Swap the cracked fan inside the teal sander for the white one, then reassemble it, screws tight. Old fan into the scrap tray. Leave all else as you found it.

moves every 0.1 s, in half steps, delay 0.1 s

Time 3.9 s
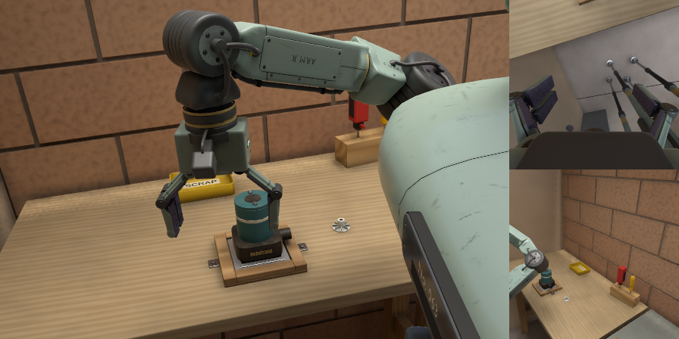C525 R483584388500600500600500491120e557555428

hold
B505499500
B516497500
B532494500
B545491500
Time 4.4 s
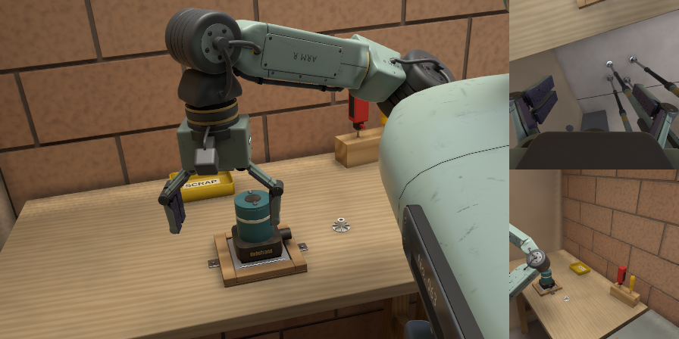C525 R484584392500600500600500492120e558555431

B553489500
B555489500
B551490500
B541492500
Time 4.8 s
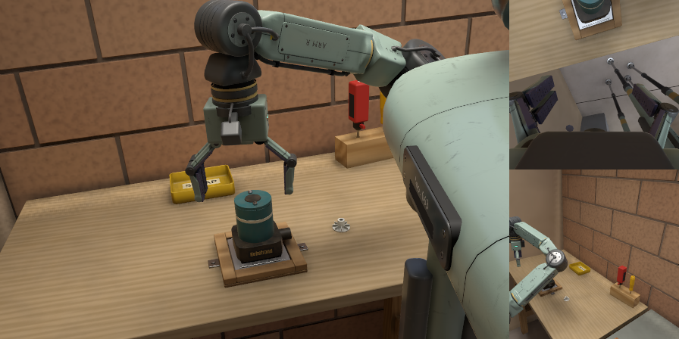C525 R490584414500600500600500491120e564555451

B528494500
hold
hold
hold
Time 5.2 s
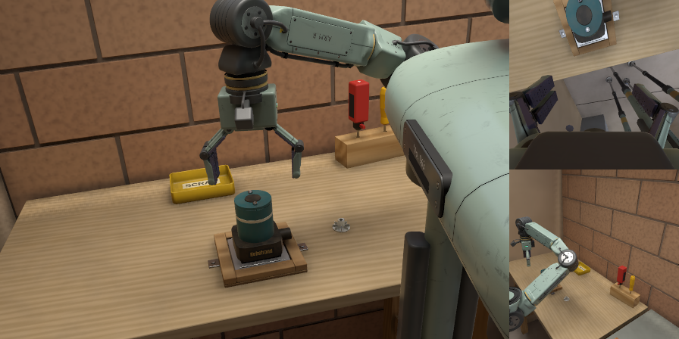C525 R493584424500600499600500491120e568555464

hold
hold
hold
hold
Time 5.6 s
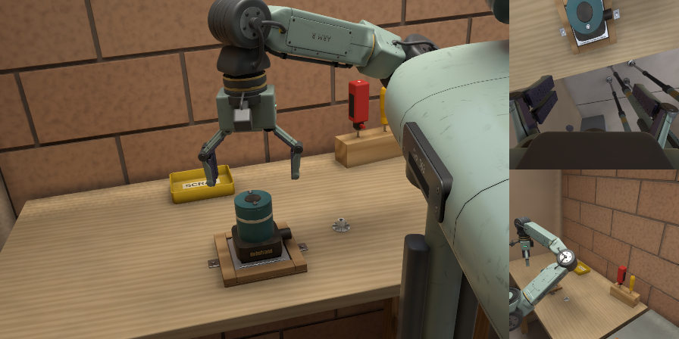C525 R493584423500600500600500491120e567555463

R508502511502500500460
R518506526504500499500
R533510548506500499500
R546512569510500499500
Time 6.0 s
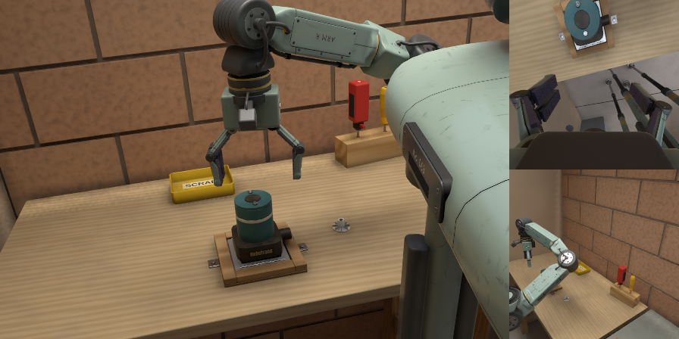C525 R496585427500600502600500492110e570556464

R558516589512500500500
R568518604516498500500
R571520611516498498500e594524508
R574520613518500498500e602508492
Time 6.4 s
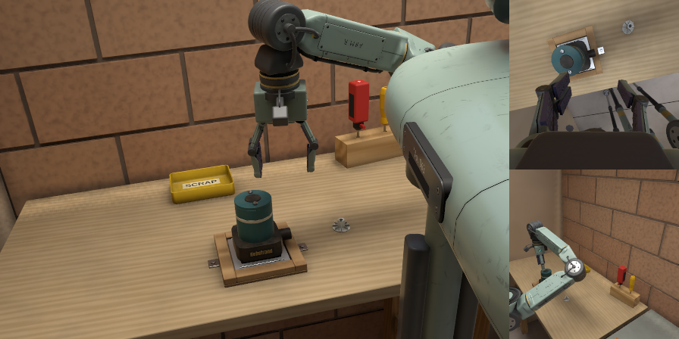C525 R508588447500599511600501492080e584561468

R573520609518500498500e597508487
R573520611518500498500e598498475
R571520610516498498500e589504474
R571518610516498498500
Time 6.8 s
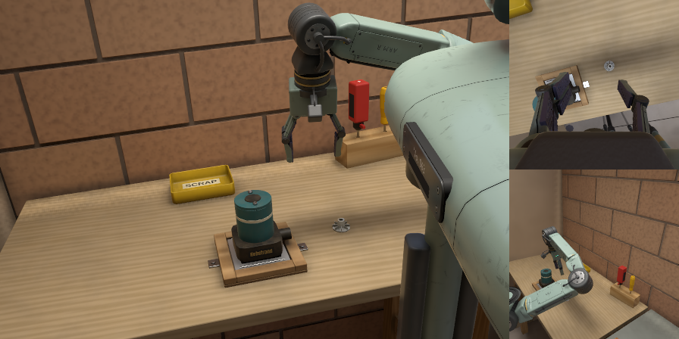C525 R524593470501597523600501492080e606563465

R571520610516500498500
R571520611518500498500e567516475
R574520613518500500500e568504465
R571518610518500500500e559512470
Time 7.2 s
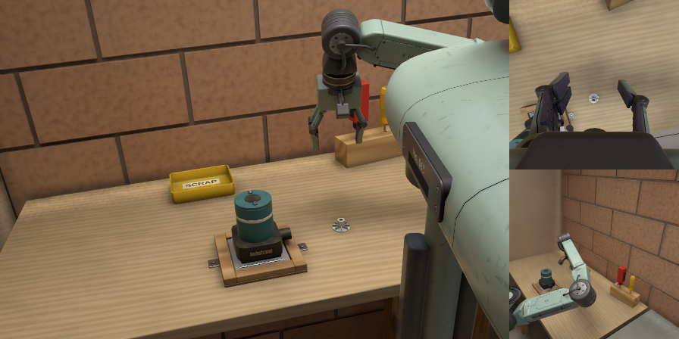C525 R540597494502594534600500493080e621568461

R571520611518498500500
R571520611518498498500
R563516596516500498500
R553514582514500500500
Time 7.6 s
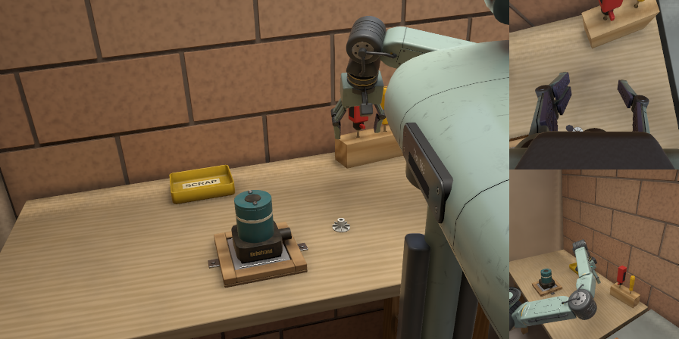C525 R555601517503590544600500494080e632572456

R536510560510500501500
R521506540506500499500
R506502517
hold
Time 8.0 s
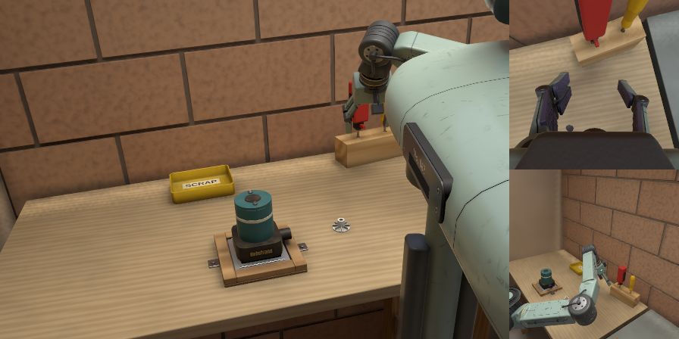C525 R562603528503587549600500494080e636576455

hold
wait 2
R500500500
R500502502502498500486
R497506508502494500500
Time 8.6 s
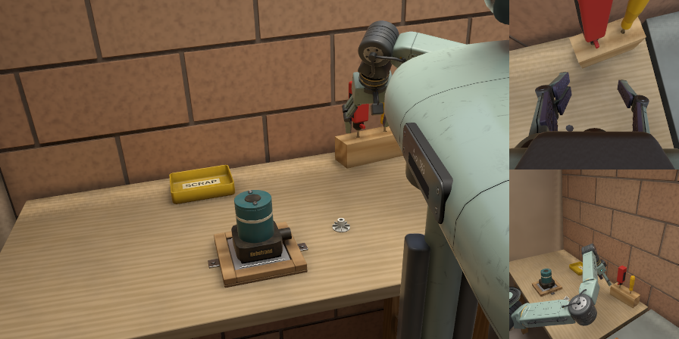C525 R562603528503587550600500494080e636576455

R494514517502486502500
R490526532506476501500
R487534542508466501500
R484538547508462501500
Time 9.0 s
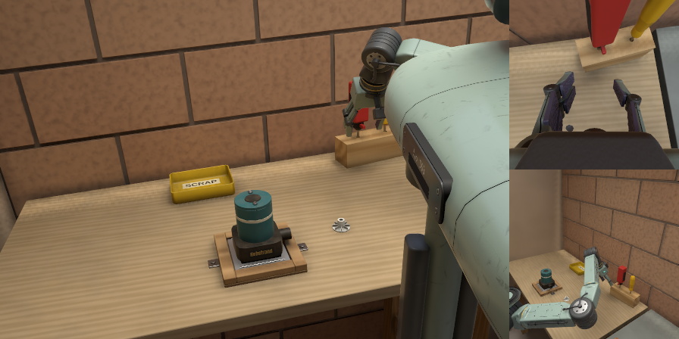C525 R561607533496585553600500507066e637579455

R484536549508464503500
R487526540508476501500
R490514530504486501500
R491504521
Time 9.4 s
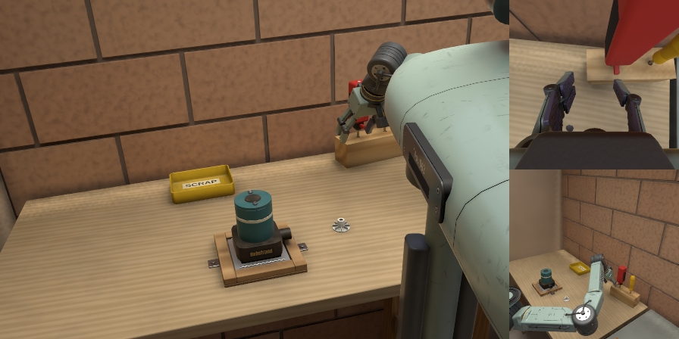C525 R558614542484582555596500529066e638588457

R494500517
R496500515502500500500
R499498508
R503490494
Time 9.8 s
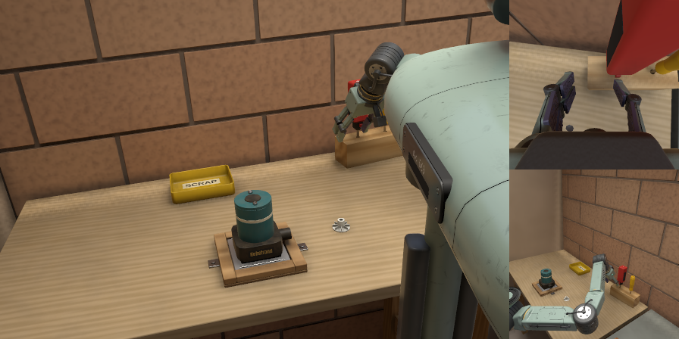C525 R557614545482582555595500530066e636588458

R510480483e509498493
R524460485
R536444495
R539434505
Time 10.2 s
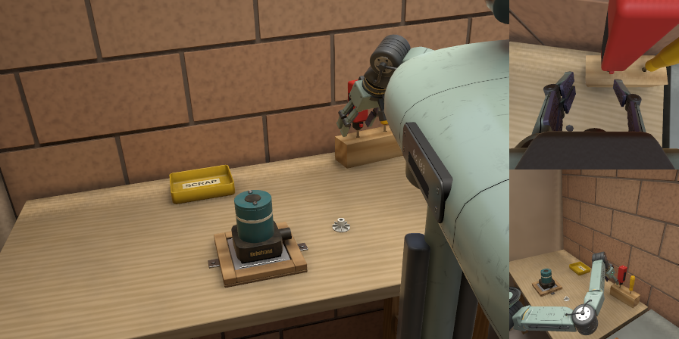C525 R560608543483582555595500530066e638587457

R534438514
R520456530
R502476544500500500492
R487492556
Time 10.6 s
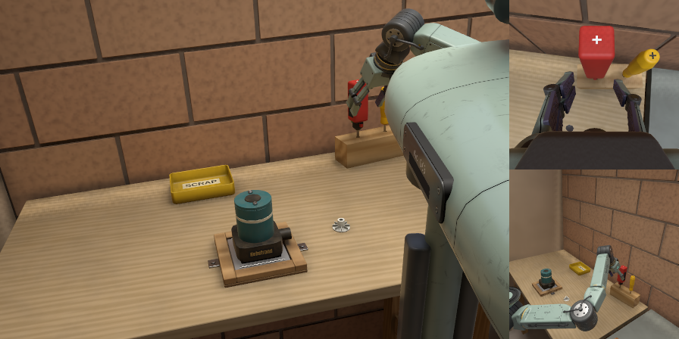C525 R566596547482582555595500531066e638582455

R484498559
R484500547
R490500532
R496500517
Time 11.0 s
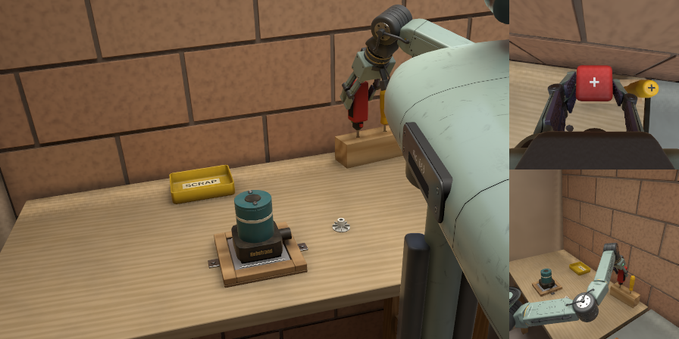C525 R563596558482582554595500531058e629580461

hold
hold
R500500500500500500462
hold
hold
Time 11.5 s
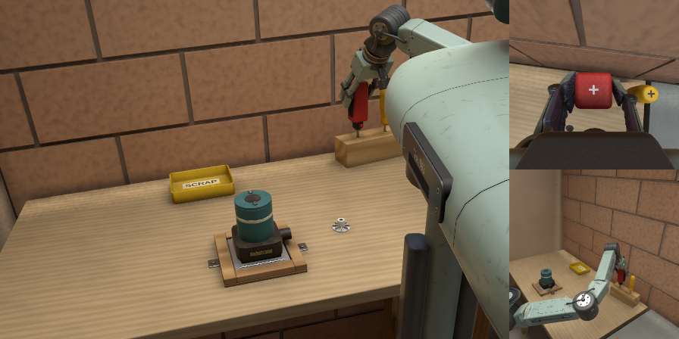C525 R563596559482582555595500530058e627580462

hold
hold
hold
hold
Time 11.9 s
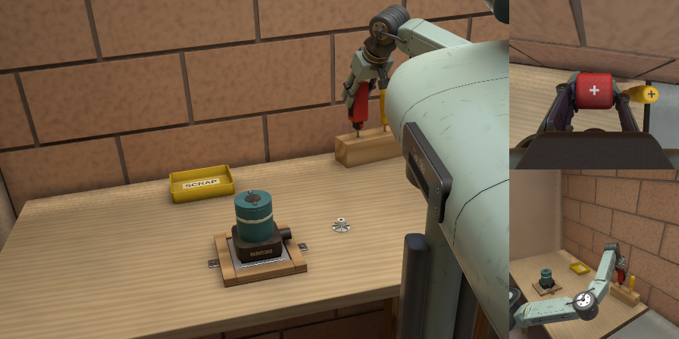C525 R562596559482582555595500531042e627580462

hold
R500498500
R500484500
R500466500
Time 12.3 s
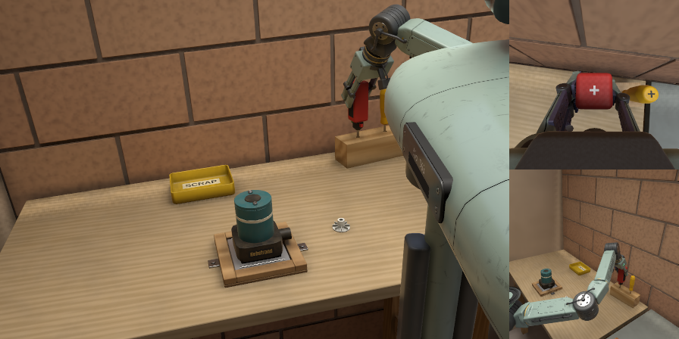C525 R562596559482582555595500530042e627580462

R500436500
R498418500
R498414500
R500424500
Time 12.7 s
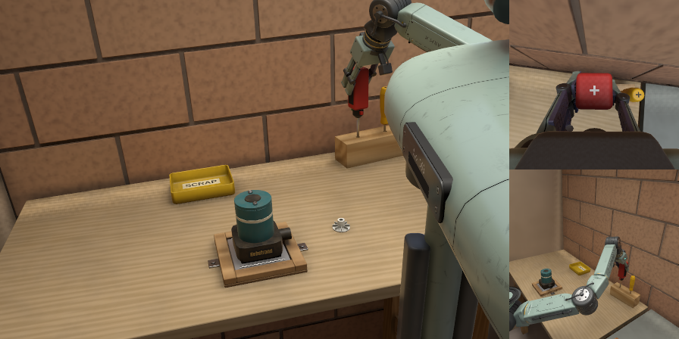C525 R562585560482582554595500531042e623574462

R500452498
hold
R500498500
hold
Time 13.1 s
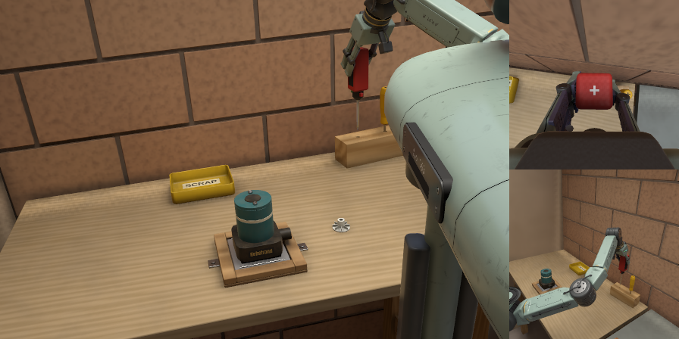C525 R562574559482582555595500531042e619568462

R499498496
R492496487
R482494472500498500500e508504497
R466488444500494500500
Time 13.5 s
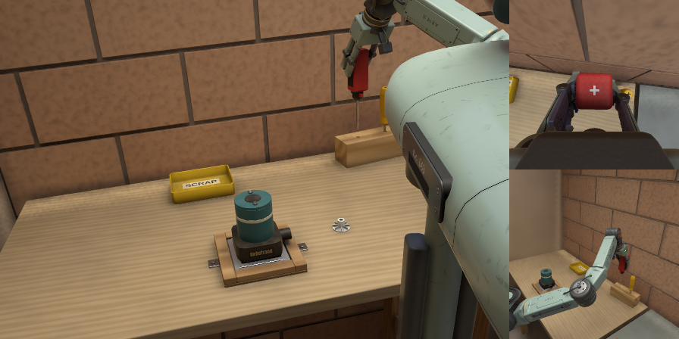C525 R562574559482582555595500530042e620568462

R451484420500494500500
R436480398500492500500
R426478385500490500500
R423478379500490500500
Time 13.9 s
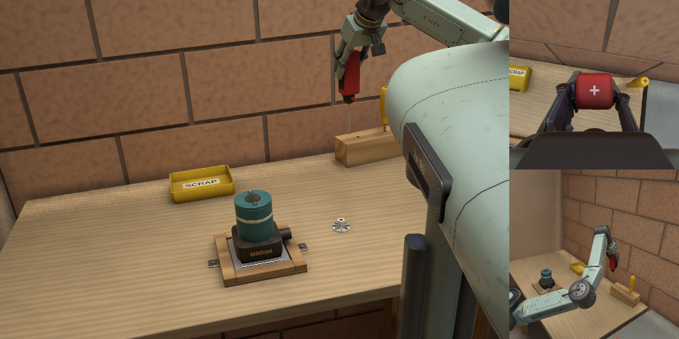C525 R552572543480581555594500535042e624567459

R425478379498490500500
R423478377498490500500e482484502
R421478377498490500500e468498518
R423480379498490500500e462490517
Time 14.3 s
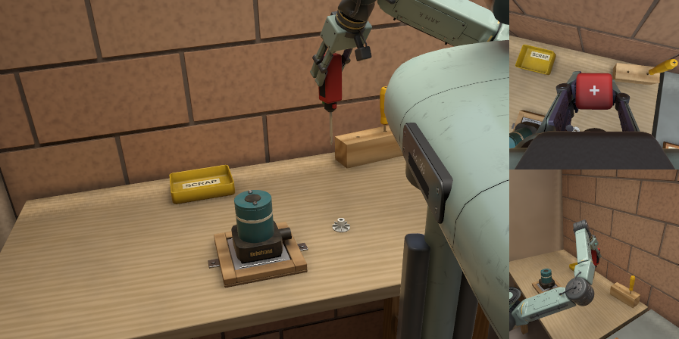C525 R536567518476581553591500541042e624562457

R423478377498490500500e458472506
R423476379500490500500e453460498
R421476377500490500500
R421478377500490500500e436462503
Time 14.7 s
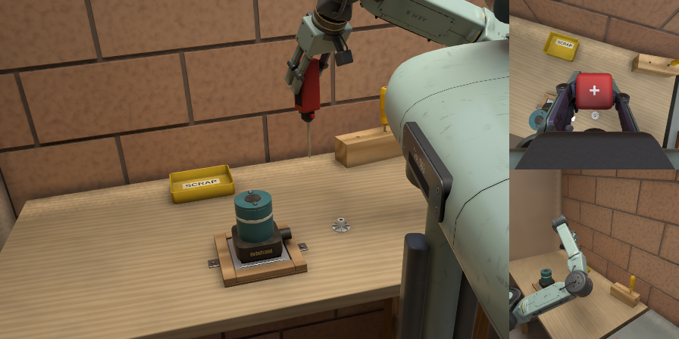C525 R520563492473581551588500547042e615558458

R423478377500490500500e419474511
R424478381500490500500e416470503
R426478383498490500500e411466496
R433484390498492500500e405478501
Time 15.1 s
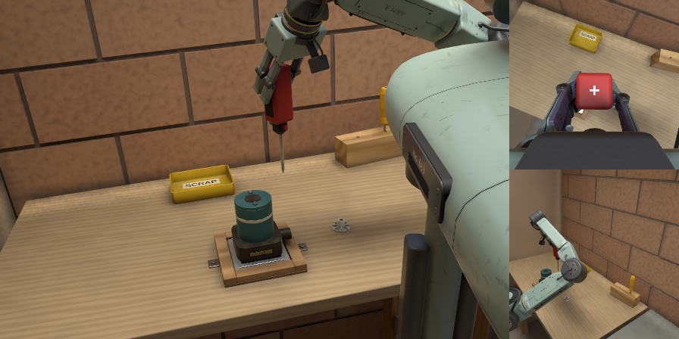C525 R503559467470581550585499553042e600550459

R441492407500492502500e408496506
R462506443e440504506
R482514472
R497512492
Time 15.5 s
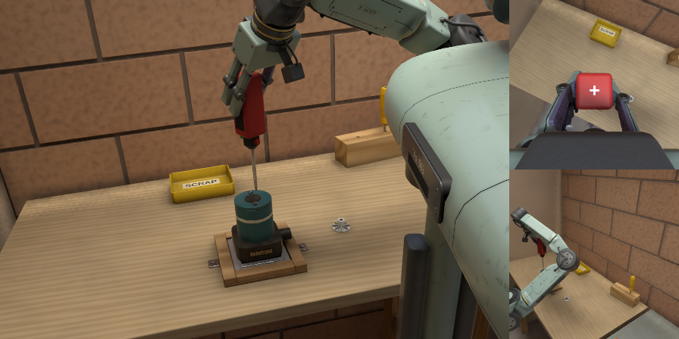C525 R491558448467581548582500557042e582548459

hold
hold
R500498500
hold
R500506502
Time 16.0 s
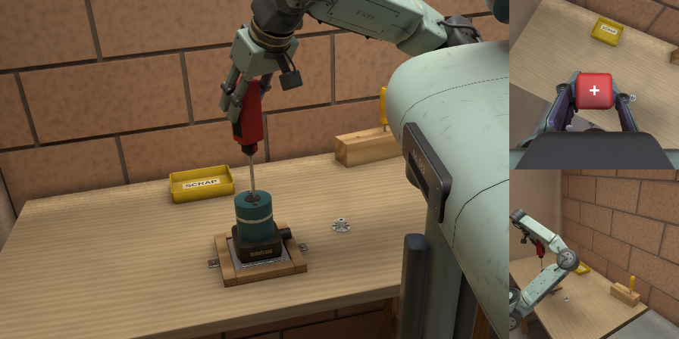C525 R491559447466581548582500557042e582548460

R500512502
R501516504
R500516502
R498514502
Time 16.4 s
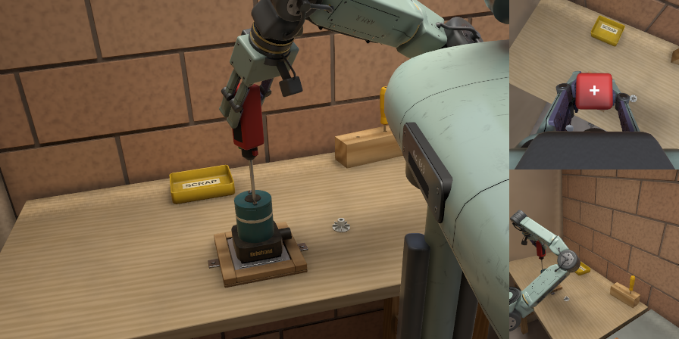C525 R491562447466581548582500558042e582549460

R498514502
R498512502
R499514504
hold
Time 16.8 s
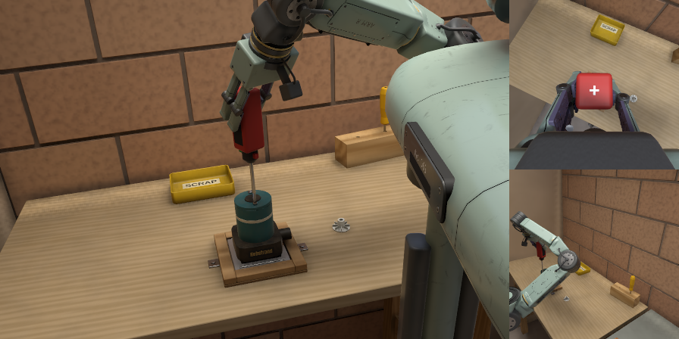C525 R491563447467581548582500557042e582549461

hold
hold
hold
hold
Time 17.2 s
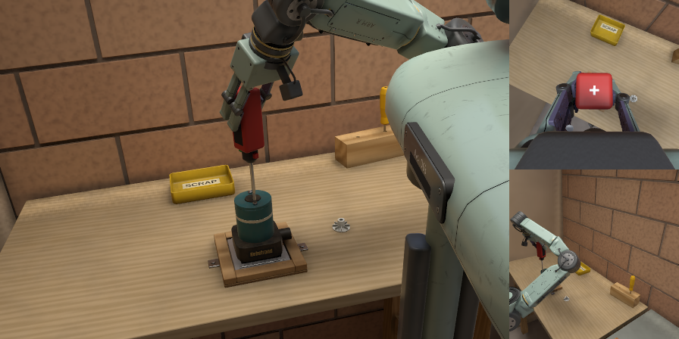C525 R491563447466581548582500557042e582550461

hold
R496514503
hold
hold
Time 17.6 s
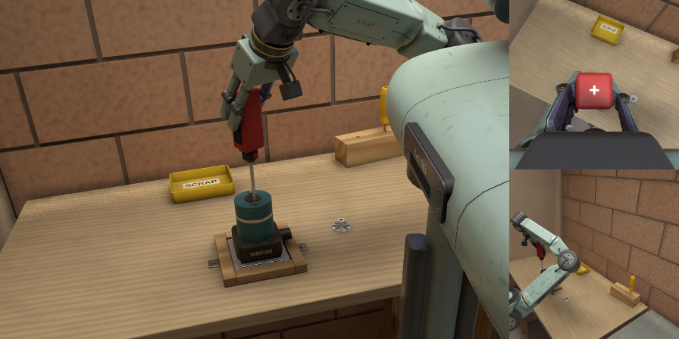C525 R491563447467581548582500557042e582549461

R499514504
hold
hold
hold
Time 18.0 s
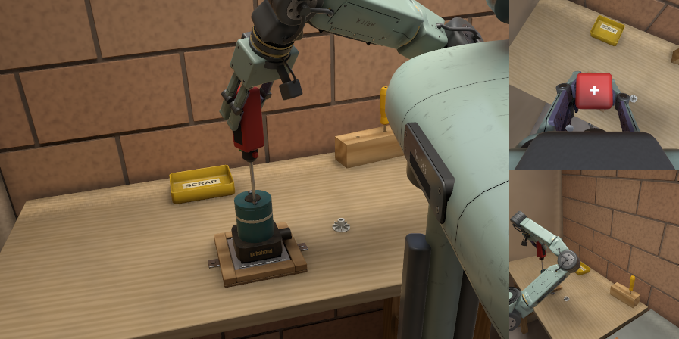C525 R491563447466581548582500557042e582549461

hold
hold
hold
hold
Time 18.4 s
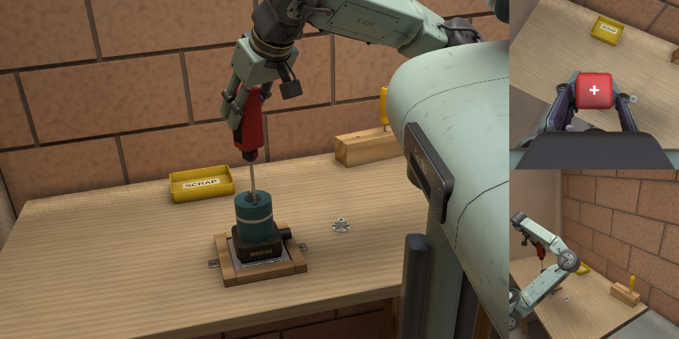C525 R491563447466581548582500557042e582549461

R499516504
hold
hold
R497516504
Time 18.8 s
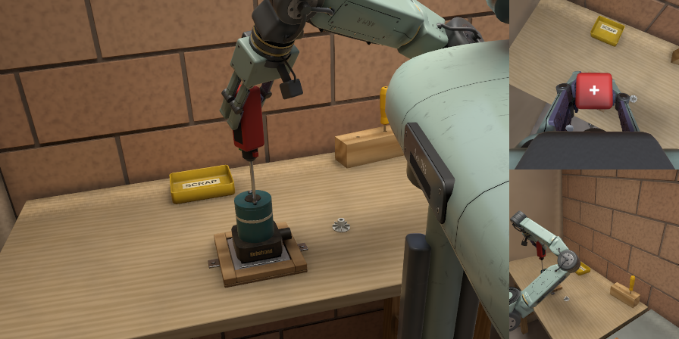C525 R491562447466581548582500557042e582549461

hold
hold
hold
hold
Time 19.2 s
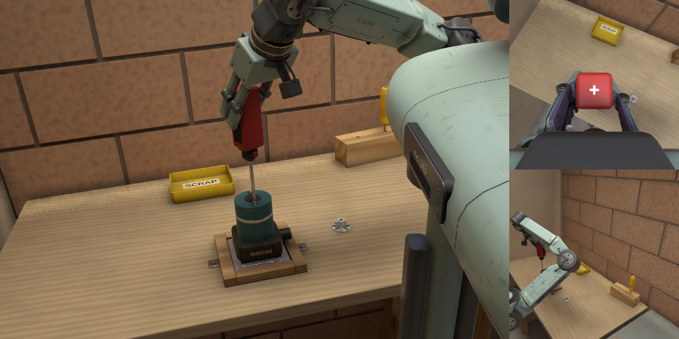C525 R491562447466581548582500557042e582549460

hold
hold
hold
hold
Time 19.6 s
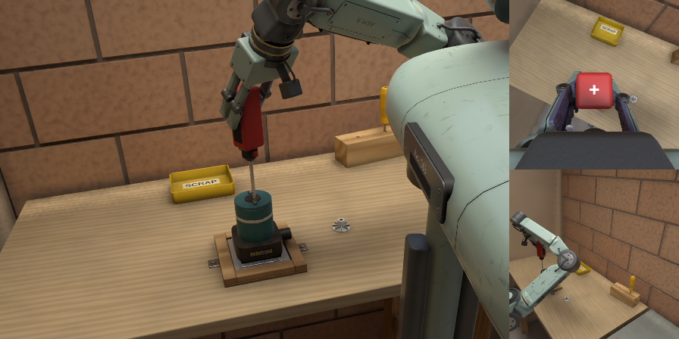C525 R491562447466581549582500557042e582549460

R498512502
R498506500
R500500500
R502494500
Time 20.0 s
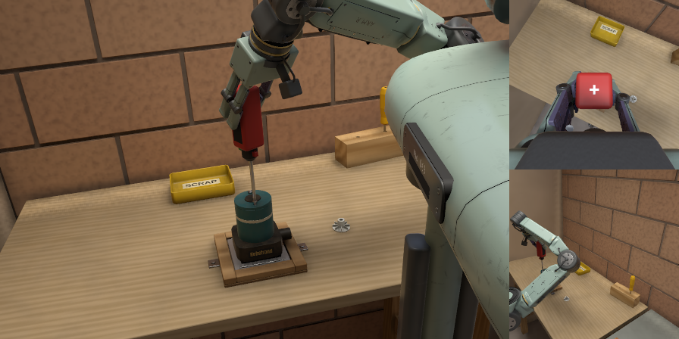C525 R491562447466581548582500557042e582549460

R502490500
R500488498
R500492498
hold
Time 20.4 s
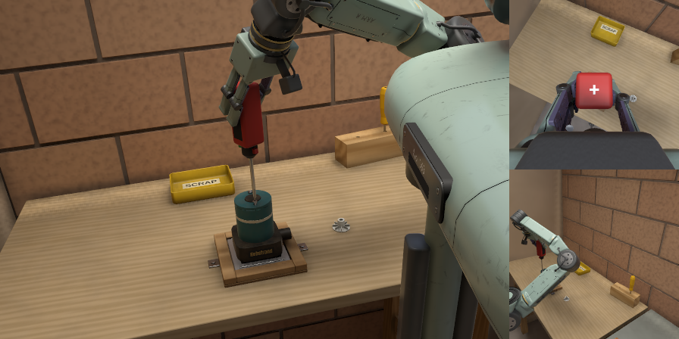C525 R491561447466581548582500557042e582549460

hold
R496494517
R493490535
R491494554
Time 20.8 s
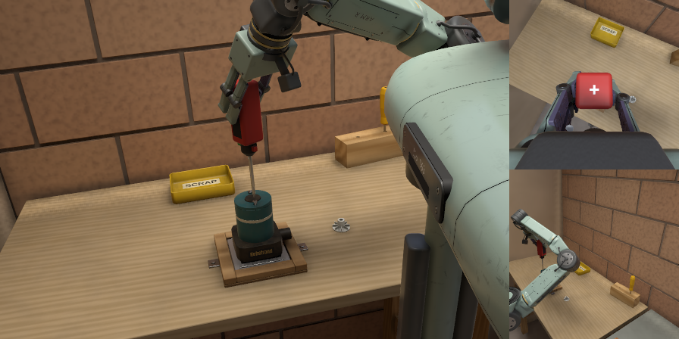C525 R490560449467581548582500558042e582548460

R490500560e502520514
R493508541
R496514517
R500516502
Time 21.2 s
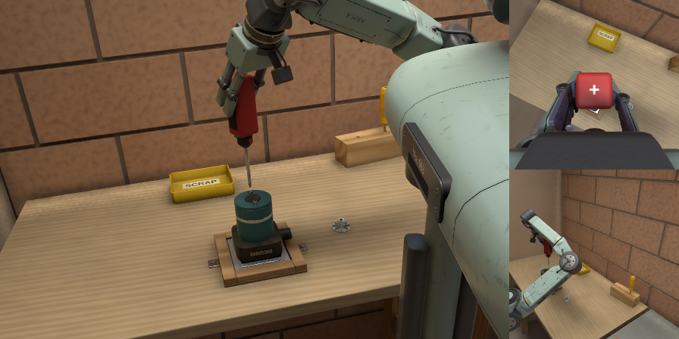C525 R488561459467581548582500558042e583552462

R500516500
R500516500
R498512502
R498514502
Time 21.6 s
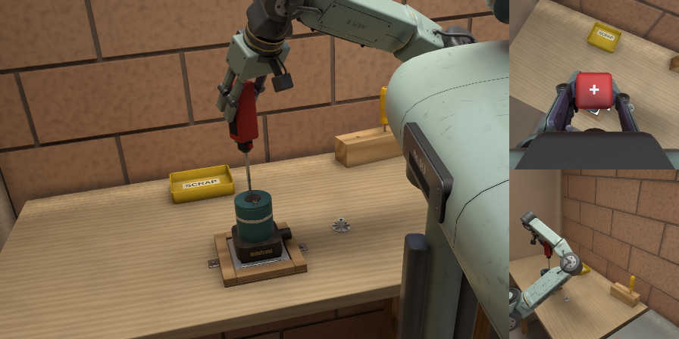C525 R488563459466581548582500557042e583553463

hold
hold
hold
hold
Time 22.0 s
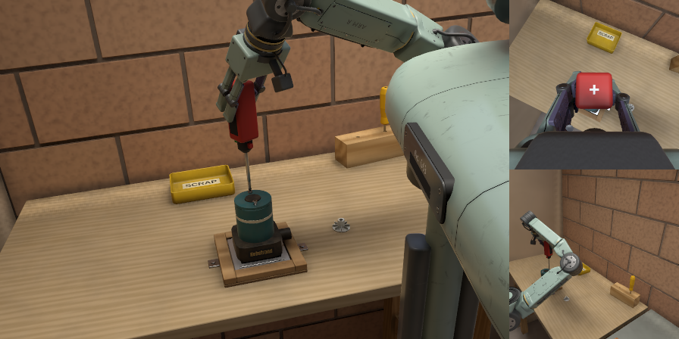C525 R488563459466581548582500557042e583553463

hold
R498514502
hold
hold
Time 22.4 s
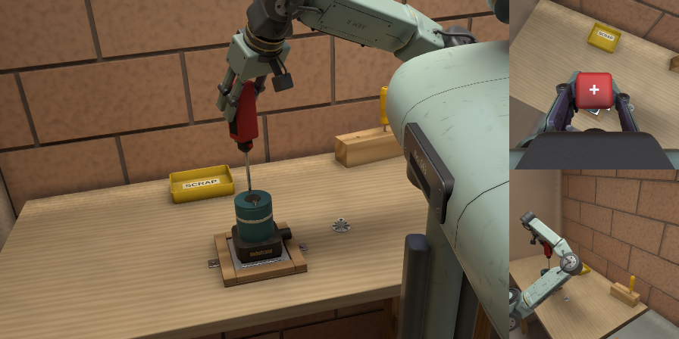C525 R488563459466581548582500557042e583553463

hold
hold
hold
R498514502
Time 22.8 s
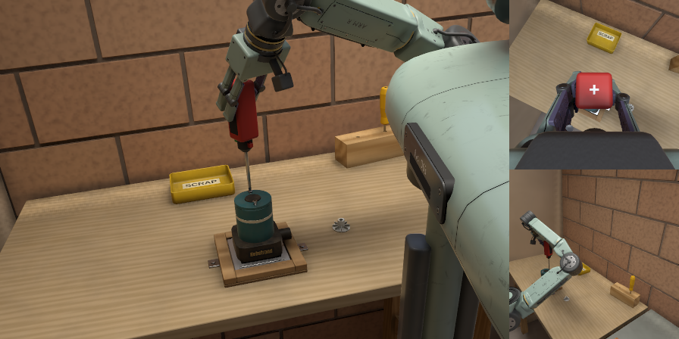C525 R488563459466581548582500557042e583553463

hold
hold
hold
hold
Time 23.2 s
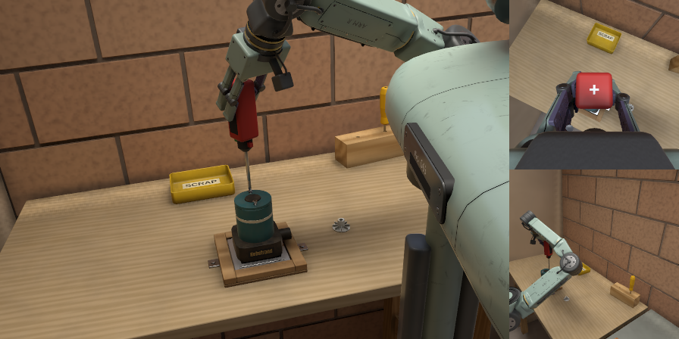C525 R488563459466581548582500557042e583553463

hold
hold
hold
hold
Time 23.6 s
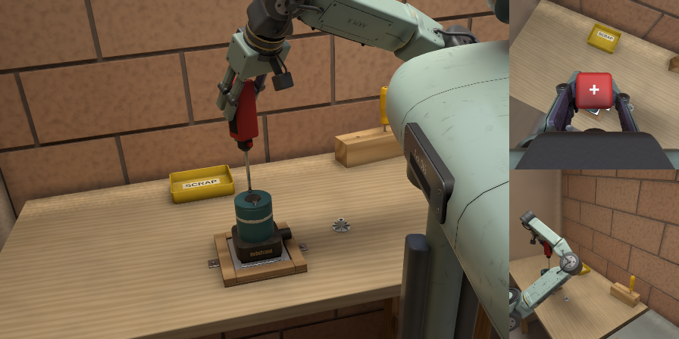C525 R488562459466581549582500557042e583553463

hold
hold
hold
hold
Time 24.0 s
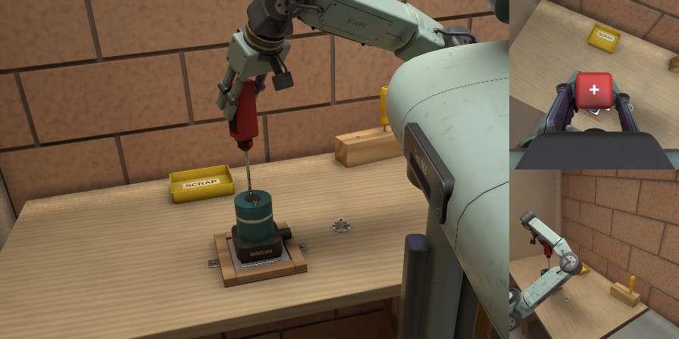C525 R488562459466581549582500557042e583553463

hold
hold
hold
R498512502
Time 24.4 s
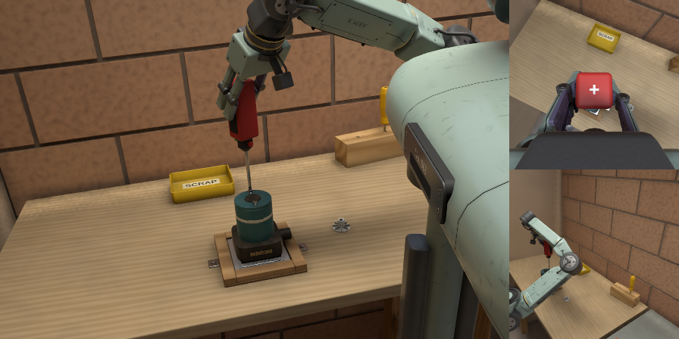C525 R488562459466581549582500557042e583553463

R500508502
R500502500
R502496498
R502492498
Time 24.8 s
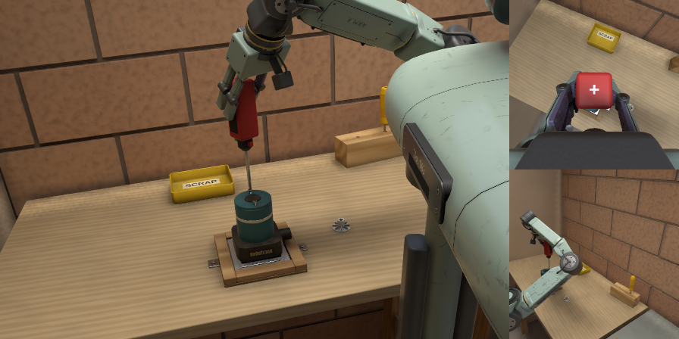C525 R488562459466581548582500557042e584553463

R502488498
hold
hold
hold
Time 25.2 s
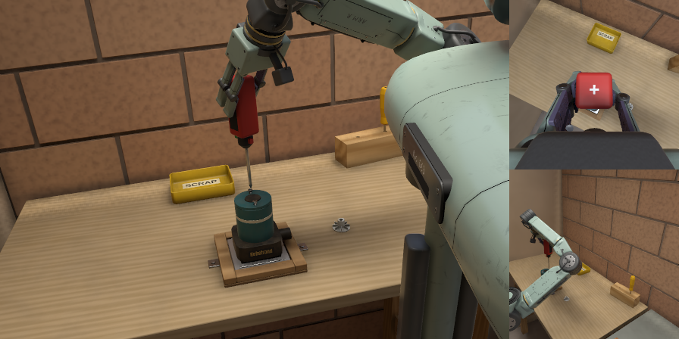C525 R489561459467581548582500557042e583552462

R507480509
R517468524500502500500
R544480559500504500500
R569504594500508500500e563538520
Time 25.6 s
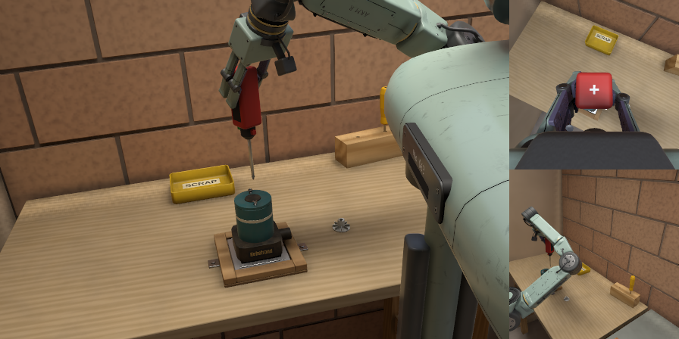C525 R491557463467581548582500557042e584551462

R584516614500510500500
R584518614500510500500
R584518614502512500500
R582518612502510500500
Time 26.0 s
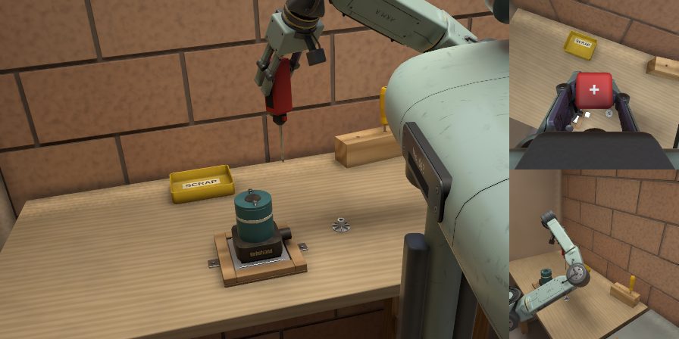C525 R508560486470581550586500551042e599560465

R584518614500510498500e555542503
R584518614500510498500
R582518614500512500500
R582516614502512500500
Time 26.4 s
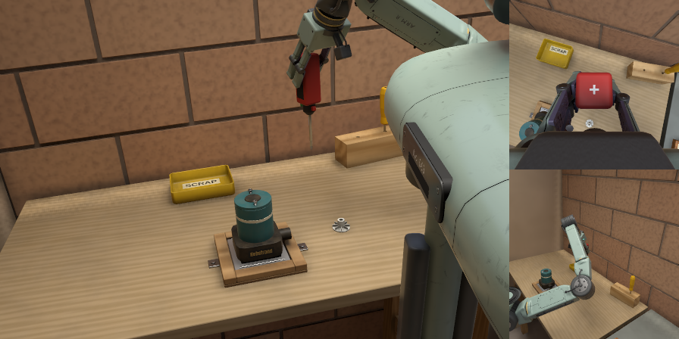C525 R526565511474582552589500545042e611568466

R584516612502510500500e528526498
R581516610502510500500e518524502
R582516612500510500500
R582516612500510500500
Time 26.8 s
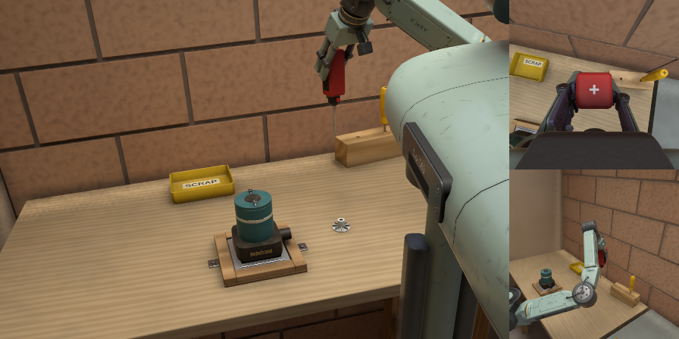C525 R544568535478582554593500538042e618574465

R579518608502510500500
R572518599502510500500
R547520566
R525520537502504500500
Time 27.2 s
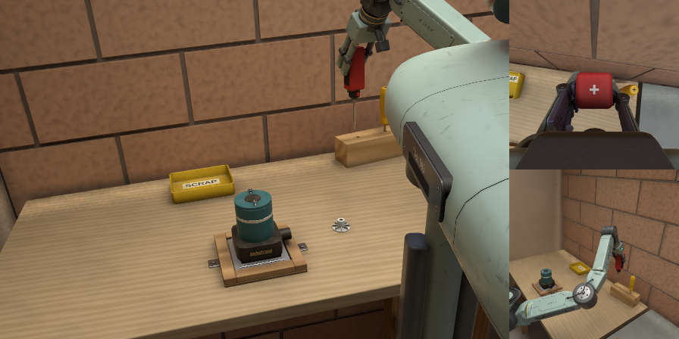C525 R560573557482582555595500532042e618575466

R506512513
hold
hold
hold
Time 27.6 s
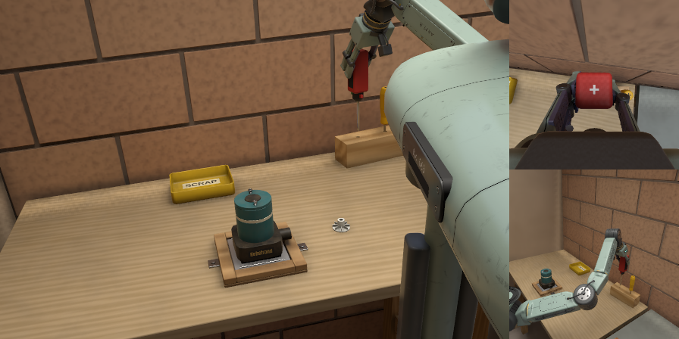C525 R562576560483581556595499530042e618577466

hold
hold
hold
R500496498
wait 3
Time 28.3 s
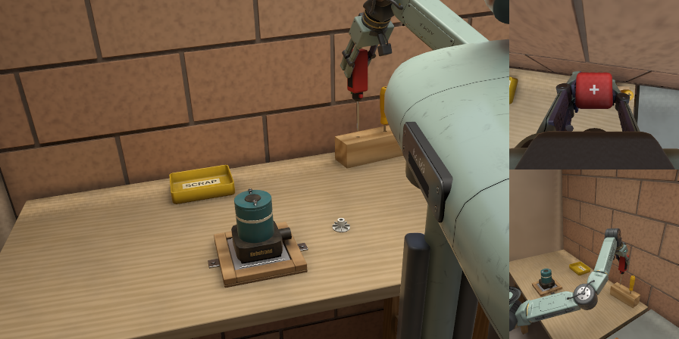C525 R562575559483581556595499531042e618577466

R502506498502500502500
R501514496e512522500
R503520496
R502526498502500500500
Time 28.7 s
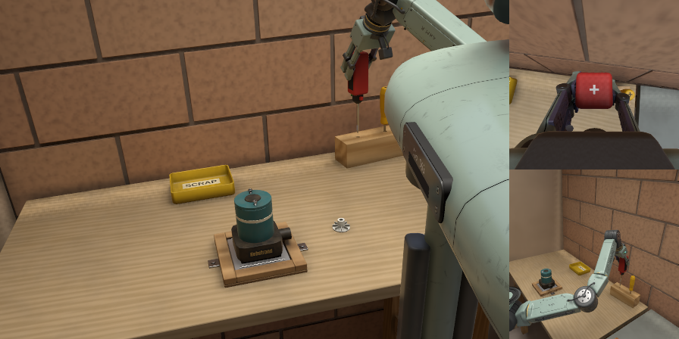C525 R562577559482581556595500531042e619579466

R502536498
R502550500
R500558500
R500558500
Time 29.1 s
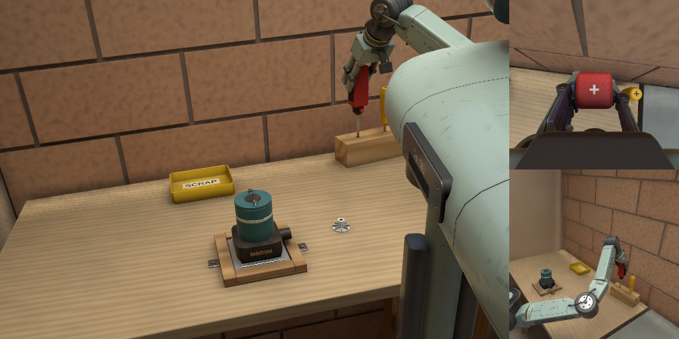C525 R562586559482580557595499530042e623585466

R500548500
R500532498
R500512498
hold
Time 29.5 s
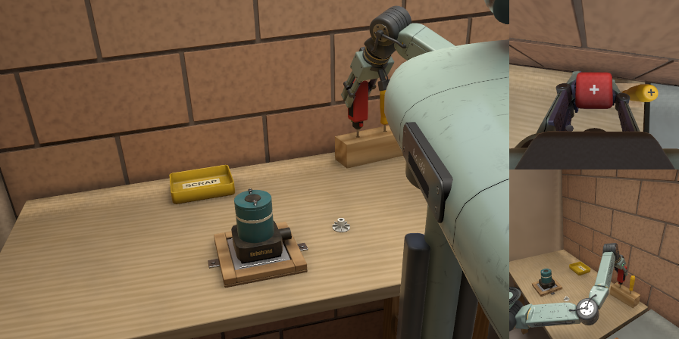C525 R562596559482580557595499531042e626591465

hold
hold
hold
R502498502
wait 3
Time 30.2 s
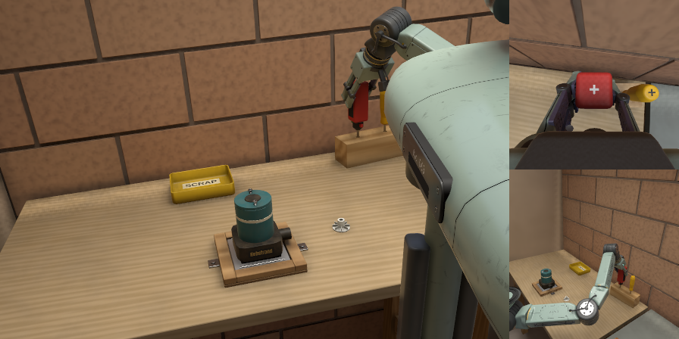C525 R562596559482580557595500530042e626591465

R500500500500500500516
hold
hold
hold
hold
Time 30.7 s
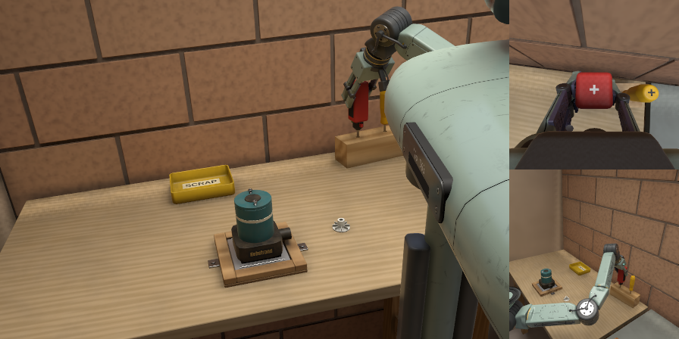C525 R562596559482580557595500530044e626591465

hold
hold
hold
R501494496500500500512
R503482492
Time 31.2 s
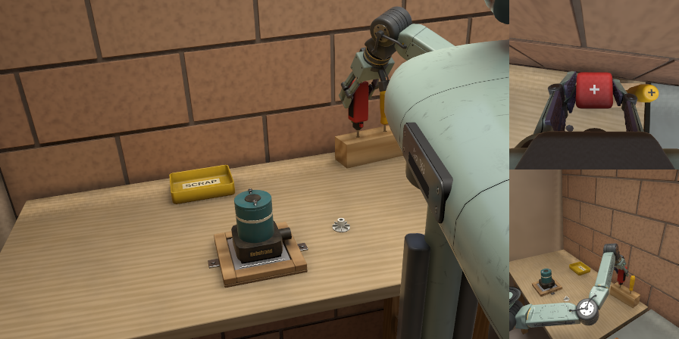C525 R562596559482580557595500530058e626591465

R506462483
R508440473e499474496
R511422462
R510412456
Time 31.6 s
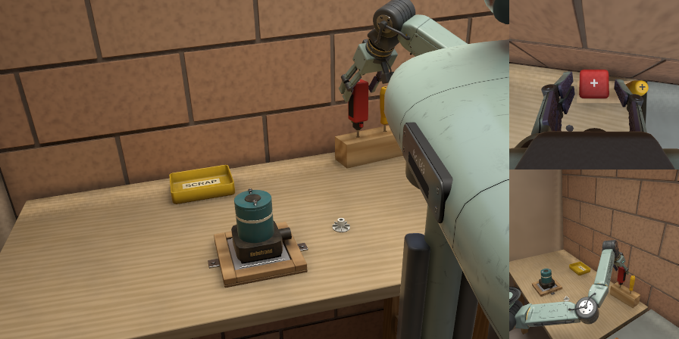C525 R564588556482580557595500530070e627587464

R501418447498500498500
R483440436494502499500
R462474424490502497523
R440502413483502496500e489464493
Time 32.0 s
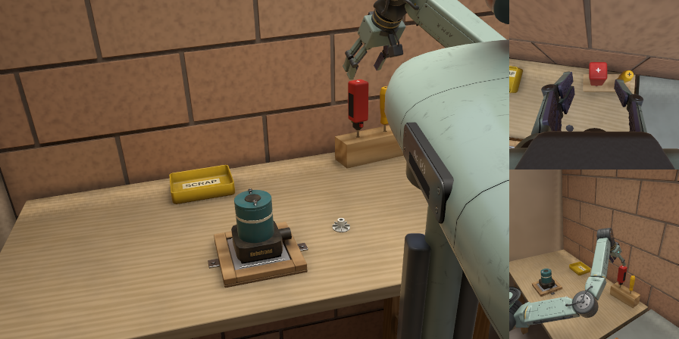C525 R563572544483581556595500530070e627578462

R424522403481504494500e483464496
R417532396479504495500
R413538393477504495500
R413538395477504495500e461474509
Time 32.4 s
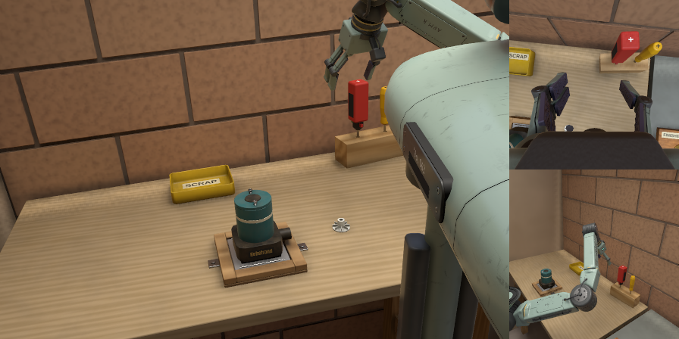C525 R549575524487588546596500528090e624571461

R413536395479504495500e460462503
R413536393479504495500e452468506
R413536393477504497500
R413538393477504497500
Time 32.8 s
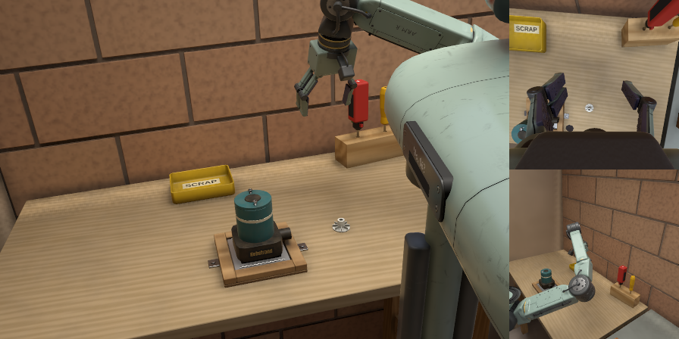C525 R531582502492594534597500524093e615565462

R415536394477504495500
R415536394477502495500
R413536395477502497500
R413536395479504497500
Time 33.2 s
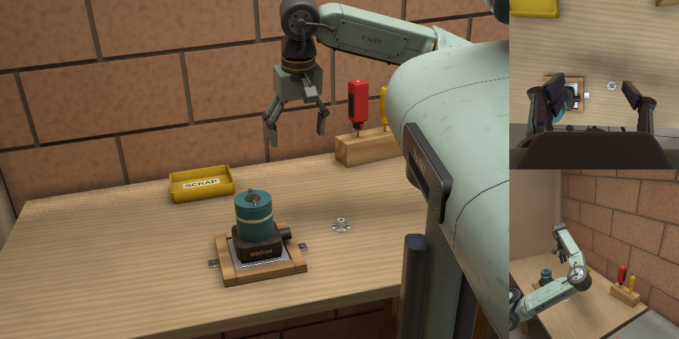C525 R513590480496598519598500521093e600562466

R420532402479504497500e409512516
R428528411481504496500e415518513
R442524431486502498500
R464516456490500499500
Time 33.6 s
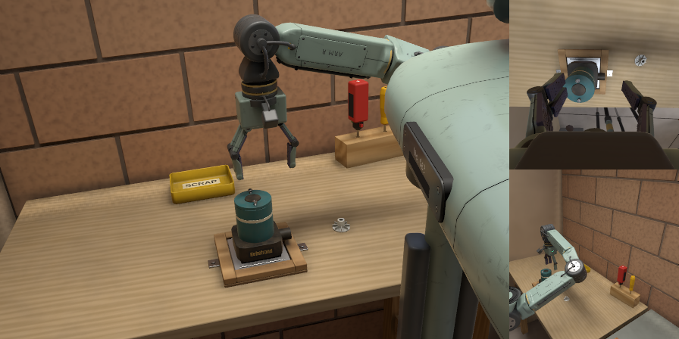C525 R496597459500600505598500518093e581563469

R480508474
R491504491
hold
R500500500
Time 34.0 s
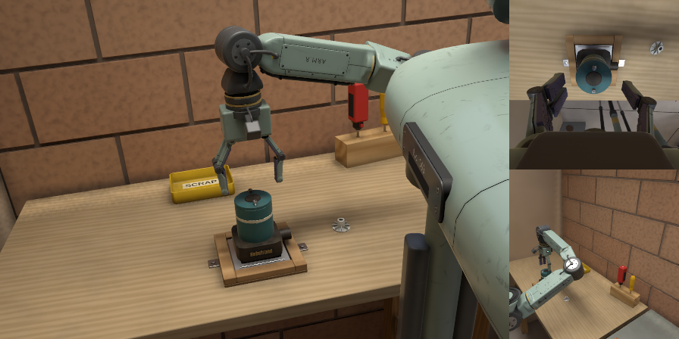C525 R491599452500600501598500518093e575564469

hold
hold
hold
R500528500
R500556500500502500490
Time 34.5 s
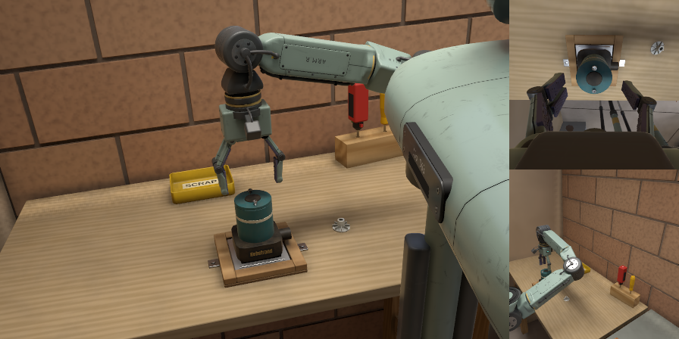C525 R491599452500600500598500518093e576564469

R502560500
R502546500500500500500
R500524500
hold
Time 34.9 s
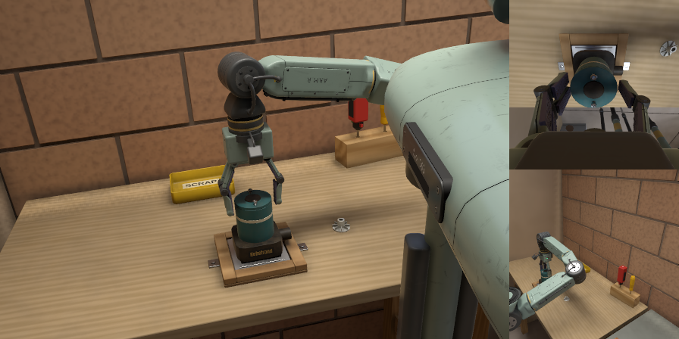C525 R491610452500600500598500518083e577569471

hold
R500500500500500500483
hold
hold
hold
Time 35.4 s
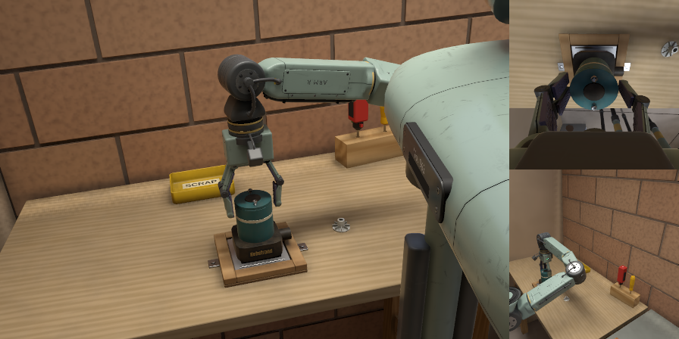C525 R491611452500600500598500518080e577569471

hold
hold
R500498500
R500496500500500500494
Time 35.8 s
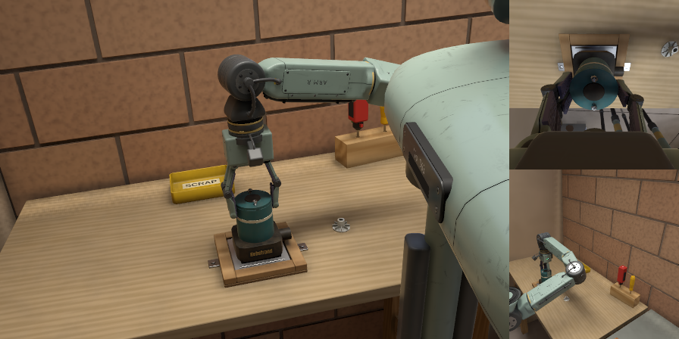C525 R491611452500600500598500518071e577569471

R500490500
R500484500
R500478500
R500468500
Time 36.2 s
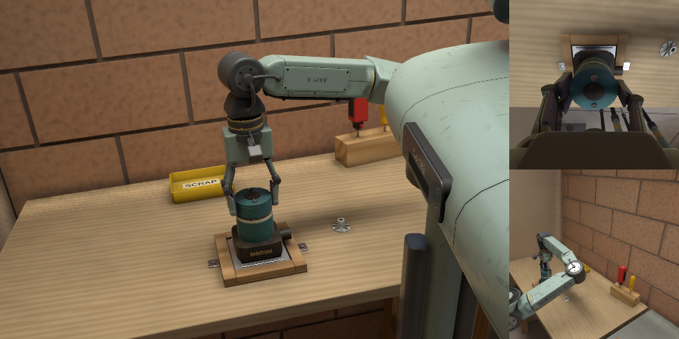C525 R491609452500600500598500518071e577569471

R500462500
R500472500
hold
hold
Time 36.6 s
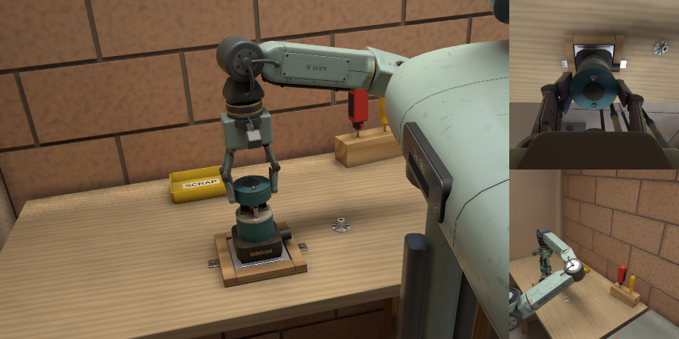C525 R491602452500600500598500518071e576566470

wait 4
R500502500
hold
R500500500
hold
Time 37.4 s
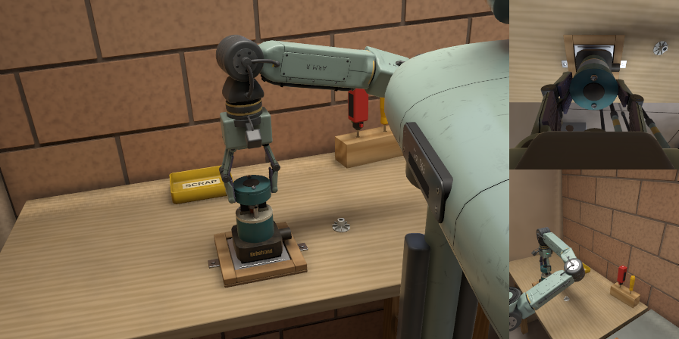C525 R491603452500600500598500518071e576566470

R506498499
R535492493
R569488489
R601496482
R620508480
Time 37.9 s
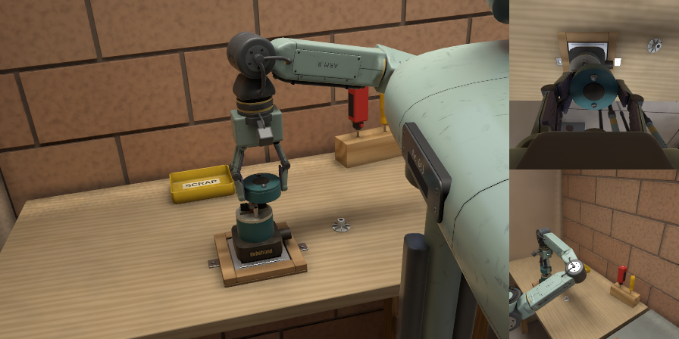C525 R498601451499600501598500518071e583566470

R626518479
R621522482e613528483
R599532485e605510470
R573544488e585506468
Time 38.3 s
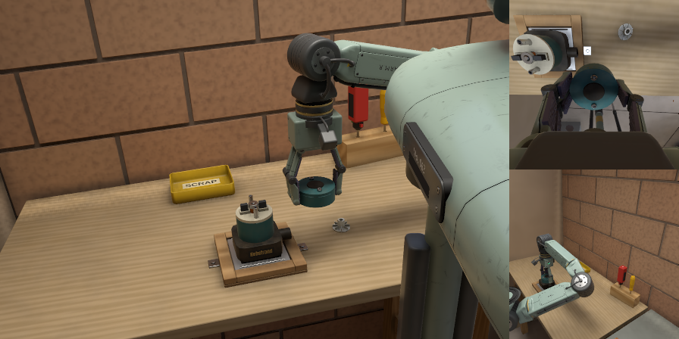C525 R523604447499600501598501518071e607571468

R541560492e550518485
R518572496e524532501
R506576499
R502578500
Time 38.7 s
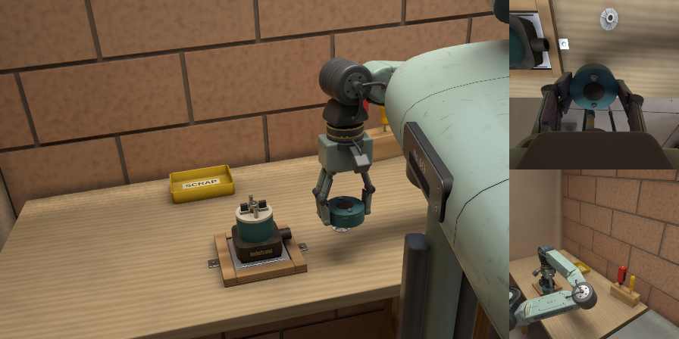C525 R534616445500600500598500518071e620574465

R500576500
R500570500
R500554500
R500534500
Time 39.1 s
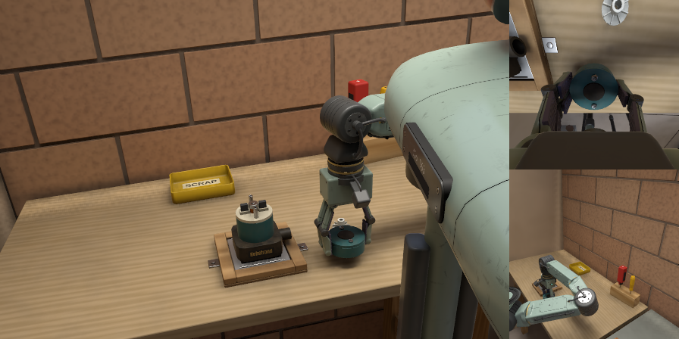C525 R534633445500600500598500518071e621582466

R500516500
hold
R500500500
hold
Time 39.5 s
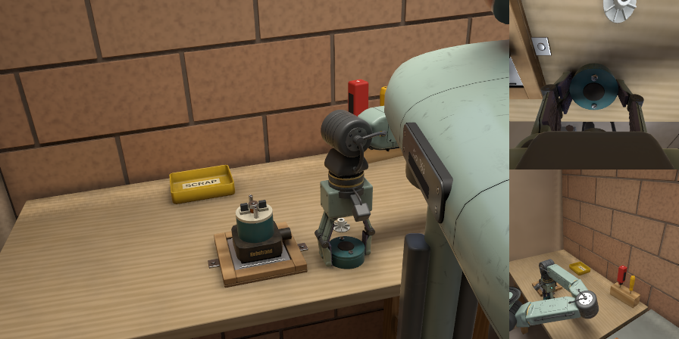C525 R534637445500600500598500518071e621584467

R500500500500500500511
hold
hold
hold
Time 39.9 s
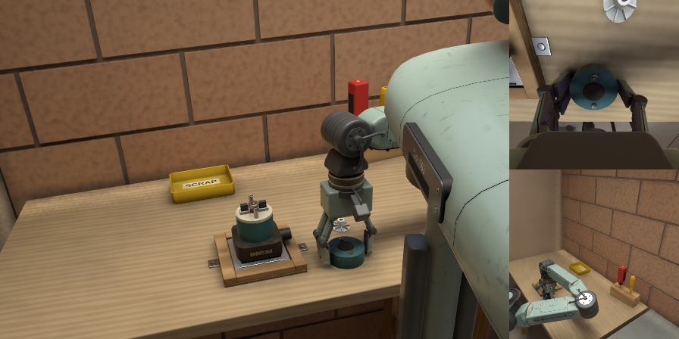C525 R534637445500600500598500518081e621584467

R500498500500500500511
R500488500
R500474500
R500450500
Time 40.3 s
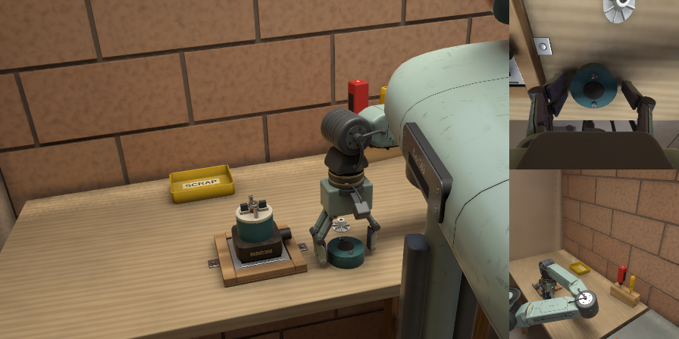C525 R534636445500600500598500518093e621584466

R498428500
R496410501
R490402501
R472410504
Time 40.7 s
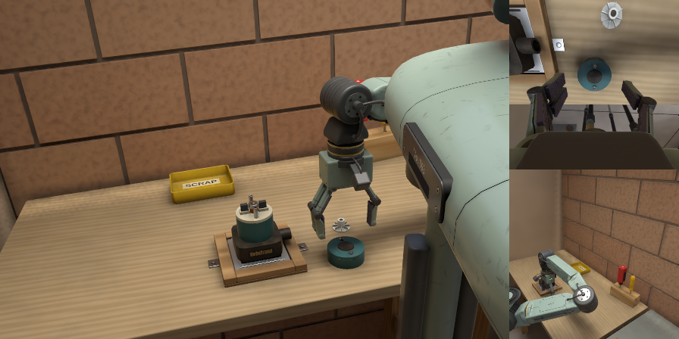C525 R533619445500600501598500518093e620578465

R446428507
R417448513
R392462519
R376472521
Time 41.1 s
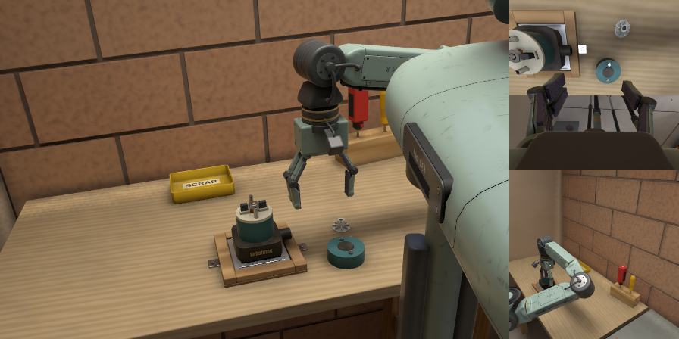C525 R520605447500600500598500518093e608568466

R374478521
R385492517
R407504514
R445508509
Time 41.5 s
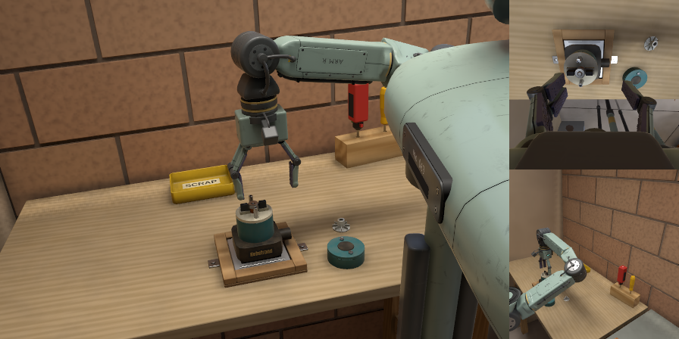C525 R495602451501600500598499518093e583562468

R478504505
R498502502
hold
hold
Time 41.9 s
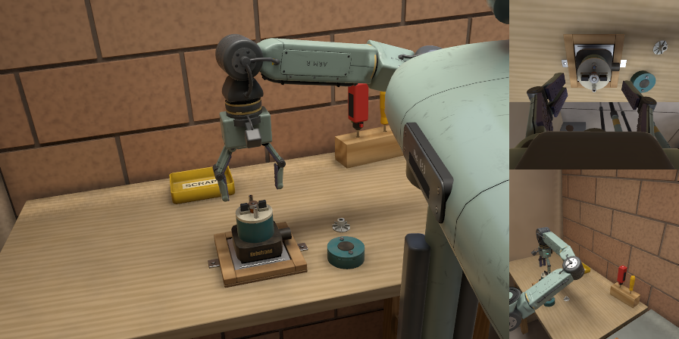C525 R491602452500600500598500518093e577562468

hold
R500522500e504502501
R500544500500500500490
R502562502
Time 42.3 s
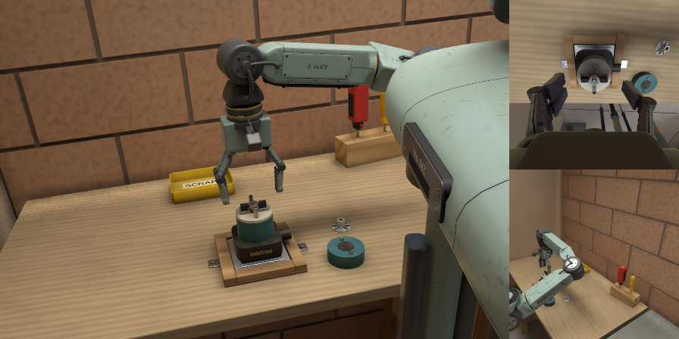C525 R491605452500600501598500518093e577562468

R502564502
R500554500
R500538500
R500518500
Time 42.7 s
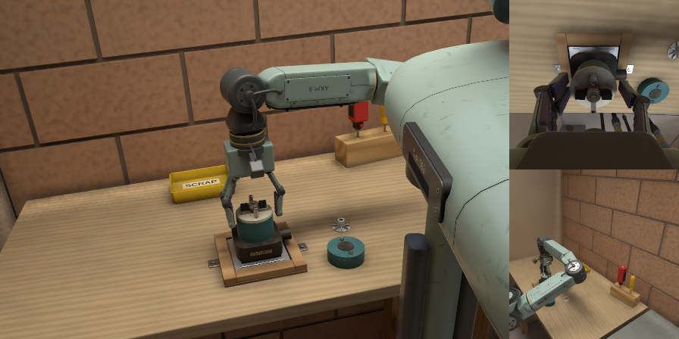C525 R491617452500600500598500518083e579567471

R500506500
hold
R500500500500500500480
hold
hold
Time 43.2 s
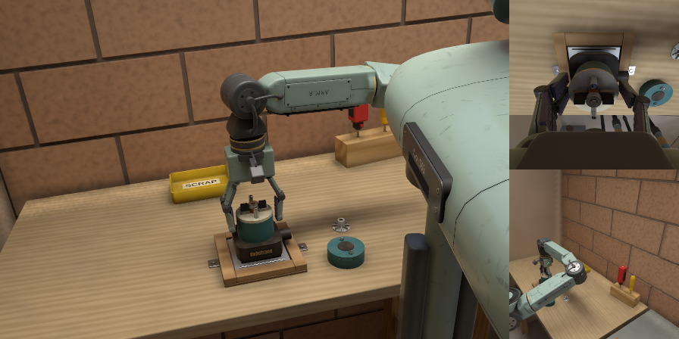C525 R491619452500600500598500518082e579568471

hold
hold
hold
hold
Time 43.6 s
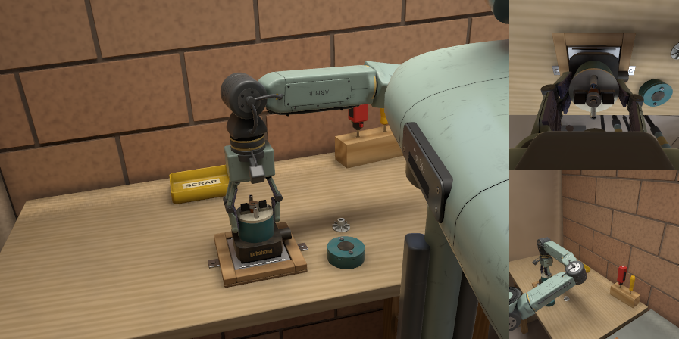C525 R491619452500600500598500518071e579568471

hold
R500500500500498500490
R500498500500496500500
R500496500500494500500
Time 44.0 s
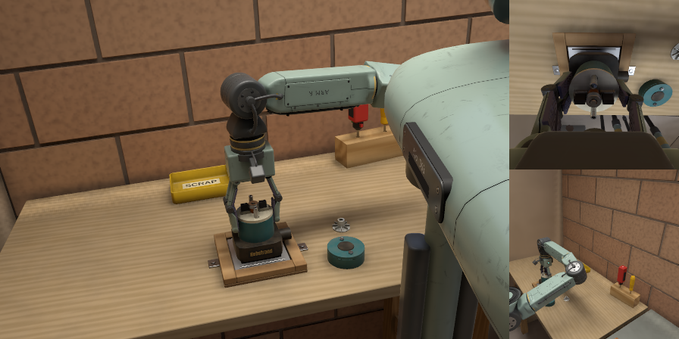C525 R491619452500600500598500519070e579568471

hold
R500494500500496500500
R502490500
R502486500
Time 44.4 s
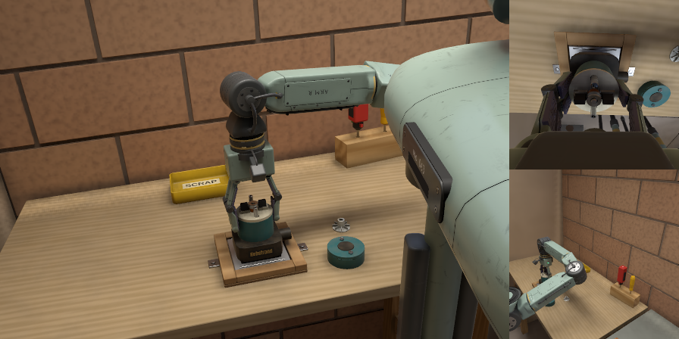C525 R491618452500600500598500521070e578569471

R500486500
R500488500
hold
hold
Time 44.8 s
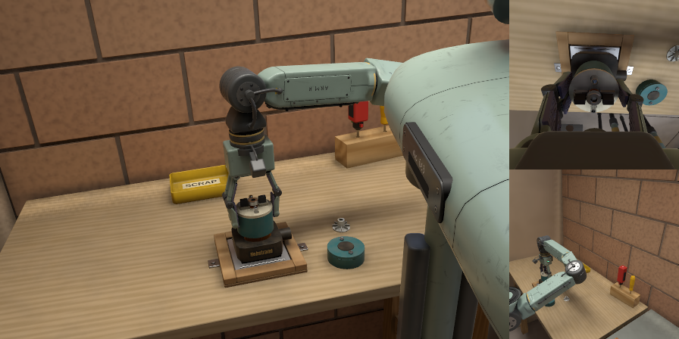C525 R491616452500600500598500522070e578568471

hold
R500494500
R500484500500502500500
R500470500500504500500
R500456500500506500500
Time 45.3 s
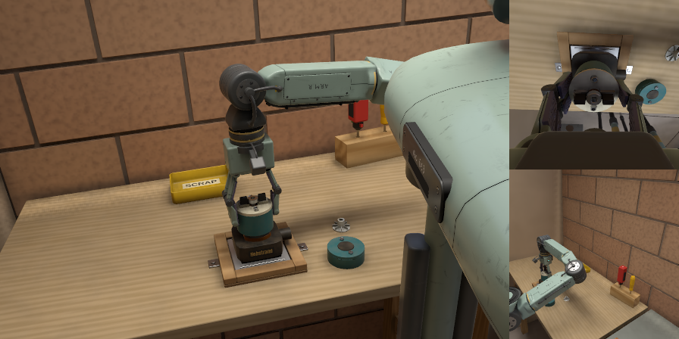C525 R491614452500600500598500521070e578567471

R500440500
R500432500
R500444500
R500466500
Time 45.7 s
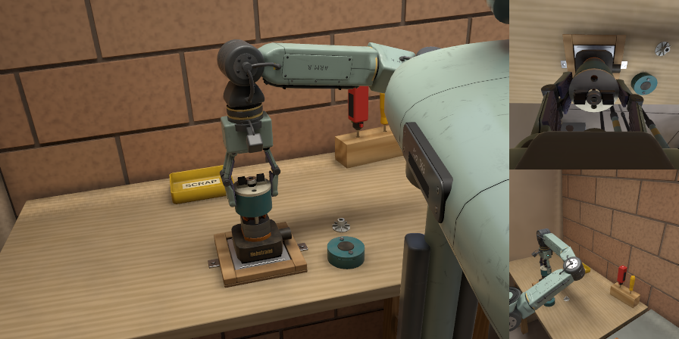C525 R491603452500600500598500519070e578562468

R500484500
hold
hold
hold
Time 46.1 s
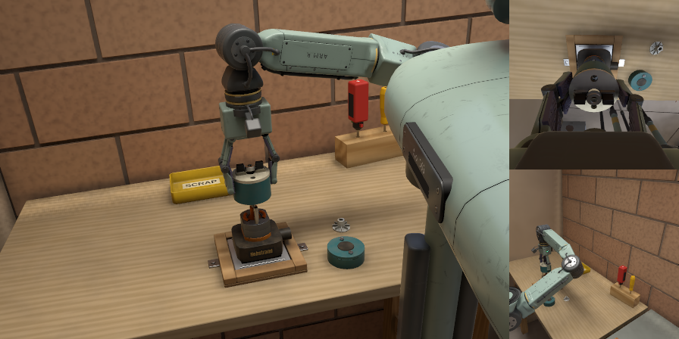C525 R491598452500600500598500519070e577560467

R490478501
R476464503
R446482503
R418516507
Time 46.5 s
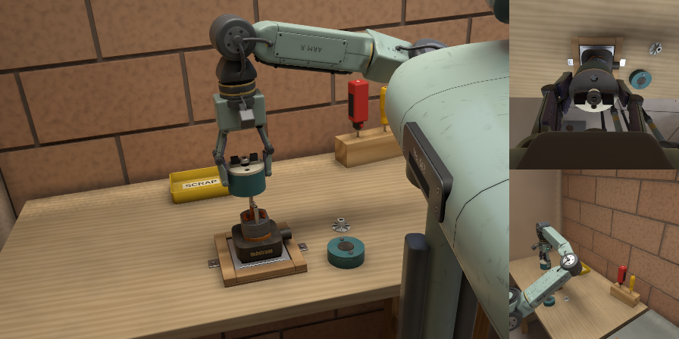C525 R487593453500600500598500519070e574558466

R402534509
R400536507
R402534507
R402536509
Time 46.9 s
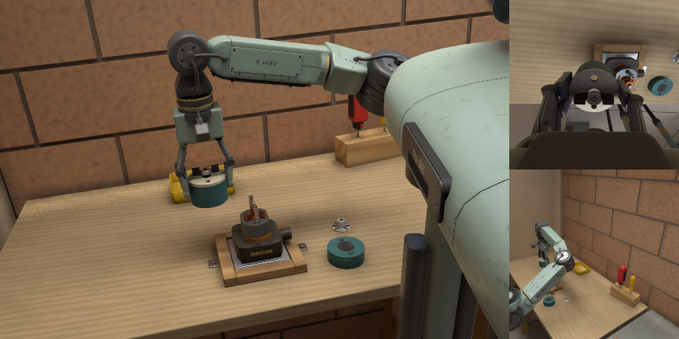C525 R467600454501600500598499519070e556561464

R414542507
R430546505
R450554505
R468564504
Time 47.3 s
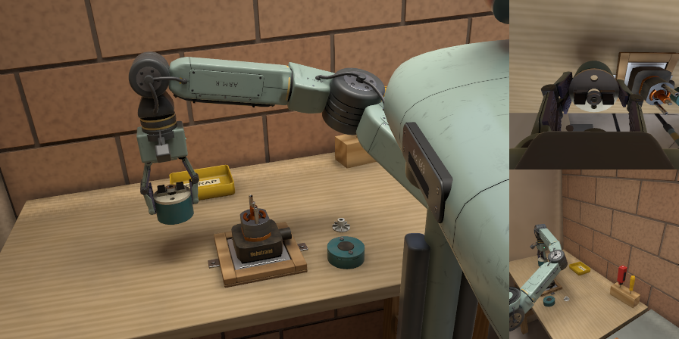C525 R451609456500600500598500519070e540567459

R488570502
R498572500
R500570500
R500564500
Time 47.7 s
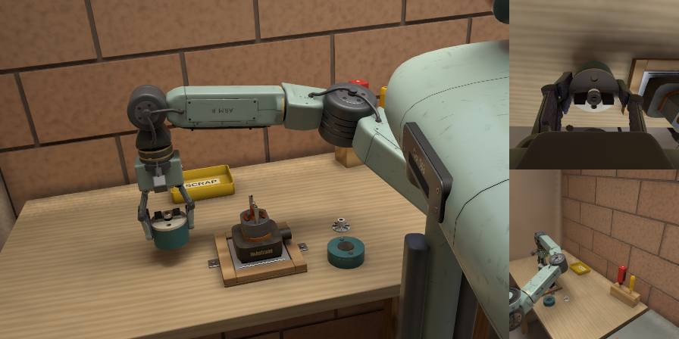C525 R448624456500600501598500519070e537574461

R500548500
R500530500
R500514502
hold
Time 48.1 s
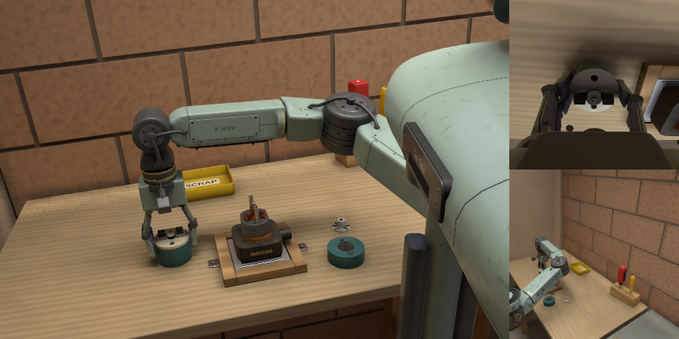C525 R448633456500600500598500519070e538579463

hold
hold
R500500500500500500511
hold
hold
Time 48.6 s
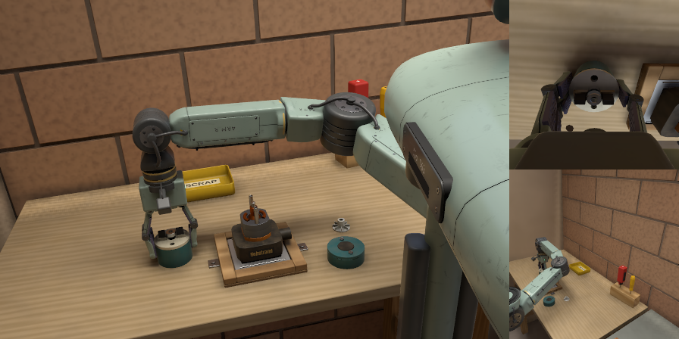C525 R448633456500600500598500519072e538579463

hold
hold
hold
R500494500500500500511
R500482500
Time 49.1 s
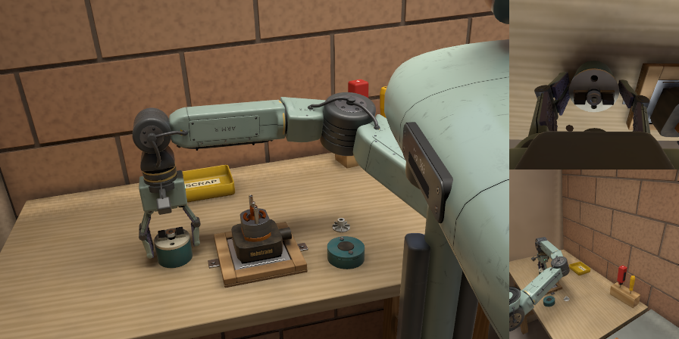C525 R448633456500600500598500519081e538579463

R500456500
R500428500
R506410497
R514402496
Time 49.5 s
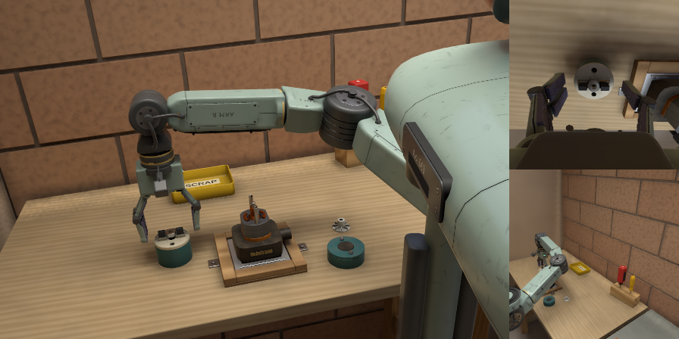C525 R448622456500600500598500519092e538575461

R536412497
R566432495e556452509
R598456493500500498480e590462524
R624474489
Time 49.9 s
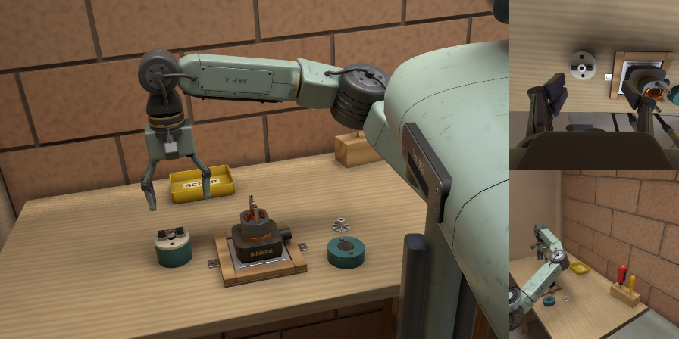C525 R458605455500600501598500519092e544565461

R632486488498502498500
R624492489
R598494491
R566496493
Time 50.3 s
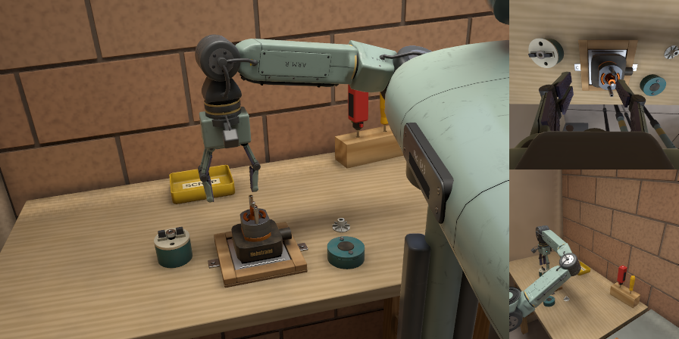C525 R484602453499600501598500518072e569561467

R534500495
R514502498
hold
R500500500500500500500
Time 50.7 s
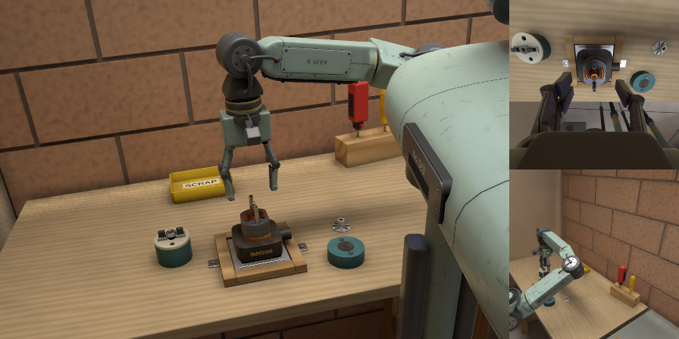C525 R491601452500600500598500518072e577561468

hold
hold
R500528500
R502558500500500500491
R502580500
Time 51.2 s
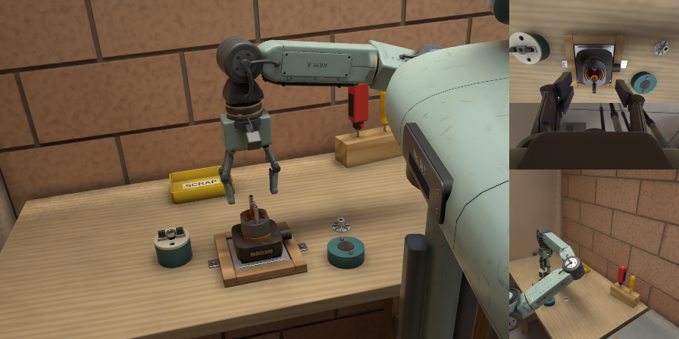C525 R491605452500600500598500518072e577562468

R500582500
R500570498
R500552500
R500528500
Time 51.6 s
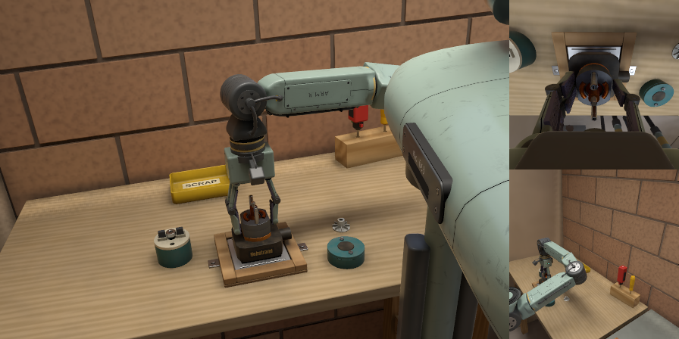C525 R491621452500600500598500518063e578569471

R500508500
hold
R500498500500500500479
hold
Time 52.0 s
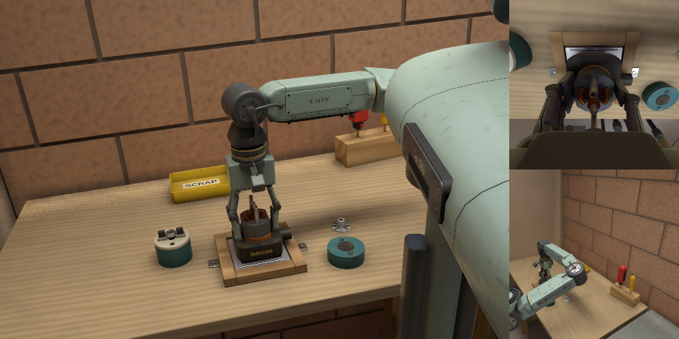C525 R491623452500600500598500518063e579570472

hold
hold
hold
hold
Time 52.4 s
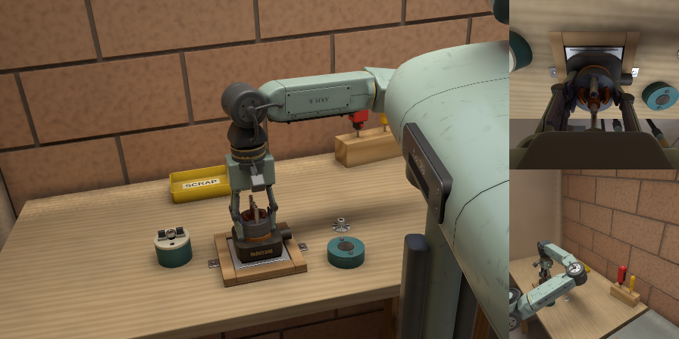C525 R491623452500600500598500518052e579570472

hold
hold
R500496500
R500480500
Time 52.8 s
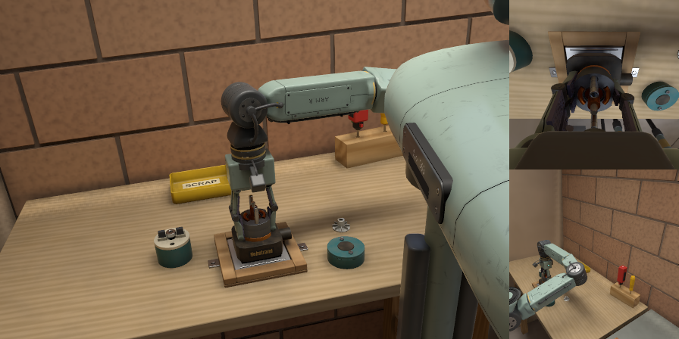C525 R491623452500600500598500518051e579570472

R500458500
R500434500
R500416500
R500410500
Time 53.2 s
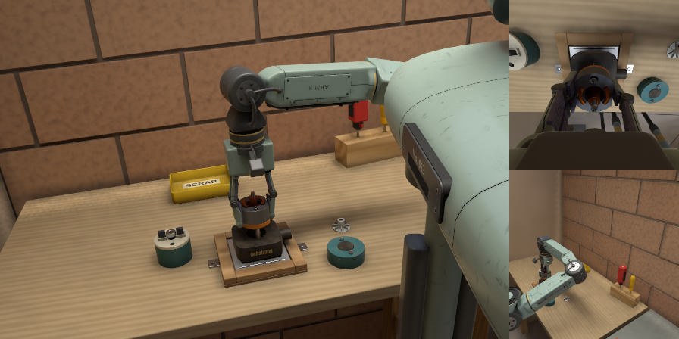C525 R491613452500600500598500518051e579567471

R500420500
R500440498
R500460498
hold
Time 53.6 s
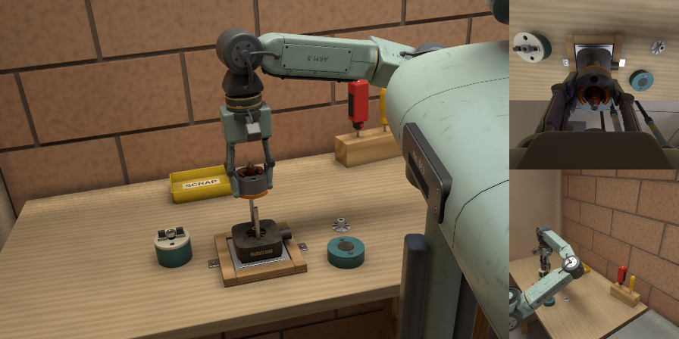C525 R491599452500600500598500518051e577561467

hold
R500498500
Re502494498
hold
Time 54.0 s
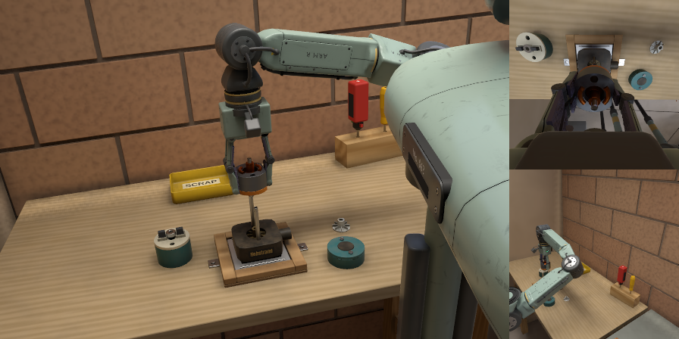C525 R491598452500600500598500518051e577560467

hold
R499480510
R496468527
R490496558
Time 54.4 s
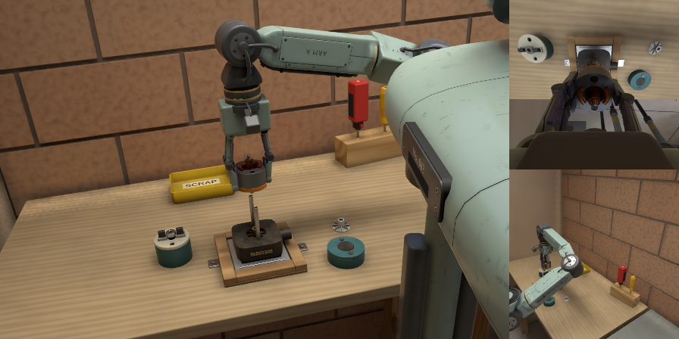C525 R491595453500600500598500518051e577559467

R484538589
R480562606
R480564606
R481562599
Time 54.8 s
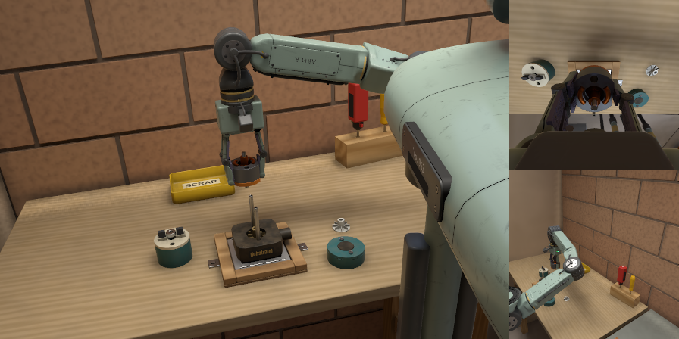C525 R487604472500600499598500518051e575564469

R484560593
R486562577
R489564554
R494562529
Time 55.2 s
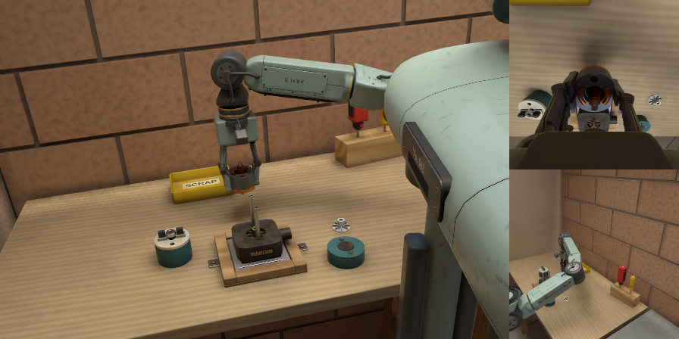C525 R484618490500600499598500518051e571573472

R498562512
R500552502
R500542498
R500532498
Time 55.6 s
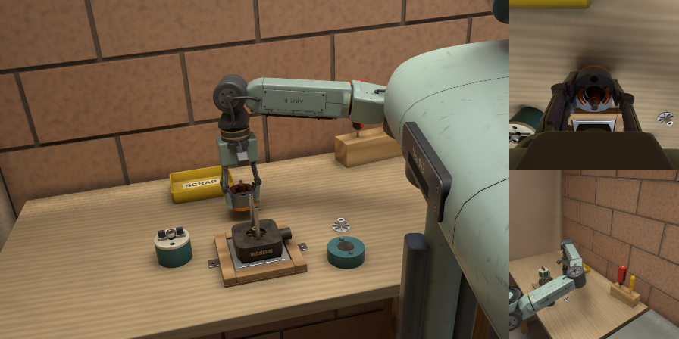C525 R483631493500600500598500518051e571580474

R500524500
R500518500
R500516500
R500508498
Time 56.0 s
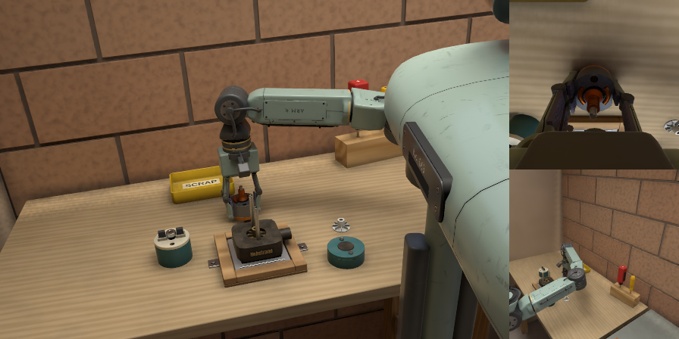C525 R483636493500600500598500518051e572583475

hold
R500498500
hold
R500500500500500500511
hold
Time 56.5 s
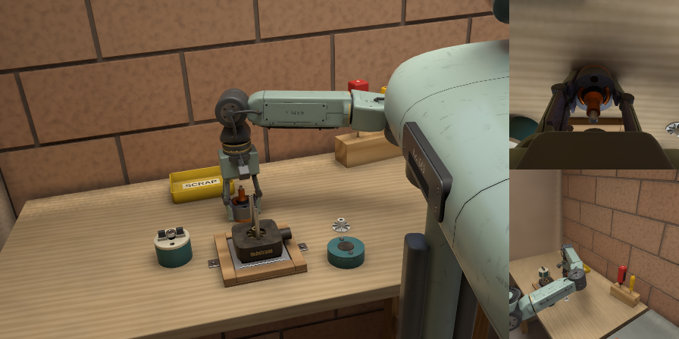C525 R483637493500600500598500518051e572584475

hold
hold
R500500500500500500509
R500490500
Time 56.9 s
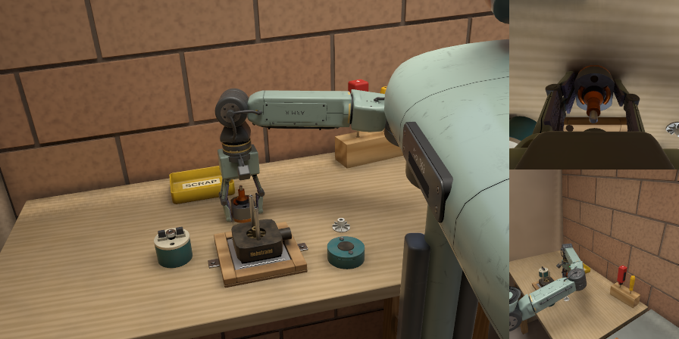C525 R483637493500600500598500518064e572584475

R500476500
R500452500
R500432500
R500414498
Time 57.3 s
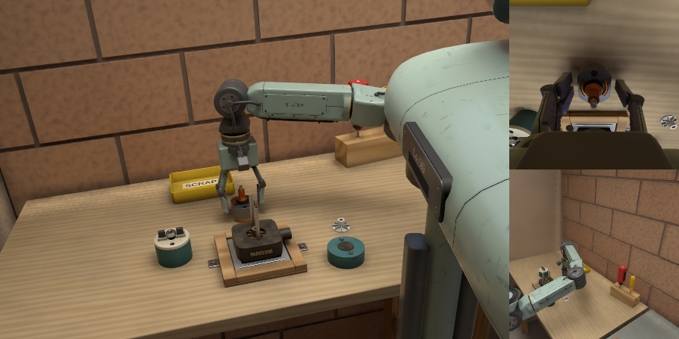C525 R483630493500600500598500518072e571581475

R501404496
R504410481
R507422463500500500460
R511442434500498498460
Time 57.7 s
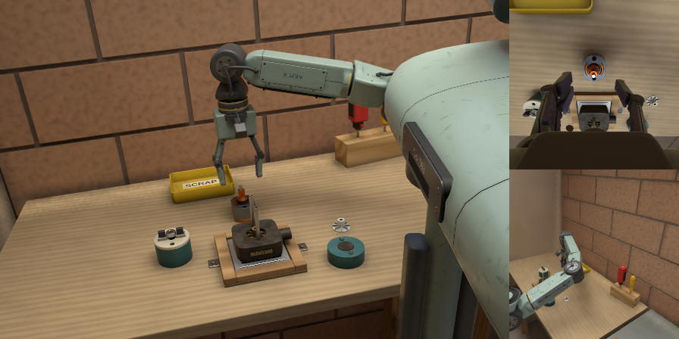C525 R484611490500600500598500518072e570572472

R516460411500500498460
R520474392500500500465e529466488
R523482384e529470488
R522488392
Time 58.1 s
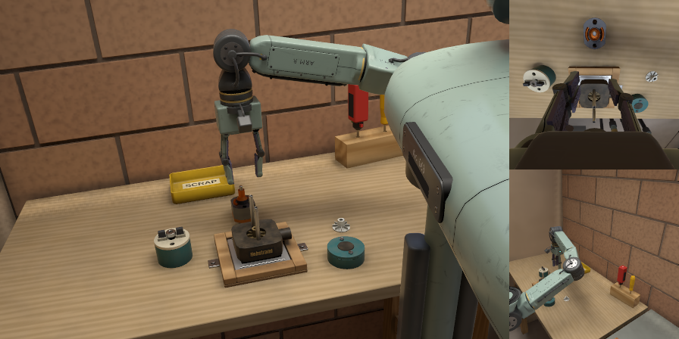C525 R487603470500600501598500518045e574565469

R516490409
R512494436
R507496461
R504498481
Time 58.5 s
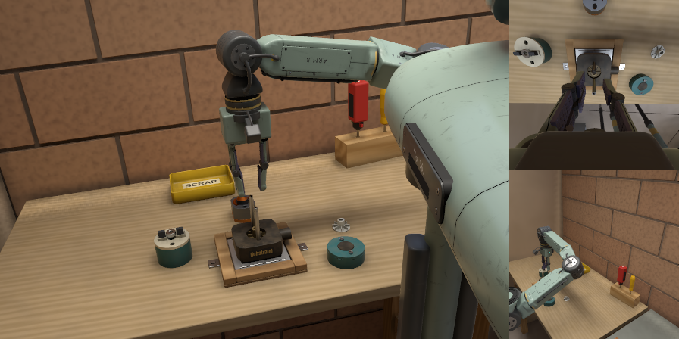C525 R491601453500600501598500518031e577561467

R501500494
hold
hold
hold
R500530500
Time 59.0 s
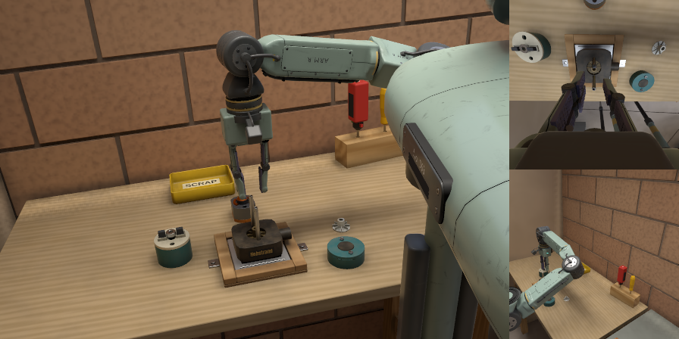C525 R491601452500600500598500518031e578560467

R500560500500500500493
R498582502
R498586502
R500574500
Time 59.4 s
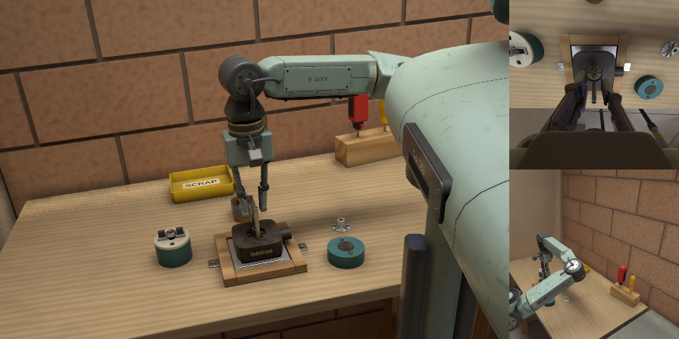C525 R491614452500600500598500518024e578565470

R502550500
R502528500
hold
hold
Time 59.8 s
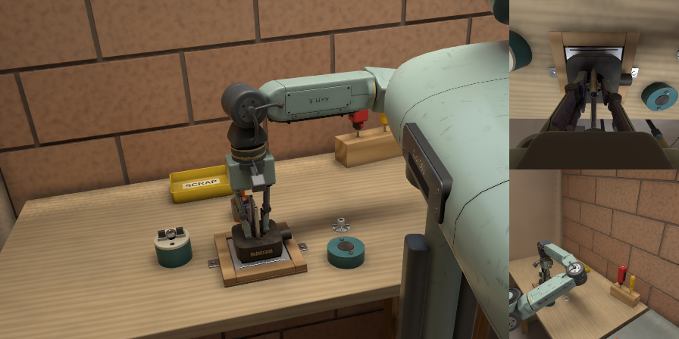C525 R491623452500600500598500518023e579570472

R500500500500500500487
hold
hold
hold
hold
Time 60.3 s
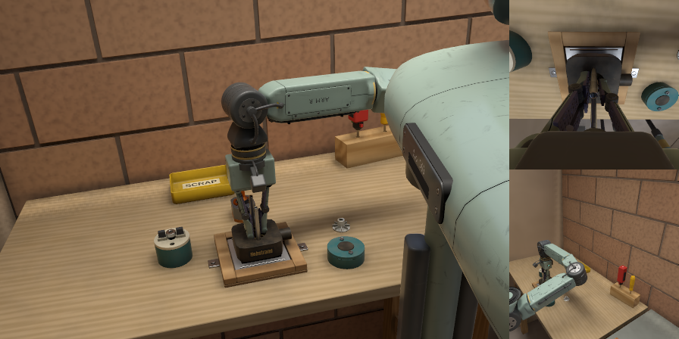C525 R491623452500600500598500518014e579570472

hold
R500496500
R500480500
R500462500
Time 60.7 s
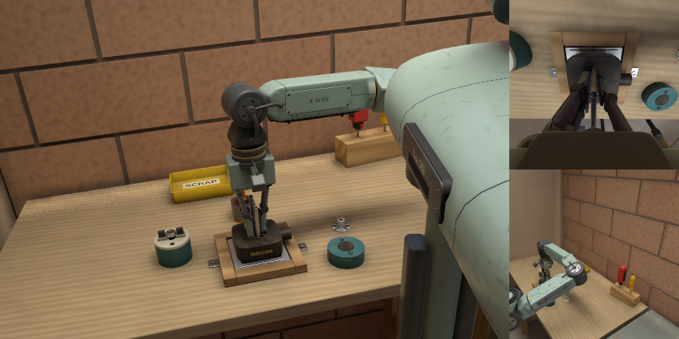C525 R491623452500600500598500518013e579570472

R500440500
R500428500
R498422500
R500430498
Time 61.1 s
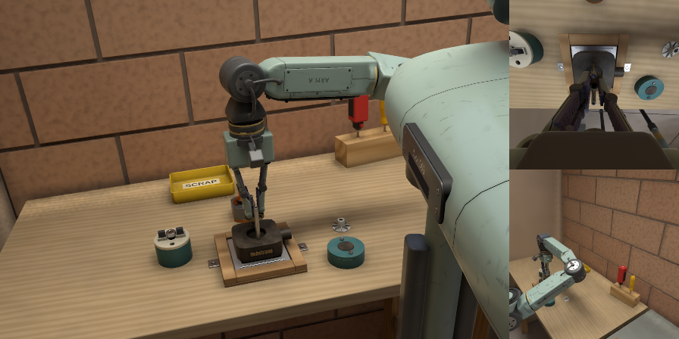C525 R491609452500600500598500518013e578565470

R500450498
R500468500
hold
R500496500
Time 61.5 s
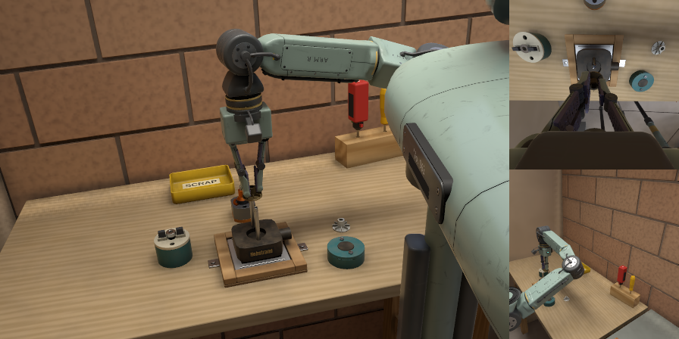C525 R491600452500600500598500518013e577561467

hold
hold
R486498530502494502500
R472496564506488503500
R462508592508482503500
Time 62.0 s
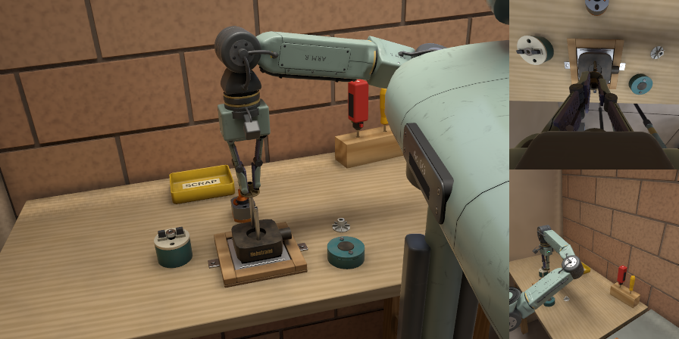C525 R489599456499600502598501521013e577561467

R456522607511478505500
R451530618513476506500
R449530620513474506500
R449530618513476506500
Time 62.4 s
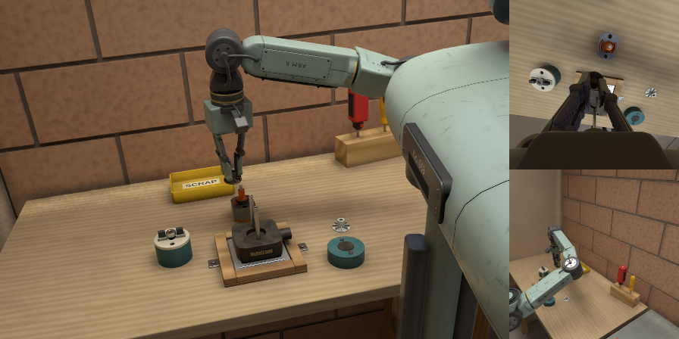C525 R480603479495600508593501536013e570566469

R449530620513476506500
R448532622515474508500
R449532620515474508500
R453534613513476506500
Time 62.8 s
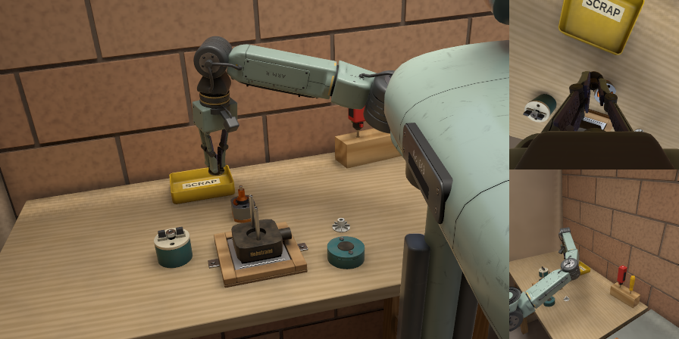C525 R469610504489598515585502553013e561572470

R457536603513480506500
R465544581511484505500
R474554562509488505500
R484564534506492503500
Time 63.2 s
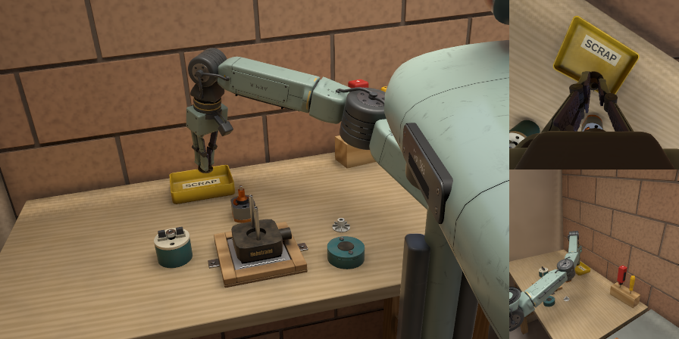C525 R461618523484597519577500564013e548579468

R492568517
R497554504
R500540500
R500520500
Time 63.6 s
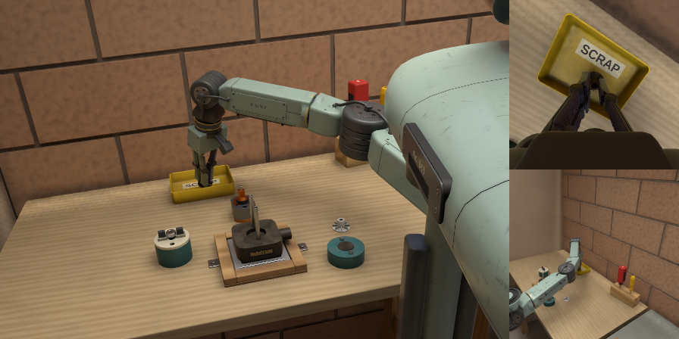C525 R459630526482596521575500566013e548585470

hold
hold
hold
hold
R500500500500500500510
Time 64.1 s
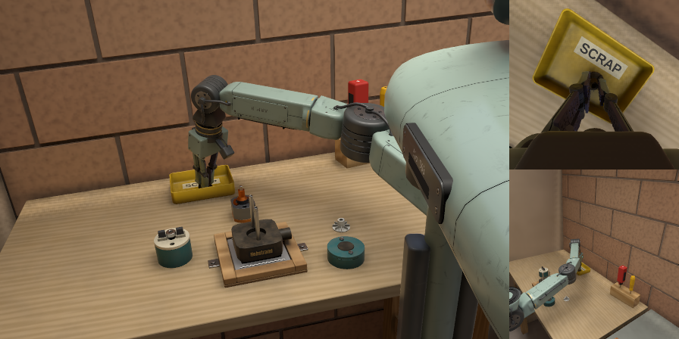C525 R459632527482596521575500566013e548587470

hold
hold
hold
R500496500500500500505
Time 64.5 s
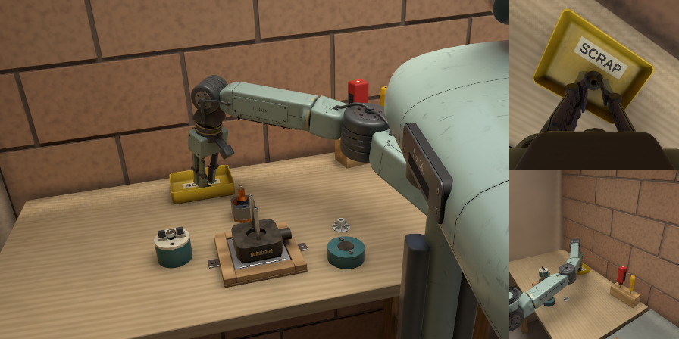C525 R459632527482596521575500566023e548587470

R502474498
R511450494500502500500
R548450479496508499500
R588468466492514497500
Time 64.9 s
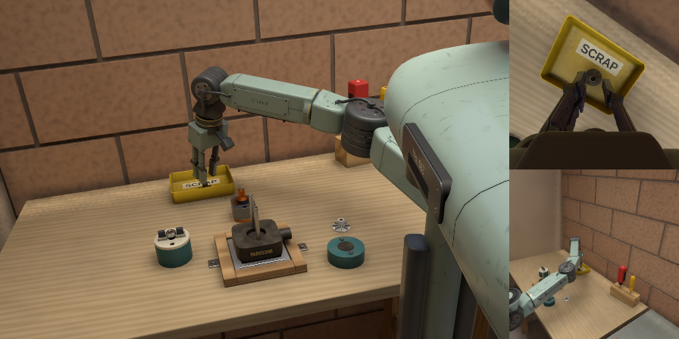C525 R461625525482596521576500565028e549584470

R617484458489520495500
R624492449489522495500
R625496441489522493503
R624496435487522494500
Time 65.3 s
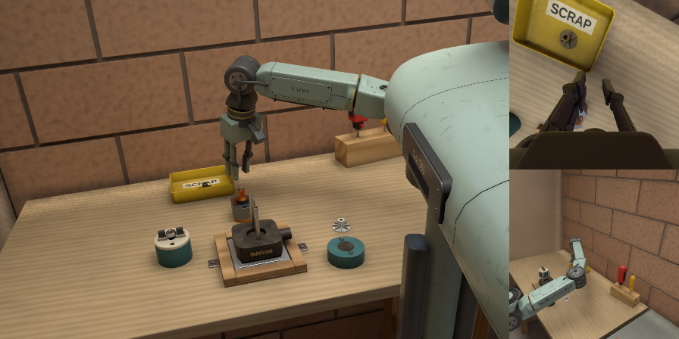C525 R485622516487598517584501554028e573579474

R620496429485522494500
R615496422487524494500
R609496413487524492500
R602496406487522492500
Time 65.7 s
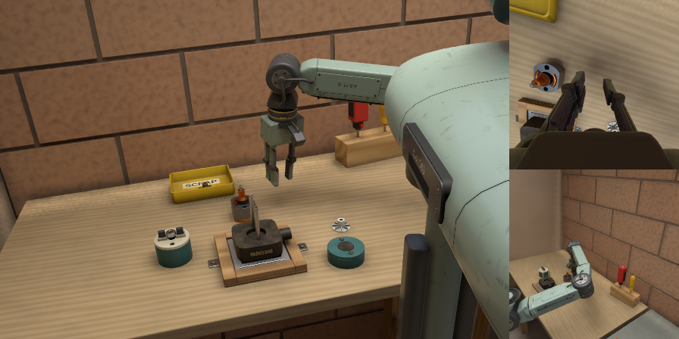C525 R509621501493599512592502539031e597577473

R598496400485522494500
R592498401485522494500
R581508408487520494500
R568518422489516495500
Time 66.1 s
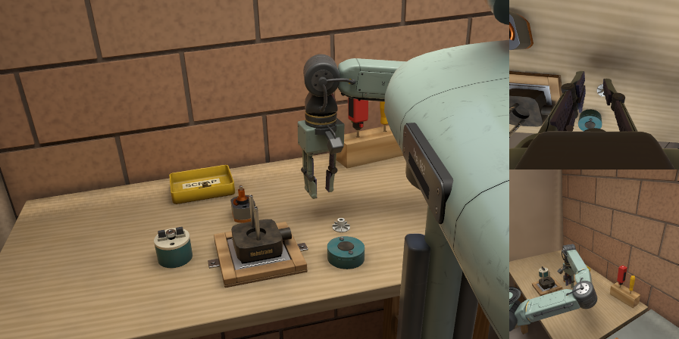C525 R529620480498600504597501524031e616574466

R539514456494510497500
hold
hold
hold
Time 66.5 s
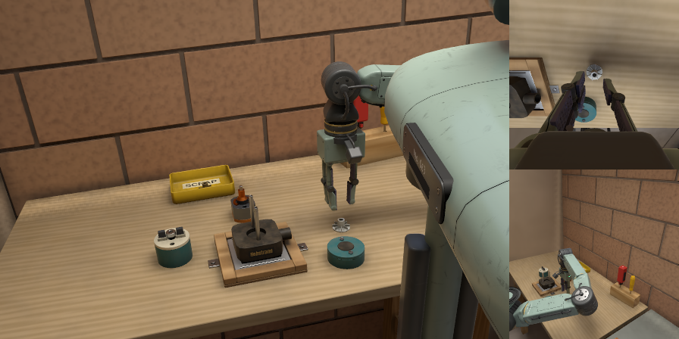C525 R536622472500600501598500518031e625575462

hold
R502530500
R504556501500500500493
R502560502
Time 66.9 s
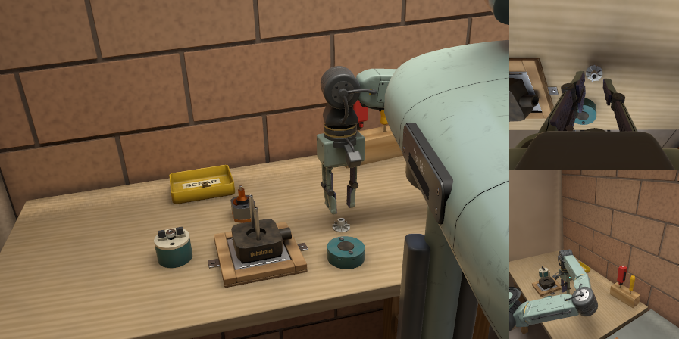C525 R536627472500600500598500518031e625576462

R502546500
R500526498
hold
hold
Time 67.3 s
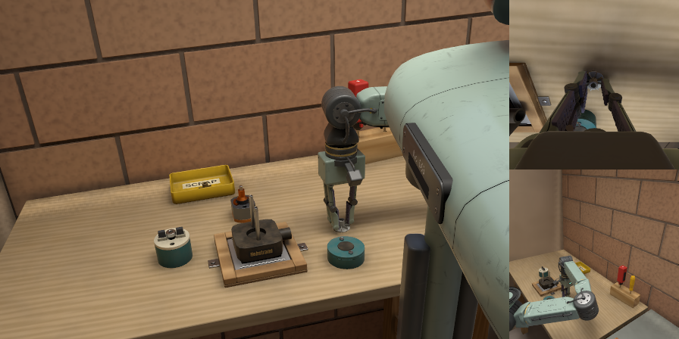C525 R537635472500600500598500518024e626581463

R500500500500500500486
hold
hold
hold
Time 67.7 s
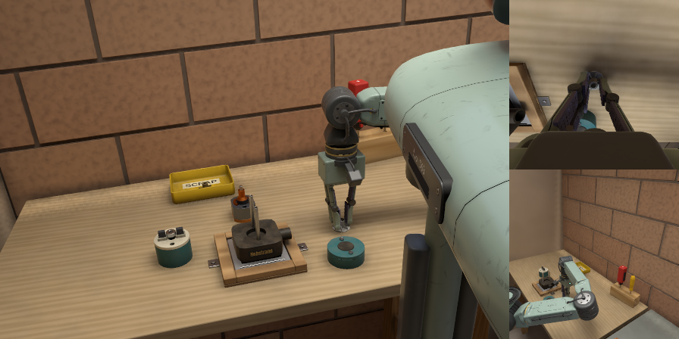C525 R537635472500600500598500518014e626581463

R500496500
R500484500
R500470500
R500464500
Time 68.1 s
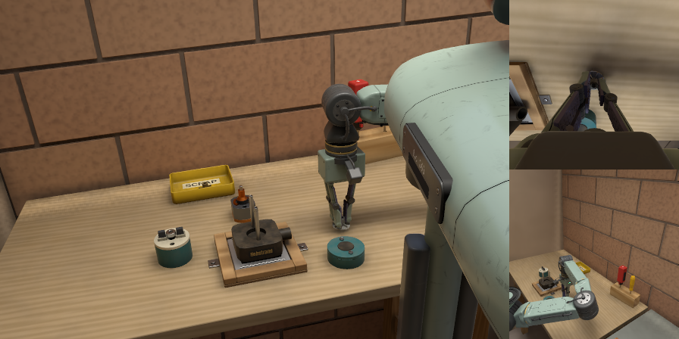C525 R537633472500600500598500518013e626580463

R500468500
R500480500
hold
hold
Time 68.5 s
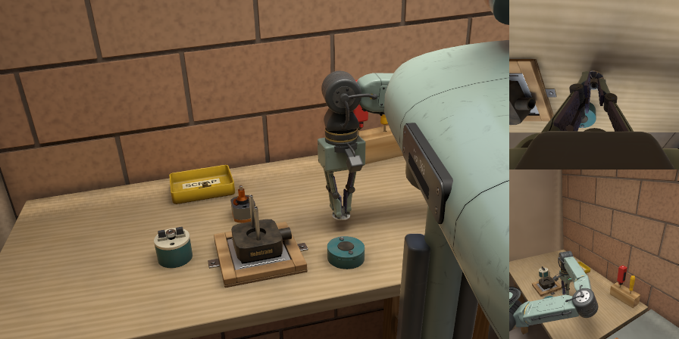C525 R537627472500600500598500518012e626577462

hold
R492472497
R479444491e476464501
R448432477e449450509
R423440464e423450516
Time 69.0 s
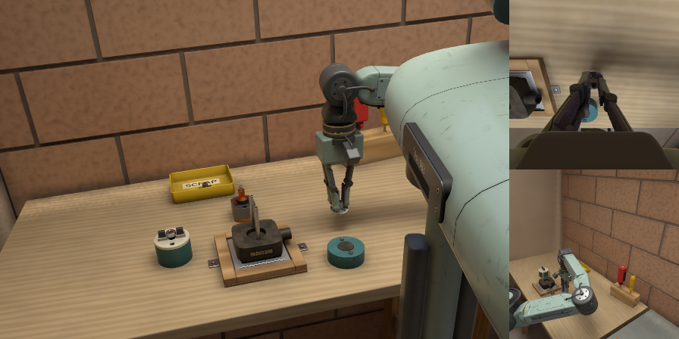C525 R535621471500600500598500518012e623574462

R406440458
R406442458
R406442458e398480520
R408442458e395490518
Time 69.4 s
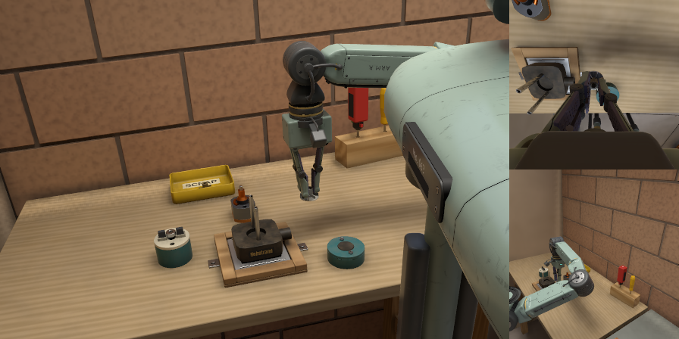C525 R517608463501600500598499518012e605563465

R410446460e400478503
R416454463
R431472469
R453496478e448508503
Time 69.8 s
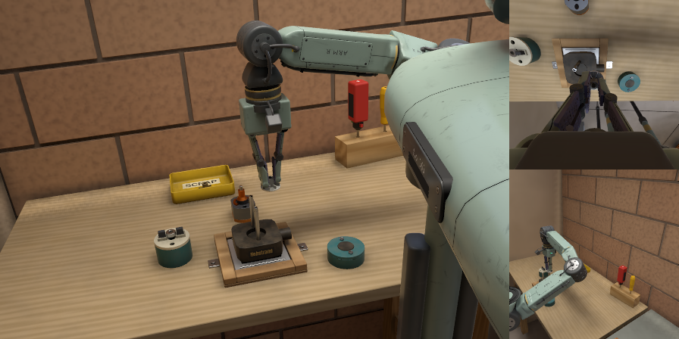C525 R498597455501600500598499518012e584559466

R474518489e468534516
R490532497e486536518
R498530500
R500522500
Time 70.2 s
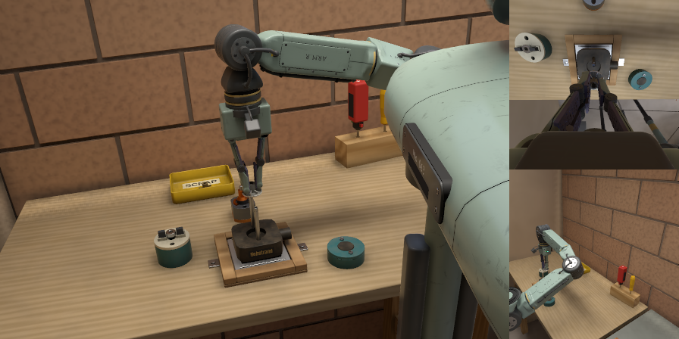C525 R491599452500600500598500518012e576563468

R500510500
hold
hold
R502500500500498500500
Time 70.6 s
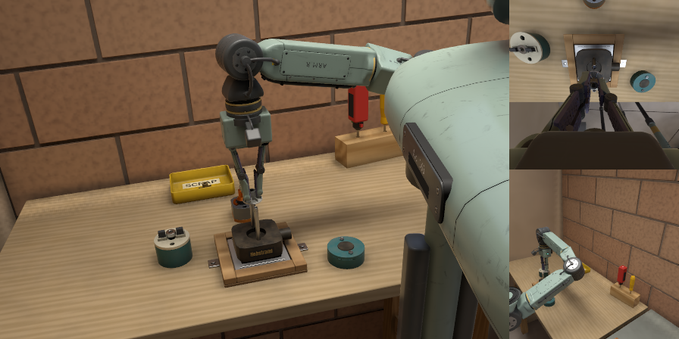C525 R491602452500600500598500518012e576564469

hold
R500500500
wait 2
R500504500
R500512500
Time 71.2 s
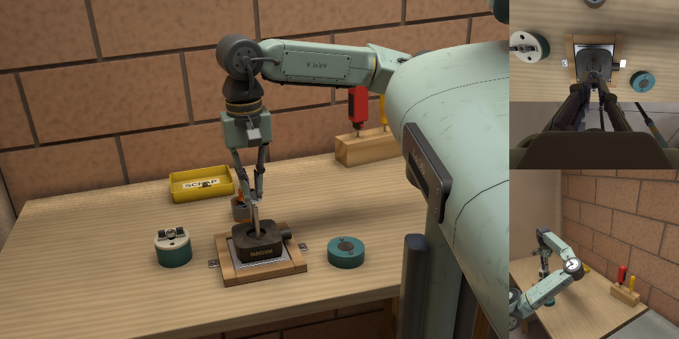C525 R491602452500600500598500518012e576564469

R502532500
R502550500
R500562500
R500564500
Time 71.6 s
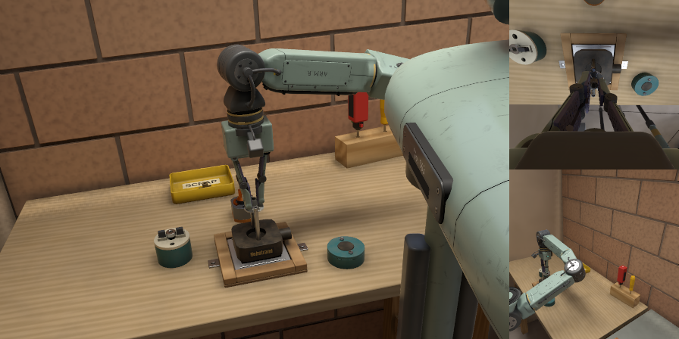C525 R491608452500600500598500519012e577567470

R500550500
R500534500
R500516500
R500504500
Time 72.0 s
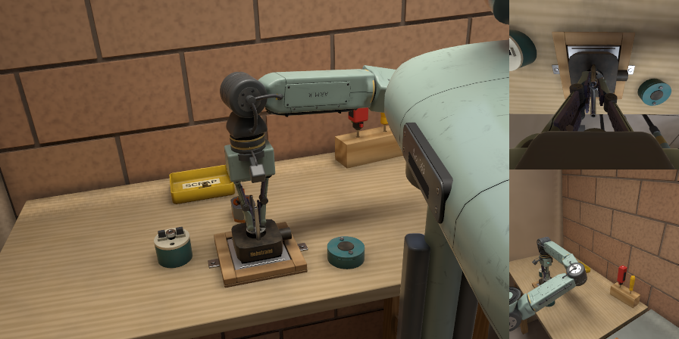C525 R491619452500600500598500518012e578572472

hold
hold
R500502500
R500504498
R500510498
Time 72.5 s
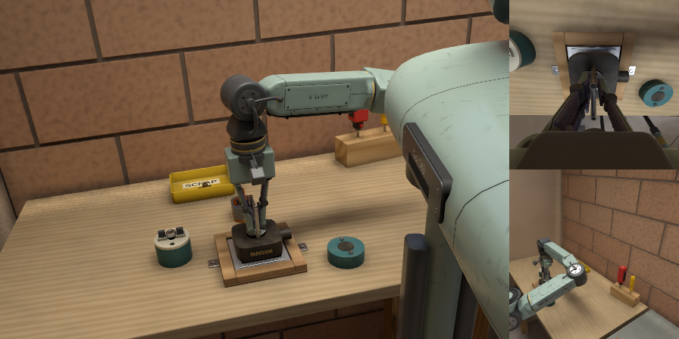C525 R491620452500600500598500518012e578572472

R500514500
R500514500
R500512500
R498508500
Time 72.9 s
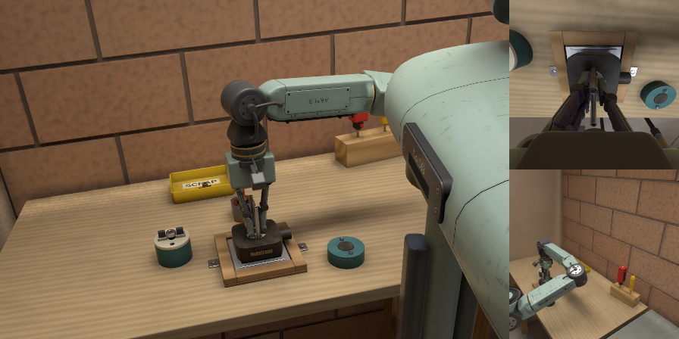C525 R491622452500600500598500519012e578573473

hold
R500500500
hold
R500500500500500500510
hold
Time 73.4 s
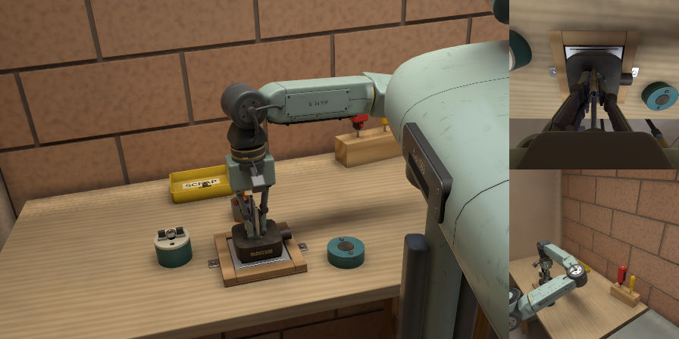C525 R491623452500600500598500518012e578574473

hold
hold
R500498500500500500506
R500490500
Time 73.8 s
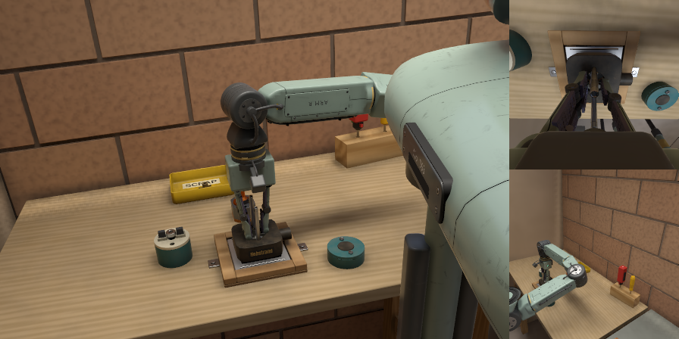C525 R491623452500600500598500518023e578574473

R500476500
R500452500
R500430500
R500412500
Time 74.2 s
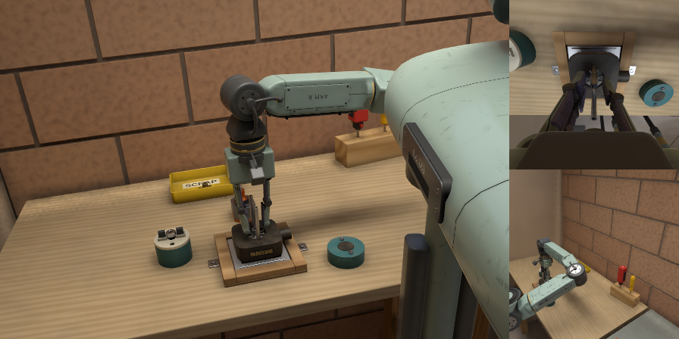C525 R491618452500600500598500518028e578571472

R498404502
R494420515
R486446532500502500540
R474492564500502500540
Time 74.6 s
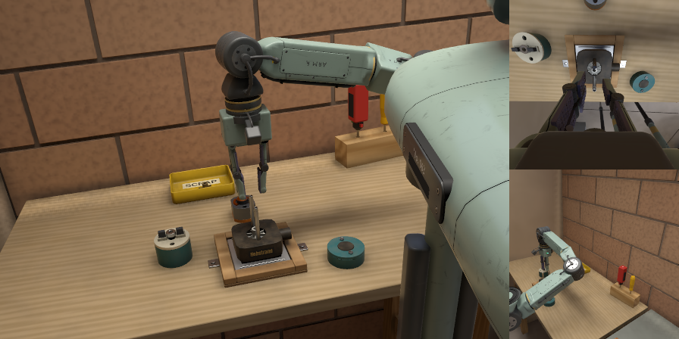C525 R490599453500600500598500519029e576563469

R464530592500500500540
R466554609500500500538
R476558610
R492556608
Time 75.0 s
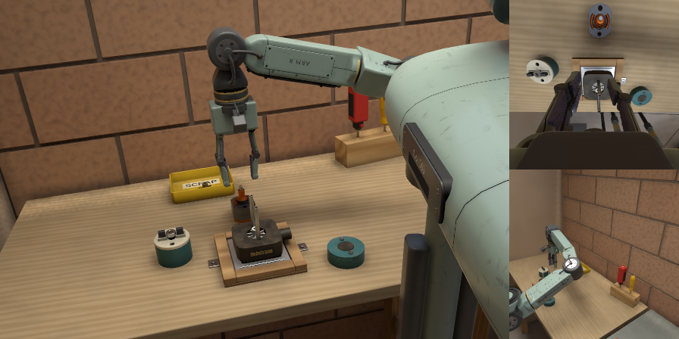C525 R484603470500600499598500518051e571567470

R499552599
R504540574
R502524548
R501512522502500500500
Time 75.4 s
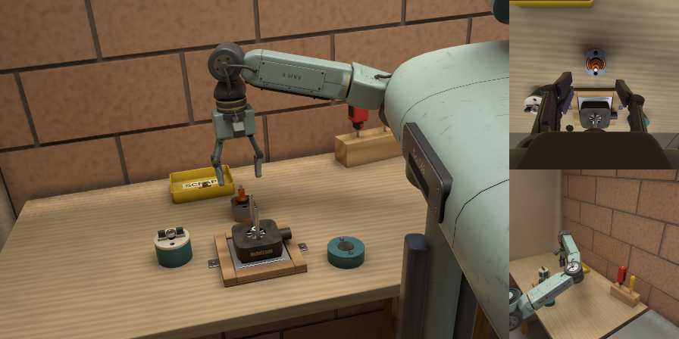C525 R483613490500600499598500518072e569574472

hold
hold
hold
hold
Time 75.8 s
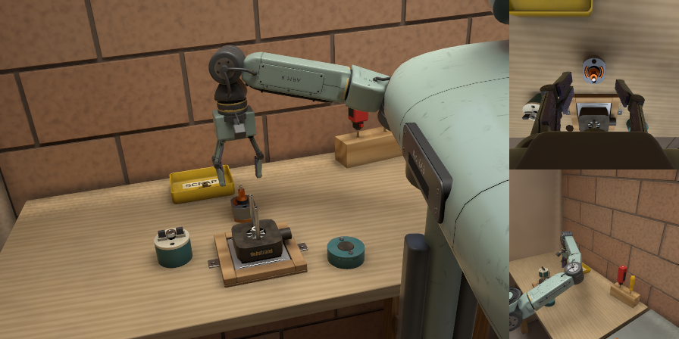C525 R483614493500600500598500518072e569575473

R500530502
R501562504500500500491
R503584504
R500586502
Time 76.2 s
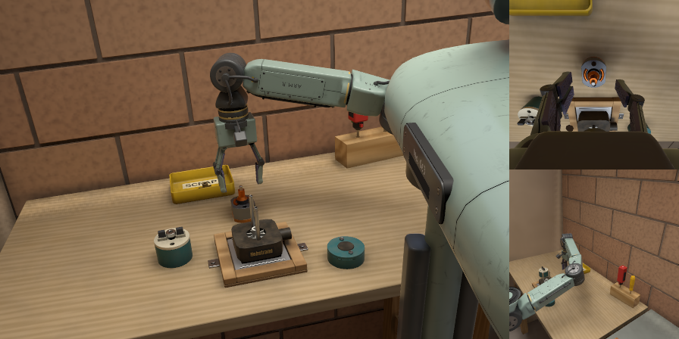C525 R483620493500600500598500518072e570578474

R500574498
R500556500
R502528500
R500508500
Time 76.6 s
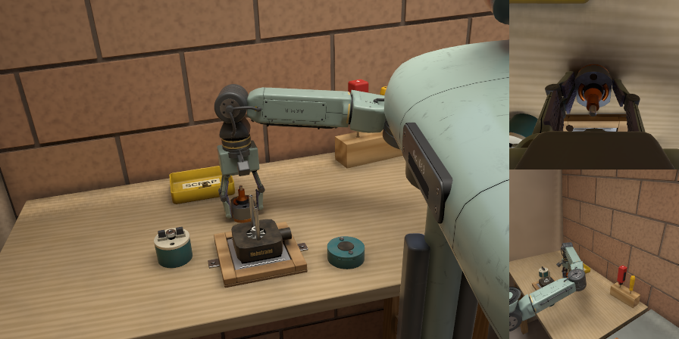C525 R484636493500600500598500518063e571585476

R500500500
R500500500500500500479
R500500500
hold
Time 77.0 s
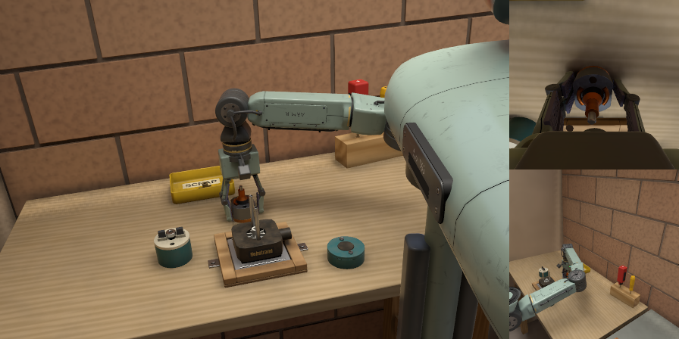C525 R484637493500600500598500518062e572586476

hold
hold
hold
hold
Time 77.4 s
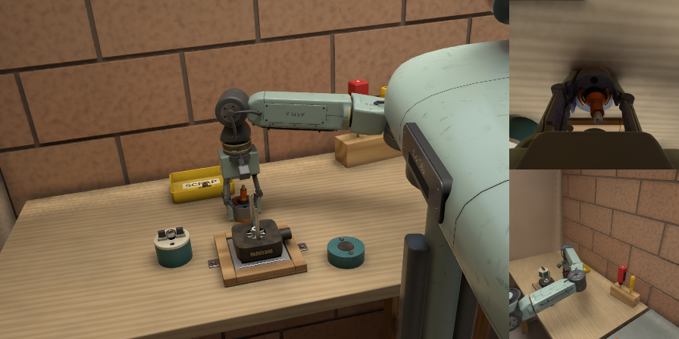C525 R484637493500600500598500518052e572586476

hold
R500498500
R500492500
R500486500
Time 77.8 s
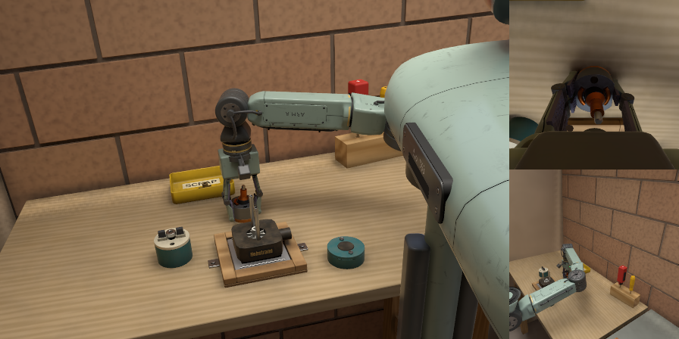C525 R484637493500600500598500518051e572586476

R500486500
hold
R500496500
R500496500
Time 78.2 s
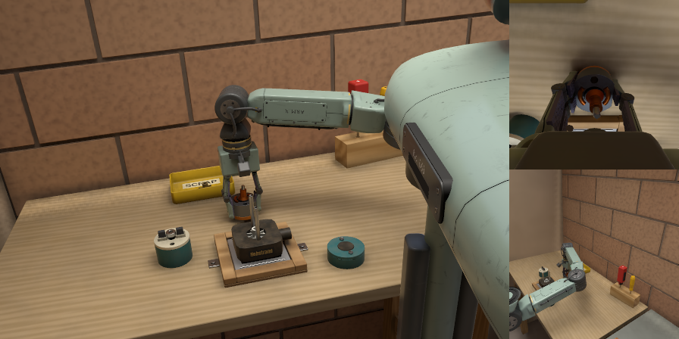C525 R484635493500600500598500518051e572585476

hold
hold
R500496498
R498494498
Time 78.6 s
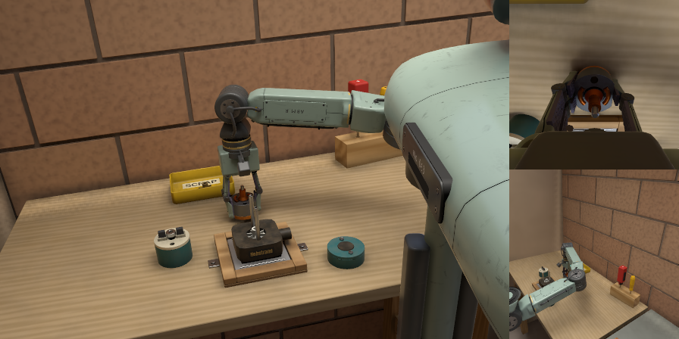C525 R484635493500600500598500518051e571585476

R498490498
R498486498
R500480498
R500474498
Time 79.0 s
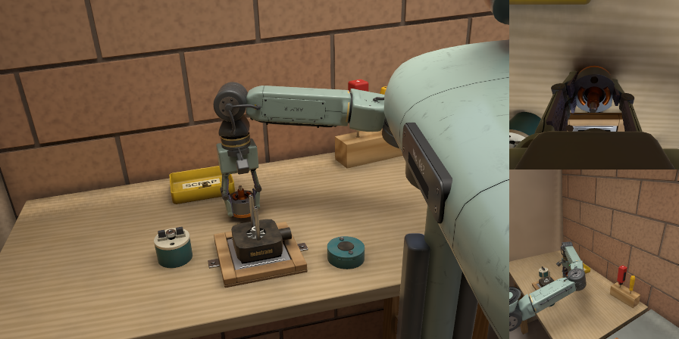C525 R483633493500600500598500518051e571584475

R502456498
R501436492
R503422477
R507420459
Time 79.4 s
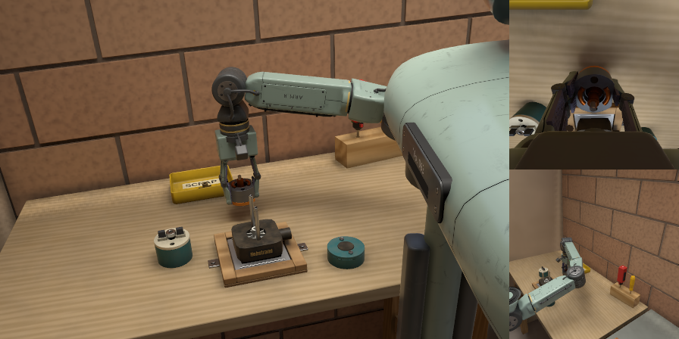C525 R483623492500600500598500518051e570580474

R512422438
R515424419
R518424407
R519424401
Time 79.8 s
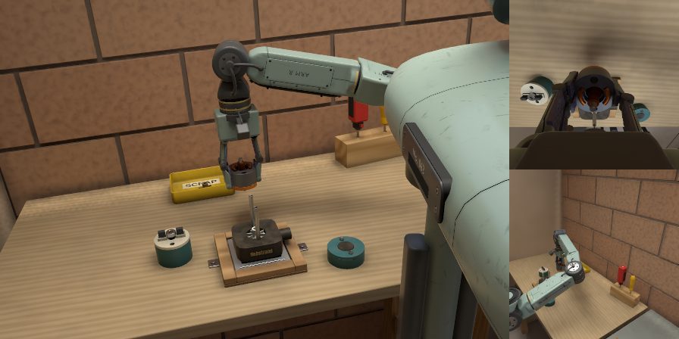C525 R486607477500600501598500518051e573571472

R519428403
R516438411
R514458425
R509484448
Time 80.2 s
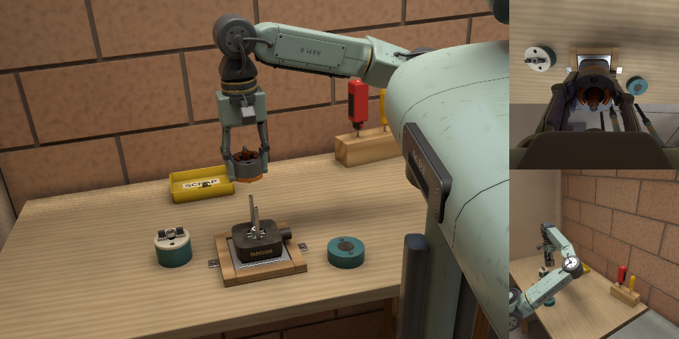C525 R490594458500600501598500518051e574562468

R506512469
R502532488
R501542496
R500542500
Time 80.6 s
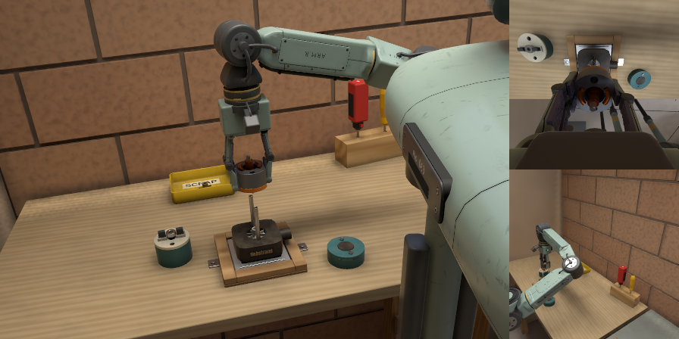C525 R491597452500600500598500518051e575562468

R500532500
R500520500
hold
R500500500
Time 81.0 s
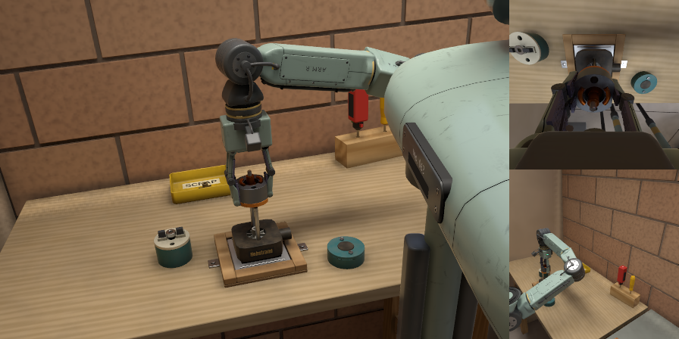C525 R491604452500600500598500518051e576566470

hold
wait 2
R500482500
R500470500
R500464498
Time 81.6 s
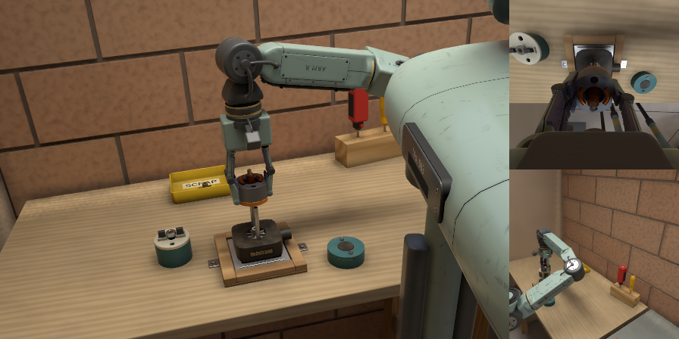C525 R491602452500600500598500518051e576565470

R500468498
R500478500
hold
hold
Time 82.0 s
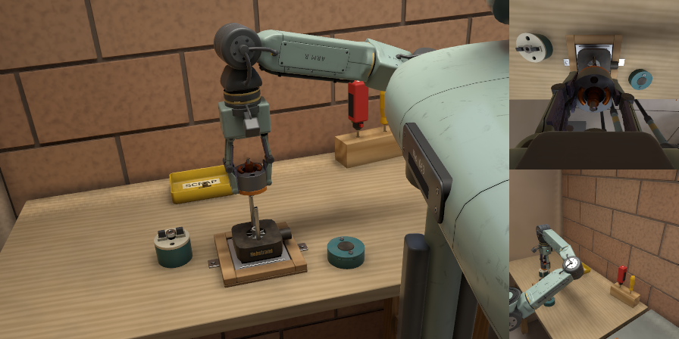C525 R491598452500600500598500518051e575563468

hold
R497480510
R496470529
R488496562
R484540591e498526512
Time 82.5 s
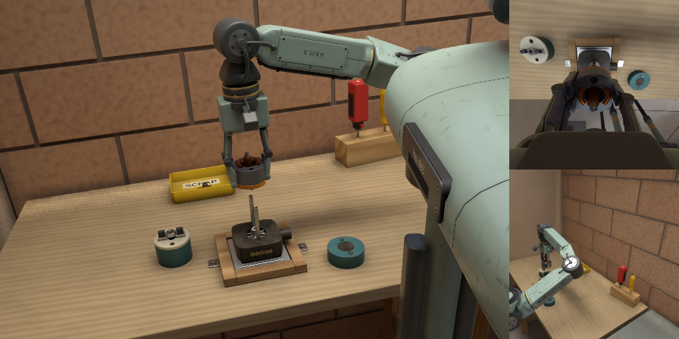C525 R490595455500600500598500518051e575562468

R480564608e496538517
R482564607e492538515
R482564603
R482564593
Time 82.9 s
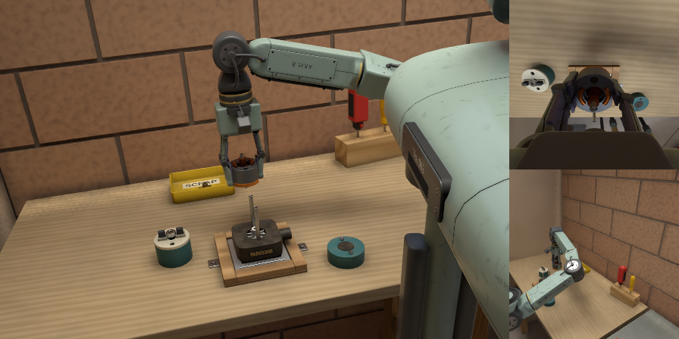C525 R486606476501600499598499518051e573569471

R486566573
R492564549
R496564527
R497562508
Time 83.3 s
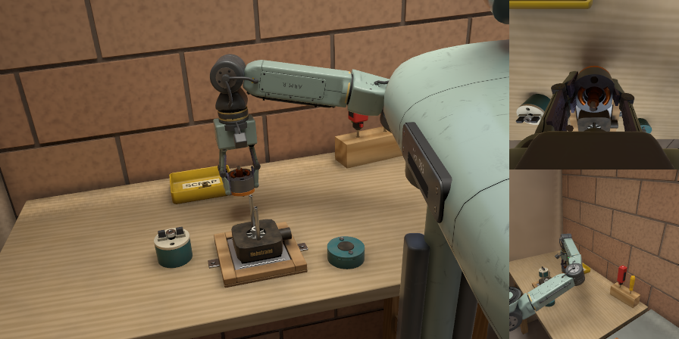C525 R484620492501600500598499518051e570577473

R500552500
R502538500
R500526500
R500518500
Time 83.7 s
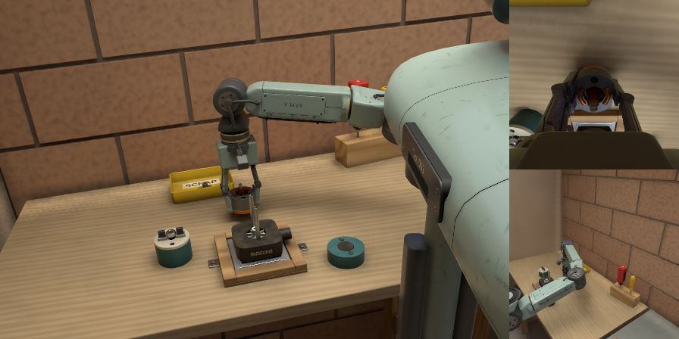C525 R483632493500600500598500518051e571583475

R500508500
hold
hold
hold
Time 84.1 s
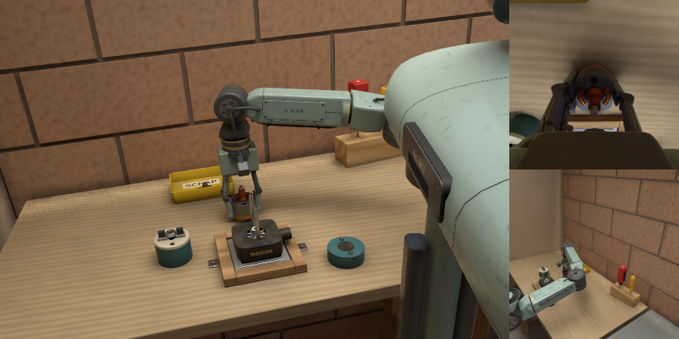C525 R483635493500600500598500518051e571584475

R502494500
R502492500
R502488500
R502486500
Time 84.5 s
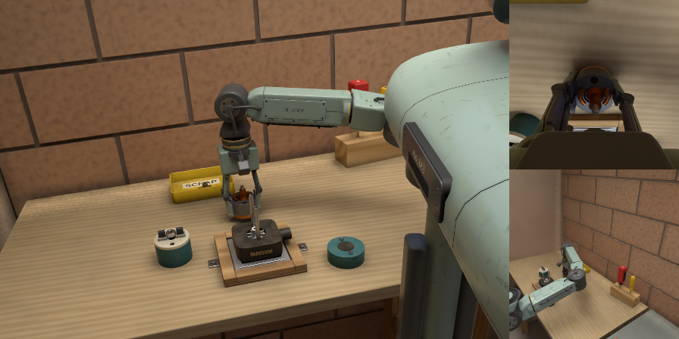C525 R484634493500600500598500518051e571584475

R500478500
R500470500
R501452496
R503434492
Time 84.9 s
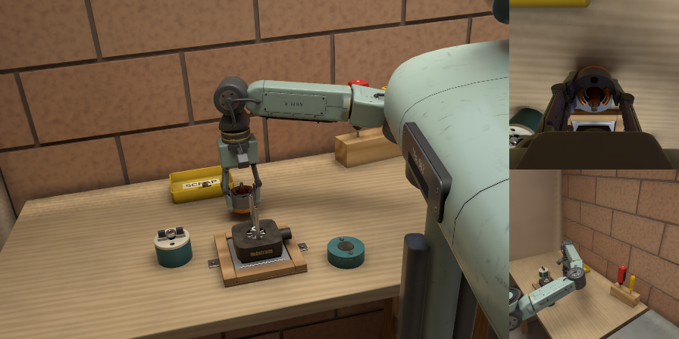C525 R484630493500600500598500518051e571582475

R505422475
R506422455
R511424432500498500500
R515426417
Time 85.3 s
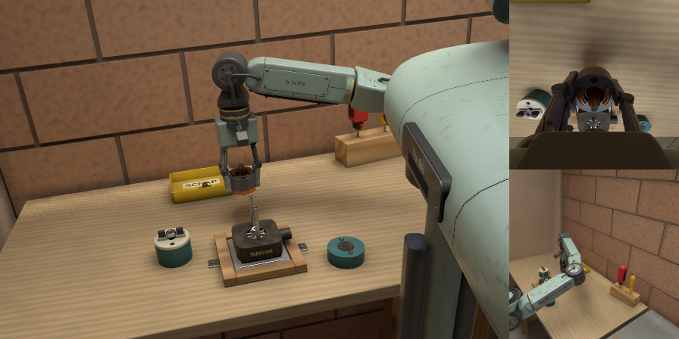C525 R485614486500600500598500518051e571575473

R518426407
R517424403
R516432405
R514440411
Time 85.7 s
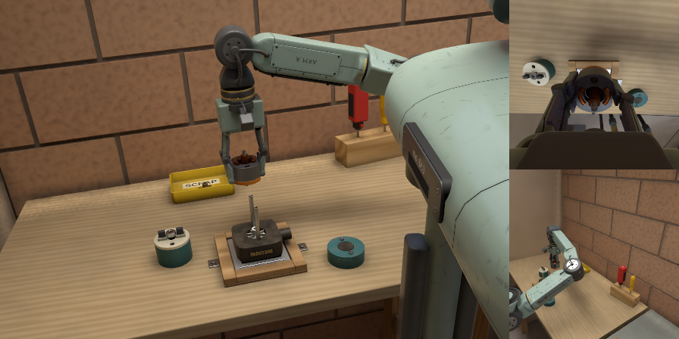C525 R488599467500600501598500519051e574566470

R512460426
R509484446
R506512471
R502534488
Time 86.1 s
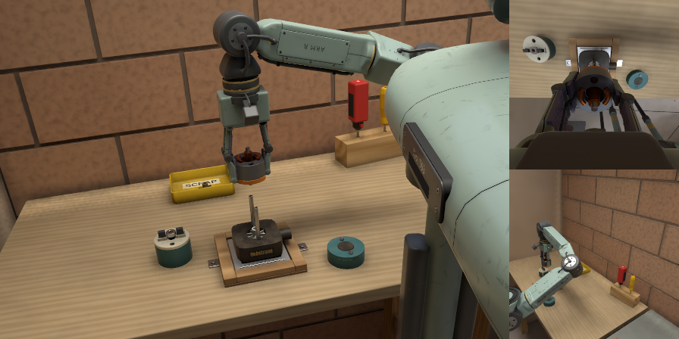C525 R491593453500600501598500519051e575560467

R499544496
R500542498
R500530500
R500520500
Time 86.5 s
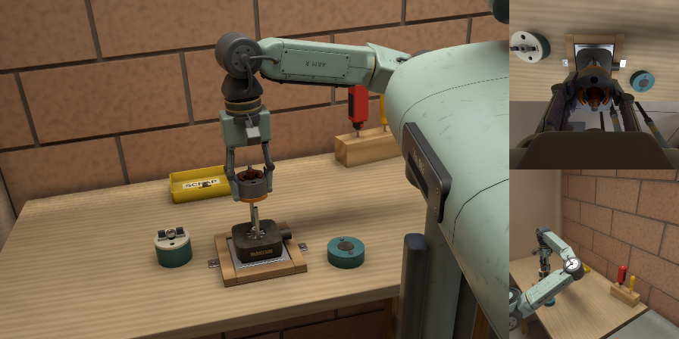C525 R491602452500600500598500518051e576564469

R500508500
hold
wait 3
R500498502
R500500502
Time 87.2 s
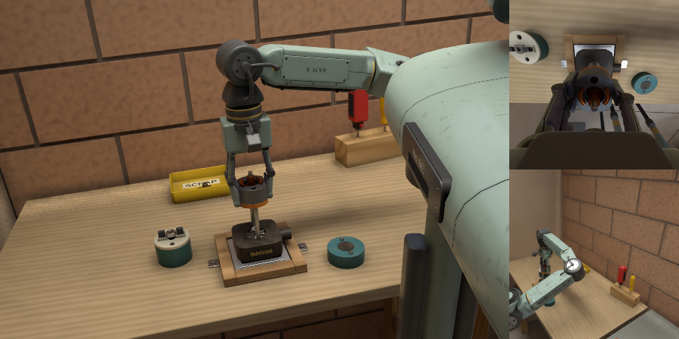C525 R491604452500600500598500518051e576565470

R500504502
R502506500
R502504500
R500500500
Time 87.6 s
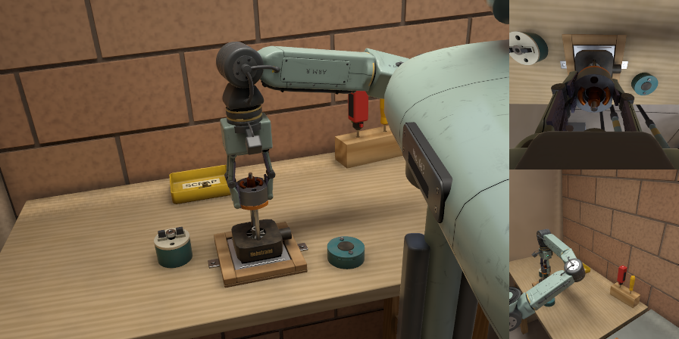C525 R491606452500600500598500518051e577566470

hold
hold
R500506498
R500518498
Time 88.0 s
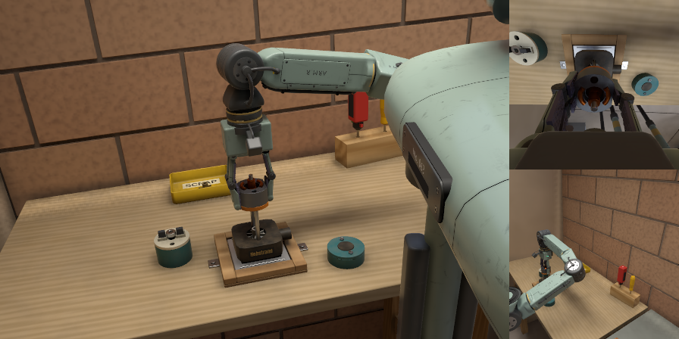C525 R491606452500600500598500518051e577566470

R500532498
R500540500
R500538500
R500530500
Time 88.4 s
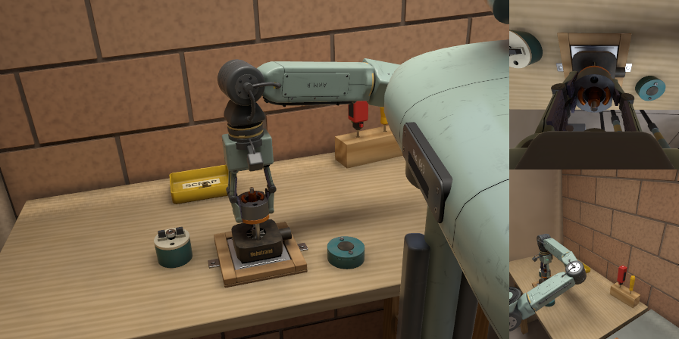C525 R491614452500600500598500518051e577569471

R500528498
R500530500
R500528502
R500520500
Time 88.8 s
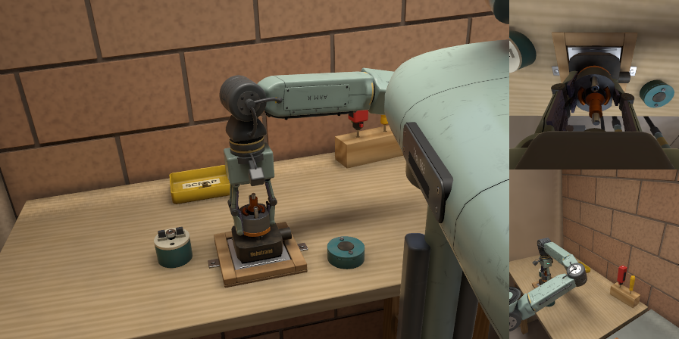C525 R491621452500600500598500518051e578572473

hold
R500500500
hold
hold
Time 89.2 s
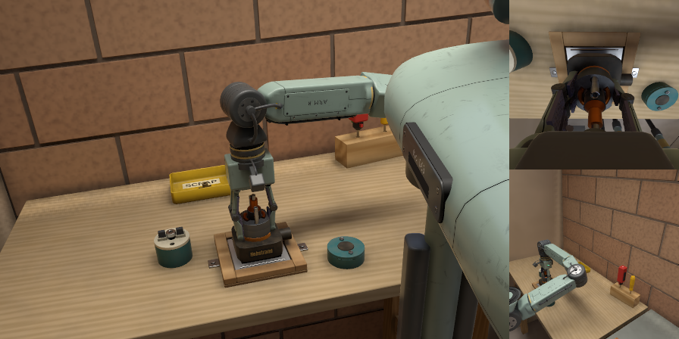C525 R491623452500600500598500518051e578574473

R500488500
R500478500
R500464500
R500456500
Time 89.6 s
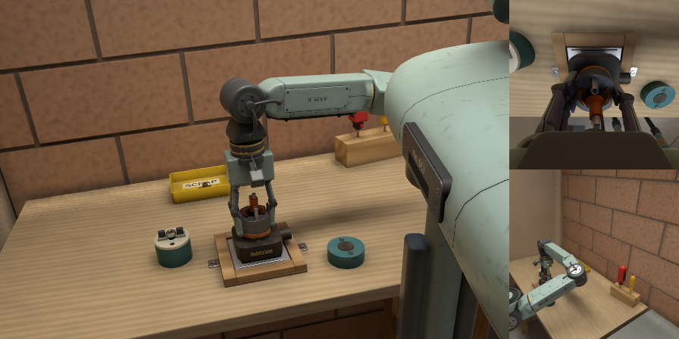C525 R491620452500600500598500518051e578573473

R500450500
R500448500
R500448498
R500448500
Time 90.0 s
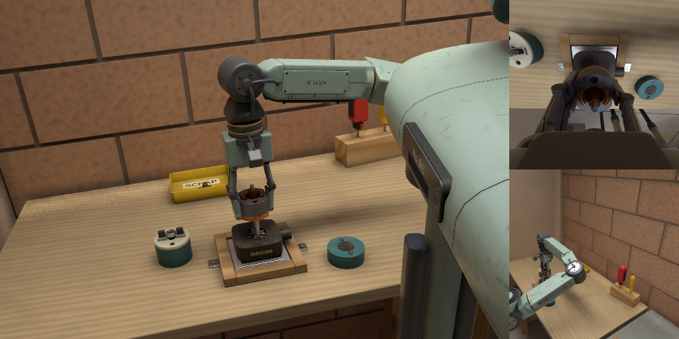C525 R491610452500600500598500518051e577569471

R500448500
R500448500
R502458498
R500472498
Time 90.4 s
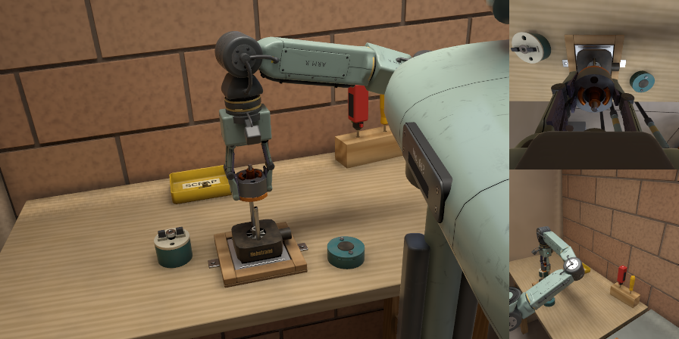C525 R491600452500600500598500518051e576564469

R500484500
hold
hold
R500498500
R500496502
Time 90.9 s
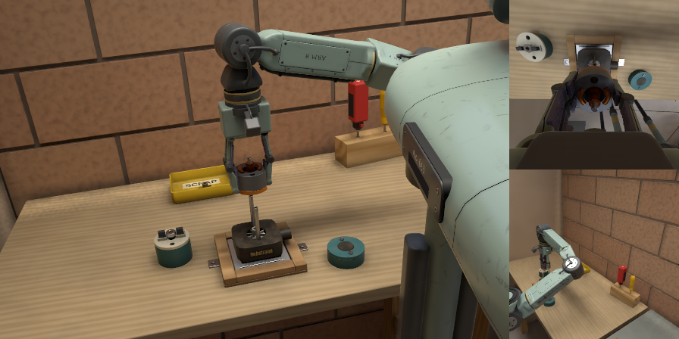C525 R491597452500600500598500518051e576563468

R498480512
R496470527
R488500560
R482542591
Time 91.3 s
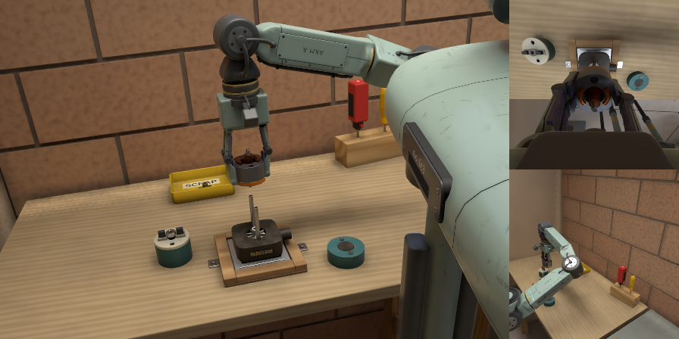C525 R490594456500600500598500519051e575562468

R480564610
R482564607
R482564603
R482566595
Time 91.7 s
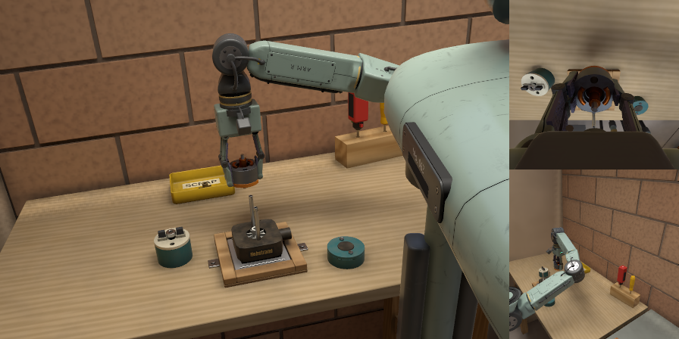C525 R486607479501600499598500518051e573570471

R487564572
R491566552
R493564525
R497562508
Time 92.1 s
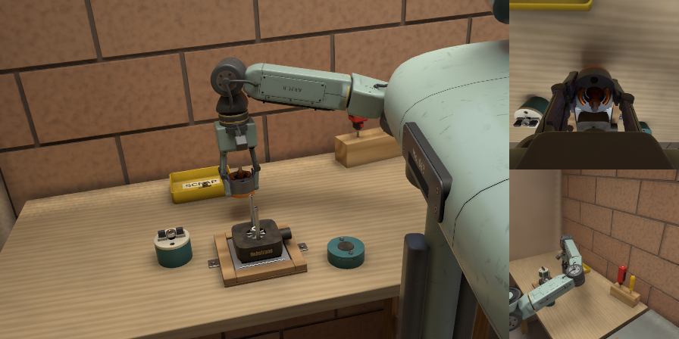C525 R483622493500600500598500518051e570578474

R500552500
R500540500
R500528500
R500518498
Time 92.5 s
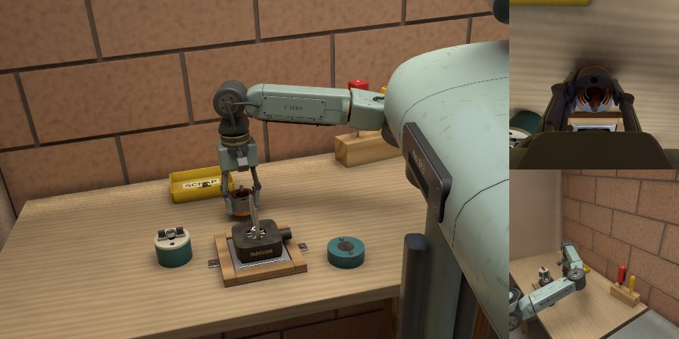C525 R483633493500600500598500518051e571584475

hold
R502502500
hold
hold
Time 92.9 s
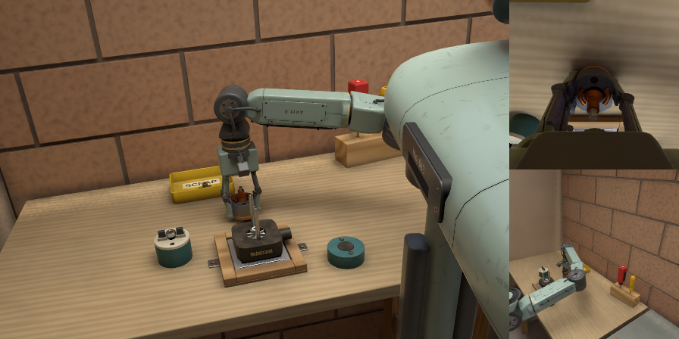C525 R483635493500600500598500518051e571585476

hold
R498494500
R498492502
R498488502
R498484502
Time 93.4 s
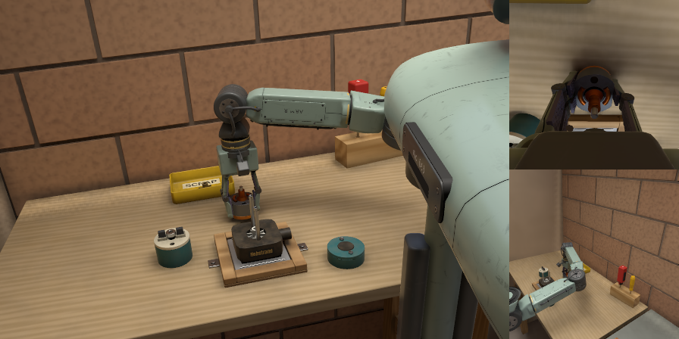C525 R483635493500600500598500518051e571585476

R500474500
R499462496
R502442486
R504424471
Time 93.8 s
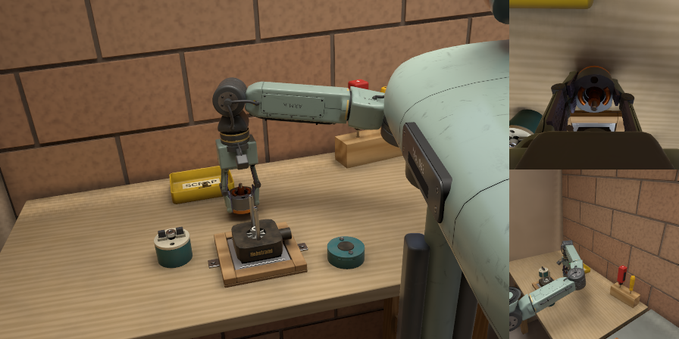C525 R483630493500600500598500518051e570583475

R511416446
R514412423
R518412407
R521412398
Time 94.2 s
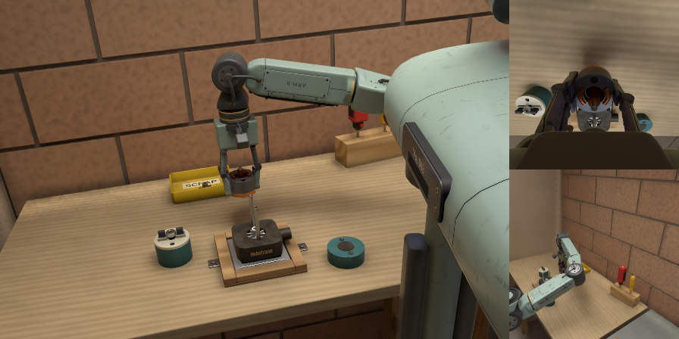C525 R485614483500600500598500518051e572574473

R520416396
R519422403
R515440415
R513466434
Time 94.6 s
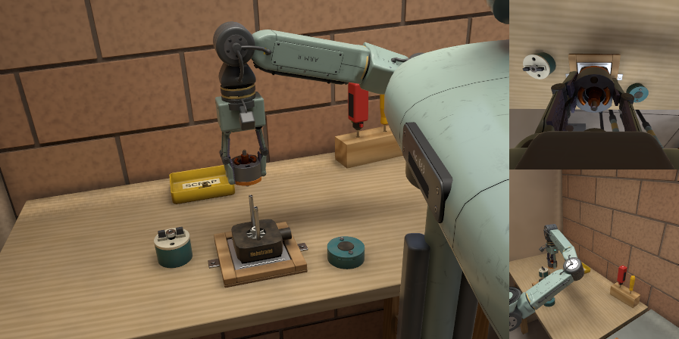C525 R489597462500600501598500519051e574564469

R509500458
R503526479
R501544494
R500546500e509516509
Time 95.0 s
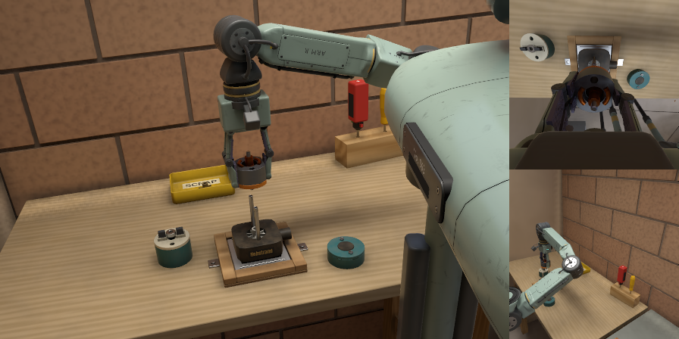C525 R491596452500600501598500519051e575562468

R500536500
R500522500
R500508500
hold
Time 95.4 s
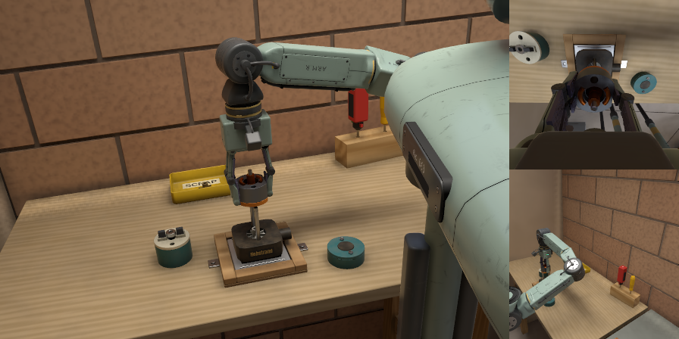C525 R491604452500600500598500518051e576565470

hold
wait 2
R502498500
R502502500
R500506500
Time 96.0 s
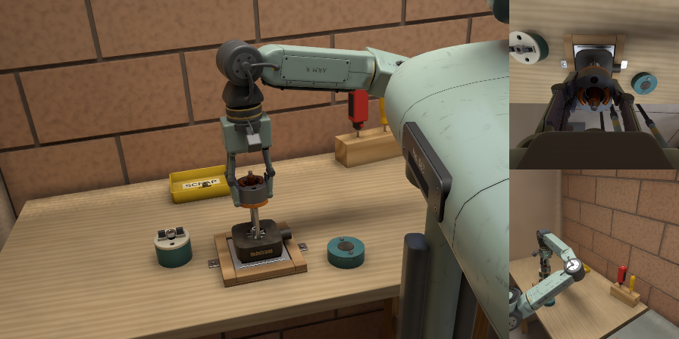C525 R491605452500600500598500518051e576565470

R500506500
R500504500
hold
hold
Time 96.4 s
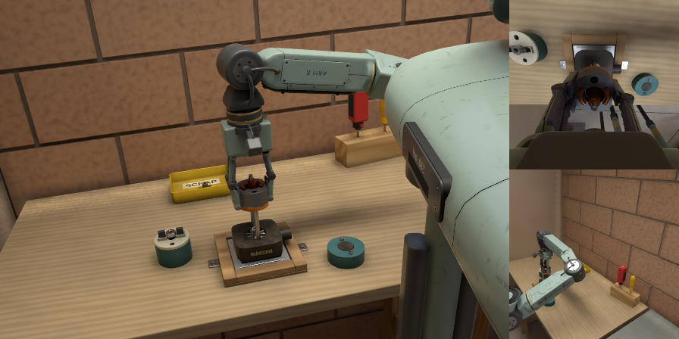C525 R491606452500600500598500518051e577566470

hold
R500504498
R500516498
R500532498
R500542500
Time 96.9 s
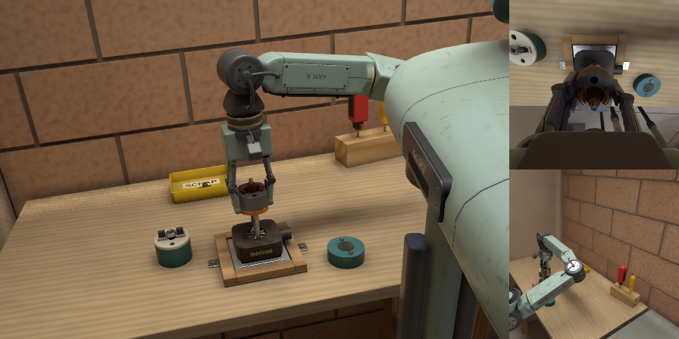C525 R491609452500600500598500518051e577567471

R500538500
R500530500
R502528498
R500530500
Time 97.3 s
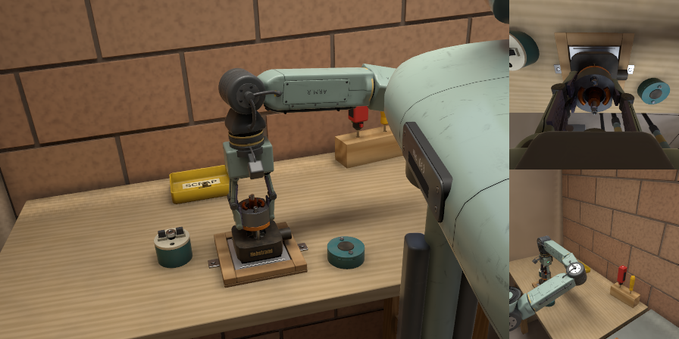C525 R491618452500600500598500518051e577571472

R500524500
R502516500
R502508500
hold
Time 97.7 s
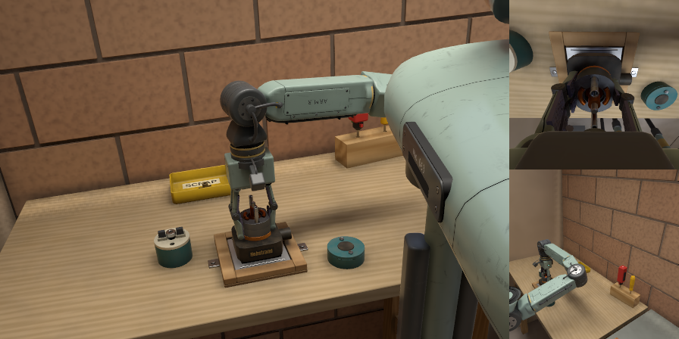C525 R491623452500600500598500518051e578574473

hold
R500500500500500500511
hold
hold
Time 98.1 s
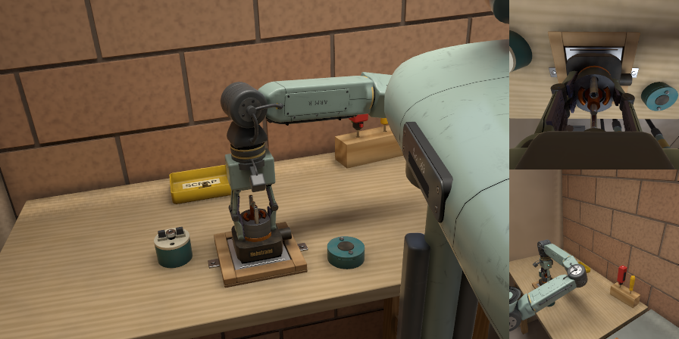C525 R491623452500600500598500518055e578574473

hold
R500498500500500500510
R500488500
R498472500
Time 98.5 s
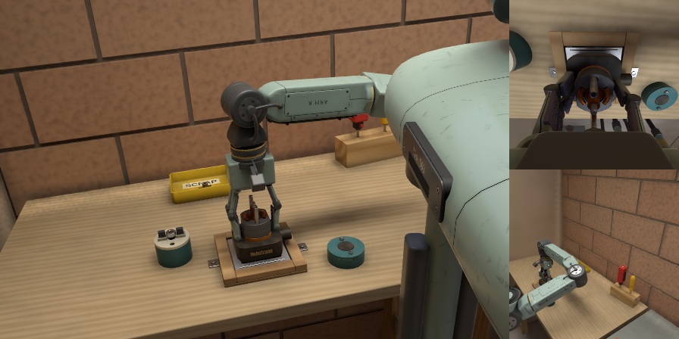C525 R491623452500600500598500518069e578574473

R498446500
R500422500
R500404500
R494404501
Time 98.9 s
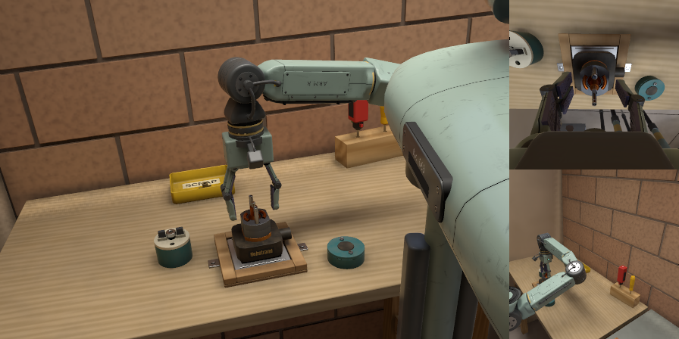C525 R491610452500600500598500518073e577569471

R471432510
R440472518500500500520
R409520526
R389548527
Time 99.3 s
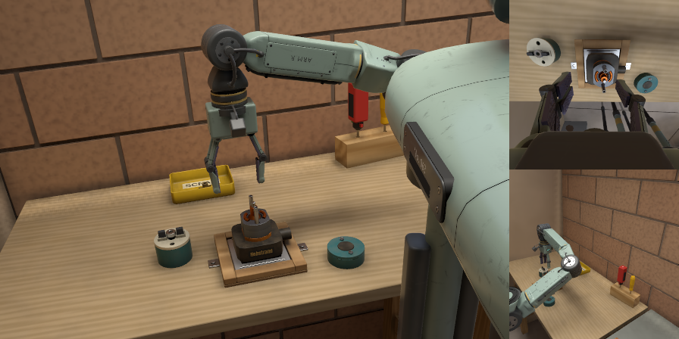C525 R482598455500600500598500518076e570563468

R377562516
R377566502
R392568492502502502500
R410568490
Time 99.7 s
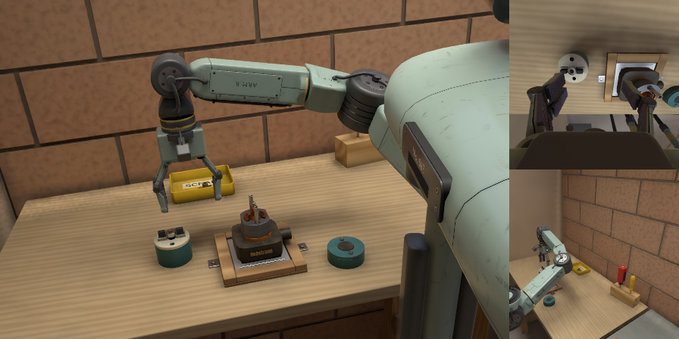C525 R458611457501600499598499518093e548569464

R445546493
hold
hold
hold
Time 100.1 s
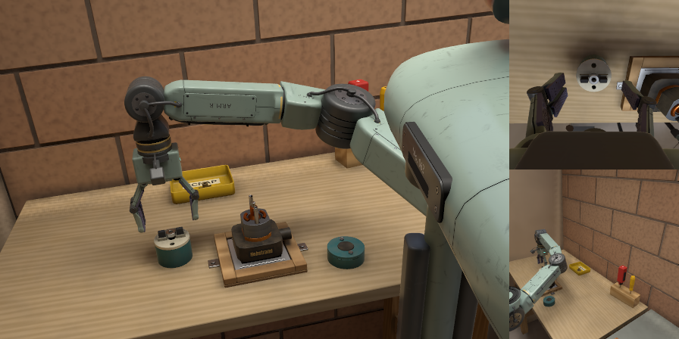C525 R448618456500600500598500517093e536574460

R498502500
hold
hold
hold
R500520500
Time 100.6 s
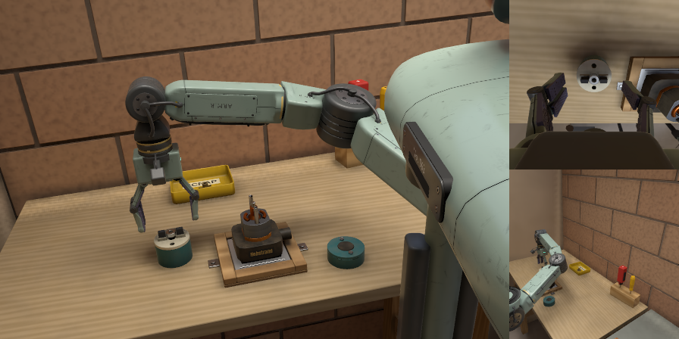C525 R448618456500600500598500517093e537574461

R500540500500500500490
R502556500
R500558500
R500548500
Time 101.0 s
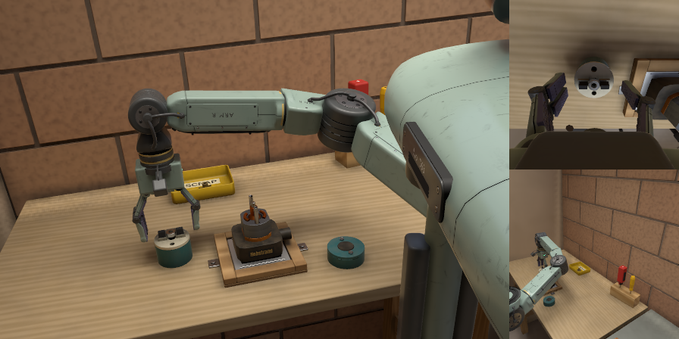C525 R448625456500600500598500518088e537577462

R500534500
hold
R500506500
R500500500
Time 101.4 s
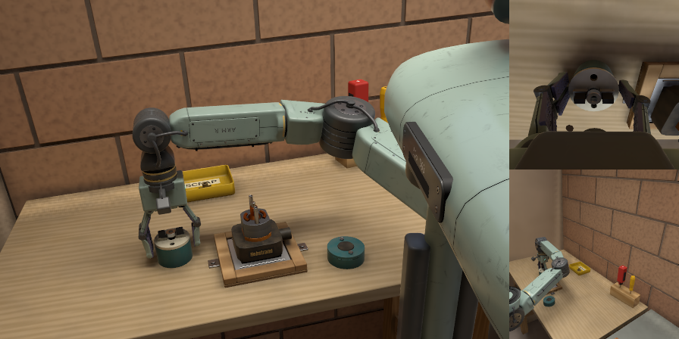C525 R448633456500600500598500517083e538581463

R500500500500500500480
hold
hold
hold
hold
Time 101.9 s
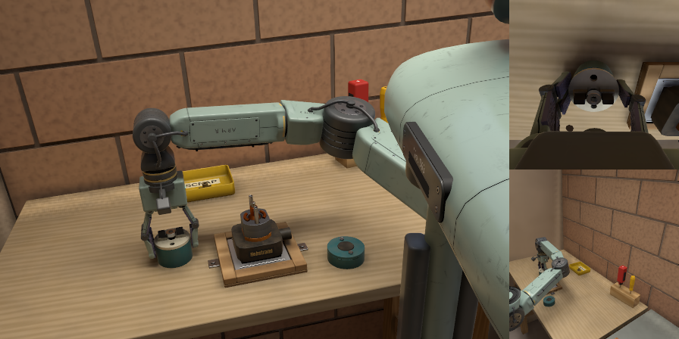C525 R448633456500600500598500517071e538581464

hold
hold
R500500500500500500490
R500490500
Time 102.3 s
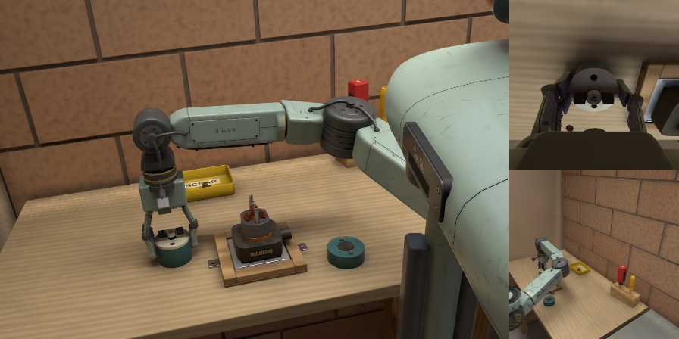C525 R448633456500600500598500517070e538581463

R500474500
R500464500
R500466500
R500476500
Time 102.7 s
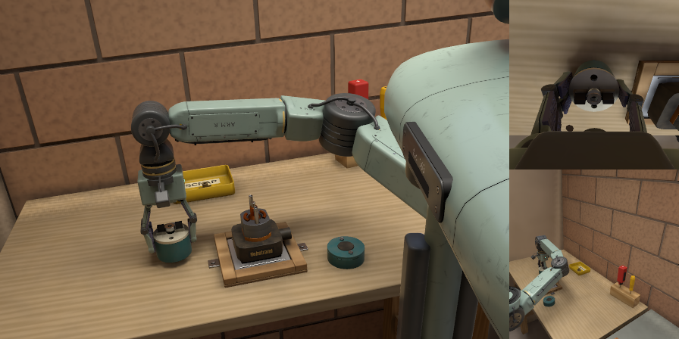C525 R448628456500600500598500517070e537579463

R500488500
hold
hold
R500480500
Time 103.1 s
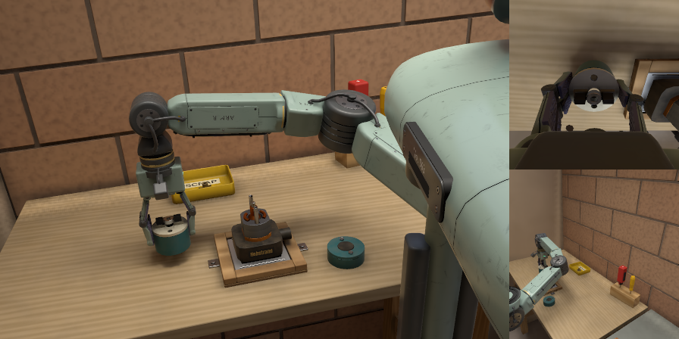C525 R448625456500600500598500517070e537577462

R502456500
R512428498
R526412497
R554418495
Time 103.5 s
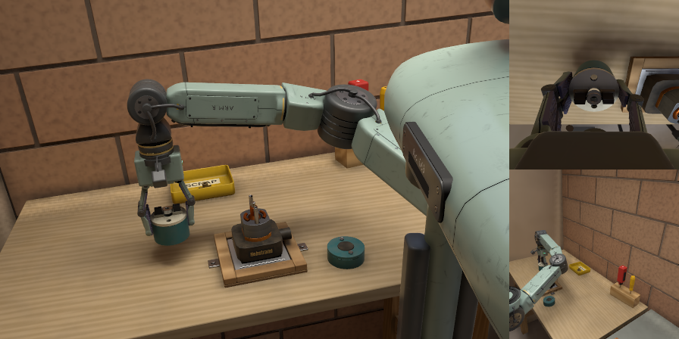C525 R449617456500600500598500517070e538573461

R580436491
R594448491
R596450491
R600450491
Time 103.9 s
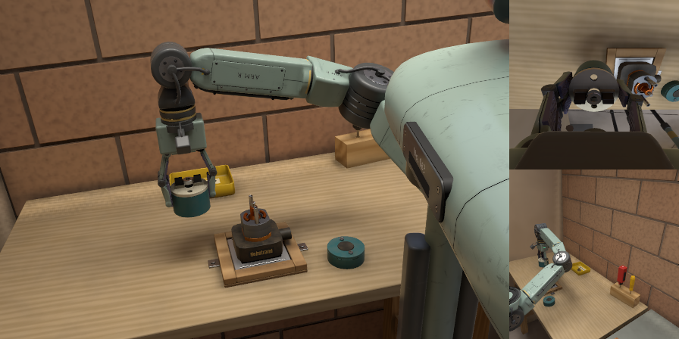C525 R463602454499600501598501517070e550565464

R599452489
R589462490
R570480493
R548504496
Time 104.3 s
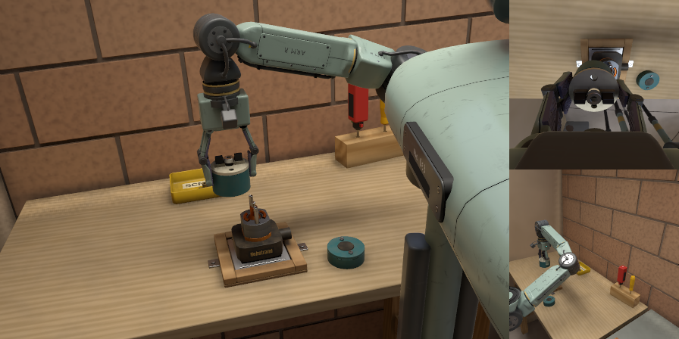C525 R483592452499600501598501517070e568561466

R530524498e531506506
R514540498
R506550499
R500554500
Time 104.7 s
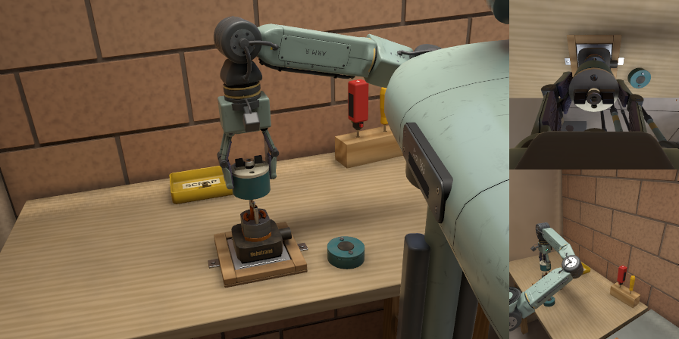C525 R491596452500600500598500517070e576562468

R498548500
R500536500
R500522500
R500510500
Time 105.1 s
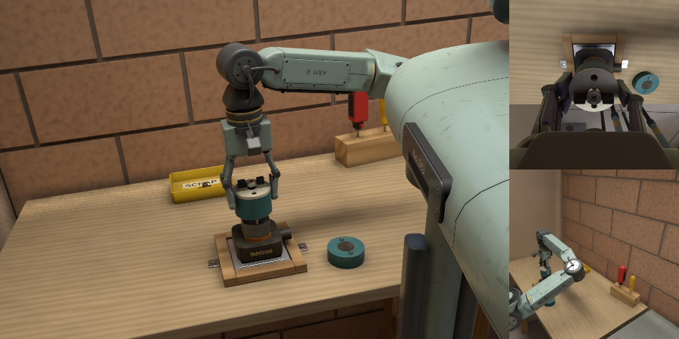C525 R491606452500600500598500517070e577566470

R500504500
hold
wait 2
R500500502
R500502502500498500500
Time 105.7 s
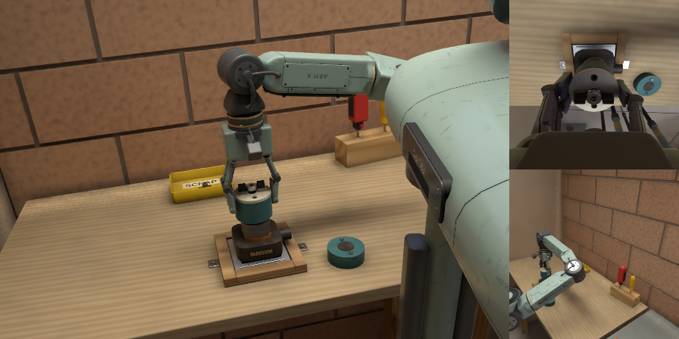C525 R491608452500600500598500517070e577567470

R500506502
R500512502
R500516500
R500516500
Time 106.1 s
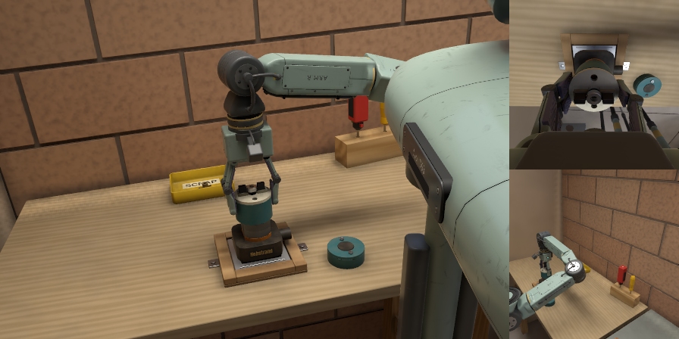C525 R491609452500600500598500518070e577568471

R500516500
R500512500
R500508500
hold
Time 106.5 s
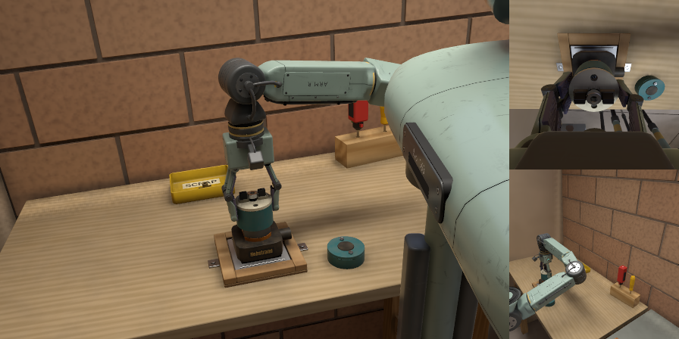C525 R491613452500600500598500518070e577569471

hold
hold
R500504500
R500508500
R500512500
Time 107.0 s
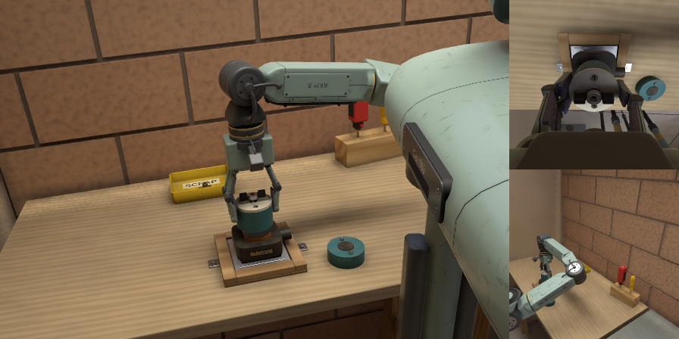C525 R491613452500600500598500518070e577570472

R500514498
R500516498
R500514500
R500514500
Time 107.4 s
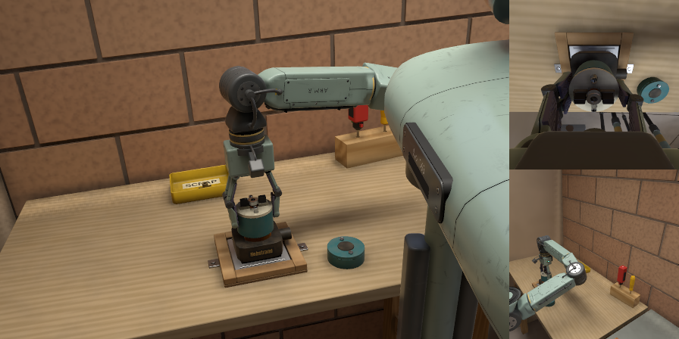C525 R491616452500600500598500518070e578571472

R500512500
hold
hold
R500500500
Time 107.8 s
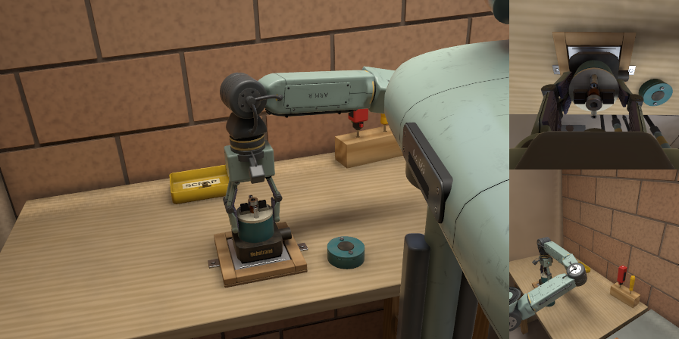C525 R491619452500600500598500518070e578572472

hold
R500500500500500500511
hold
hold
hold
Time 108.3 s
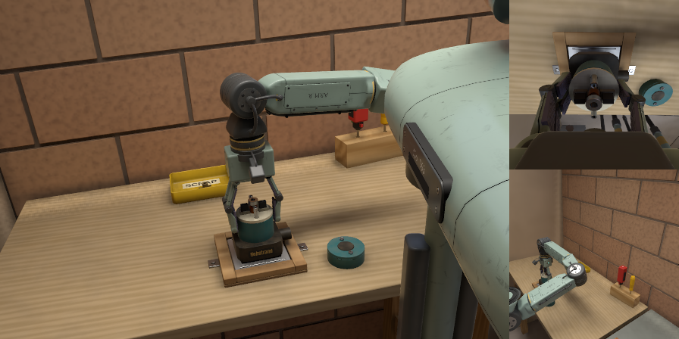C525 R491619452500600500598500518077e578572472

R500498500500502500500
R500490500500506500500
R500480500500514500500
R500458500500530500500
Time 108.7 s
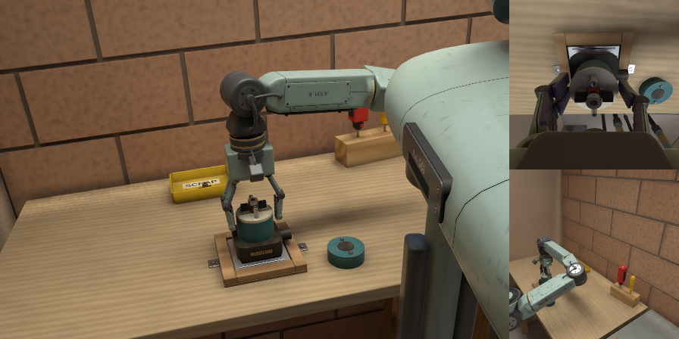C525 R491617452500600500599500515081e578571472

R500442500500542500500
R500438500500552500500
R500446500500558500460e498466484
R500466500500560500460e499480490
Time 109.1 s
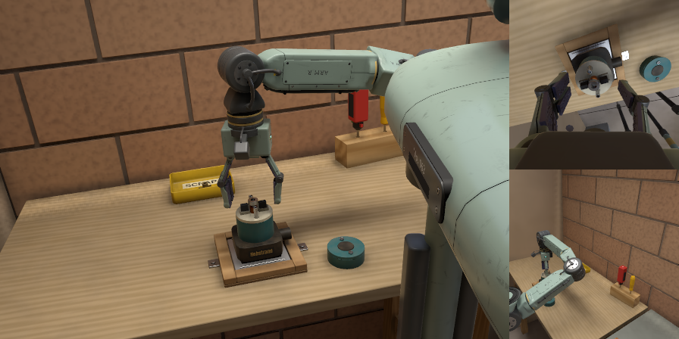C525 R491606452500600500598500482081e578564469

R500486500500560500460e494504503
R500500500500558500460e496506503
R500502500500558500460
R500502500500558500460e502498498
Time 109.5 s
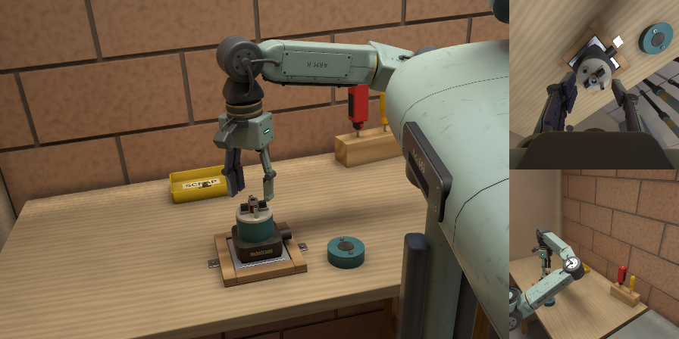C525 R491603452500600500581500442056e577562468

R500500500500558500460e497508504
R500502500500558500468
R500502500500558500500e500500500
R500502500500554500500e497512506
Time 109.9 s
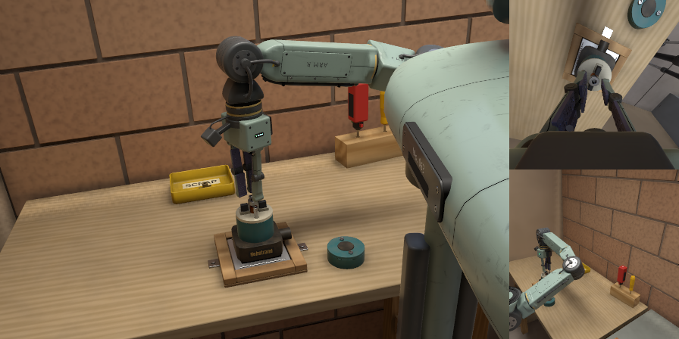C525 R491603452500600501550500413020e577562468

R500500500500548500500
R500500500500536500500
R500500500500522500500
R500500500500510500500
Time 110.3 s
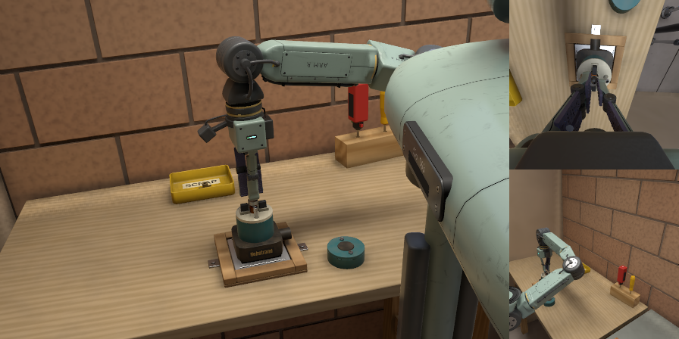C525 R491603452500600500521500402010e577562468

hold
hold
R500506500
R500512500
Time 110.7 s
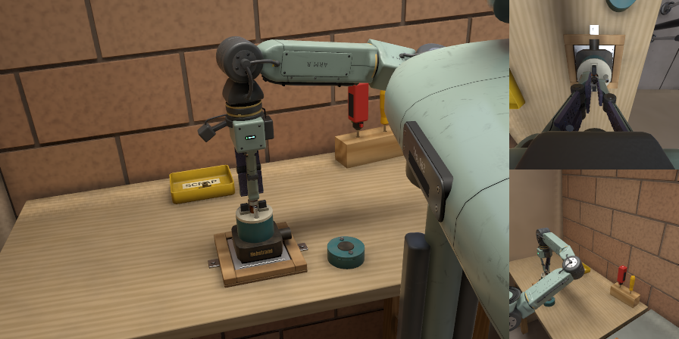C525 R491603452500600500518500402010e578561468

R500514500
R500514498
R500518500
R498522502
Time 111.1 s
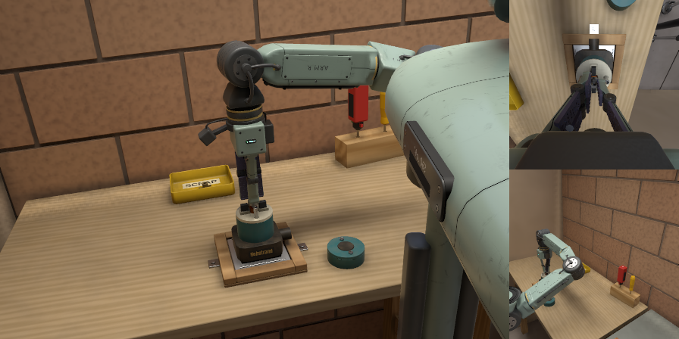C525 R491605451500600501518501402010e578562468

R499524504
R501526504
hold
hold
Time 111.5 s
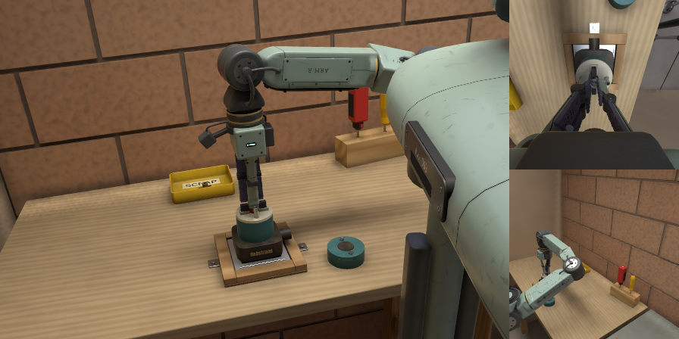C525 R491607452500600501518501402010e578563469

R500522502
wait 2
R500510502
R502496502
R504478499500496500500
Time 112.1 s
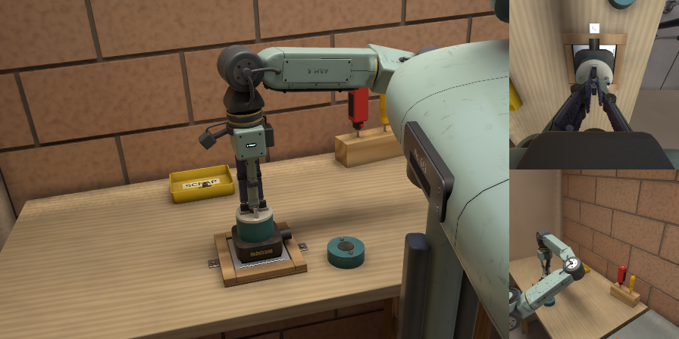C525 R491607452500600500518500402010e578563469

R510462497500490500500
R526468495500474500500
R539486493500458500540
R554502493500444500540
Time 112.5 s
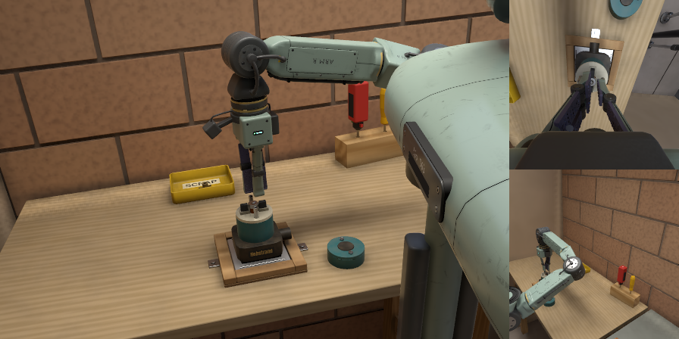C525 R494601451500600501531501405011e580561468

R561508490500436498540
R565512489500434498540
R565512489500432498540e549532508
R563512491498432498540e558516498
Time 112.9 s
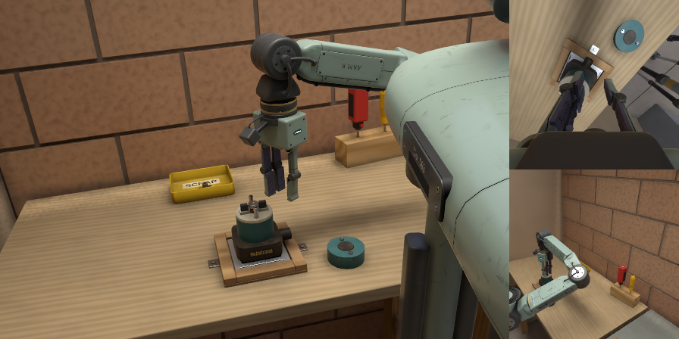C525 R507603449500600501570501429039e589568471

R563512490498432498540e567500489
R563512490500434498540e563508490
R563512490500434500540e565512487
R563512491500434500536e568506481
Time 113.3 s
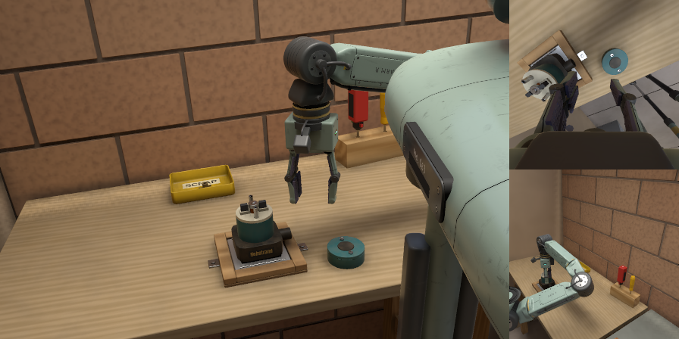C525 R521605447500600501596500471059e603571470

R563516490500434498500e568506479
R549542491500448498500e558510480
R532566496500466498500e545520488
R516572498500484498500e526528499
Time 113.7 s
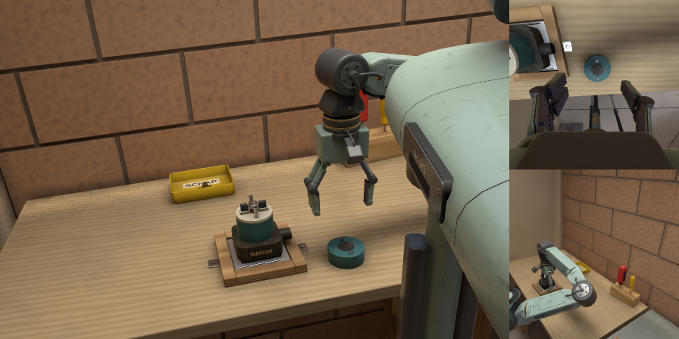C525 R532612445499600501599500513092e617573465

R506564499e511528505
R500538500498500500500e504516503
Re502508502
R500500500500500500500
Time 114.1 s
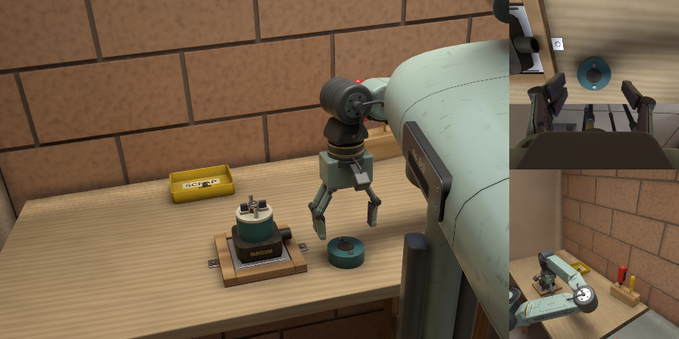C525 R534623445500600500598500518092e620578465

hold
hold
hold
R500520500
R500540500500500500491
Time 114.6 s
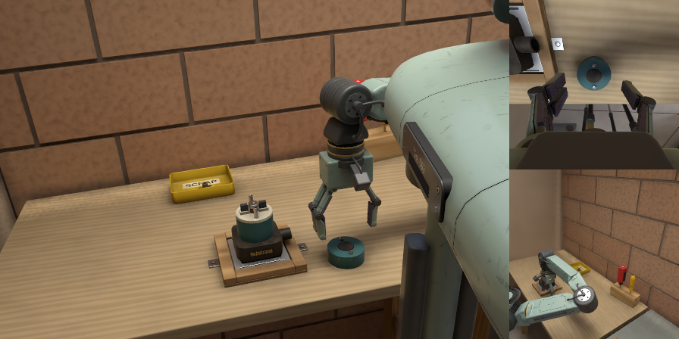C525 R534622445500600500598500518092e620578466

R500556502
R500560502
R500550500
R500532498
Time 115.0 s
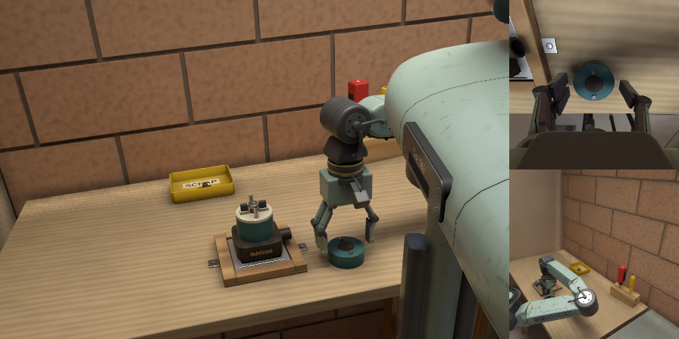C525 R534633445500600500598500518083e621583467

R500514500
hold
R500500500
R500500500500500500482
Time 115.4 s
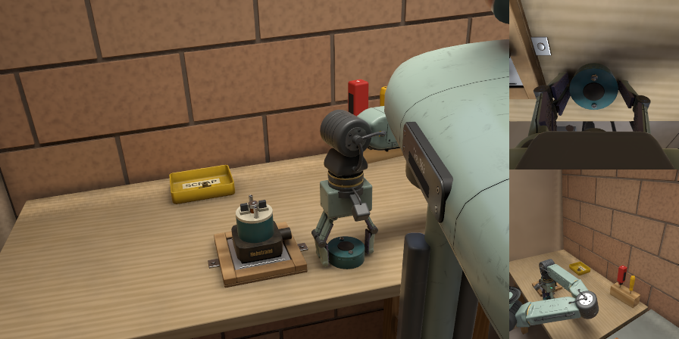C525 R534637445500600500598500518083e621585467

hold
hold
hold
hold
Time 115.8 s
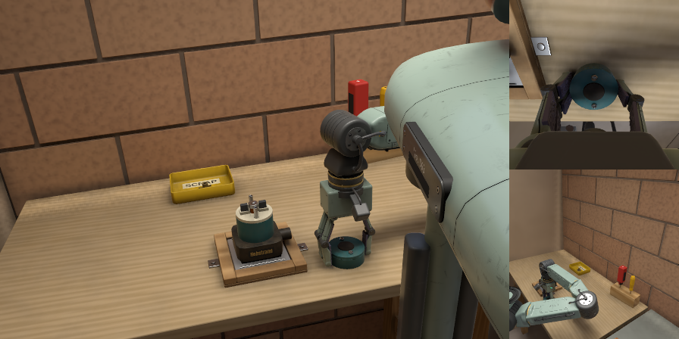C525 R534637445500600500598500518071e621585467

hold
R500498500
R500484500
R500470500
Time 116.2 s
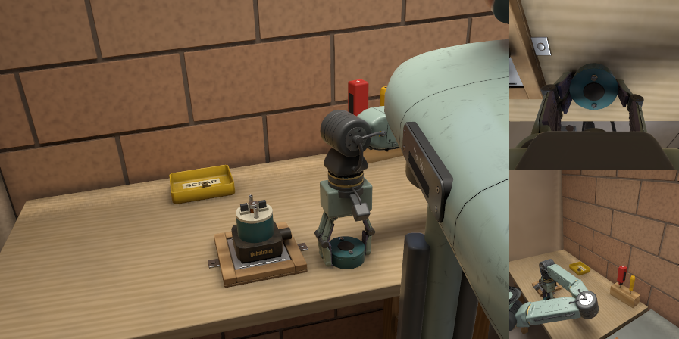C525 R534637445500600500598500518071e621585467

R500464500
R500468500
R500480500
hold
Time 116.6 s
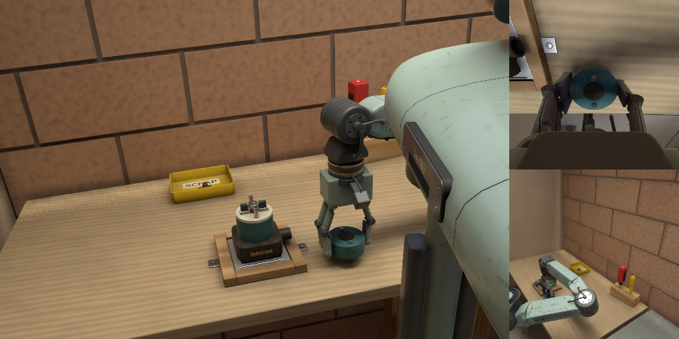C525 R534631445500600500598500518070e621582466

hold
hold
R500488500
R500470500
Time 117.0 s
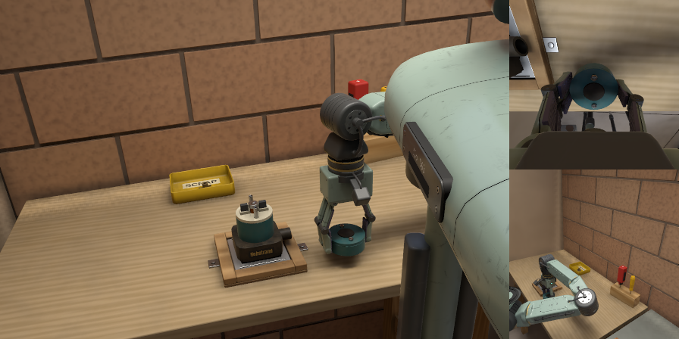C525 R534630445500600500598500518070e621582466

R500444500
R496422501
R480416503
R460422505
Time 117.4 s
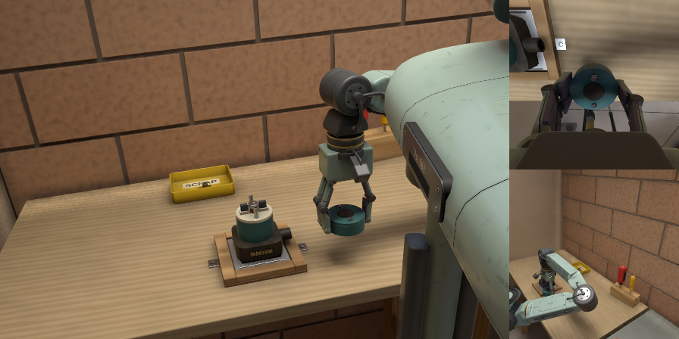C525 R533616445500600500598500518070e620577465

R431436511
R407454516
R392464519
R388470519
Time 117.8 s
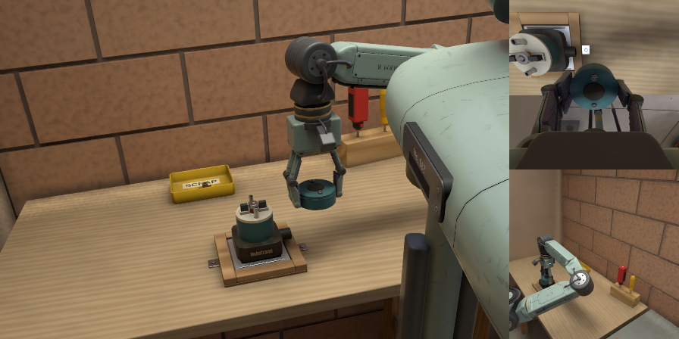C525 R518604448501600499598499518070e605567467

R393476518
R401484517
R423498512
R447516509
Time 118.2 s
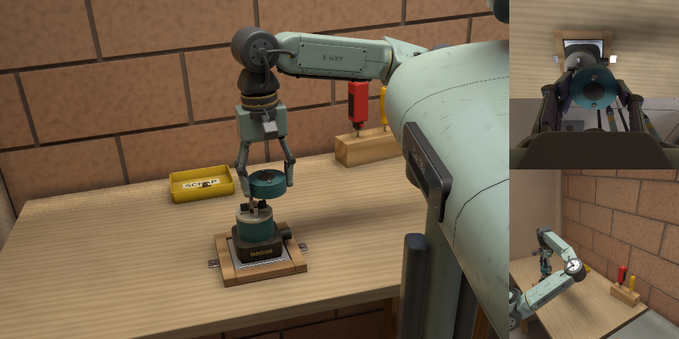C525 R496599451501600499598499518070e583562468

R473530506
R488538504e499510504
R498532500
R500522502
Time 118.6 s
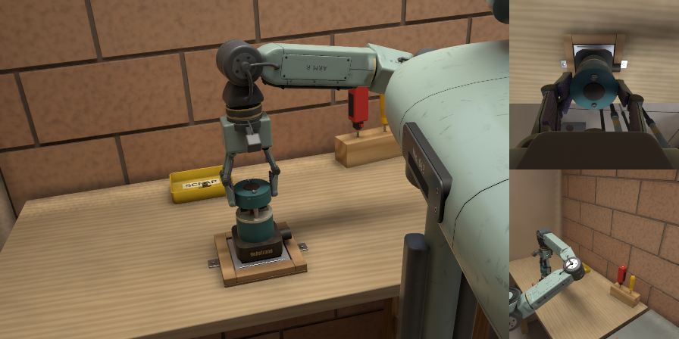C525 R491605452500600500598500518070e577563469

R500510500
hold
hold
R500500500
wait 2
R500502500
hold
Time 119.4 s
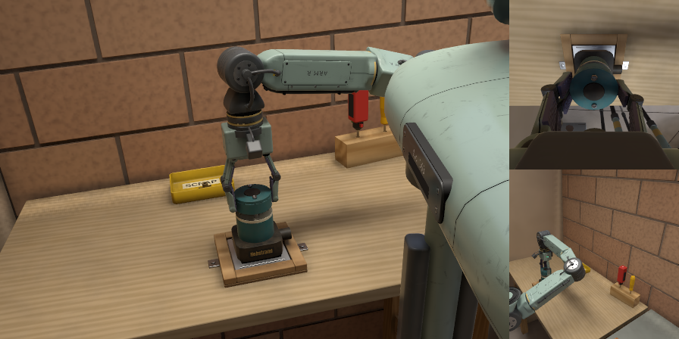C525 R491608452500600500598500518070e578564469

R500506502
R500508500
R500506500
hold
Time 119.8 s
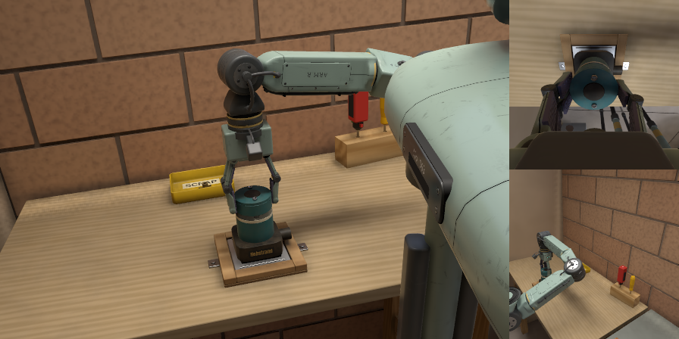C525 R491609452500600500598500518070e578565469

hold
R500502500
R500506500
R500508500
R500508500
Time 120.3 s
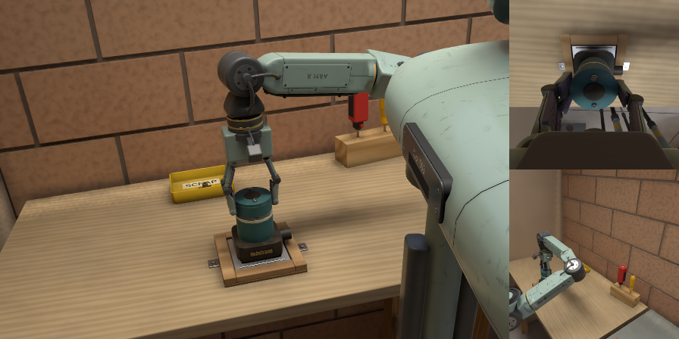C525 R491609452500600500598500518070e578565470

R502504500
R502504500
hold
hold
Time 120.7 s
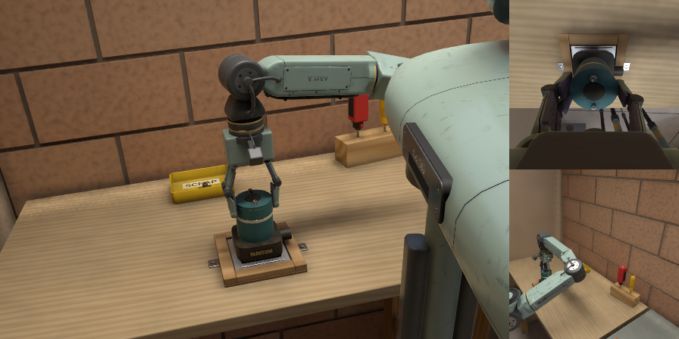C525 R491611452500600500598500518070e578566470

R500502500500500500511
hold
hold
hold
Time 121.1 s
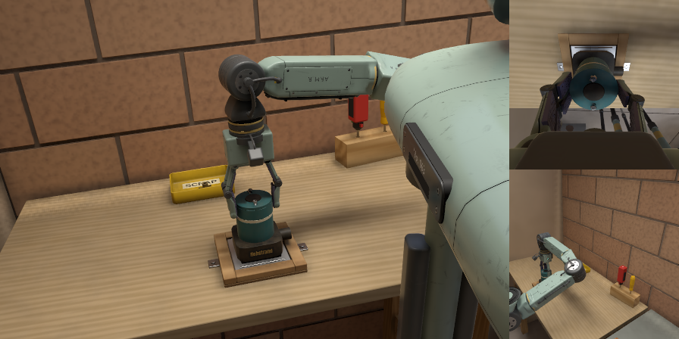C525 R491611452500600500598500518075e578566470

R500496500500500500510
R500484500
R500466500
R504444503502500500500
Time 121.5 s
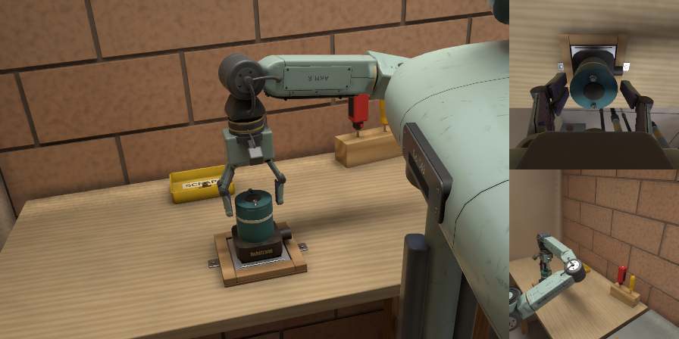C525 R491610452500600500598500518092e578565470

R512432515504502499500
R532444540508508499500
R551470566512514498500
R571494589518520498500
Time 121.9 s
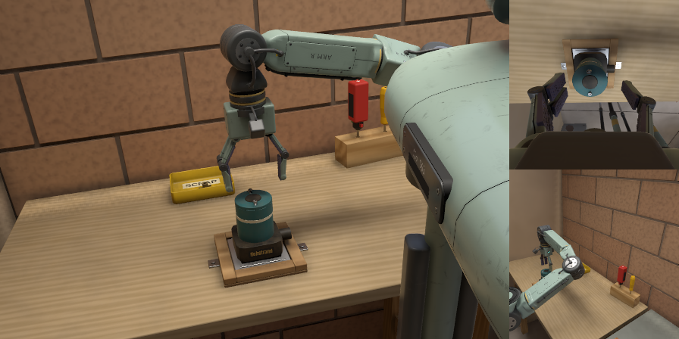C525 R494598456500600503599499515092e580560467

R578506599520522497500
R583510604522522497500
R583512604522522497500
R582512602522522497500
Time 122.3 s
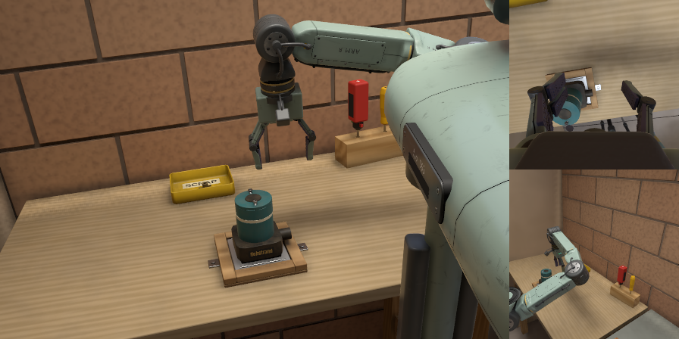C525 R510598476503599516600497500092e596559466

R583512604522522497500
R580510602522522497500
R580510602522522497500
R582510602522522497500
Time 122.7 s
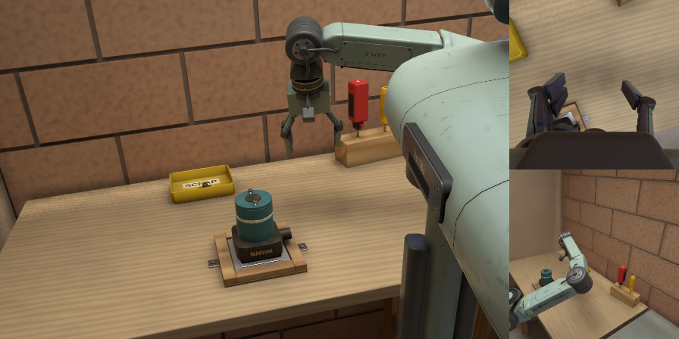C525 R527600498509595530599496483092e609560463

R580510598522522497500
R570508587520520497500
R558506575518516498500e523530505
R539504553514510498500e515534510
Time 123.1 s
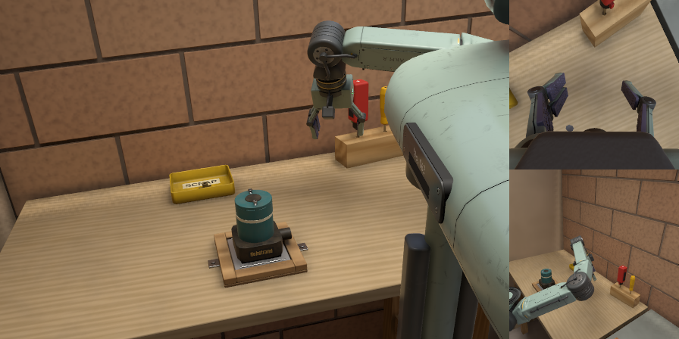C525 R544602518516590541594498467092e617562460

R525504533508506499500
R510500515
R503500504502502500500
hold
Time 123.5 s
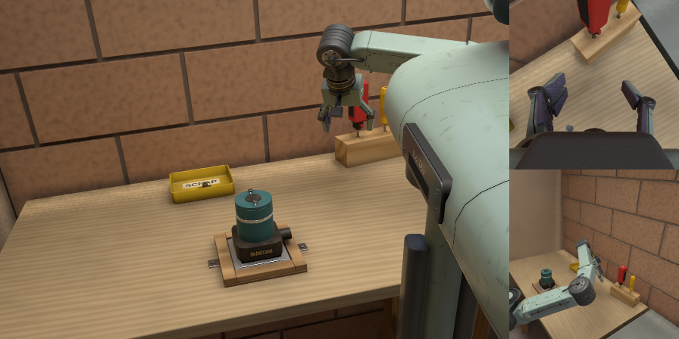C525 R550603526519587546593500462092e619566461

hold
hold
R499502508502506500489
R497504521504514497500
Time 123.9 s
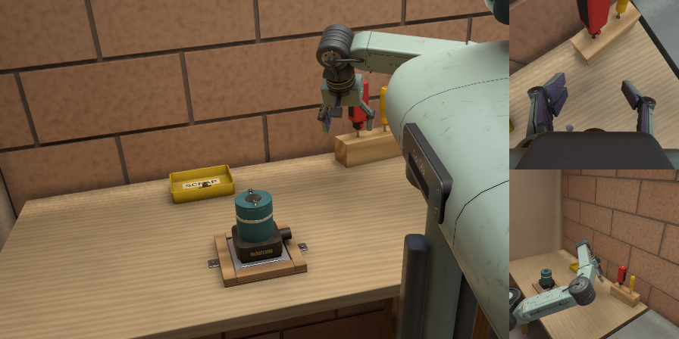C525 R550603526519586546592500462092e619566461

R495510537507530493500
R493514553513544488500
R491518568514554486500
R490520576516562484500
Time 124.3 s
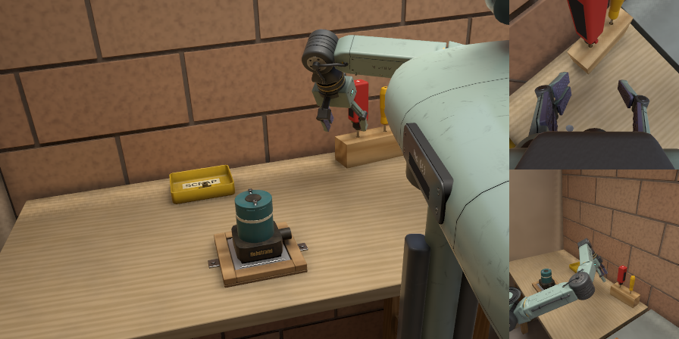C525 R550605534533583545583498444081e609565465

R494522577518562483500
R501522570518558485500
R517522554513548490500
R529522536507536493500
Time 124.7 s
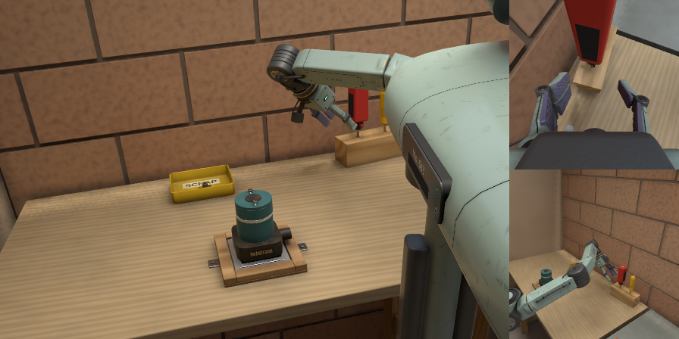C525 R549609549559573533550498413081e582571472

R542522525503526496500
R543524516502516500500
R538518509502508500500
R529512502
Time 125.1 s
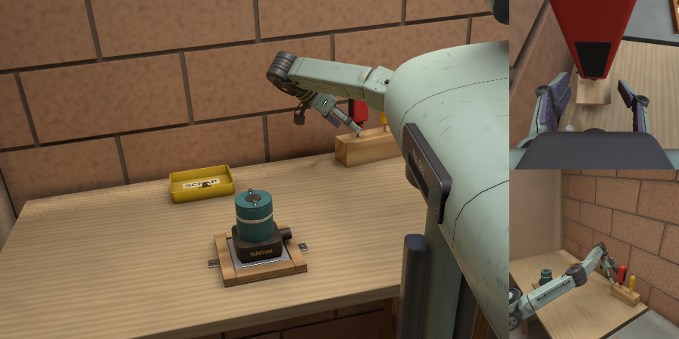C525 R556614555567571521531500405081e574577474

R517506492
R510502485
R506500481
R506500481
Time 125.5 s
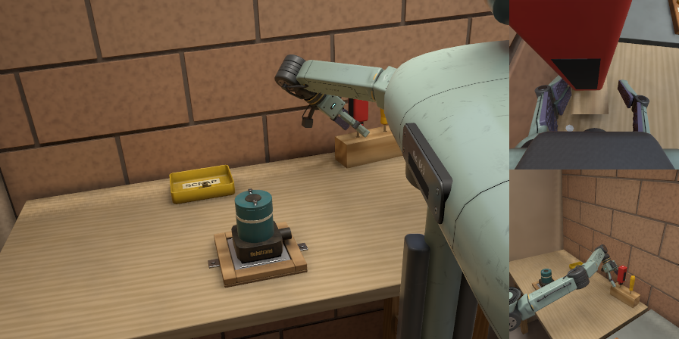C525 R561615554568570521530500405081e580576474

hold
R500498498
R491494509500498500500
R486486518498492500500
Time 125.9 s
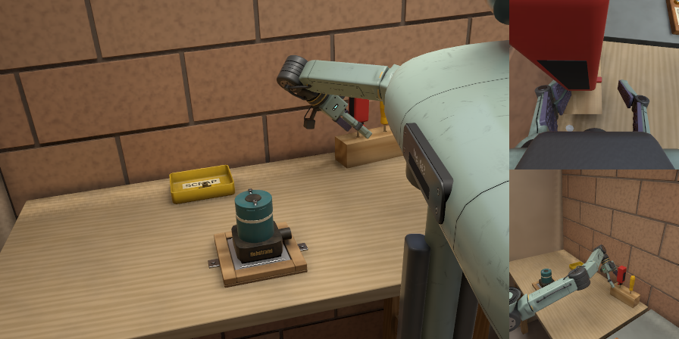C525 R561615552568570521530500405081e583575474

R492476513498470502500
R496470501497446504500e587464484
R502466488497434506500e616460474
R500464488495430507500
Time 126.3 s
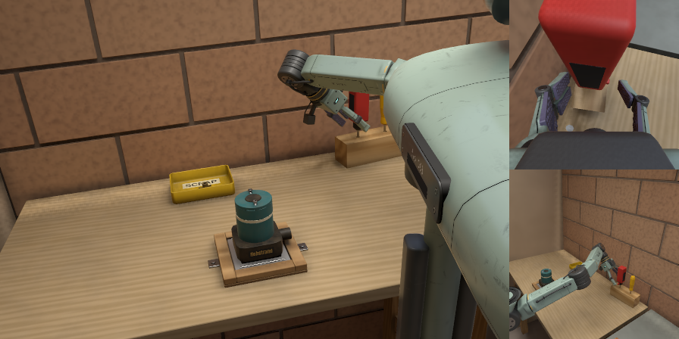C525 R559611554561572534549499413081e589571472

R502466488495430505500
R505468491493432505485e603506470
R509470495491430505500e603524470
R514472500491430505500e592524467
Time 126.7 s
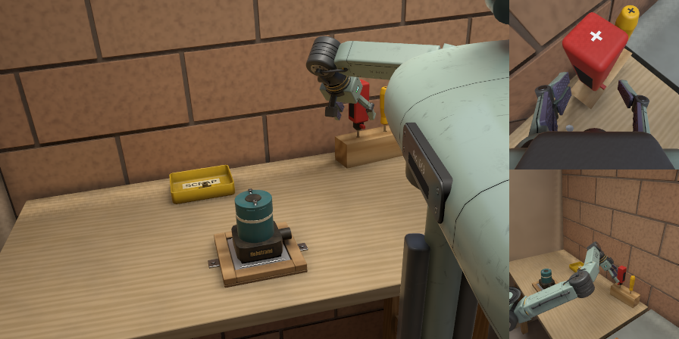C525 R560604551535575556585499448081e611566465

R516474502492430503500e578522467
R515474504492430503500
R509480519492438501500
R504484532494444501492
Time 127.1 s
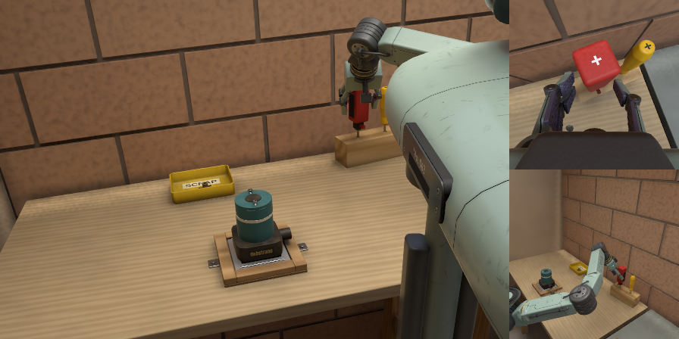C525 R562598551502580561600500496066e628572458

R498492533496458499500
R498496527498474498460
R496498515500488500460
R499500504500496500465
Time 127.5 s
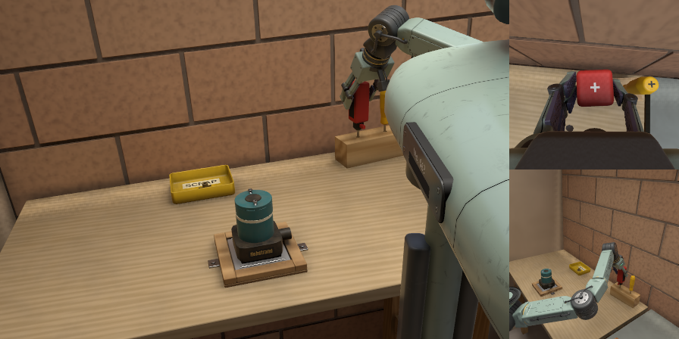C525 R563596557484582555596500528055e629576460

hold
hold
hold
hold
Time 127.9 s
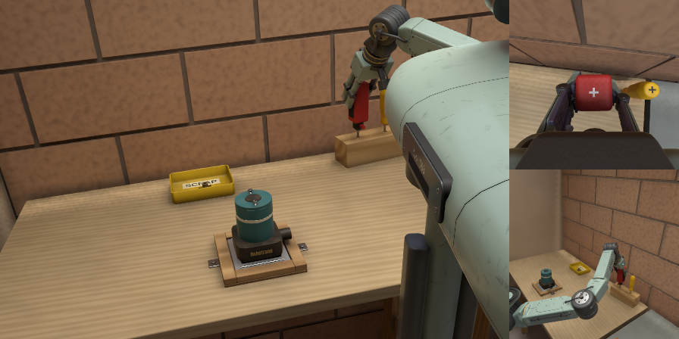C525 R562596558483582555596500530042e629576460

hold
R502498500
R502484500
R502466498
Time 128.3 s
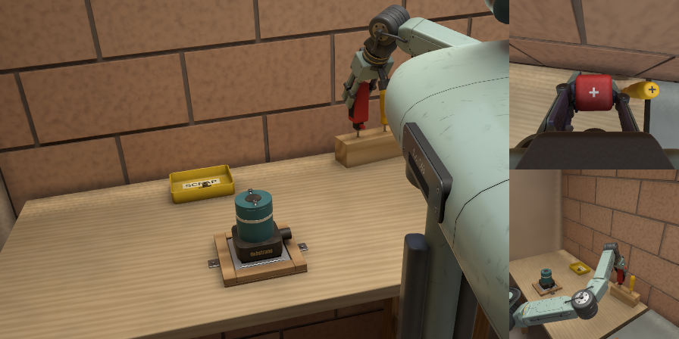C525 R562596558483582555596500529041e629576460

R500436498
R499418496
R499414496
R502426498
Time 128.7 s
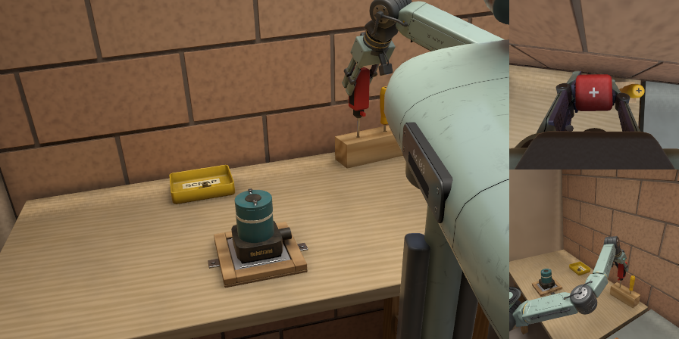C525 R563584558483582555596500529041e625571460

R500456498
R500482500
hold
R500498500
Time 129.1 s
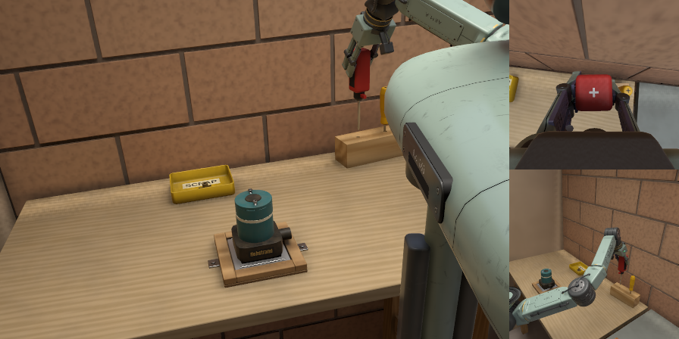C525 R563574557483582555596500529041e621565460

R497498496
R492496487
R484494472500498500500
R467488446500494500500e512510498
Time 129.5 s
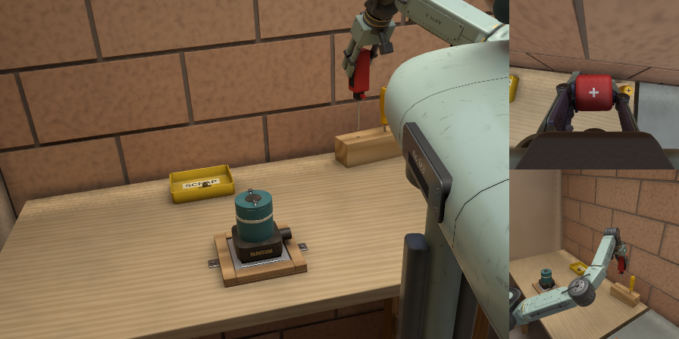C525 R562574557483582555596500529041e622565459

R449484422498492500500e512516500
R434482402498492500500e509502495
R427480389498492500500
R421476379498490500500
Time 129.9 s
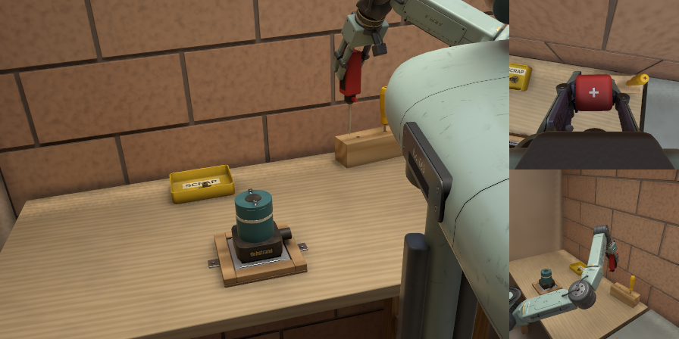C525 R552572542481582554594500534041e624567458

R421476379498490500500
R424478381498490500500e482482502
R421478379498488498500e468498518
R421478379498488500500e460488515
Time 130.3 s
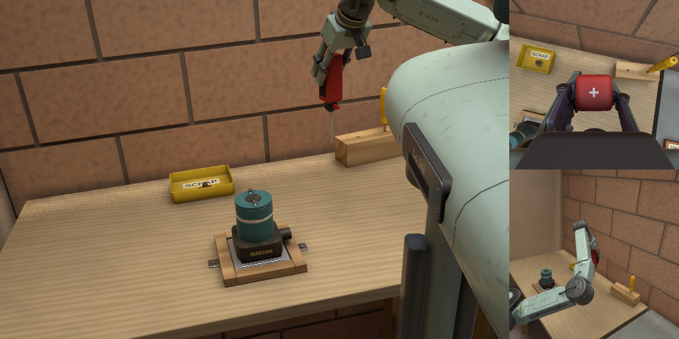C525 R536567517477582553592500540041e623562456

R422480383496490501500e456472506
R424478381498490500500e451460498
R421476379498490500500
R421478379498490500500e434464501
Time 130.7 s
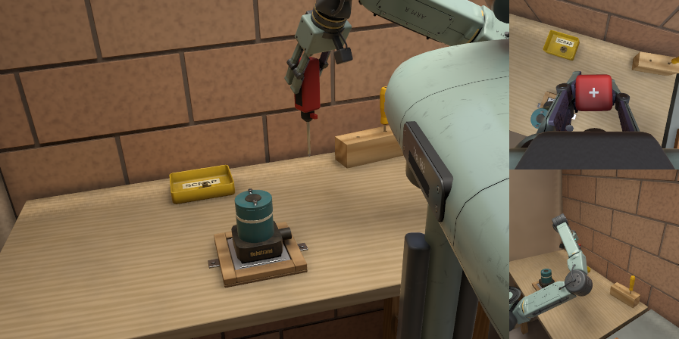C525 R520563492474583550588500547041e615557458

R424478383498490500500e419476513
R421478379498488500500e412472506
R424478383498490500500e409470498
R432484396498490500500e405482501
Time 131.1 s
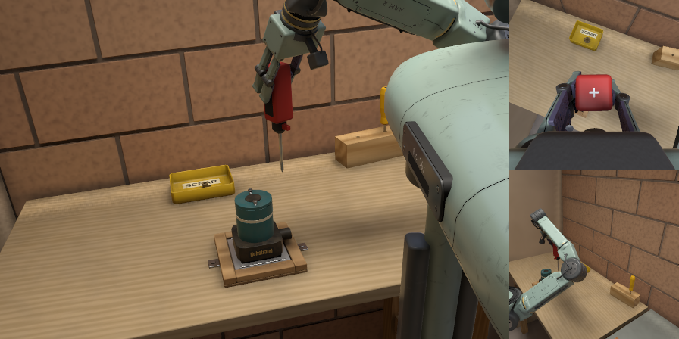C525 R503559467470583547585500553041e599550459

R442492413500492500500e410496506
R465506446500496500500e444504505
R484514472
R497512490498498500500
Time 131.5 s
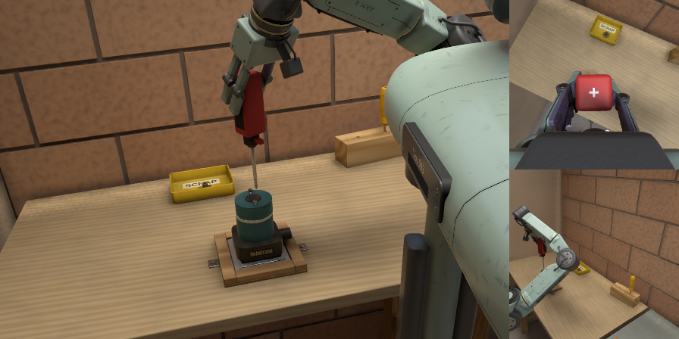C525 R491557448468583545582500557041e582548459

hold
hold
hold
R500504502
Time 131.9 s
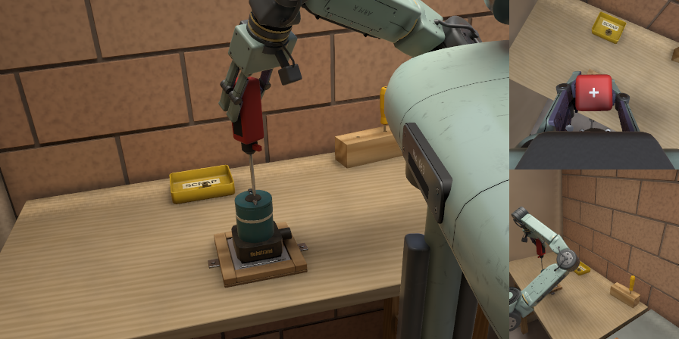C525 R491559447468584544581501558041e581548460

R500512502
R498516502
R498516502
R498514502
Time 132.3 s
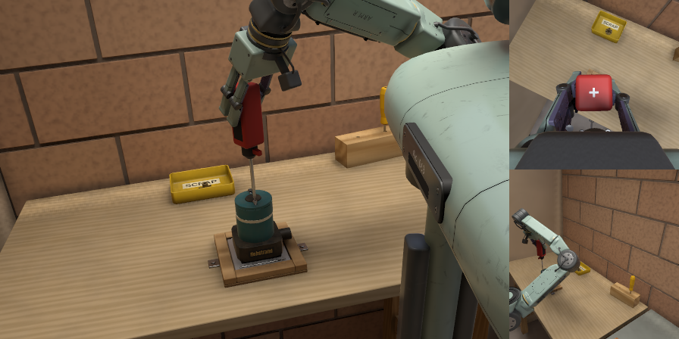C525 R491562448468584544581501558041e581549460

R500512502
R498510502
R498512502
hold
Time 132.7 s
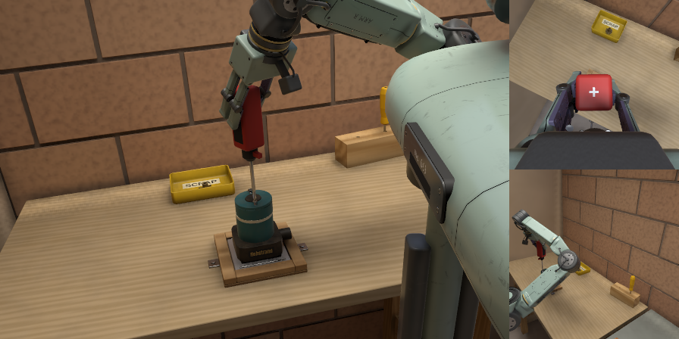C525 R491563448468584544581501558041e582550461

hold
hold
R498512502
hold
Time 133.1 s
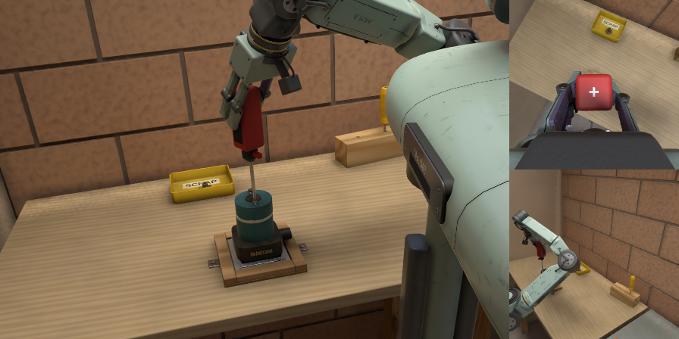C525 R491563448468583545581501558041e582550461

R498512502
hold
R498512502
R498514502
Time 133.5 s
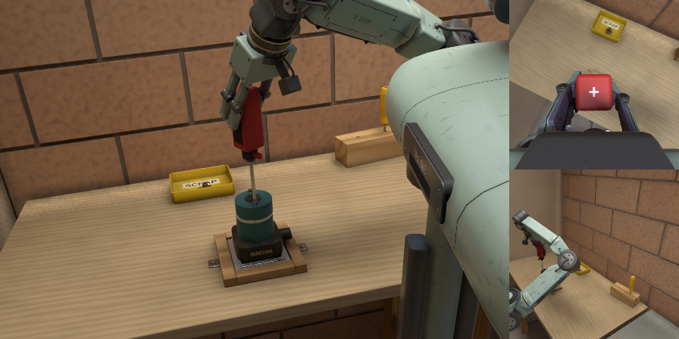C525 R491563448468583545581501558041e582550461

hold
hold
hold
hold
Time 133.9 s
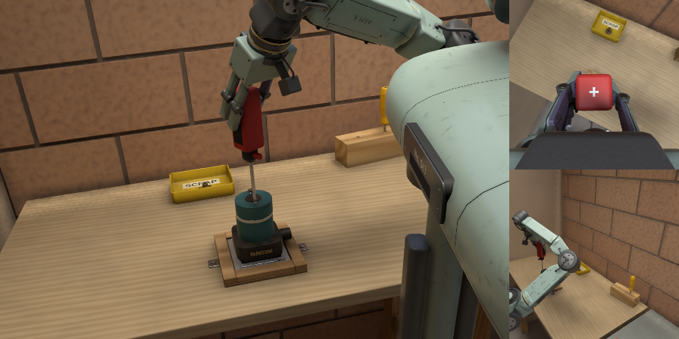C525 R491563448468583545581500558041e582550461

R499514504
hold
hold
R498514502
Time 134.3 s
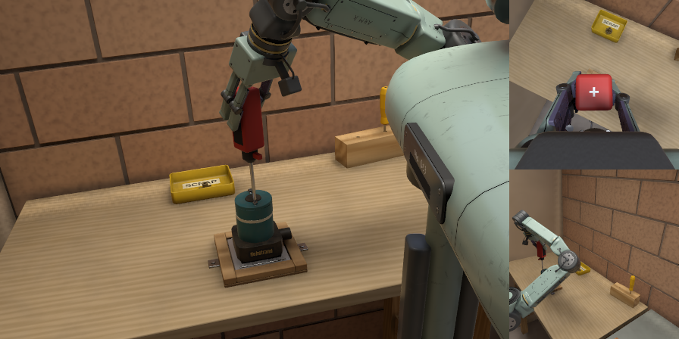C525 R491563448468583544581501558041e582550461

hold
hold
hold
hold
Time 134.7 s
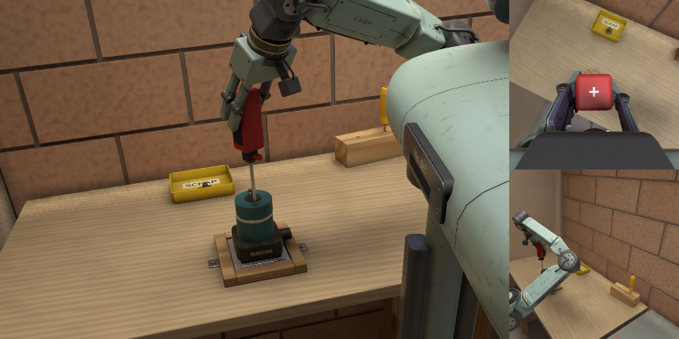C525 R491563448468583545581501558041e582550461

hold
hold
hold
hold
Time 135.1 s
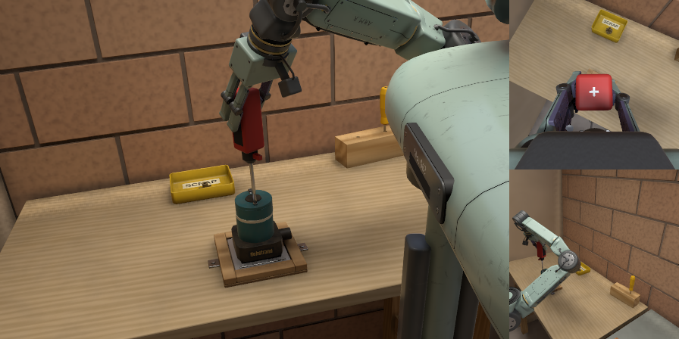C525 R491564448467583544581501558041e582550461

hold
R498510502500502500500
hold
hold
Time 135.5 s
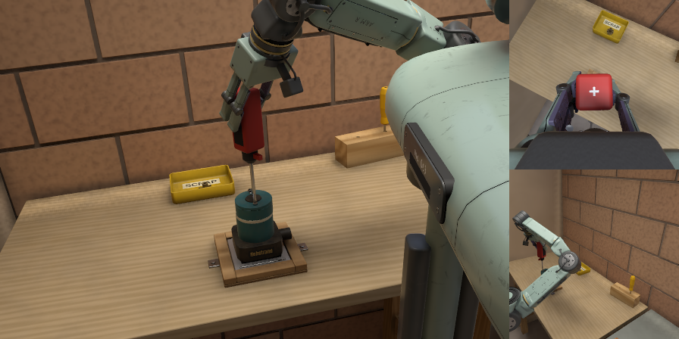C525 R491564448466583544580501560042e582551462

R498504500
R500500502
R500498502500498500500
R500494500500494500500
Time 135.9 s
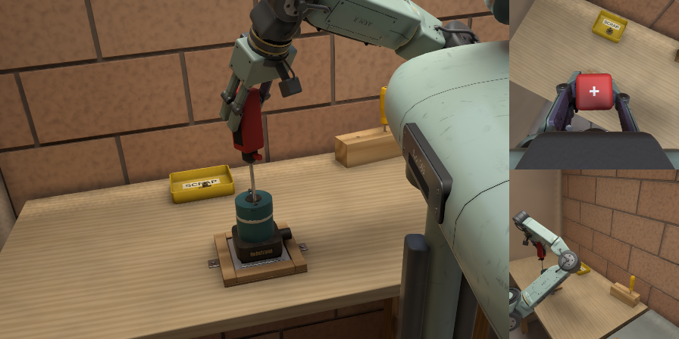C525 R490564448467583544580501559041e582551461

R500490500500494500500
R500486500
hold
hold
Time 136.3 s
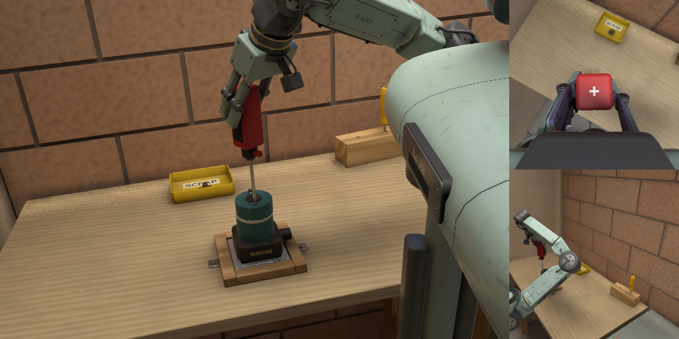C525 R490562448465583543579501562041e582551462

hold
R498490516500502500500
R497484535500504500500
R494484549500506500500
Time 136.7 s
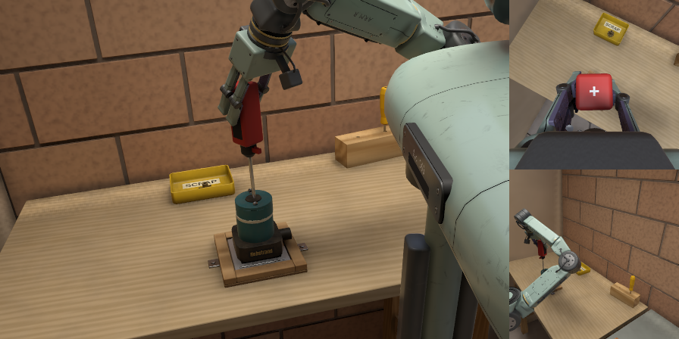C525 R490561451466583543579501561041e582551461

R493488551500506500500
R495500535
R498512514
R500516502
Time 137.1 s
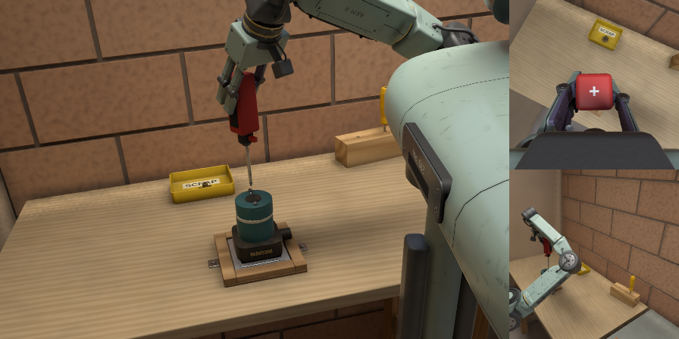C525 R489560459468584544581501559041e583551462

R500514500500502500500
R498514500e497510508
R498516500
R496518503
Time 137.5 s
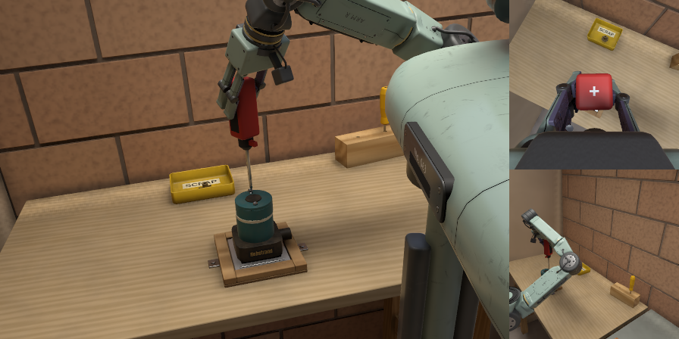C525 R489562459468583545582501558041e583552463

hold
hold
hold
R500520500
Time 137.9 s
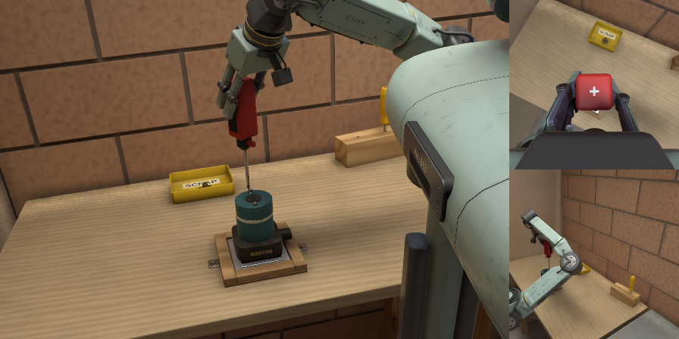C525 R488562460467582546582501558041e583553463

hold
hold
hold
hold
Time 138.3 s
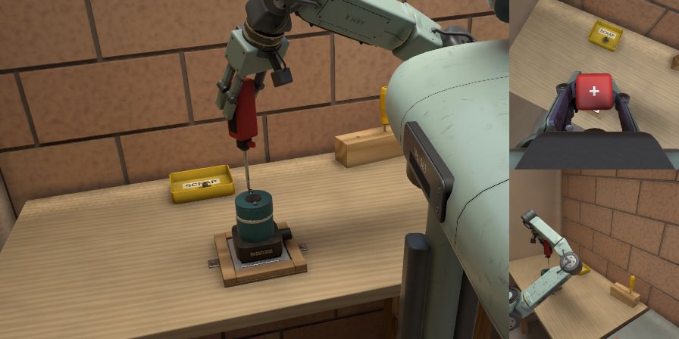C525 R488562459466582546582501558042e583553463

R498520500
hold
R499520504
hold
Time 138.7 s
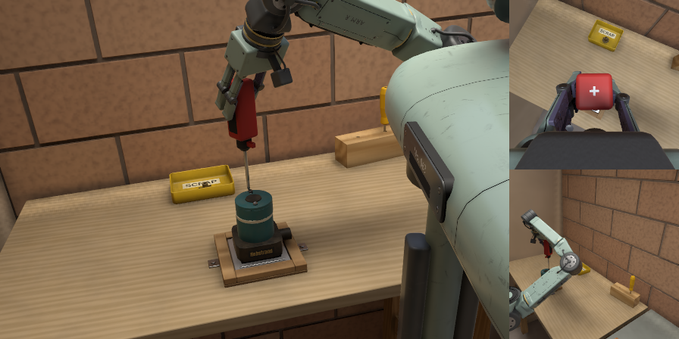C525 R488562460466582546582501558042e583553463

hold
hold
hold
R500520502
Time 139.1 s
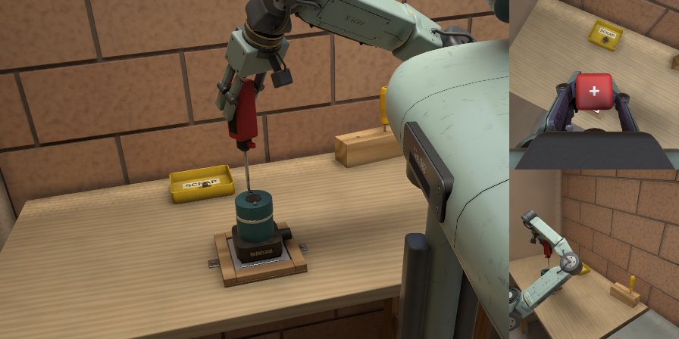C525 R488563460466582546582501558042e583553463

hold
hold
R499520504
hold
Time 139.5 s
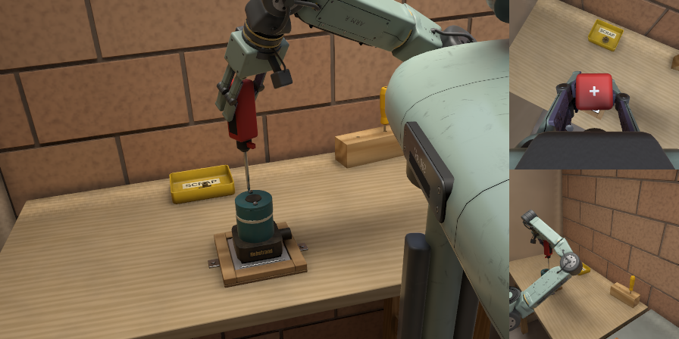C525 R488563459466582546582501558041e583553463

hold
hold
hold
hold
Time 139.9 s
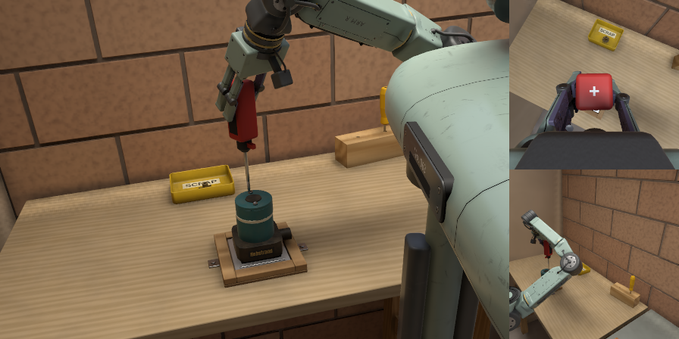C525 R488563459466583545581502558041e583553463

hold
hold
hold
hold
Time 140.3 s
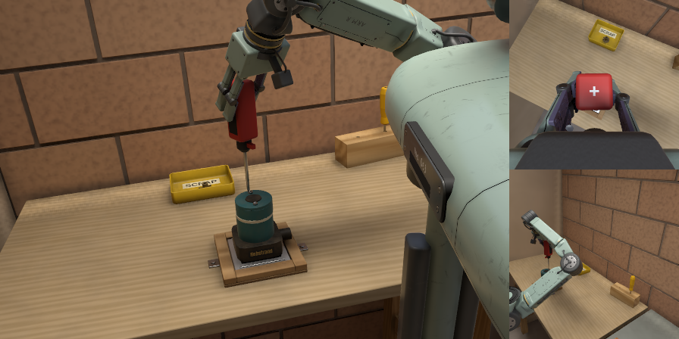C525 R488563459466582545582502558041e583553464

hold
hold
hold
hold
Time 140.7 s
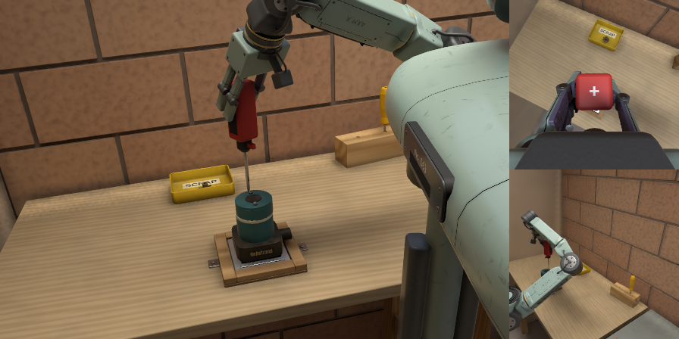C525 R488563459466582545582502558041e583553464

hold
hold
hold
hold
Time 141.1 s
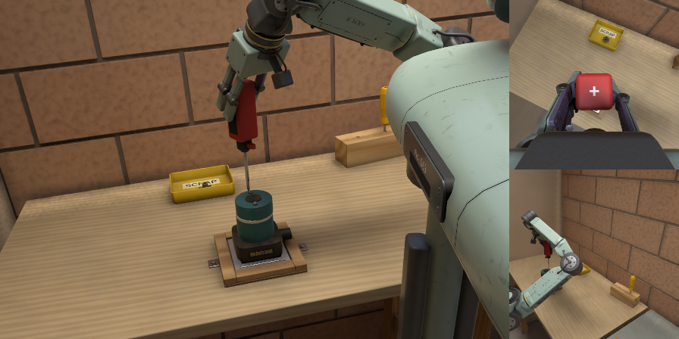C525 R488563459466582545582502558041e583553464

hold
hold
hold
hold
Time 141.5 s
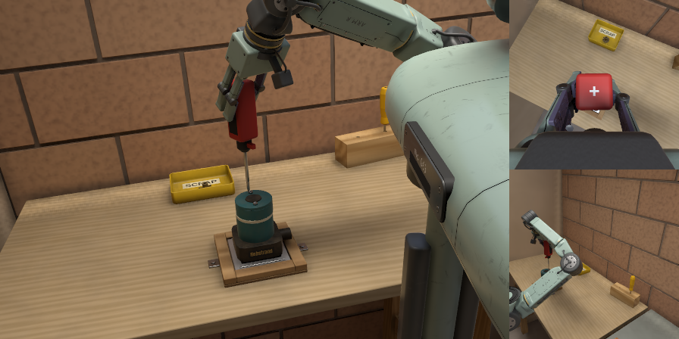C525 R488563459466582545582502558041e583553464

hold
hold
hold
hold
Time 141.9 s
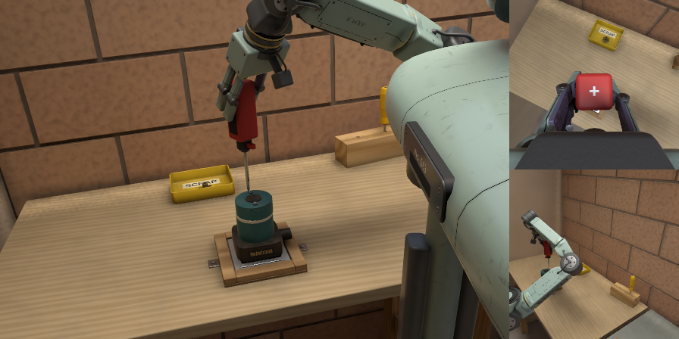C525 R488563459466582545582502558041e583553464

hold
hold
hold
hold
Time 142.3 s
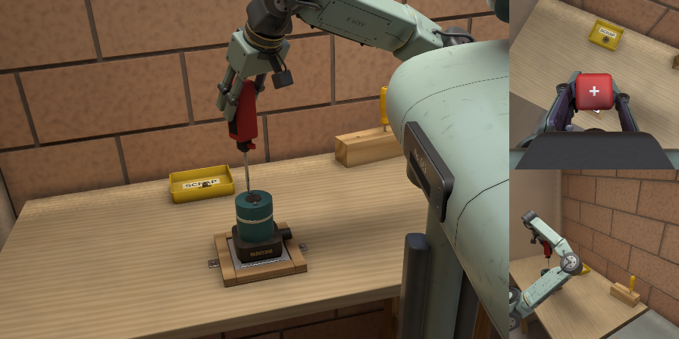C525 R488563459466582545582502558041e583553464

hold
hold
hold
hold
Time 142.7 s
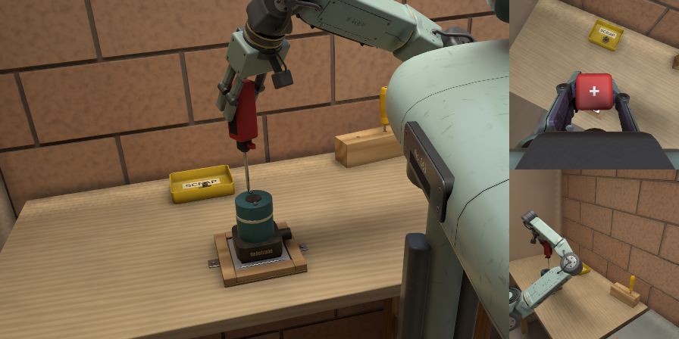C525 R488563459466582545582502558041e583553464

hold
hold
hold
hold
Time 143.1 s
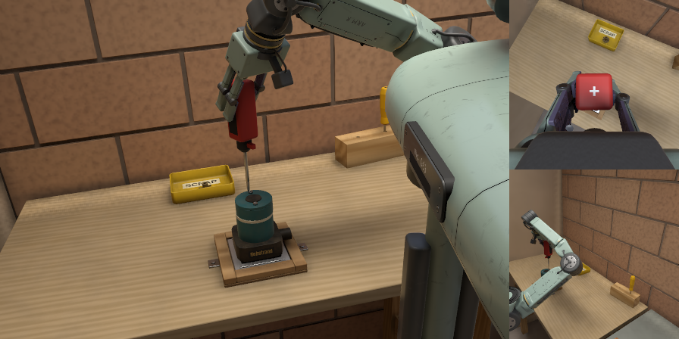C525 R488563459466582545582502558041e583553464

hold
hold
hold
hold
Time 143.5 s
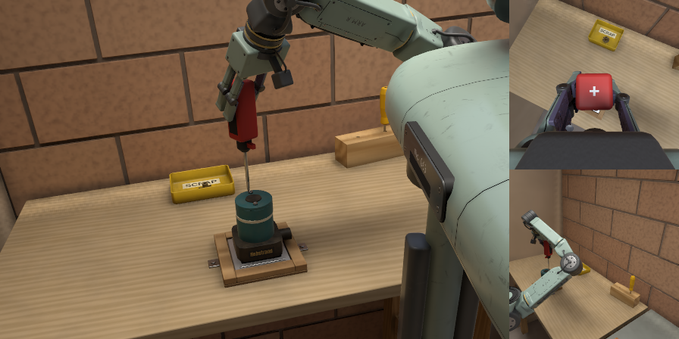C525 R488563459466582545582502558041e583553464

hold
hold
hold
hold
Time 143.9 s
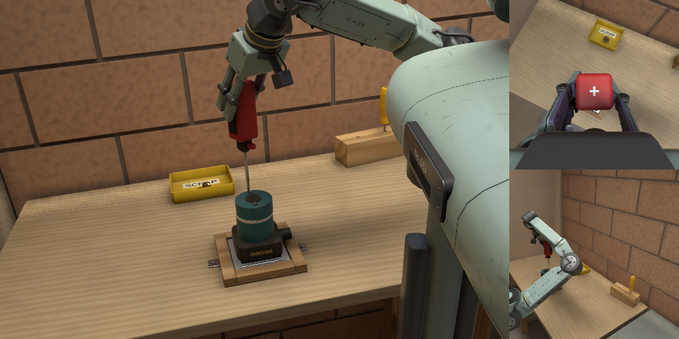C525 R488563459466582545582502558041e583553464

hold
hold
hold
hold
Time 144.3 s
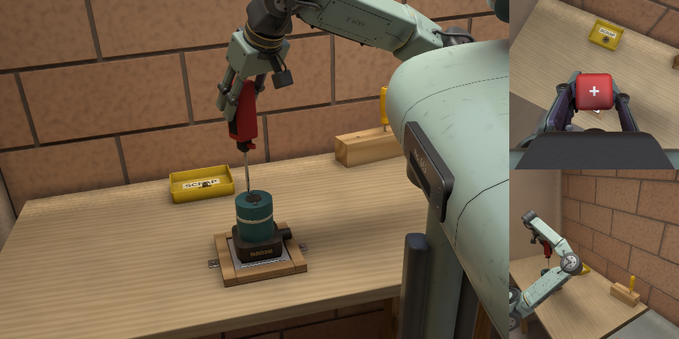C525 R488563459466582545582502558041e583553464

hold
hold
hold
hold
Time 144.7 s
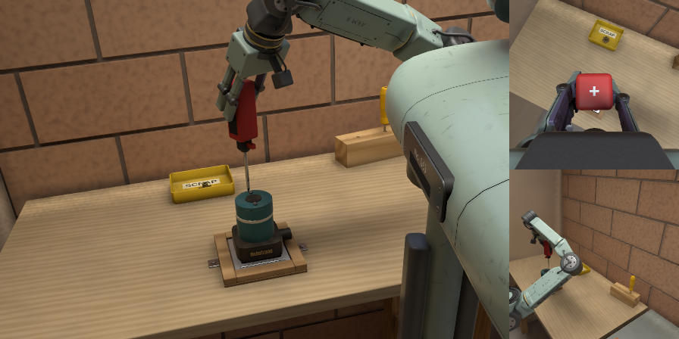C525 R488563459466582545582502558041e583553464

hold
hold
hold
hold
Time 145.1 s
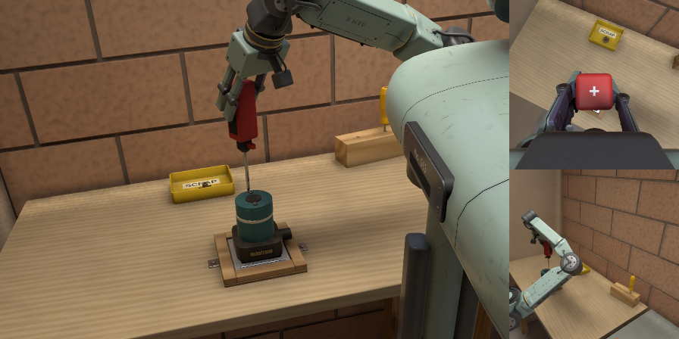C525 R488563459466582545582502558041e583553464

hold
hold
hold
hold
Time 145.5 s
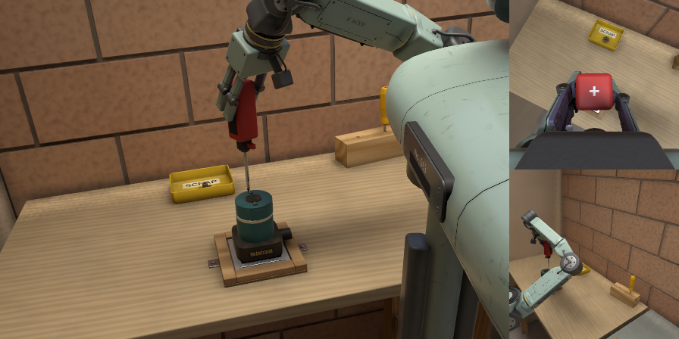C525 R488563459466582545582502558041e583553464

hold
hold
hold
hold
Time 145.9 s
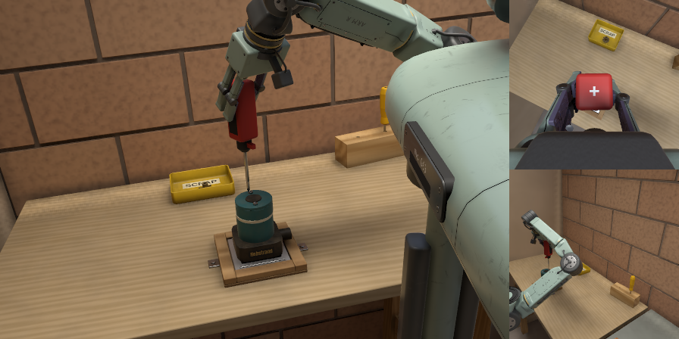C525 R488563459466582545582502558041e583553464

hold
hold
hold
hold
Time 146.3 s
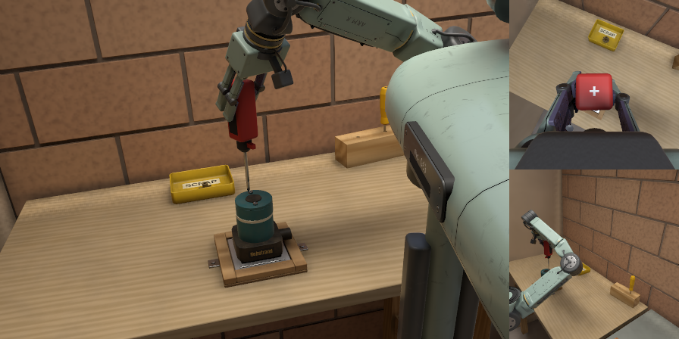C525 R488563459466582545582502558041e583553464

hold
hold
hold
hold
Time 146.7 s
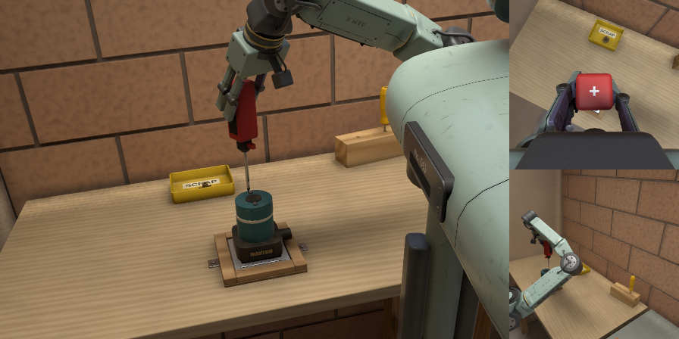C525 R488563459466582545582502558041e583553464

hold
hold
hold
hold
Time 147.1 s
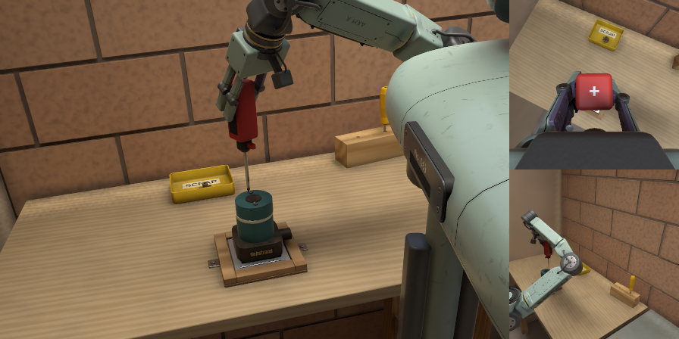C525 R488563459466582545582502558041e583553464

hold
hold
hold
R500512502
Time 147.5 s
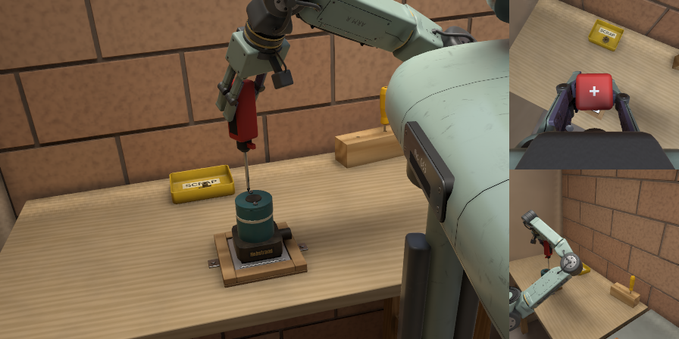C525 R488563459466582545582502558041e583553464

R500506500
R500498500
R502490500
R502484500
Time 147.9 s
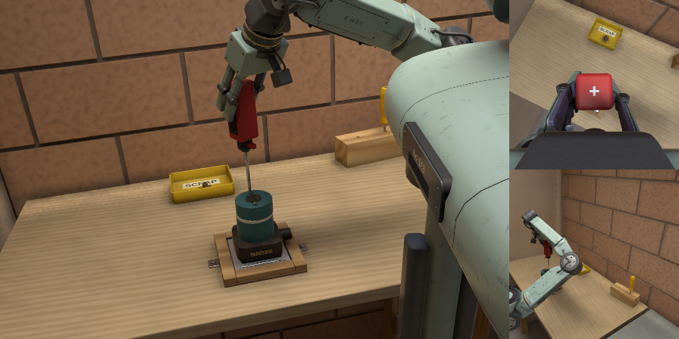C525 R488563459468584544582501558041e583553463

R500480500
R498482500
R498484502
R500490502
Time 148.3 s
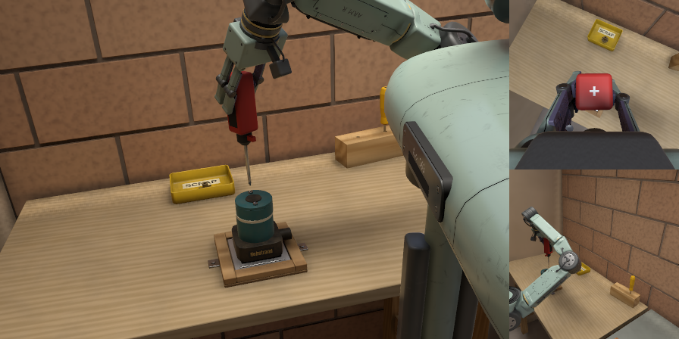C525 R488559460468584544582501558041e582551462

hold
hold
R501502496502500502500
R503506494504500501500
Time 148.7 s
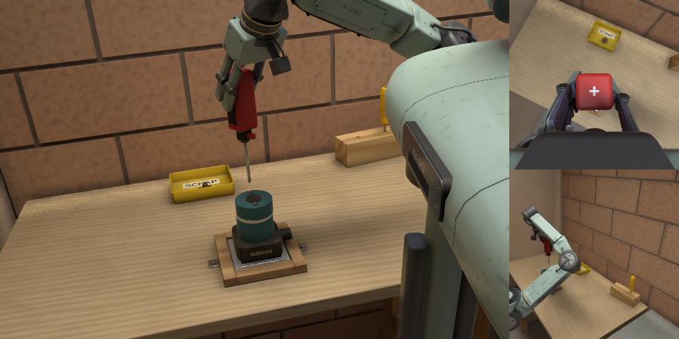C525 R488559460468584545582501558041e582551462

R505510493
R503512496
R502514498500500500500
R500516500
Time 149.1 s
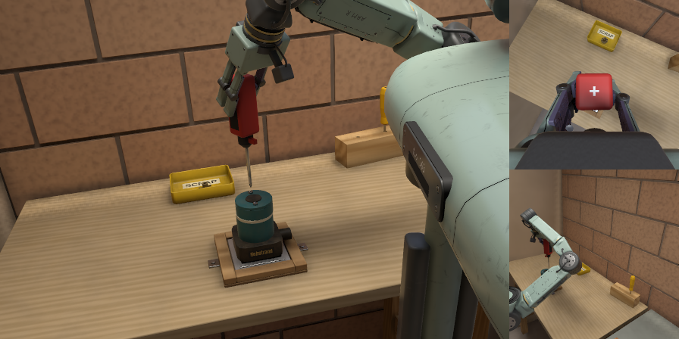C525 R489561459467582546582500558041e583551462

R500516500
R498514502
R500510502500500500500
hold
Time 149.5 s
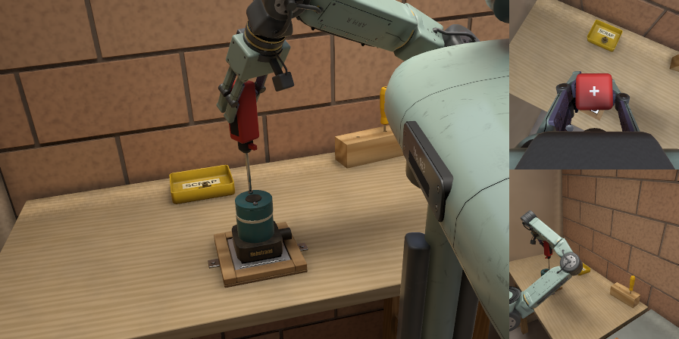C525 R489563459467582547582500558041e584553463

hold
hold
R498508500
hold
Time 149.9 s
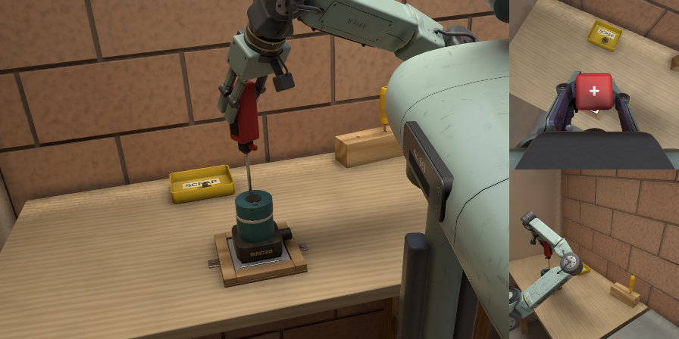C525 R489564459466582547581500558041e584553463

hold
hold
hold
R500510502
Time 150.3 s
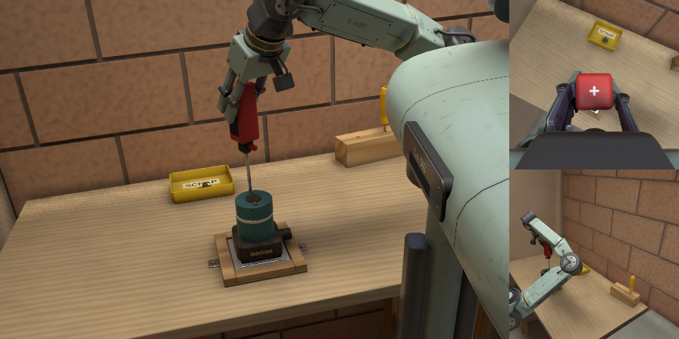C525 R489564459466582547581500559041e584553463

hold
hold
hold
hold
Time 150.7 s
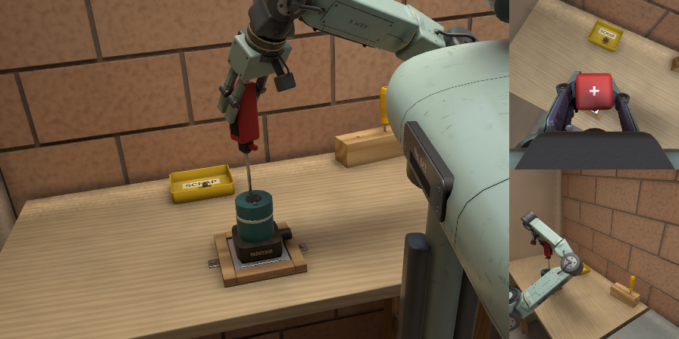C525 R489564459466582546581500559041e584553463

R498512502
hold
hold
hold
R498514502
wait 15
R498508502
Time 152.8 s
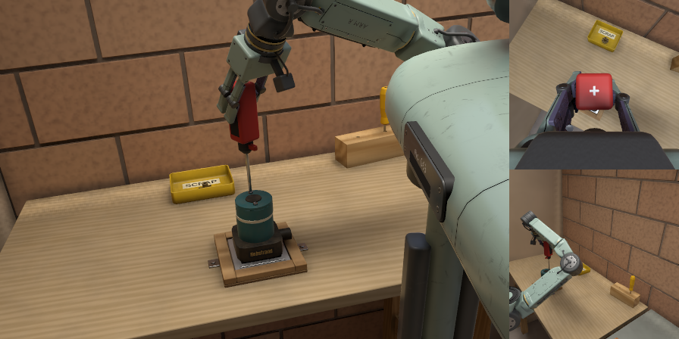C525 R489564459466582547581500559041e584553463

R500502500498500498500
R500500500498496498500
R500496500498492498500
R500492498
R502488498500498500500
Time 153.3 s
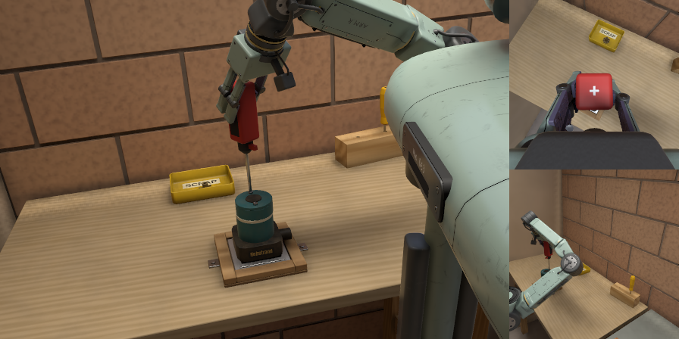C525 R489564459465582545579500561041e584554464

hold
hold
hold
R507480509
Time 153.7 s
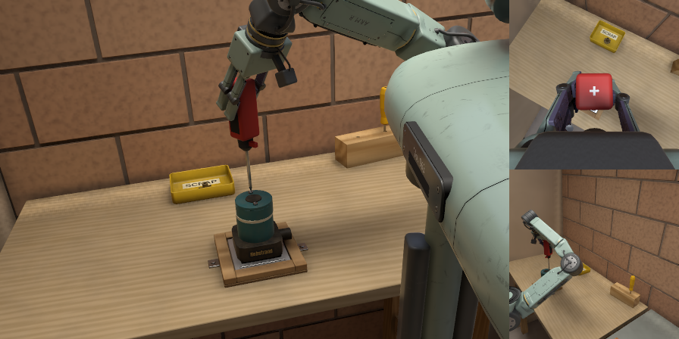C525 R489562459465582545579500562041e584553463

R517468524500502500500
R544478561500506500500e533516508
R569502596500510500500
R584516614500512500500
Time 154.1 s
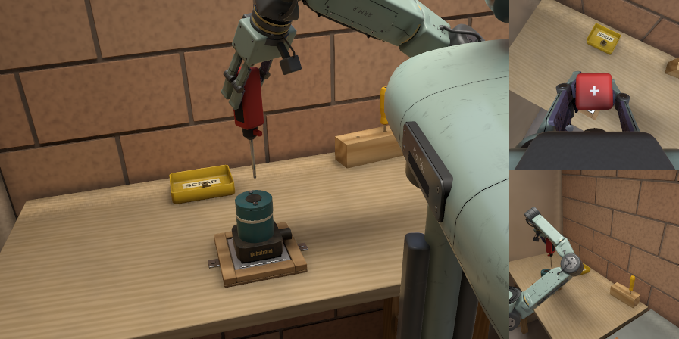C525 R493558465466582546580500560041e587554463

R586516614500514500500
R584516614500514500500
R584516616500512500500e561542504
R584516616502512500500e553542503
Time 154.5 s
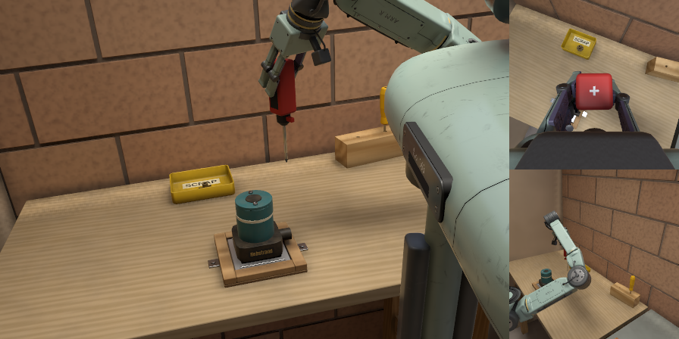C525 R511562489470582548585501553041e603563466

R584516612502512500500
R584516614500514498500
R582516612500512500500
R584516614502512500500
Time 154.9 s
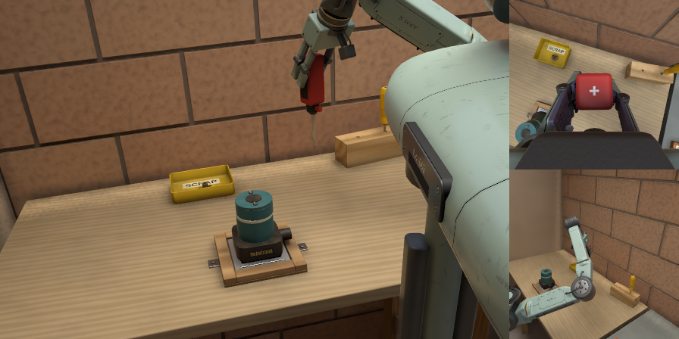C525 R528566513474582550589500545041e614570466

R586516614502512500500e520522499
R584514614502514500500e508518503
R582516616502514500500e501512504
R579516608502512500500
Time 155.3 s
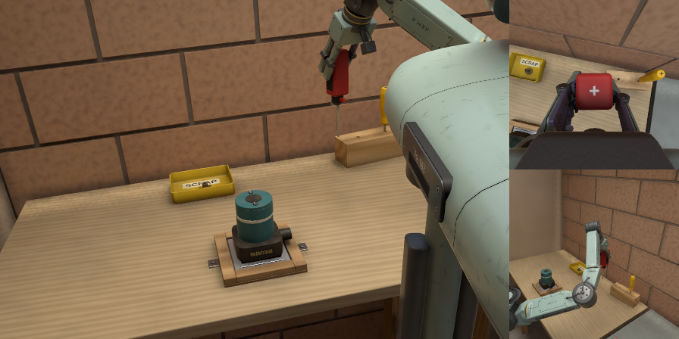C525 R547569538479582552593500537041e618575465

R572516597502510500500
R547518566502508500500
R525520537
R506512513
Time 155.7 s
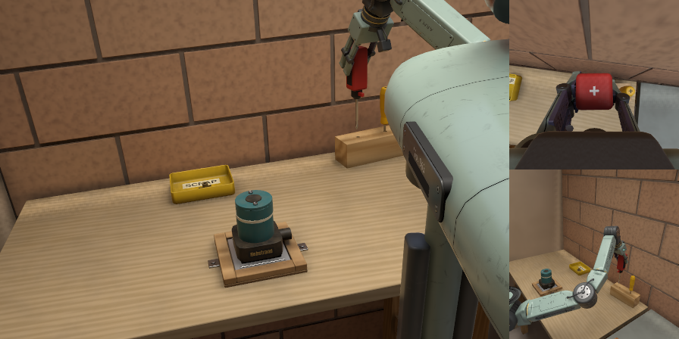C525 R562574558483583554595500530041e617576466

hold
hold
hold
hold
R498496498
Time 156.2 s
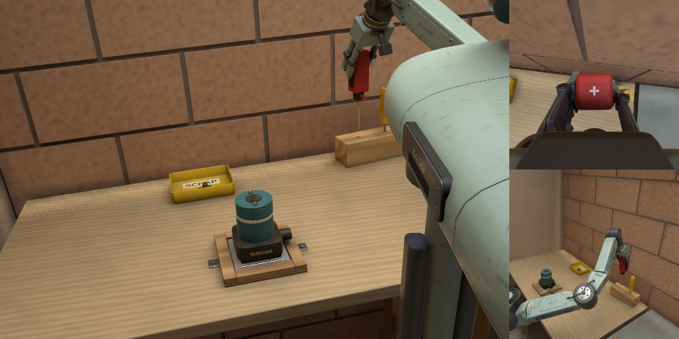C525 R562576560483582555596500530041e617577467

hold
hold
R500498498
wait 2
R500504498
R499512496
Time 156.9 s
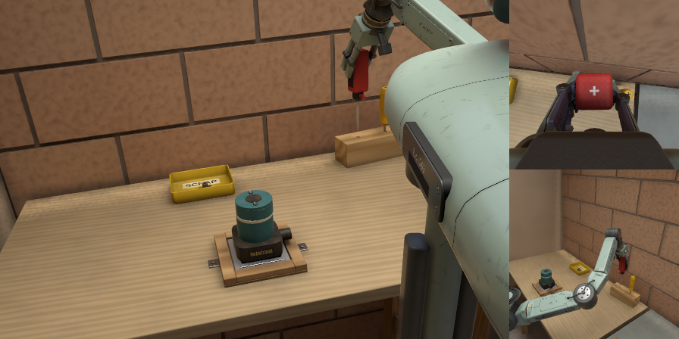C525 R562575560483582555596500530041e617577467

R501520496
R501526496
R502538498
R500548498
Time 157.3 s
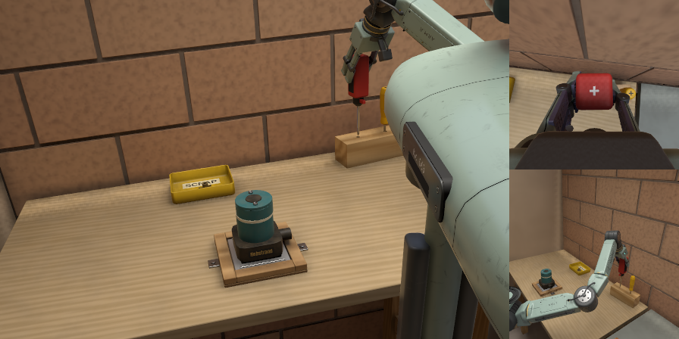C525 R562580559483582555596500530041e619579466

R500558500e516544502
R500560500
R500546498
R500528498
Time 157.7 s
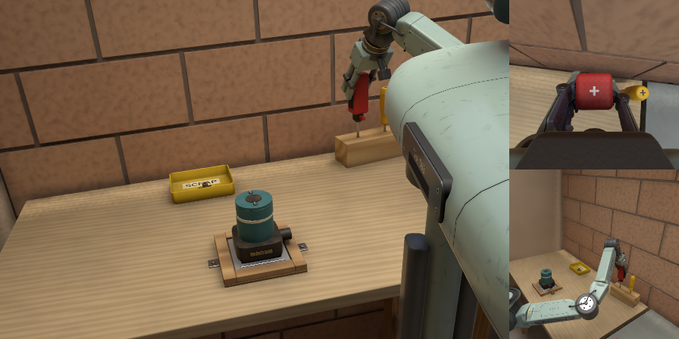C525 R562592559483582555596500530041e623588466

hold
R500502500
hold
R500498498
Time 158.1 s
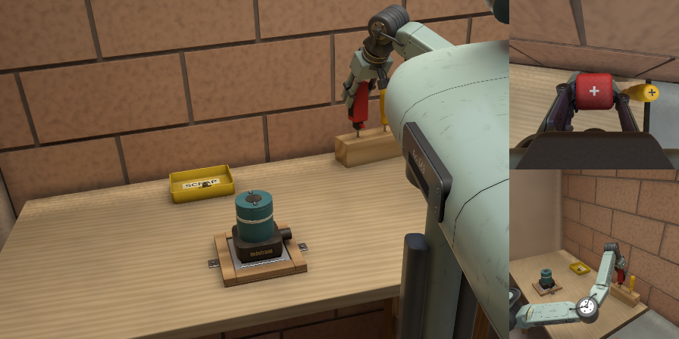C525 R562596559483582555596500530041e624590466

R500498498500500500517
hold
hold
hold
hold
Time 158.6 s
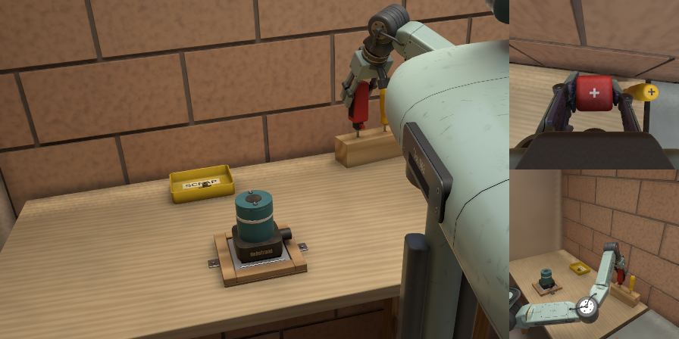C525 R562595559483582555596500530053e624590466

R500502500
R500500500500500500512
R503492494
R506478485
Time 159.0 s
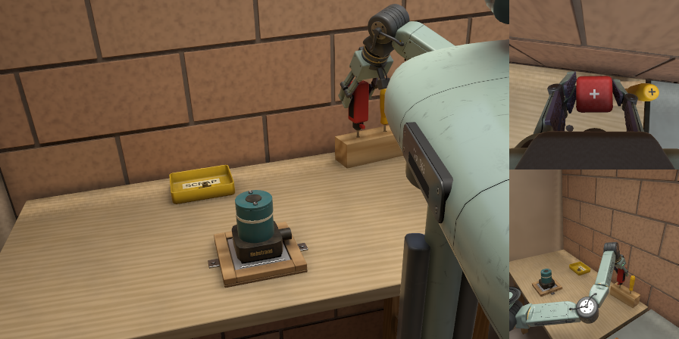C525 R562595559483582555596500530060e624590466

R508456471
R513438458
R517422449
R519416445500500500530
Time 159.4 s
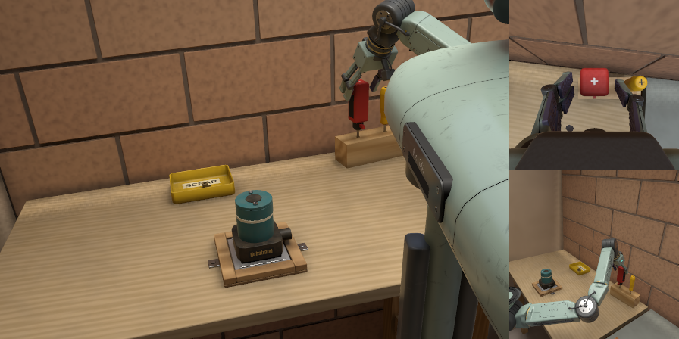C525 R564587553483582555596500530071e627586464

R513424450e508464485
R511436458e503470490
R507466477
R503488494
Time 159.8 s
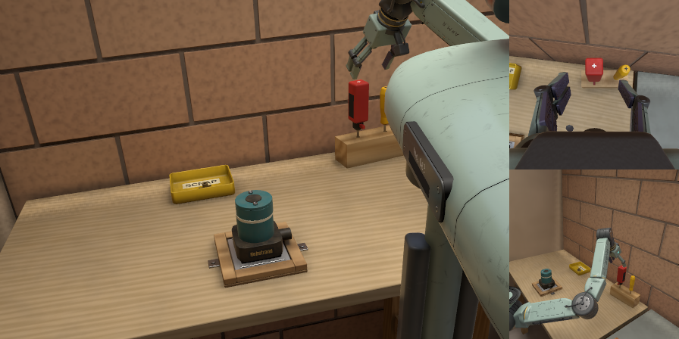C525 R567571542483582555596500530086e629578460

hold
hold
hold
hold
hold
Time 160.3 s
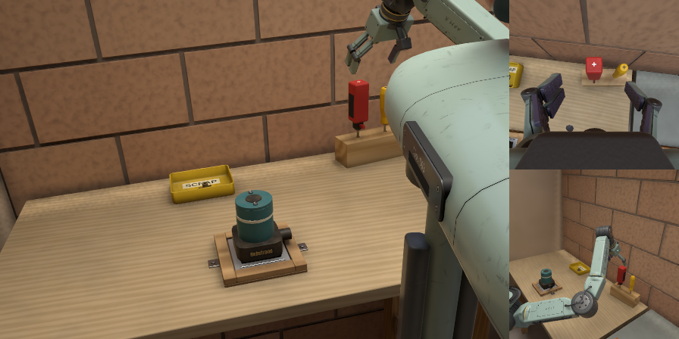C525 R568570542483582555596500530101e629577460

R502502502
hold
hold
hold
hold
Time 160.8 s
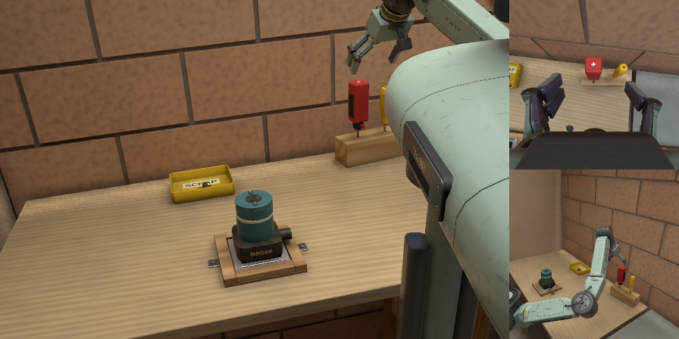C525 R568570542483582555596500530101e629577460

hold
hold
hold
hold
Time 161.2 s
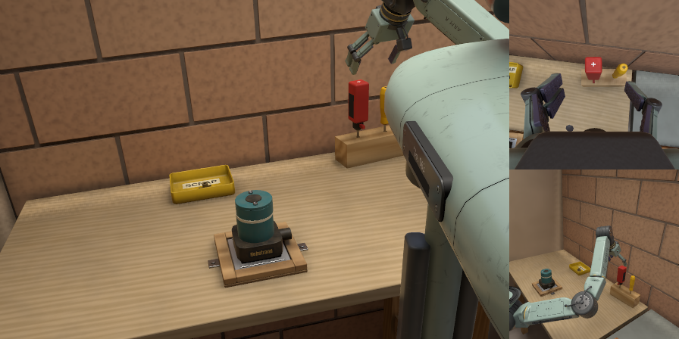C525 R568570542483582555596500530101e629577460

hold
hold
hold
hold
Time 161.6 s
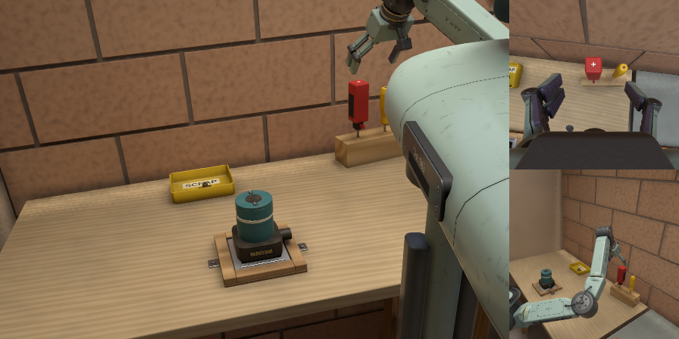C525 R568570542483582555596500530101e629577460

done
